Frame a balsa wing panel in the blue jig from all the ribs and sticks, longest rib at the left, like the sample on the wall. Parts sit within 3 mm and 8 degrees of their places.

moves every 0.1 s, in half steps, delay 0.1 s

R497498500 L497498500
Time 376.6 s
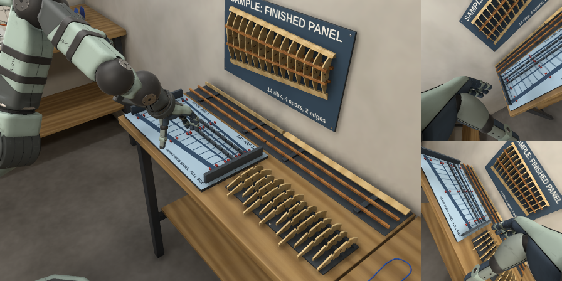C536 R475635440500600500560500580081t513490603i518589604m503590605r489590602e412556441 L414619518500600500440500420081t513510603i518411604m503411605r489410602e332557503

Lm500501500
Li498500500m500516499r500509501
Li497500500m500537488r500536496
Li496500500m501547468r502554473
Li497500500m502536463r502544457
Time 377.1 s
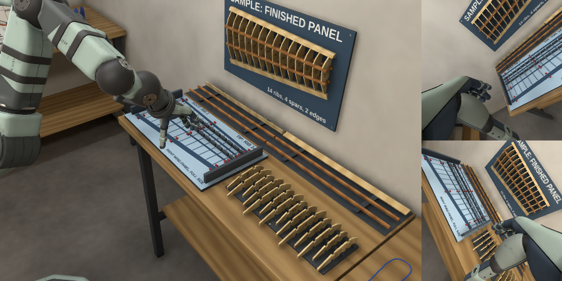C536 R475635440500600500560500580081t513490603i518589604m503590605r489590602e412556441 L414619518500600500440500420069t513510603i515411604m504447593r489446597e332557502

Lm501516473r502521462
Li499500500m501504488
Lm500501494
Lm500500496r500500496
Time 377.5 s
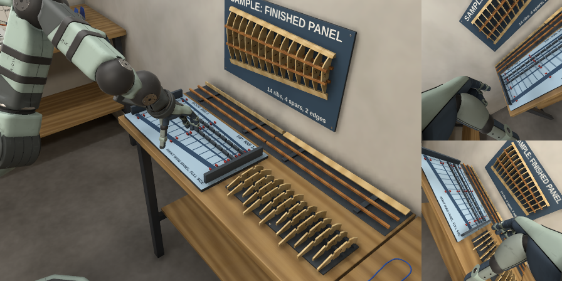C536 R475635440500600500560500580081t513490603i518589604m503590605r489590602e412556441 L414619518500600500440500420061t513511603i513411604m505463565r491467559e332557502

Rm500499500 Lm500500497r500499496
Ri498500500m500484499r500491501
Ri496500500m500463488r500464495
Ri496500500m501453468r502446473
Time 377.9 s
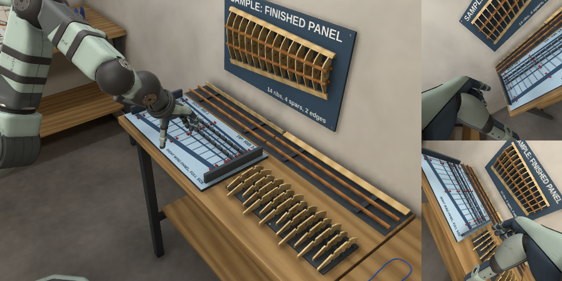C536 R475635440500600500560500580078t513490603i516589604m503572603r489577603e412556441 L414619518500600500440500420061t513511603i513411604m505463562r491466555e332557502

Ri497500500m502464463r502456456
Rm501484473r502480460
Rm501496488
Rm500499494
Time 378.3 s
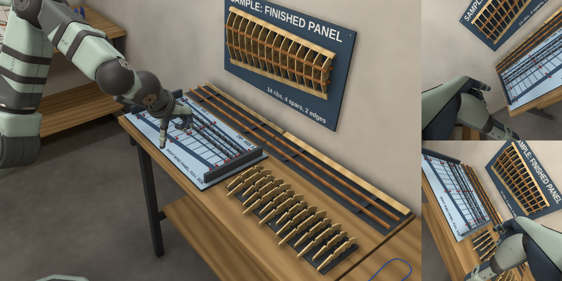C536 R475635440500600500560500580061t513489603i513589604m505537567r491534558e412556441 L414619518500600500440500420061t513511603i513411604m505463562r491466555e332557502

Rm500500496r500500498
R496494498m500500497r500500499 L496494498
R496482498e501486502 L496484498e501486502
R497472500e501474502 L496474498e503474503
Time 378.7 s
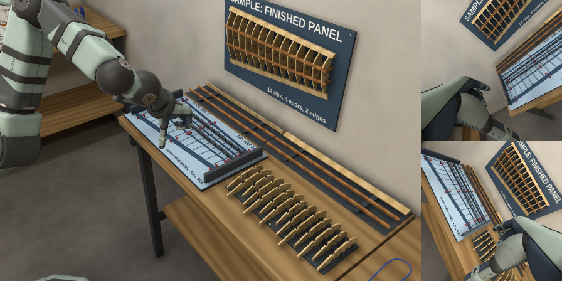C536 R475634440500600500560500580061t513489603i513589604m505537563r491534556e411555441 L414618518500600500440500420061t513511603i513411604m505463562r491466555e332556502

R497476500e504476502 L496476501e503476503
L496490501
L497498500
hold
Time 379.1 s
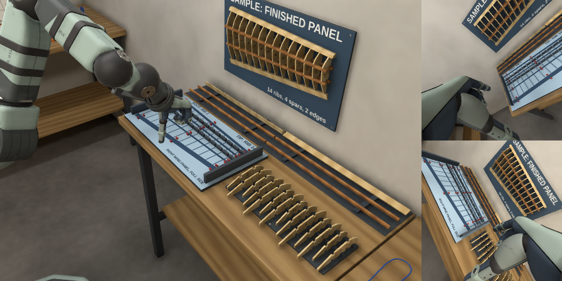C536 R475631440500600500560500580061t513489603i513589604m505537562r491534556e412552441 L414615518500600500440500420061t513511603i513411604m505463562r491466555e332553503

hold
hold
hold
B502495498
B505488495
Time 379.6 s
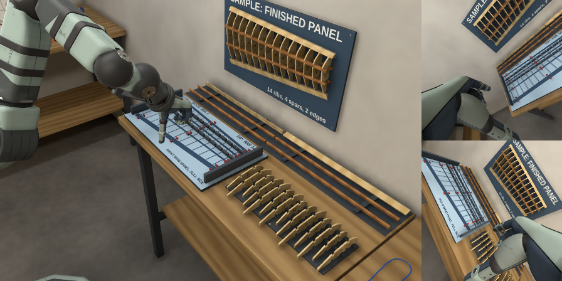C536 R475631440500600500560500580061t513489603i513589604m505537562r491534556e412552441 L414615518500600500440500420061t513511603i513411604m505463562r491466555e333553502

B508479491
B510471487
B513464484
B515458482
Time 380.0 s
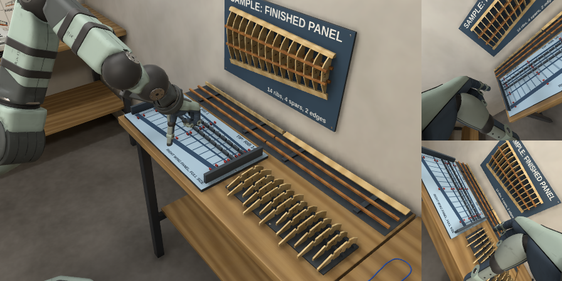C536 R484631433500600499563500578061t513489603i513589604m505537562r491534556e424552435 L425615514500600500438500422061t513511603i513411604m505463562r491466555e347553499

B517452480
B518447477
B520444475
B521440474
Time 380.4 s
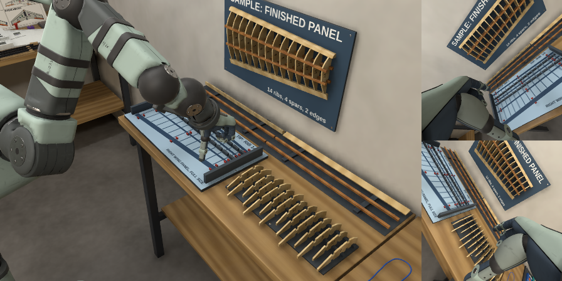C536 R505631417500600499567500574061t513489603i513589604m505537562r491534556e446552422 L451615501500600500433500426061t513511603i513411604m505463562r491466555e373553491

B522438473
B522437473
B522437473
B521437473
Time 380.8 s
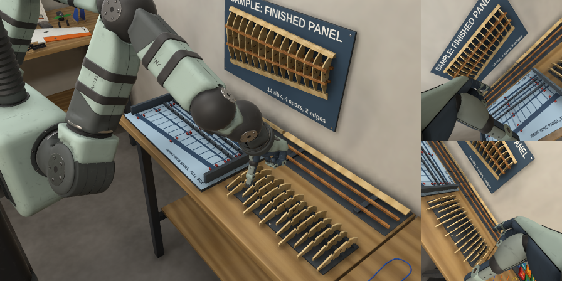C536 R530631395500600500573500569061t513489603i513589604m505537562r491534556e471552404 L483615482500600500427500431061t513511603i513411604m505463562r491466555e403553479

B521440474
B520443475
B519447477
B517452479
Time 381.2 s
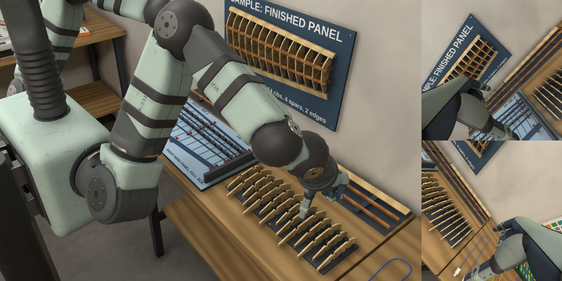C536 R551631372500600500578500563061t513489603i513589604m505537562r491534556e492552386 L511615462500600501422500437061t513511603i513411604m505463562r491466555e431553466

B515458482
B513465485
B510472488
B507480491
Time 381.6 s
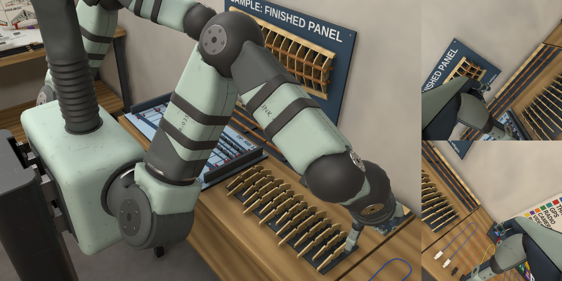C536 R565631355500600500581500559061t513489603i513589604m505537562r491534556e505552375 L529615448500600501419500441061t513511603i513411604m505463562r491466555e447553457

B504487494
hold
R494496502
hold
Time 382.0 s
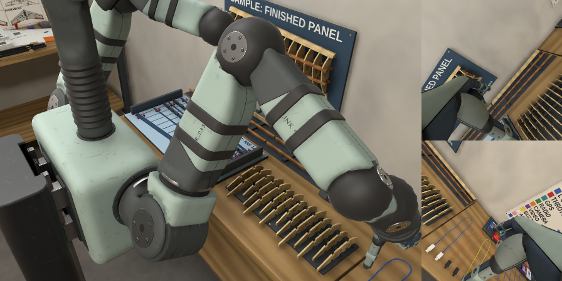C536 R568631351500600500582500558061t513489603i513589604m505537562r491534556e508552372 L534615444500600501418500442061t513511603i513411604m505463562r491466555e451553454

hold
hold
hold
hold
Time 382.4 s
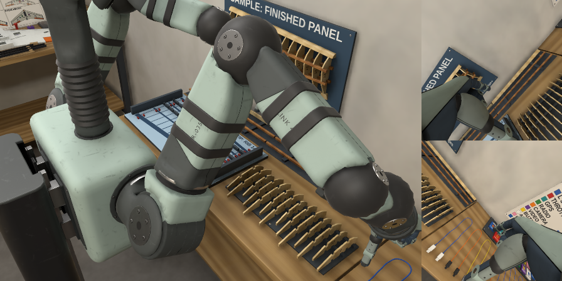C536 R568631351500600500582500558061t513489603i513589604m505537562r491534556e508552371 L534615444500600500418500442061t513511603i513411604m505463562r491466555e451553454

hold
hold
R503510519t500502501i500498501 L499514514499500498500t500498501i500502501
R513524536501500502500t500505501i500495501 L506532524t500495501i500505501
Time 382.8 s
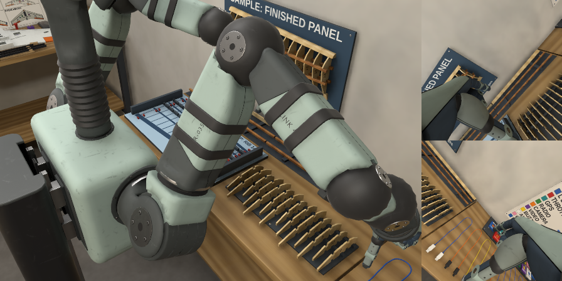C536 R568631351500600500582500558061t513489603i513589604m505537562r491534556e509552372 L534615444500600500418500442061t513511603i513411604m505463562r491466555e451554455

R524540561504500505500t500508501i500492501 L513554542496500498500t500492501i500508501
R533550577505500503500t500511501i500491501 L516566555495500497500t500489501i500510501
R536558586505500503500t500510500i500492499 L517574562493500495500t500490500i500510500
R535558589505498503500t500507499 L514576562493500495500t500493499i500510500
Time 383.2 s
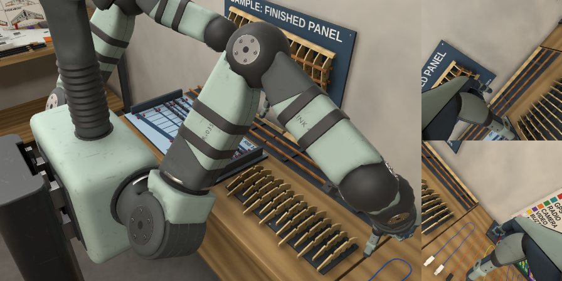C536 R574640364498600502582501558045t513499606i513577607m505537562r491534556e515558379 L537627454502600498418500442046t513501606i513421605m505463562r491466555e455559464

R534556587505500503500t500505499 L513574560493500495500t500495499i500511500
R533556586507500502500t500507500i500497499 L513574560496500495500t500493500i500511500
R533558586507500502500t500510500i500493500e530552543 L516574561496500495500t500490500i500511500
R536558586505500503500t500510500i500490500 L517574562493500495500t500490500i500511500
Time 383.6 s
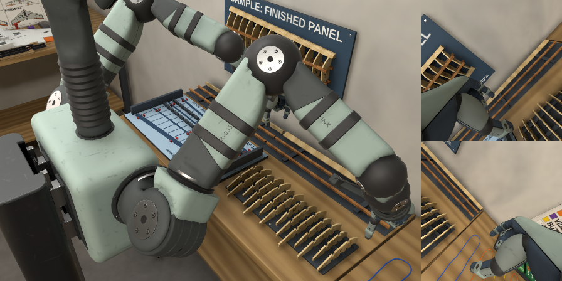C536 R582653383495600507581500558034t513507605i513572605m505537562r491534556e521567387 L541643466504600494418500442031t513493605i513435605m505463562r491466555e459568475

R537558587505500503500t500509500i500489500 L517576562493500495500t500491500i500510500
R535558589505500503500t500509500i500489500 L516576563495500494500t500491500i500505500
R534556587t500509500i500490500 L516574561496500495500t500490500i500504500
R534556584503500500500t500503500i500495500 L516574561t500493499i501509498m500500499
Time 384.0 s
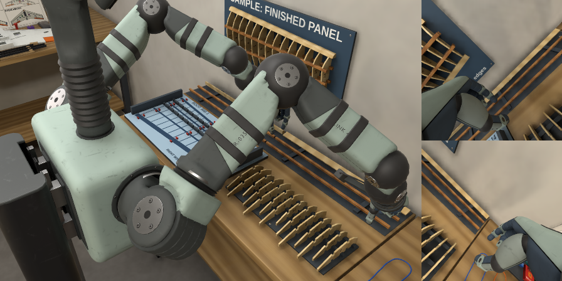C536 R590665402492599510581501558017t513519605i513559605m505537562r491534556e526578394 L546659479508599489418500442015t513481605i513445605m505463562r491466555e462579484

R536556586t500504500i500496500 L517574559t499500500i500501500m501500500
R536558586t500503499i500497499 L517574559t499499500i499499500m500500501
R536556586t500512497i501489497m500500498r500500498 L517572559t500494499i500504499m500500501
R532552579t499502500i499499500m500499500r500500499 L516568555t501483495i502515495m500500498r500500498
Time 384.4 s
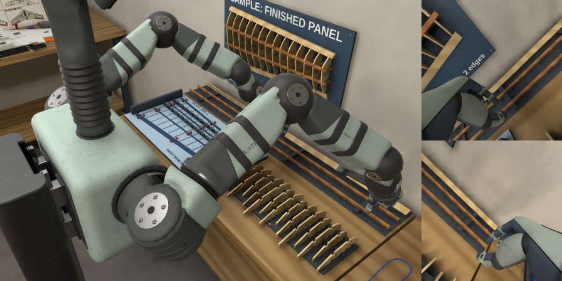C536 R598678420491599511581501559009t513524604i513553605m505537562r491534556e530591398 L550675492508599488418500442009t512477605i513447605m505463563r491466555e466591488

R524540561t500504499i500496499m500499500 L510552542t500499500i500499500m500500499r501500500
R514526541t501510497i501491497m500500498r500500498 L505534527i499493502r500500501
R506510519t500498501i500503501m500501500r500500501 L501516513m500500501
hold
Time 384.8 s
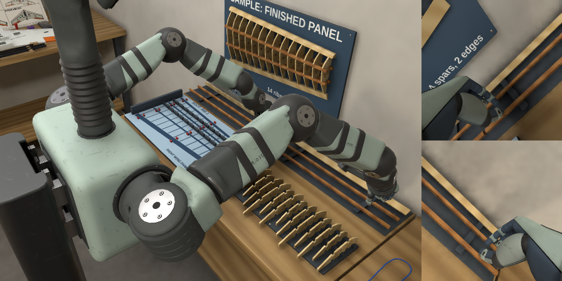C536 R604686432491599511581501559000t513533602i514545603m505536561r491534554e533599399 L553685500508599488418500442004t512473604i513449605m505463562r492466555e468599489

Rm500500502
hold
hold
Rt500499500
hold
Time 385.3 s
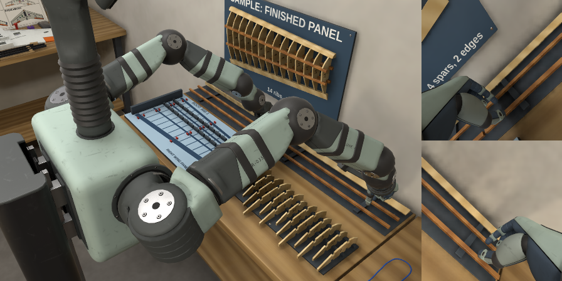C536 R604686432492599511581500559006t513526605i513553605m505537563r491534556e533599399 L553685500508599488418500442007t512475604i513447606m506463562r491466556e468599489

L496496498
Le500508503
hold
R496498498
hold
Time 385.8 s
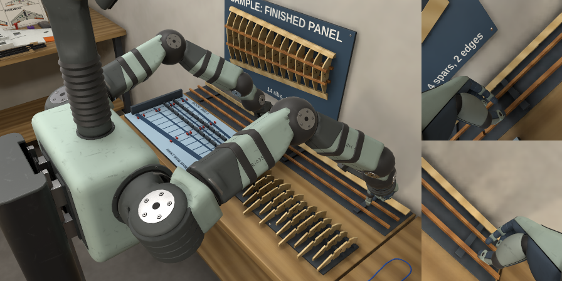C536 R604686432492599511581500559007t513526605i513553605m505537563r491534556e533599399 L553685500508599488418500442007t512475604i513447606m506463562r491466556e468599490

R496504495 L500506497
R496516493 L500518497
R495528491 L500528497
R495532494 L500530497
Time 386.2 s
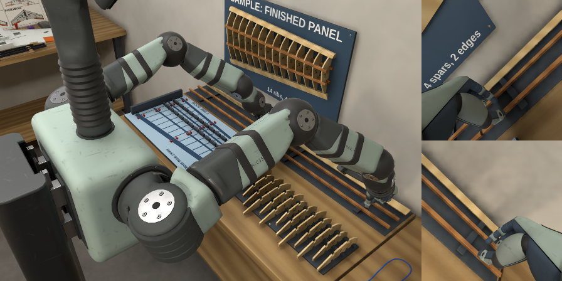C536 R603689431492599511581500559007t513526605i513553605m505537563r491534556e533601399 L553689500508599488418500442007t512475604i513447606m506463562r491466556e469602489

R495530494 L500530497
R496526495 L499526498
R497516497 L497518500
R497506500 L497506500
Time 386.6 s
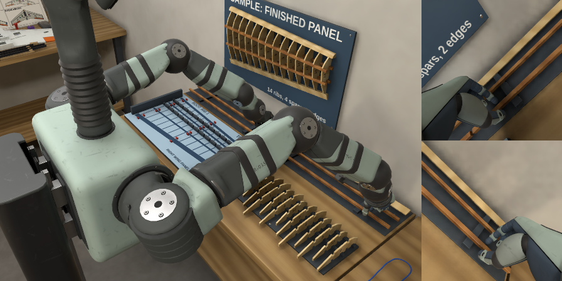C536 R603695430492599511581500559007t513526605i513553605m505537563r491534556e534604399 L553694500508599488418500442007t512475604i513447606m506463562r491466556e470606489

hold
hold
Rt500504500i500497500 Lt500496500i500504500
Rt500506500i500495500 Lt500495500i500505500
Ri500495500 Lt500495500i501506500
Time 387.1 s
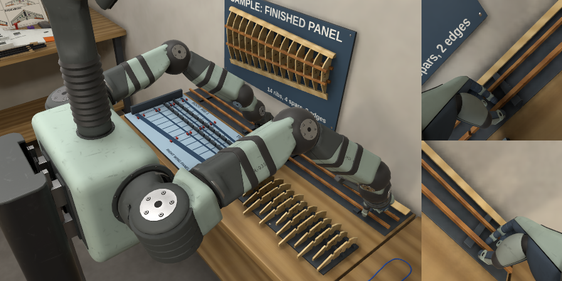C536 R603695430492599511581500559004t513527605i513551606m505537562r491534556e534604399 L553694500508599488418500442005t512473604i513449606m506463562r491466556e470606489

Rt500505500i500495500 Lt500495500i501506500
Rt500502499i500498499 Lt500495500i501506500
Rm500500499r500500499 Lt500499499i500502499r500500499
R497488500 L497488500m500500499
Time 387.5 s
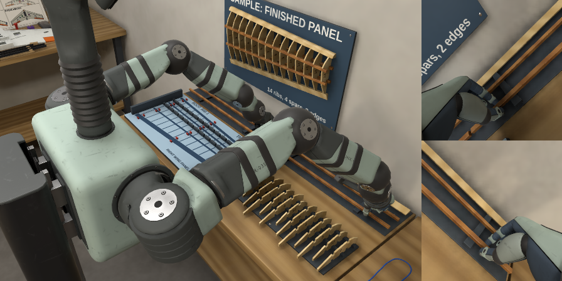C536 R603695430492599511581500559000t513530605i513548606m505537562r491534556e534604399 L553694500508599488418500442000t512470605i514452607m506463562r491466556e470606489

R499470498 L499468498
R496450498m500500499r500500499e488474505 L496450498r500500499
R489440499 L490440501
R477448504 L478448506m500500499
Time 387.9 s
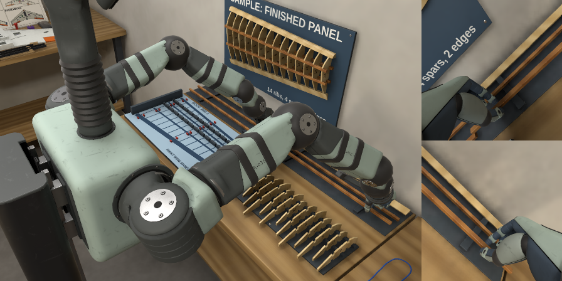C536 R603688430492599511581500559000t513530604i513548605m505537561r491534554e532598400 L553688500508599488418500442000t512471604i513452606m506463561r491466555e468599489

R462464512 L462464512
R439482519 L439482519
R416492526e448462532 L416494529
R399498530497500500500e449452521 L401500533e424484550
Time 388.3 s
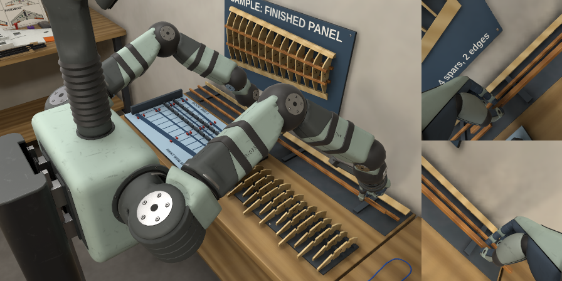C536 R594682433492599511581500559000t513530604i513548605m505537561r491534554e523590406 L544681503508599489418500442000t512471604i513452606m506463561r491466554e459592495

R393500533e453448510 L396500533
R393502533e459452502 L396500530
R395502531e465456496 L397500532498502501500
R400502529e472462493 L403502529t501499500
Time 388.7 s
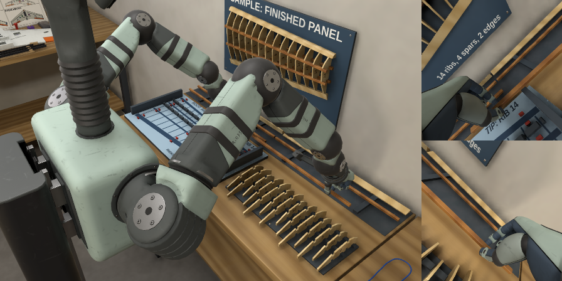C536 R572682440492599510581500558000t512530604i513548605m505537561r491534554e513579407 L523682511508599489418500442000t512471604i513452606m506463561r491466554e440589505

R406502527500502500500e482468489 L410502528
R423502522e491480489 L428502521
R449502515e498492494 L451502514
R474502507e502500499 L474502504500502500500t500498500
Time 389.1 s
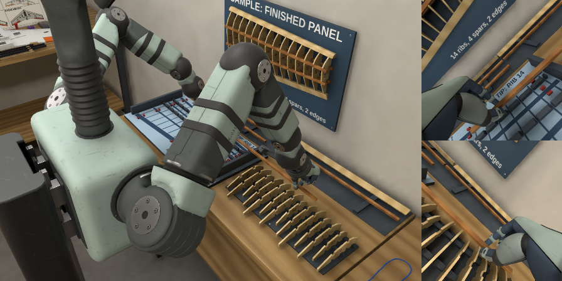C536 R554683446493599510582500558000t512530604i513548605m505537561r491534554e510574405 L505682517508599488418500443001t513471604i513453606m506463561r491466554e425589509

hold
L500500497500500500500
hold
hold
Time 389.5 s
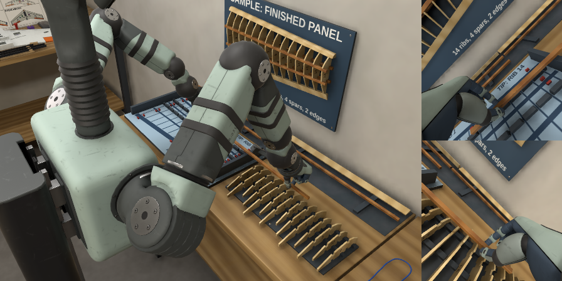C536 R552683447492599510582501558000t512530604i513548605m505537561r491534554e510574404 L504683517508599488418500443000t513471605i513452606m506463561r491466554e424590509

hold
Re519502488
hold
hold
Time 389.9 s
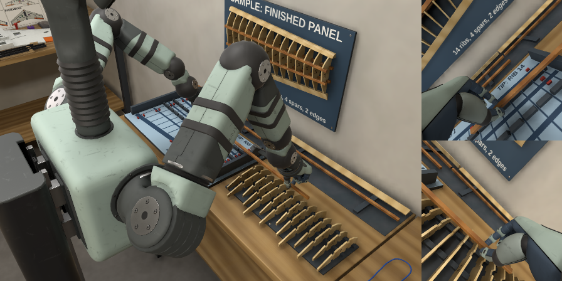C536 R552683447492599510582501558000t512530604i513548605m505537561r491534554e512573403 L503683517508599488418500443000t513471605i513452606m506463561r491466554e424590509

hold
hold
hold
B500505500
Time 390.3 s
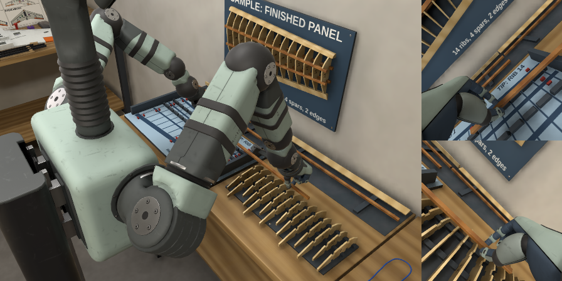C536 R552683447492599510582501558000t512530604i513548605m505537561r491534554e512573403 L503683517508599488418500443000t513471605i513452606m506463561r491466554e424590509

B500514500
B500525501
B499535501
B499544501
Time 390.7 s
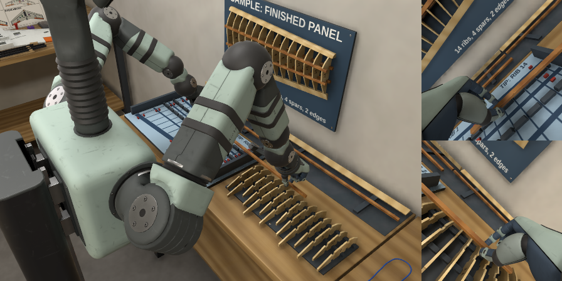C536 R549683452492599511582501558000t512530604i513548605m505537561r491534554e507573410 L500682522508599488418500443000t513471605i513452606m506463561r491466554e418590516

B499551501
B500556502
B500559502
B499560502
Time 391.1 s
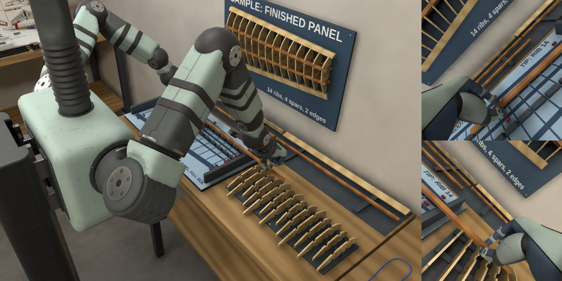C536 R535683471492599510581500558000t512530604i513548605m505537561r491534554e493573429 L486683541508599488418500443000t513471605i513452606m506463561r491466554e404590535

B499559501
B499556501
R499498496 B500551501
B499544502
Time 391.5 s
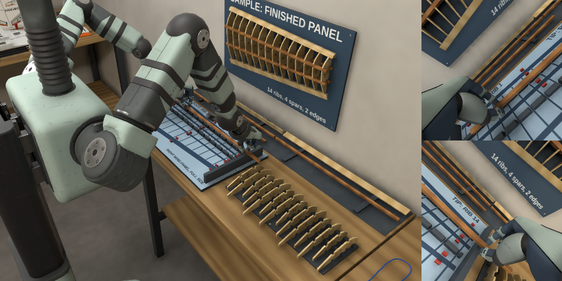C536 R520683491492599510581501558000t512530604i513548605m505537561r491534554e479573448 L470683561508599488418500443000t513471605i513452606m506463561r491466554e390590554

B500535501
B500525501
B500514500
hold
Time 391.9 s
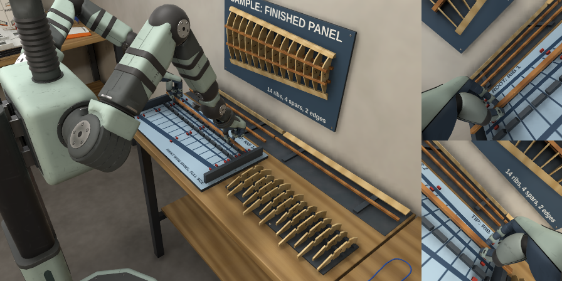C536 R512683502492599510581501559000t512530604i513548605m505537561r491534554e473573457 L462683572508599488418500442000t513471605i513452606m506463561r491466554e383590563

hold
hold
hold
hold
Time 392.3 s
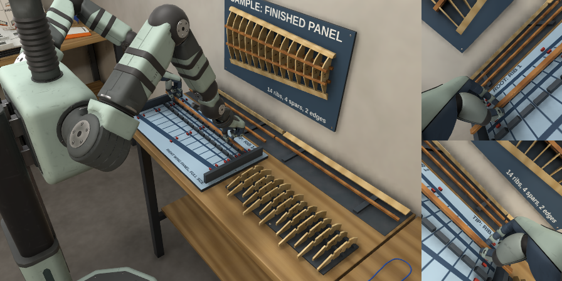C536 R512683501492599510581501558000t512530604i513548605m505537561r491534554e472573457 L463682571508599488418500442000t513471605i513452606m506463561r491466554e383590563

hold
hold
hold
hold
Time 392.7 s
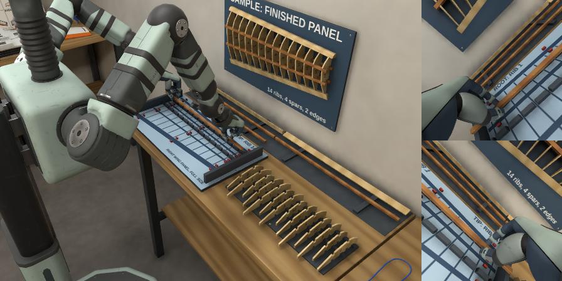C536 R511683502492599510581501559000t512530604i513548605m505537561r491534554e472573458 L462683572508599488418500442000t513471605i513452606m506463561r491466554e383590563

R507502496 L507502496
R513506497e523512493 L513508497
R511508498499500498500e525512492 L510516496499500498500
R504508499497500497500e517510495 L503520497497500497500
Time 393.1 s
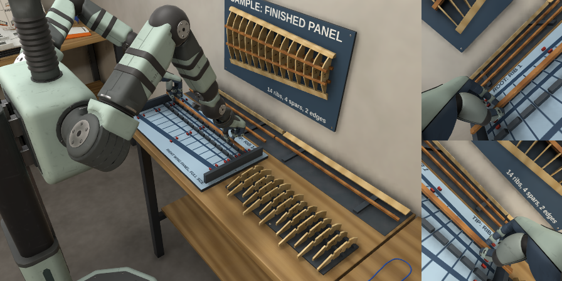C536 R513684502492599510581501558000t512530604i513548605m505537561r491534554e475575456 L464684572508599488418500442000t513471605i513452606m506463561r491466554e385591563

R497506500497500497500e510510499 L496518501497500497500
R494506502e514510498 L494512502
R497516500e524518494 L496512498
R500526497503500503500 L500514497503500503500
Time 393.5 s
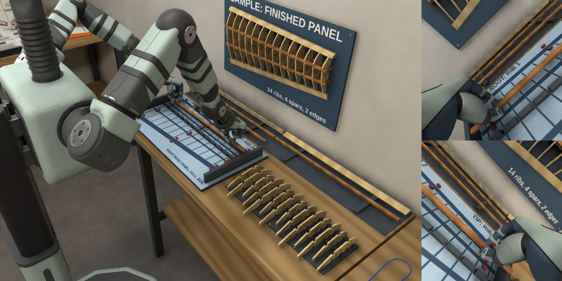C536 R513686503494599508581500559000t512530604i513548605m505537561r491534554e478576456 L464688572510599486418500442000t513471605i513452606m506463561r491466554e385594564

R502534496504500505500 L502518496504500505500
R502532496504500502500t501501500i500499500 L502516496504500502500i500501500
R499524496503500500500t500501500 L499516496503500500500t500499500
R497514497t500499500i500501500 L497512497t500501500i500500499
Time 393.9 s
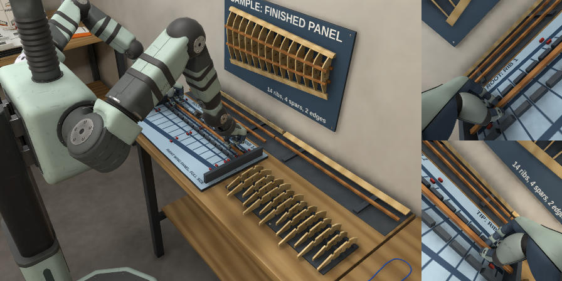C536 R514693502492599510581501559000t513530604i513548605m505537561r491534554e482582456 L464692572508599488418500442001t513471605i513452606m506463561r491466554e388595564

R499508498 L499506498i500499500
Rt500499500i500502500 Lt500501500i500498500
R500500497t500499500i499503501 L500498497t500501500
Rt500499500i499504501 Lt500503500i499495500
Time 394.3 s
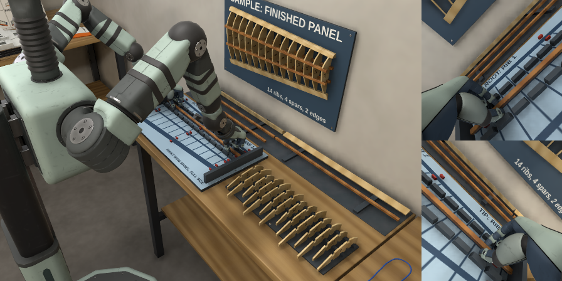C536 R513694502492599511581500559001t512528605i514547605m505537561r491534554e482583456 L464693572508599489418500442002t512472605i514453605m506463561r491466554e388596564

R497498497i499505501
R497494497i499505500 L497492497t500504500i499494501
R500476497i499505500 L497474497i499493501
R500458497i499505500 L499458496t500504500i499494501
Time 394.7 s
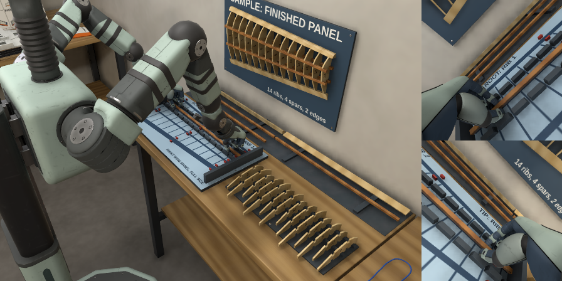C536 R513693502492599510581500559003t512528604i513550605m505537561r491534554e482581456 L463692572508599489418500442004t512473604i513450605m506463561r491466554e387594564

R499448496i500502500 L499450496t500501500
R499454496t500499500m500500501r500500501 L499452496t500498500i500501500m500500501r500500501
R499472496i500499500 L499470498
hold
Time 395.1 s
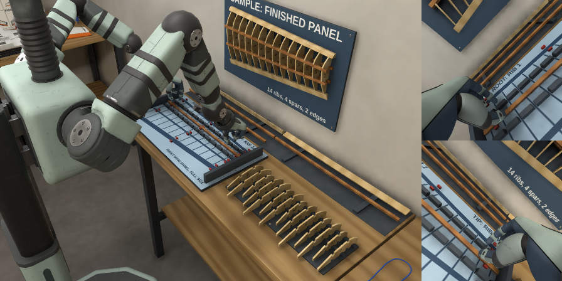C536 R513684502492599511581500559005t512527604i513553605m505537562r491534554e479574453 L463683572508599489418500442008t512475605i513446605m506463561r491466555e384589562

R500498500 Lm500500501
L500500497
hold
hold
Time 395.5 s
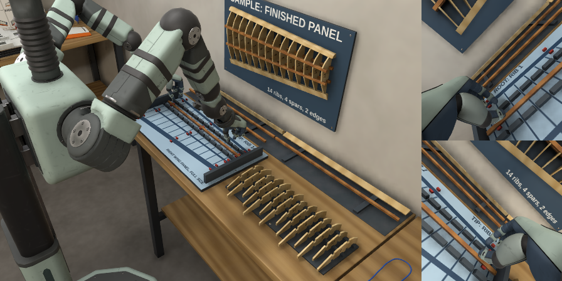C536 R513684502492599511581501559005t512527604i513552605m505537562r491534555e479574453 L464683572508599489418500442006t512474605i513447605m506463562r491466555e384589562

R499498496 L499496496
R500498494 L500496494
hold
hold
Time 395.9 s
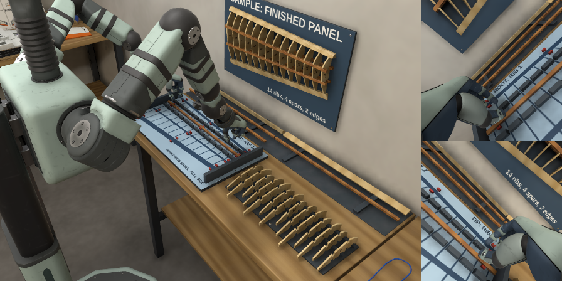C536 R513683502492599511581500559005t512527604i513552605m505537562r491534555e479574452 L463682571508599489418500442006t512474605i513447605m506463562r491466555e385589562

hold
B500497500
B500488500
B500475500
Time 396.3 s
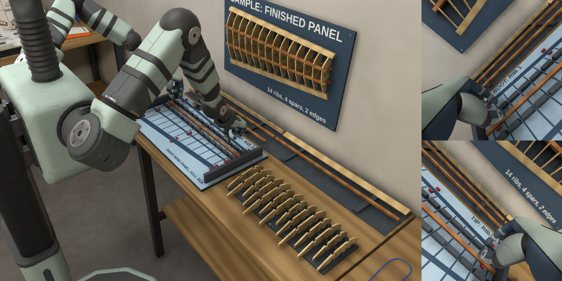C536 R514683501492599510581500559005t512527604i513552605m505537562r491534555e480574451 L464683571508599488418500442006t512474605i513447605m506463562r491466555e386589561

B500462499
B501451499
B501442499
B501437499
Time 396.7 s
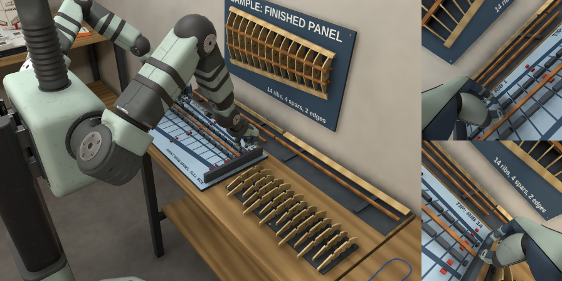C536 R526683485492599511581500558005t512527604i513552605m505537562r491534555e492574435 L477682554508599489418500443006t512474605i513447605m506463562r491466555e398589545

B501435498
B501435498
B500438499
B500444499
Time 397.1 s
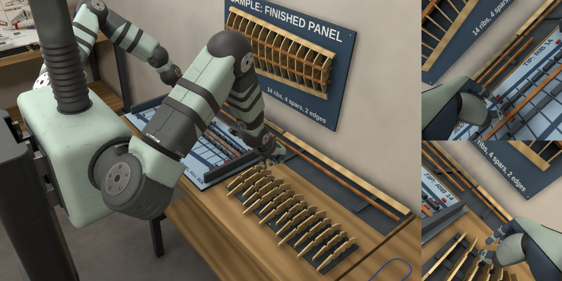C536 R542683463492599511581500558005t512527604i513552605m505537562r491534555e508574414 L493682532508599489418500443006t512474605i513447605m506463562r491466555e414589524

B501453499
B501464499
B500477500
hold
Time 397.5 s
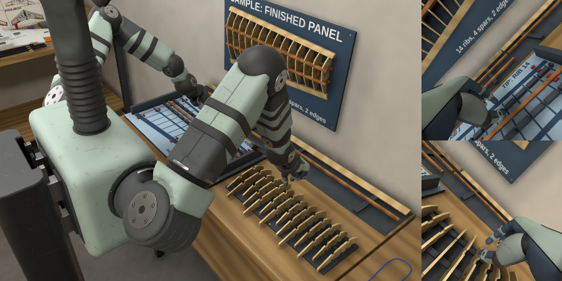C536 R553684449492599511582500558005t512527604i513552605m505537562r491534555e517574401 L504682519507599489418500443006t512474605i513447605m506463562r491466555e424589511

hold
hold
hold
hold
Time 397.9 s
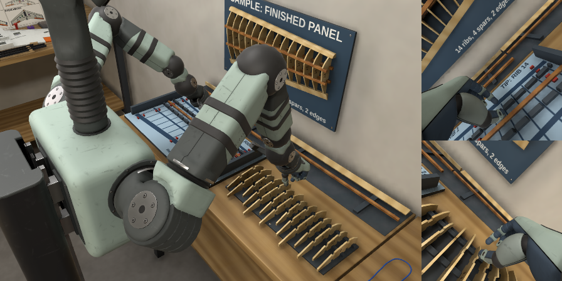C536 R551683450492599510581500558005t512527604i513552605m505537562r491534555e517574400 L502682520508599488418500443006t512474605i513447605m506463562r491466555e424589511

hold
hold
hold
hold
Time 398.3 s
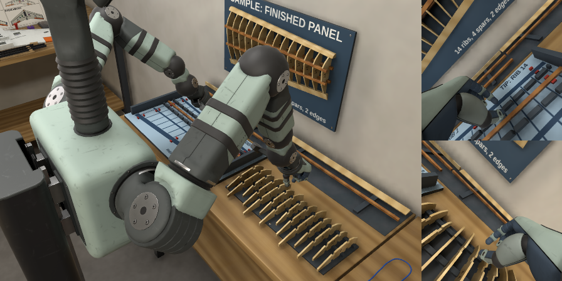C536 R552683449492599511582500558005t512527604i513552605m505537562r491534555e517574400 L503682519508599489418500443006t512474605i513447605m506463562r491466555e424589511

hold
hold
R519498491t501498500i500501500 L519498491t500501500i500499500
R540498488 L540498488
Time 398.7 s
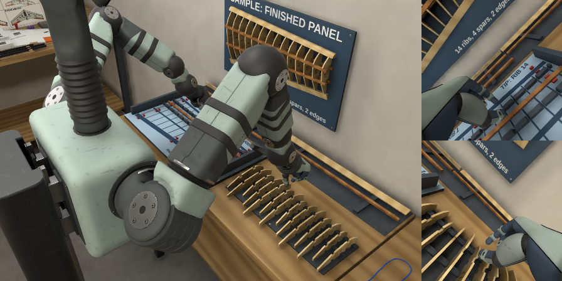C536 R553683449492599511581500558006t512527604i513552605m505537562r491534555e518574400 L504682519508599489418500443006t512474605i513447605m506463562r491466555e425589511

R571498483t500499500 L566498484
R589498480 L585496481
R599498477 L595496478
R601496475502498499500 L596496476502498499500
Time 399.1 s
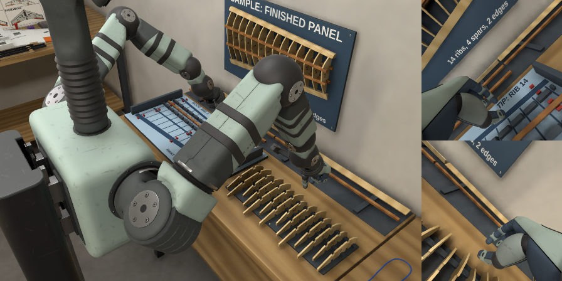C536 R570683446492599510582501558007t513525604i513553605m505537562r491534555e526578395 L520682516507599488418499443007t512475605i513447605m506463562r491466555e440590506

R601496475 L596496476
R599498477 L596498476
R601502478 L598502478
R601504478 L598504478
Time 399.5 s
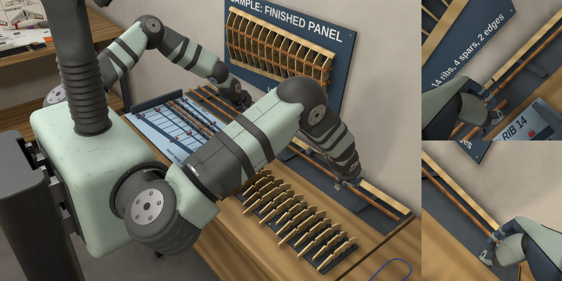C536 R591683441492599511581500559007t513525604i513553605m505537562r491534555e535586389 L541682511508599488418500442007t512475605i513447605m506463562r491466555e458595498

R596508479 L593508479503500500500
R589510480 L585510481
R568508483 L566508484
R543504489 L542504490
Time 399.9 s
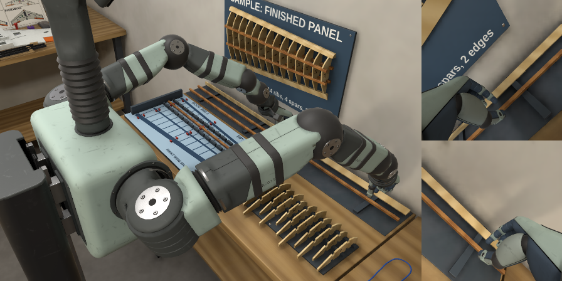C536 R610686437492599510581501559007t513525604i513553605m505537562r491534555e542600386 L560685507507599489418500443007t512475605i513447605m506463562r491466555e472605487

R517498495 L517500495
hold
hold
R496498501
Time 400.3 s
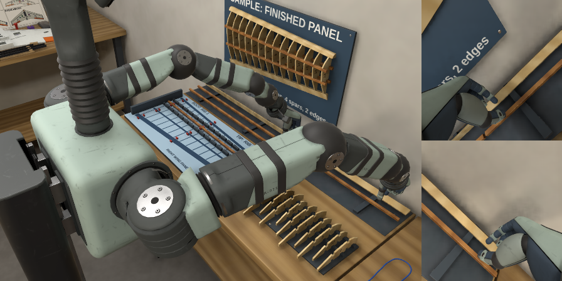C536 R613686436492599511581500559007t513525604i513553605m505537562r491534555e542603385 L562685506508599489418500442007t512475605i513447605m506463562r491466555e474607484

hold
hold
hold
L494498502
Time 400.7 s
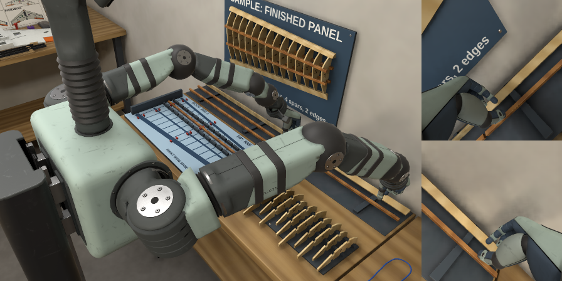C536 R613686437492599511581500559007t513525604i513553605m505537562r491534555e542603385 L562685506508599489418500442007t512475605i513447605m506463562r491466555e474607484

R494498502 L493498504
hold
L496500501
hold
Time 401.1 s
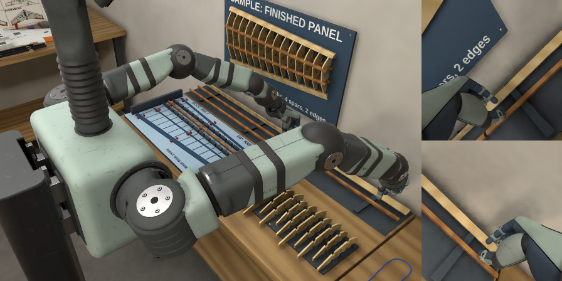C536 R613686437492599511581500559007t513525604i513553605m505537562r491534555e542603385 L562685507508599489418500442007t512475605i513447605m506463562r491466555e474607485

hold
R493510498 L496510495
R490522495 L496524493499500498500
R490532495 L496532493
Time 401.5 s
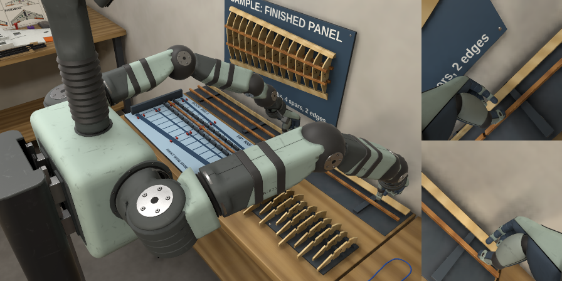C536 R612689437492599511581500559007t513525604i513553605m505537562r491534555e543604386 L562688506508599489418500442007t512475605i513447605m506463562r491466555e474609484

R492532497 L496532495497500500500
R493528498 L496528498
R496520498 L496522498
R496510498 L496512498
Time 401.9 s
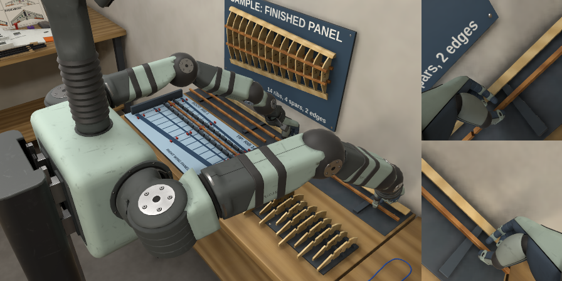C536 R612695436492599511581500559007t513525604i513553605m505537562r491534555e543609386 L562694506508599488418499442007t512475605i513447605m506463562r491466555e475614484

hold
hold
Rt500502500 Lt500498500i500502500
Rt500505500i500497500 Lt500495500i500505500
R497498500t500505500 Lt500495500
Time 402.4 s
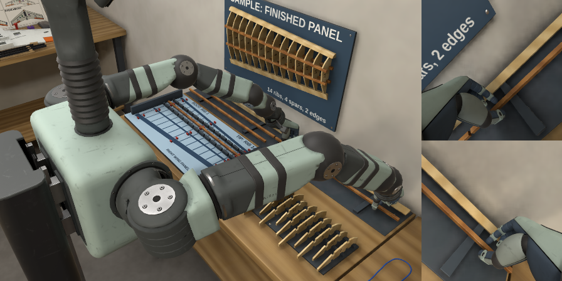C536 R612695436492599511581500559005t513527604i513553605m505537562r491534555e543609386 L562694506508599488418500442005t512473605i513448606m506463562r491466555e475614484

Rt500505500i500497500 Lt500495500i501505500
Rt500505500i500496500 Lt500495500i501506500
Rt500505500 Lt500499499i500502499
Rt500501500i500499500 Lt500499499
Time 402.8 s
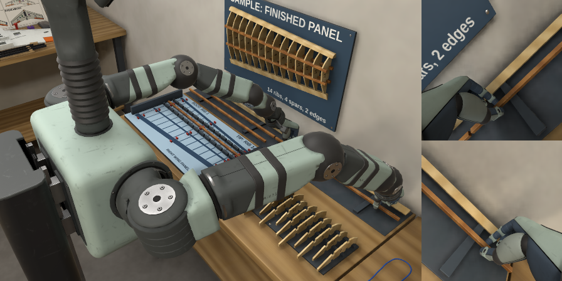C536 R612695436492599511581500559000t513532605i513550606m505537562r491534555e543609386 L562694506508599488418500442000t512470605i513452606m506463562r491466555e475614484

Lm500500499r500500499
R497494500t500500499m500500499r500500499 L496494498
R497476500 L496476498i500501500
R494454500t500501499 L494454500
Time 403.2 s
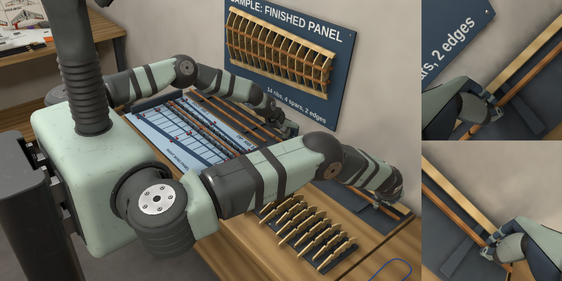C536 R612694436492599511581500559000t513531605i513550605m505537561r491534554e543608386 L562693506508599488418499442000t512470604i513451605m506463561r491466554e475613484

R489440499500500500500t500503500i500498500 L490442501
R480440502 L480442502
R461456505 L460458503
R440476507500498500500 L436476506500498500500e453458544
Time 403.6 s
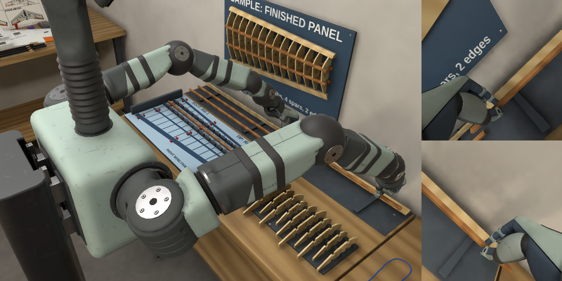C536 R608683437492599511581500559000t512532605i513550606m505537561r491534554e541596385 L558682506508599488418500442000t512470604i513451606m506463561r491466554e471602487

R414490511 L409490508
R396496514498498501500 L390496511500498500500
R386498515498496501500 L382500511499498498500
R386500515 L380500509497498500500
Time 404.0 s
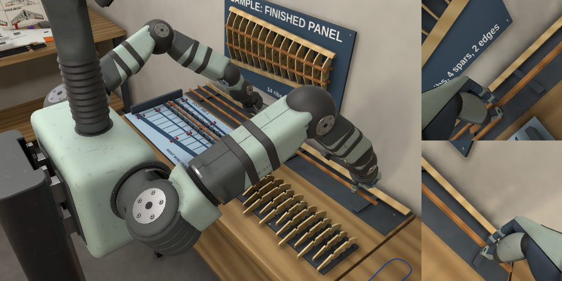C536 R589682440491599510580501560000t512532605i513550606m505537561r491534554e534583388 L538681509509599489419501441000t512470604i513451606m506463561r491466554e455593499

R387502514500498500500 L382502508498498501500
R390502514500498500500 L382502508t501499500
R390502514 L385502508500498500500
R390502514500498500500 L385500508498496501500
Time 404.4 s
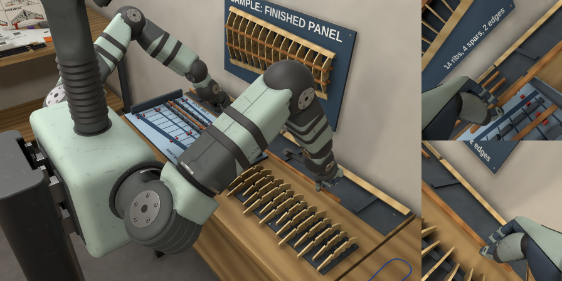C536 R566683443492599511579500561000t512532605i513550606m505537561r491534554e525575393 L513682511509599489420501440000t513470604i513451606m506463561r491466554e435588508

R393502511498496501500 L389500507e398504526
R404502509 L402500506500498500500e402510519
R430502508 L429504504
R459504504 L457504500
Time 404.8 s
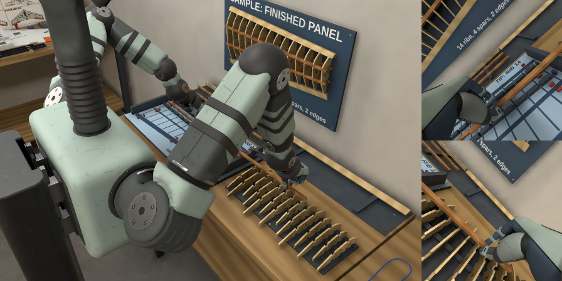C536 R546683446491599510578501563000t512532605i513550606m505537561r491534554e516572399 L493682513510599488421500438000t513470605i513451606m506463561r491466554e415589511

R483504499 L483502499
hold
hold
Lt499498500
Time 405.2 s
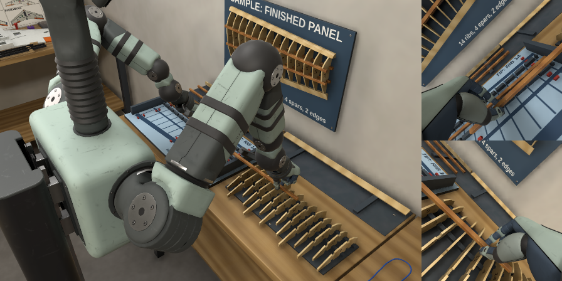C536 R544684446491599510578501562000t512532605i513550606m505537561r491534554e515572400 L491683513509599489421500438000t513470605i513451606m506463561r491466554e413589512

hold
hold
R502498496 L499498496t500499499
L502496496
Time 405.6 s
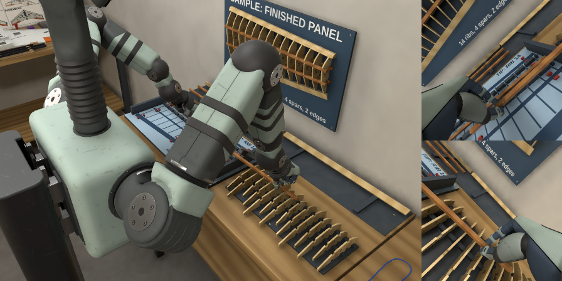C536 R544683446491599510578501563000t512532605i513550606m505537561r491534554e515571400 L491683513509599488421500438000t512470605i513451606m506463561r491466554e413589512

R502500496502500499500 L502496496
hold
hold
hold
B500502500
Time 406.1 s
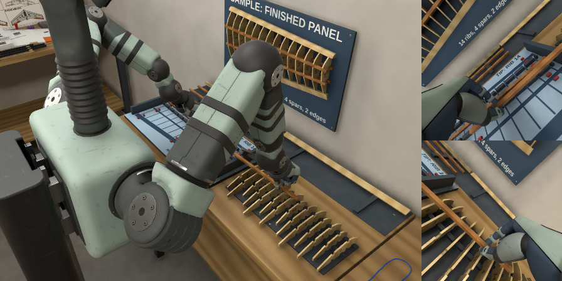C536 R544684446491599510578500563000t512532605i513550606m505537561r491534554e515572400 L491682513509599489421500438000t512470604i513451606m506463561r491466554e413589512

B499510500
B498521500
B498532499
B497541499
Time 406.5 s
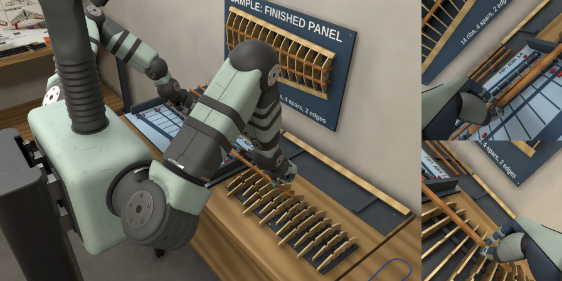C536 R540684451491599511578500562000t512532605i513550606m505537561r491534554e510572406 L487682518509599489421500438000t512470604i513451606m506463561r491466554e408589517

B496549500
B495555500
B496559499
B496560499
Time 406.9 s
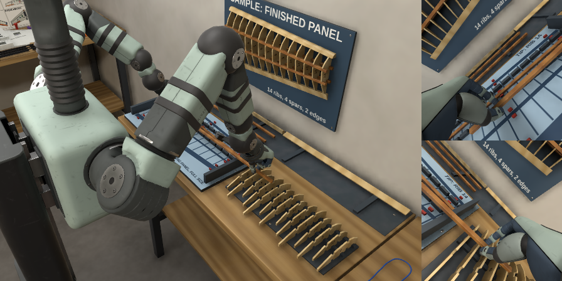C536 R525683468492599510578500562000t512532605i513550606m505537561r491534554e496572423 L472682536509599489421500438000t512470604i513451606m506463561r491466554e394589534

Li500502499 B496559500
B495555500
B496550499
R502498493 Li500501500 B497544499
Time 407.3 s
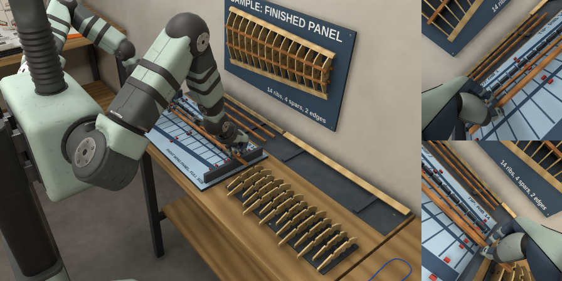C536 R510684487492599510578500562000t512532605i513550606m505537561r491534554e481572440 L457683554509599488421500439000t512470604i513452605m506463561r491466554e379589552

B497535500
B498525500
B499513500
hold
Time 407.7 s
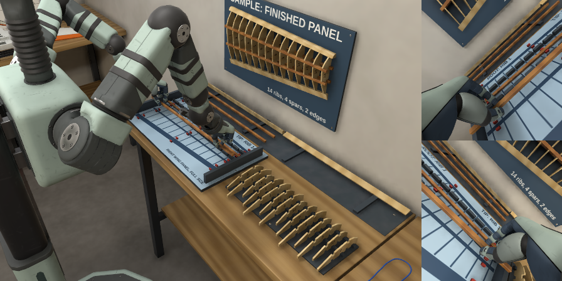C536 R502683495492599510578500562000t512532605i513550606m505537561r491534554e474572449 L450683563509599488421500439000t512470604i513452605m506463561r491466554e373589561

hold
hold
hold
hold
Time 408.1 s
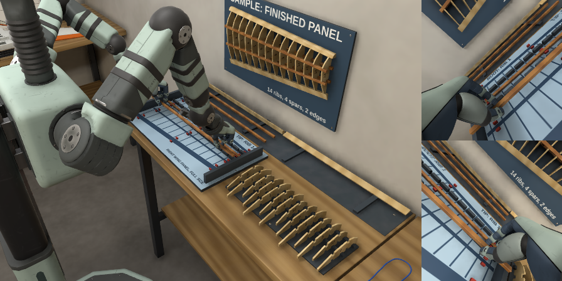C536 R503684494491599510578500562000t512532605i513550606m505537561r491534554e474572449 L451682562509599489421500439000t512470604i513452605m506463561r491466554e372589561

hold
hold
hold
hold
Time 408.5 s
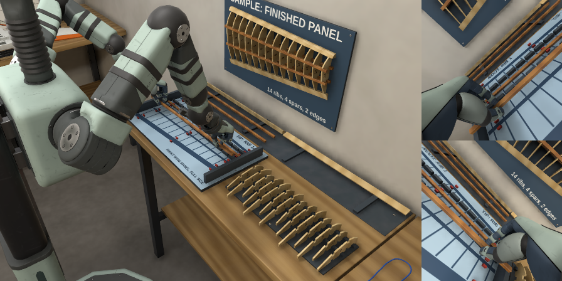C536 R503683495492599510578500562000t512532605i513550606m505537561r491534554e474572449 L450682562509599488421500439000t512470604i513452605m506463561r491466554e372589561

hold
R502500499499500498500 L500504497499500498500
R504502499497498497500 L502512496497498497500
R504506499497498497500 L500518497497498497500
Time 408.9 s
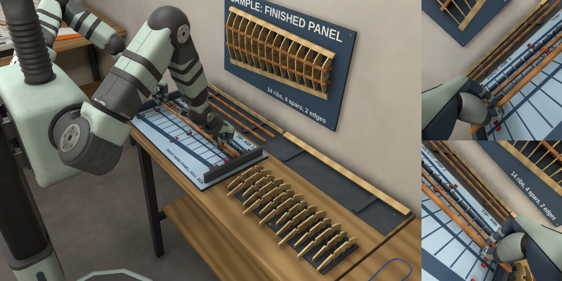C536 R503684495492599509578500563000t512532605i513550606m505537561r491534554e473572449 L450684562510599488421500438000t512470604i513452605m506463561r491466554e372590561

R502508499497500497500 L499520498497500497500
R499506498497500497500 L497518500
R496506501 L497514500499500498500
R497516500501500502500 L496512498500500500500
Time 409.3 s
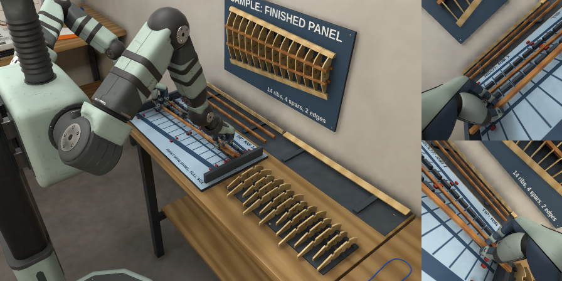C536 R503685495494600507578500563000t512532605i513550606m505537561r491534554e473573451 L450688562512598486421500438000t512470604i513452605m506463561r491466554e373593563

R499526496503500503500 L499514496503500503500
R502532496503500503500 L502516496
R502532496504500502500t500501499 L502518496504500502500
R500526497504500502500t500501500i500499500 L500518497t500499500i500501500
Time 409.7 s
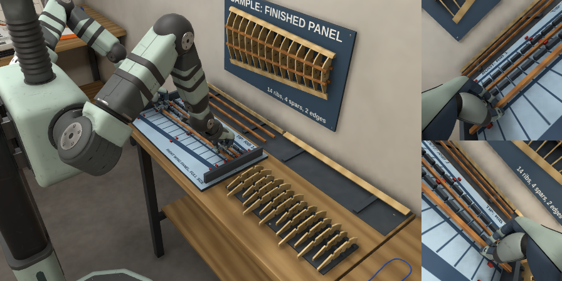C536 R504692495492599509578500563000t512532605i513550606m505537561r491534554e476578453 L450691562510599488421500438000t512470604i513452605m506463561r491466554e375595563

R497518497t500499500i500501500 L497514497501500502500t500501500i500499500
R497508497 L497508497
Rt500499500i500501500 Lt500502500i500499500
Rt500499500i500502500 Li500498500
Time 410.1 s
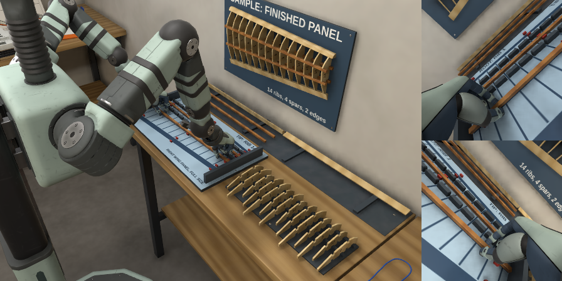C536 R503694495492599510578500563001t512531605i513551606m505537561r491534554e478581453 L450694562509599488421500438002t512471604i513451606m506463561r491466554e377596563

R499498496t500497500i499504500 L497498497t500502500
R496498495t500496500i499505500 L496496495t500501500i499497500
R496494495i499505500 L496492495
R497484497i499505500 L499484496i500499500
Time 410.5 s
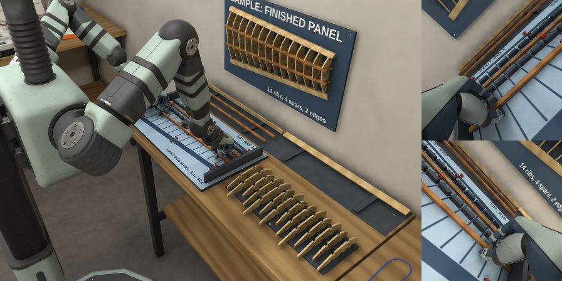C536 R503694495492599510578500563006t512527605i513554606m505537561r491534554e477580453 L450693562509599488421500438005t512473604i513448606m506463561r491466554e376595563

R500474497i499504500 L499472496
R499462496t500498500i500500499 L499460496
R499456496t500499500i500497500m500500501r500500501 L499456498m500500501r500500501
R499460496i500496500 L499460498
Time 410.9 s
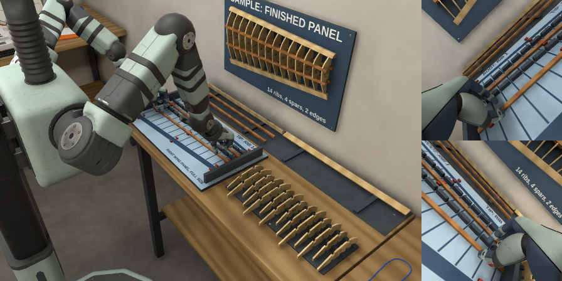C536 R503687495492599510578500563008t512526605i512556605m505537561r491534554e475574450 L450686562509599488421500438005t512473604i513448606m506463561r491466554e373591562

R500472497i500497500 L500470497
R500484500 L500484497
hold
Rt500501499i500499500
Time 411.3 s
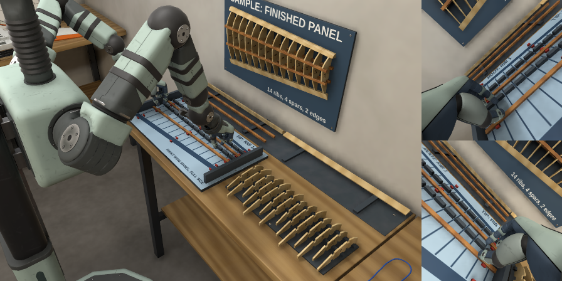C536 R503683495492599510578500563007t512526605i513553605m505537562r491534555e474571449 L450683562509599488421500438005t512473604i513448606m506463562r491466555e372589561

hold
hold
B501494500
B501483500
B502469501
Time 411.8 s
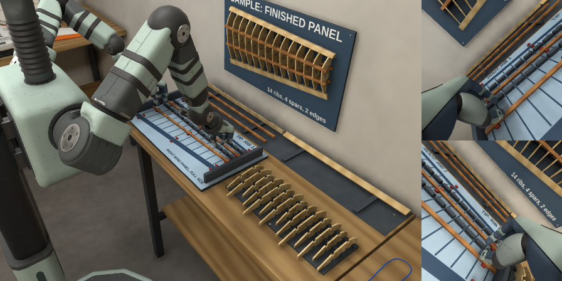C536 R503683494492599510578500563005t512527604i513552605m505537562r491534555e476571447 L450683561510599488421500438005t512473604i513448606m506463562r491466555e374589559

B503457501
B505447501
R503500492 B505441501
B506436502
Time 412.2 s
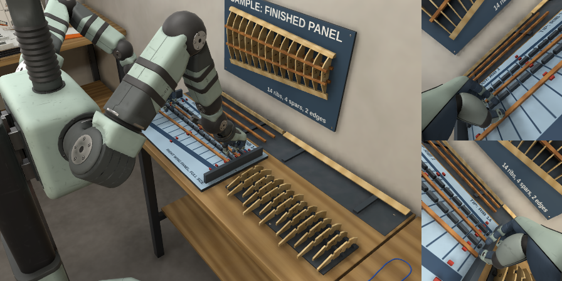C536 R516683479492599510578500563005t512527604i513552605m505537562r491534555e489572431 L463682546509599488421500438005t512473604i513448606m506463562r491466555e388588543

B506434502
B506434502
B505437501
B505443501
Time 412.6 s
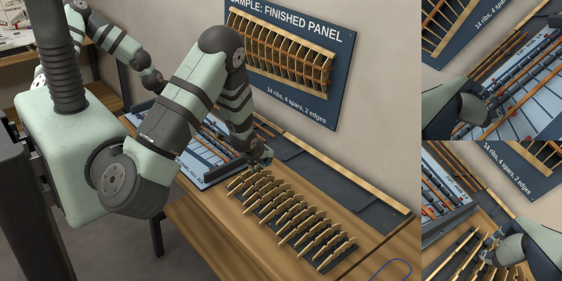C536 R534683459492599510577500563005t512527604i513552605m505537562r491534555e507571411 L480683526509599488422500438005t512473604i513448606m506463562r491466555e404589522

B504451501
B503461501
B502473500
B501487500
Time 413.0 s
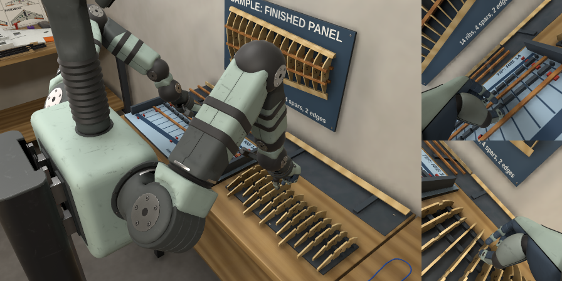C536 R547683444491599511577500564005t512527604i513552605m505537562r491534555e518571398 L493682511509599489422500437005t512473604i513448606m506463562r491466555e415589509

hold
hold
hold
hold
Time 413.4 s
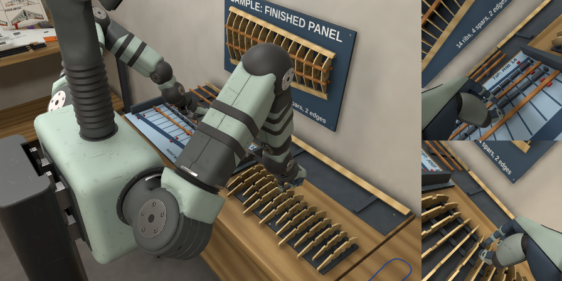C536 R547683444492599510577500564005t512527604i513552605m505537562r491534555e518571397 L493683511510599488422500437005t512473604i513448606m506463562r491466555e416589508

hold
hold
hold
hold
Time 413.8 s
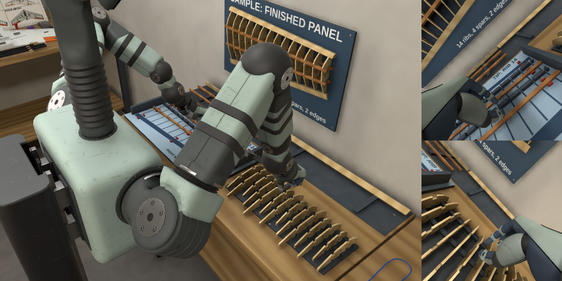C536 R547683443492599510577500564005t512527604i513552605m505537562r491534555e518571397 L493683510509599488422500437005t512473604i513448606m506463562r491466555e416589508

hold
hold
R520498496503500497500t501497500i500502500 L519498497503500497500t500502500i499498500
R541498496505502496500t501494500i500506500 L543498497505502496500t500506500i499495500
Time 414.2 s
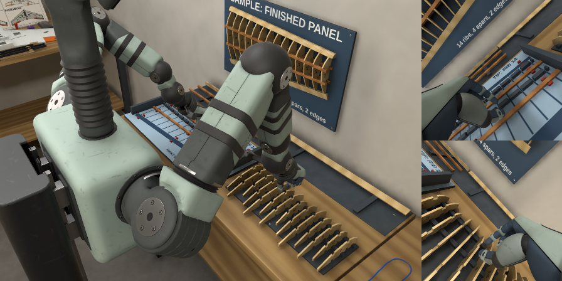C536 R547683444492599510577500564005t512527604i513552605m505537562r491534555e519572397 L493683510510599488422500437005t512473604i513448606m506463562r491466555e417589508

R570498495506504492500t501493500i500507500 L572498498508502493500t501508500i500493500
R588498494508504491500t500495500 L592496499509504489500
R598498494511504488500 L602496498511504488500t500503500i500497500
R598498494511504488500 L603496500511504488500
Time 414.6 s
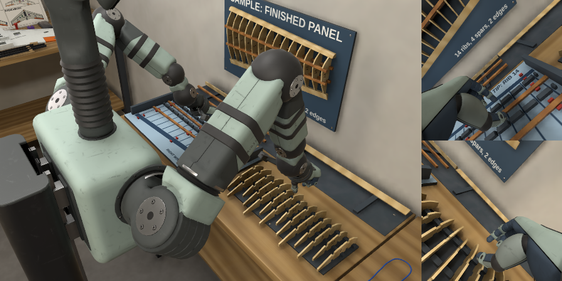C536 R563683443498599515578492562015t513520604i513559605m505537562r491534555e526576393 L509683511515599493421508439015t513480604i513441606m506463562r491466555e433589507

R598496494511504488500 L603496500511504488500
R598496494509504486500 L602496498511504488500
R601498494509504486500 L603498500511502488500
R600502495509504489500 L603502500511502488500
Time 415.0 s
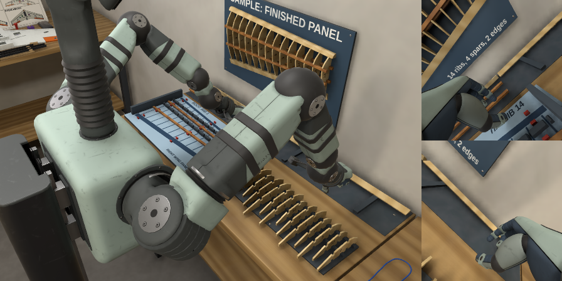C536 R584683443507597521579481559016t513519604i513559606m505537562r491534555e534583390 L532682511523597500420519442016t512481604i513441606m506463562r491466555e450593502

R600506495508502493500 L605506501506502492500
R598510496 L603508500
R597512495 L600510502502500499500
R590512496 L594512500
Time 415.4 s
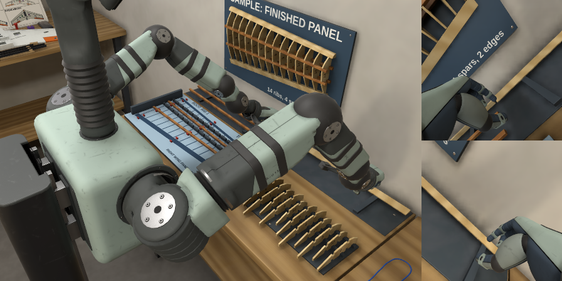C536 R606685442511596525579476557016t513519604i513559606m505537562r491534555e542596386 L554684511527596503421524444016t512481604i513441606m506463562r491466555e466603493

R568510496 L569510500
R546504497 L545506500
R520498498 L520500501
hold
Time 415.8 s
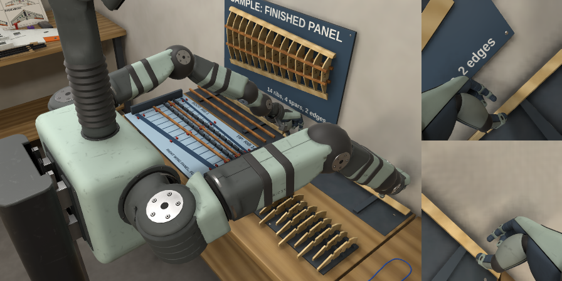C536 R619687441511596525579476557016t513519604i513559606m505537562r491534555e545606385 L568686511527596503421524444016t512481604i513441606m506463562r491466555e474610486

R494498500
hold
hold
hold
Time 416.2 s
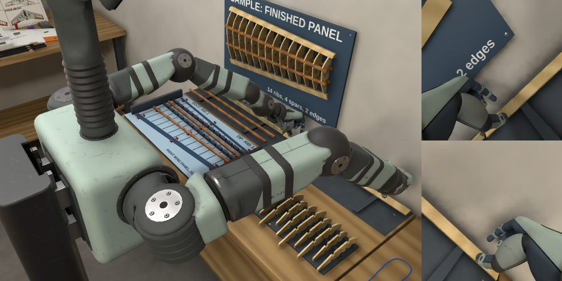C536 R619687441511596525579476557016t513519604i513559606m505537562r491534555e545606385 L568686511527596503421524444016t512481604i513441606m506463562r491466555e474611486

L497500500
L497500503
hold
hold
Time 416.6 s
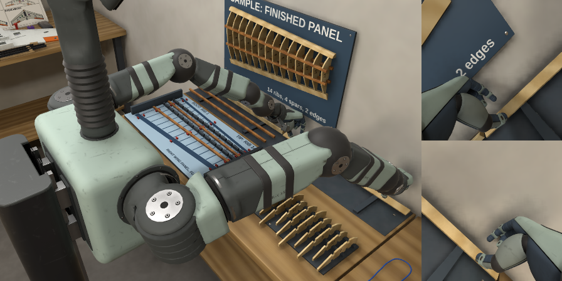C536 R619687441511596525579476557016t513519604i513559606m505537562r491534555e545606385 L569686512527596503421524444016t512481604i513441606m506463562r491466555e474611486

hold
R496510501 L499510498
R497524503499500498500 L503522500
R498532504 L504532502499502498500
R500532503 L504532502
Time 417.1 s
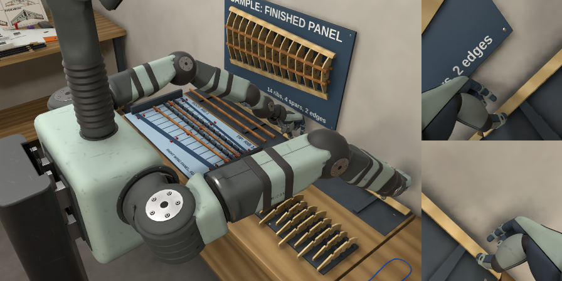C536 R619691442512596524578476557016t513519604i513559606m505537562r491534555e545610386 L569689512527596503421524444016t512481604i513441606m506463562r491466555e475615485

R500528503 L501528502
R498520501 L500520500
R497510500 L499510498
L496504498
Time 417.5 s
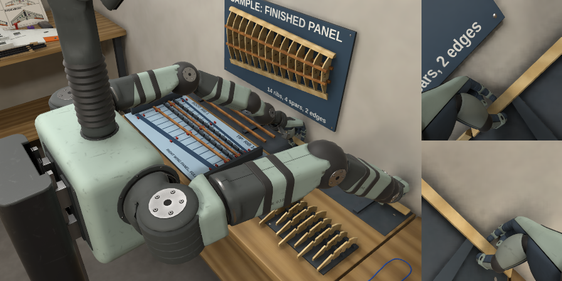C536 R620696442512596524578476557016t513520604i513559606m505537562r491534555e546615386 L571695512528596502421525444016t512480604i513441606m506463562r491466555e476620484

hold
Rt500500501i500498500 Lt500499501i500503500
Rt500504501i500494500 Lt500496501i500506500
Lt500496500
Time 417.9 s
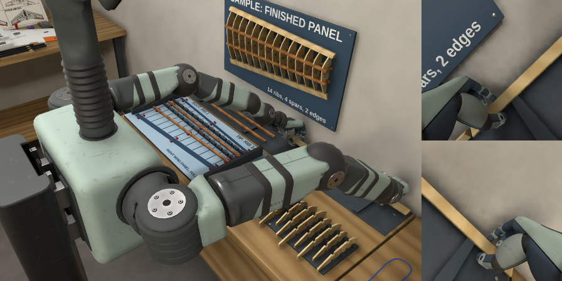C536 R620696442512596524578476557014t513521605i513557606m505537562r491534555e546615386 L570695512528596502421525444013t512479605i513443606m506463562r491466555e476620483

Rt500505500i500494500 Lt500494500i500506500
Rt499506500i500494500 Lt500498500
Rt500502499i500498499 Lt500498499i500503499
R497500500m500500499 L496502498m500500499r500500499
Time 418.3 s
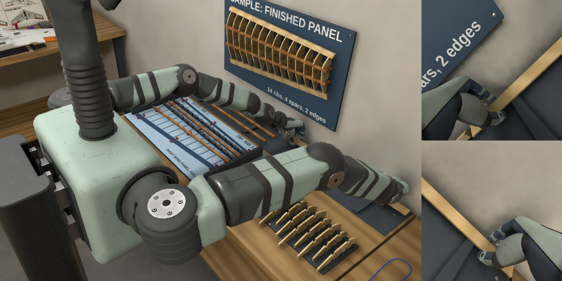C536 R620696442512596524578476557009t513524605i513554606m505537562r491534555e546615386 L570695512528596502421525444009t513477605i513446606m506463562r491466555e476620483

R496490498r500500499 L495492497
R495476497 L495480497
R493468495 L493470495
R492470494 L490470495
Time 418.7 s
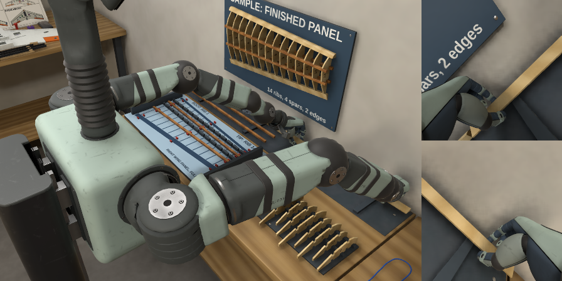C536 R620693442512596524578476557010t513523604i513554605m505537561r491534554e546611386 L570692512528596502421524444010t512477604i513447605m506463561r491466554e475617485

R492482497 L492482497
hold
L497500500
hold
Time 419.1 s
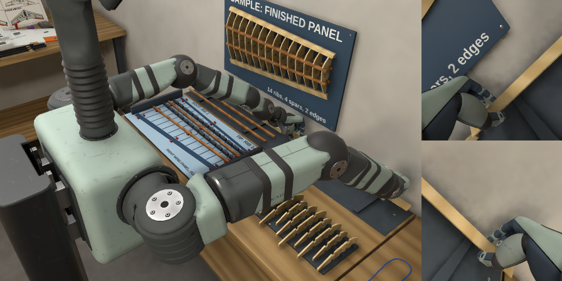C536 R619691442512596524578476557010t513523604i513554605m505537561r491534554e545609386 L570690512528596502421524444010t512477604i513447605m506463561r491466554e475615485

hold
hold
R496494498 L496496498
L496496498
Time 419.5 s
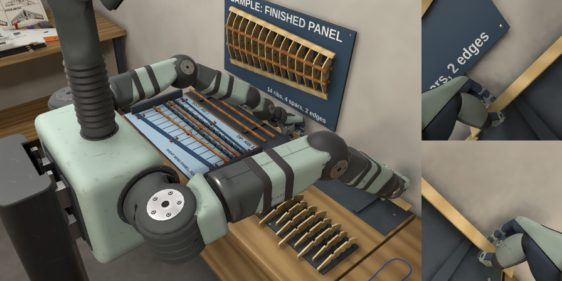C536 R619691442512596524578476557010t513523604i513554605m505537561r491534554e545609386 L570690511528596502421525444010t512477604i513447605m506463561r491466554e475615485

R497496500 L496496498
hold
hold
R489480496 L490480495e495492507
R481462493 L481464493500498500500e486472515
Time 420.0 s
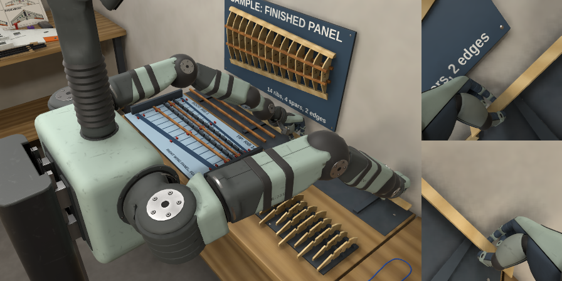C536 R619691442512596524578476557010t513523604i513554605m505537561r491534554e545607386 L569690511528596502421524444010t512477604i513447605m506463561r491466554e474613486

R465456493498498501500 L465458493e482460521
R451466495 L448468492498498501500e468458528
R431480500495498504500 L424480495495496504500
R410494504495496507500 L402494498495496507500
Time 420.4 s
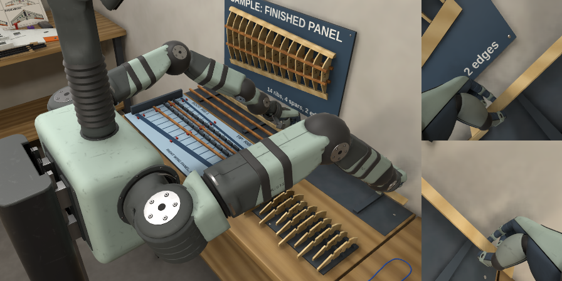C536 R612683441511596524578477558010t513523604i513554605m505537561r491534554e542594386 L562682510527596502421524443010t512477604i513447605m506463561r491466554e466603493

R399500506495494507500 L390500499494496508500
R397500508495494507500 L388500497492496507500
R399500506492496507500 L387500496494496505500
R396500506492496507500 L387502496495496507500
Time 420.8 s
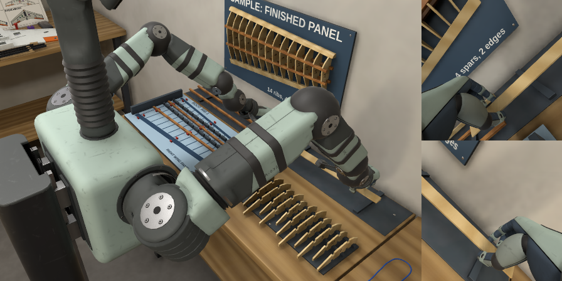C536 R591683442505598521577483561010t513523604i513554605m505537561r491534554e535584389 L539682510523597499422518440009t512477604i513447605m506463561r491466554e451594501

R398500505495496507500 L390500496494496508500
R398502505495496507500 L390500496494496508500e422486526
R399502503494494508500 L390500496494496508500e413492526
R400502505494494508500 L390502496494494508500
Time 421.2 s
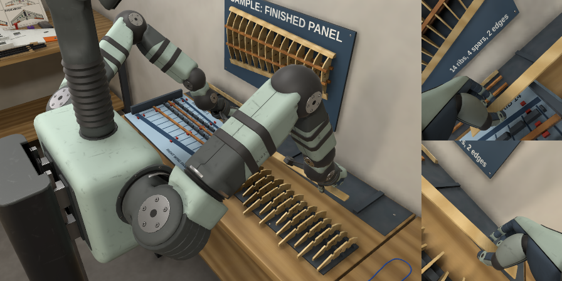C536 R570684443500599517576489564008t513524604i513553605m505537561r491534554e527577393 L516683509518598496423512437009t512477604i513447605m506463561r491466554e434590507

R406500505495496507500 L397500495495496507500
R415502503494496505500m500500501r500500501 L405500495495496507500
R439502500t499503500i500497500 L432502496
R463504498498498504500 L460504497
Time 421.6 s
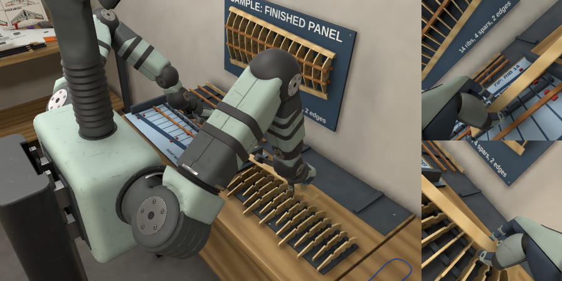C536 R551684445496599513574495567007t513525604i513553605m505537562r491534554e520573398 L495683509514599493425506434009t512477604i513447605m506463561r491466554e417590509

R485504498t500503500 L485502498498500501500
Rt500504500i500496500
R500500497500500500500 L500498497
Rt500503500i500496500
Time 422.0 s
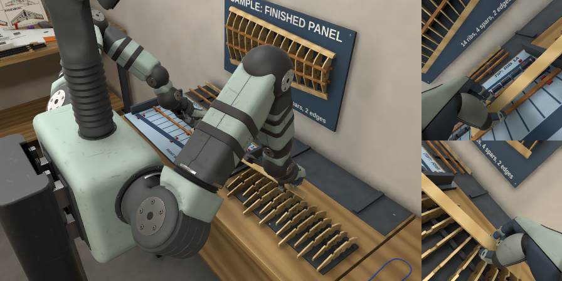C536 R548685445494599512574496567002t512529604i513549605m505537562r491534555e519573398 L492684509513599492425505434009t512477604i513447605m506463561r491466554e414591509

R499496498t500504500i500496500
Rt501500500i500499500
Rm500500499 L502498496
R500500497t500500499r500500499 L503500495
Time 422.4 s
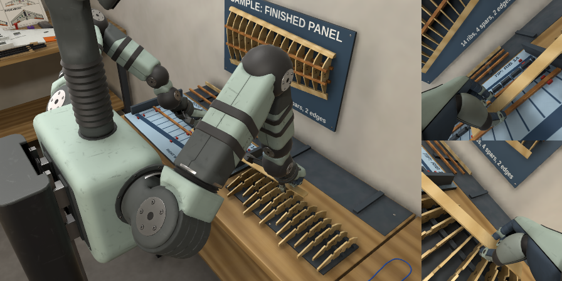C536 R548684445494599512574496567000t513529605i513548606m505537562r491534555e519573398 L491684509513599492425505434009t512477604i513447605m506463561r491466554e414591509

hold
Rt499502500
Rt500502500
hold
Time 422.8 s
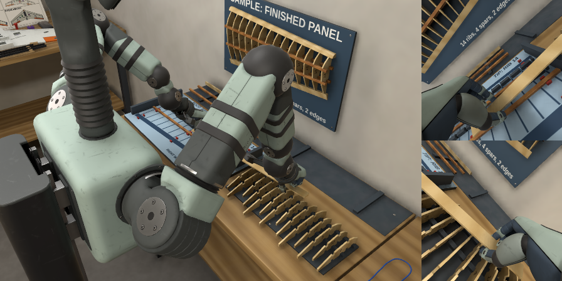C536 R548684445494599512574496567000t512529604i513547605m505537561r491534554e519573398 L492684509513599492425505434009t512477604i513447605m506463561r491466554e415591509

B499502500
B497510500
L499498498 B494520499
B490531499
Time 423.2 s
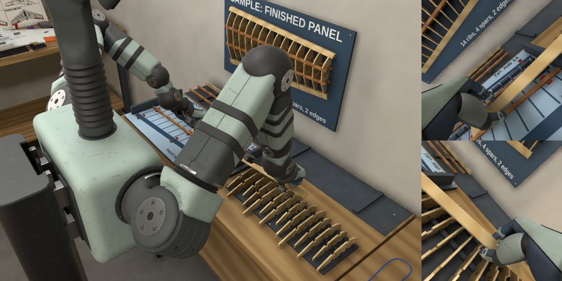C536 R547685446494599513574496567000t512530604i513548606m505537561r491534554e516573401 L491684510513599493425505434009t512477604i513447605m506463561r491466554e412591512

B487541499
B484549499
B483554499
B481558499
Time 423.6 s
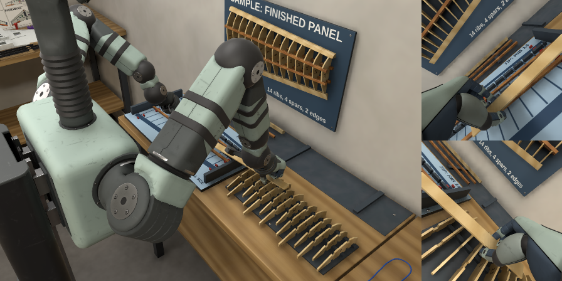C536 R531684457494599512574496567000t512530604i513548606m505537561r491534554e499573412 L475684521513599492425505434009t512477604i513447605m506463561r491466554e395591524

B481560499
B481560499
B482557499
B483552499
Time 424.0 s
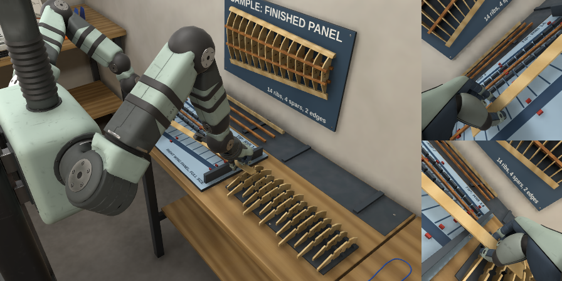C536 R510684472494599512574496567000t512530604i513548606m505537561r491534554e479573427 L454684537513599492425505434009t512477604i513447605m506463561r491466554e375591539

B486546499
Ri500498500 B488538499
B491528500
Ri500498499 B494518500
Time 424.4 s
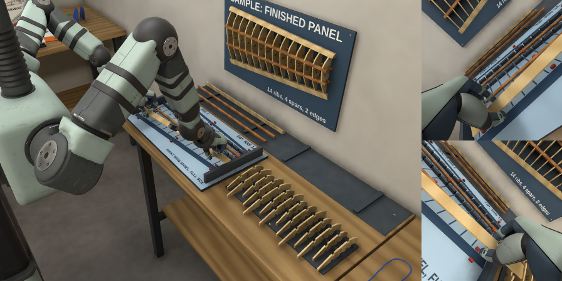C536 R495684484495599512574496567000t512530604i513548606m505537561r491534554e465573437 L439684548513599492425505435009t512477604i513447605m506463561r491466554e362591549

hold
hold
hold
hold
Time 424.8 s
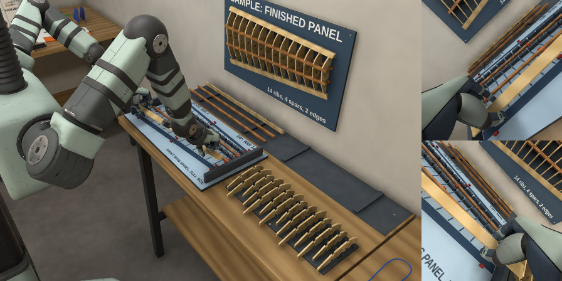C536 R493684485494599512574496567000t512530604i514547605m505537561r491534554e464573439 L437684549513599492425505435009t512477604i513447605m506463561r491466554e361591551

hold
hold
R495500507 L494500505
R498502513500498500500 L492504509500498500500
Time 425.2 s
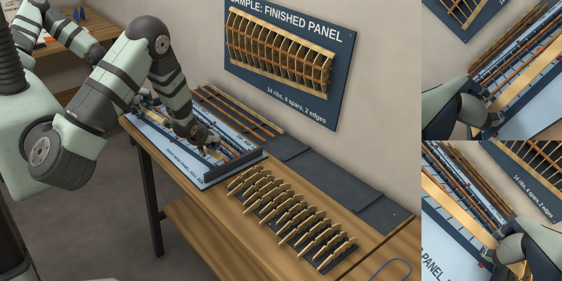C536 R492684485494599512574496567000t512530604i514547605m505537561r491534554e463573439 L437684550513599492425505435009t512477604i513447605m506463561r491466554e359591551

R496504514 L492504512
R495504512499498498500 L492506509
R497504508 L494512505497500497500
R497504503497500497500e505508503 L496518501496500495500
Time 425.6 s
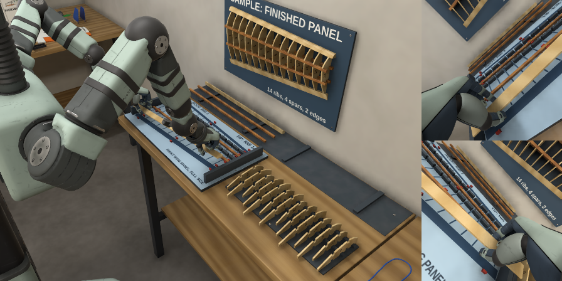C536 R492685489495599512574496568000t512530604i514547605m505537561r491534554e462575441 L435685552513599492425505434009t512477604i513447605m506463561r491466554e357593551

R496504501497500497500e511508498 L497516500
R497506500e513510497 L497514500
R499516498e517518501 L499512498
R500526497503500503500e520526504 L497514497503500503500
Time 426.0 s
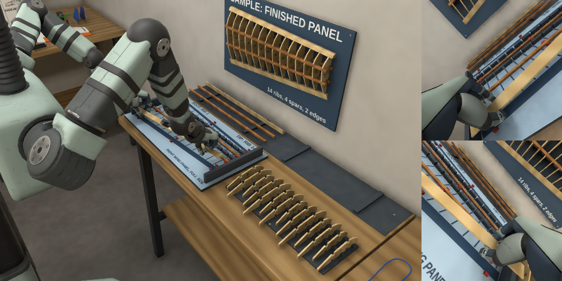C536 R491687489496599510573496568000t512530604i514547605m505537561r491534554e465577441 L435689553515598490425505434007t512476604i513448605m506463561r491466554e357596552

R500532497e521530506 L500516497
R500532497504500502500e518530505 L500518497504500502500t500499501i500502501m499500501r500500501
R500522497504500502500e512522505 L500512497t500497501i500504501
R500510497e507512502 L497506497501500502500i501505500
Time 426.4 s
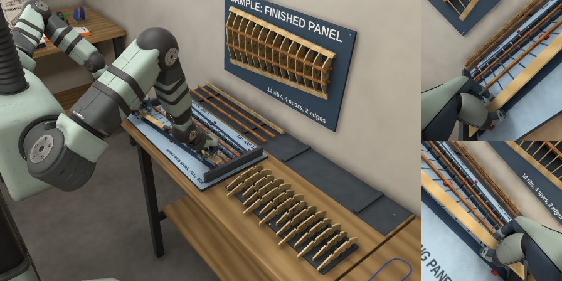C536 R491694489495599512574496568000t512530604i514547605m505537561r491534554e468582442 L435693553514599492425505434006t513475604i513449606m505463562r491466555e360597553

Rt500501500i500499500 L497502497t500494500i501507499
Rt500499500i500501500 Lt500498499i500503499
Li500502499m500500499
Rt500498500i500502500 Lr500500499
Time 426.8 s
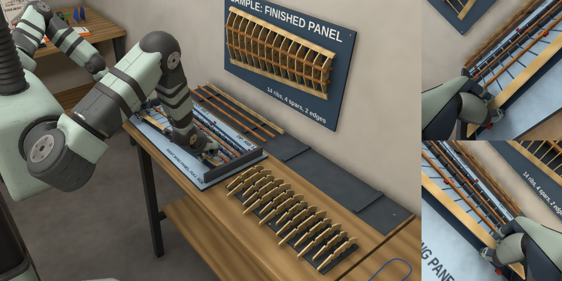C536 R491694489494599513574496568000t512530604i514547605m505537561r491534554e468582442 L435694553513599492425505434002t513473605i513453606m505463562r491466555e360597553

Rt500498500
Rt500496500i499505500r500500501
Rt500492500i499509500m500500501 L500498497
Ri499509500
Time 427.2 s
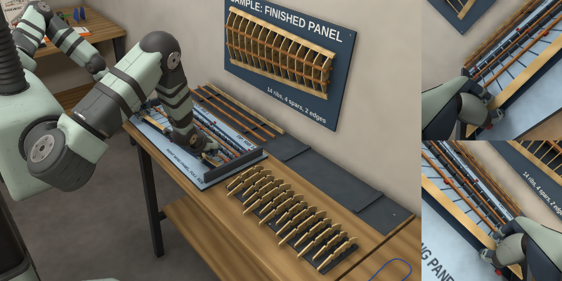C536 R491694489494599513574496568004t512527604i513550605m505537561r491534554e468582442 L435694553513599492425505434002t513473604i514454605m505463561r491466554e360597553

hold
hold
hold
hold
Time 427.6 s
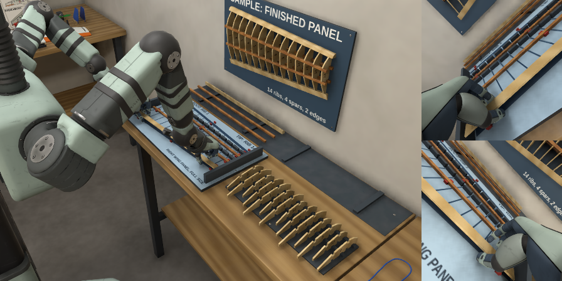C536 R491694489494599513574496568014t512521604i513558605m505537562r491534555e468582442 L435694553513599492425505434002t513473604i514454605m505463561r491466554e360597553

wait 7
R502502496
hold
R502500496 Lt501499500
hold
hold
L502498499t500499500
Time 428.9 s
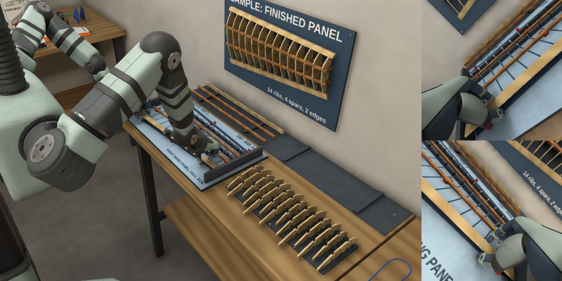C536 R492694489494599513574496568014t513521604i513558605m505537562r491534555e469582442 L435694553513599492425505434002t513473604i514454605m505463561r491466554e360597553

L504498499
R500500500 Lt500501500i500499500
hold
Lt500501500i500499500
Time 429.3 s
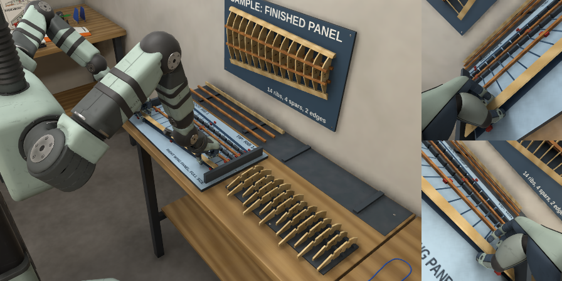C536 R492694489494599513574496568014t513520604i513558605m505537562r491534555e469583442 L436694553513599492425505434003t513474604i514453605m505463561r491466554e361597553

R499500496500500500500 L499500498t500502500i500498500
Lt500503500i499497500
R500500497 Lt500507500i499492500
Rt500499501 Lt499509500i499491500m500500501r500500501
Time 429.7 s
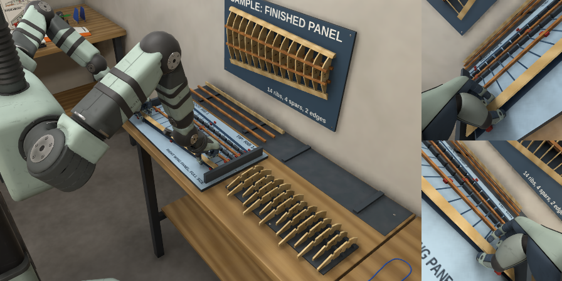C536 R492695489494599512574496568014t513521604i513558605m505537562r491534555e469582442 L436694553513599492425505434006t513476604i513450605m505463561r491466554e361597553

Lt499510500
Lt500508500i500495500
Lt500506500
R499500498 L500498497
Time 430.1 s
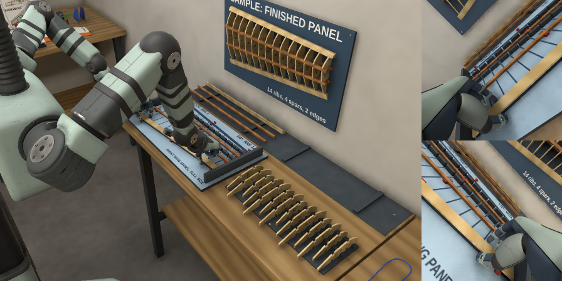C536 R492694489494599512574496568014t513521605i513558605m505537562r491534555e469582442 L436694553513599492425505434018t513484604i513442605m505463562r491466555e361597553

R499494498 L500492497
R500486497 L500486497t500501501
R502484499 L503484500t500497500
R502488499t500500499 L504486502t500494500
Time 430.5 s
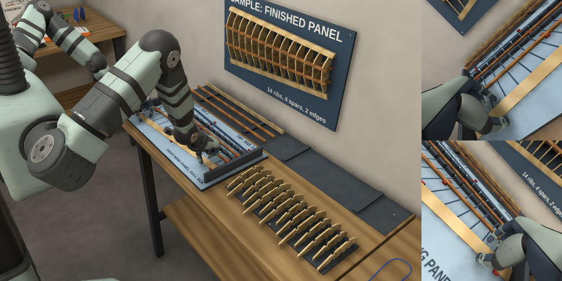C536 R492693489494599512574496568015t513520605i513558605m505537562r491534555e468581441 L436692553513599492425505434021t513486604i513442605m505463562r491466555e360596552

R503494500 L505494503t500494500
R504500502 L504500502
R501506502 L502504499
R499508498 L500506497
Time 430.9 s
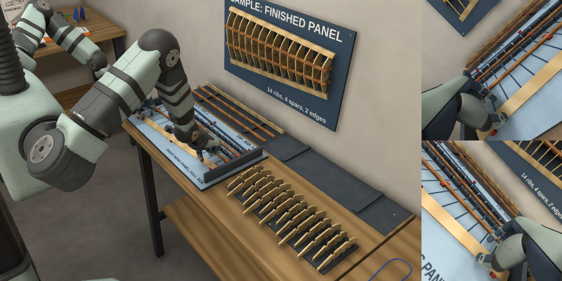C536 R493693490494599512574496568015t513520604i513558605m505537562r491534555e468581441 L437692554513599492425505434015t513480604i513442605m505463562r491466555e361596552

R499506496 L499506498
R499506496 L499506498
L499504498
R500504497 L500504497
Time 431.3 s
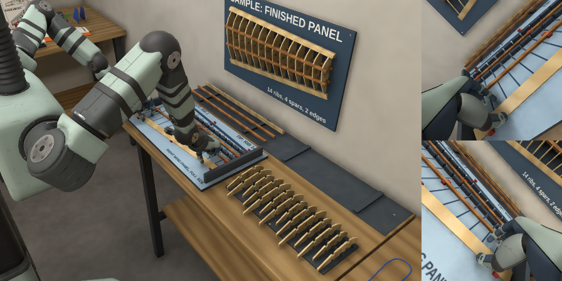C536 R492694490494599512574496568015t513520604i513558605m505537562r491534555e469582442 L437693554513599492425505434015t513480604i513442605m505463562r491466555e362597553

hold
R499498498 L497498497
R499486498 L497488497
R497474497 L497476497
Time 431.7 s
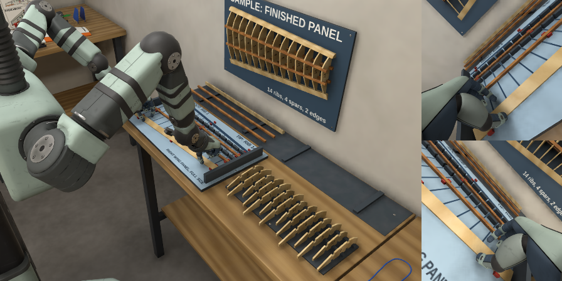C536 R493693490494599512574496568015t513520604i513558605m505537562r491534555e468582441 L437693554513599492425505434015t513480604i513442605m505463562r491466555e361596552

R498462494 L499460496
R498456494 L498454494
R499458496 L498458494
R497470497 L499470496
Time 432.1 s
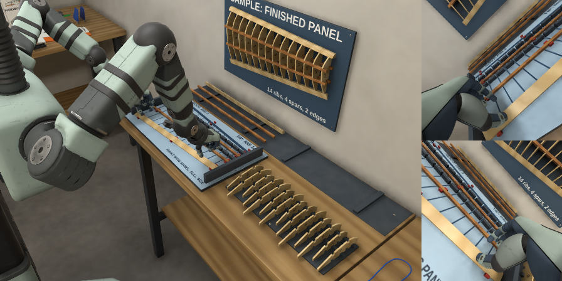C536 R492685490494599513574496568015t513520604i513558605m505537562r491534555e466575438 L436685554513599493425505434015t513480604i513442605m505463562r491466555e358592551

R499484498 L500484497
hold
hold
hold
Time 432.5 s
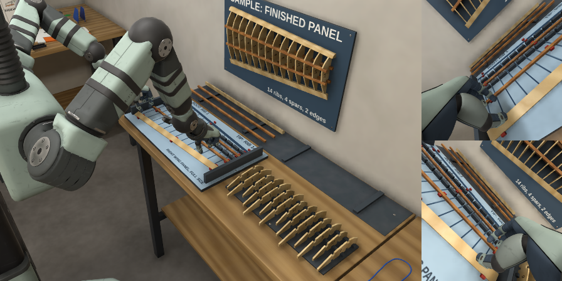C536 R492683490494599513574496568015t513520604i513558605m505537562r491534555e465574438 L436683554513599492425505434015t513480604i513442605m505463562r491466555e358591550

hold
hold
L499496498 B502499504
B509497517
B518494534
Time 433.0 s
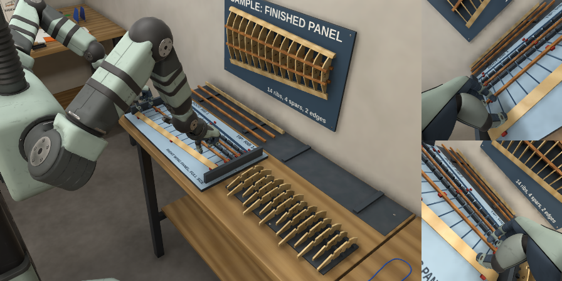C536 R492683492494599513572496569015t513520604i513558605m505537562r491534555e466574440 L435682555513599493426505432015t513480604i513442605m505463562r491466555e357590550

B527491550
B533489562
B536488568
R500498497 B535488567
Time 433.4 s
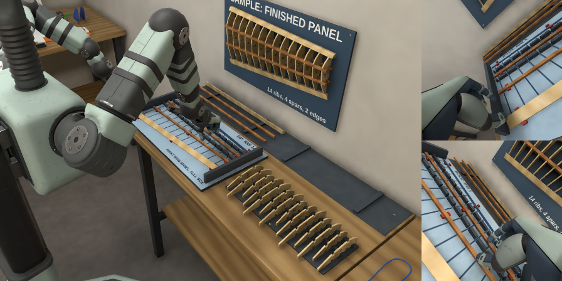C536 R493684515492599511560496580015t513520604i513558605m505537562r491534555e476574459 L426683568514599495439505421015t513480604i513442605m505463562r491466555e350591550

B533489562
B527491552
B518494536
L499498496 B509497517
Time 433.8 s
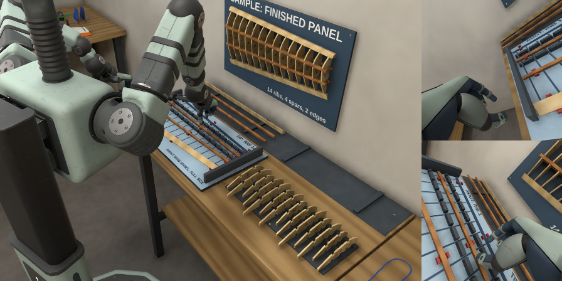C536 R490684535490599510547496588015t513520604i513558605m505537562r491534555e481574477 L416683577515599497451505413015t513480604i513442605m505463562r491466555e342591547

hold
hold
hold
hold
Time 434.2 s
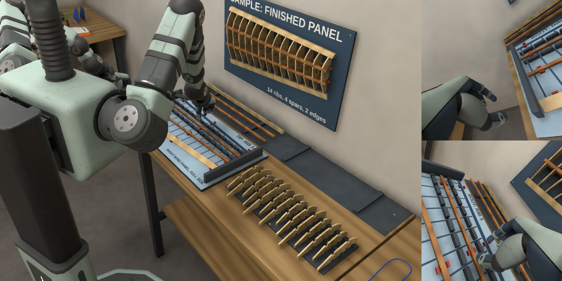C536 R489683535490599510546496588015t513520604i513558605m505537562r491534555e481574478 L415682577515599498452505412015t513480604i513442605m505463562r491466555e342591548

hold
R509500486500494497500t500502500i500498500 L497496500
R516496470500486497500t500504500i500496500 L492492499500502500500
R526494451500476494500 L484486500
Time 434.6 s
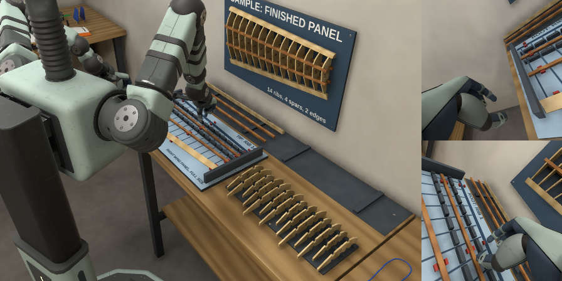C536 R491683533491599509542496590012t513522604i513556605m505537562r491534555e484573476 L414682578515599497452505413015t513480604i513442605m505463562r491466555e341591547

R535496437501470492500t500504500i500496500 L480484502498502501500
R540496430501468492500t500501500i500499500 L477484504498504501500
R541496432501466492500t500503499i500496499m500500499 L480484507
R540498430501464492500t500499500i500499500m500500501 L477484507500504500500
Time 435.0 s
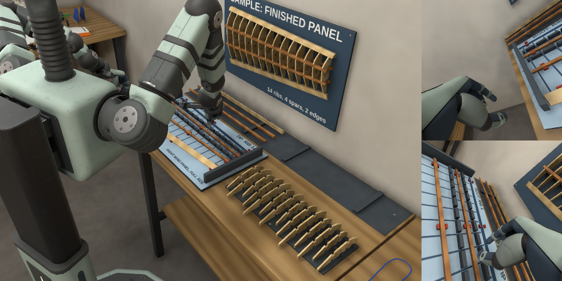C536 R499683520495600508521494598007t513525604i513553605m505537562r491534555e495571467 L410679579514599496450504414015t513480604i513442605m505463562r491466555e335591544

R540498430499464490500t500499500 L477484507498504501500
R541496429499464490500t500503499i500497499m500500499r500500499 L476484506
R541496429499464490500t500505499i500496499m500500497r500500498 L478484506498502501500
R541498429499466490500 L477484504498504501500
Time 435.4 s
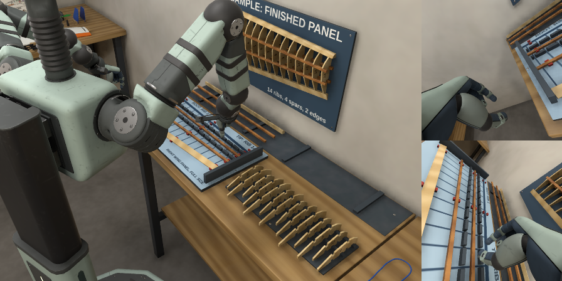C536 R507682506500600506495494600004t513527603i513550604m506537561r491534554e505572455 L405676581513599495448503415015t513480604i513442605m505463562r491466555e329591541

R541498429499466490500i500498500m500500497r500500498 L478484506
R541498429498466491500t500496501i500503501m500500502r500500502 L477484507500504500500
R541498429498464491500t500497501i500502501 L477484507500504503500
R541498429499464490500t500498501i500503501 L476484506
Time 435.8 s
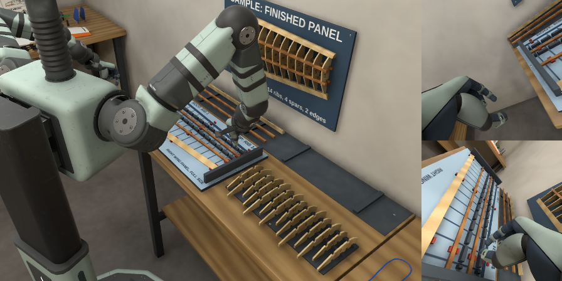C536 R516682491505600506470496595004t513527604i513551605m506537561r491534555e511572445 L400673583512599494445502416015t513480604i513442605m505463562r491466555e324593538

R541498429499466490500 L476484506498504501500
R538498432499468490500 L478484506e482512489
R535498437499468493500 L480486504498504501500e484510490
R529498451500476494500 L483490505
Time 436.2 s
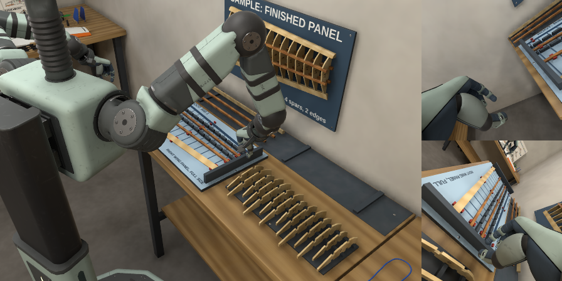C536 R524682477510599508448499585005t513527604i513552605m506537562r491534555e514572439 L395670584512599493443500418015t513480604i513442605m505463562r491466555e320595535

R519500464499484496500 L489492502
R508500482 L494496500
hold
R499498498500500500500
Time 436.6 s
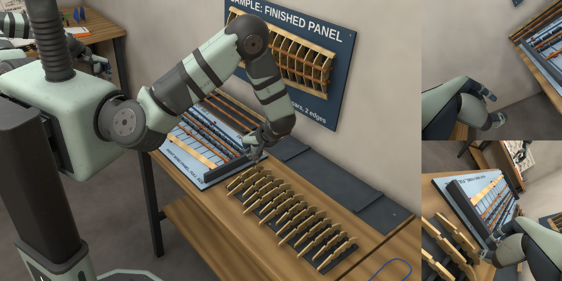C536 R527682473511599508442500581005t513527604i513552605m506537562r491534555e514573437 L394669585511599492443500418015t513480604i513442605m505463562r491466555e319595534

hold
R499500498
R497512497
R495524497
R492532497
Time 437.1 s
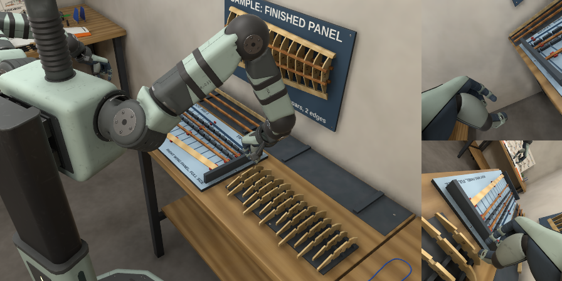C536 R527683473511599508441500581005t513527604i513552605m506537562r491534555e515575438 L394669585511599492443500418015t513480604i513442605m505463562r491466555e319595534

R492536497
R495532497
R497524497
hold
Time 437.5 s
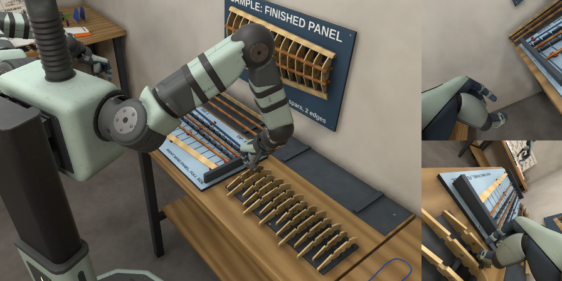C536 R525690472511599508441500581005t513527604i513552605m506537562r491534555e518580439 L394669585511599492443500418015t513480604i513442605m505463562r491466555e319595534

hold
hold
Rt500503500i500497500
Rt500504500i500495500
Ri500495500
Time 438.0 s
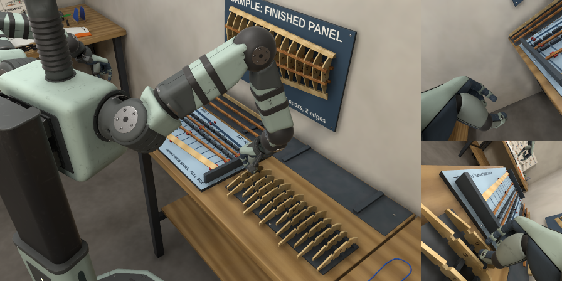C536 R525691472511599508441500581003t513528604i513551606m506537562r491534555e519580439 L394669585511599492443500418015t513480604i513442605m505463562r491466555e319595534

Rt500504500i501495500
Ri501495500
Rt500504500i501495499
R500488497t500500499i500498499
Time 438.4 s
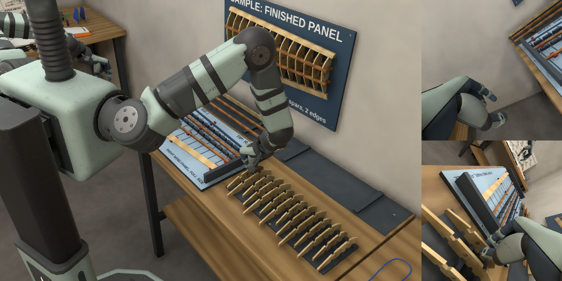C536 R525691472512599508441500581000t513531604i514546606m506537562r491534555e519580439 L394669585511599492443500418015t513480604i513442605m505463562r491466555e319595534

R500468497t500500499r500500499
R497450500m500500499
R492442507t500501500
R484450522
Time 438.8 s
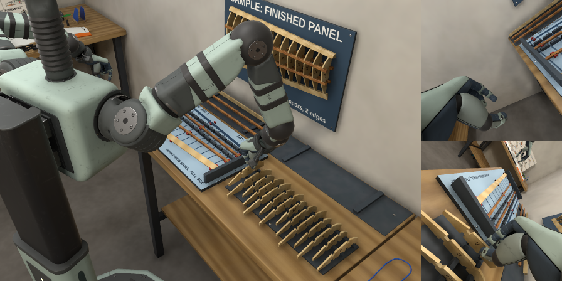C536 R525684472512599508441500581000t513530604i514545605m506537561r491534554e514573438 L394669585511599492443500418015t513480604i513442605m505463562r491466555e319595534

R472468541
R459484563501502502500
R448494583503504503500
R441498594503504503500 L499498498
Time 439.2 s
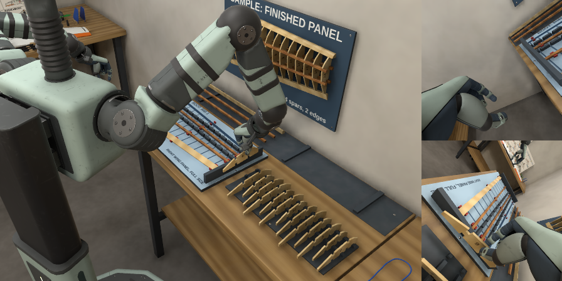C536 R519678483511599509442499582000t513531604i514545605m506537561r491534554e509569444 L394669585511599492443500418015t513480604i513442605m505463562r491466555e319595534

R438498597503504503500
R437498595503504503500
R437498595503504503500
R440498595504504502500
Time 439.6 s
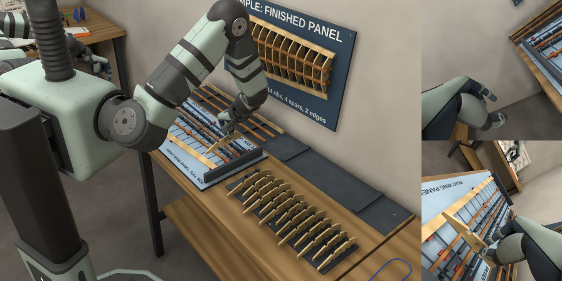C536 R506678504509599510445497583000t513531604i514545605m506537561r491534554e503570457 L394669585511599492443500418015t513480604i513442605m505463562r491466555e319595534

R440498592
R450502579503502503500
R464512556
R481524530501502502500
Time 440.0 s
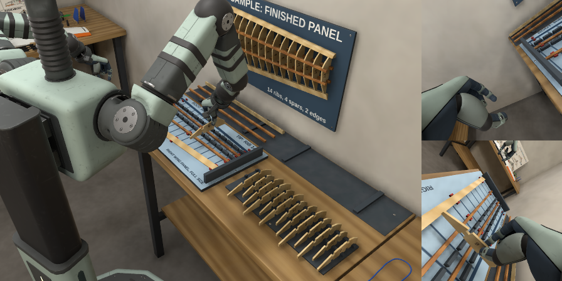C536 R495678522508599511446495584000t513531604i514545605m506537561r491534554e497573467 L394669585511599492443500418015t513480604i513442605m505463562r491466555e319595534

R492532512
R498530501
hold
hold
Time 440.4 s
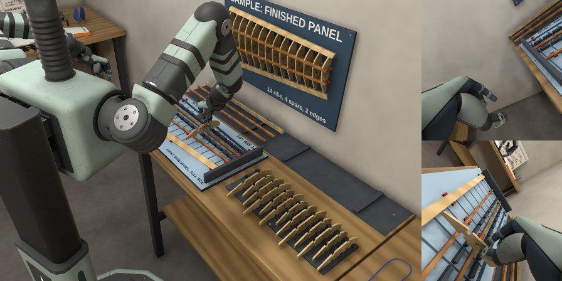C536 R493685525508599511447495585000t513531604i514545605m506537561r491534554e497577470 L394669585511599492443500418015t513480604i513442605m505463562r491466555e319595534

R499498496
hold
hold
R500502497497500497500
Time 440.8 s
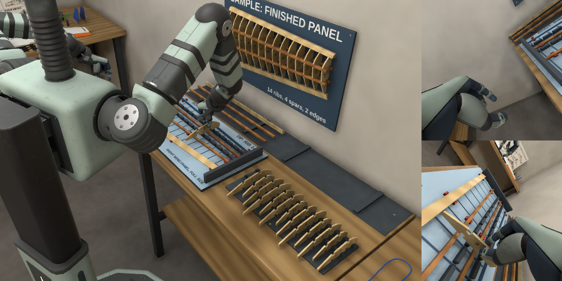C536 R493684525508599511447495585000t513531604i514545605m506537561r491534554e497577470 L394669585511599492443500418015t513480604i513442605m505463562r491466555e319595534

R499506498495500497500
R497506500495500497500
R499508498
R500510497
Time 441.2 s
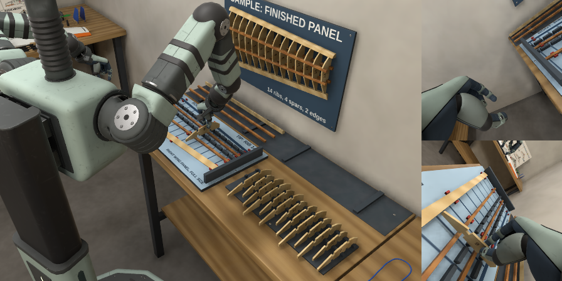C536 R493686526510599508447499585000t513531604i514545605m506537561r491534554e496577472 L394669585511599492443500418015t513480604i513442605m505463562r491466555e319595534

R502512496
R502512496
R500510497
R499510498
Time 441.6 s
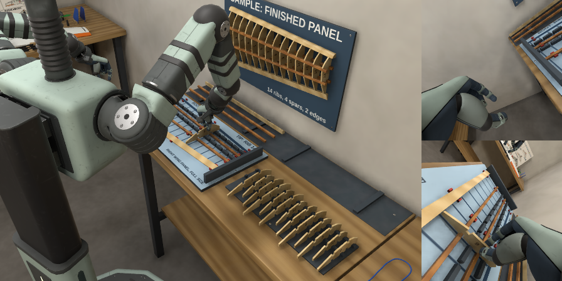C536 R493688525510599508447499585000t513531604i514545605m506537561r491534554e496579473 L394669585511599492443500418015t513480604i513442605m505463562r491466555e319595534

R499508498
hold
hold
hold
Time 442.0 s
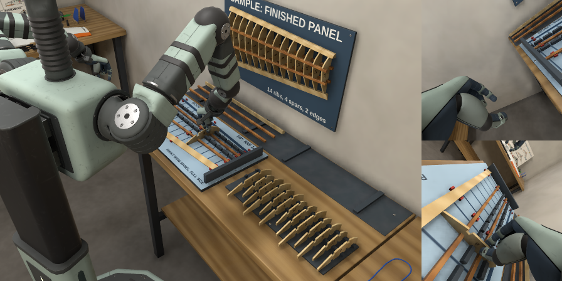C536 R493690525510599508447499585000t513531604i514545605m506537561r491534554e497580473 L394669585511599492443500418015t513480604i513442605m505463562r491466555e319595534

Rt500501500
R500496497t500501500i500499500
Rt500499500i500501500
hold
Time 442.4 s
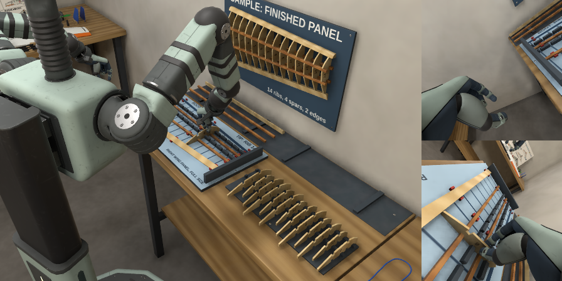C536 R493689525510599508447499585000t513530605i514545606m506537561r491534554e496580473 L394669585511599492443500418015t513480604i513442605m505463562r491466555e319595534

Rt500498500i500502500
Rt500498500
Rt500496500i499506500
R500494497t500498500m500500501r500500501
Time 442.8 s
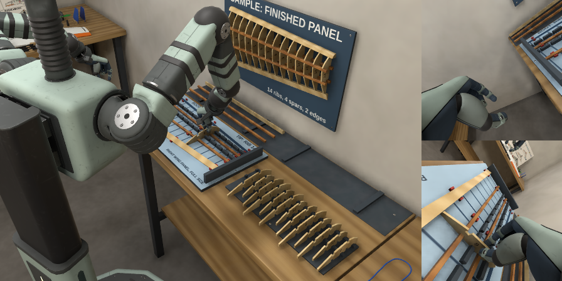C536 R493689525510599508447499585001t512528605i514547606m506537561r491534554e496580473 L394669585511599492443500418015t513480604i513442605m505463562r491466555e319595534

R500480497
R502464496
R506460489500498500500
R514468477
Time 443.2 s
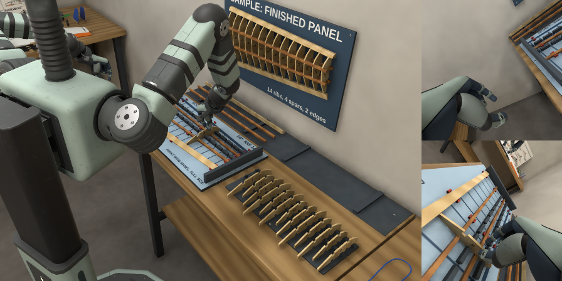C536 R493685525510599508447499585005t512527605i513552605m506537562r491534555e495575471 L394669585511599492443500418015t513480604i513442605m505463562r491466555e319595534

R527482455
R541492435500498500500
R549498420
R554500413500498500500
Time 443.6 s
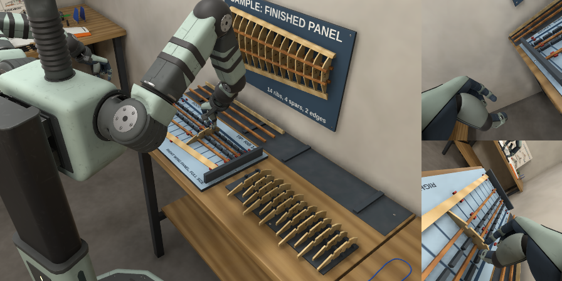C536 R499681515510599508446499584005t512527605i513552605m506537562r491534555e500572463 L394669585511599492443500418015t513480604i513442605m505463562r491466555e319595534

R556500409500496500500
R556500409499496498500
R557500410
R557502410499498498500
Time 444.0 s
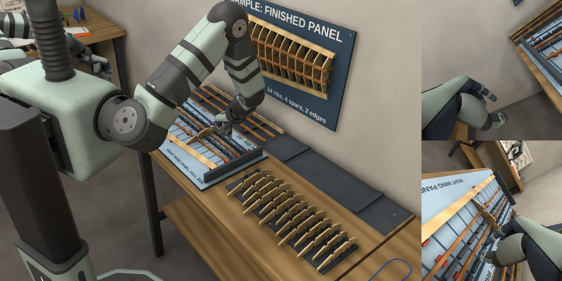C536 R511681497510599508444499583005t512527605i513552605m506537562r491534555e508571451 L394669585511599492443500418015t513480604i513442605m505463562r491466555e319595534

R556500409502496499500
R556500409
R554500413499498498500
R549502420499498498500
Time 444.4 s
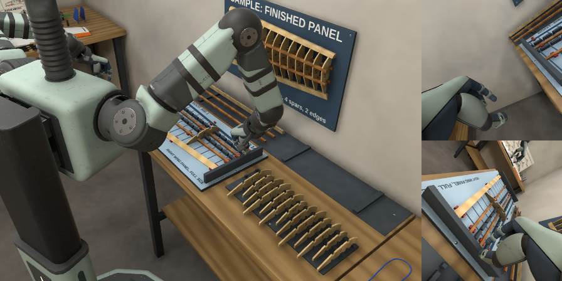C536 R522682478511599508442499582005t512527605i513552605m506537562r491534555e513572440 L394669585511599492443500418015t513480604i513442605m505463562r491466555e319595534

R537500439499498498500
R527500458
R513500478
R503500492
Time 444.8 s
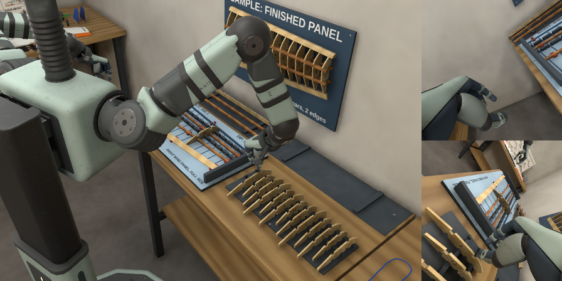C536 R530682466511599508441500581005t512527605i513552605m506537562r491534555e515573434 L394669585511599492443500418015t513480604i513442605m505463562r491466555e319595534

hold
hold
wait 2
R497498500
hold
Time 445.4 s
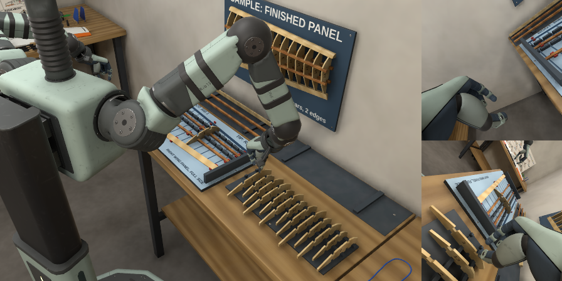C536 R530682466511599508441501581005t512527605i513552605m506537562r491534555e515573435 L394669585511599492443500418015t513480604i513442605m505463562r491466555e319595534

hold
R499500498
hold
R499502498
R499512498
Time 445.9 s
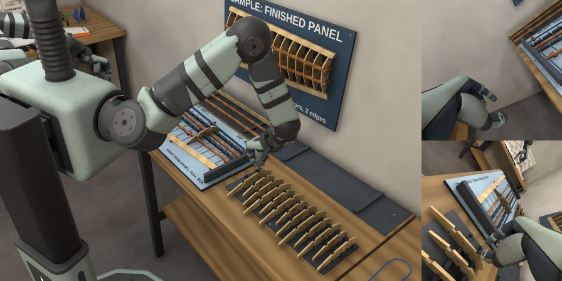C536 R529682467512599508441501581005t512527605i513552605m506537562r491534555e515573435 L394669585511599492443500418015t513480604i513442605m505463562r491466555e319595534

R499524498
R499532498
R498534501502500499500
R497530500
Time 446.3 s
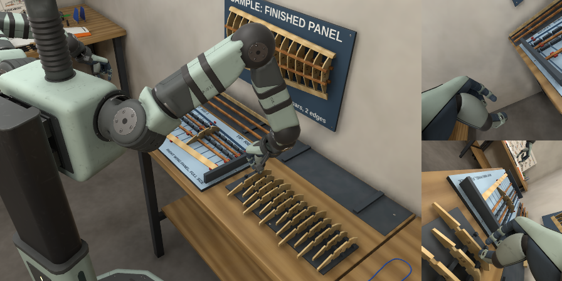C536 R529688467512599508441501581005t512527605i513552605m506537562r491534555e518578436 L394669585511599492443500418015t513480604i513442605m505463562r491466555e319595534

R499522498
R499512498
hold
hold
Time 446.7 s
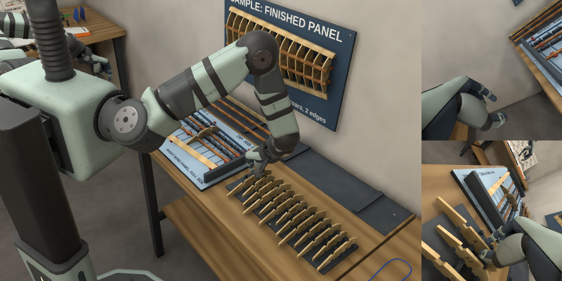C536 R529692467512599508441501581005t512527605i513552605m506537562r491534555e520581436 L394669585511599492443500418015t513480604i513442605m505463562r491466555e319595534

Rt500502500i500498500
Rt500506500i500495500
hold
Rt500505500i501494500
Rt500505500i501494500
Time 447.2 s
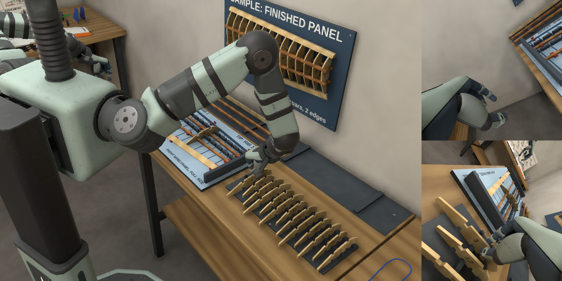C536 R529692467512599508441501581000t512532605i513547606m506537562r491534555e520581436 L394669585511599492443500418015t513480604i513442605m505463562r491466555e319595534

hold
R500496497t500501499i500498499
R500478497m500500499r500500499
R499458498
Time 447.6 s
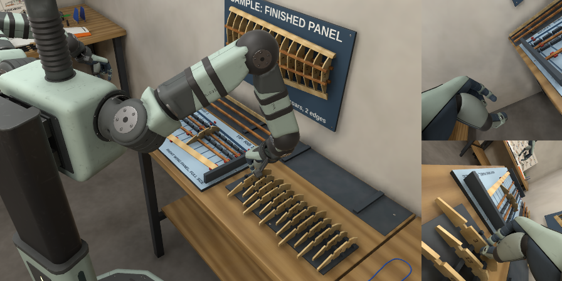C536 R529690467512599508441501581000t512532605i514546606m506537562r491534555e519579436 L394669585511599492443500418015t513480604i513442605m505463562r491466555e319595534

R494444502
R489444509
R480458528
R467476547
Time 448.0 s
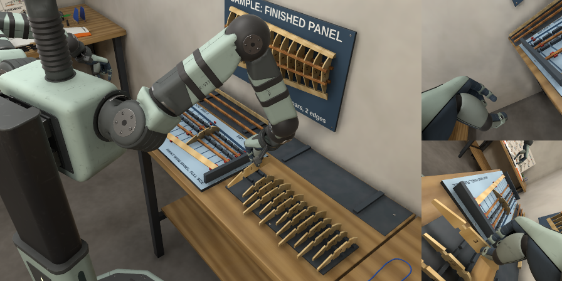C536 R527680470512599508441500581000t512532604i514546606m506537561r491534554e513571436 L394669585511599492443500418015t513480604i513442605m505463562r491466555e319595534

R452490569
R441496584500502503500
R436500591
R435498592501502502500
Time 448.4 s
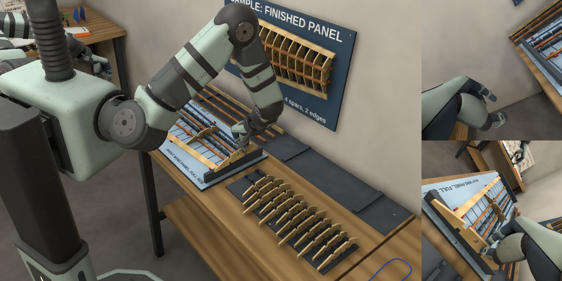C536 R516678487511599508442500582000t512532604i514546606m506537561r491534554e508569446 L394669585511599492443500418015t513480604i513442605m505463562r491466555e319595534

R433498591
R435498592503502500500
R437500592501502502500
R437500592501502502500
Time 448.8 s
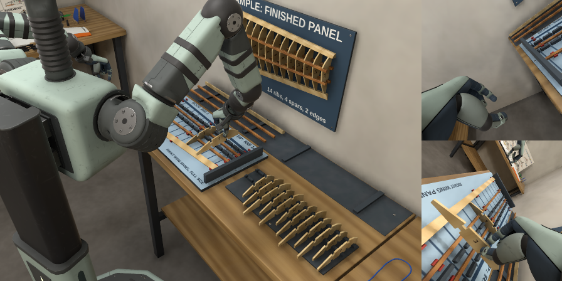C536 R503678507511599508443499582000t512532604i514546606m506537561r491534554e500569459 L394669585511599492443500418015t513480604i513442605m505463562r491466555e319595534

R436498591
R436498591503502503500
R438498589
R439498591503502500500
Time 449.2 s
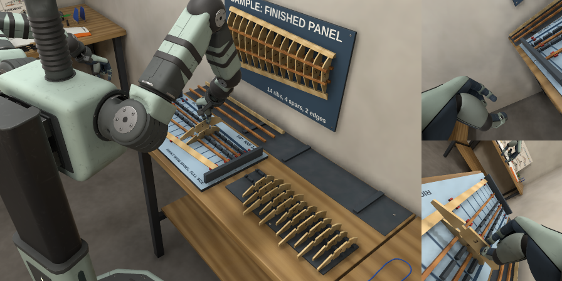C536 R490678526509599509444498583000t512532604i514546606m506537561r491534554e491572470 L394669585511599492443500418015t513480604i513442605m505463562r491466555e319595534

R437498592503502500500
R436498591
R436500591501502502500
R438498589
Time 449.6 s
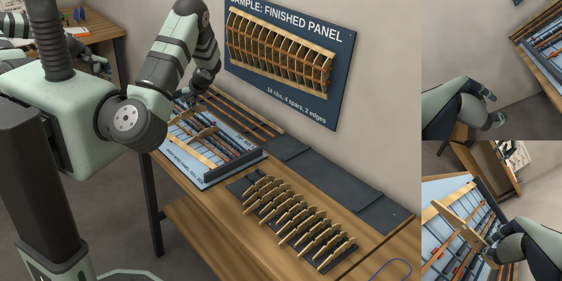C536 R476678547509599509445497584000t512532604i514546606m506537561r491534554e482576480 L394669585511599492443500418015t513480604i513442605m505463562r491466555e319595534

R439498588501502502500e472542538
R442500583e485546532
R456508562503502500500e496546525
R473516539e502542520
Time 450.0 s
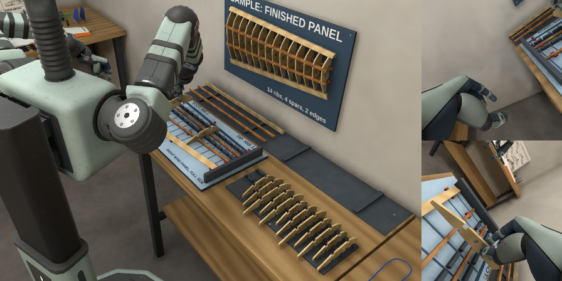C536 R465679564509599510446497584000t512532604i514546606m506537561r491534554e478585486 L394669585511599492443500418015t513480604i513442605m505463562r491466555e319595534

R488526516
R495532504501500502500
R499524498
hold
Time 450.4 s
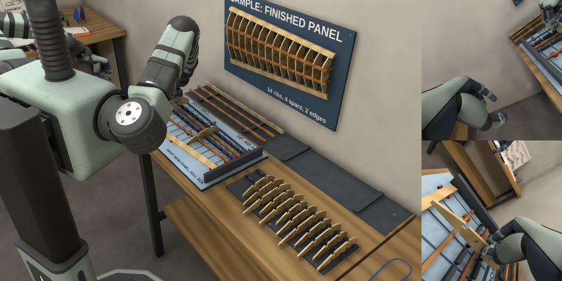C536 R463685567508599510447496585000t512532604i514546606m506537561r491534554e478591489 L394669585511599492443500418015t513480604i513442605m505463562r491466555e319595534

hold
hold
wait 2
R505496496
hold
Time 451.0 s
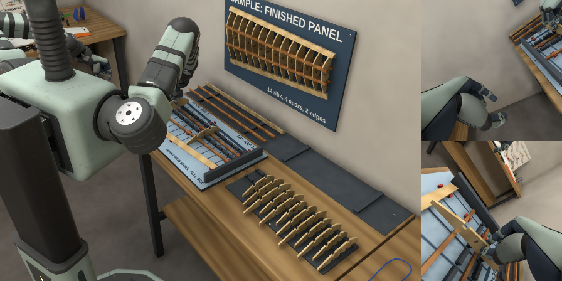C536 R463685567508599510447496585000t512532604i514546606m506537561r491534554e478591489 L394669585511599492443500418015t513480604i513442605m505463562r491466555e319595534

R502498496
hold
hold
R502502499504502502500
R504504499508502503500
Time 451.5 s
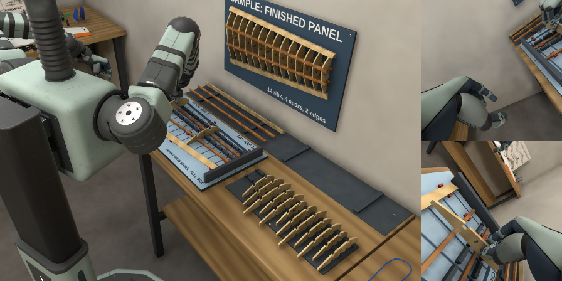C536 R463685567508599511447495585000t512532604i514546606m506537561r491534554e479591489 L394669585511599492443500418015t513480604i513442605m505463562r491466555e319595534

R503506497507502505500
R502508496
R500510497
R500512497
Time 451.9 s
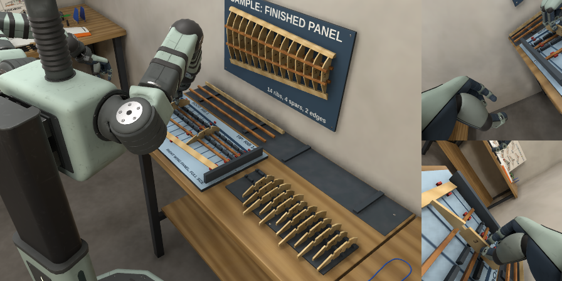C536 R464687567506599514448491585000t512532604i514546606m506537561r491534554e480593489 L394669585511599492443500418015t513480604i513442605m505463562r491466555e319595534

R500512497
R500510497
R500508497
R500506497
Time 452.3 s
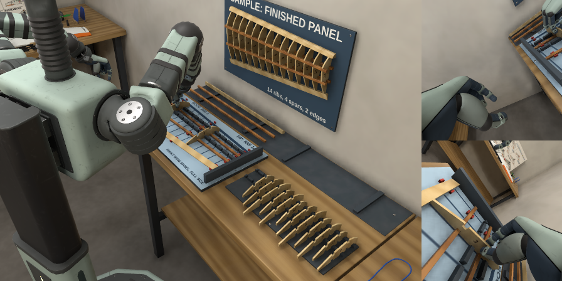C536 R464690567506599514448491585000t512532604i514546606m506537561r491534554e480595490 L394669585511599492443500418015t513480604i513442605m505463562r491466555e319595534

hold
hold
hold
Rt501501500i500499500
R500496497t501500500i500499500
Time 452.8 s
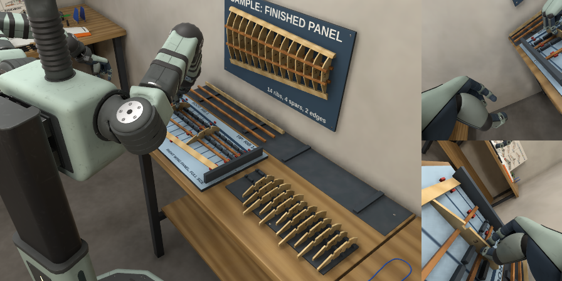C536 R464690567506599514448491585000t512532604i514546606m506537561r491534554e480595490 L394669585511599492443500418015t513480604i513442605m505463562r491466555e319595534

Rt500499500i500501500
hold
Rt500499500i500502500
Rt500498500i500502500
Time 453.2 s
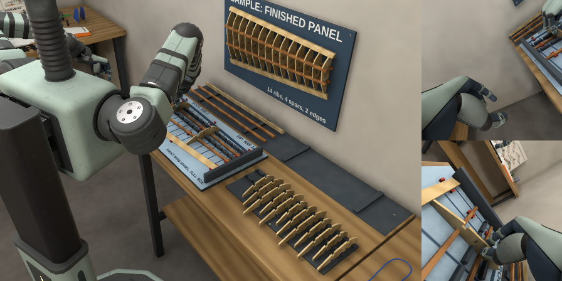C536 R464690567506599514448491585000t513531604i514547606m506537561r491534554e480595490 L394669585511599492443500418015t513480604i513442605m505463562r491466555e319595534

Rt500495500i499505500
R502494496t500497500m500500501r500500501
R502476496t500498500
R502458493
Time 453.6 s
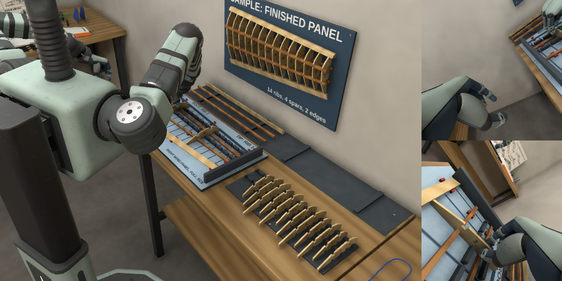C536 R464689567506599514448491585004t512527604i513551606m506537562r491534555e480593489 L394669585511599492443500418015t513480604i513442605m505463562r491466555e319595534

R507456486
R516466473
R535482448499498498500
R550494424
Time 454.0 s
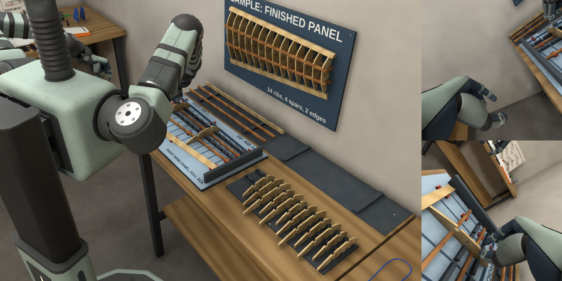C536 R466681563506599514448491585005t512527604i513552606m506537562r491534555e482586485 L394669585511599492443500418015t513480604i513442605m505463562r491466555e319595534

R561498409499498498500
R564498404499498498500
R563500402499498498500
R563500402499498498500
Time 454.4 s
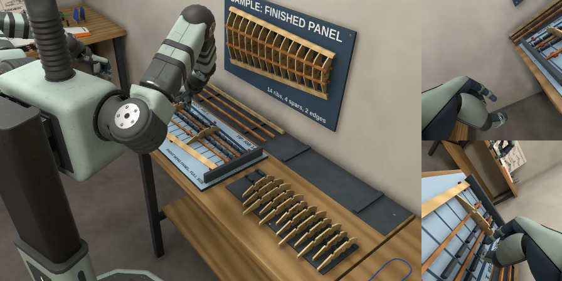C536 R478681545507599513447493584005t512527604i513552606m506537562r491534555e491578476 L394669585511599492443500418015t513480604i513442605m505463562r491466555e319595534

R564500404497498497500
R564500404
R564500404497496500500
R564500404497496500500e548490437
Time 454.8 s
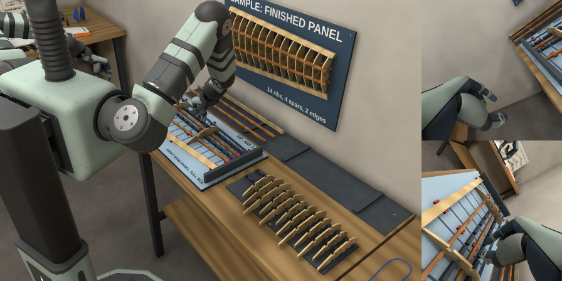C536 R492681524509599512446495584005t512527604i513552606m506537562r491534555e501574465 L394669585511599492443500418015t513480604i513442605m505463562r491466555e319595534

R564498404497498497500
R564500404
R566500402499498498500
R564500404499498498500
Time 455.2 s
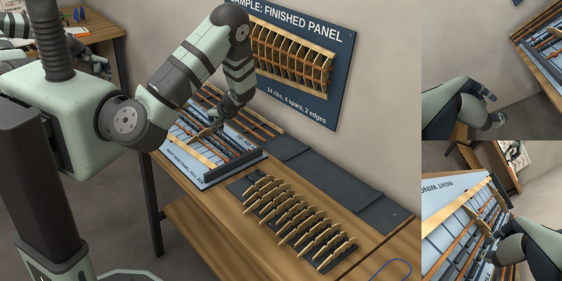C536 R505681505510599511444496583005t512527604i513552606m506537562r491534555e509573450 L394669585511599492443500418015t513480604i513442605m505463562r491466555e319595534

R564500404497498497500
R564500404497498497500
R564500404
R564500404499498498500
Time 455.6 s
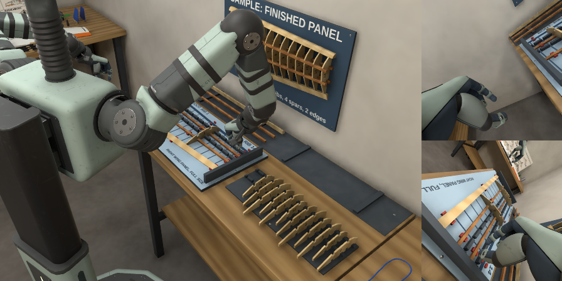C536 R518682484511599510443498582005t512527604i513552606m506537562r491534555e514572437 L394669585511599492443500418015t513480604i513442605m505463562r491466555e319595534

R563500405497498497500
R560500410496498498500
R546500431
R530500452
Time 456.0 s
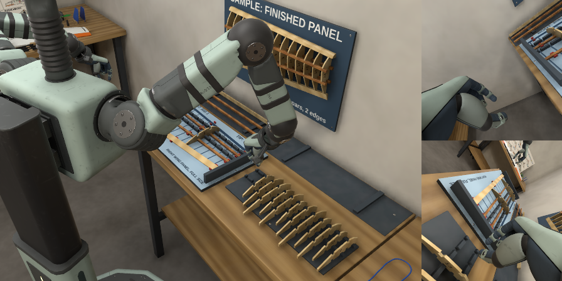C536 R531682465512599508442500581005t512527604i513552606m506537562r491534555e516573427 L394669585511599492443500418015t513480604i513442605m505463562r491466555e319595534

R514500474
R505498490
hold
hold
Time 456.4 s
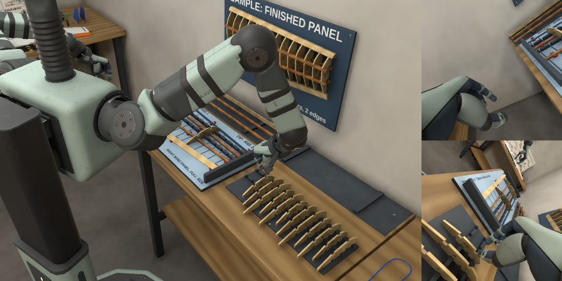C536 R534682461512599508442500581005t512527604i513552606m506537562r491534555e517574426 L394669585511599492443500418015t513480604i513442605m505463562r491466555e319595534

hold
hold
R497500500
hold
R497500500
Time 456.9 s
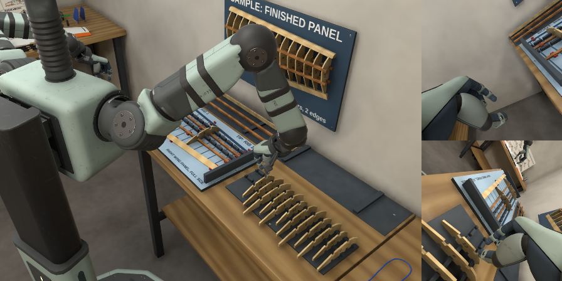C536 R534682461512599508442500581005t512527604i513552606m506537562r491534555e517574426 L394669585511599492443500418015t513480604i513442605m505463562r491466555e319595534

hold
hold
hold
R499512498
R496526498502498499500
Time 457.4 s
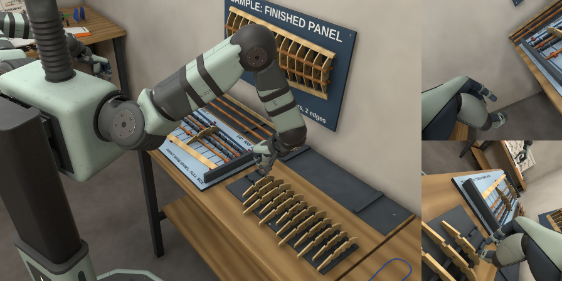C536 R534682461512599508442500581005t512527604i513552606m506537562r491534555e517575426 L394669585511599492443500418015t513480604i513442605m505463562r491466555e319595534

R496534498
R497534497
R497530497
R497524497
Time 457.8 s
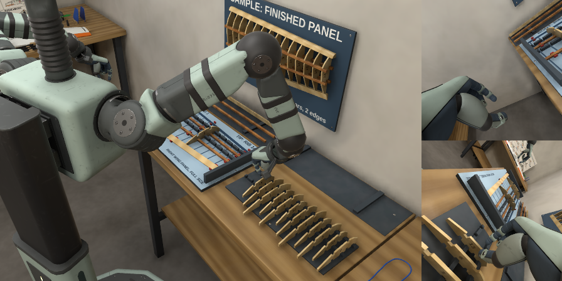C536 R533689461512599508441500581005t512527604i513552606m506537562r491534555e520580427 L394669585511599492443500418015t513480604i513442605m505463562r491466555e319595534

R499512498
R499504498
hold
Rt500502500i500497500
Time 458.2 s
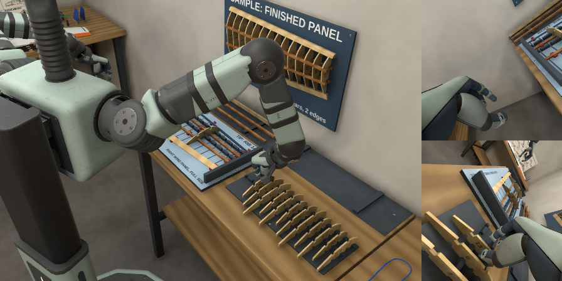C536 R533692461512599508441500581005t512527604i513552606m506537562r491534555e521581427 L394669585511599492443500418015t513480604i513442605m505463562r491466555e319595534

Rt500505500i501494500
Rt500505500i501493500
Rt500505500i501493499
R499494498t500505500i501495499
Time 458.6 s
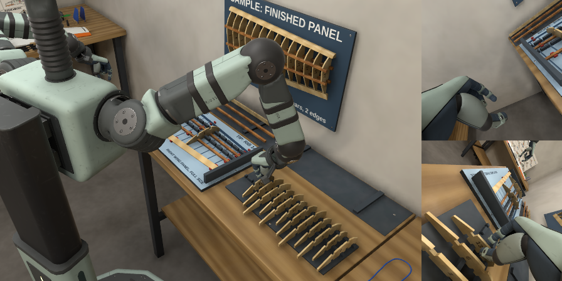C536 R533692461512599508441500581000t512531605i514546606m506537562r491534555e521581427 L394669585511599492443500418015t513480604i513442605m505463562r491466555e319595534

R499478498t500501499
R499460498i500498499r500500499
R496448501m500500499
R492446507
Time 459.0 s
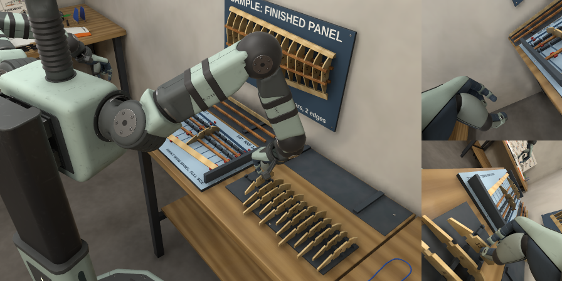C536 R533685461512599509441500581000t512531604i514545605m506537562r491534555e518576427 L394669585511599492443500418015t513480604i513442605m505463562r491466555e319595534

R486458520500502500500
R478472538
R466486562501504504500
R457494581502504506500
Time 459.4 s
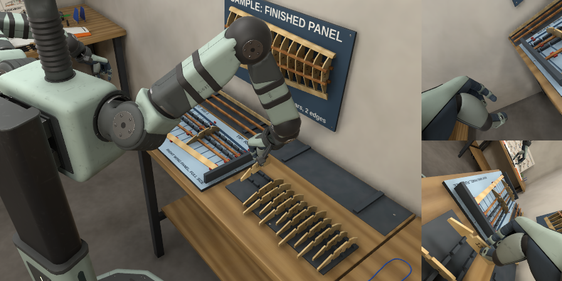C536 R529678469512599509442499582000t512531604i514545605m506537561r491534554e514570430 L394669585511599492443500418015t513480604i513442605m505463562r491466555e319595534

R449498590503504503500
R446498590503504503500
R449498585503506503500
R455500576503506503500
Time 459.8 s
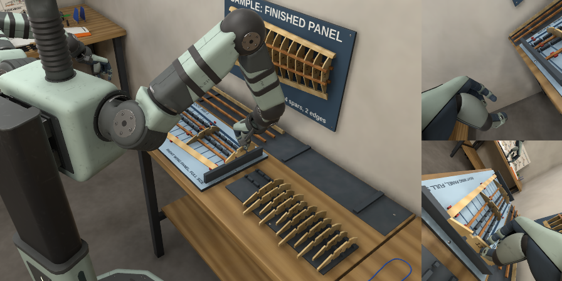C536 R518678488509599510445497584000t512531604i514545605m506537561r491534554e511570440 L394669585511599492443500418015t513480604i513442605m505463562r491466555e319595534

R466508559504504502500
R479520537
R492530515
R497532503501500502500
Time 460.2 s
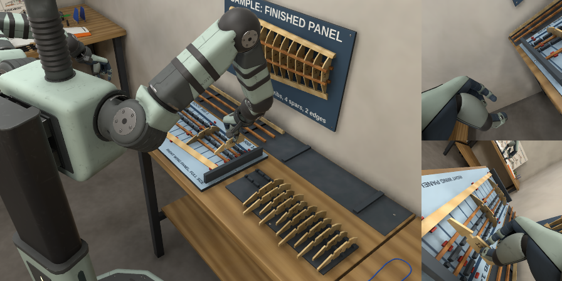C536 R513682498509599511447495585000t512531604i514545605m506537561r491534554e512574447 L394669585511599492443500418015t513480604i513442605m505463562r491466555e319595534

R499520498
hold
hold
hold
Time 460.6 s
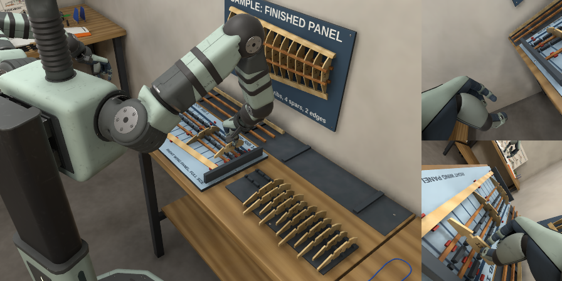C536 R513685498508599511447495585000t512531604i514545605m506537561r491534554e513576448 L394669585511599492443500418015t513480604i513442605m505463562r491466555e319595534

R496504495503504497500
R493510492505506496500
R493512492
R499510496
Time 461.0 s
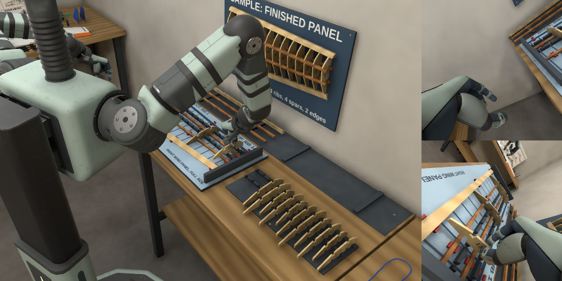C536 R512686497510599513449494586000t512531604i514545605m506537561r491534554e514577448 L394669585511599492443500418015t513480604i513442605m505463562r491466555e319595534

R499510498
R499510498
R500512497
R500512497
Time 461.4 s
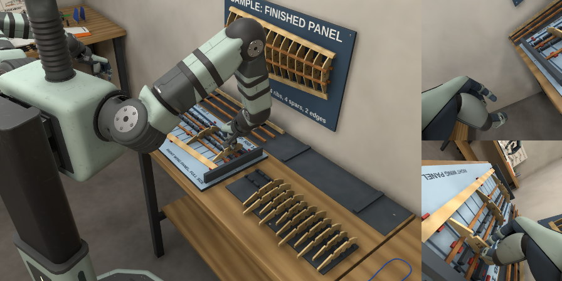C536 R512689497510599513449494586000t512531604i514545605m506537561r491534554e515579449 L394669585511599492443500418015t513480604i513442605m505463562r491466555e319595534

R500510497
R499506498
hold
hold
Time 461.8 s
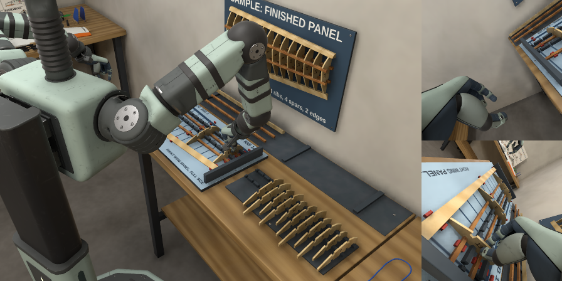C536 R512691497510599513449494586000t512531604i514545605m506537561r491534554e515581449 L394669585511599492443500418015t513480604i513442605m505463562r491466555e319595534

hold
Ri500499500
Rt501500500i500499500
R499498498t500499500i500501500
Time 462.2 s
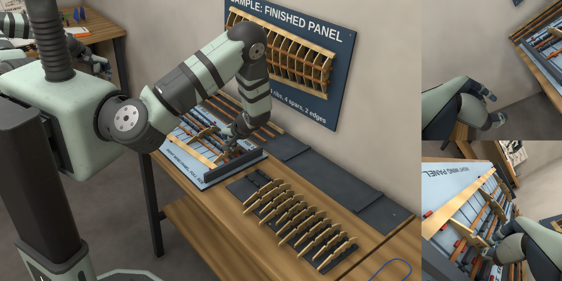C536 R512691497510599513449494586000t512531604i514545606m506537561r491534554e515580449 L394669585511599492443500418015t513480604i513442605m505463562r491466555e319595534

hold
Rt500498500i500502500
R500498497
Rt500496500i499505500
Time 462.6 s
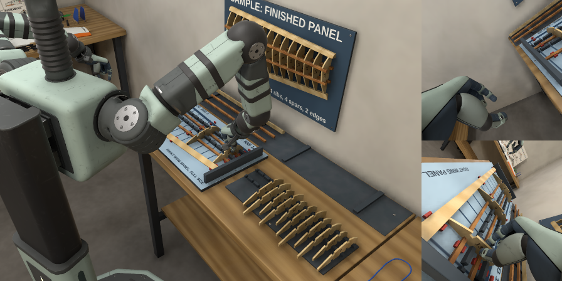C536 R512690497510599513449494586000t512529604i514547606m506537561r491534554e515580449 L394669585511599492443500418015t513480604i513442605m505463562r491466555e319595534

R500494497t500498500i499505500m500500501r500500501
R500478497
R502462496
R504458489e487468477
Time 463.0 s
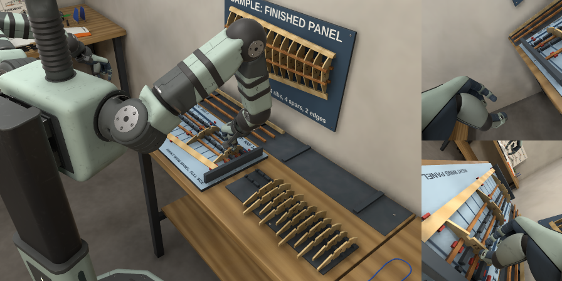C536 R512686497510599513449494586005t512527604i513551606m506537562r491534555e514577447 L394669585511599492443500418015t513480604i513442605m505463562r491466555e319595534

R510466478499500498500e492472473
R524480455499498498500
R540492433497496500500
R548500415496494498500
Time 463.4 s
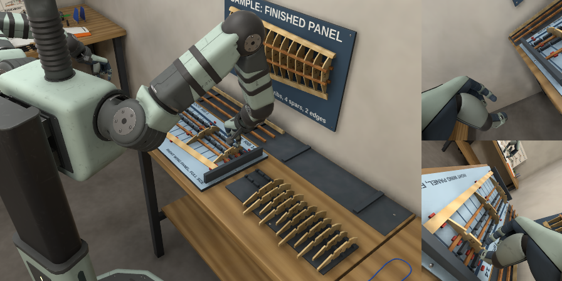C536 R517682489511599512448495585005t512527604i513552606m506537562r491534555e514573440 L394669585511599492443500418015t513480604i513442605m505463562r491466555e319595534

R553502408496494498500
R554500404496494498500
R553500406496496498500
R553500408496496498500
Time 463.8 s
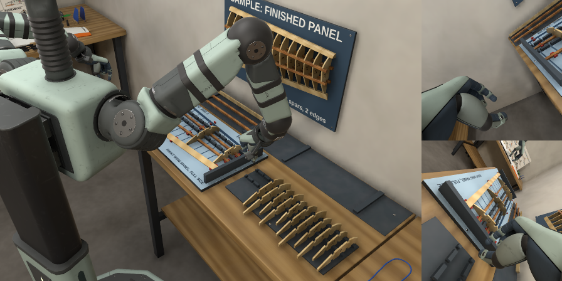C536 R528682470511599510444498583005t512527604i513552606m506537562r491534555e516573430 L394669585511599492443500418015t513480604i513442605m505463562r491466555e319595534

R548502415496494498500
R537502433
R526500453497498500500
R513498475
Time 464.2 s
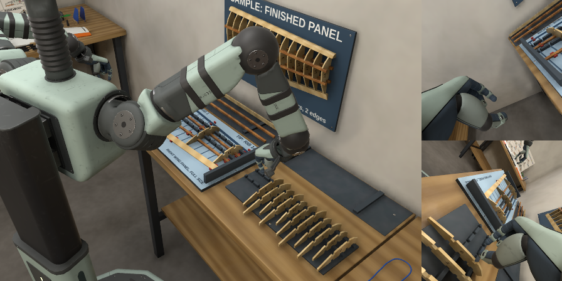C536 R536682455512599508442500582005t512527604i513552606m506537562r491534555e517575423 L394669585511599492443500418015t513480604i513442605m505463562r491466555e319595534

hold
hold
hold
R501512502499498498500
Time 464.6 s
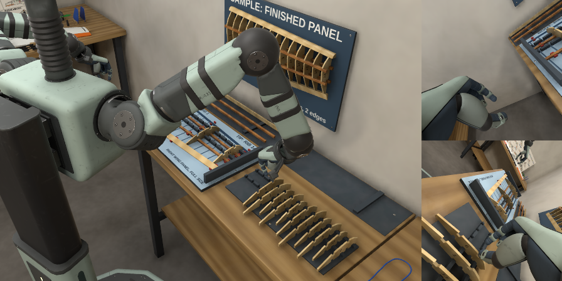C536 R537682455512599507442501581005t512527604i513552606m506537562r491534555e517575423 L394669585511599492443500418015t513480604i513442605m505463562r491466555e319595534

R504524505
R505532506502498499500
R502534506
R500530503
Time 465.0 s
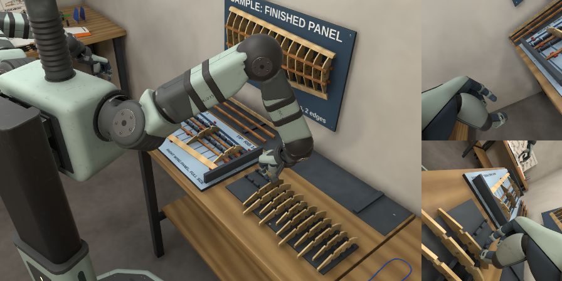C536 R537688456512599508441501581005t512527604i513552606m506537562r491534555e521580424 L394669585511599492443500418015t513480604i513442605m505463562r491466555e319595534

R500522500
R499512498
hold
hold
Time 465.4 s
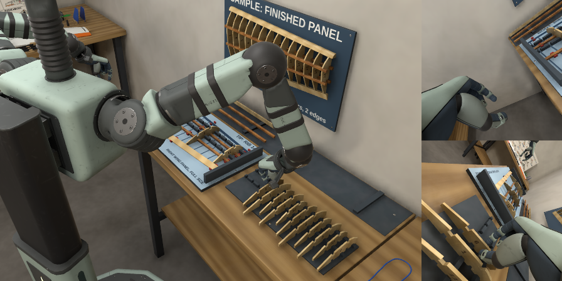C536 R538692456512599508441501581005t512527604i513552606m506537562r491534555e522582425 L394669585511599492443500418015t513480604i513442605m505463562r491466555e319595534

Rt500501500i500498500
Rt501504500i501494500
hold
Rt500504500i501494499
Rt500504500i501495499
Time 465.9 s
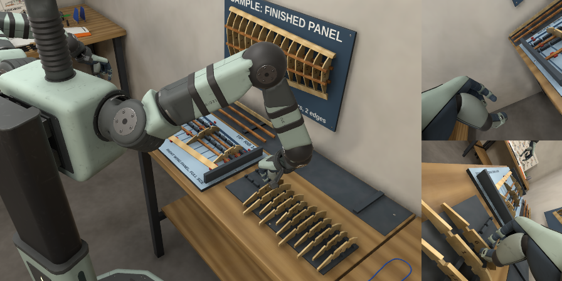C536 R538692456512599508441501581000t513530604i514546606m506537562r491534555e522582425 L394669585511599492443500418015t513480604i513442605m505463562r491466555e319595534

Rt500504500
R499496498t500500499i500499500
R499478498t500500499m500500499r500500499
R499458498
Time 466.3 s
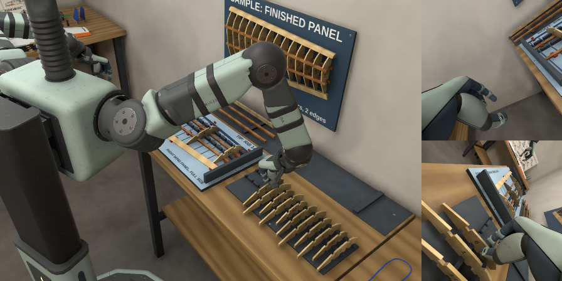C536 R538690456512599508441501581000t513530604i514545606m506537562r491534555e521581424 L394669585511599492443500418015t513480604i513442605m505463562r491466555e319595534

R495444504t500501500i500498499
R491444511
R478458527
R466476546i500499500
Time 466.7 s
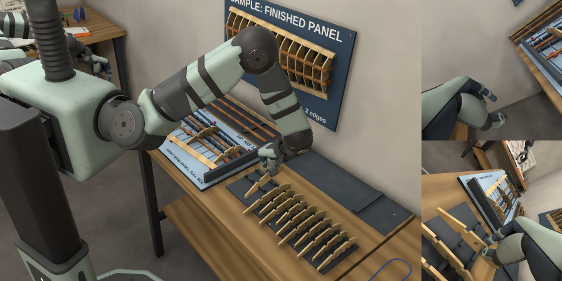C536 R536680459513599508441501581000t513530604i514545605m506537561r491534554e516573425 L394669585511599492443500418015t513480604i513442605m505463562r491466555e319595534

R452488569501502502500
R441496587
R436500591501502502500
R435498592501502502500e486496547
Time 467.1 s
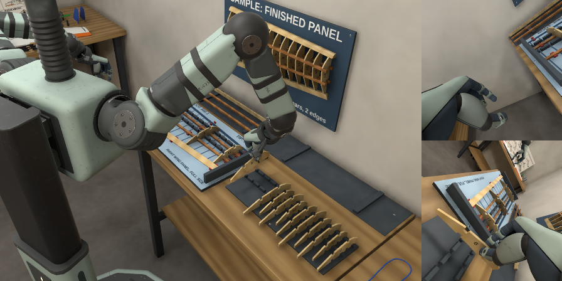C536 R525678476512599508442500581000t513530604i514545606m506537561r491534554e512570435 L394669585511599492443500418015t513480604i513442605m505463562r491466555e319595534

R433498591501502502500
R435498589501502502500
R436500591503504503500
R435500592
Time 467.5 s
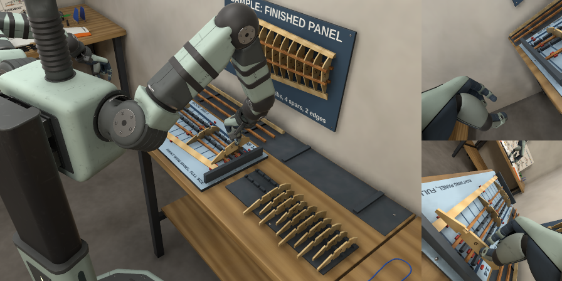C536 R511678496511599509444499583000t513530604i514545606m506537561r491534554e508569446 L394669585511599492443500418015t513480604i513442605m505463562r491466555e319595534

R436498591
R436498591503502500500
R436498591503504500500
R436498591503504503500
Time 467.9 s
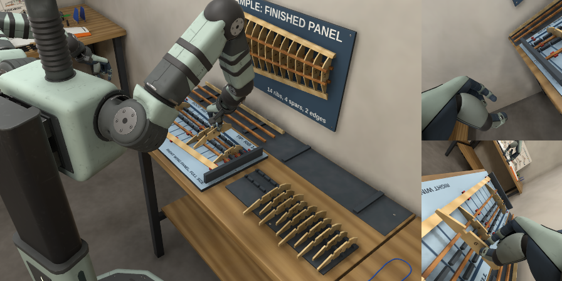C536 R498678515510599509445498584000t513530604i514545606m506537561r491534554e501571460 L394669585511599492443500418015t513480604i513442605m505463562r491466555e319595534

R436498591
R438500589501502502500
R439500588503502500500
R442500583503502500500
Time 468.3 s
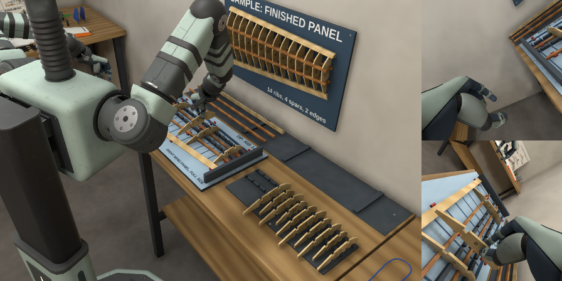C536 R485679535509599510447496585000t513530604i514545606m506537561r491534554e492574472 L394669585511599492443500418015t513480604i513442605m505463562r491466555e319595534

R455508561501502502500
R471518539501502502500
R486528518
R495532504
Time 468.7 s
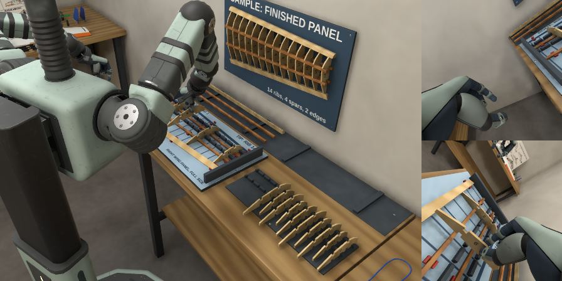C536 R478682545509599510448496585000t513530604i514545606m506537561r491534554e488579479 L394669585511599492443500418015t513480604i513442605m505463562r491466555e319595534

R502522499
hold
hold
hold
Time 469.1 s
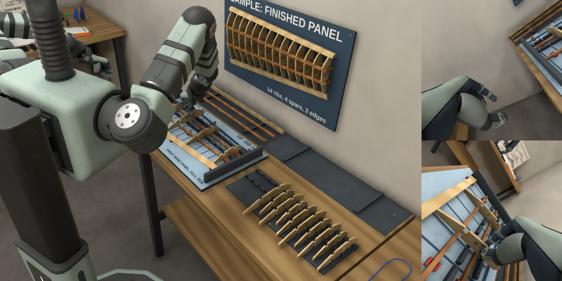C536 R478685546509599511448495585000t513530604i514545606m506537561r491534554e488582480 L394669585511599492443500418015t513480604i513442605m505463562r491466555e319595534

hold
hold
R502498496
hold
R502498496
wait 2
R503500500498498510500
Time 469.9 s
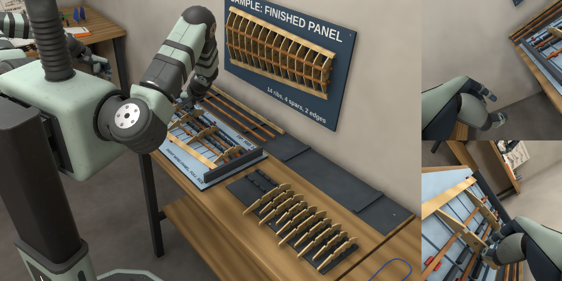C536 R478685545509599511448495585000t513530604i514545606m506537561r491534554e488581480 L394669585511599492443500418015t513480604i513442605m505463562r491466555e319595534

R505502503493498517500t501502500
R507504502495498512500
R503506500
R500508497501500502500
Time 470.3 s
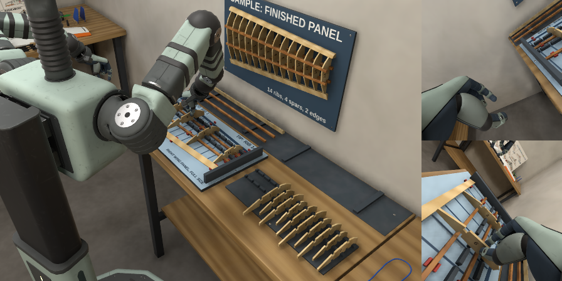C536 R478686546501600508447494585000t513531605i514545606m506537561r491534554e492585480 L394669585511599492443500418015t513480604i513442605m505463562r491466555e319595534

R497510497
R500512497t500501499
R502512499
R500510497
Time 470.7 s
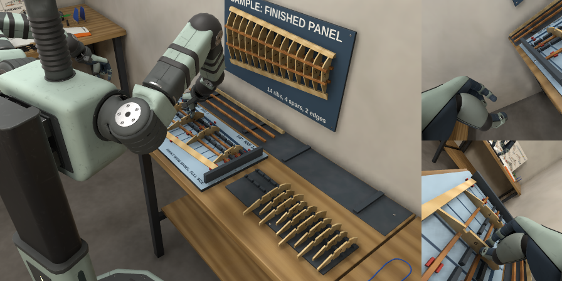C536 R478688546501600508447494585000t513531604i514545606m506537561r491534554e492587480 L394669585511599492443500418015t513480604i513442605m505463562r491466555e319595534

R499506496
R499502496
hold
R500500497
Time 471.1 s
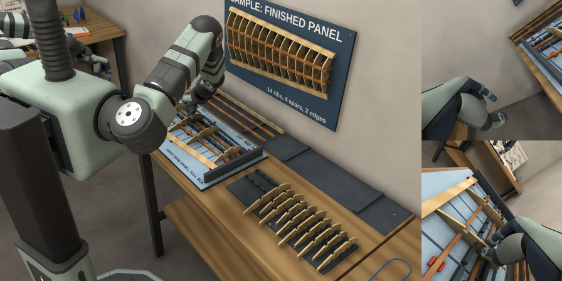C536 R478690546501600508447493585000t513530604i514545606m506537561r491534554e492588481 L394669585511599492443500418015t513480604i513442605m505463562r491466555e319595534

hold
Rt500501500
R500496497i500499500
Rt500499500i500501500
hold
Rt500499500i500501500
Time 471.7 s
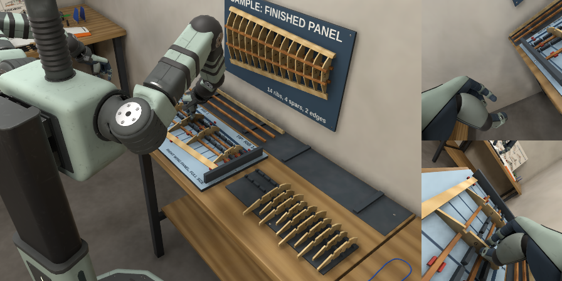C536 R478690546501600508447493585000t513530604i514545606m506537561r491534554e492587481 L394669585511599492443500418015t513480604i513442605m505463562r491466555e319595534

Rt500498500i500502500
Rt500496500i499505500
R500496497i499506500m500500501r500500501
R500492497t500498500
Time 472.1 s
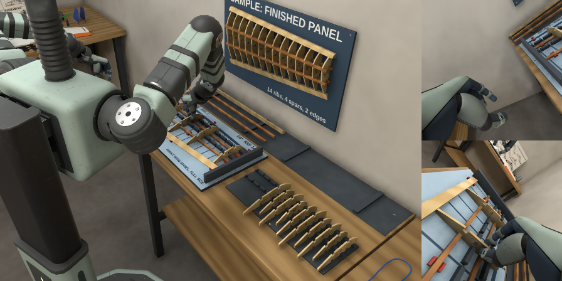C536 R478690546501600508447493585003t513527604i513549606m506537561r491534554e492587481 L394669585511599492443500418015t513480604i513442605m505463562r491466555e319595534

R502476496
R502462493t500501500
R508458485
R517468471499498498500
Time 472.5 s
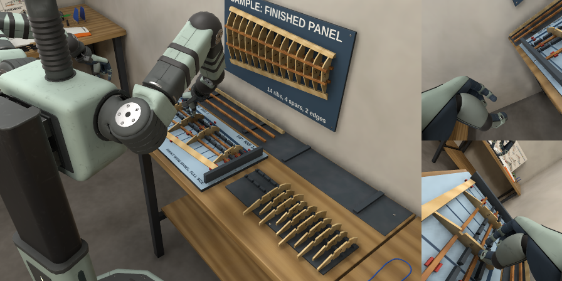C536 R478684545501600508447493585006t513526604i513552606m506537562r491534555e492582478 L394669585511599492443500418015t513480604i513442605m505463562r491466555e319595534

R535484446
R552494423500498497500
R561500409
R562500403500498497500
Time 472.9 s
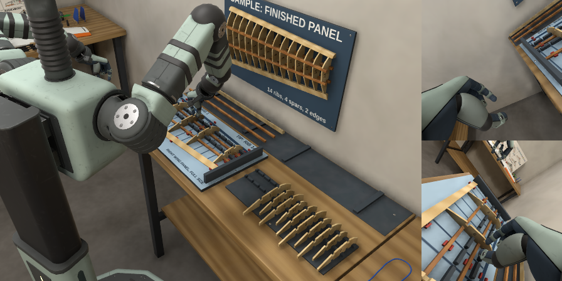C536 R486681533502600508446494584005t513527604i513552606m506537562r491534555e498577470 L394669585511599492443500418015t513480604i513442605m505463562r491466555e319595534

R562500401500498497500
R563498402499498496500
R564500404499498496500
R563500402499498496500
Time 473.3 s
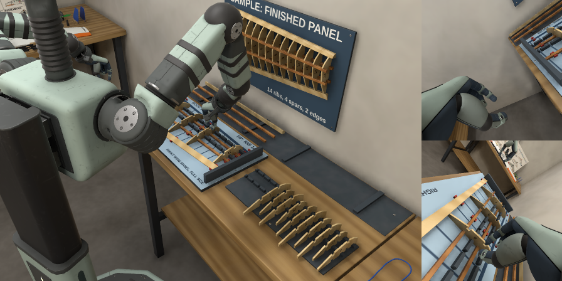C536 R500681513505600508445496583005t513527604i513552606m506537562r491534555e505574458 L394669585511599492443500418015t513480604i513442605m505463562r491466555e319595534

R563500402500498497500
R564500404500498497500
R564500404500498497500
R563500402499498496500
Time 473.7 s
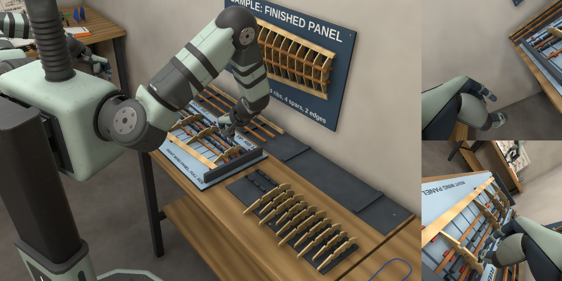C536 R513681493507599508444497583005t513527604i513552606m506537562r491534555e512572445 L394669585511599492443500418015t513480604i513442605m505463562r491466555e319595534

R563500402499498496500
R563500405499498496500
R564500404
R563500402500498497500
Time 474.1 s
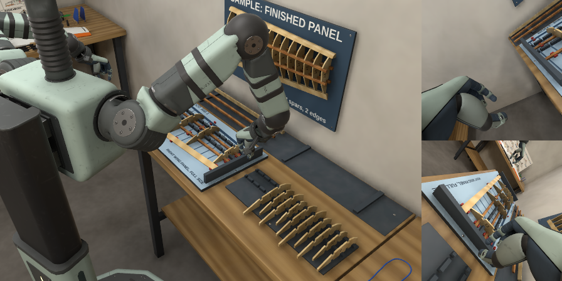C536 R526682473509599508442499582005t513527604i513552606m506537562r491534555e515573433 L394669585511599492443500418015t513480604i513442605m505463562r491466555e319595534

R560500405499498496500
R557500410499498496500
R544500429
R530500452
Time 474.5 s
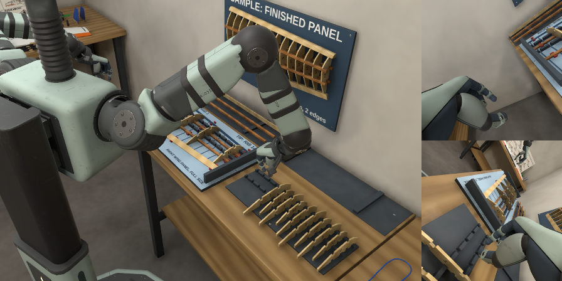C536 R538682454511599508441500581005t513527604i513552606m506537562r491534555e518576423 L394669585511599492443500418015t513480604i513442605m505463562r491466555e319595534

R516500476
hold
hold
R497498500
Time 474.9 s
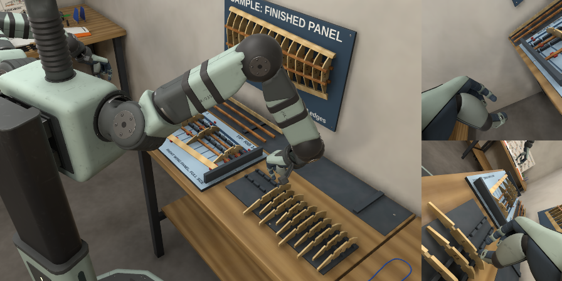C536 R541682449511599508441500581005t513527604i513552606m506537562r491534555e519577421 L394669585511599492443500418015t513480604i513442605m505463562r491466555e319595534

hold
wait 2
R497498500502500499500
hold
hold
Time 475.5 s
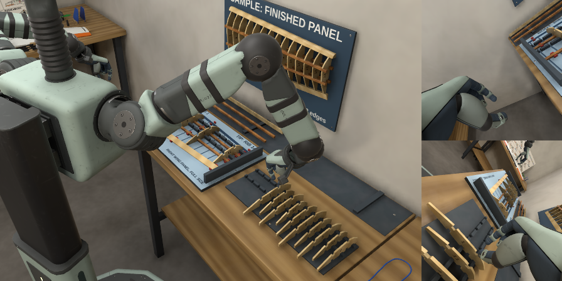C536 R541682450512599508441500581005t513527604i513552606m506537562r491534555e518576421 L394669585511599492443500418015t513480604i513442605m505463562r491466555e319595534

hold
R497512500
R498524501
R498532501
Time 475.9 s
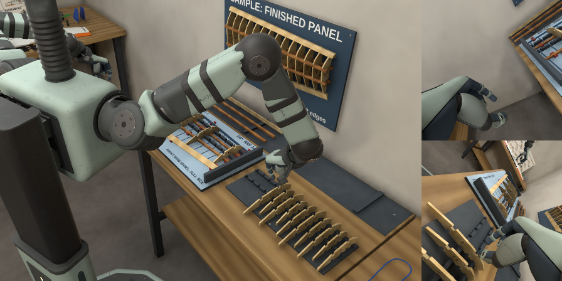C536 R541683450512599508441500581005t513527604i513552606m506537562r491534555e520578422 L394669585511599492443500418015t513480604i513442605m505463562r491466555e319595534

R500534500499500498500
R499530498
R497522500
R497512500
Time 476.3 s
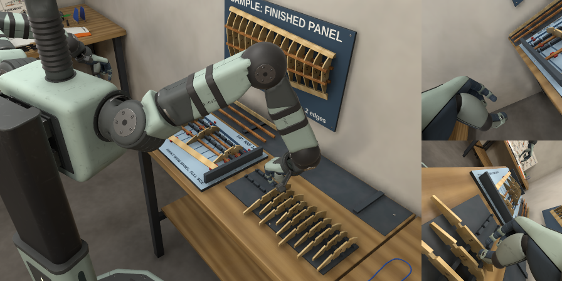C536 R541690450512599507441501581005t513527604i513552606m506537562r491534555e522583423 L394669585511599492443500418015t513480604i513442605m505463562r491466555e319595534

hold
hold
Rt500501500i501497499
Rt500504500i501494500
hold
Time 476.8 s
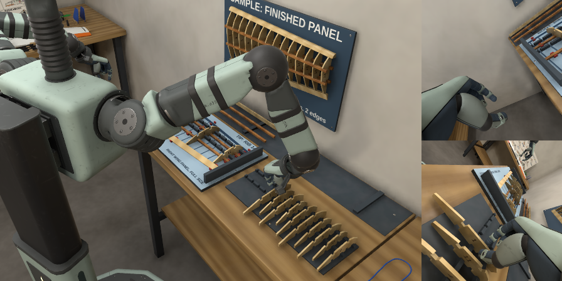C536 R541691450512599507441501581004t513527604i513550605m506537562r491534555e522583423 L394669585511599492443500418015t513480604i513442605m505463562r491466555e319595534

Rt500504500i500495500
Rt500504500i501494499
Rt500504500
Rt500500499i500498499
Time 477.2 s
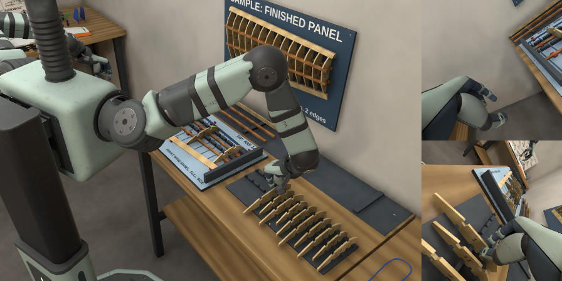C536 R541691450512599507441501581000t513531605i514545606m506537562r491534555e522583423 L394669585511599492443500418015t513480604i513442605m505463562r491466555e319595534

Rt500500499m500500499r500500499
R499496498
R497476497i500499500
R497456497e482468492
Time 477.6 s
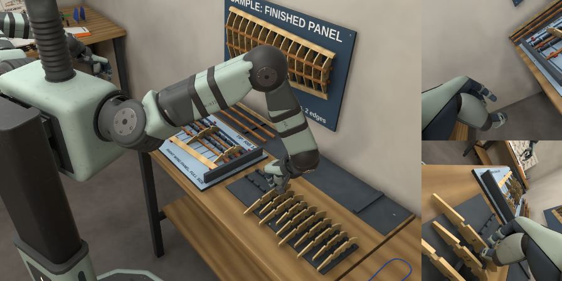C536 R541691450512599507441501581000t513530604i514545605m506537561r491534554e522582423 L394669585511599492443500418015t513480604i513442605m505463562r491466555e319595534

R494444502
R488444511
R478458530
R466476549
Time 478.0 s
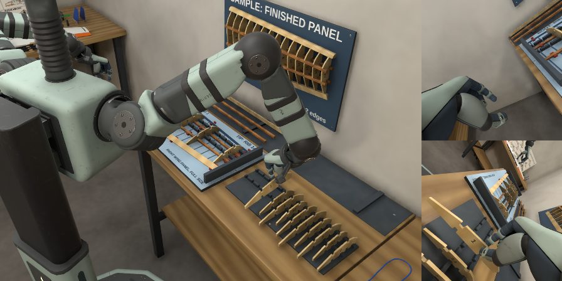C536 R539680452513599508441501581000t513530604i514545606m506537561r491534554e516573423 L394669585511599492443500418015t513480604i513442605m505463562r491466555e319595534

R450490570500502503500
R439496585
R435498592501502502500
R435498592
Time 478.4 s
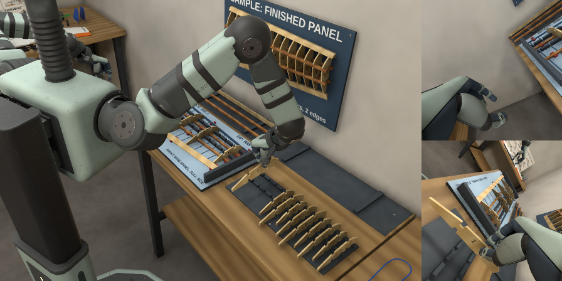C536 R529678468512599507442501582000t513530604i514545606m506537561r491534554e512569433 L394669585511599492443500418015t513480604i513442605m505463562r491466555e319595534

R435498592501502502500
R435500592
R435500592
R435498592503500503500
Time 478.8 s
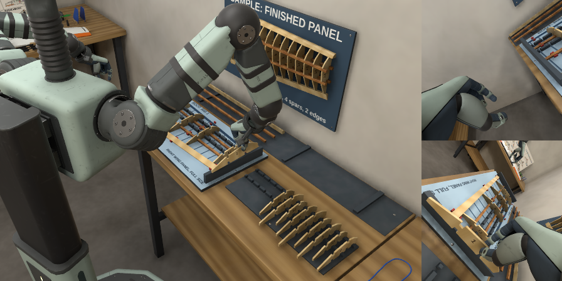C536 R516678488511599508443500582000t513530604i514545606m506537561r491534554e508568445 L394669585511599492443500418015t513480604i513442605m505463562r491466555e319595534

R435498592503502503500
R435498592
R435498592
R436498591501502502500
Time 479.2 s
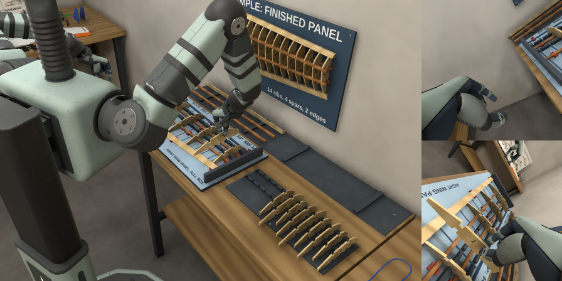C536 R502678508510599508444499583000t513530604i514545606m506537561r491534554e501569458 L394669585511599492443500418015t513480604i513442605m505463562r491466555e319595534

R436500591
R436500591501502502500
R436498591t501501500
R436498591
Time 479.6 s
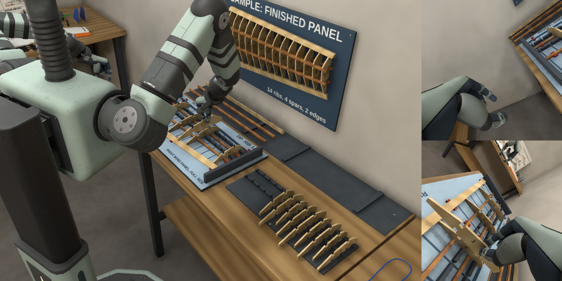C536 R489678528509599508445498584000t513530604i514545606m506537561r491534554e492572470 L394669585511599492443500418015t513480604i513442605m505463562r491466555e319595534

R436498591503502503500
R436498591
R436498591
R436498591503502500500
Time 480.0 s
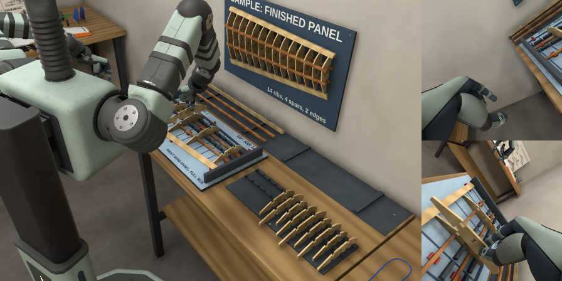C536 R475678548508599509446497584000t513530604i514545606m506537561r491534554e483578480 L394669585511599492443500418015t513480604i513442605m505463562r491466555e319595534

R436498591
R438498589e476556540
R438498589501502502500e486566536
R445498583t500502500e478570535
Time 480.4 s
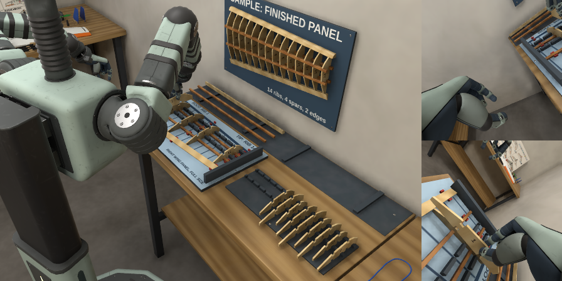C536 R462678568508599509447496584000t513530604i514545606m506537561r491534554e477589489 L394669585511599492443500418015t513480604i513442605m505463562r491466555e319595534

R456506562e478566530
R471516539503500500500e484558522
R487528519
R497532505
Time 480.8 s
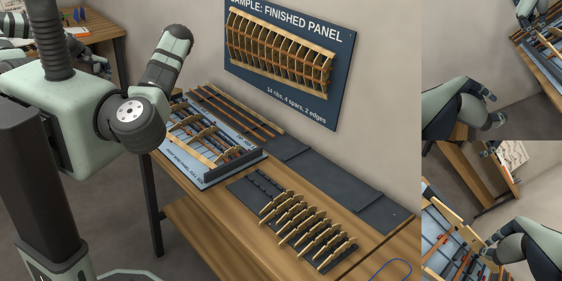C536 R454680580507599510447496585000t513531605i514545606m506537561r491534554e473600493 L394670585511599492443500418015t513480604i513442605m505463562r491466555e319595534

R499522498
hold
hold
hold
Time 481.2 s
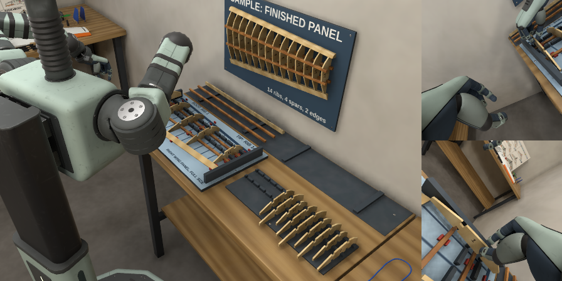C536 R453684581507599510447495585000t513531605i514545606m506537561r491534554e473603494 L394669585511599492443500418015t513480604i513442605m505463562r491466555e319595534

hold
R502498496
R503496495
R503496495
Rt499501499
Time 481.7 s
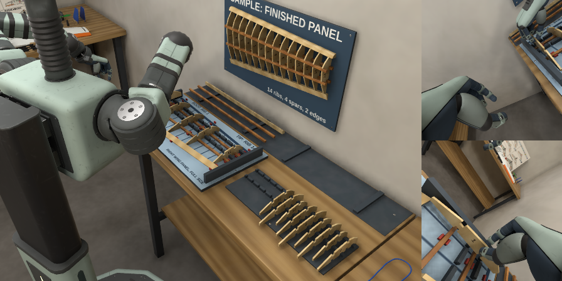C536 R454684580507599510447495585000t513531605i514545606m506537561r491534554e473602494 L394669585511599492443500418015t513480604i513442605m505463562r491466555e319595534

hold
hold
R502502499500496506500t500501500
R504504502499490511500
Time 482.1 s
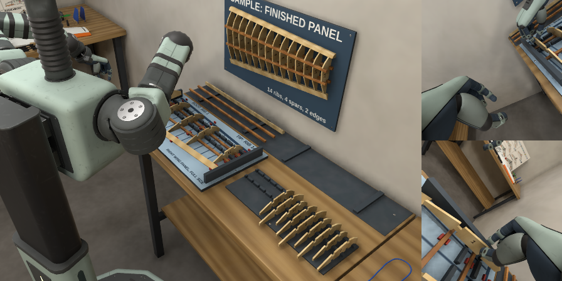C536 R453684581506599510446494584000t512530604i514545606m506537561r491534554e474603494 L394669585511599492443500418015t513480604i513442605m505463562r491466555e319595534

R506508500
R503508497501496504500t501502500
R499508496
R499510496
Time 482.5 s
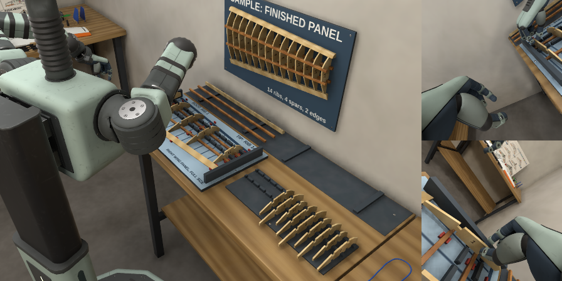C536 R454686581501599510443492582000t513531605i514545606m506537561r491534554e475607494 L394669585511599492443500418015t513480604i513442605m505463562r491466555e319595534

R499510496
R500508497
R502504496i500498499
R502504496
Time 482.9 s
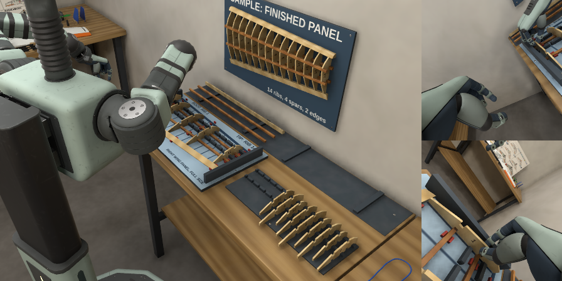C536 R454689581501599510443492582000t513531605i514545606m506537561r491534554e475608494 L394669585511599492443500418015t513480604i513442605m505463562r491466555e319595534

hold
hold
hold
Rt500501500i500499500
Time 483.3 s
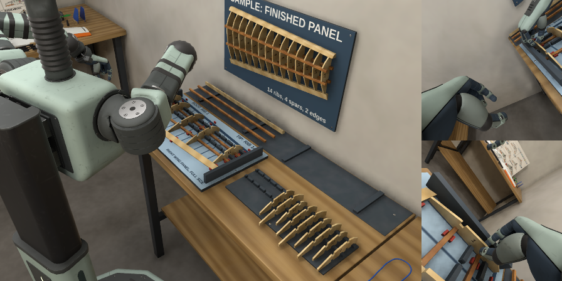C536 R454689581501599510443492582000t513531605i514545605m506537561r491534554e475609494 L394669585511599492443500418015t513480604i513442605m505463562r491466555e319595534

Rt500501500i500500501
R500496497t500499500
Ri500501500
Rt500498500i500501499
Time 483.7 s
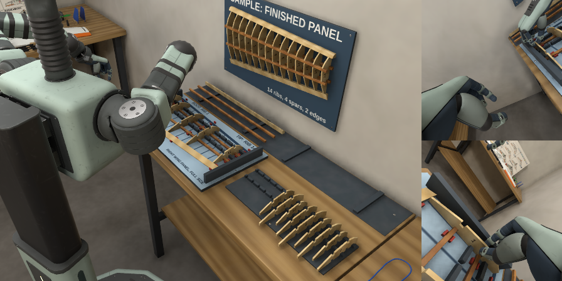C536 R454689581501599510443492582000t513530605i514546606m506537561r491534554e475609494 L394669585511599492443500418015t513480604i513442605m505463562r491466555e319595534

Rt500498500i500502499
Rt500495500i499505500
Rt500497500i499506500
Ri499507501
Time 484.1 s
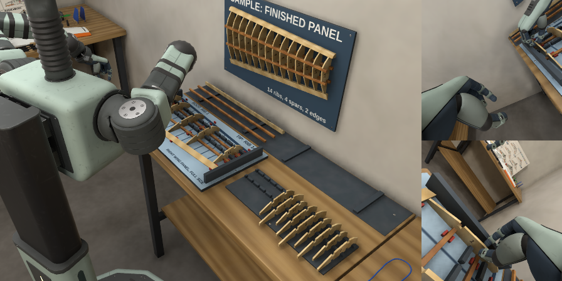C536 R454689581501599510443492582003t513526605i514547605m506537561r491534554e475609494 L394669585511599492443500418015t513480604i513442605m505463562r491466555e319595534

Ri499507501
Ri499508501
hold
Ri499509502
R500498497
Ri498510502
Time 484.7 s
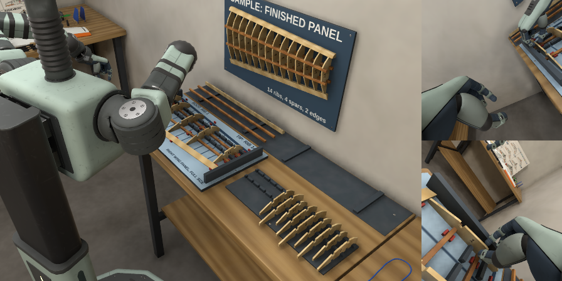C536 R454689581501599510443492582005t513526605i514549605m506537561r491534554e475608494 L394669585511599492443500418015t513480604i513442605m505463562r491466555e319595534

R500498497
R500488497
R500468497i498509502
R504458489500500500500
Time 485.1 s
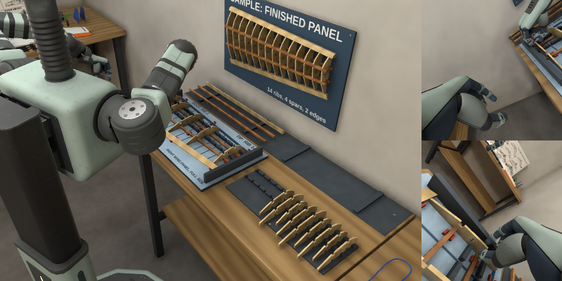C536 R454686581501599510443492582008t513526605i512556606m506537561r491534554e476606494 L394669585511599492443500418015t513480604i513442605m505463562r491466555e319595534

R512466474i500501500
R530480452i501495499m500500501r500500501
R549490428500500497500i501494499
R561496412
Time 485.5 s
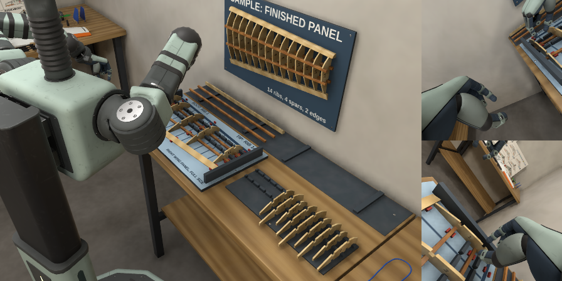C536 R460681572502599510444493582007t513526605i513554606m506537562r491534555e482595489 L394669585511599492443500418015t513480604i513442605m505463562r491466555e319595534

R563498405499500498500e558452454
R563500402499500498500
R563500402499498498500
R563500402499498498500
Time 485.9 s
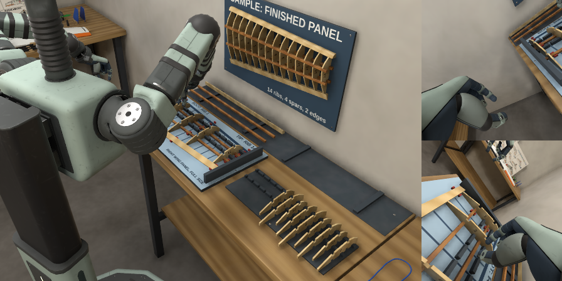C536 R473681552503599510443494582006t513526605i513552605m506537562r491534555e493585479 L394669585511599492443500418015t513480604i513442605m505463562r491466555e319595534

R564500404499500498500
R564500404499500496500
R564498404
R564498404
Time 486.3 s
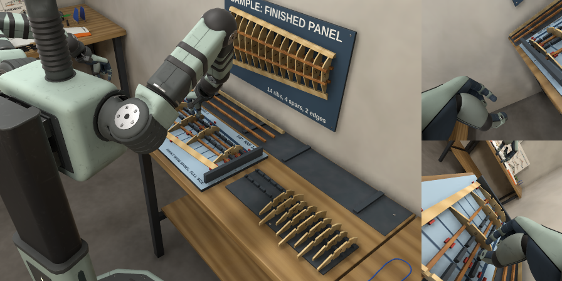C536 R486681532505599510443495582006t513526605i513552605m506537562r491534555e502579467 L394669585511599492443500418015t513480604i513442605m505463562r491466555e319595534

R564500404499500498500
R564500404
R564500404500498497500
R564500404499498496500
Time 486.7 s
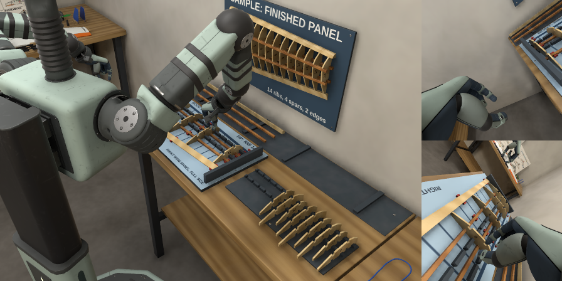C536 R500681512506599509443496582006t513526605i513552605m506537562r491534555e510575452 L394669585511599492443500418015t513480604i513442605m505463562r491466555e319595534

R564500404
R564500404499500498500e525496425
R564500404499500498500e522498425
R564500404
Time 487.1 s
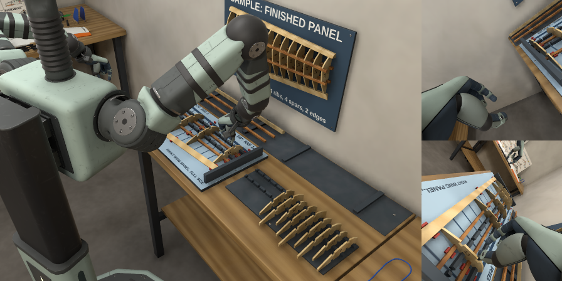C536 R513682492508599509442497582006t513526605i513552605m506537562r491534555e515574436 L394669585511599492443500418015t513480604i513442605m505463562r491466555e319595534

R564500404499500496500
R564500404
R563498405
R564500404499500498500
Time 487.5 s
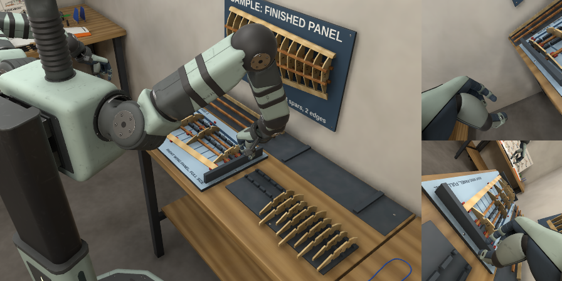C536 R526682472510599509442498582006t513526605i513552605m506537562r491534555e517574423 L394669585511599492443500418015t513480604i513442605m505463562r491466555e319595534

R564500404497500497500
R563500405
R561500409500498497500
R553500421500498497500
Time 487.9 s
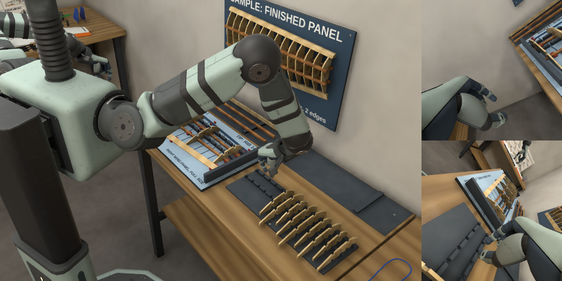C536 R540682453511599508442500581006t513526605i513552605m506537562r491534555e518576414 L394669585511599492443500418015t513480604i513442605m505463562r491466555e319595534

R538500440
R522500465
R508498485
R500498497
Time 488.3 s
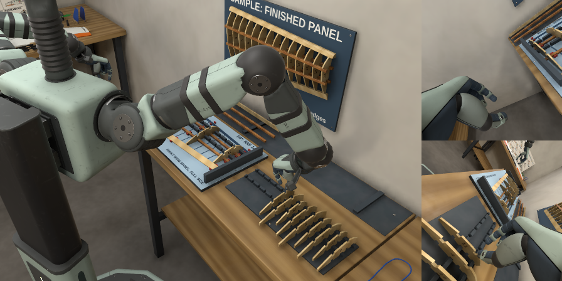C536 R545682444512599508441500581006t513526605i513552605m506537562r491534555e518578410 L394669585511599492443500418015t513480604i513442605m505463562r491466555e319595534

hold
hold
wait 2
R497500500
R496500501
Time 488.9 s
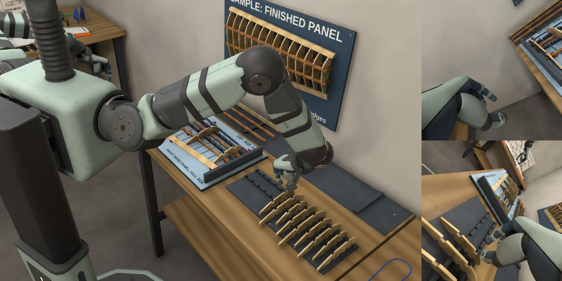C536 R545682444512599508441500581006t513526605i513552605m506537562r491534555e518578410 L394669585511599492443500418015t513480604i513442605m505463562r491466555e319595534

hold
hold
hold
R499512498
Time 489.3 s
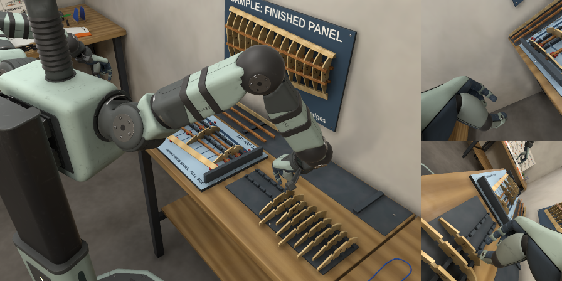C536 R545682445512599508441500581006t513526605i513552605m506537562r491534555e518578410 L394669585511599492443500418015t513480604i513442605m505463562r491466555e319595534

R496526498
R496534498
R497534500500500497500
R497530500
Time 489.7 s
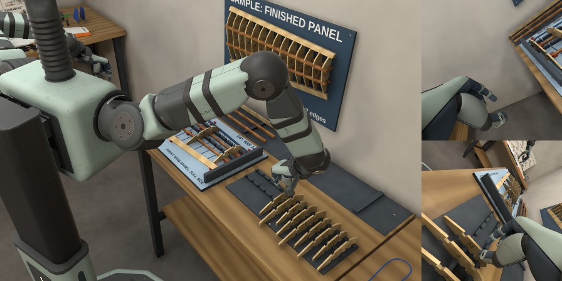C536 R545689445512599508441501581006t513526605i513552605m506537562r491534555e521582411 L394669585511599492443500418015t513480604i513442605m505463562r491466555e319595534

R497522497
R497512497
hold
hold
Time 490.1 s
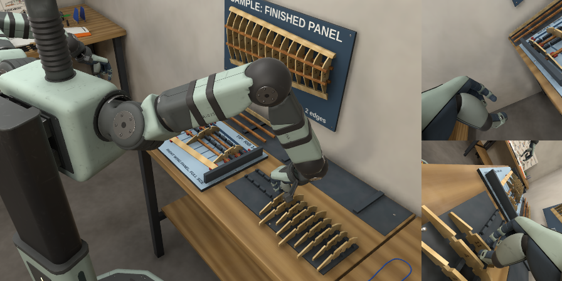C536 R545692445513599508441501581006t513526605i513552605m506537562r491534555e522585411 L394669585511599492443500418015t513480604i513442605m505463562r491466555e319595534

Rt500502500i500498500
Rt500506500i501495500
Ri501494500
Rt500506500i501494500
Rt500506500i501494500
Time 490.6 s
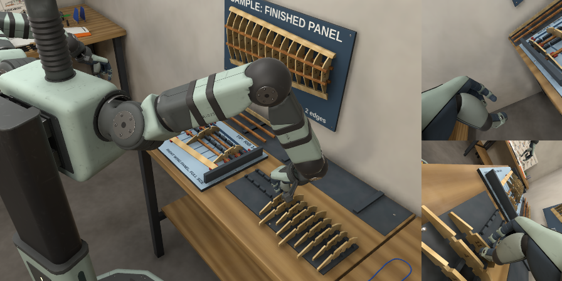C536 R544692445513599508441501581000t513531605i514547606m506537562r491534555e522585411 L394669585511599492443500418015t513480604i513442605m505463562r491466555e319595534

hold
R499496498t500502499i500498499
R499480498m500500499r500500499e492486494
R497460500
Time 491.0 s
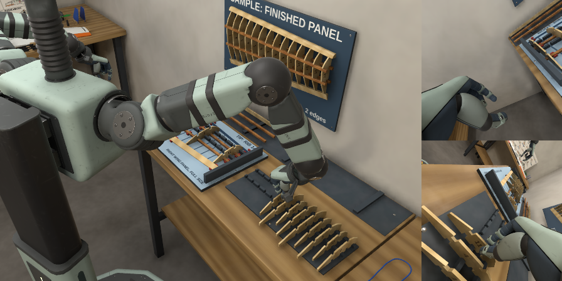C536 R545690445513599508442501581000t513532605i514546606m506537562r491534555e521583411 L394669585511599492443500418015t513480604i513442605m505463562r491466555e319595534

R494446502
R491444508
R481456524498502501500
R473472542500502503500
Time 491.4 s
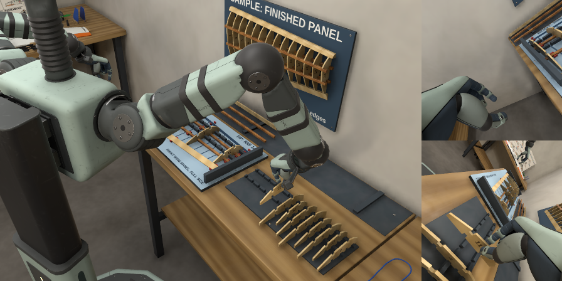C536 R543680447513599508442501581000t513532605i514546606m506537561r491534554e517575412 L394669585511599492443500418015t513480604i513442605m505463562r491466555e319595534

R459488565
R449496582503502503500
R442498588501502504500
R440498590501502504500e498496537
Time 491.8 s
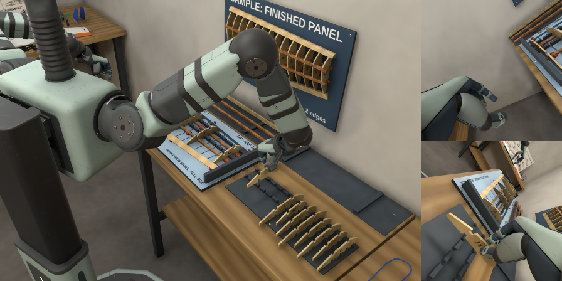C536 R533679463510599508443499582000t513532605i514546606m506537561r491534554e515572419 L394669585511599492443500418015t513480604i513442605m505463562r491466555e319595534

R440498590503502503500
R442498591503502503500
R442496591503502503500
R442498591
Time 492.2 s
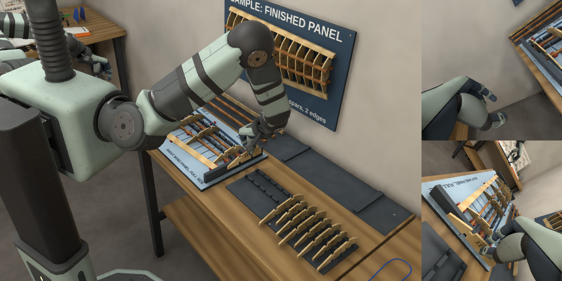C536 R521678483508599509444497583000t513532605i514546606m506537561r491534554e515572428 L394669585511599492443500418015t513480604i513442605m505463562r491466555e319595534

R442498591503502503500
R440498590
R443498587503504503500
R448500580
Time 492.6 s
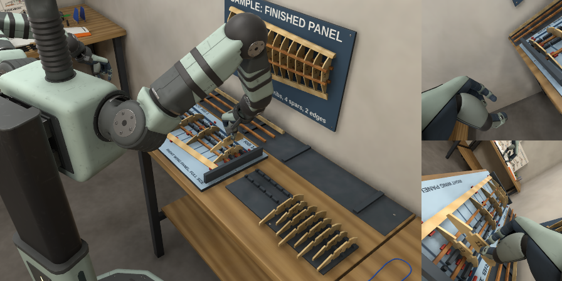C536 R509678502507599510446496584000t513532605i514546606m506537561r491534554e513573442 L394669585511599492443500418015t513480604i513442605m505463562r491466555e319595534

R462508560503502503500
R475518535
R489528515
R497532503
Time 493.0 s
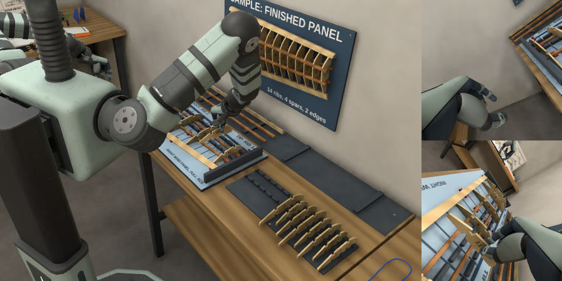C536 R503682512506599510447494584000t513532605i514546606m506537561r491534554e512576450 L394669585511599492443500418015t513480604i513442605m505463562r491466555e319595534

R500522497
R500508497
hold
hold
hold
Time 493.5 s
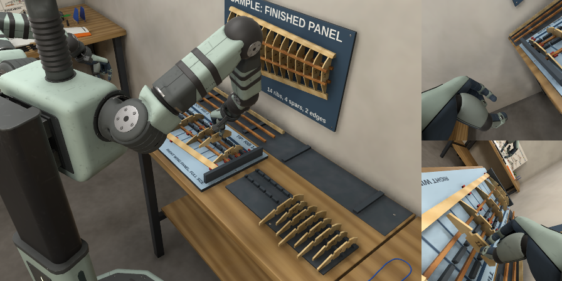C536 R503685512506599511447494584000t513532605i514546606m506537561r491534554e513579452 L394669585511599492443500418015t513480604i513442605m505463562r491466555e319595534

hold
R503498497
hold
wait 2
R495504494502500496500
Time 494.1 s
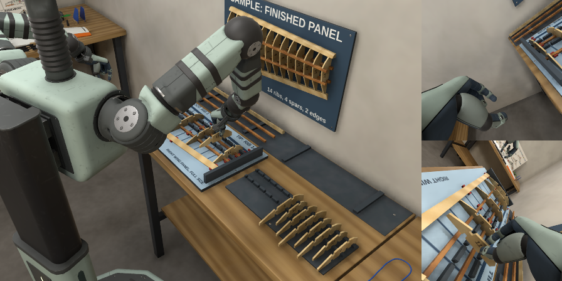C536 R504685512506599511447494584000t513532605i514546606m506537561r491534554e513579451 L394669585511599492443500418015t513480604i513442605m505463562r491466555e319595534

R492508491502498490500
R495510491
R499510496
R500510497
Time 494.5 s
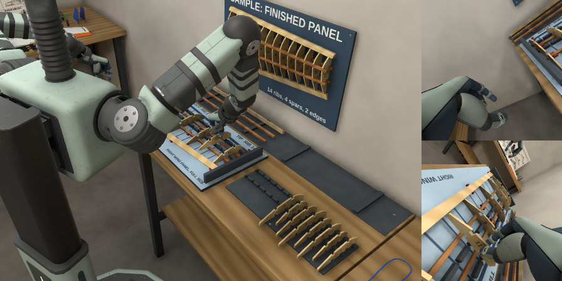C536 R503687511510599511446496584000t513532605i514546606m506537561r491534554e513579453 L394669585511599492443500418015t513480604i513442605m505463562r491466555e319595534

R499512498
R499512498
R500510497
R500508497
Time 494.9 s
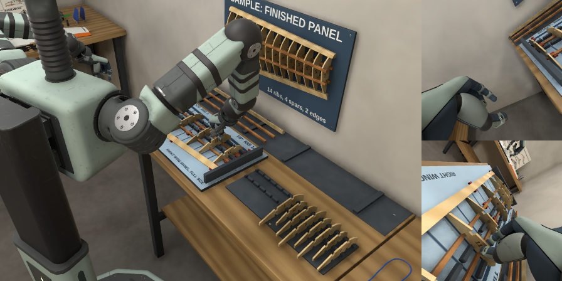C536 R503689511510599511446496584000t513532605i514546606m506537561r491534554e513581454 L394669585511599492443500418015t513480604i513442605m505463562r491466555e319595534

R500508497
hold
hold
hold
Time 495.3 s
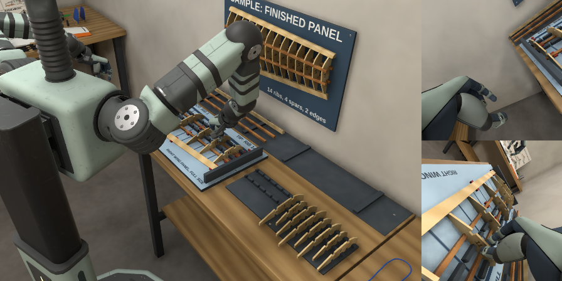C536 R503690511510599511446496584000t513532605i514547606m506537561r491534554e514582454 L394669585511599492443500418015t513480604i513442605m505463562r491466555e319595534

Rt500501500i500499500
R500498497t500501500i500499500
Rt500499500i500501500
R500498497
Rt500498500i500502500
hold
Rt500495500i499505500
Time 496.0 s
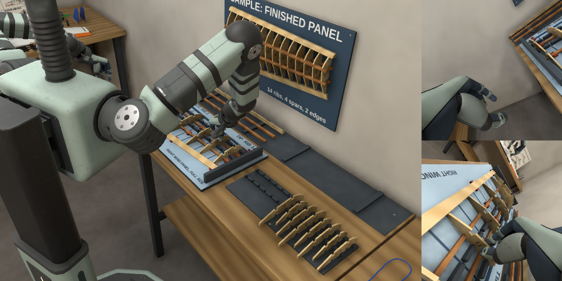C536 R503690511510599511446496584000t512530605i514548606m506537561r491534554e514582454 L394669585511599492443500418015t513480604i513442605m505463562r491466555e319595534

R500494497m500500501r500500501
R500476497
R500460494
R505460488
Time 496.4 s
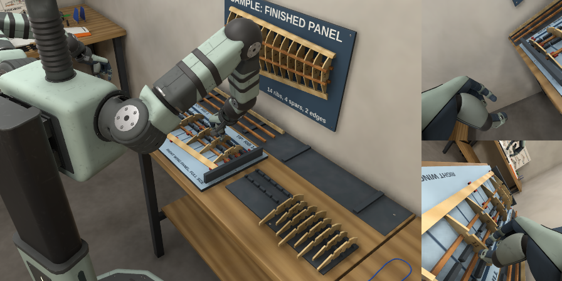C536 R503686511510599511446496584006t512526605i513552606m506537562r491534555e512578452 L394669585511599492443500418015t513480604i513442605m505463562r491466555e319595534

R513468475
R529482451
R543492430500498500500
R555498414499498498500
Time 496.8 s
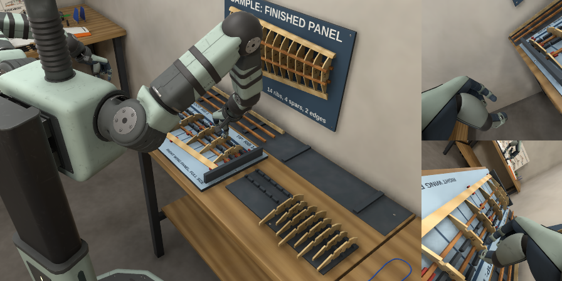C536 R508682502510599511445496584006t512526605i513552606m506537562r491534555e513574443 L394669585511599492443500418015t513480604i513442605m505463562r491466555e319595534

R560500408
R559500406499498498500e516500430
R557502405
R560502405497498500500
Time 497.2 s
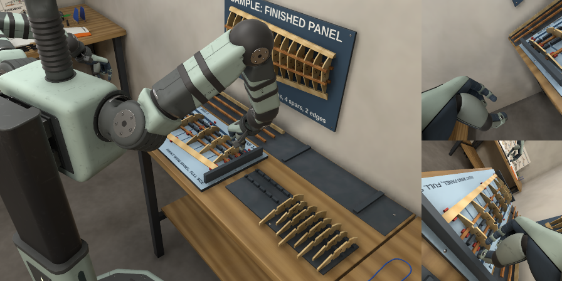C536 R520682483511599511444497583006t512526605i513552606m506537562r491534555e517574429 L394669585511599492443500418015t513480604i513442605m505463562r491466555e319595534

R560500405497498500500
R559500406497498497500
R559500406
R559500406499498498500
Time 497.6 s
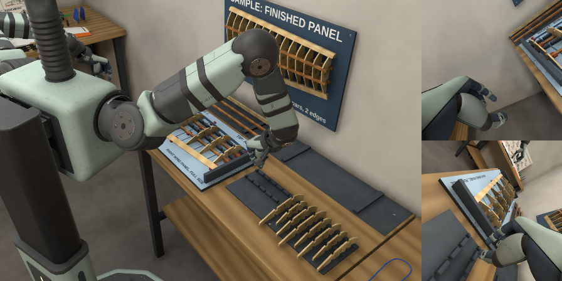C536 R533682463511599510443499582006t512526605i513552606m506537562r491534555e517575418 L394669585511599492443500418015t513480604i513442605m505463562r491466555e319595534

R559500406497498500500
R556502409
R552500414499498498500
R540500433499498498500
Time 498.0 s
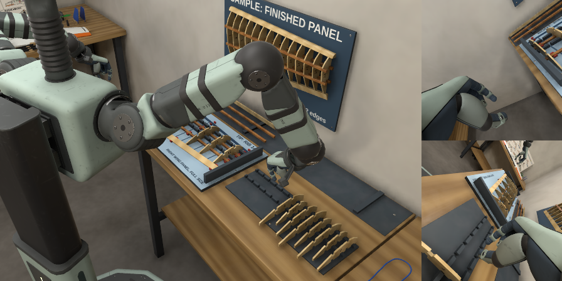C536 R544682444511599509442499581006t512526605i513552606m506537562r491534555e518578410 L394669585511599492443500418015t513480604i513442605m505463562r491466555e319595534

R526500453
R511500477
R503498492
hold
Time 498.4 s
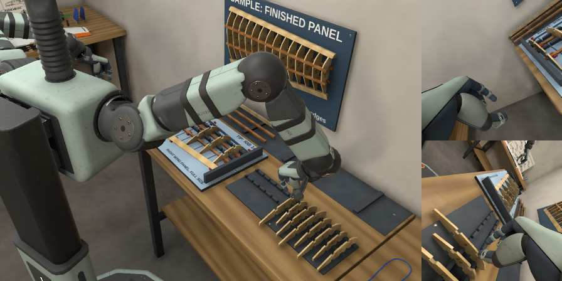C536 R548683438511599508441500581006t512526605i513552606m506537562r491534555e519580408 L394669585511599492443500418015t513480604i513442605m505463562r491466555e319595534

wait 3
R497500500
hold
hold
R498498501
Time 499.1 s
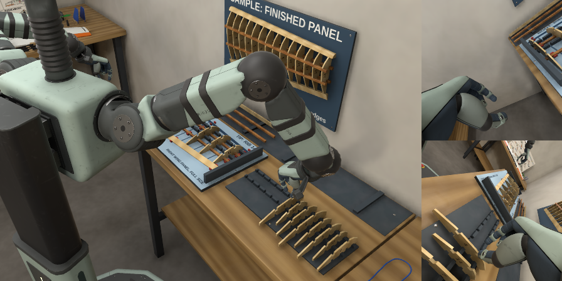C536 R548683438512599508442500581006t512526605i513552606m506537562r491534555e519580408 L394669585511599492443500418015t513480604i513442605m505463562r491466555e319595534

hold
hold
R500512500
R500524503499500498500
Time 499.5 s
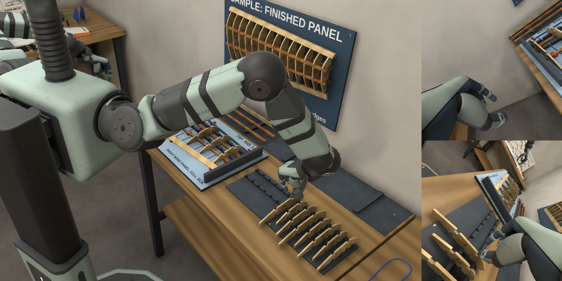C536 R548683438512599508441500581006t512526605i513552606m506537562r491534555e519580408 L394669585511599492443500418015t513480604i513442605m505463562r491466555e319595534

R501532504
R501532504
R500530503
R499522498
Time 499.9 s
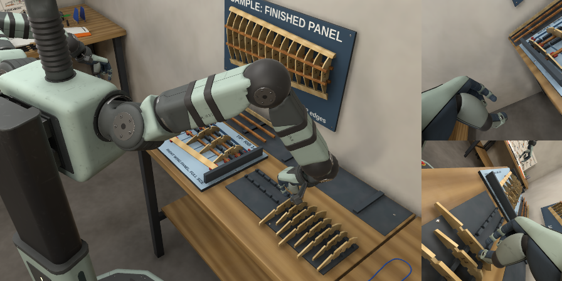C536 R548690439512599507441501581006t512526605i513552606m506537562r491534555e522585409 L394669585511599492443500418015t513480604i513442605m505463562r491466555e319595534

R499512498
hold
R499498498
Rt500504500i500496500
Rt500507500i501493500
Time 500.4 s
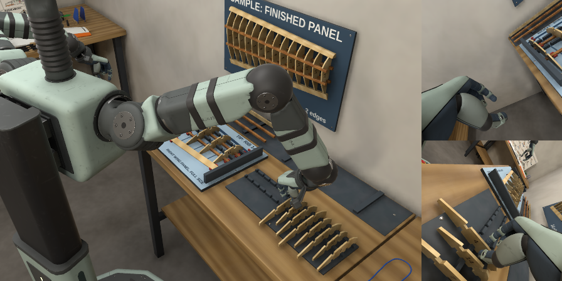C536 R549692439512599507442501581006t512526605i513552606m506537562r491534555e522587409 L394669585511599492443500418015t513480604i513442605m505463562r491466555e319595534

Ri501493500
Rt500507499i501492499
R497494500t500503499i500496499
R497478500e492484494
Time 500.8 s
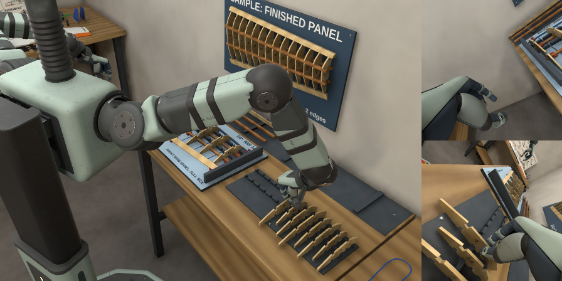C536 R549692439512599507442501581000t512532605i513546606m506537562r491534555e522586409 L394669585511599492443500418015t513480604i513442605m505463562r491466555e319595534

R497458500m500500499r500500499
R494444502
R488444511t501504499
R478458530
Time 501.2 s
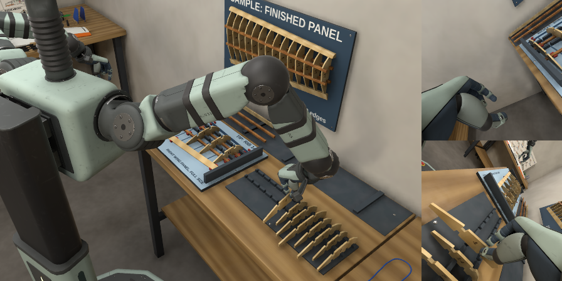C536 R548683440512599508442501581000t512531605i514544606m506537561r491534554e518579409 L394669585511599492443500418015t513480604i513442605m505463562r491466555e319595534

R466476549
R450490570500502503500
R439496585
R435498592
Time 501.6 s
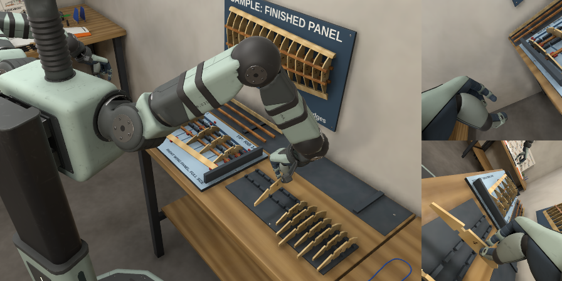C536 R540679452511599507442501582000t512530605i514544606m506537561r491534554e516573416 L394669585511599492443500418015t513480604i513442605m505463562r491466555e319595534

R433498593501500502500e493488541
R433498593
R435498592503502503500
R435498592
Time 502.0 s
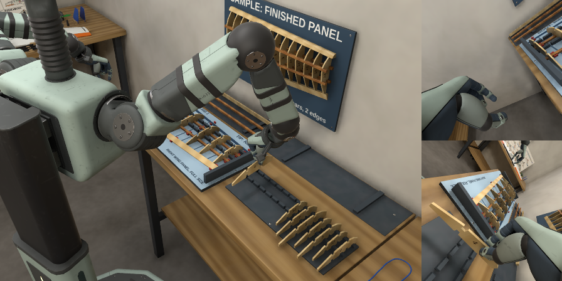C536 R527678472511599508442500582000t512530605i514544606m506537561r491534554e514571425 L394669585511599492443500418015t513480604i513442605m505463562r491466555e319595534

R435500592
R435498592501500502500
R435498592501502502500
R435498592
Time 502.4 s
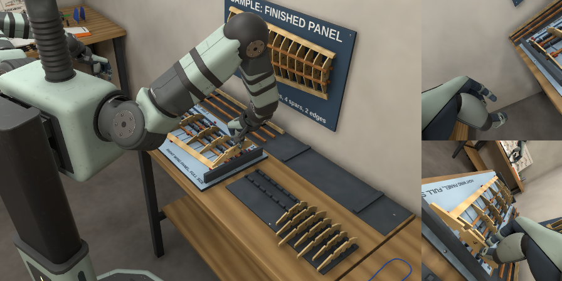C536 R513678492510599508443499582000t512530605i514544606m506537561r491534554e512571439 L394669585511599492443500418015t513480604i513442605m505463562r491466555e319595534

R435498589501502502500
R435498592
R435498592503500503500
R436500591
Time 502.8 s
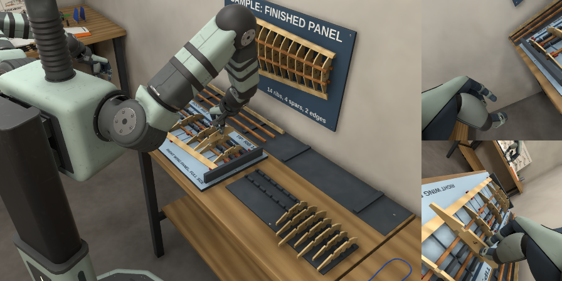C536 R500678512509599508444498583000t512530605i514544606m506537561r491534554e507572454 L394669585511599492443500418015t513480604i513442605m505463562r491466555e319595534

R436500591503502503500
R436498591
R436498591
R436498591503502500500
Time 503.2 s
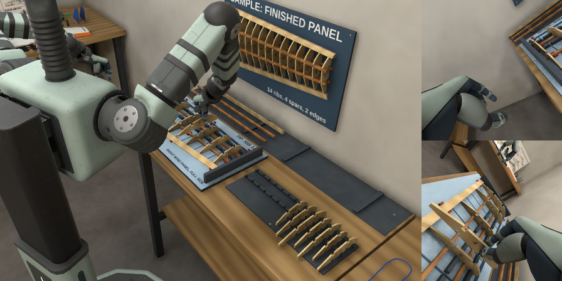C536 R486678532507599509445497584000t512530605i514544606m506537561r491534554e498575468 L394669585511599492443500418015t513480604i513442605m505463562r491466555e319595534

R436498591
R438498589501502502500
R442500583
R456508562501500502500
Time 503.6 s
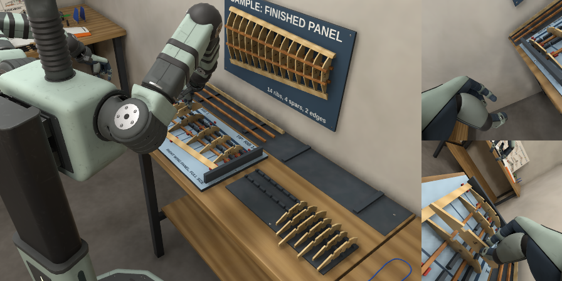C536 R473678551507599509446496584000t512530605i514544606m506537561r491534554e488581480 L394669585511599492443500418015t513480604i513442605m505463562r491466555e319595534

R471518539
R487528519
R497532505503502500500
R500522497
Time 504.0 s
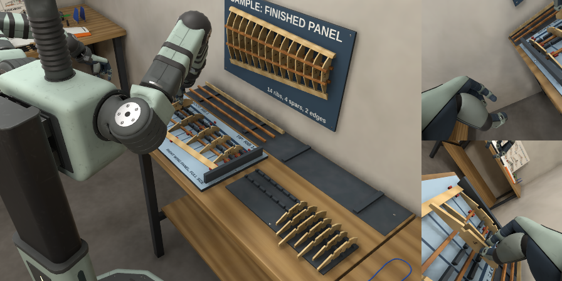C536 R468683560506599510446495584000t512530605i514544606m506537561r491534554e486588485 L394669585511599492443500418015t513480604i513442605m505463562r491466555e319595534

hold
hold
R500498497
hold
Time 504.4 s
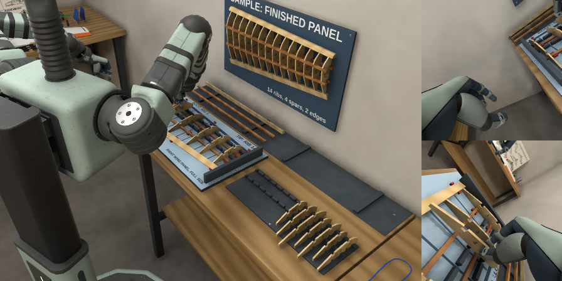C536 R468685559506599510447495584000t512530605i514544606m506537561r491534554e486589485 L394669585511599492443500418015t513480604i513442605m505463562r491466555e319595534

R503498497
R505498496
hold
hold
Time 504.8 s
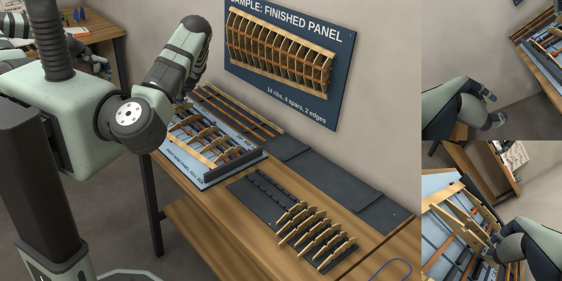C536 R468685559506599510447495584000t512530605i514544606m506537561r491534554e486589485 L394669585511599492443500418015t513480604i513442605m505463562r491466555e319595534

hold
R500500500499506496500
R501502504498510494500
R500504503499508496500
R500506500
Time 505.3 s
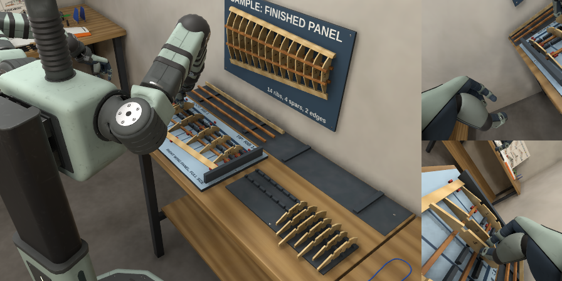C536 R468685560509599509450497587000t512530605i514544606m506537561r491534554e484588486 L394669585511599492443500418015t513480604i513442605m505463562r491466555e319595534

R500510497
R502512496
R502512496
R500510497e508516503
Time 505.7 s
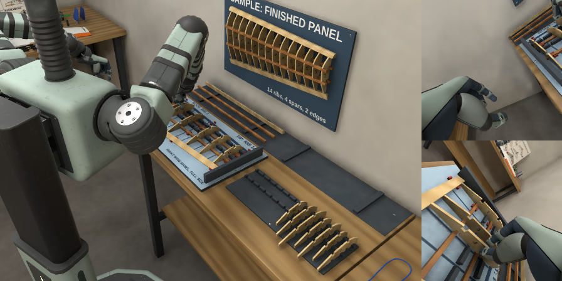C536 R468688560510599509451497587000t512530605i514544606m506537561r491534554e484590486 L394669585511599492443500418015t513480604i513442605m505463562r491466555e319595534

R499508498
R500506497
R499504496
hold
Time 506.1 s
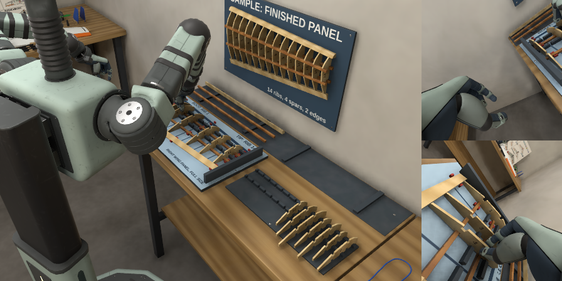C536 R468690560510599509451497587000t512530605i514544606m506537561r491534554e485592487 L394669585511599492443500418015t513480604i513442605m505463562r491466555e319595534

hold
hold
R500498497t500502499
R500496497t501500500
Rt500499500i500501500
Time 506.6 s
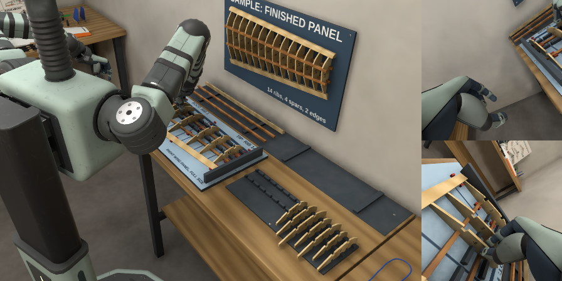C536 R468690560510599509451497587000t512530605i514543605m506537561r491534554e485592487 L394669585511599492443500418015t513480604i513442605m505463562r491466555e319595534

hold
Rt500499500i500503501
Ri499504501
Rt500496499i499508500
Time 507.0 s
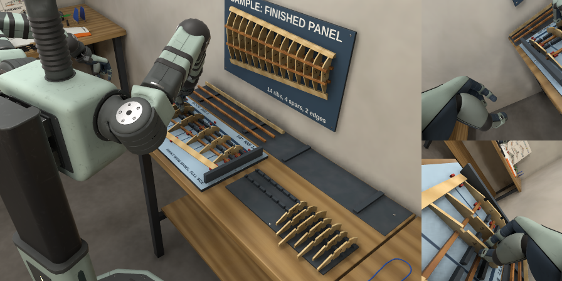C536 R468690560510599509451497587000t512528605i514544606m506537561r491534554e485591487 L394669585511599492443500418015t513480604i513442605m505463562r491466555e319595534

R500494497t500495499i498510500m500500501r500500501
R500476497t500497499i499507499
R503458495t500501500
R510458484
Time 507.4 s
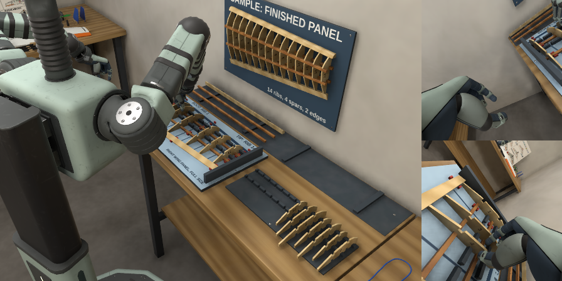C536 R468685560510599509451497587008t512524604i513552605m506537562r491534555e485588485 L394669585511599492443500418015t513480604i513442605m505463562r491466555e319595534

R519468470
R536482447
R550494424500498500500
R563500408
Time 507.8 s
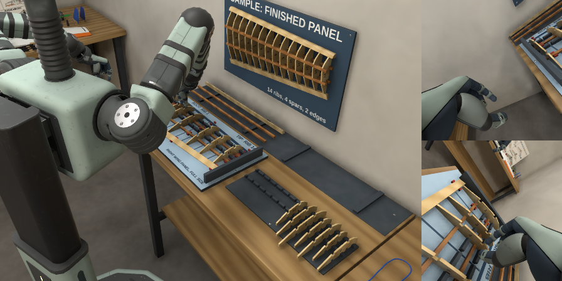C536 R475681550510599509450497587006t512526605i513553605m506537562r491534555e490581479 L394669585511599492443500418015t513480604i513442605m505463562r491466555e319595534

R564498404499496498500
R566498402
R566500402
R564500404500498500500
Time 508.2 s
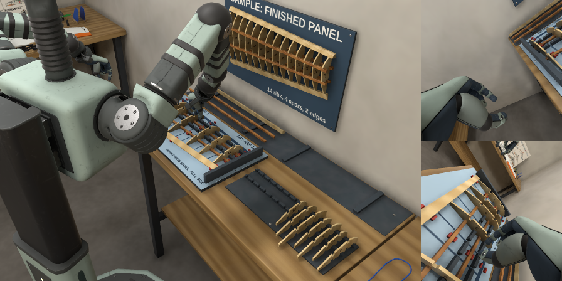C536 R489681530511599509449498586006t512526605i513553605m506537562r491534555e500576467 L394669585511599492443500418015t513480604i513442605m505463562r491466555e319595534

R564500404500496500500
R566500402
R566500402497498500500
R566498402499498498500
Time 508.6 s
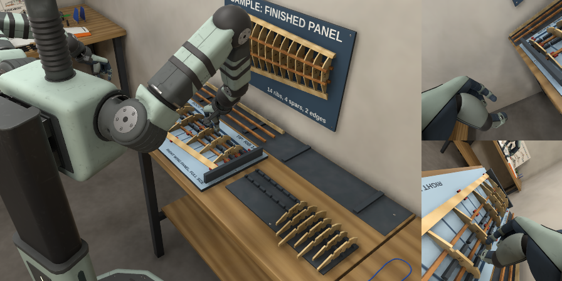C536 R502681510510599509447498585006t512526605i513553605m506537562r491534555e509573452 L394669585511599492443500418015t513480604i513442605m505463562r491466555e319595534

R566500402499498498500
R566500402500498500500
R566500402499498498500e523502424
R566500402499496498500e517502429
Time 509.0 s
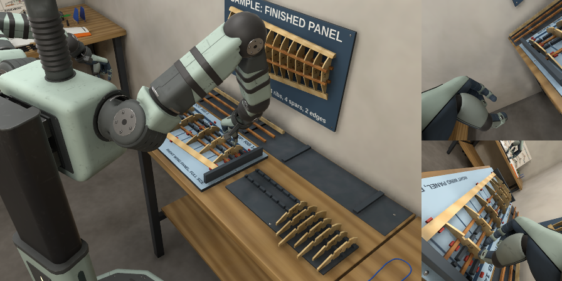C536 R516682490511599509446499584006t512526605i513553605m506537562r491534555e515573436 L394669585511599492443500418015t513480604i513442605m505463562r491466555e319595534

R566500402
R564500404
R564500404499498498500
R564500404
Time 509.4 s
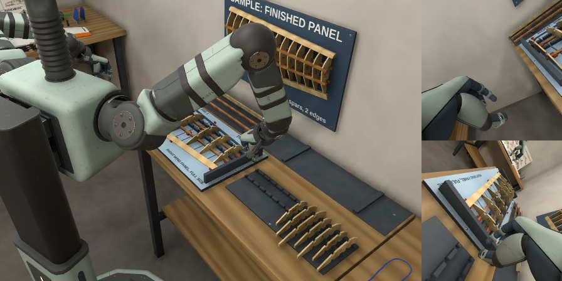C536 R529682470511599508444499583006t512526605i513553605m506537562r491534555e517574423 L394669585511599492443500418015t513480604i513442605m505463562r491466555e319595534

R564500404499498498500
R564500404499498498500
R564500404499496498500
R563500405
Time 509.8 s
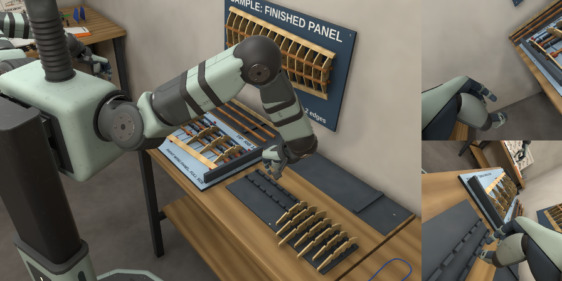C536 R543682450512599508443500582006t512526605i513553605m506537562r491534555e518577413 L394669585511599492443500418015t513480604i513442605m505463562r491466555e319595534

R560500410
R547498429
R532498451499498498500
R513498475
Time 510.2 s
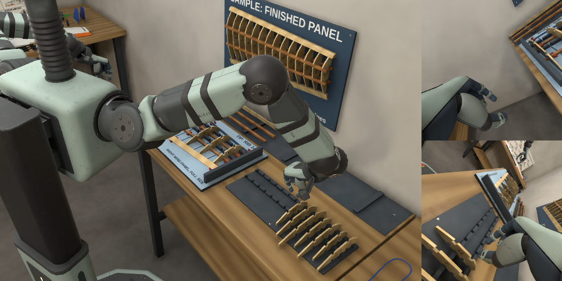C536 R553682435512599508442500581006t512526605i513553605m506537562r491534555e520582406 L394669585511599492443500418015t513480604i513442605m505463562r491466555e319595534

hold
hold
hold
R499500498
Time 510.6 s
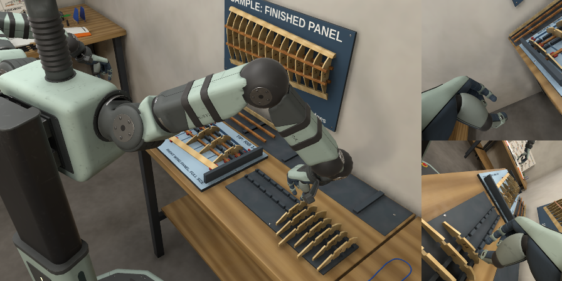C536 R553682434512599508441501581006t512526605i513553605m506537562r491534555e520582406 L394669585511599492443500418015t513480604i513442605m505463562r491466555e319595534

hold
R499506498
R496516498
R496526498
R496534498
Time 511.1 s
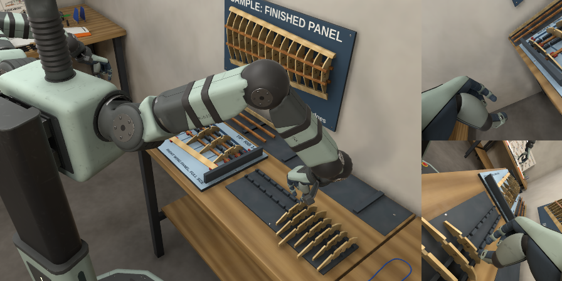C536 R553684433512599508441501581006t512526605i513553605m506537562r491534555e521584406 L394669585511599492443500418015t513480604i513442605m505463562r491466555e319595534

R496532498
R496526498
R497516500
R499506498
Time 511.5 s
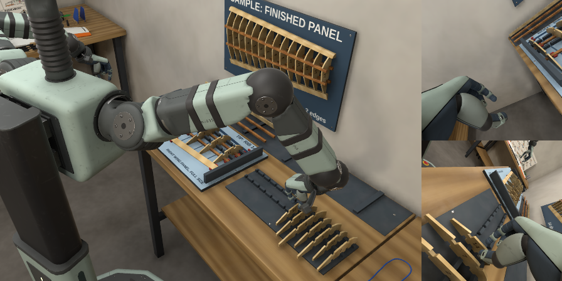C536 R552691433512599508441501581006t512526605i513553605m506537562r491534555e523588406 L394669585511599492443500418015t513480604i513442605m505463562r491466555e319595534

R499500498
hold
Rt500504500i500497500
Rt500506500i500496500
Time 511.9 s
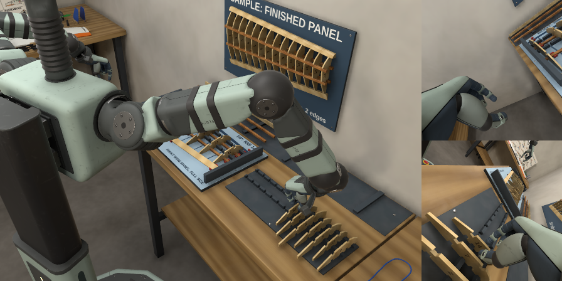C536 R553691433512599508441501581005t512527605i513552605m506537562r491534555e523589406 L394669585511599492443500418015t513480604i513442605m505463562r491466555e319595534

Ri500496500
Rt500506500i500495500
Rt500505500i500495500
Rt500505500i500495500
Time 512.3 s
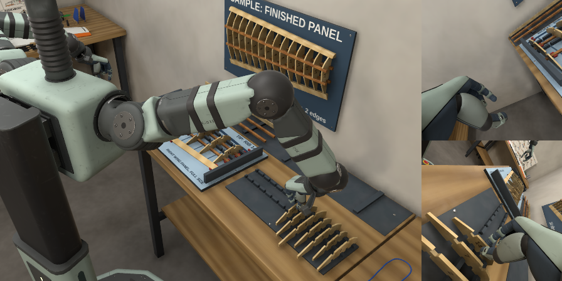C536 R553691433512599508441501581000t512533605i513548606m506537562r491534555e523589406 L394669585511599492443500418015t513480604i513442605m505463562r491466555e319595534

R499488498t500502499i500498499
R499470498m499499499r500500499e489480494
R496452501
R493442504i500499499
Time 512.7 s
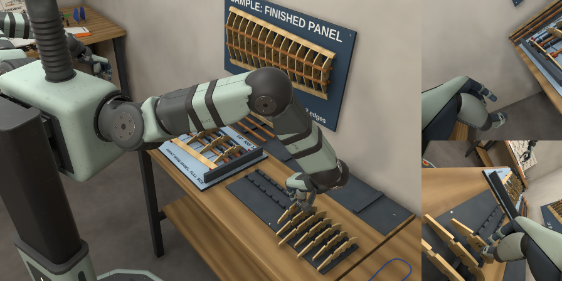C536 R553686434512599508441501581000t512533605i513547605m505536562r491534555e521585405 L394669585511599492443500418015t513480604i513442605m505463562r491466555e319595534

R486448515
R478464533500502503500
R467482553
R454492575503502503500
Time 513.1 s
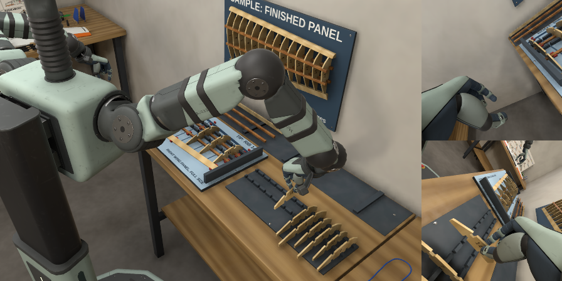C536 R548678440511599508442500582000t512533605i513548605m505536561r491534554e517577409 L394669585511599492443500418015t513480604i513442605m505463562r491466555e319595534

R446498587503504503500
R442498591503504503500
R442498591
R442498591503502503500e496490535
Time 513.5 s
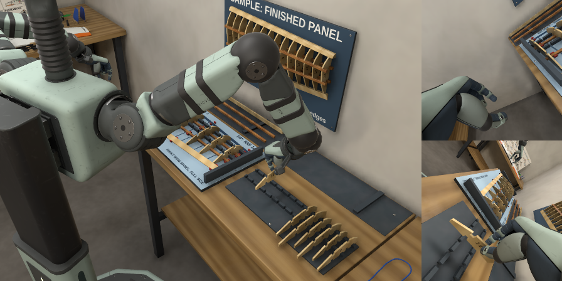C536 R537678459510599509444498583000t512533605i513548605m505536561r491534554e516573417 L394669585511599492443500418015t513480604i513442605m505463562r491466555e319595534

R442498591503504503500
R442498591503504503500
R445498589
R445498586503502503500
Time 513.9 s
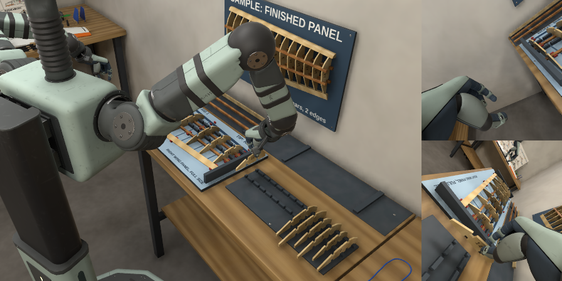C536 R526678479508599509446496584000t512533605i513548605m505536561r491534554e515572426 L394669585511599492443500418015t513480604i513442605m505463562r491466555e319595534

R454502572503502503500
R470512548501502502500
R484524524
R492532509
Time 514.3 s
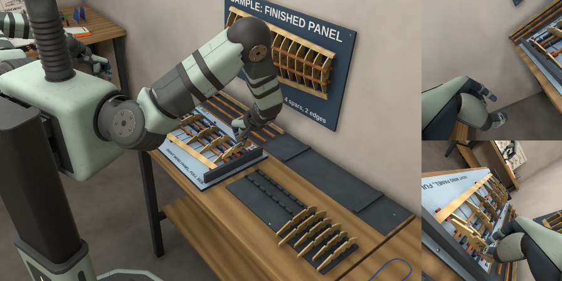C536 R519680490507599510447495585000t512533605i513548605m505536561r491534554e516574434 L394669585511599492443500418015t513480604i513442605m505463562r491466555e319595534

R497528500
R500514497
hold
hold
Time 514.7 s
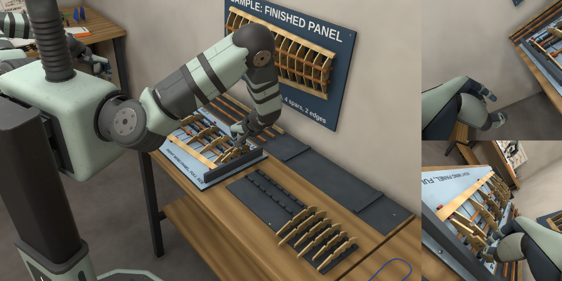C536 R518684491507599510447495585000t512533605i513548605m505536561r491534554e517577436 L394669585511599492443500418015t513480604i513442605m505463562r491466555e319595534

hold
hold
R496504495499504496500
R493508492499506490500
R493510492498504491500
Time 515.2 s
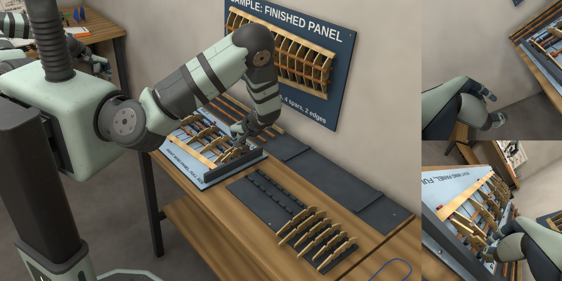C536 R518685490509599509449497586000t512533605i513548605m505536561r491534554e517576436 L394669585511599492443500418015t513480604i513442605m505463562r491466555e319595534

R496508495499502496500
R499510498
R500512497
R500512497
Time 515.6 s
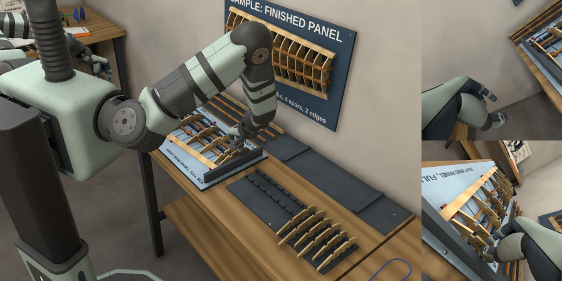C536 R518687490513599509450499586000t512533605i513548605m505536561r491534554e517577438 L394669585511599492443500418015t513480604i513442605m505463562r491466555e319595534

R499508498
R499504498
R499504498
hold
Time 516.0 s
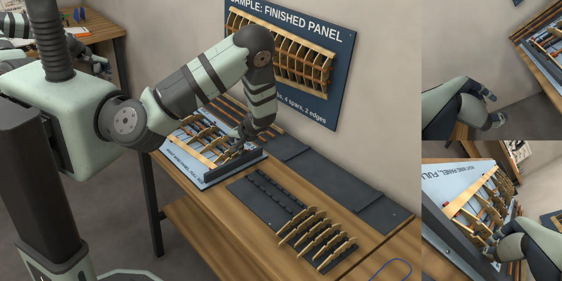C536 R518689490512599509450499586000t512533605i513548605m505536561r491534554e518579438 L394669585511599492443500418015t513480604i513442605m505463562r491466555e319595534

hold
hold
Rt501501500i500499500
R500498497t500499500i500499500
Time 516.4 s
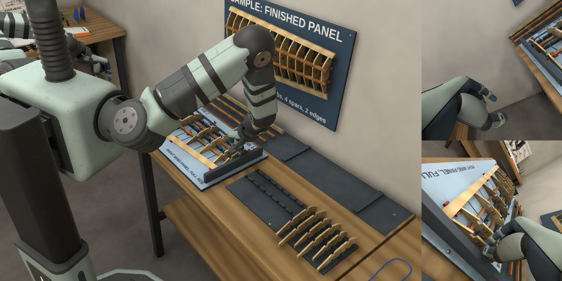C536 R517689490512599509450499586000t512533605i513548605m505536561r491534554e518579438 L394669585511599492443500418015t513480604i513442605m505463562r491466555e319595534

Ri500501500
Rt500499500
R499498498t500498500i500502500
hold
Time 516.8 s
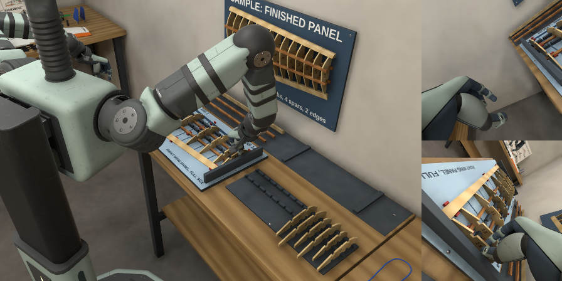C536 R518689490512599509450499586000t512533604i513549605m505536561r491534554e518579438 L394669585511599492443500418015t513480604i513442605m505463562r491466555e319595534

R497498500t500494500i499504500
R497494500t500494500
R499480498t500494500i500502500
R502464493t500495500
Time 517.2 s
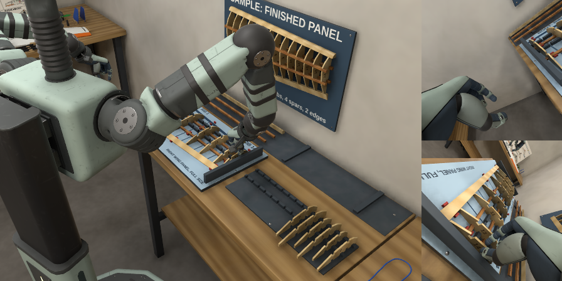C536 R517688490512599509450499586002t512529604i513552605m505536561r491534554e517577438 L394669585511599492443500418015t513480604i513442605m505463562r491466555e319595534

R507462483
R516472473500498500500t500499500m500500501r500500501
R530486450t500501500
R546496428500496500500
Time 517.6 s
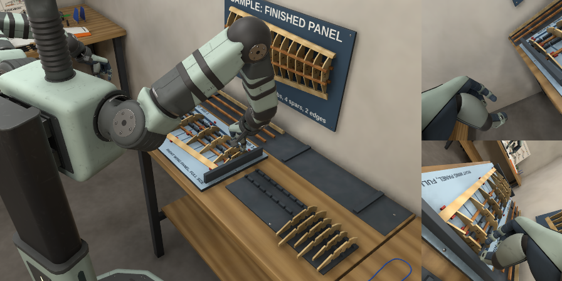C536 R519682486512599509449499586006t512525604i513552605m505536562r491534555e515573432 L394669585511599492443500418015t513480604i513442605m505463562r491466555e319595534

R554500413500496500500
R556502406499496498500
R556500406499496498500
R556500406497496500500
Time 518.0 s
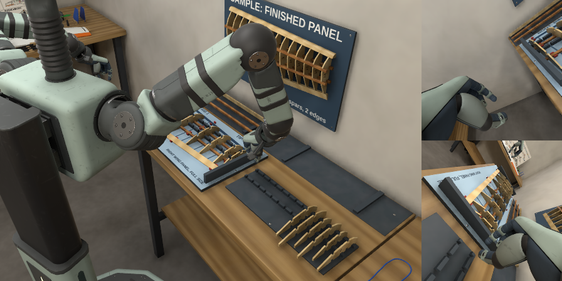C536 R530682468512599509447499585005t512526604i513552605m505536562r491534555e517574421 L394669585511599492443500418015t513480604i513442605m505463562r491466555e319595534

R557500407498496501500
R557502407498496501500e509520452
R556502406499496498500
R556500406499496498500
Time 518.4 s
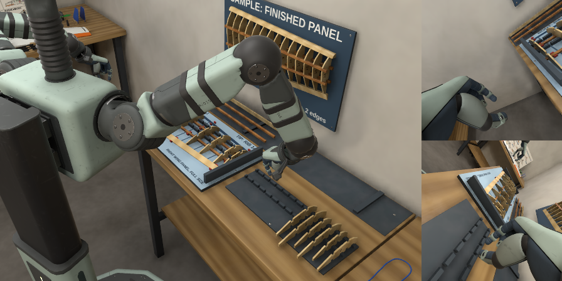C536 R542682449511599508444500583005t512526604i513552605m505536562r491534555e518577412 L394669585511599492443500418015t513480604i513442605m505463562r491466555e319595534

R554500410
R549500417499496498500
R538500434
R526500453498498501500
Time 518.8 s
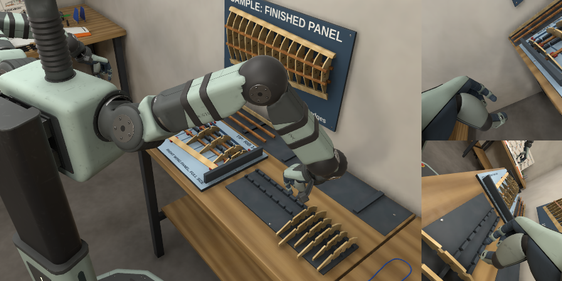C536 R553682431512599508442501581005t512526604i513552605m505536562r491534555e520583404 L394669585511599492443500418015t513480604i513442605m505463562r491466555e319595534

R511500477
hold
hold
hold
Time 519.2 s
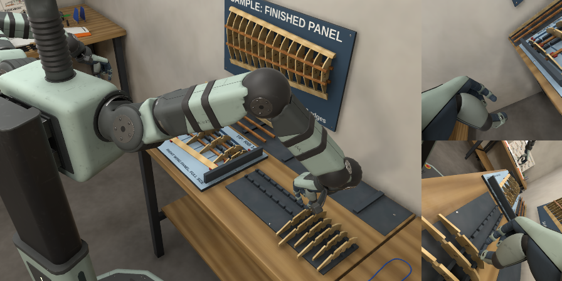C536 R556683427511599508441500581005t512526604i513552605m505536562r491534555e520585402 L394669585511599492443500418015t513480604i513442605m505463562r491466555e319595534

hold
hold
R497498500
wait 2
R497498500
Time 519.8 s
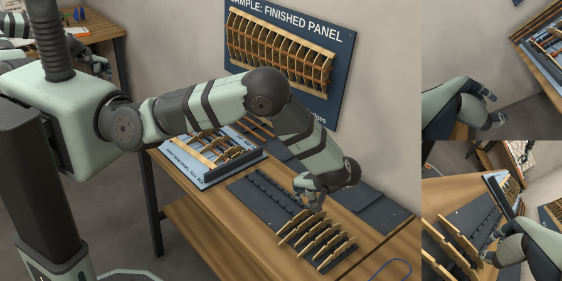C536 R555682427511599507441500581005t512526604i513552605m505536562r491534555e520585402 L394669585511599492443500418015t513480604i513442605m505463562r491466555e319595534

hold
R497500500
R500512503
R501524504500500497500
R503532503
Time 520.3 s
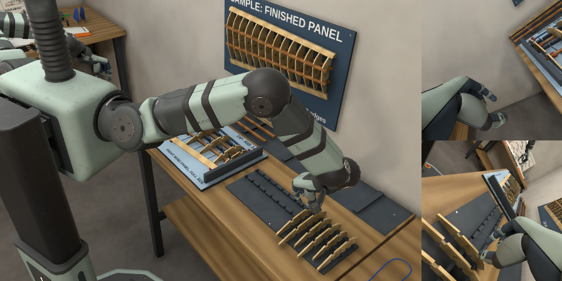C536 R556685428512599507441501581005t512526604i513552605m505536562r491534555e521586403 L394669585511599492443500418015t513480604i513442605m505463562r491466555e319595534

R503532503
R501530502
R497522500
R497512500
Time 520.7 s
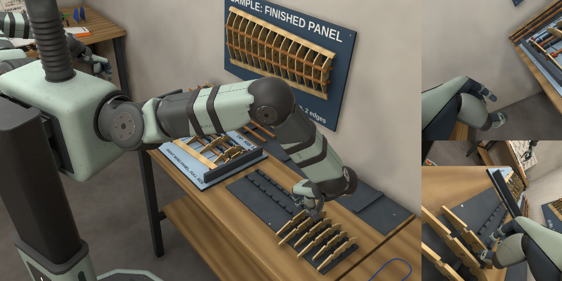C536 R556691428512599507441501581005t512526604i513552605m505536562r491534555e523591403 L394669585511599492443500418015t513480604i513442605m505463562r491466555e319595534

hold
R499498498
Rt501501500i500498500
Rt500504500i500495500
hold
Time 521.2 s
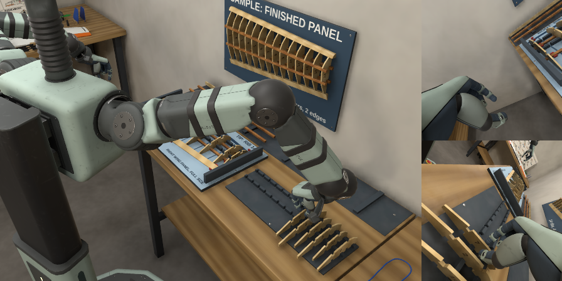C536 R556692428512599507441501581003t512528604i513550606m505536562r491534555e523591403 L394669585511599492443500418015t513480604i513442605m505463562r491466555e319595534

Rt500504500i500495500
Rt500504500i500495500
Rt500504500i500495499
Rt500499500i500498499
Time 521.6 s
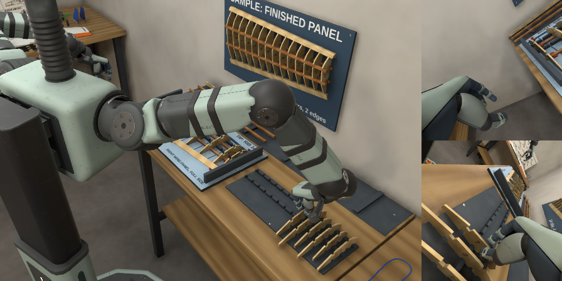C536 R556692428512599507441501581000t512531605i514545606m505536562r491534555e523591403 L394669585511599492443500418015t513480604i513442605m505463562r491466555e319595534

Rt500500499i500498499m500500499
R499496498r500500499
R497478500
R497456500
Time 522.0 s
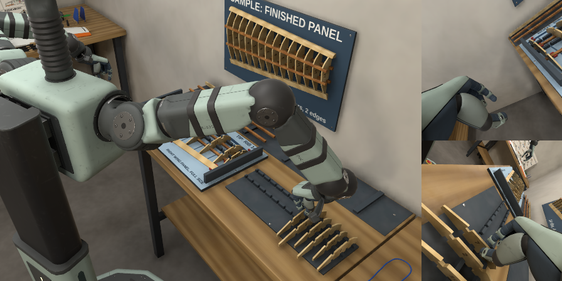C536 R556690428512599507441501581000t512530604i514545605m505536561r491534555e523590403 L394669585511599492443500418015t513480604i513442605m505463562r491466555e319595534

R494442502
R488444511
R475458530i500499500m500500499e482460510
R464476550t501502500
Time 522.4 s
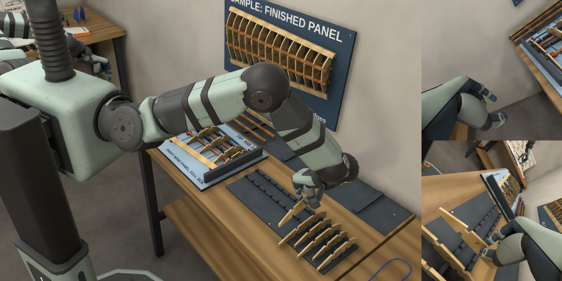C536 R554680431513599507442501581000t512530604i514545606m505536561r491534554e519581405 L394669585511599492443500418015t513480604i513442605m505463562r491466555e319595534

R450488570501502502500
R439496585
R435498592501502502500
R433498593t500501500
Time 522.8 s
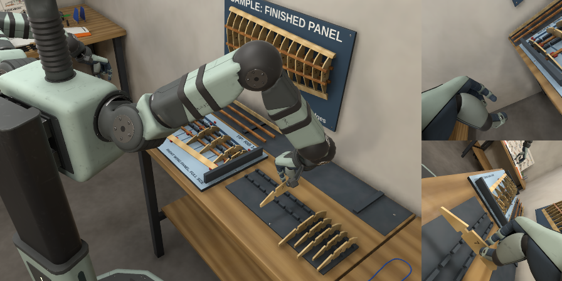C536 R543679448512599508443501582000t513531604i514545606m505536561r491534554e516575413 L394669585511599492443500418015t513480604i513442605m505463562r491466555e319595534

R433498593501502502500
R435500592
R436498594501502502500
R435498592e494494545
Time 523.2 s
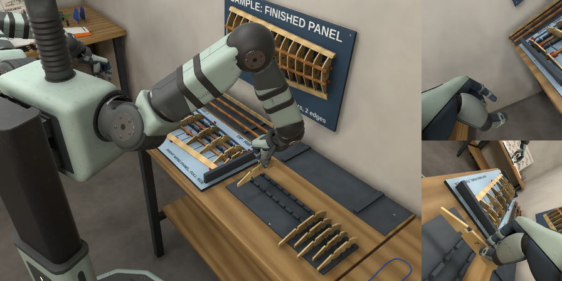C536 R529679468511599508444500583000t513530604i514545606m505536561r491534554e514571424 L394669585511599492443500418015t513480604i513442605m505463562r491466555e319595534

R435498592501502502500
R435498592
R435498592501502502500
R435498592501502502500
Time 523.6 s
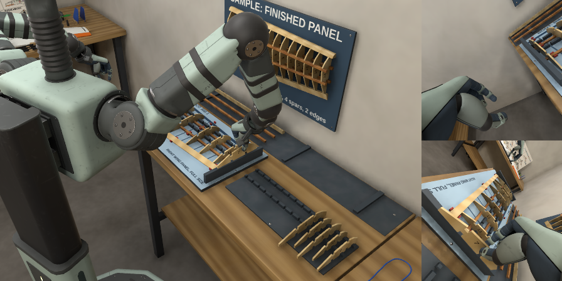C536 R516678488511599508445499583000t513530604i514545606m505536561r491534554e512570435 L394669585511599492443500418015t513480604i513442605m505463562r491466555e319595534

R435498592503502503500
R435500592
R435498592503502500500
R435498592503502500500
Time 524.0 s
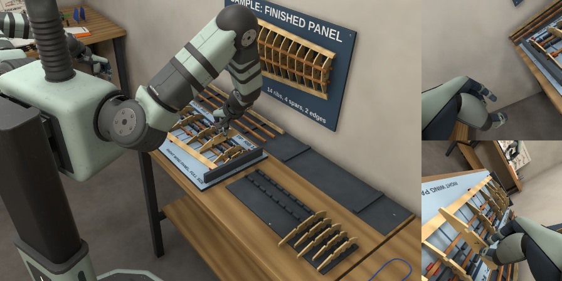C536 R503678508510599509446498584000t513530604i514545606m505536561r491534554e508571450 L394669585511599492443500418015t513480604i513442605m505463562r491466555e319595534

R436498591501502502500
R436500591501502502500
R438498589
R441500584501502502500
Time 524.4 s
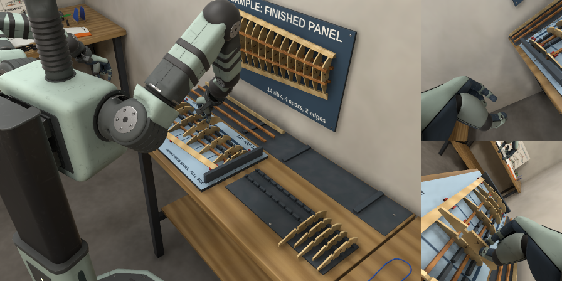C536 R489678528509599509447497585000t513530604i514545606m505536561r491534554e499573465 L394669585511599492443500418015t513480604i513442605m505463562r491466555e319595534

R455508564
R471518539
R488528516
R497532505
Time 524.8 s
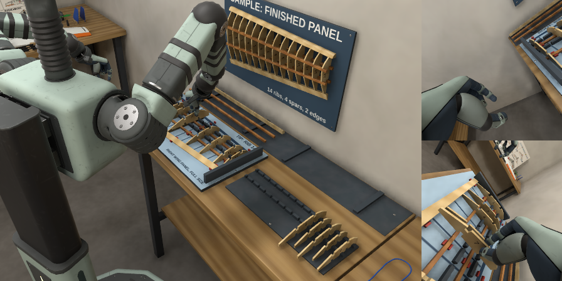C536 R482682538509599509448497585000t513530604i514545606m505536561r491534554e495578473 L394669585511599492443500418015t513480604i513442605m505463562r491466555e319595534

R502522499
hold
hold
hold
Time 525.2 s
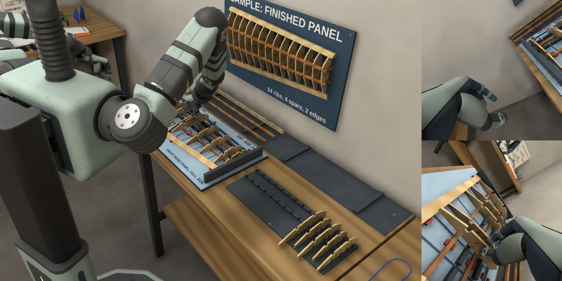C536 R482685539509599509448497585000t513530604i514545606m505536561r491534554e495580474 L394669585511599492443500418015t513480604i513442605m505463562r491466555e319595534

hold
hold
R503500495
hold
hold
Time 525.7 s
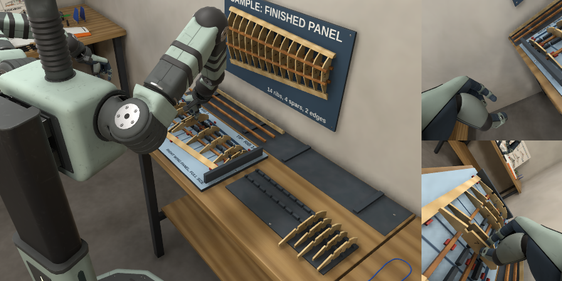C536 R483685538509599509448497585000t513530604i514545606m505536561r491534554e496580474 L394669585511599492443500418015t513480604i513442605m505463562r491466555e319595534

hold
R503500500505496506500
R507502502508492509500
R508504501507494508500
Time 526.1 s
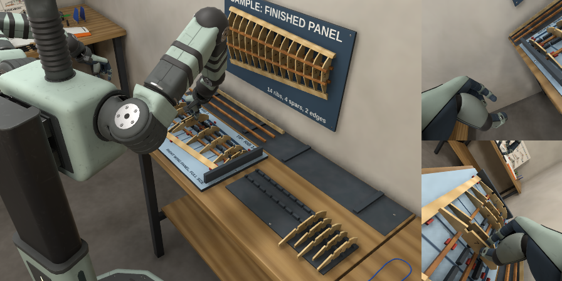C536 R483685539506599512446494584000t513530604i514545606m505536561r491534554e498582473 L394669585511599492443500418015t513480604i513442605m505463562r491466555e319595534

R502506499
R499510498
R497510497
R500510497
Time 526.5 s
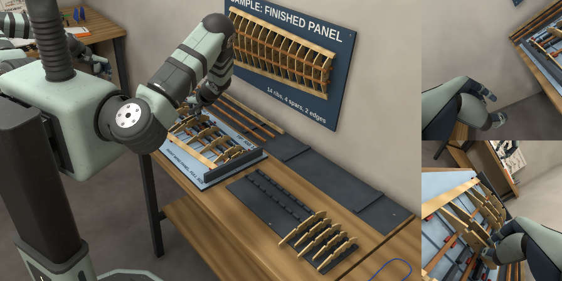C536 R483687539504599513445491583000t513530604i514545606m505536561r491534554e500585474 L394669585511599492443500418015t513480604i513442605m505463562r491466555e319595534

R500512497
R500510497
R500508497
hold
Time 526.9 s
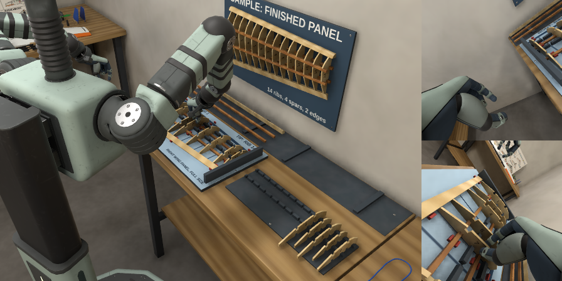C536 R483690539504599513445491583000t513530604i514545606m505536561r491534554e500586475 L394669585511599492443500418015t513480604i513442605m505463562r491466555e319595534

hold
hold
R500498497t500501500i500499500
Rt500501500i500499500
Rt500499500i500501500
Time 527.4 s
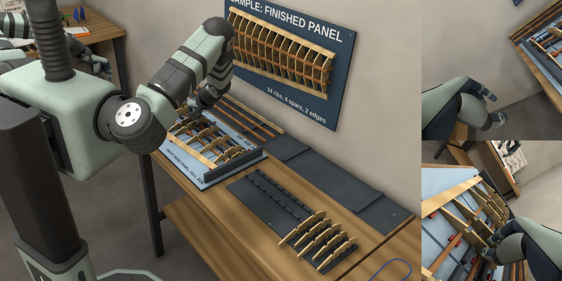C536 R483690539504599513445491583000t513530605i514545606m505536561r491534554e500587475 L394669585511599492443500418015t513480604i513442605m505463562r491466555e319595534

R500498497
Rt500498500i500502500
Rt500498500i499504500
Rt500495500i499509500
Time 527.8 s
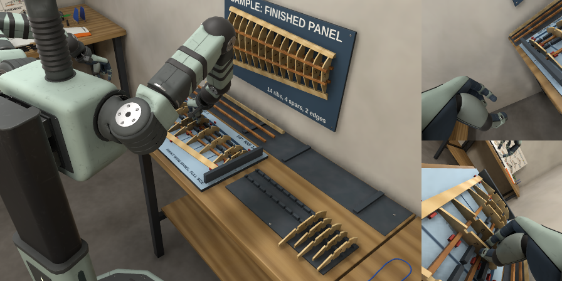C536 R483690539504599513445491583000t512528605i514544606m505536561r491534554e500586475 L394669585511599492443500418015t513480604i513442605m505463562r491466555e319595534

Ri498513500m500500501r500500501
Rt500498500i499507499
Rt500501500m500500501
Ri500499500m500500501
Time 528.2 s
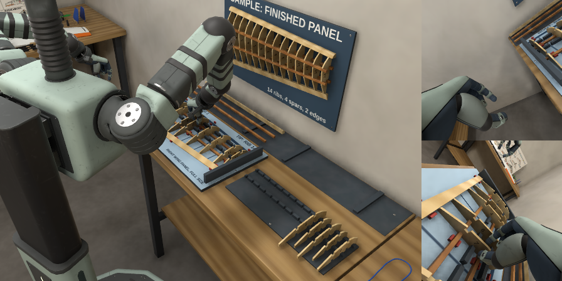C536 R483690539504599513445491583007t512525605i513553605m505536562r491534555e500586475 L394669585511599492443500418015t513480604i513442605m505463562r491466555e319595534

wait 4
R500498497
hold
R500496497
R500486497
R502466496
R505456490
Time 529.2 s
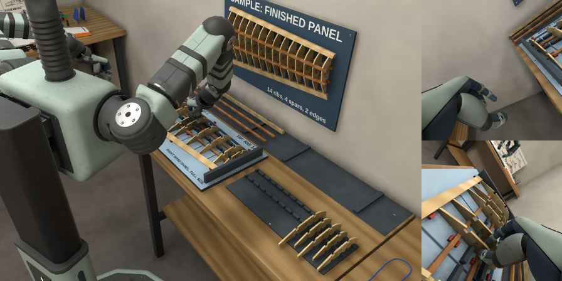C536 R483688539504599513445491583006t512526605i513552606m505536562r491534555e499584474 L394669585511599492443500418015t513480604i513442605m505463562r491466555e319595534

R511462479
R527476458
R545490434499498498500
R558498414e541486443
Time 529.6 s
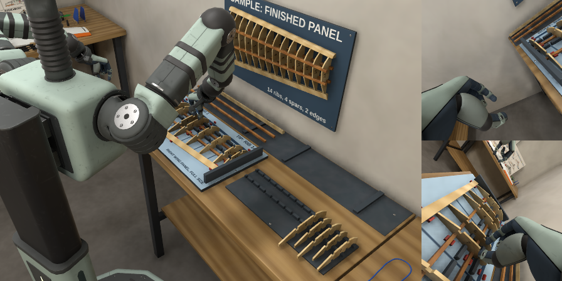C536 R487681534504599514445491583006t512526605i513552606m505536562r491534555e502578467 L394669585511599492443500418015t513480604i513442605m505463562r491466555e319595534

R563500405
R565500401499500498500
R565500401
R564500404497498497500
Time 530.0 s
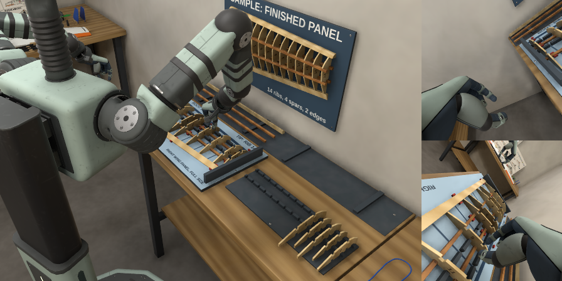C536 R500681514505599513444492583006t512526605i513552606m505536562r491534555e510576452 L394669585511599492443500418015t513480604i513442605m505463562r491466555e319595534

R564500404
R564500404497500497500
R564500404
R566500402497498497500
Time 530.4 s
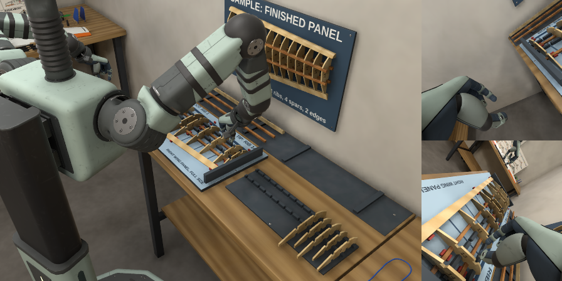C536 R513682494507599511444494582006t512526605i513552606m505536562r491534555e515574438 L394669585511599492443500418015t513480604i513442605m505463562r491466555e319595534

R566500402
R564500404
R564500404499500498500
R564500404497500497500
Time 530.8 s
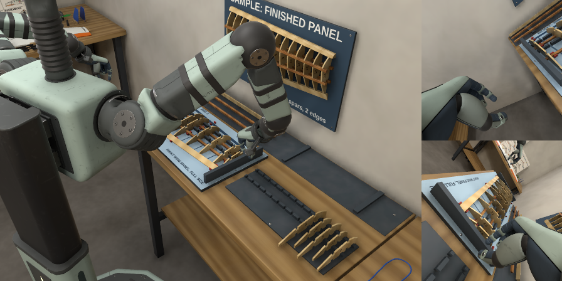C536 R527682474508599511443495582006t512526605i513552606m505536562r491534555e517575426 L394669585511599492443500418015t513480604i513442605m505463562r491466555e319595534

R564500404497500497500
R563500402497500497500
R564498404
R563500402499498498500
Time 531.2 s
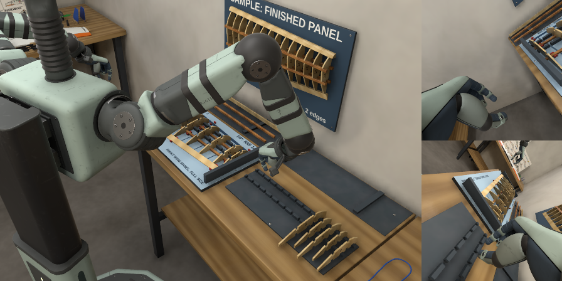C536 R540682453509599509442498582006t512526605i513552606m505536562r491534555e519578416 L394669585511599492443500418015t513480604i513442605m505463562r491466555e319595534

R564500404497498497500
R563500405
R561500406497500497500
R551500418
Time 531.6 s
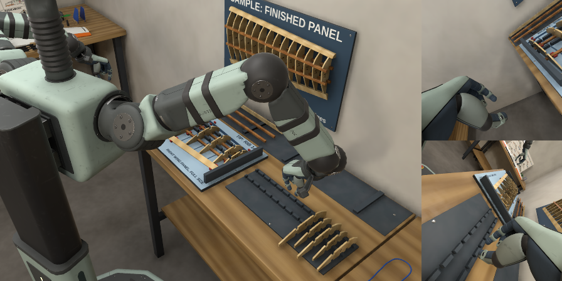C536 R554682434510599508442499581006t512526605i513552606m505536562r491534555e521585405 L394669585511599492443500418015t513480604i513442605m505463562r491466555e319595534

R538500440
R522498465
R508498485
hold
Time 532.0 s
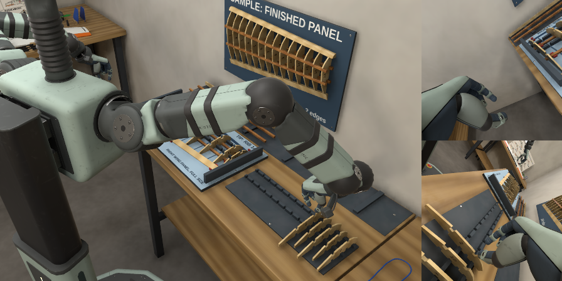C536 R561682422511599508441500581006t512526605i513552606m505536562r491534555e521590400 L394669585511599492443500418015t513480604i513442605m505463562r491466555e319595534

hold
hold
hold
hold
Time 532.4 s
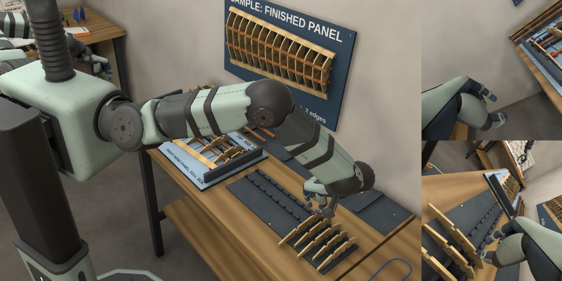C536 R561682422511599508442500581006t512526605i513552606m505536562r491534555e521590400 L394669585511599492443500418015t513480604i513442605m505463562r491466555e319595534

R496498501
hold
hold
hold
R496512498500500497500
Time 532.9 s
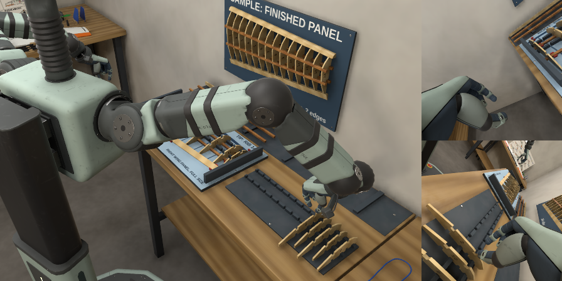C536 R561682423511599508442500581006t512526605i513552606m505536562r491534555e521589400 L394669585511599492443500418015t513480604i513442605m505463562r491466555e319595534

R496526498
R494534500
R496534501
R497530500502500499500
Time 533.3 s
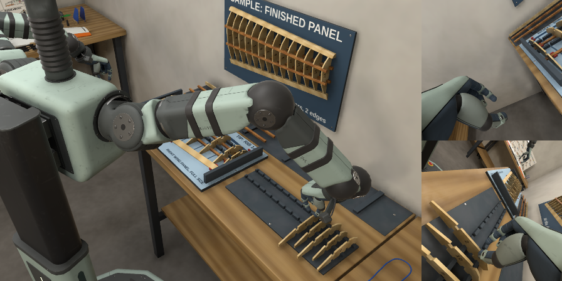C536 R560688423512599507442501581006t512526605i513552606m505536562r491534555e523593401 L394669585511599492443500418015t513480604i513442605m505463562r491466555e319595534

R499522498
R497512497
hold
hold
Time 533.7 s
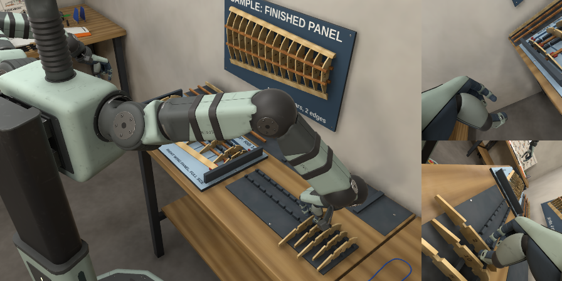C536 R560692423513599508442501581006t512526605i513552606m505536562r491534555e524595401 L394669585511599492443500418015t513480604i513442605m505463562r491466555e319595534

Rt500503500i500498500
Rt500506500i501494500
hold
Rt500506500i501494500
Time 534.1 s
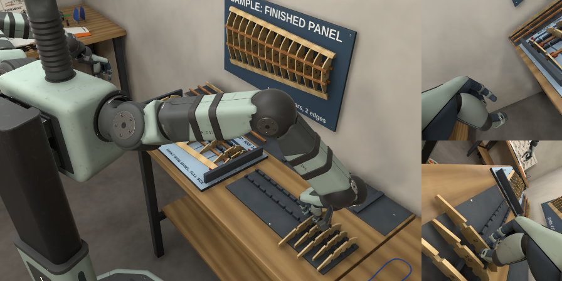C536 R560692423513599508442501581000t512530605i514548606m505536562r491534555e524595401 L394669585511599492443500418015t513480604i513442605m505463562r491466555e319595534

Rt500506500i500494500
Rt500504499i500496499
R497494500t500501499i500498499
R497478500m500500499r500500499e493484495
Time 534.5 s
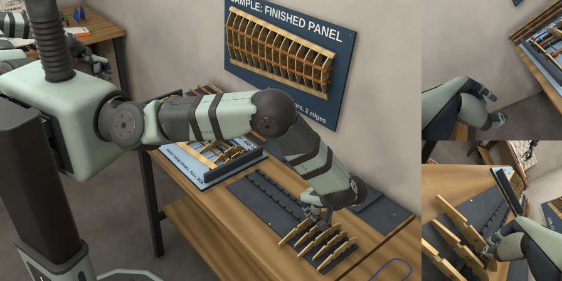C536 R560692423513599508442501581000t512531605i514544606m505536562r491534555e524595401 L394669585511599492443500418015t513480604i513442605m505463562r491466555e319595534

R497456500
R494444502
R488444511
R477458531
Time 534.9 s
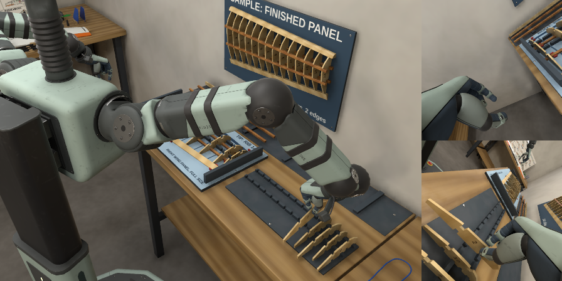C536 R559682424513599508442501581000t512530605i514544606m505536561r491534554e521587401 L394669585511599492443500418015t513480604i513442605m505463562r491466555e319595534

R464474550
R449490572500500503500
R438496587
R433498593e488464550
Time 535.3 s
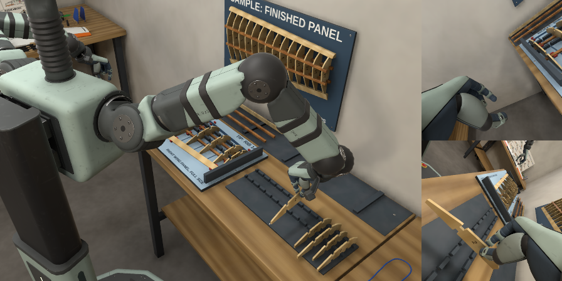C536 R550679438512599508442500581000t512530605i514544606m505536561r491534554e518578410 L394669585511599492443500418015t513480604i513442605m505463562r491466555e319595534

R433498593
R433498593501502502500
R433498593
R433498593
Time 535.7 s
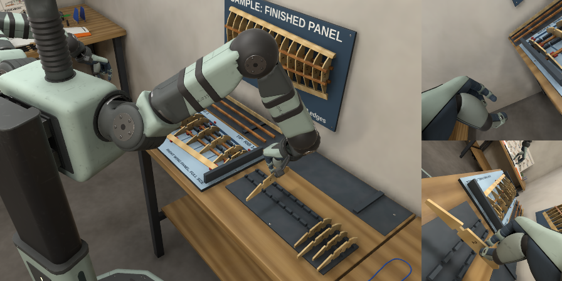C536 R536679458511599508443500582000t512530605i514544606m505536561r491534554e515572421 L394669585511599492443500418015t513480604i513442605m505463562r491466555e319595534

R433498593503500500500
R435498592
R435498592501502502500
R435498592
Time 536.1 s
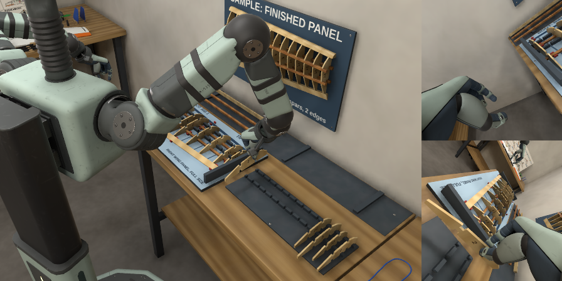C536 R523678478511599509443499582000t512530605i514544606m505536561r491534554e513570432 L394669585511599492443500418015t513480604i513442605m505463562r491466555e319595534

R433498593501502502500
R433498593
R433498591501500502500
R435498592503500503500
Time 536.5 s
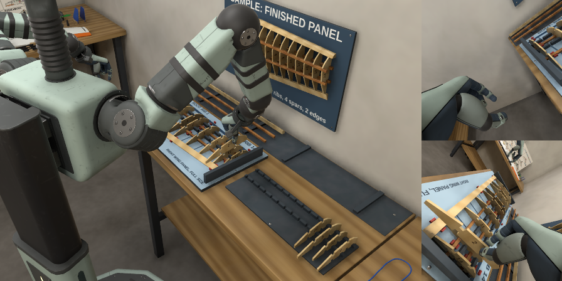C536 R509678498510599509444499583000t512530605i514544606m505536561r491534554e509570446 L394669585511599492443500418015t513480604i513442605m505463562r491466555e319595534

R435498592
R436500591501502502500
R436500591
R435498592
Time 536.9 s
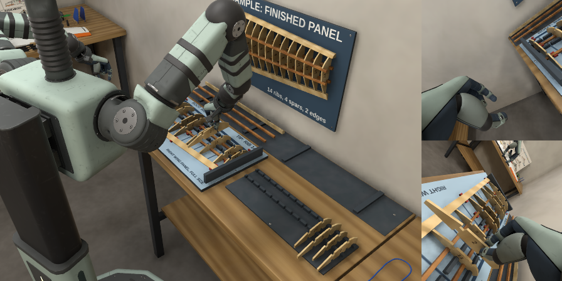C536 R496678518509599509444498583000t512530605i514544606m505536561r491534554e502571460 L394669585511599492443500418015t513480604i513442605m505463562r491466555e319595534

R435498592503502500500
R436498591
R436498591501502502500
R436498591
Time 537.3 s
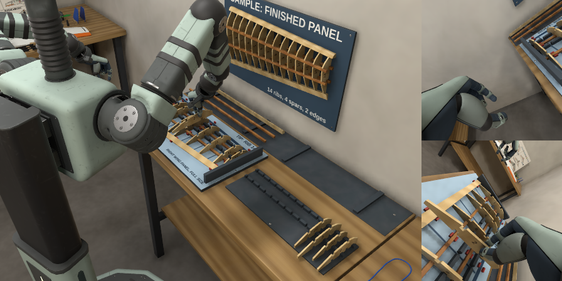C536 R482678538509599510445497584000t512530605i514544606m505536561r491534554e492575473 L394669585511599492443500418015t513480604i513442605m505463562r491466555e319595534

R436498591
R436498591501500502500
R436498591
R438498589504502502500
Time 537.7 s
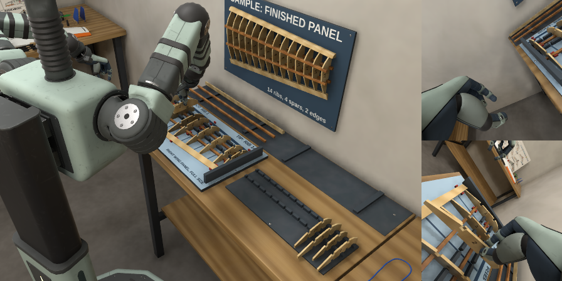C536 R469678558508599509446496584000t512530605i514544606m505536561r491534554e482582483 L394669585511599492443500418015t513480604i513442605m505463562r491466555e319595534

R441500584
R453508562
R471516539e489548523
R486526518e506546516
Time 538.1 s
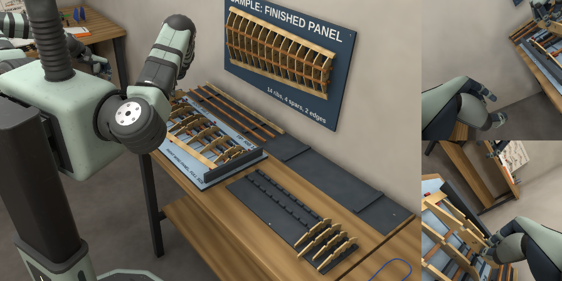C536 R458680572508599511446495584000t512530605i514544606m505536561r491534554e476592490 L394669585511599492443500418015t513480604i513442605m505463562r491466555e319595534

R498532507e509540511
R502522499
R500508497
hold
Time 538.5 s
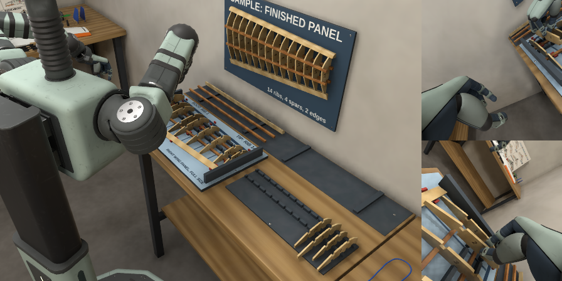C536 R458685574508599511446495584000t512530605i514544606m505536561r491534554e477596491 L394669585511599492443500418015t513480604i513442605m505463562r491466555e319595534

hold
hold
hold
R503498495
hold
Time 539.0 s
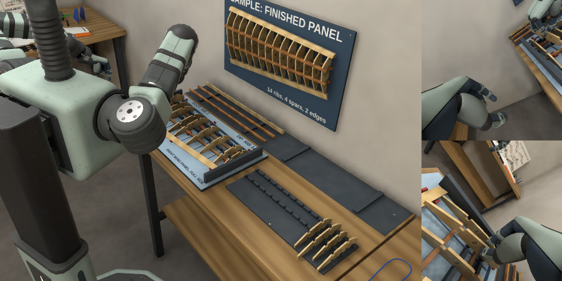C536 R458685573508599511446495584000t512530605i514544606m505536561r491534554e477596491 L394669585511599492443500418015t513480604i513442605m505463562r491466555e319595534

hold
hold
R500500500500510500500
R501502502500518500500
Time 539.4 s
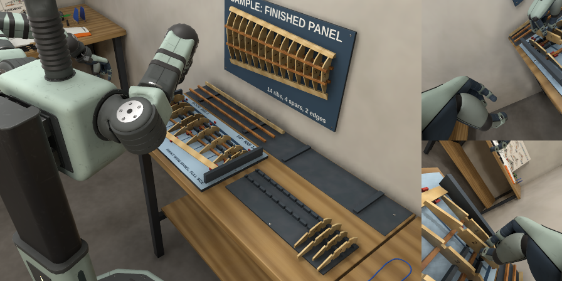C536 R459685574508599511448495586000t512530605i514544606m505536561r491534554e477596491 L394669585511599492443500418015t513480604i513442605m505463562r491466555e319595534

R498504501e503510500
R500506497e510516502
R503510497e505518503
R500512497e500514503
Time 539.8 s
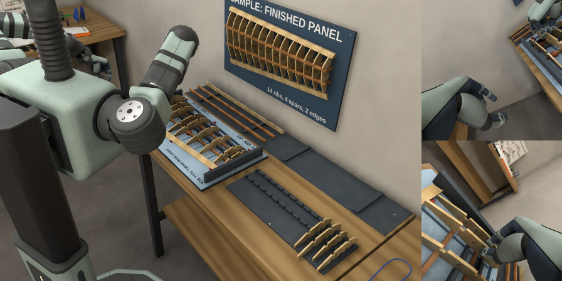C536 R459687574509599510453495588000t512530605i514544606m505536561r491534554e477598491 L394669585511599492443500418015t513480604i513442605m505463562r491466555e319595534

R500512497e498514504
R500510497e498514504
R500508497e498514504
R499506496e497512505
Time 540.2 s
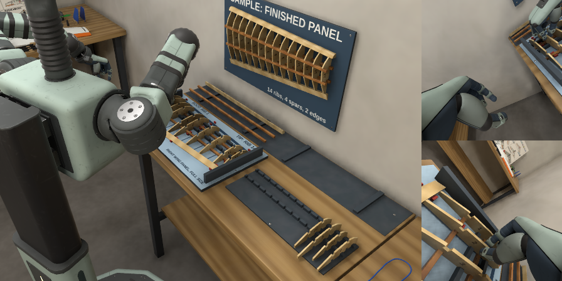C536 R458689574509599510453495588000t512530605i514544606m505536561r491534554e477600492 L394670585511599492443500418015t513480604i513442605m505463562r491466555e319595534

Re500508503
hold
hold
hold
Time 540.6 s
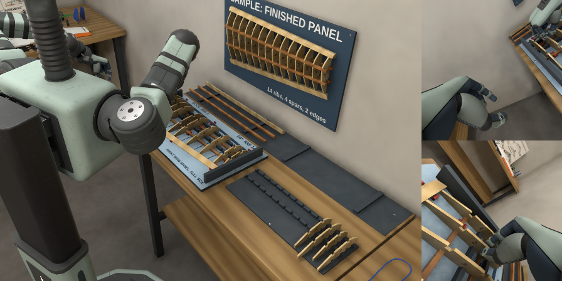C536 R458690574509599510453495588000t512530605i514544606m505536561r491534554e478600492 L394669585511599492443500418015t513480604i513442605m505463562r491466555e319595534

Rt501502499
R500496497t499500500
Rt500499500
hold
Rt500499500i499503501
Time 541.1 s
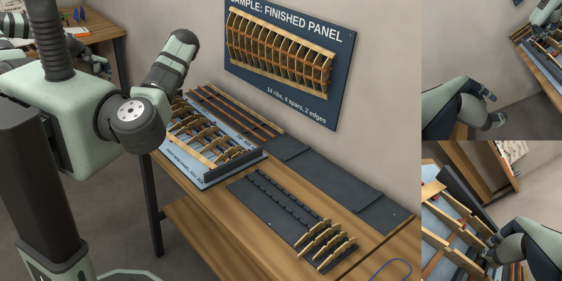C536 R458690574509599510453495588000t512528605i514543605m505536561r491534554e478600492 L394669585511599492443500418015t513480604i513442605m505463562r491466555e319595534

hold
Rt500496500i499508501
R500492497t501495499i499509500m500500501r500500501
R502476496t501498499i499507499
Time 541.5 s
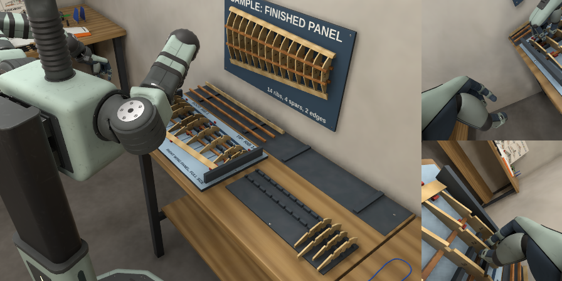C536 R458689574509599510453495588005t512525605i513548607m505536561r491534554e478600492 L394669585511599492443500418015t513480604i513442605m505463562r491466555e319595534

R502458493t501501500
R508458485t500502500
R519468470i500501500
R538482446499500498500
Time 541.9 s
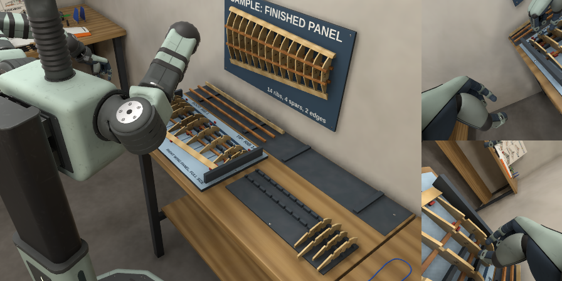C536 R460682571509599510453495588006t513526605i513552605m505537562r491534555e479592489 L394669585511599492443500418015t513480604i513442605m505463562r491466555e319595534

R555494423499498498500
R563498408
R566498402500498500500
R566498402499496498500
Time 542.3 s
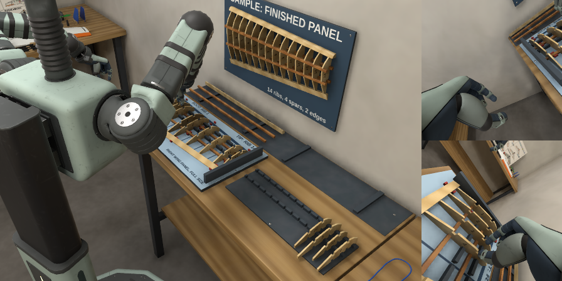C536 R472681554510599510452496588006t512526605i513552605m505537562r491534555e490583480 L394669585511599492443500418015t513480604i513442605m505463562r491466555e319595534

R566500402
R566500402e558480439
R566500402500498500500
R566500402499496498500
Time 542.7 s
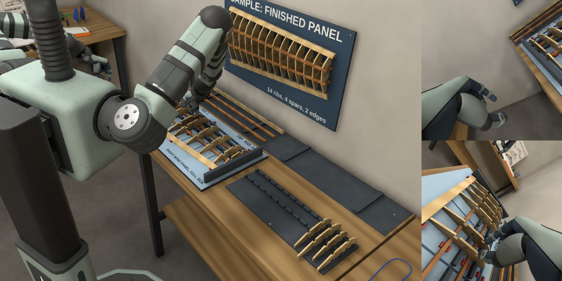C536 R486681534510599510451496587006t512526605i513552605m505537562r491534555e502578467 L394669585511599492443500418015t513480604i513442605m505463562r491466555e319595534

R566498402
R566500402
R566500402500498500500
R567500404499496498500
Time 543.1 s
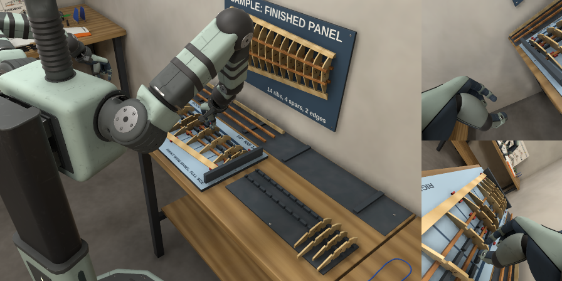C536 R499681514511599510449497586006t512526605i513552605m505537562r491534555e511575451 L394669585511599492443500418015t513480604i513442605m505463562r491466555e319595534

R567500404
R566500402
R566500402499498498500
R566498402
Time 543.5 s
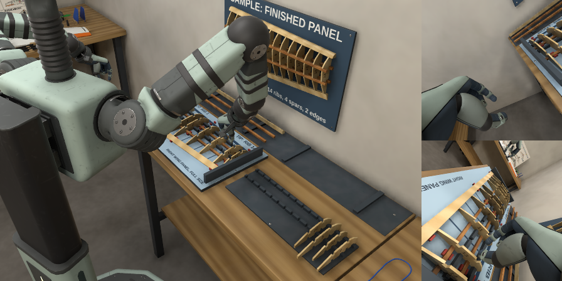C536 R513682493511599509447498585006t512526605i513552605m505537562r491534555e516574435 L394669585511599492443500418015t513480604i513442605m505463562r491466555e319595534

R569500402499498498500
R567500404497496500500
R564500404
R566500402499498498500
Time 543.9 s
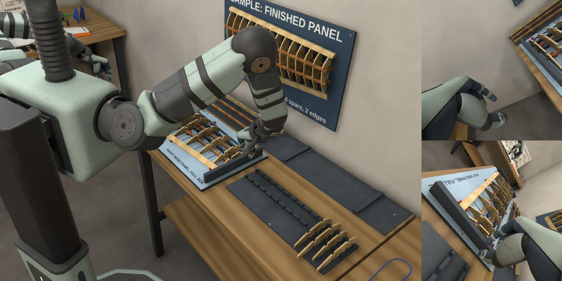C536 R527682473511599509446499584006t512526605i513552605m505537562r491534555e517574421 L394669585511599492443500418015t513480604i513442605m505463562r491466555e319595534

R564500404
R564500404499498498500
R566500402
R567500404499498498500
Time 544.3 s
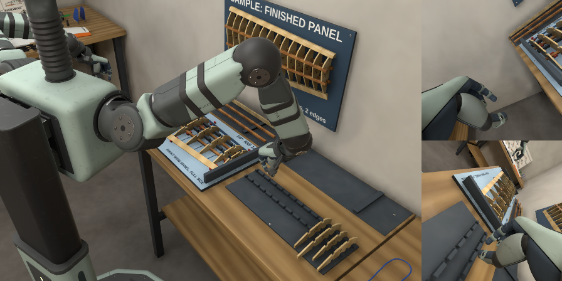C536 R540682453512599508444499583006t512526605i513552605m505537562r491534555e517577412 L394669585511599492443500418015t513480604i513442605m505463562r491466555e319595534

R566500405499498498500
R564500404499496498500
R564500404
R563498405
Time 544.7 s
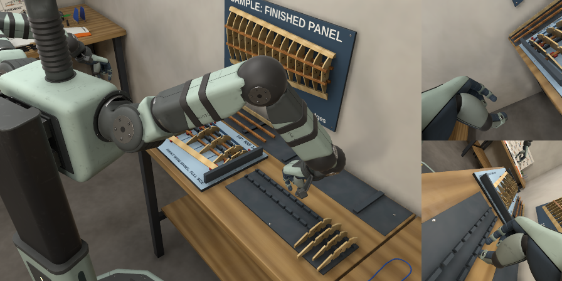C536 R554682433512599508443500582006t512526605i513552605m505537562r491534555e519583403 L394669585511599492443500418015t513480604i513442605m505463562r491466555e319595534

R558500409499498498500e513552467
R546500428e513548475
R530500452
R514498477
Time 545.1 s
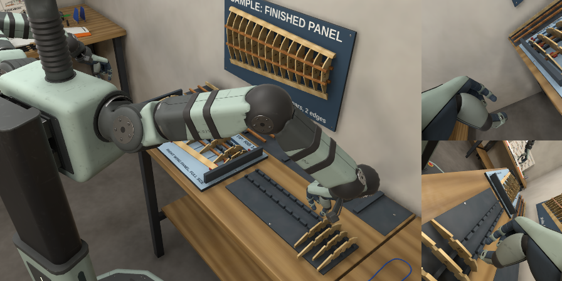C536 R564682418512599508442501581006t512526605i513552605m505537562r491534555e521593396 L394669585511599492443500418015t513480604i513442605m505463562r491466555e319595534

R503498492
hold
hold
hold
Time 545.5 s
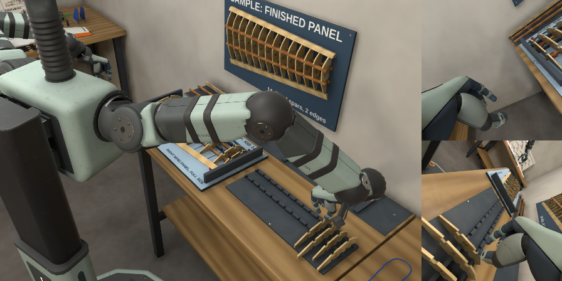C536 R565682417512599508442501581006t512526605i513552605m505537562r491534555e521593396 L394669585511599492443500418015t513480604i513442605m505463562r491466555e319595534

hold
R496498501
R494498502
hold
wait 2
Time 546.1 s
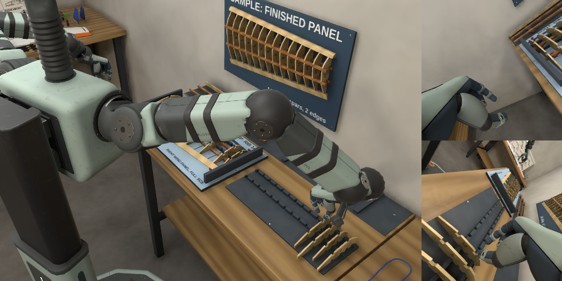C536 R565682418512599508442501581006t512526605i513552605m505537562r491534555e521593396 L394669585511599492443500418015t513480604i513442605m505463562r491466555e319595534

R499512498
R496524498
R495534497500498500500
R495534497
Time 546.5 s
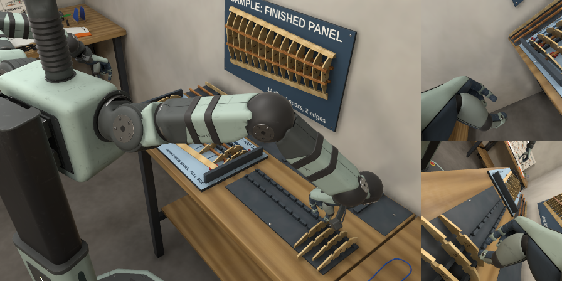C536 R564687417512599508441501581006t512526605i513552605m505537562r491534555e522596396 L394669585511599492443500418015t513480604i513442605m505463562r491466555e319595534

R496530498
R497522500
R497510500
R497502500
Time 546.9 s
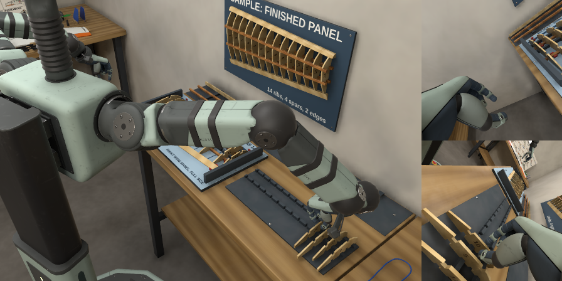C536 R564692417512599508441501581006t512526605i513552605m505537562r491534555e523599396 L394669585511599492443500418015t513480604i513442605m505463562r491466555e319595534

hold
Rt500502500i500499500
Rt500506500i500496500
Ri500496500
Rt500505500i500495500
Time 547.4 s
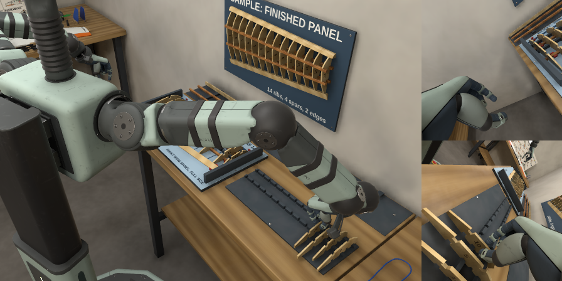C536 R564692417512599508441501581000t513530605i513549605m505536562r491534555e523599396 L394669585511599492443500418015t513480604i513442605m505463562r491466555e319595534

Rt500505500i501495500
Rt500505500i501495500
Rt500502499i500498499
Rm500500499
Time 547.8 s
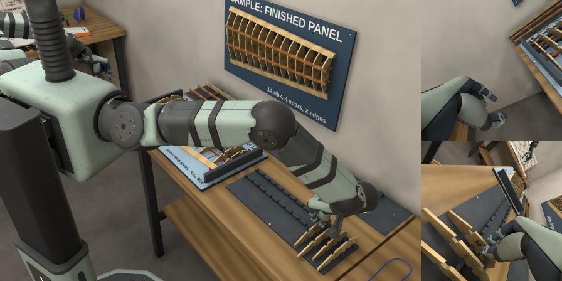C536 R564692417512599508441501581000t513533605i514547606m505536562r491534555e523599396 L394669585511599492443500418015t513480604i513442605m505463562r491466555e319595534

R499496498r500500499
R499478498
R497456500
R493442504
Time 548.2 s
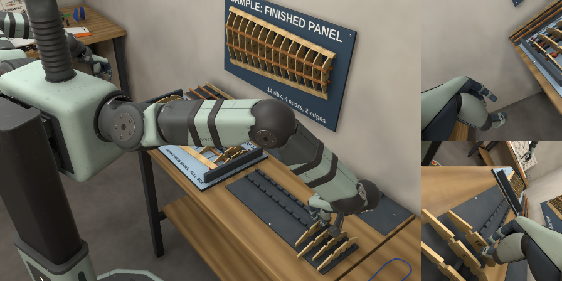C536 R564688417512599508441501581000t512533604i514547605m505537561r491534554e522596397 L394669585511599492443500418015t513480604i513442605m505463562r491466555e319595534

R488442511
R478458530
R464476550501500502500
R450490573501502502500
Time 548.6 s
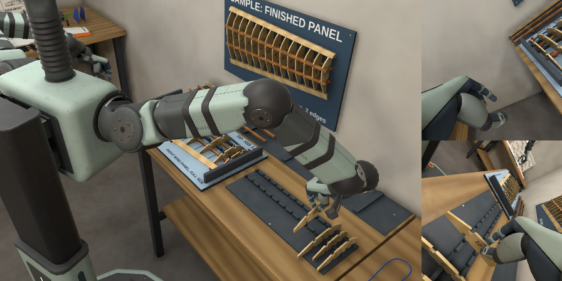C536 R560679423512599508441501581000t512533604i514547605m505537561r491534554e520586401 L394669585511599492443500418015t513480604i513442605m505463562r491466555e319595534

R442494588501502502500e490452549
R434498595501502502500
R434498595501502502500
R436498594501502502500
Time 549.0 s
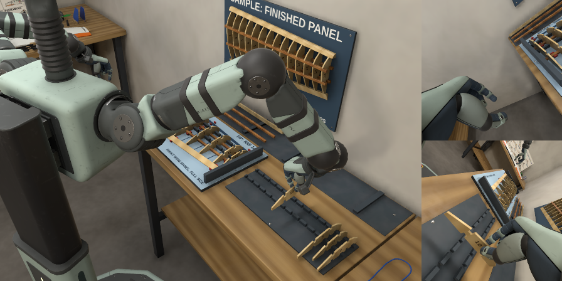C536 R548678443511599509443500582000t512533604i514547605m505537561r491534554e518577412 L394669585511599492443500418015t513480604i513442605m505463562r491466555e319595534

R436498594501502502500
R436498594501502502500
R436498594503502503500
R436498594e493488541
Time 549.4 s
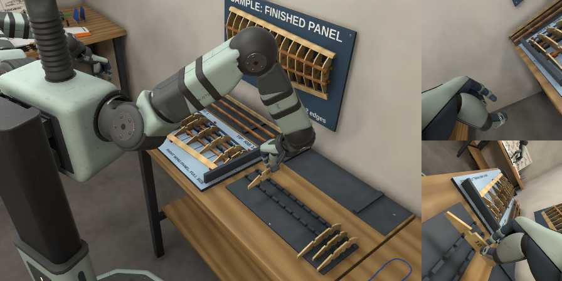C536 R535678463510599509444498583000t512533604i514547605m505537561r491534554e516572422 L394669585511599492443500418015t513480604i513442605m505463562r491466555e319595534

R436498594501502502500
R436498594501502502500
R436498594501502502500
R436498594501502502500
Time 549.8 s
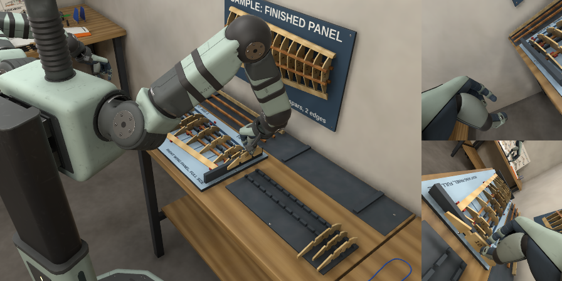C536 R522678483510599509445497584000t512533604i514547605m505537561r491534554e514571433 L394669585511599492443500418015t513480604i513442605m505463562r491466555e319595534

R436498594501502502500
R435498592503502503500
R437498592
R439498591503502500500
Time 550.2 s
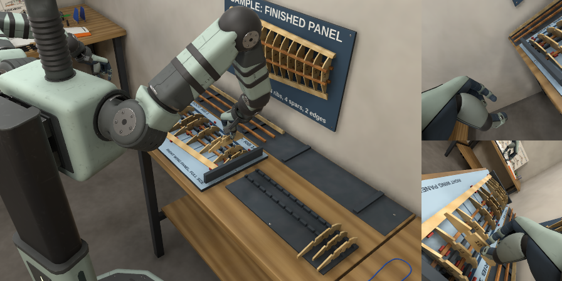C536 R508678503508599510446496584000t512533604i514547605m505537561r491534554e510571447 L394669585511599492443500418015t513480604i513442605m505463562r491466555e319595534

R442500586501502502500
R455508564501502502500
R469518541
R486528518
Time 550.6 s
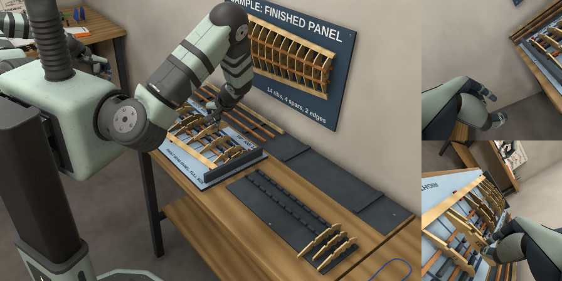C536 R499680518508599510447496585000t512533604i514547605m505537561r491534554e505574458 L394670585511599492443500418015t513480604i513442605m505463562r491466555e319595534

R497532505
R502522499
hold
R500500497
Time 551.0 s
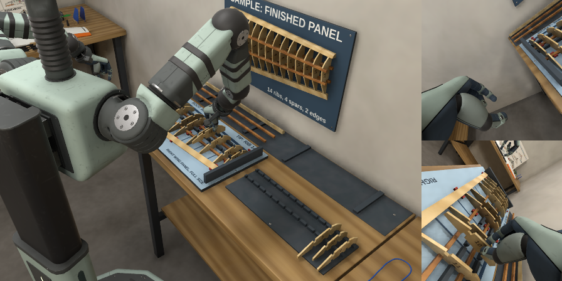C536 R498685519508599511447495585000t512533604i514547605m505537561r491534554e506577461 L394669585511599492443500418015t513480604i513442605m505463562r491466555e319595534

hold
hold
hold
R502498496
R503498495
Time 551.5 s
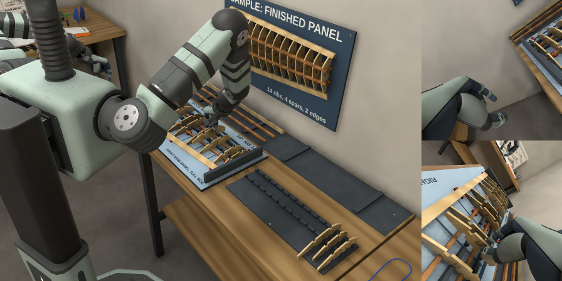C536 R498685519508599511447495585000t512533604i514547605m505537561r491534554e507577461 L394669585511599492443500418015t513480604i513442605m505463562r491466555e319595534

hold
hold
hold
R499504496502500499500
R496508493503500497500
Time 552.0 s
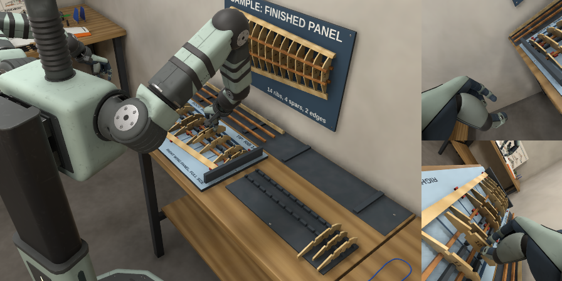C536 R498685518509599511447495585000t512533604i514547605m505537561r491534554e507577461 L394669585511599492443500418015t513480604i513442605m505463562r491466555e319595534

R496510493503500497500
R499508496
R500510497
R500512497
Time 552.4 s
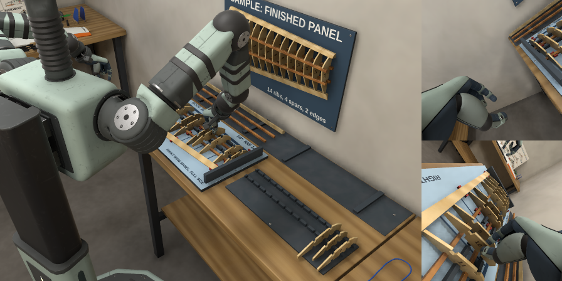C536 R498687518510599512447495585000t512533604i514547605m505537561r491534554e507579461 L394669585511599492443500418015t513480604i513442605m505463562r491466555e319595534

R500512497
R500510497
R499508498
R499508498
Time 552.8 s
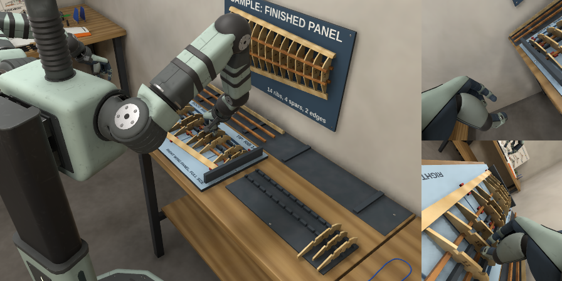C536 R498690518510599512447495585000t512533604i514547605m505537561r491534554e508581462 L394669585511599492443500418015t513480604i513442605m505463562r491466555e319595534

hold
R500500497
hold
hold
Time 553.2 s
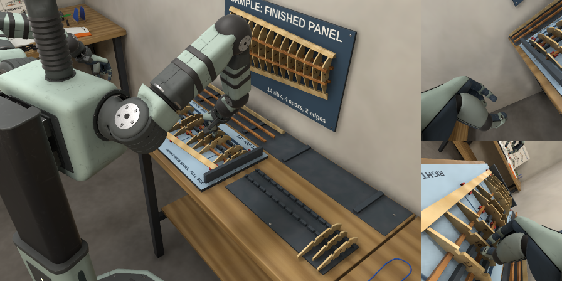C536 R498690518510599512447495585000t512533604i514547605m505537561r491534554e508581463 L394669585511599492443500418015t513480604i513442605m505463562r491466555e319595534

Rt501501500i500499500
R500498497t499500500i500499500
Rt500499500i500501500
R500498497
Rt500499500i500502500
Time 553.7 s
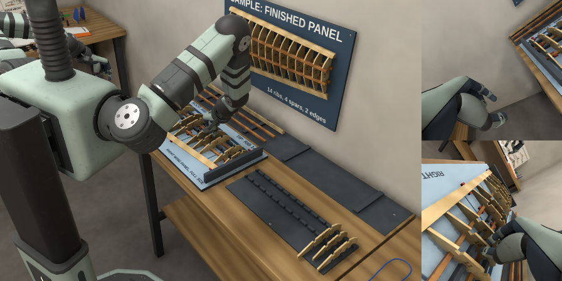C536 R498690518510599512447495585000t512532605i513547605m505536561r491534554e508581463 L394669585511599492443500418015t513480604i513442605m505463562r491466555e319595534

Rt500498500
R500498497t500496500i499504500
R500494497t500496500m500500501r500500501
R500476497
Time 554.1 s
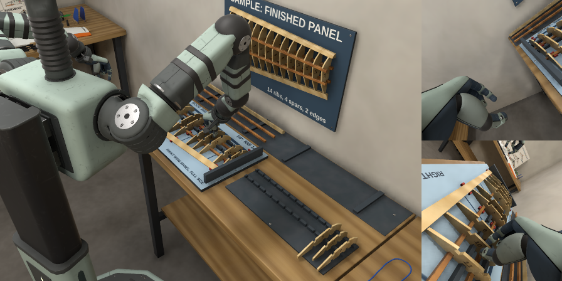C536 R498690518510599512447495585002t512529605i513550605m505537561r491534554e508581462 L394669585511599492443500418015t513480604i513442605m505463562r491466555e319595534

R503460495
R508458485t501499500i500501500
R516468473
R533482447499498498500
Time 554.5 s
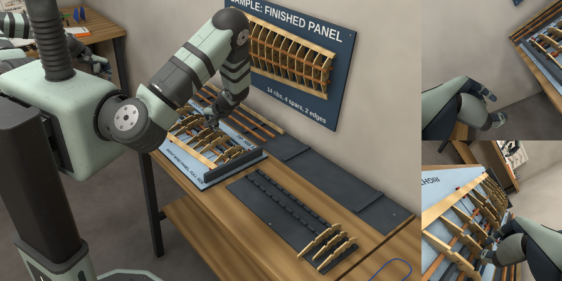C536 R499683516510599512447495585005t512527605i513551605m505537562r491534555e507575458 L394669585511599492443500418015t513480604i513442605m505463562r491466555e319595534

R552494423
R560500408
R564500404500498500500
R565500401
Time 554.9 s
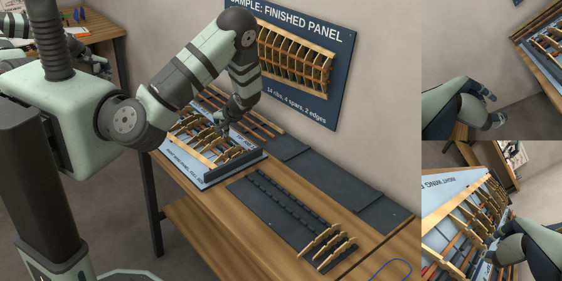C536 R509682500510599512446496584005t513527605i513551605m505537562r491534555e512573444 L394669585511599492443500418015t513480604i513442605m505463562r491466555e319595534

R563500402497498500500
R563500402
R564500404499498498500
R565500401499498498500
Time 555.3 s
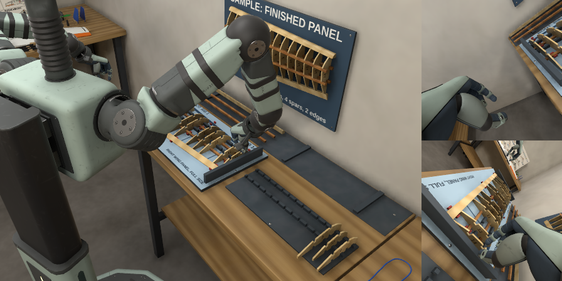C536 R523682480510599511445496584005t513526605i513551605m505537562r491534555e516573431 L394669585511599492443500418015t513480604i513442605m505463562r491466555e319595534

R565500401
R563500402499498498500
R563500402497498497500e508516448
R563500402
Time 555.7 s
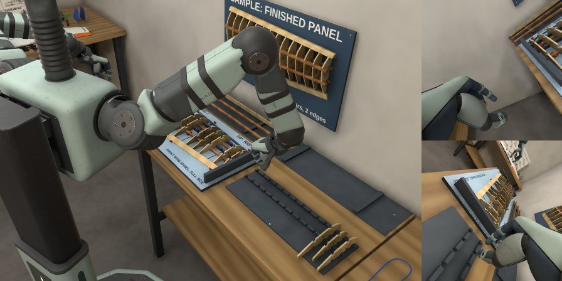C536 R536682460511599510444497583005t513526605i513551605m505537562r491534555e518576420 L394669585511599492443500418015t513480604i513442605m505463562r491466555e319595534

R563500402497500500500
R563500402497498500500
R563502402
R562500403499498498500
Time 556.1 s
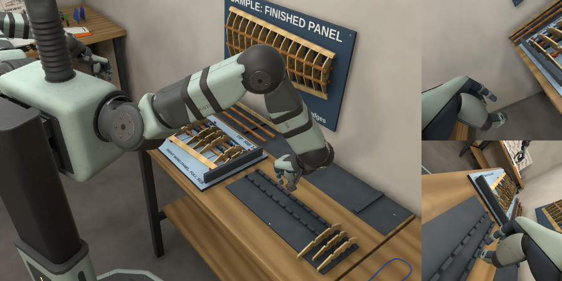C536 R549682439511599509443499582005t513526605i513551605m505537562r491534555e520582409 L394669585511599492443500418015t513480604i513442605m505463562r491466555e319595534

R562500403
R560500405499498498500
R557500410
R546498428497500497500
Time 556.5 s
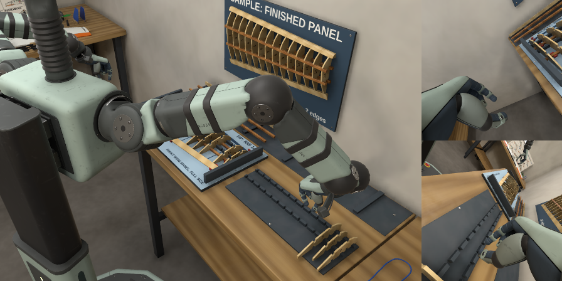C536 R562682419511599509442500581005t513526605i513551605m505537562r491534555e521593396 L394669585511599492443500418015t513480604i513442605m505463562r491466555e319595534

R530498450
R513498475
hold
hold
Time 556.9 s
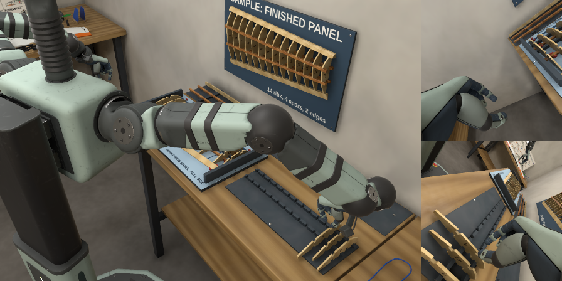C536 R568683411512599508442501581005t513526605i513551605m505537562r491534555e521598392 L394669585511599492443500418015t513480604i513442605m505463562r491466555e319595534

hold
R499498498
hold
R500506500
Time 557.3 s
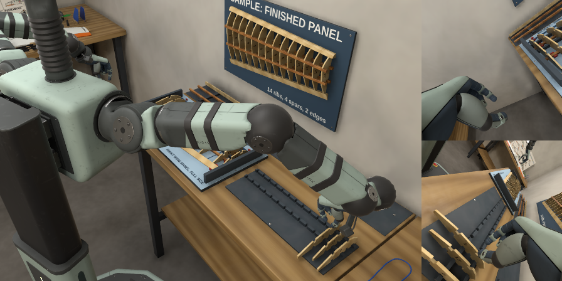C536 R568682411512599507442501581005t513526605i513551605m505537562r491534555e521598393 L394669585511599492443500418015t513480604i513442605m505463562r491466555e319595534

R500518503
R498528504500498500500
R498534504
R500532503
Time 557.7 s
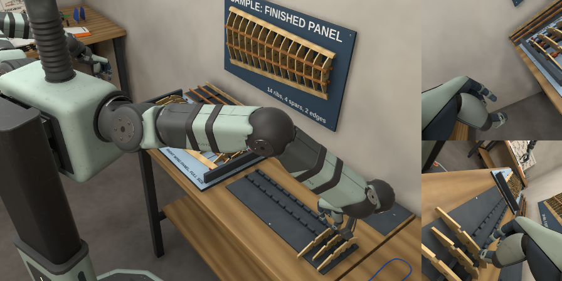C536 R568687411512599508441501581005t513526605i513551605m505537562r491534555e522602393 L394669585511599492443500418015t513480604i513442605m505463562r491466555e319595534

R498526501
R497518500
hold
hold
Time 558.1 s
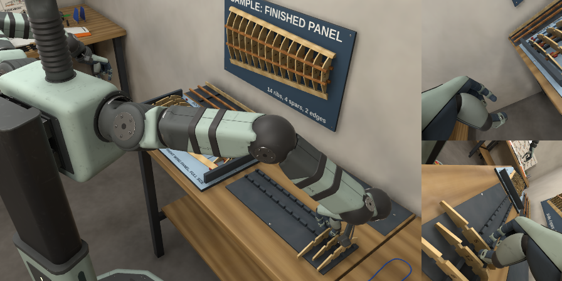C536 R568692412512599507441501581005t513526605i513551605m505537562r491534555e523605393 L394669585511599492443500418015t513480604i513442605m505463562r491466555e319595534

hold
Rt500504500i500497500
Rt500505500i500496500
Rt500505500i501496500
Rt500505500i501495500
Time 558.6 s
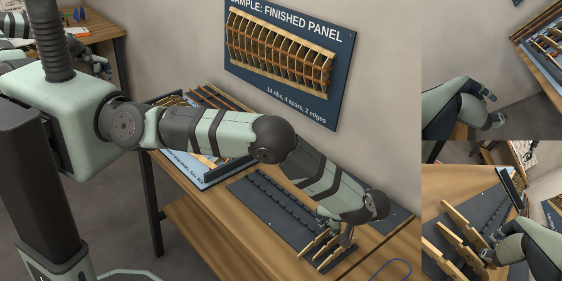C536 R568692412512599507441501581000t513530605i513549605m505537562r491534555e523605393 L394669585511599492443500418015t513480604i513442605m505463562r491466555e319595534

Rt500505500i501495500
hold
Rt500501499i500499499
Rm500500499r500500499
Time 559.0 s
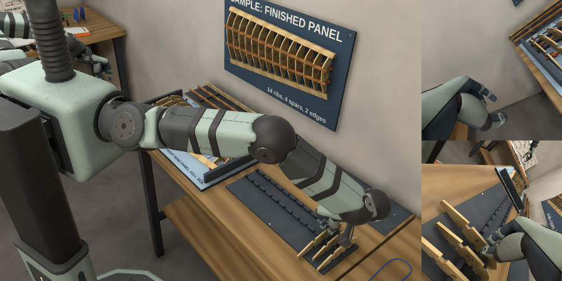C536 R568692412512599507441501581000t513533605i514546606m505537562r491534555e523605393 L394669585511599492443500418015t513480604i513442605m505463562r491466555e319595534

R497488500
R497466500
R496448501m500500499
R491440505
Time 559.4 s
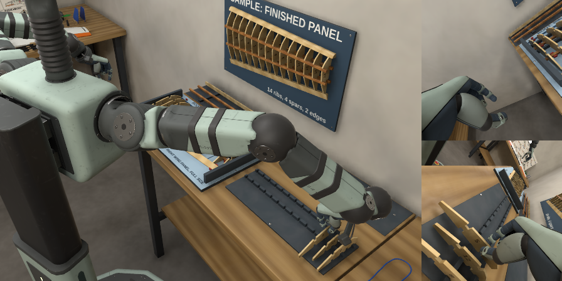C536 R568688412512599507441501581000t513532604i514547605m505537562r491534554e522601393 L394669585511599492443500418015t513480604i513442605m505463562r491466555e319595534

R483450520
R471466539501500502500
R456482562e493440538
R444492581501502502500e492436552
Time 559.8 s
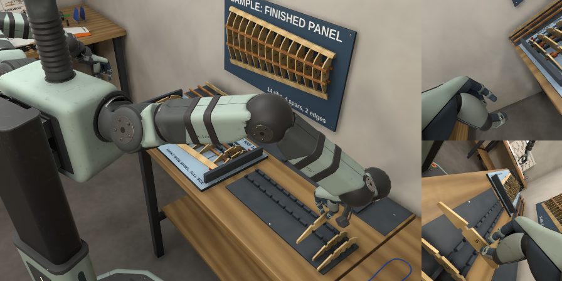C536 R564679418512599508441500581000t513532604i514547605m505537561r491534554e521590398 L394669585511599492443500418015t513480604i513442605m505463562r491466555e319595534

R435498592e492442560
R430500593
R432498595501500502500
R432496595
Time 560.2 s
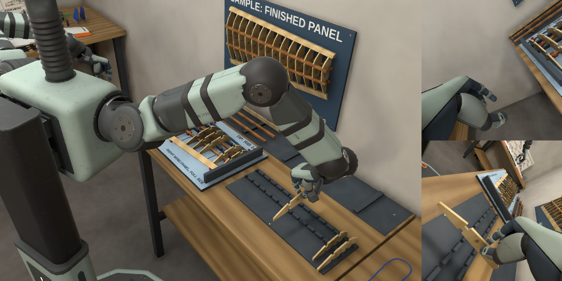C536 R551679437512599508442500582000t513532604i514547605m505537561r491534554e519578411 L394669585511599492443500418015t513480604i513442605m505463562r491466555e319595534

R433498593501502502500
R433498593501502502500
R435498592501502502500
R435498592e490484543
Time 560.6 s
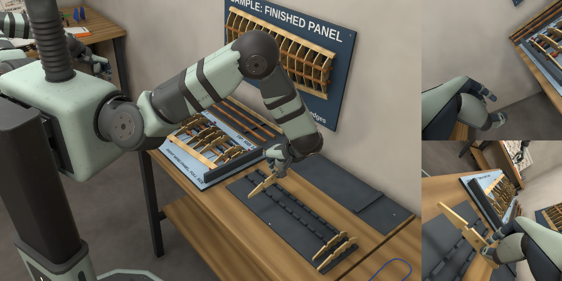C536 R538679457511599508443499582000t513532604i514547605m505537561r491534554e516573423 L394669585511599492443500418015t513480604i513442605m505463562r491466555e319595534

R433498593501502502500
R435498592
R435498592
R433498593501500502500
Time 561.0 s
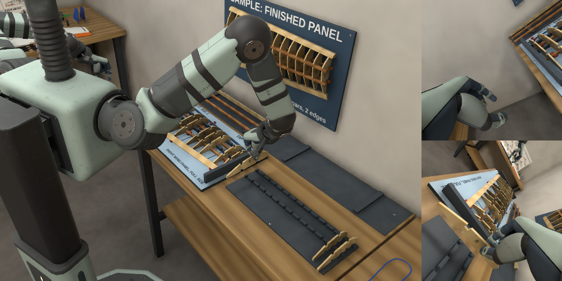C536 R524678477510599509444499583000t513532604i514547605m505537561r491534554e513570433 L394669585511599492443500418015t513480604i513442605m505463562r491466555e319595534

R433498593503502503500
R435498592
R436498591
R435498592
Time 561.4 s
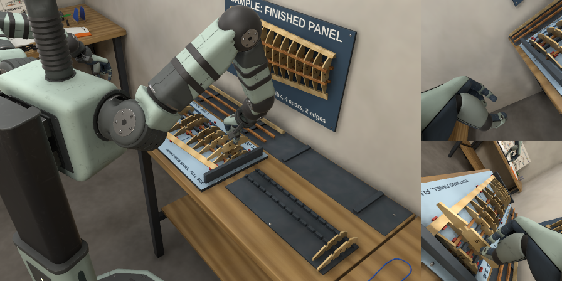C536 R511678497509599509445497583000t513532604i514547605m505537561r491534554e509570447 L394669585511599492443500418015t513480604i513442605m505463562r491466555e319595534

R435498592503502500500
R435500592
R435500592501502502500
R436498591
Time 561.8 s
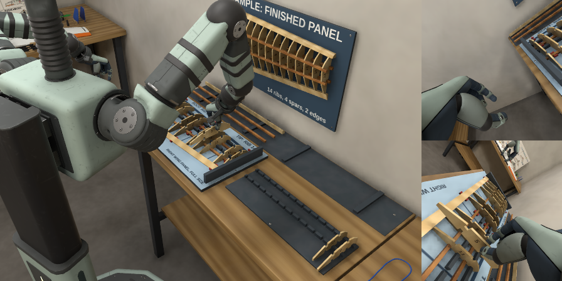C536 R497678517509599510446497584000t513532604i514547605m505537561r491534554e501572461 L394669585511599492443500418015t513480604i513442605m505463562r491466555e319595534

R435498589501502502500
R435498589
R436498591
R439498588503502500500
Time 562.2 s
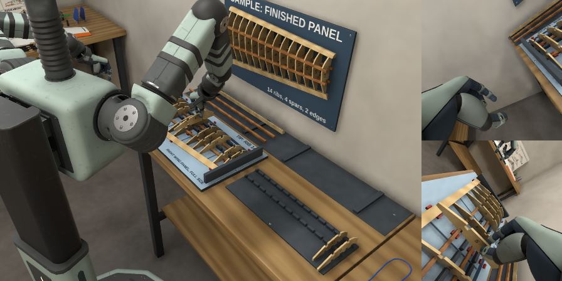C536 R484678537509599510447496584000t513532604i514547605m505537561r491534554e492575473 L394669585511599492443500418015t513480604i513442605m505463562r491466555e319595534

R447504573
R463512551
R480522528501500502500
R492532512
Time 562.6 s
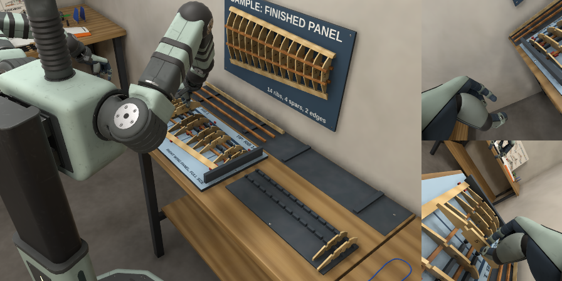C536 R474680551508599510447496585000t513532604i514547605m505537561r491534554e486581481 L394669585511599492443500418015t513480604i513442605m505463562r491466555e319595534

R498528501
R500516497
R500502497
hold
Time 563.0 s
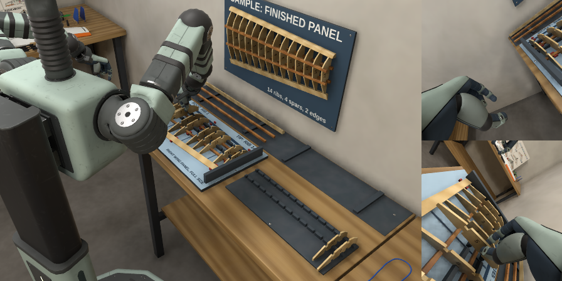C536 R473685553508599511447495585000t513532604i514547605m505537561r491534554e486584483 L394669585511599492443500418015t513480604i513442605m505463562r491466555e319595534

hold
hold
R504502499499498498500
R506504500496498498500
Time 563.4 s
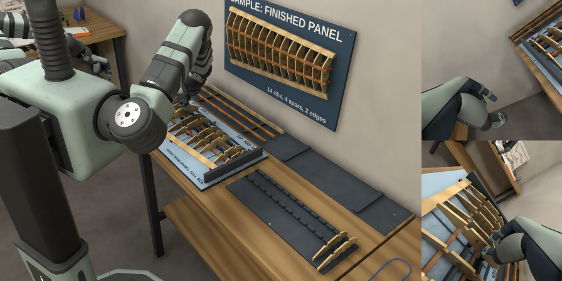C536 R473685553508599510447496585000t513532604i514547605m505537561r491534554e486584483 L394669585511599492443500418015t513480604i513442605m505463562r491466555e319595534

R503508500496498498500
R500508497
R500510497
R502510496
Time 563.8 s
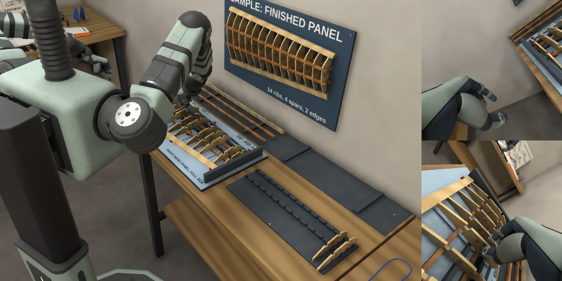C536 R474687553509599509446498584000t513532604i514547605m505537561r491534554e486586484 L394669585511599492443500418015t513480604i513442605m505463562r491466555e319595534

R502512496
R500510497
R499510496
R499506496
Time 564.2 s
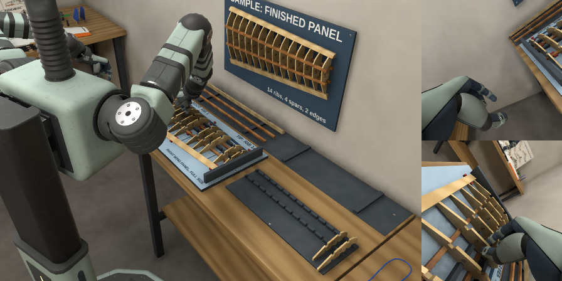C536 R474690553509599509446498584000t513532604i514547605m505537561r491534554e486588485 L394669585511599492443500418015t513480604i513442605m505463562r491466555e319595534

R500504497
hold
R500498497
hold
hold
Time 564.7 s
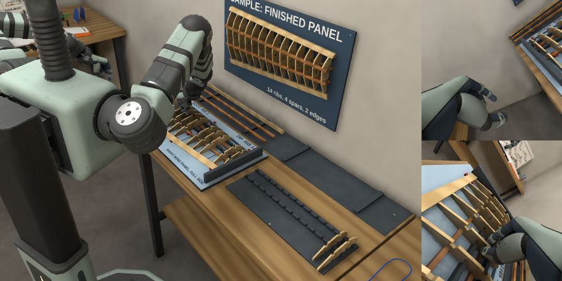C536 R474690553509599509446498584000t513532604i514547605m505537561r491534554e486588485 L394669585511599492443500418015t513480604i513442605m505463562r491466555e319595534

hold
Rt500501500
Rt500501500i500499500
R500496497t500499500i500501500
hold
Rt500498500i500502500
Rt500498500i500502500
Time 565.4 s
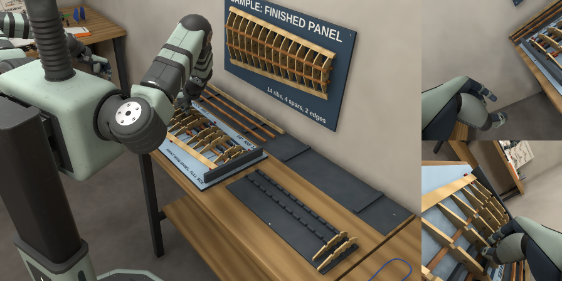C536 R473690553509599509446498584000t513531604i514547605m505537561r491534554e486588485 L394669585511599492443500418015t513480604i513442605m505463562r491466555e319595534

Rt500496500i499504500
R502494496m500500501r500500501
R502476496
R502458496m500500501
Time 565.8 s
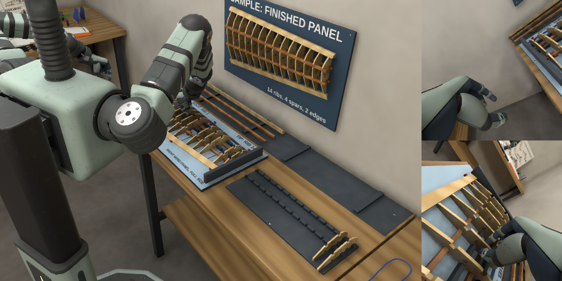C536 R474689553509599509446498584004t512528604i513551605m505537561r491534555e486587484 L394669585511599492443500418015t513480604i513442605m505463562r491466555e319595534

R507456486t500499500i500501500
R516466473
R536482447
R552494425500498500500
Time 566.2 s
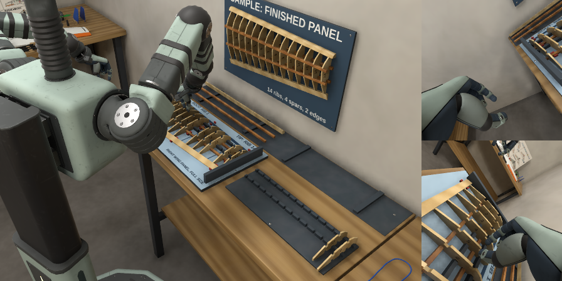C536 R476681549509599509446498584005t512527604i513551605m505537562r491534555e488580479 L394669585511599492443500418015t513480604i513442605m505463562r491466555e319595534

R561498409
R566500402
R566498402502498499500e552484441
R564500404
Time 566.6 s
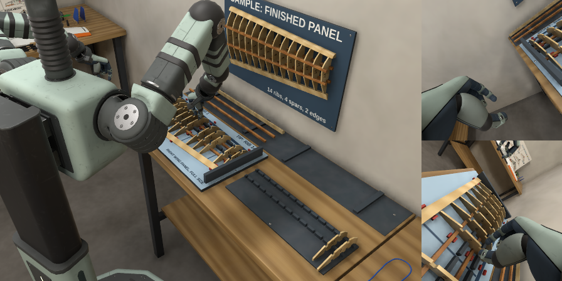C536 R489681531509599509445497584005t512527604i513551605m505537562r491534555e497575468 L394669585511599492443500418015t513480604i513442605m505463562r491466555e319595534

R565500401
R566500402499500498500
R566500402
R566500402499498498500
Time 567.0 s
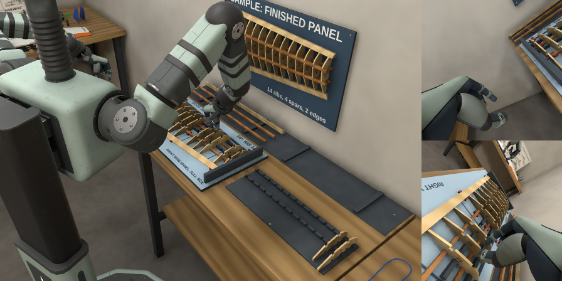C536 R502681511510599509445498583005t512527604i513551605m505537562r491534555e507573455 L394669585511599492443500418015t513480604i513442605m505463562r491466555e319595534

R566500402
R566500402
R566500402
R566500402
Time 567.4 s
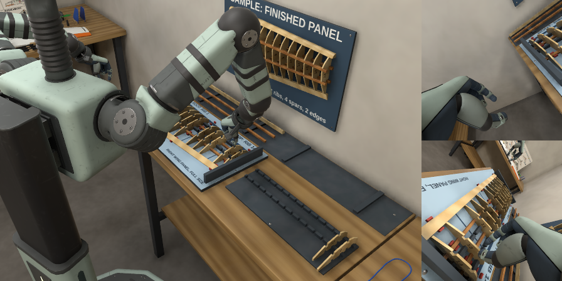C536 R516682490510599509444498583005t512527604i513551605m505537562r491534555e513572440 L394669585511599492443500418015t513480604i513442605m505463562r491466555e319595534

R566498402499498498500
R566500402
R566500405
R566500402
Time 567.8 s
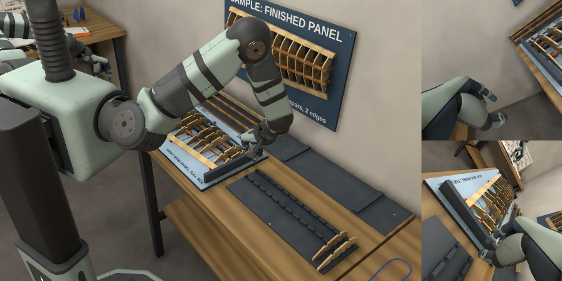C536 R529682470511599509443499582005t512527604i513551605m505537562r491534555e516574428 L394669585511599492443500418015t513480604i513442605m505463562r491466555e319595534

R566500402
R564500404499498498500
R564500404
R564500404
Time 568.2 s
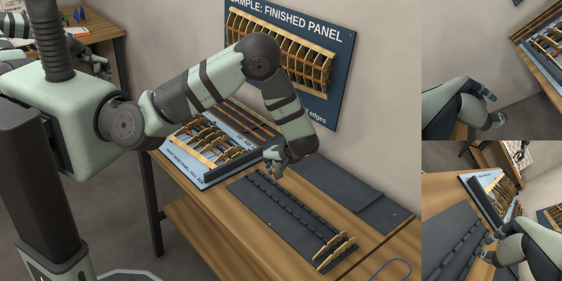C536 R543682450511599508443500582005t512527604i513551605m505537562r491534555e519578417 L394669585511599492443500418015t513480604i513442605m505463562r491466555e319595534

R564500404
R563500402500500497500
R563500402
R564498404
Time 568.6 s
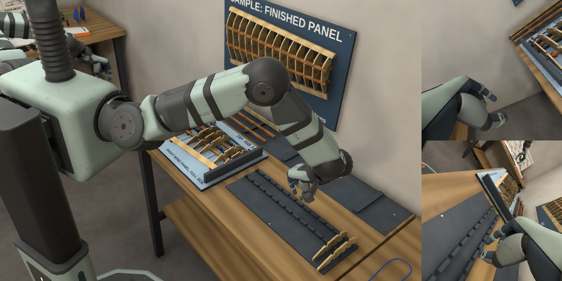C536 R557682429512599508442500582005t512527604i513551605m505537562r491534555e521587404 L394669585511599492443500418015t513480604i513442605m505463562r491466555e319595534

R563498405500498500500
R560500410499498498500
R546500428
R532498451
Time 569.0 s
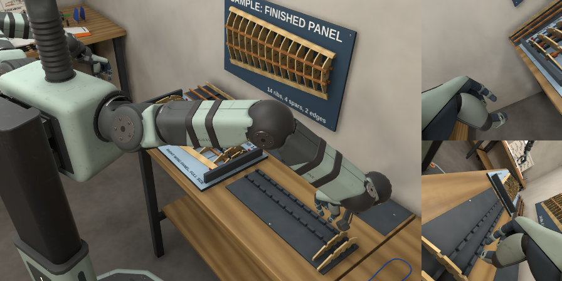C536 R569682411512599509441500581005t512527604i513551605m505537562r491534555e522603391 L394669585511599492443500418015t513480604i513442605m505463562r491466555e319595534

R516496476
hold
hold
R497498500
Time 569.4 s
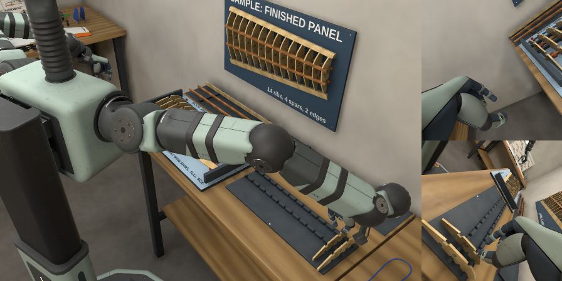C536 R573682406512599508441500581005t512527604i513551605m505537562r491534555e522607389 L394669585511599492443500418015t513480604i513442605m505463562r491466555e319595534

hold
hold
R494498500
hold
hold
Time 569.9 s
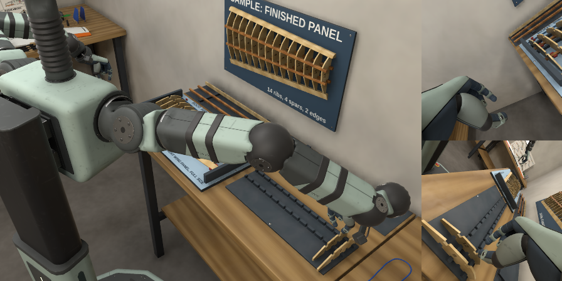C536 R572682406512599508441500581005t512527604i513551605m505537562r491534555e521606390 L394669585511599492443500418015t513480604i513442605m505463562r491466555e319595534

hold
R497512500
R496526501
R494534500
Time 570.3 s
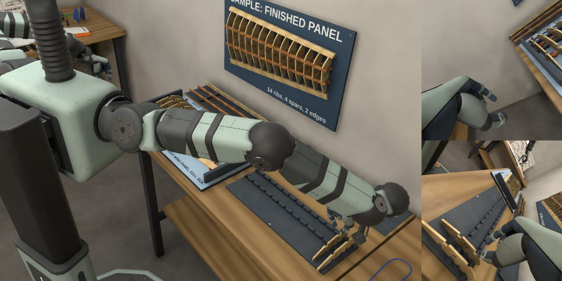C536 R572684406512599508441500581005t512527604i513551605m505537562r491534555e522607390 L394669585511599492443500418015t513480604i513442605m505463562r491466555e319595534

R496534501
R497530500
R497522500
R497512500
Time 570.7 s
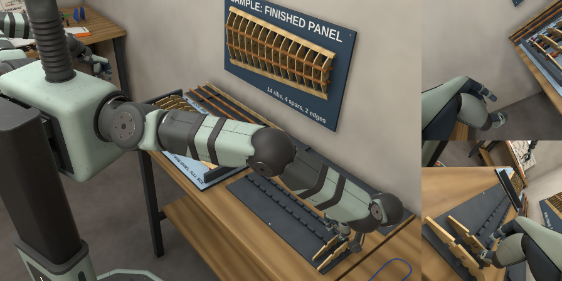C536 R572691406512599508441500581005t512527604i513551605m505537562r491534555e523611390 L394669585511599492443500418015t513480604i513442605m505463562r491466555e319595534

hold
hold
Rt500502500i500499500
Rt500505500i500496500
hold
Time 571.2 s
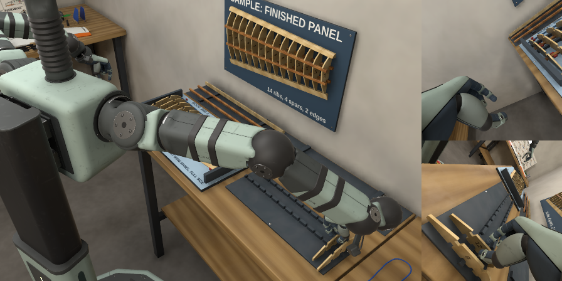C536 R572692406512599508441501581004t512527604i513551605m505537562r491534555e523611390 L394669585511599492443500418015t513480604i513442605m505463562r491466555e319595534

Rt500505500i500496500
Rt500505500i500496500
Ri501496500
Rt500501499i500499499
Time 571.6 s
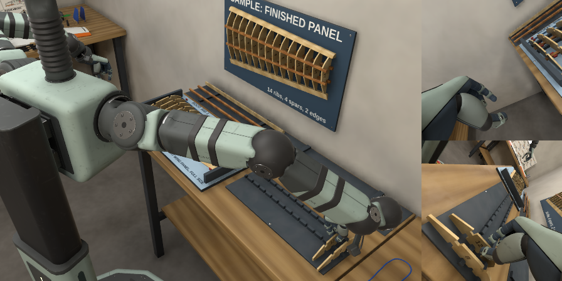C536 R572692406512599508441501581000t513533605i513547606m505537562r491534555e523611390 L394669585511599492443500418015t513480604i513442605m505463562r491466555e319595534

Ri500499499
R497494500m500500499r500500499
R497476500
R497456500
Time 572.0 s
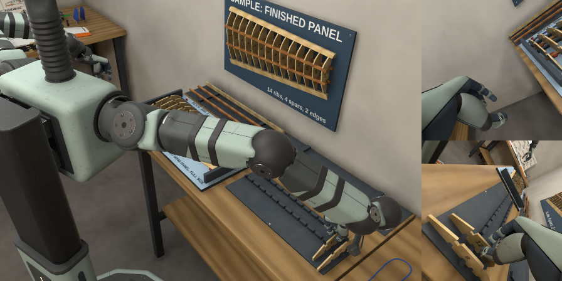C536 R572691407512599508441500581000t512532604i514547605m505537562r491534555e522610390 L394669585511599492443500418015t513480604i513442605m505463562r491466555e319595534

R494444502
R488444508
R478456527e493438514
R466474546
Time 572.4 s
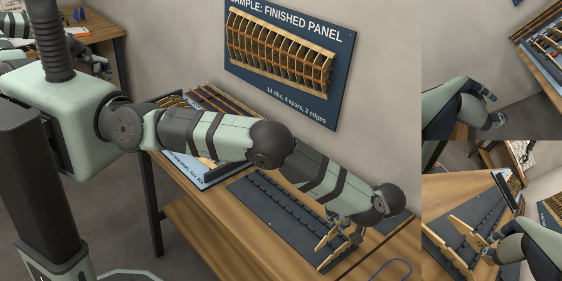C536 R571681408512599508441501581000t512532604i514547605m505537561r491534554e521601391 L394669585511599492443500418015t513480604i513442605m505463562r491466555e319595534

R452488569501502502500
R442496586
R437496595501502502500
R436496594501502502500
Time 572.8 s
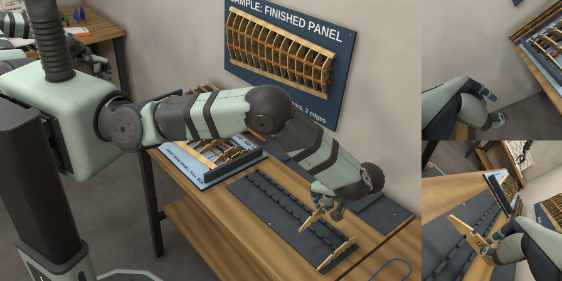C536 R561679423512599508442500582000t512532604i514547605m505537561r491534554e521586403 L394669585511599492443500418015t513480604i513442605m505463562r491466555e319595534

R435498592
R435498592501502502500
R436498591
R437498592503502503500e487472549
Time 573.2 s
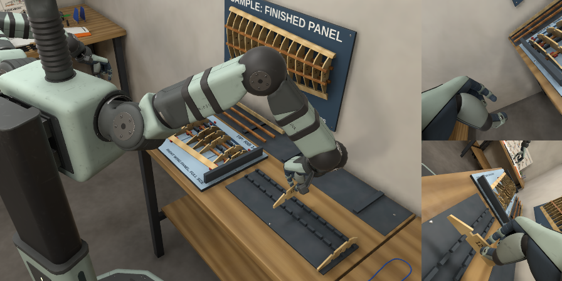C536 R548678443511599508444499583000t512532604i514547605m505537561r491534554e518577417 L394669585511599492443500418015t513480604i513442605m505463562r491466555e319595534

R437498592t501501500e487478543
R437498592
R438498589501502502500
R437498592t500501500
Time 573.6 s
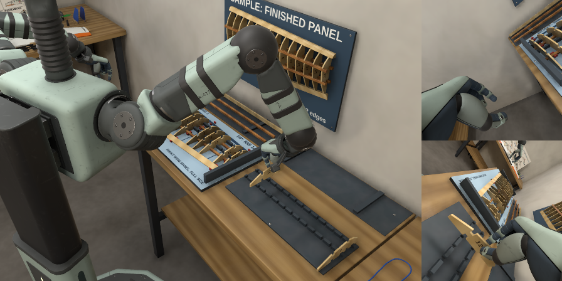C536 R535678463510599509445498583000t513532604i514547605m505537561r491534554e515572427 L394669585511599492443500418015t513480604i513442605m505463562r491466555e319595534

R437498592501502502500
R437496592
R436498591501502502500
R438498589
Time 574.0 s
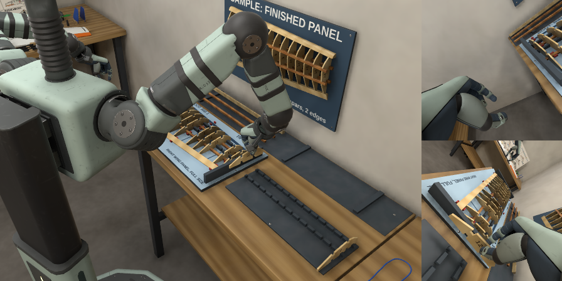C536 R522678483510599510446497584000t513532604i514547605m505537561r491534554e512570439 L394669585511599492443500418015t513480604i513442605m505463562r491466555e319595534

R441498587501502502500
R444498581
R456508562501502502500
R472518538
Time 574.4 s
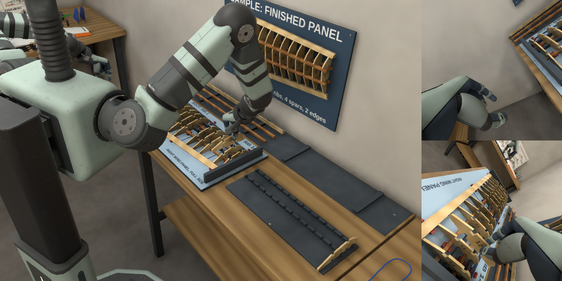C536 R510678501509599510447497585000t513532604i514547605m505537561r491534554e507571450 L394669585511599492443500418015t513480604i513442605m505463562r491466555e319595534

R489528518503500500500
R497532505
R499524498
hold
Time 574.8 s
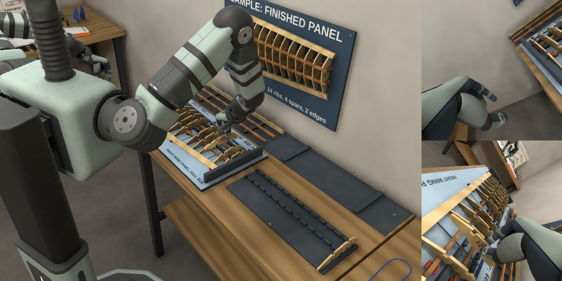C536 R508684505509599510447496585000t513532604i514547605m505537561r491534554e509575454 L394669585511599492443500418015t513480604i513442605m505463562r491466555e319595534

hold
hold
hold
hold
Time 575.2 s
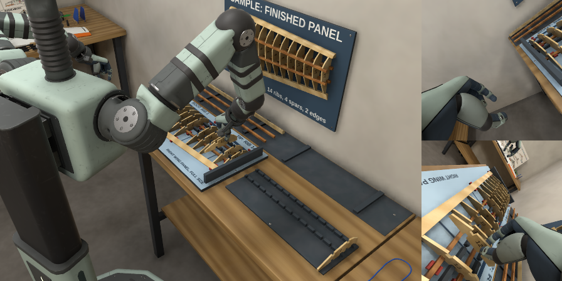C536 R508685505509599511447496585000t513532604i514547605m505537561r491534554e509576454 L394669585511599492443500418015t513480604i513442605m505463562r491466555e319595534

R505500496
hold
hold
hold
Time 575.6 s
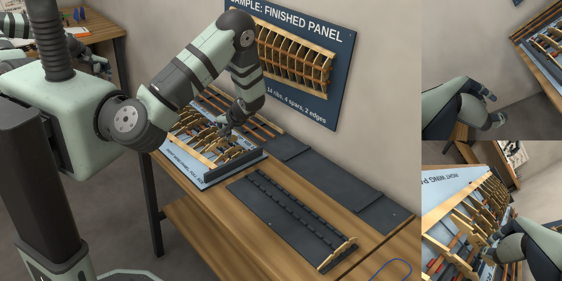C536 R508685504509599511447496585000t513532604i514547605m505537561r491534554e510576454 L394669585511599492443500418015t513480604i513442605m505463562r491466555e319595534

R499504496503494500500
R498508494503490500500
R498510494503492500500
R499510496
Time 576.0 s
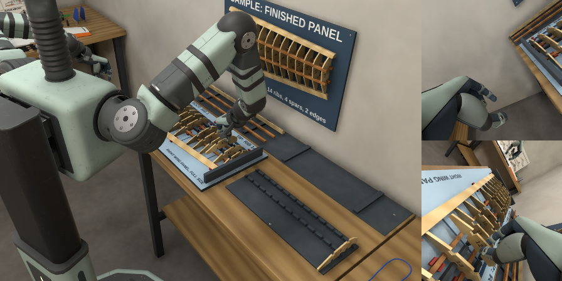C536 R508686504508599512443495582000t513532604i514547605m505537561r491534554e511577454 L394669585511599492443500418015t513480604i513442605m505463562r491466555e319595534

R500510497
R499512498
R499512498
R500512497
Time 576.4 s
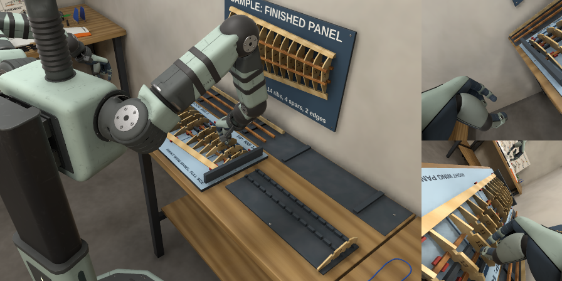C536 R508689504508599513443494582000t513532604i514547605m505537561r491534554e512580455 L394669585511599492443500418015t513480604i513442605m505463562r491466555e319595534

R500508497
R500506497
R500504497
hold
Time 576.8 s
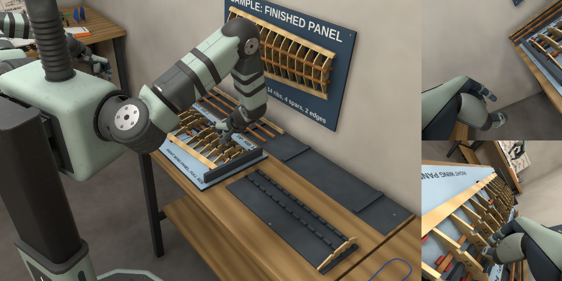C536 R508690504508599513443494582000t513532604i514547605m505537561r491534554e512581456 L394669585511599492443500418015t513480604i513442605m505463562r491466555e319595534

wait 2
R500498497
R500496497t501500500i500499500
Rt500499500i500501500
hold
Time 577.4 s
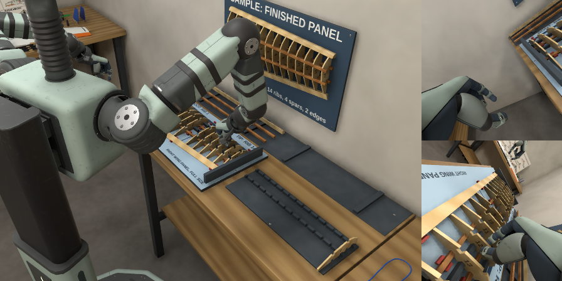C536 R508690504508599513443494582000t513531604i513547605m505537561r491534554e512581456 L394669585511599492443500418015t513480604i513442605m505463562r491466555e319595534

Rt500498500i500502500
Ri500502500
R499498498t500496500i500504500
R499494498m500500501r500500501
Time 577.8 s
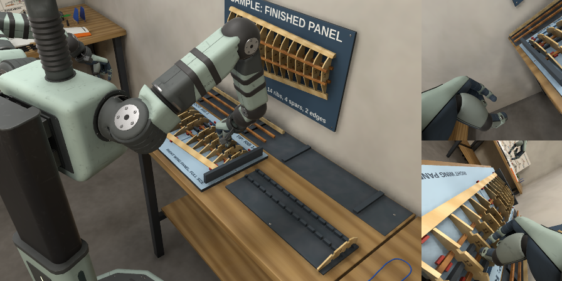C536 R508690504508599513443494582001t513529604i514549605m505537561r491534554e512581456 L394669585511599492443500418015t513480604i513442605m505463562r491466555e319595534

R500478497i499503500
R500460494
R507456486
R513466475
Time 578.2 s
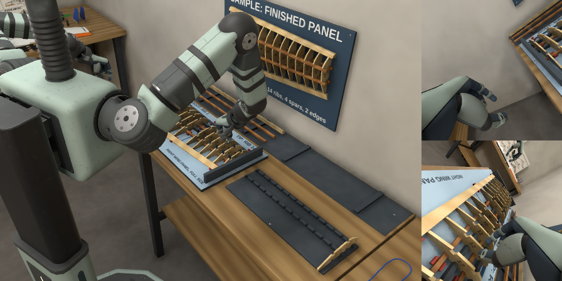C536 R508684503508599513443494582005t513527604i513552605m505537562r491534555e510575453 L394669585511599492443500418015t513480604i513442605m505463562r491466555e319595534

R532482451499500498500
R547494429
R558500412
R561500406
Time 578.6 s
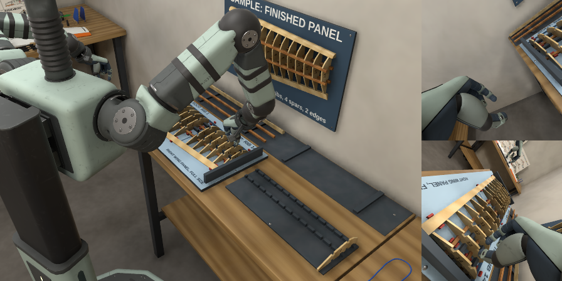C536 R517681490509599512443495582005t513527604i513552605m505537562r491534555e513573443 L394669585511599492443500418015t513480604i513442605m505463562r491466555e319595534

R562500403499500498500
R563500405
R563500405
R562502403497500500500
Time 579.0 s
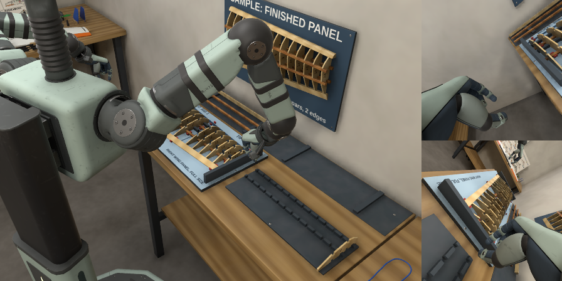C536 R530682470509599512443496582005t513527604i513552605m505537562r491534555e517575431 L394669585511599492443500418015t513480604i513442605m505463562r491466555e319595534

R562500403
R562500403497498497500
R561500406
R561500406499500498500
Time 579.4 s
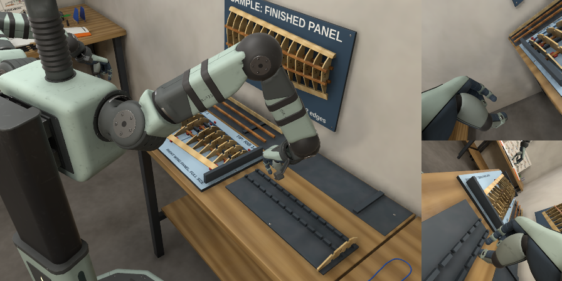C536 R543682450510599510442498581005t513527604i513552605m505537562r491534555e520578420 L394669585511599492443500418015t513480604i513442605m505463562r491466555e319595534

R562502403
R560500405499500498500
R561500406
R563500405497500497500
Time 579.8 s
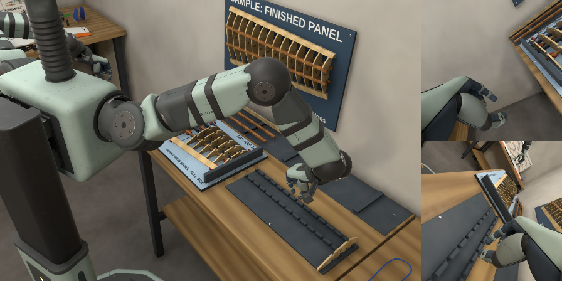C536 R556682431511599510442498581005t513527604i513552605m505537562r491534555e522587407 L394669585511599492443500418015t513480604i513442605m505463562r491466555e319595534

R562500403
R562500403
R559500406499500498500
R557500413497500497500
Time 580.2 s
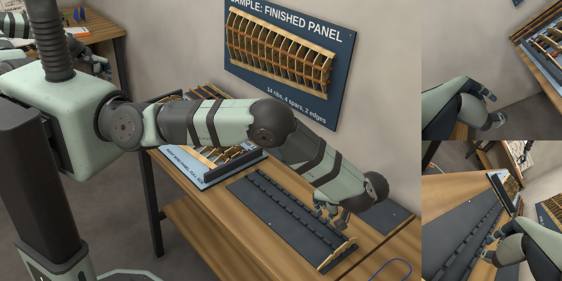C536 R569683411511599509442499581005t513527604i513552605m505537562r491534555e522602392 L394669585511599492443500418015t513480604i513442605m505463562r491466555e319595534

R544498432
R529498454
R513496475
hold
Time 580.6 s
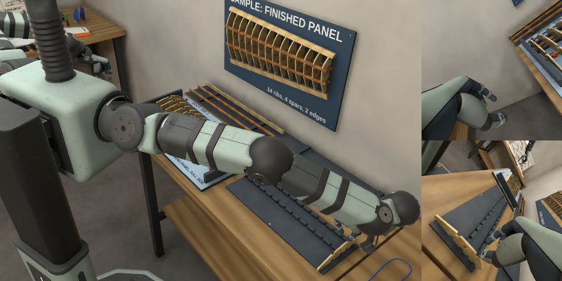C536 R576683400511599508442500581005t513527604i513552605m505537562r491534555e521614388 L394669585511599492443500418015t513480604i513442605m505463562r491466555e319595534

hold
hold
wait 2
R496498501
hold
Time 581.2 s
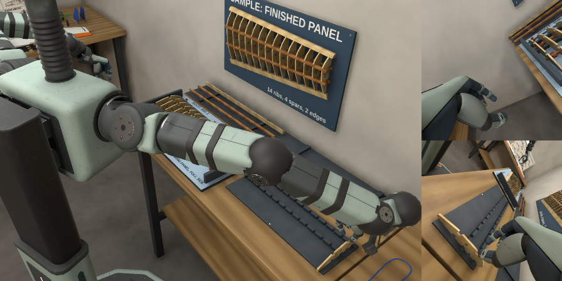C536 R576683400512599508442501581005t513527604i513552605m505537562r491534555e521613388 L394669585511599492443500418015t513480604i513442605m505463562r491466555e319595534

R496496501
hold
hold
hold
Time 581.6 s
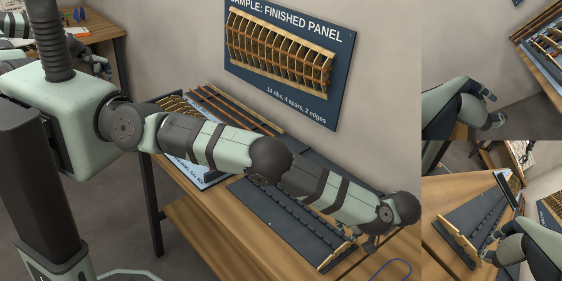C536 R575683400512599508442501581005t513527604i513552605m505537562r491534555e521613388 L394669585511599492443500418015t513480604i513442605m505463562r491466555e319595534

R498510501
R497524503
R497532503
R497534503
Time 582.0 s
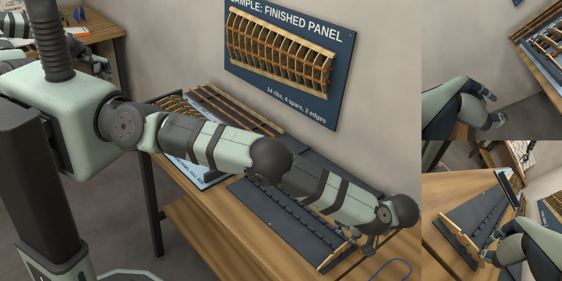C536 R575687401512599508442501581005t513527604i513552605m505537562r491534555e522614389 L394669585511599492443500418015t513480604i513442605m505463562r491466555e319595534

R498530501500498500500
R498522501
R498510501
R497502500
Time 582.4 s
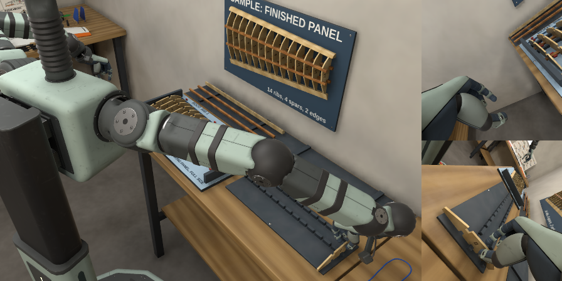C536 R576692401512599508441501581005t513527604i513552605m505537562r491534555e522616390 L394669585511599492443500418015t513480604i513442605m505463562r491466555e319595534

hold
Rt500502500i500499500
Rt500505500i501496500
Rt500505500
Rt500505500i501496500
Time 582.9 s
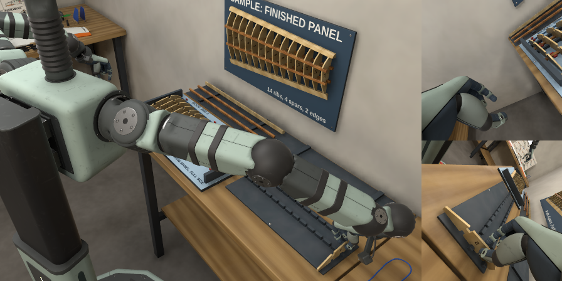C536 R576692401512599508441501581000t513530605i514549605m505537562r491534555e522616390 L394669585511599492443500418015t513480604i513442605m505463562r491466555e319595534

Rt500505500i500496500
Rt500505500i500496500
Rt500501500i500499500
Rt500501499
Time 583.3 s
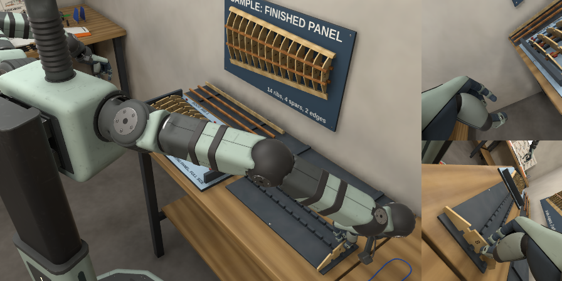C536 R576692401512599508441501581000t513533605i514547606m505537562r491534555e522616390 L394669585511599492443500418015t513480604i513442605m505463562r491466555e319595534

R497494500m500500499r500500499
R499476498
R497456500
R493444504
R486442512e493460498
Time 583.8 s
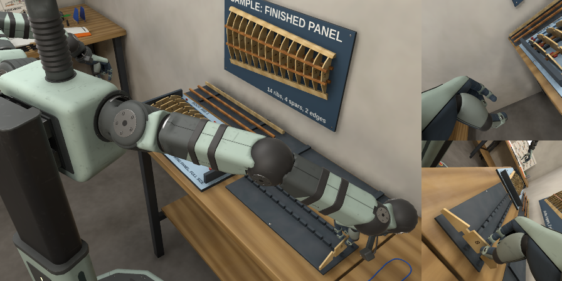C536 R576686401512599508441501581000t513533604i514547606m505537561r491534554e522613389 L394669585511599492443500418015t513480604i513442605m505463562r491466555e319595534

R475456530i500499499
R463474549m500500499
R447490570
R438496587501502502500
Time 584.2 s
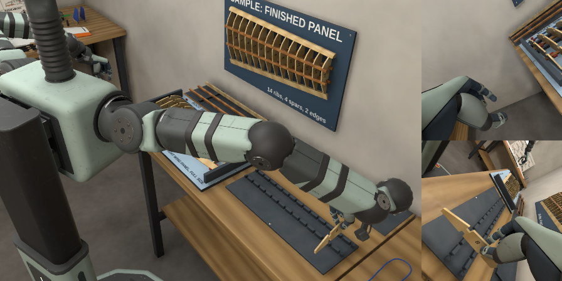C536 R570679409512599508441501581000t513533604i514547605m505537561r491534554e522599393 L394669585511599492443500418015t513480604i513442605m505463562r491466555e319595534

R432498595
R430498596501502502500
R430498596
R432498595503500503500
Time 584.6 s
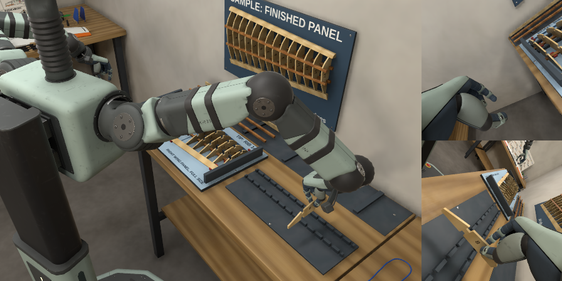C536 R557679429512599508442500582000t513533604i514547605m505537561r491534554e521583410 L394669585511599492443500418015t513480604i513442605m505463562r491466555e319595534

R433498593e486460563
R433498593501502502500e484464557
R433498593
R433498593501500502500
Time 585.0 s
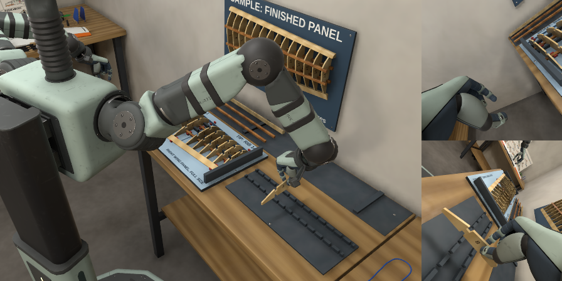C536 R544678449511599508443499582000t513533604i514547605m505537561r491534554e518575423 L394669585511599492443500418015t513480604i513442605m505463562r491466555e319595534

R433498593501500502500
R433500593
R435498592501502502500
R435498592
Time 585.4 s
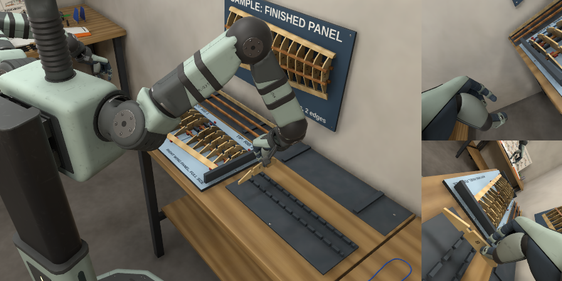C536 R530678469510599509443499582000t513533604i514547605m505537561r491534554e513571436 L394669585511599492443500418015t513480604i513442605m505463562r491466555e319595534

R435498592
R435498592501500502500
R435498592
R435498592501502502500
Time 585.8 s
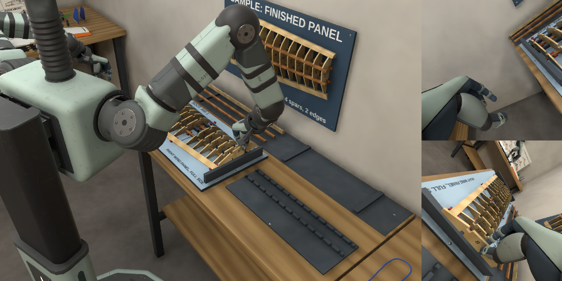C536 R517678489509599509444498583000t513533604i514547605m505537561r491534554e508570448 L394669585511599492443500418015t513480604i513442605m505463562r491466555e319595534

R435498592
R435500592503502500500
R435498592
R436498591501502502500
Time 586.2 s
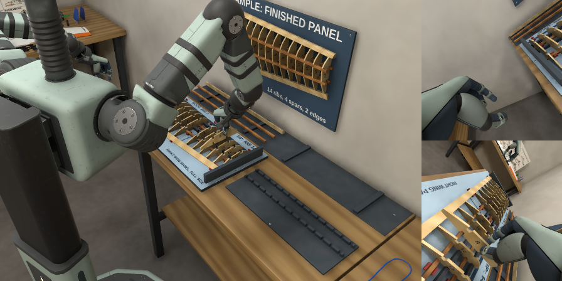C536 R503678509509599510445497584000t513533604i514547605m505537561r491534554e500570460 L394669585511599492443500418015t513480604i513442605m505463562r491466555e319595534

R438498589
R441500584
R453508565503500500500
R471518539
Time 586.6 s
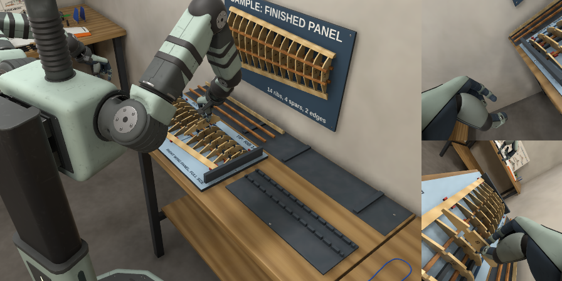C536 R490678528509599510446497584000t513533604i514547605m505537561r491534554e492573471 L394669585511599492443500418015t513480604i513442605m505463562r491466555e319595534

R486528518501500502500
R497532505
R500524497
R500508497
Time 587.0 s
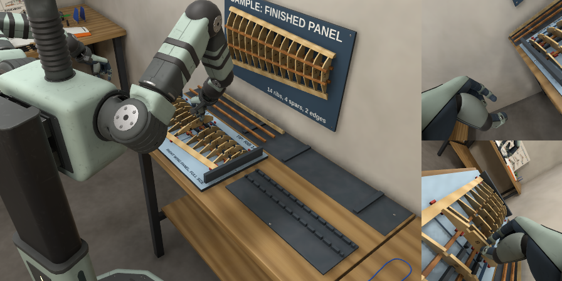C536 R488684532508599510446496584000t513533604i514547605m505537561r491534554e492578475 L394669585511599492443500418015t513480604i513442605m505463562r491466555e319595534

hold
hold
hold
hold
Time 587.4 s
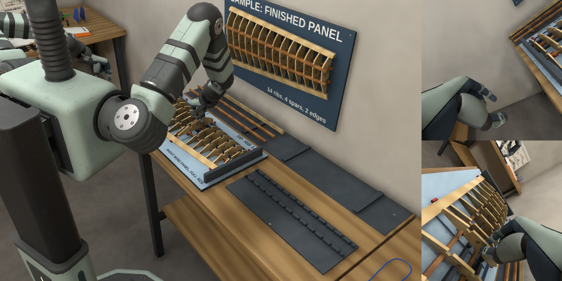C536 R487685532508599510446496584000t513533604i514547605m505537561r491534554e492578475 L394669585511599492443500418015t513480604i513442605m505463562r491466555e319595534

R505500496
hold
hold
hold
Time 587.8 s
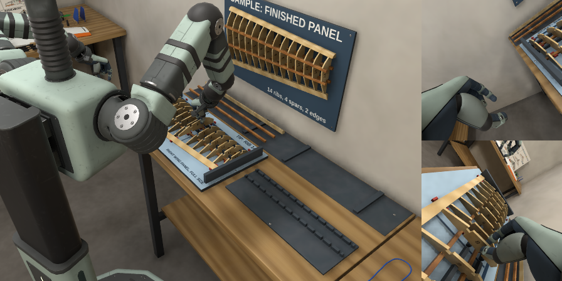C536 R488685532508599510446496584000t513533604i514547605m505537561r491534554e493578475 L394669585511599492443500418015t513480604i513442605m505463562r491466555e319595534

R503500497498500501500
R504504499
R504506499498500501500
R503508497
R500510497
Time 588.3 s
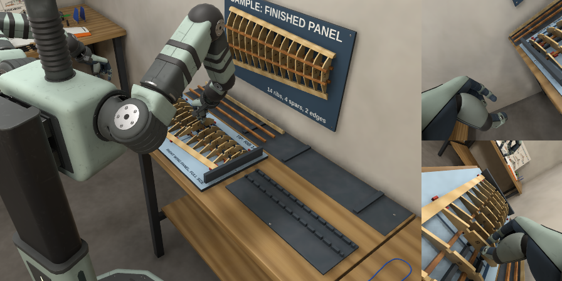C536 R488686532507599509446496584000t513533604i514547605m505537561r491534554e493579475 L394669585511599492443500418015t513480604i513442605m505463562r491466555e319595534

R500512497
R500512497
R500510497
R500508497
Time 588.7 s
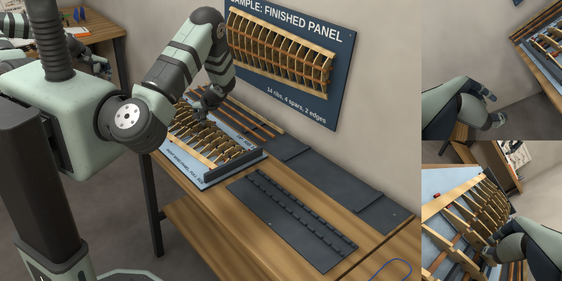C536 R488689532507599509446496584000t513533604i514547605m505537561r491534554e494581476 L394669585511599492443500418015t513480604i513442605m505463562r491466555e319595534

R500506497
R500504497
hold
hold
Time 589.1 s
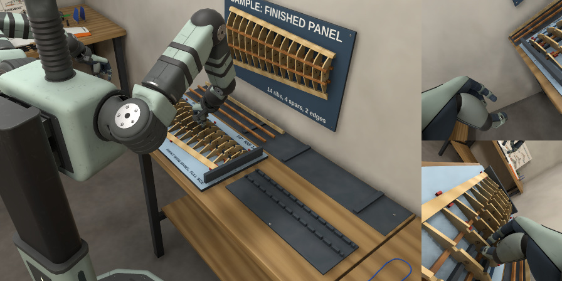C536 R488690532507599509446496584000t513533604i514547605m505537561r491534554e494582477 L394669585511599492443500418015t513480604i513442605m505463562r491466555e319595534

hold
R500498497
R500496497t501500500i500499500
Rt500499500i500501500
hold
Rt500498500i500502500
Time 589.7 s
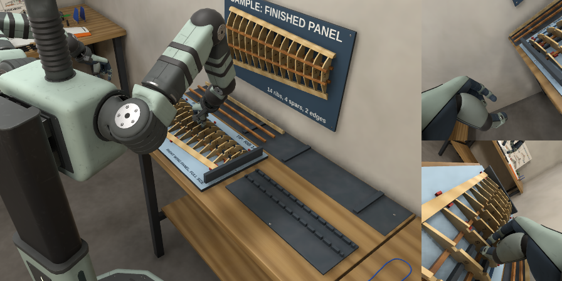C536 R488690532508599509446496584000t513532605i514548605m505537561r491534554e494582477 L394669585511599492443500418015t513480604i513442605m505463562r491466555e319595534

Ri500502500
R500498497t500495500i500504500m500500501
R500494497r500500501
R500476497i499502500
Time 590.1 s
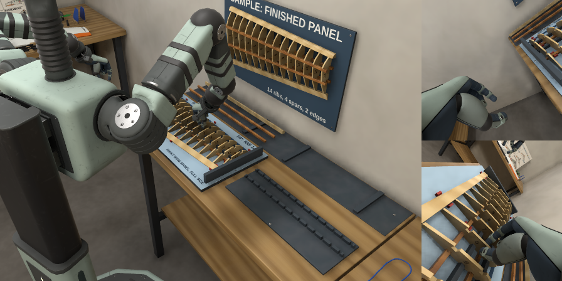C536 R488690532507599509446496584002t513529605i514550605m505537561r491534554e494582476 L394669585511599492443500418015t513480604i513442605m505463562r491466555e319595534

R502460496t500498500i499502500m500500501 L502498496t500499500
R505458493498504501500t500498500 L508498493t500496500i500504500
R510466494500512503500 L516500491
R519480491500522506500 L530504489t500496500
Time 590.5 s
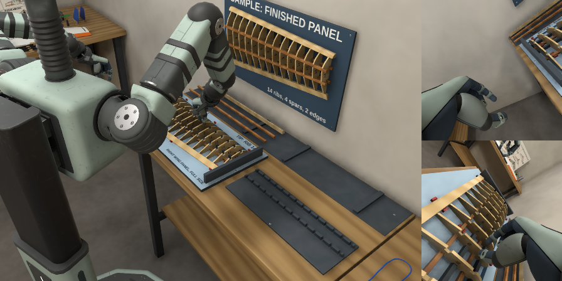C536 R489682532507599509448496585006t513526604i513552605m505537562r491534555e492576473 L395670585511599492443500418012t513478604i513443605m505463562r491466555e320594535

R525490489498532507500 L546506486i500501500
R528498486498536507500 L552506484t500495499i500504499m500500498r500500498
R528496486499536508500 L554506482t500499500i500501500m501500500r500500501
R528496486499536508500 L552506484t500497499i500503499r501500500
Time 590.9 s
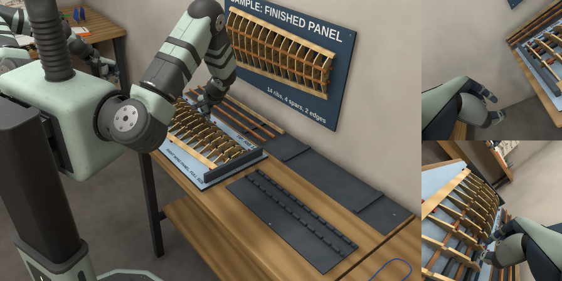C536 R494681530504600507468495595007t513525604i513553605m505537562r491534555e494574470 L404671582511599492443500418006t513473604i513447605m505463561r491466554e330589540

R528496486499538508500 L552508481t500502501i500499501m500500501r500500501
R528496486499538508500 L554508482t500499500i499500500
R528496486499536508500 L554506482t500496499i500503499m500500498r500500498
R528496486498536507500 L553506485t500501500i499500500m500500501r500500501
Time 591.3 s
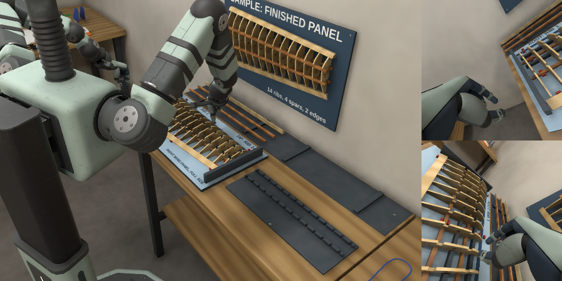C536 R499680527499600506495494600007t513525604i513553605m505537562r491534555e495572467 L416673579511599492443500418006t513473604i513447605m505463562r492466555e342585545

R528498486498536507500 L552508484i500499501m500500501r500500501
R528496486499536508500 L552508484
R529496485499538508500 L552508484
R529496485498538510500 L552506484
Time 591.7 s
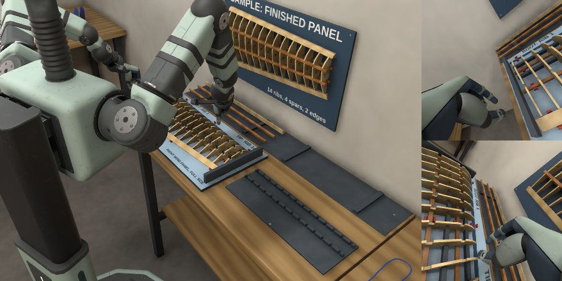C536 R505680525495600506522495598007t513525604i513553605m505537562r491534555e495571466 L427675576511599492443500418007t513474604i513446606m505463563r492466556e355583548

R528496486497536508500 L554508482
R525496486498536507500 L552508484
R523498487498534507500 L548506485e555508508
R519498488500526506500 L538504488
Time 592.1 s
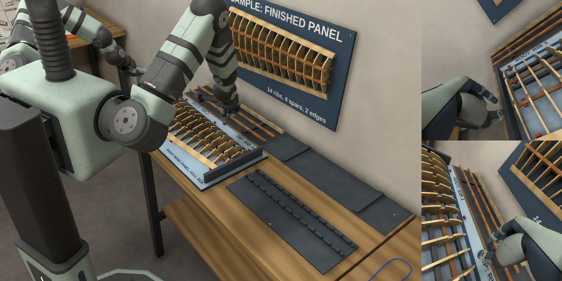C536 R511679522490599506547499588007t513525604i513553605m505537562r491534555e495569465 L438677573511599492443500418007t513474604i513446606m505463563r492466556e367583550

R513498494500518503500 L525504492
R506498495 L512502495
hold
R497498497500500500500
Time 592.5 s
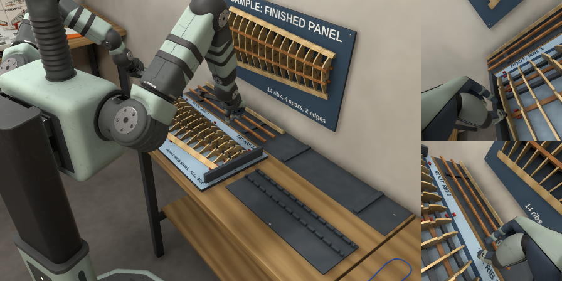C536 R513679521489599507556500583007t513525604i513553605m505537562r491534555e494569465 L443678571511599492443500418007t513474604i513446606m505463563r492466556e371584550

L497498497501502502500
hold
L500498497500500500500
hold
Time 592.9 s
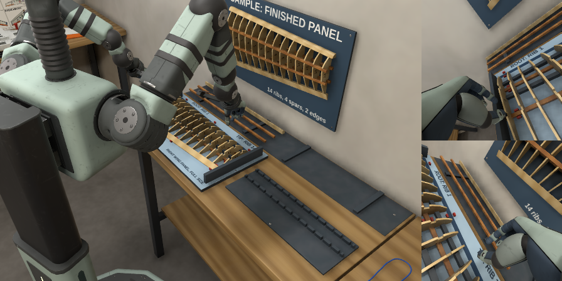C536 R513679521489599507556500583007t513525604i513553605m505537562r491534555e494569465 L443678571511599492442500419007t513474604i513446606m505463563r492466556e371583550

hold
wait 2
L497498500
R499500498
hold
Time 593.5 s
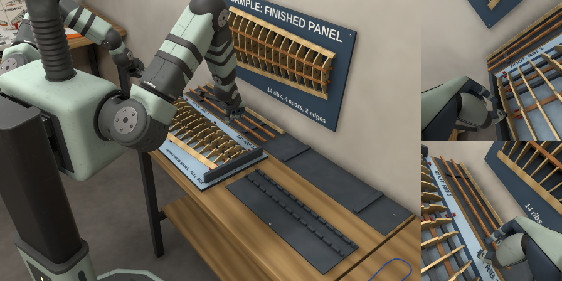C536 R513679521489599507556500583007t513525604i513553605m505537562r491534555e494569465 L443678572511599492442500418007t513474604i513446606m505463563r492466556e370583550

hold
R499498498
hold
B500503496
B500511483
B500522466
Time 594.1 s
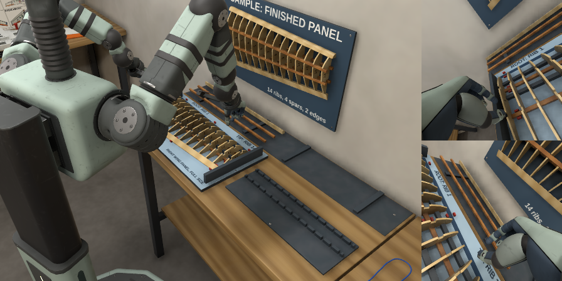C536 R514679520488599508558500582007t513525604i513553605m505537562r491534555e493569465 L445678571511599492441500419007t513474604i513446606m505463563r492466556e371583551

B500533450
B501541439
B502544432
B502544433
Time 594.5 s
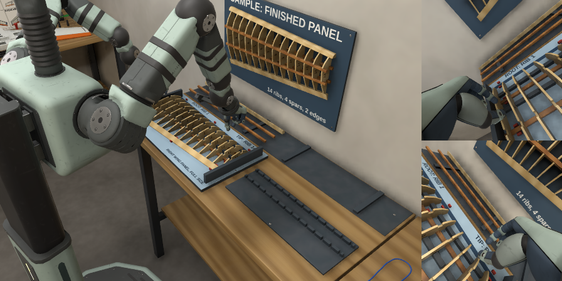C536 R512679510490599509571500571007t513525604i513553605m505537562r491534555e484569459 L453678573510599490428500430007t513474604i513446606m505463563r492466556e378584565

B501540439
B501532451
B500521466
B500510484
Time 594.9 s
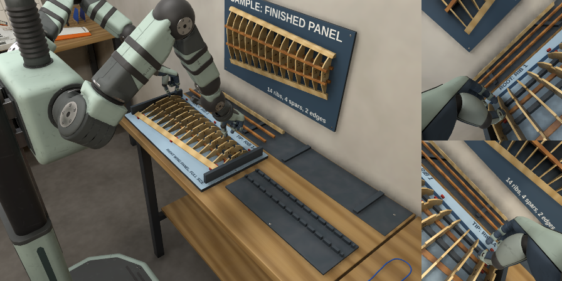C536 R511679502492599510580500560007t513525604i513553605m505537562r491534555e475569455 L461678573508599489419500442007t513474604i513446606m505463563r492466556e386583575

hold
hold
hold
hold
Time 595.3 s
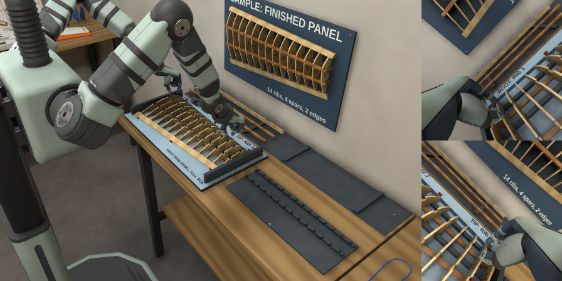C536 R511679501491599511581500559007t513525604i513553605m505537562r491534555e475569455 L462678572508599489418500442007t513474604i513446606m505463563r492466556e386583576

hold
R512500514502500499500t500498500i500503500 L512500514502500499500t500502500i500498500
R531504529503500497500 L529504527503500497500
R551508549503500495500 L549508547505500493500t500502500
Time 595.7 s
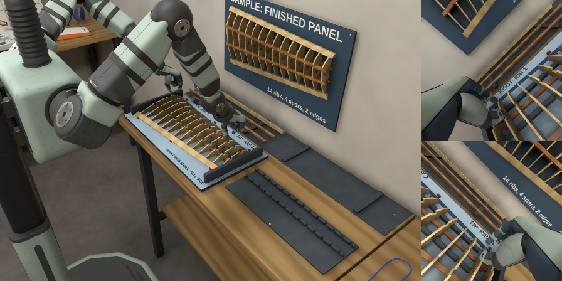C536 R514679504492599512581499559009t513524605i513554605m505537562r491534555e476571456 L464678575509599490418501442009t513476604i513445606m505463563r492466556e388585576

R567510564506500492500 L564510564506500492500
R573510571508500491500 L570510571506500492500
R573510571508500491500 L573510571508500491500
R573510571506500492500 L572510570506500489500
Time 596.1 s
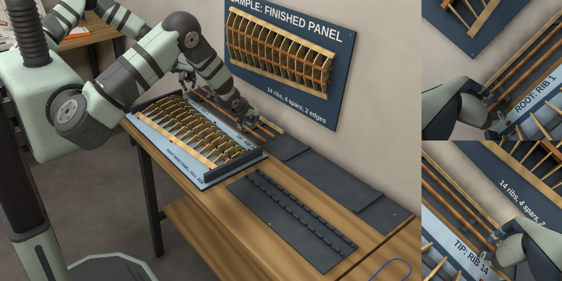C536 R529682519498599516580492559011t513523605i513555605m505537562r491534555e480581463 L479681589514599494419508442010t512477604i513445606m505463563r492466556e396592575

R573512571505500493500 L572512570
R573512571 L570514571503500495500
R569514567 L568514565503500497500
R553510552 L552510550
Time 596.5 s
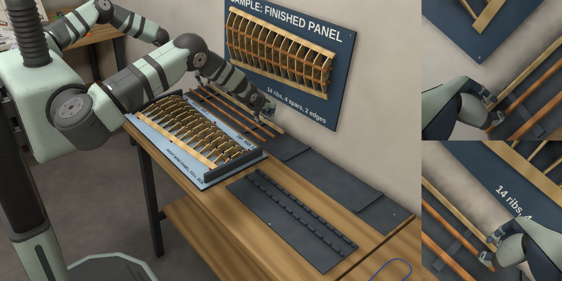C536 R545685534500599517580489559011t513523605i513555605m505537562r491534555e483599470 L495684604518598495419512443010t512477604i513445606m505463563r492466556e407604572

R535504533 L533504532
R516498515 L513498515
hold
hold
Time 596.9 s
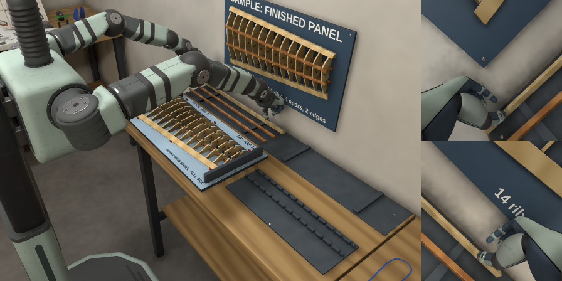C536 R550686539501599517580489559011t513523605i513555605m505537562r491534555e483607472 L500685609518598496419512443010t512477604i513445606m505463563r492466556e411610569

hold
hold
L499500498
R499498496
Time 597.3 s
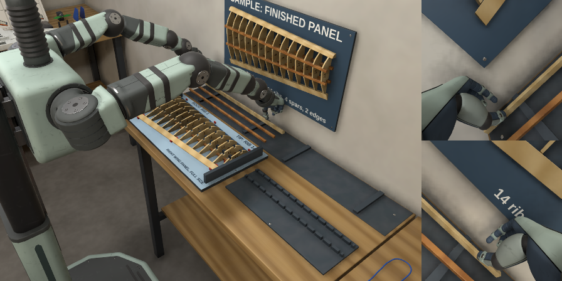C536 R550686539501598517580489559011t513523605i513555605m505537562r491534555e483607472 L500685609518598496419512442010t512477604i513445606m505463563r492466556e411610569

hold
hold
hold
R500512497502502499500 L500510497
R503526497 L503522497
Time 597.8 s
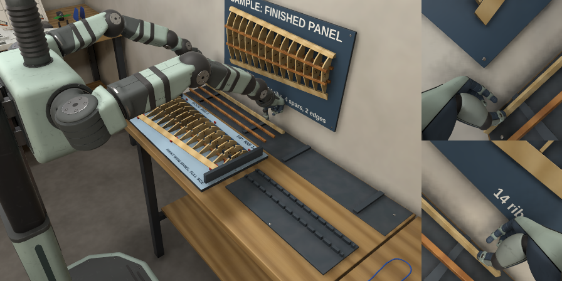C536 R550686539501598517580488559011t513523605i513555605m505537562r491534555e484608472 L500685609518598496419512442010t512477604i513445606m505463563r492466556e412611569

R503534497 L504532499
R502532499 L506530500
R500528500 L502528499
R499522498 L499520498
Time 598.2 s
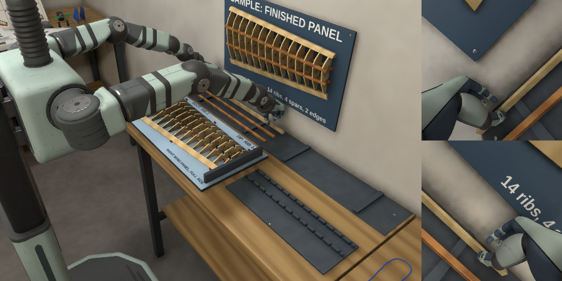C536 R551693539502598518580488558011t513523605i513555605m505537562r491534555e484615472 L501692609518598496419512442010t512477604i513445606m505463563r492466556e414618567

R497512497 L496512498
L497502497
hold
Rt500502500 Lt500498500i500503500
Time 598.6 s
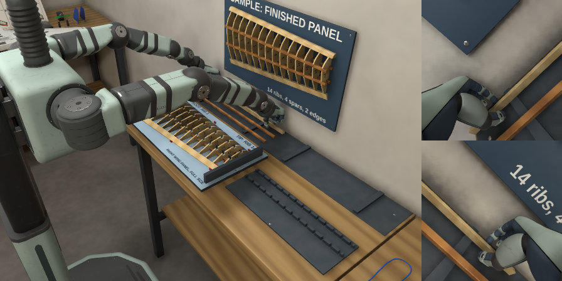C536 R551696539502598518580488558011t513523605i513555605m505537562r491534555e484618472 L501694609518598496419512442010t512477604i513445606m505463563r492466556e414620566

Rt500506500i500497500 Lt500495500i500506500
Li500506500
Rt500505500i500497500 Lt500495500i501507500
Rt500505500i500497500 Lt500496500i501507500
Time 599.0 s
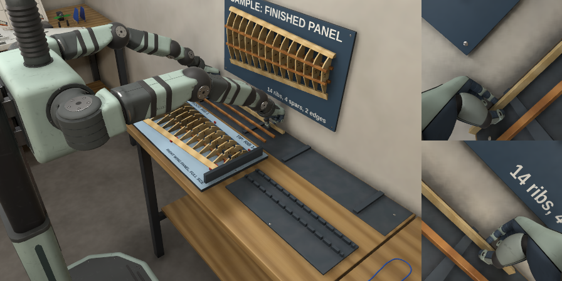C536 R551696539502598518580488558005t513528605i513553605m505537562r491534555e484618472 L501694609518598496419512442004t513473604i513450606m505463563r492466556e414620566

Rt500505500i500497500 Lt500499500i500503499m500500499r500500499
Rt500501499i500499500 Li500502498
Rt500500499
R497494497m500500499r500500499 L495496497m500500499r500500499
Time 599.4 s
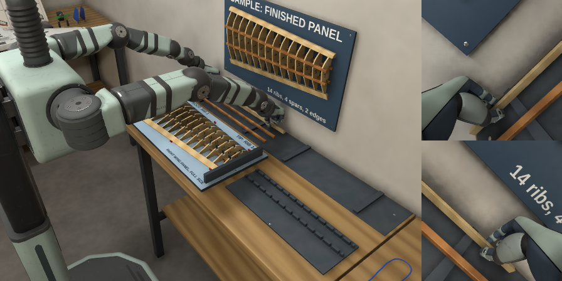C536 R551696539502598518580488558002t513530605i513553605m505537562r491534555e484618472 L501694609518598496419512442003t512473605i513452606m505463562r492466555e414620566

R495478494 L493478495
R489458491t500502500 L491456492
R484442488 L484442488
R479442482 L479442482
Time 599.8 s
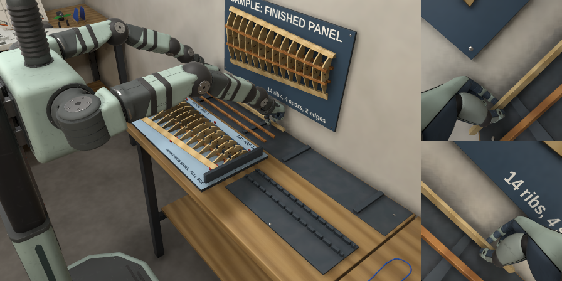C536 R551690538502598518580488558003t513529604i513552605m505537561r491534554e484608472 L501689609518598496419512442004t512473605i513451605m505463561r492466554e412612569

R471454470498502501500 L472454471498500501500
R459474456497502503500 L464472459497502503500e469456516
R443488438495502504500 L450488443497502505500e462460520
R431498425495502504500 L438496429497504505500e458458519
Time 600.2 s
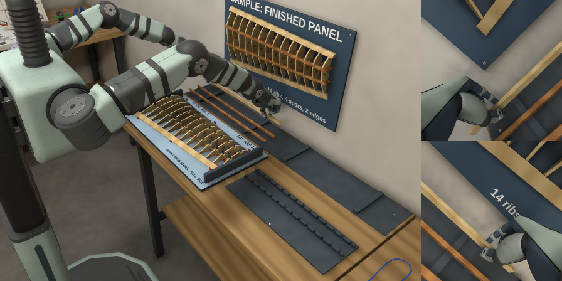C536 R544683532501599517581489558002t512530605i513553605m505537561r491534554e482592468 L494681602517598495419511443004t512473605i513451605m505463561r492466554e404600573

R425500417495504504500 L433500421497504505500
R425502417497504505500 L434500422495504504500
R433502423497502505500 L441502430495504504500
R443506435497502505500 L449504441497502505500
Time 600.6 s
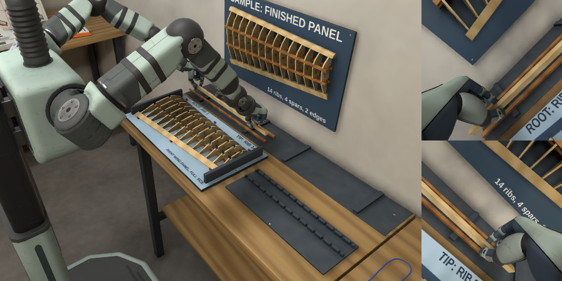C536 R529683515499599515583493555002t512530605i513553605m505537561r491534554e479580461 L481681587514599492417507445004t512473605i513451605m505463561r492466554e396592575

R463510458 L466508461
R482514479 L483512480
R493510492498500501500 L493510492498500501500
hold
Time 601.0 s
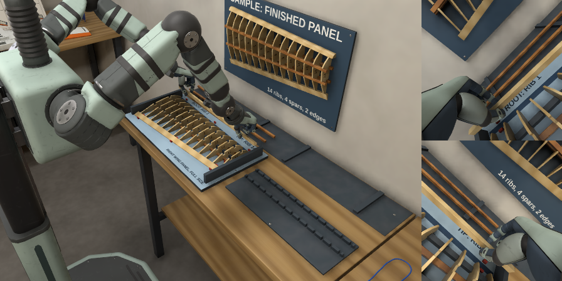C536 R522685508497599514583495555002t512530605i513553605m505537561r491534554e479578459 L475683580511599491417505445004t512473605i513451605m505463561r492466554e394591575

hold
hold
hold
hold
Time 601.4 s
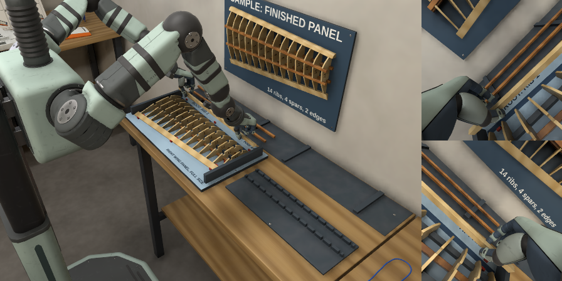C536 R522685507497599513583496555002t512530605i513553605m505537561r491534554e479578460 L475684580511599491416504445004t512473605i513451605m505463561r492466554e394591575

hold
L500498497
L500498497
hold
hold
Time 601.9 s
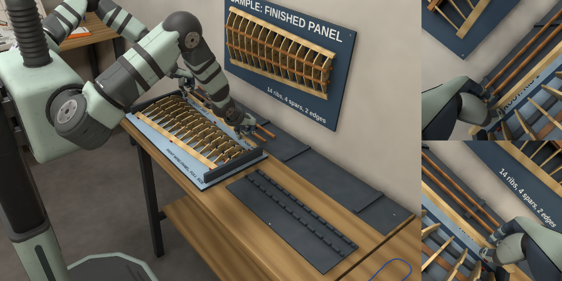C536 R522685507497599513583496555002t512530605i513553605m505537561r491534554e479578460 L475684580511599491416504445004t512473605i513451605m505463561r492466554e395591575

R497498497500502500500 L500502500499502498500
R496498498499502498500 L501506502499504498500
R496500498497502497500 L500512503497502497500
R497500500495500497500 L497518503496500495500
R496502501495500497500 L496518501
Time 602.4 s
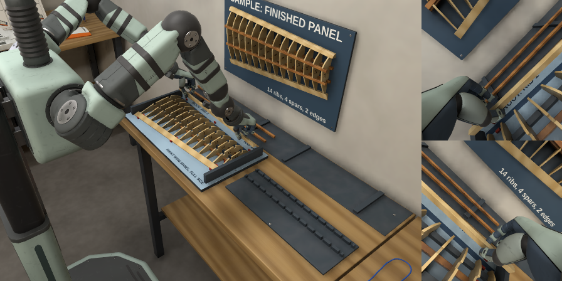C536 R522685507498599512584495554002t512530605i513553605m505537561r491534554e478578461 L475686580512599489416505446004t512473605i513451605m505463561r492466554e394593577

R496506501 L496514501499500498500
R497518500501500502500 L497512500500500500500
R499526498504500502500 L499514498501500502500
R499532496504500502500 L500516497503500503500
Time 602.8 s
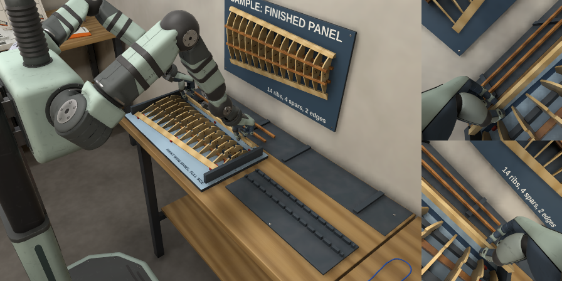C536 R521688508498599510584496554002t512530605i513553605m505537561r491534554e479580462 L475689581513598488416505446004t512473605i513451605m505463561r492466554e395595577

R499532496504500502500t501501500 L499518496505500503500t500499499i500501500
R500524497t500501500 L497516497t500499500
R497514497t500499500i500501500 L497512497t500501500i500499500
hold
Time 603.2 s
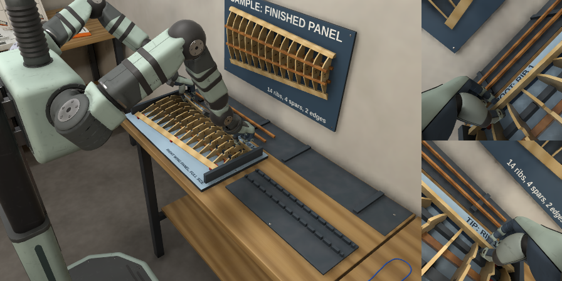C536 R522694508497599513584495554002t513530605i513553605m505537561r491534554e482584463 L475693580511599491416505446004t512474605i513451605m505463561r492466554e397597576

R496502498t500498500i500501500 Lt500501500i500499500
Rt500496500i500501500 Lt500502500i500498500
R499500498t500495501i500502500 Lt500503500i499497500
R499498498t500494501i500502500 L499496498t500502500i499497500
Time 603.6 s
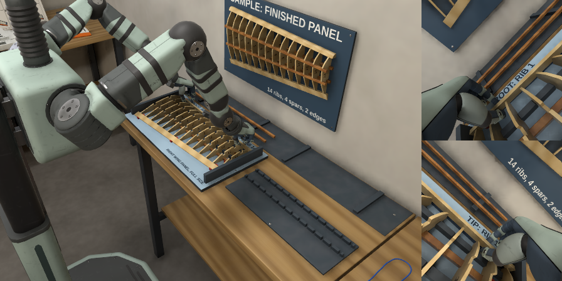C536 R521694508497599513584495554002t513531604i513555606m505537561r491534554e482585463 L475693580511599491416505446006t512475605i513449605m505463561r492466554e397597576

R499492498t500493501 L500492500m500500501r500500501
R497476497t500493501i500499500 L499474498t501499500i500498500
R497456497t500493501i500498500 L499456498
R497448497 L499448498
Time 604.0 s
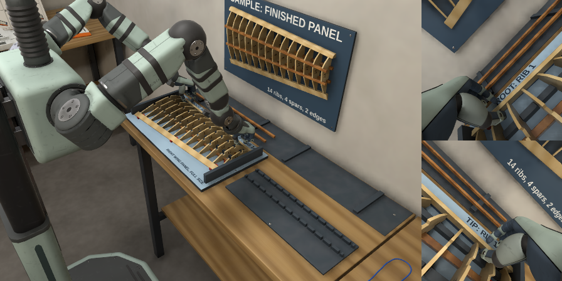C536 R521691508497599512584496554008t513526605i513555606m505537561r491534554e480581462 L475690581511599490416505446009t513476605i513447605m505463562r492466555e396594576

R499452498t500499500m500500501r500500501 L497454497
R499472498t500501500 L499472498
R502488499 L500488500
hold
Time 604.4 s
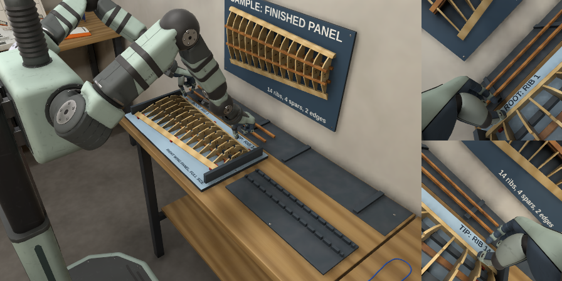C536 R521684507497599513584495554009t513524605i513554606m505537562r491534555e478576460 L475683580511599491416505446009t513476605i513446605m505463562r492466555e394590575

hold
R506496510500498503500t500501500 L505498509498498501500t500499500i500501500
R515496527 L511496522
R528498544498494504500 L520496538498496504500
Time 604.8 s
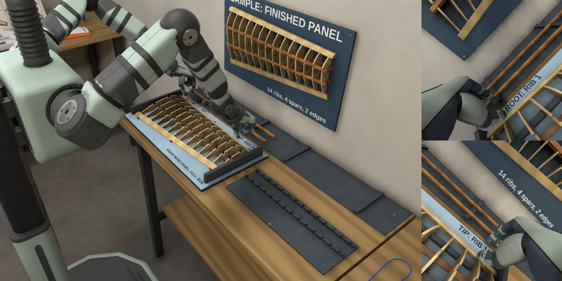C536 R523683509496599512584497555009t513525605i513554606m505537562r491534555e478577461 L476682582511599490416504446008t513475605i513447605m505463562r492466555e395591575

R537500561498492507500 L525498550498494507500
R541504565 L529504554497494505500
R537510561500496503500 L526510551
R527512543 L517512538500498500500
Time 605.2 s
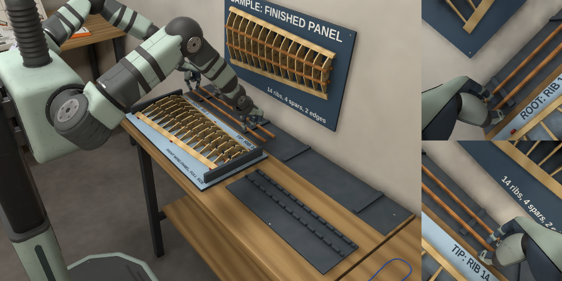C536 R530684521492599511582500558008t513525605i513554606m505537562r491534555e480586466 L481683592508599488418500443007t513475605i513447605m505463562r492466555e400595574

R517508528 L508508525
R505502512 L504502510
hold
hold
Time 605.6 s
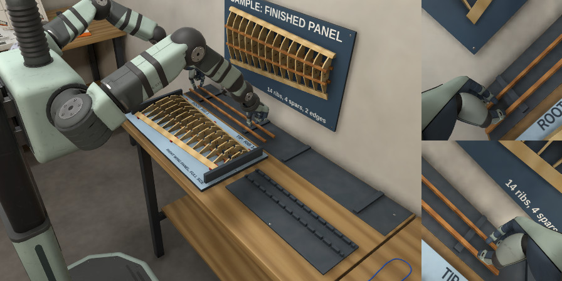C536 R534686527491599511581501559008t513525605i513554606m505537562r491534555e481590468 L484685597508599488418500442007t513475605i513447605m505463562r492466555e401597574

hold
R500512497 L499512498
R500526497 L499524498
R500534497499500498500 L497532497501500502500e508532503
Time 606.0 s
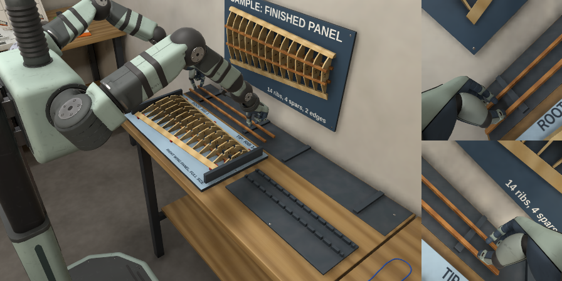C536 R534688527492599511581500559008t513525605i513554606m505537562r491534555e482592468 L484686597508599488418500442007t513475605i513447605m505463562r492466555e402599574

R499532498 L500532497e507532502
R499528498 L499530498e510528499
R499522498 L497522497
R497512497 L497512497
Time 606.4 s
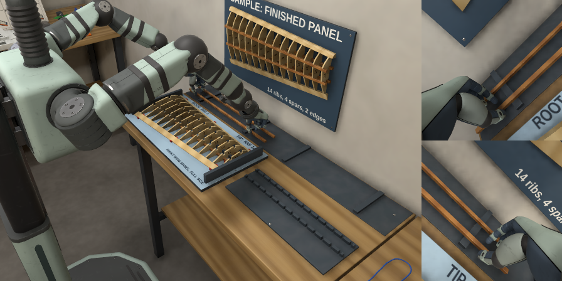C536 R534694527492599510581500559008t513525605i513554606m505537562r491534555e482597470 L484693597507599489418500442007t513475605i513447605m505463562r492466555e403604574

hold
hold
R499498498t500503500i500498500 Lt500497500i500501500
Rt500506500i500494500 Lt499494499i500505500
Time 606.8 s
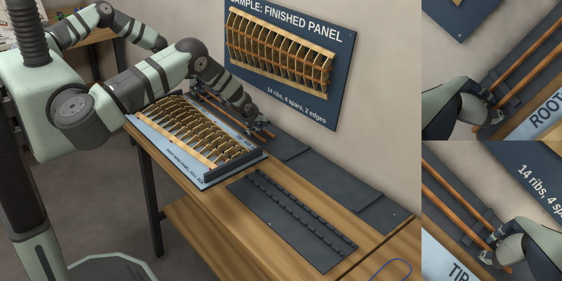C536 R534695527492599510581500559007t513526605i513554606m505537562r491534555e483597470 L484694597507599489418500442007t513474605i513447605m505463562r492466555e403604574

Rt500506500 Lt499494499
Rt500506500i501494500 Lt500494500i501505500
Rt500506500i501494500 Li501505500
Rt500504499i500496499 Lt501498499i501504499
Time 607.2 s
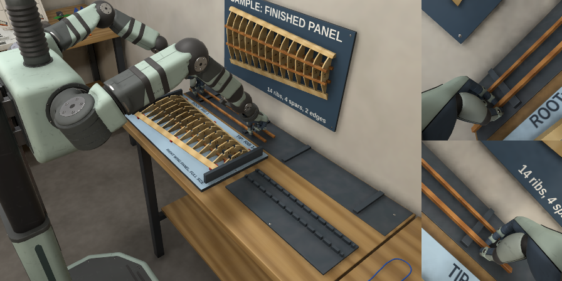C536 R534695527492599510581500559000t513531606i514549606m505537562r491534555e483597470 L484694597507599489418500442000t512469605i514451606m505463562r492466555e403604574

Rt501509496i501491496m500500499r500500499 Lt501493497i501509497m500500498r500500499
Rt501514494i502486494m500500497r500500497 Lt501487494i502513494m500500497r500500497
R499496498t502515494i503486494 L499494498
R497476497i503485494m500500497 L497476497t501485495i502513495m500500497
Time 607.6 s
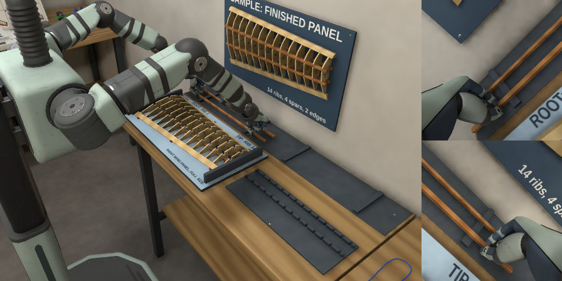C536 R534695527492599510581500559000t513532604i513548606m505537560r491534553e483597470 L484694597507599489418500442000t513469604i514453605m505463560r492466553e403604574

R497454497m500500497r500500498 L497454497t501486495r500500498
R493442492r500500498 L495442494m500500497r500500498
R488442486 L490442485i503515494r500500498
R475458469m500500498r500500498 L475458469
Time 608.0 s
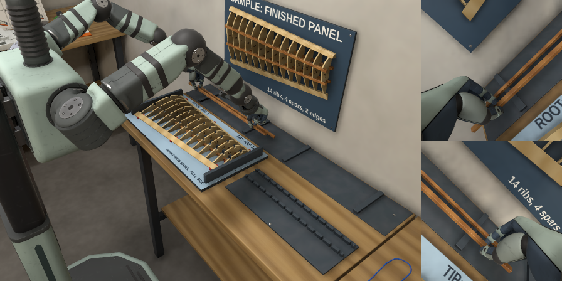C536 R533685526492599510581500559000t514532604i515548606m505537557r491534551e481588468 L483684596507599489418500442000t512468604i513453605m505463557r492466551e400596574

R461478452 L461476449m500500498r500500498
R442494431m500500498r500501498 L442492428
R433498418 L433498415
R432502416m500500498r500501498 L433502415m500500498r500499498
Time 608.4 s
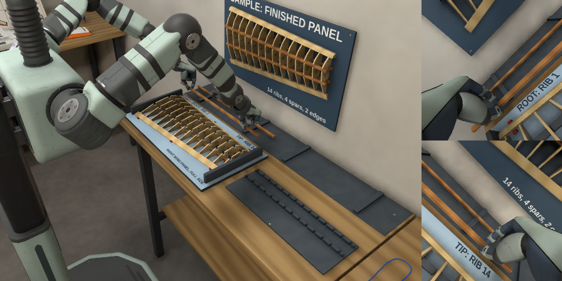C536 R522683513492599510581500558000t514532604i515548606m505537555r491535549e478577461 L472681583508599489418500442000t513468604i515453606m506463555r492466549e393589575

R439504428 L441504424
R461510452 L461508449e487500506
R479514476 L479512473e495510507
R491510492m500501499r500501499 L494512490e503510503
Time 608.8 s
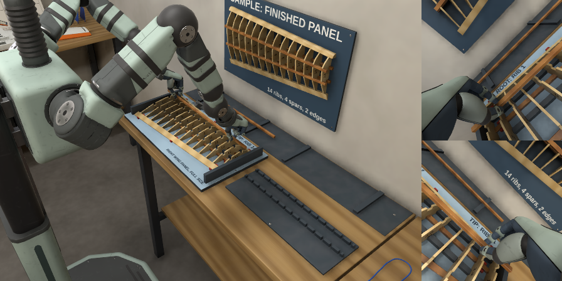C536 R513684502492599511581500559000t514532604i515548606m505537553r491535547e478574457 L463683572508599490419500442000t513468604i515453606m506463553r492465547e389587576

R496504498 Lt502487495m500499499r500499500e503504500
hold
hold
R499500498491500511500 L499502498489502509500
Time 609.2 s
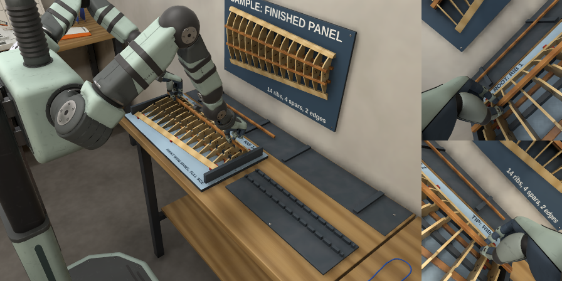C536 R513685502492599510581500559000t514532604i515548606m505538553r491536546e478574457 L463684572507599489418500442000t513468604i515453606m506462552r492464547e389587576

R499504498482500521500 L500508500482502521500
R501504502477500528500 L503512500477500528500
R503504503478500530500t503514495 L504510502477500528500
R501504504484500522500 L501504502484500522500
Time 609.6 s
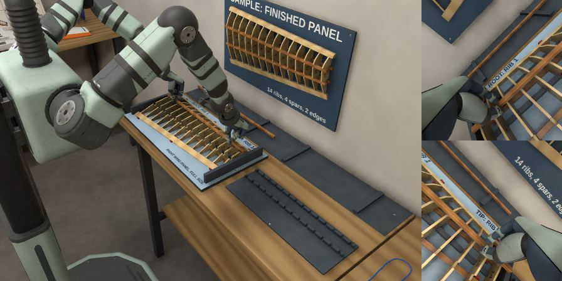C536 R513686501474597496579523557000t514532604i515548606m505538553r491536546e478575459 L463686572490596475420477444000t513468604i515453606m506462552r492464547e394588575

R497502503492500512500 L498498501494500511500
R496502501 L497498497498500504500
R497502500 L499498498
R500502500 L502500499t503487495
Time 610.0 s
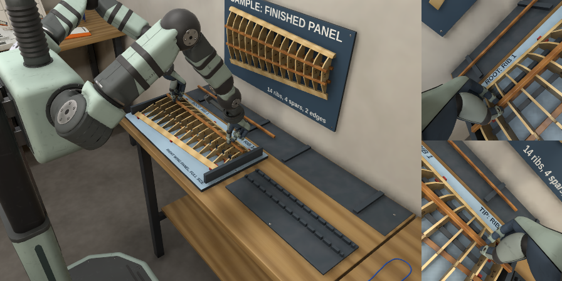C536 R513687502469595493578530556000t514532605i515548606m505538553r491536546e478577460 L463686572485595472422471445000t513468604i515453606m506462552r492464547e395588574

R501502502503500497500 L503500500503502497500
R500502500511500488500 L500502497511502488500
R496502495520500474500 L496500493519500473500
R491502492525500468500 L492502491523500466500
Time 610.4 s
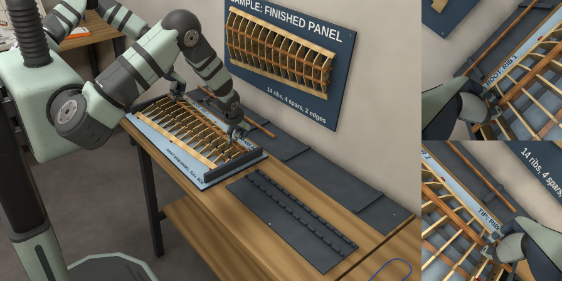C536 R514688502477597499580519557000t514532605i515548606m505538553r491536546e479576459 L463687572492597478419481444000t514468604i515453606m506462552r492464547e393588575

R489502494523500469500 L491502492522500467500
R493502498516500478500 L495502494514500480500
hold
hold
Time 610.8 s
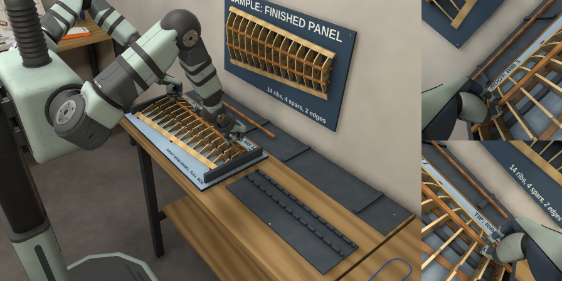C536 R513688502492599510581500558000t514532605i515548606m505538553r491536546e479576458 L463687572507599488418499443000t514468604i515453606m506462552r492464547e390590577

hold
hold
hold
R497500500t502511496i500488495 L499500498t502490497i500511496
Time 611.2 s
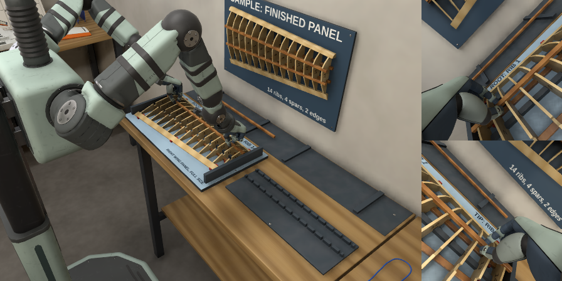C536 R513688501492599510581500558000t514532605i515548606m505538553r491536546e479576458 L463687572507599488418499443000t514468604i515453606m506462552r492464547e390590577

R497504500t501504499i500496499 L500504497t501497499i500504499
Rt500499500i501500500 L500504497502500499500t500501500i501500500
Ri501501500 Li501499500
Rt500499500 L499498498
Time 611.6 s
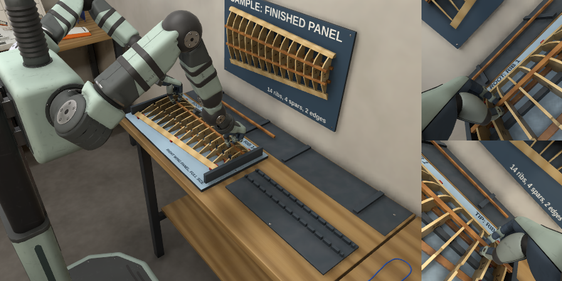C536 R513689502492599510581500558001t514530605i515549606m505538553r491536546e479577458 L463688572508599489418500443001t513470604i516451606m506462552r492464547e391590577

R499498498i500501500 Lt501500500i500499500
Rt501497500i500503500 L497496500t501503500i500497500
R500494497t501496500i500504500 L497494500
R500484497i500503500m500500501r500500501 L499486498t500502500m500500501r500500501
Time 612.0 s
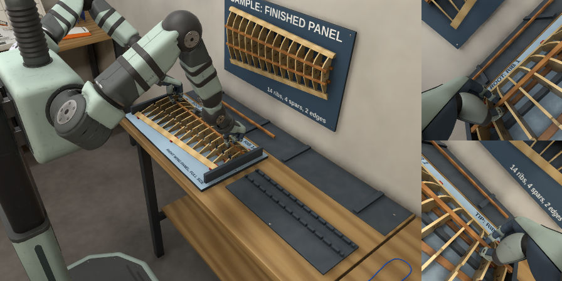C536 R513689502492599510581500558004t514528605i515552606m505538553r491536546e479577458 L463688572508599489418500443004t514472604i516449606m506462552r492464547e390590577

R499476498t499498500i499501500m500499504r500499504 L499476498t499501500i499499500m500501504r500501504
R497474497i498499500m500498506 L499474498i498499499m500501505r500502505
R497478497m500499506r500499504 L497478497t499501500m500500505r500502506
R500486497t499500500m500500505r500499505 L497486497t499501500i498500500m500500505
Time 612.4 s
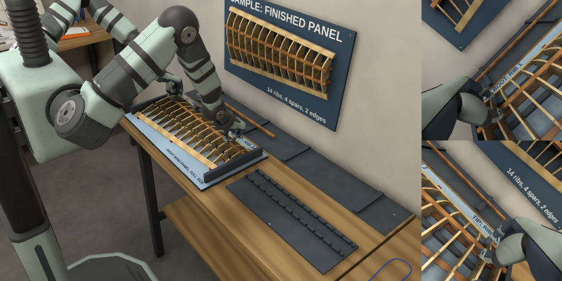C536 R513684502493599510581500558005t514526605i514552606m505536558r491535550e477573457 L463683572508599489418500443005t514473604i514448605m506463557r492466552e389587576

Rm500500504 Lm500500502r500500503
Rm500500502r500499503 Lm500500502
Rm500500501r500500502 Lm500500502
R500498500m500500501 L501498502t500501500i500499499
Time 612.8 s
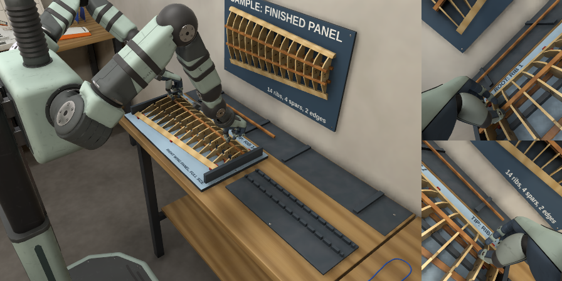C536 R513684502492599510581500558005t513526605i513552606m505536562r491534555e477573456 L463683572508599489418500443005t513473604i513448606m506463560r492466555e389586576

R512498514t500499500i500501500 L513498512
R528496532 L529496530i500499500m500500501
R550496554 L551496551m500501501
R565496571501500502500 L564496569
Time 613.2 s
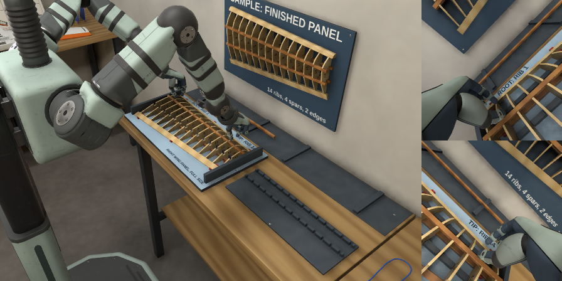C536 R519683508492599510581500558007t513526605i513553606m505536562r491534555e478576459 L469682578508599489418500443007t513474604i513447605m506463562r492466555e392588576

R571500578 L571500578
R571502578 L573502580502498499500
R569506575 L572506576
R566508569 L565508571
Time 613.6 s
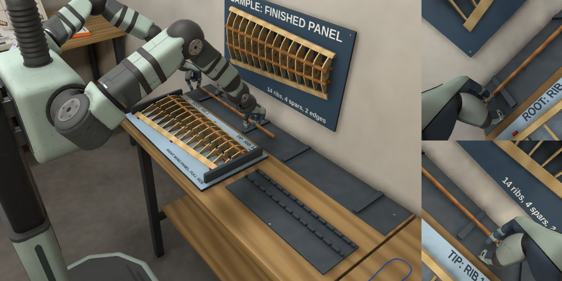C536 R534684525491599510581501559007t513525605i513553606m505536563r491534555e481588466 L484683595508599489418500442006t513474604i513447606m506464562r492466555e402596573

R550510554 L552508556
R533508538 L533506538
R515502517 L515502517
R503496503
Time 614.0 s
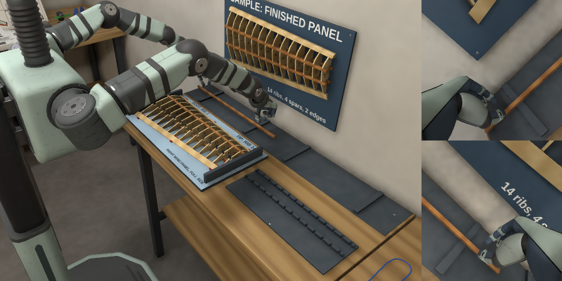C536 R542686533491599510581501559007t513525605i513553606m505536563r491534555e482599471 L493685603508599488418500442006t513474604i513447606m506464562r492466555e409604570

hold
hold
R500512497 L497512500
R500526497 L499524498
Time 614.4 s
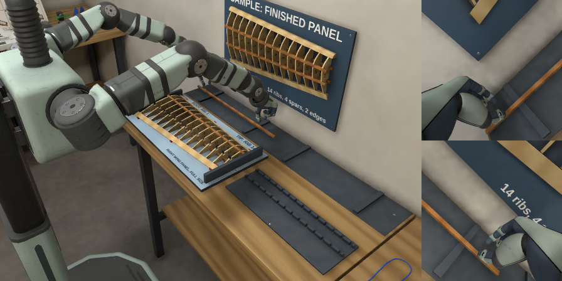C536 R542686533492599510581500559007t513525605i513553606m505536563r491534555e483600471 L492686603508599489419500442006t513474604i513447606m506464562r492466555e409605570

R502534496502500499500 L497532497
R500532497 L497530497
R499528496 L497528497
R497522497 L497520497
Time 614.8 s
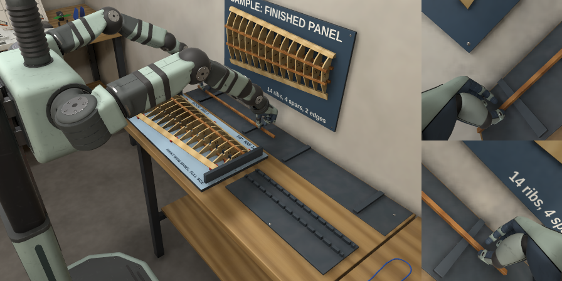C536 R543694533492599511581500559007t513525605i513553606m505536563r491534555e483605471 L493692603508599489419500442006t513474604i513447606m506464562r492466555e410609570

R497512497 L497512497
hold
hold
Rt500503500i500496500 Lt500499500i500502500
Rt500506500i501493500 Lt500496500i501505500
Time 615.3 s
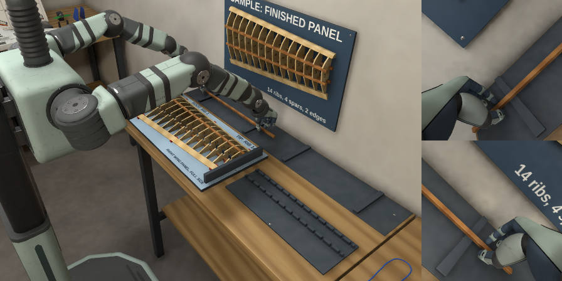C536 R543695533492599511581500559007t513525605i513553606m505536563r491534555e484607471 L493694603508599489419500442006t513474604i513447606m506464562r492466555e410611570

Rt500506500i501493500 Li501506500
Rt500506500i501492499 Lt500496500i501506500
Rt500502499i500496499 Lt499496500i500506500
Rt500508497i501491497m500500499r500500499 Lt500499500i500503500
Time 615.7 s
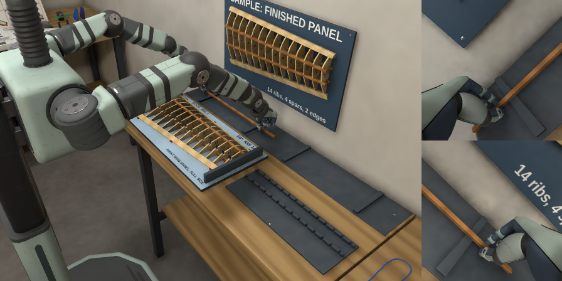C536 R543695533493599511581500559000t513530605i514547607m505536563r491534555e484607471 L493694603508599489419500442000t513471605i514452606m506464562r492466555e410611570

Rt501513495i502487495m500500497r500500497 Lt500494498i501507497m500500499
Rt501518493i502486494 Lt501489496i502512494m500500497r500500497
R497496497t502519493i502488494m500500497 L496496498t502485494i503513494
R497480497t501517494i502489495m500500497r500500498 L497480497m500500497
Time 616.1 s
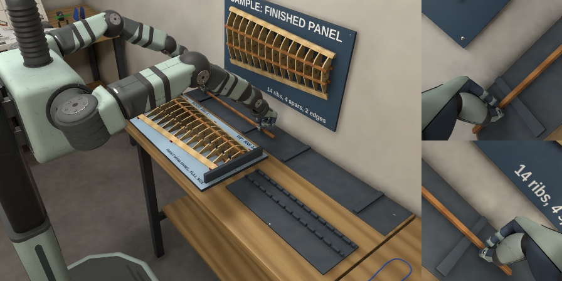C536 R543695533492599511581500559000t513528605i514543605m505537560r491534553e484607471 L493694603508599489419500442000t513471604i514455606m506464561r492466554e410611570

R497460497t502517494r500500498 L497460497t501483494i502515494m500500497r500500498
R496444495i503486494m500500497r500500498 L495444494t500485495i500517493r500500498
R489444491 L489444491m500500497r500500498
R480454480500498500500m500500497r500500498 L480454480e477466510
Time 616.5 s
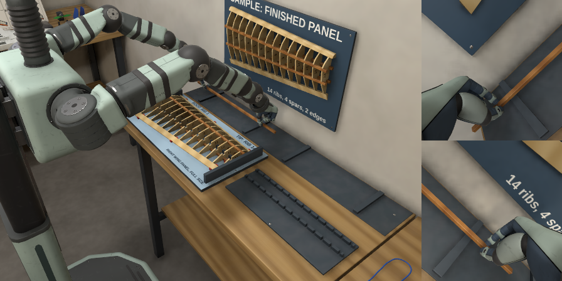C536 R543687533493599511581499558000t513531604i516546606m505537556r491534551e483598470 L492686603508599489419500442000t513469604i517454606m506464557r492466551e408603571

R469470471 L468470467499500498500t501485495i499517493m500500497r500500498
R453486456500498500500 L449486449
R437496441500496500500i498485493m500501498r500501498 L433496433500498500500
R431500430 L423500424t504484494i502516493m500499499r500499498
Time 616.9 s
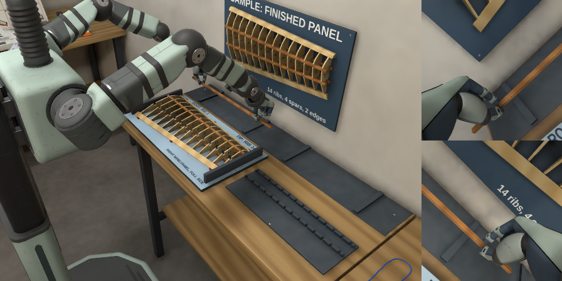C536 R535682526493599511581499559000t514531605i519546606m505537554r491534549e481586465 L484681595509599489419501442000t512470604i514455606m506463554r492466549e399594574

R428500427 L423498421500498500500
R430502429498496501500t501515495i495484493r500501499 L423500421498496501500
R429502432 L424502423
R431502430500496500500t503515494 L423502424498498501500
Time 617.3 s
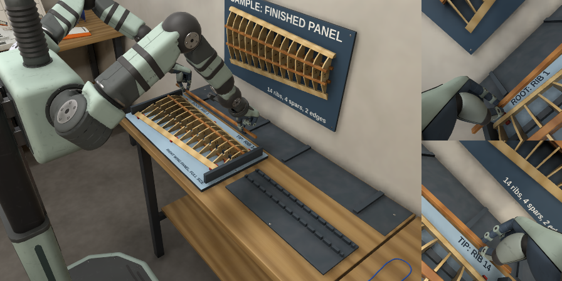C536 R520683511492599511579500561000t513530605i516546606m505538553r491536547e478576459 L468681580509599490420501440000t513470605i515455606m506463553r492465547e389587576

R431502430t505516494i503487495 L424502426500498500500e473488505
R437502438500496500500 L431502433500498500500
R449502449 L444502445500498500500
R468508467t503516494i500485493 L466506464
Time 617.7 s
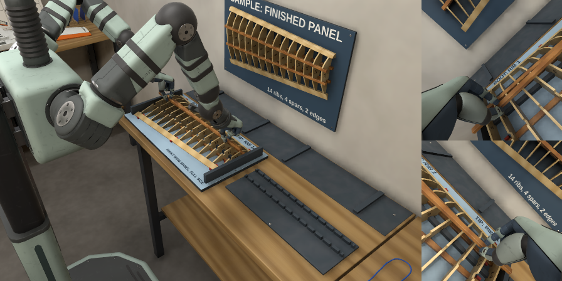C536 R507683498493599511578499563000t514530605i517546606m505538553r491536547e477571453 L453682566510599490421501438000t513470604i515455606m506463553r492465547e385584577

R484512485 L483512480
R493510495 L493510492498500501500
hold
Lt504484494m500500499r500499500
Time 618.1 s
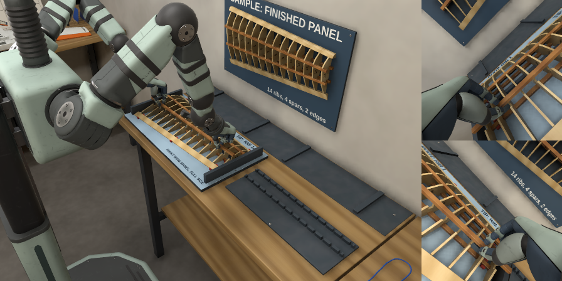C536 R504685495492599511578499563000t514530605i517545606m505538553r491536547e478571453 L450684562509599489422501438000t513470604i515454606m506463553r492465547e385585577

hold
R497498497500500503500 L499500498498500501500
R499500498495500507500 L500504500494500505500
R498500501489500509500 L501508502489500509500
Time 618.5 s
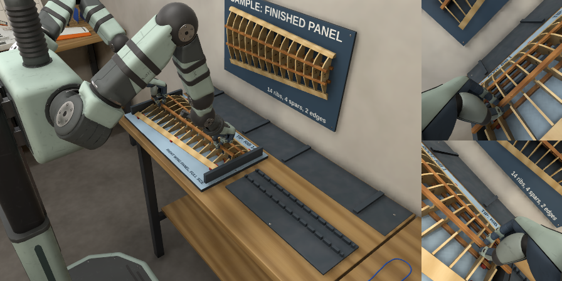C536 R504685494491599510578501563000t514530605i517545606m505538553r491536547e477571453 L450684562509599489422500438000t513470604i515455606m506463552r492464547e385585577

R498502504484500512500t504516494 L501510502486500512500
R498502504484500512500 L500512500486502512500
R497504503489500509500 L499510498489502509500t505484494
R496506501495500507500 L497506500494500505500
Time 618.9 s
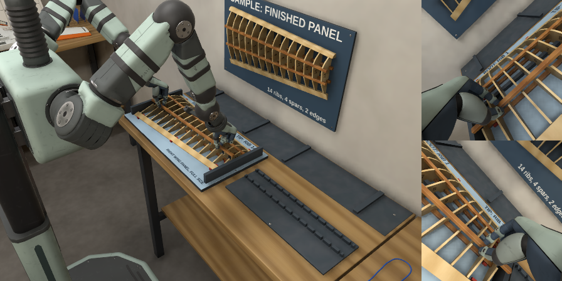C536 R504685495483599500577513562000t515530605i517545606m505538553r491536547e475571456 L450686563500598480422488439000t513470604i515455606m506463552r492464547e385586577

R497510500500500506500 L499504498498500504500
R499514498501500504500 L500504497500500506500
R499514498501500504500 L503504497
R501508502501500502500 L504502499501500502500
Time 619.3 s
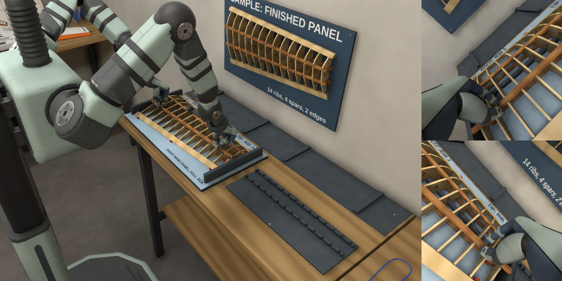C536 R503688495479598499577517562000t515530605i517545606m505538553r491536547e477573456 L450688563496597478422483439000t514470605i515455606m506463552r492464547e387586577

R501502502506500495500 L502500499506500495500
R497500500511500488500 L499500498511500488500
R495504497515500481500 L496504495515500481500
R493508495517500480500 L495506494517500480500
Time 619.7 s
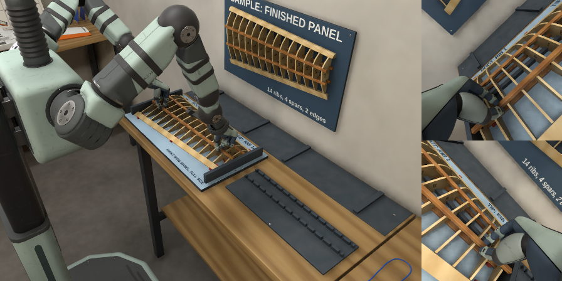C536 R504689495484599504577510562000t515530605i517545606m505538553r491536547e478574456 L450688563501598483422490439000t514470605i515455606m506463552r492464547e387587577

R495506497512500487500t505516494 L496504493511500485500
L499500496
hold
R497498500
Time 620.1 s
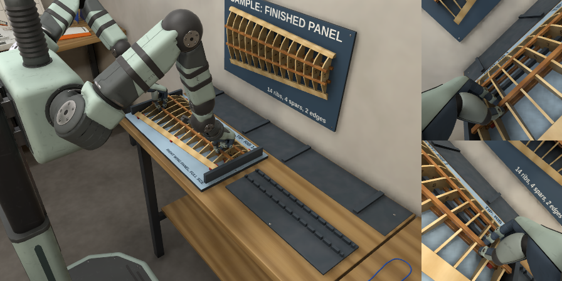C536 R504690495492599510578500563000t515530605i517545606m505538553r491536547e480575455 L450689563509599489421501438000t514470605i515455606m506463552r492464547e387589578

Rt503512496i499488495 Lt504488496i501512495
R497500500t501504499i499496499 L500502497t501496499i500504499
R497504500t500499500i501500500 L499504496t500501500i500499500
Ri501500500
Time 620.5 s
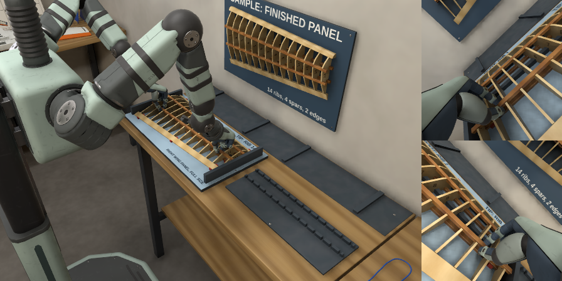C536 R504691495492599510578500563000t515529605i516547606m505538553r491536547e480576455 L450690563510599489421501438000t514470605i515453606m506463552r492464547e387589578

R499500498t500499500i501500500 Lt500501500
Ri500501500 Lt500501500i500500499
Rt500497499i500503499 Lt500503500i500497500
R500496497t500496499i500504499 L499496498t500505499i499493499m500501503r500501502
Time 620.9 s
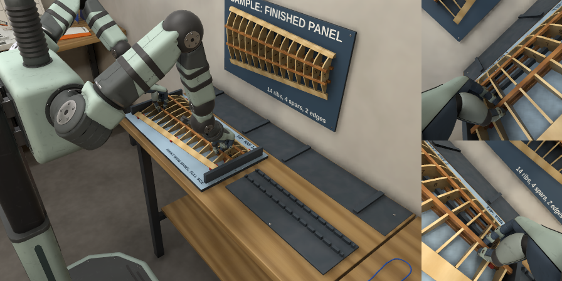C536 R503691495492599510578500563003t515528605i517548606m505538553r491536547e480576455 L450690563510599489421501438003t514472605i515452606m506463552r492464547e387589578

R500492497t500497500 L499492498t499503500i498494500m500501506r500502505
R499482498t499499500i498503500m500499504r500499503 L499482498t499500500i498497500m500502506r500502506
R497472497t499501500m500498506r500499504 L499472498i499500500m500500505
R497468497t498502500m500499507r500499504 L499466498m500499504r500500504
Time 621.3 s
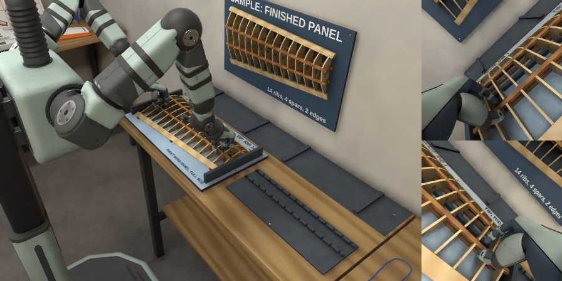C536 R504687495492599510578500563006t514525604i516552605m505536556r491535549e479573454 L450687563510599489421501438006t513475605i513447606m506464559r492466553e386587577

R497472497i498501500m500500505r500499505 L497470500t500499500
R499482498m500501504r500499504 L499482498m500500502
Ri498500500r500499504
Rr500500502
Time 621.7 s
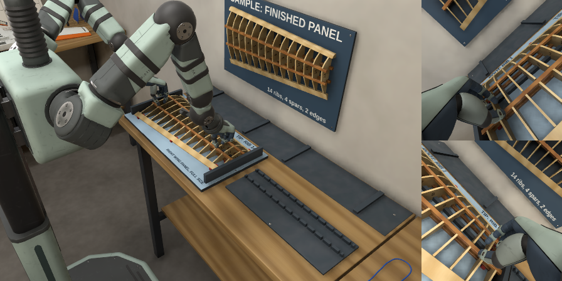C536 R503684495492599510578500563005t513527604i514552605m505537562r491534554e477570453 L450683563510599489421501438006t513474605i513447606m506464562r492466555e384584577

hold
R499496498t500498500i500502500 L499496498t500502500i500499500
R497482497t500494500i500506500 L497482497t500505500i499495500
R496462495t500491500i500509500 L499462496t500508500i499492500e485480495
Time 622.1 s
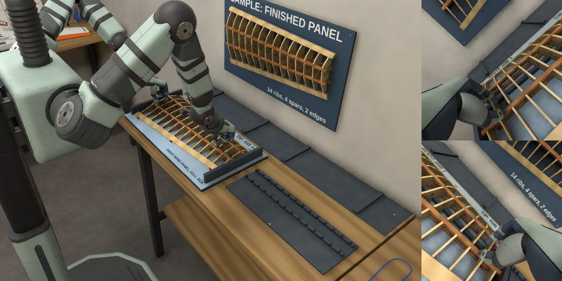C536 R504682495492599510578500563008t513525604i513554605m505537562r491534555e476569453 L450682563509599489421501438008t513475605i513446605m506464562r492466555e384583576

R489440491500502500500t500489500i500511500 L495440494500502500500t500510500i499490500e472466490
R481426485500504500500t500489500i500511500 L491424492501504502500t500511500i500489500e463456485
R473420481500506500500t500488500i500511500 L486418491501506502500t500512500i500489500
R470424478498506501500t500488500i500511500 L486424491501506502500t500512500i500489500
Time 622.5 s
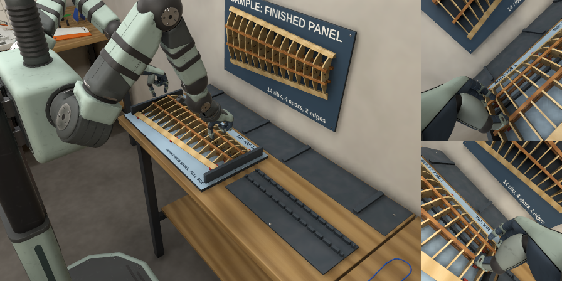C536 R500668493492599511579500561028t513512605i513567605m505537562r491534555e466558447 L449667562509599489420501440027t513488605i513433606m506464562r492466555e376574573

R476442481498504501500 L489442491t500509500i500491500
R485462486 L495460494500504500500
R495482494500502500500 L497482497
hold
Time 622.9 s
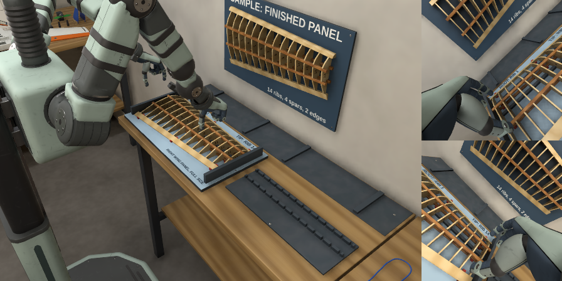C536 R497659490492599511581500559040t513504605i513575605m505537562r491534555e458552442 L447658560508599489418501442040t513496605i512424606m506464562r492466555e370570571

hold
L499498498
R497498497
hold
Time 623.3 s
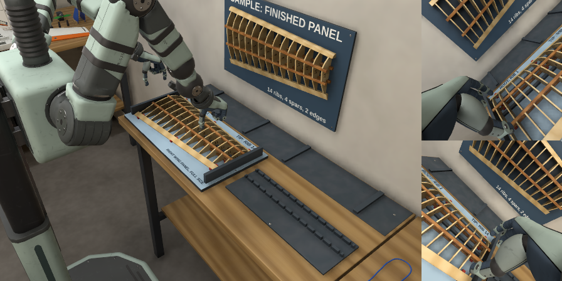C536 R497659491492599511581500559040t513503605i513575605m505537562r491534555e458551442 L447659561508599489418500442040t513497605i513424606m506464562r492466555e370570571

hold
hold
hold
hold
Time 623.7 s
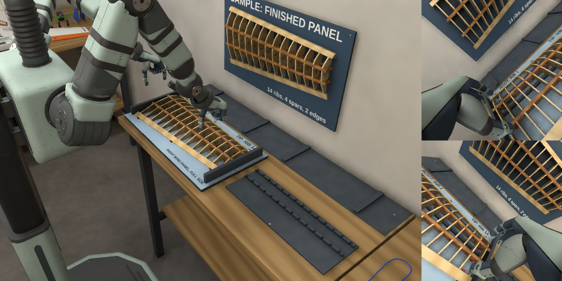C536 R497659490492599511581500559040t513503605i513575605m505537562r491534555e458551442 L447659561508599489418500442040t513497605i513424606m506464562r492466555e370570571

hold
hold
hold
hold
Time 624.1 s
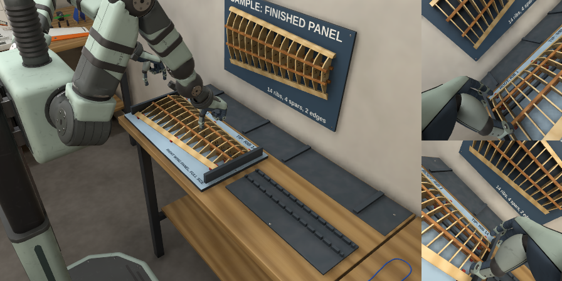C536 R497659490492599511581500559040t513503605i513575605m505537562r491534555e458551442 L447659561508599489418500442040t513497605i513424606m506464562r492466555e370570571

done
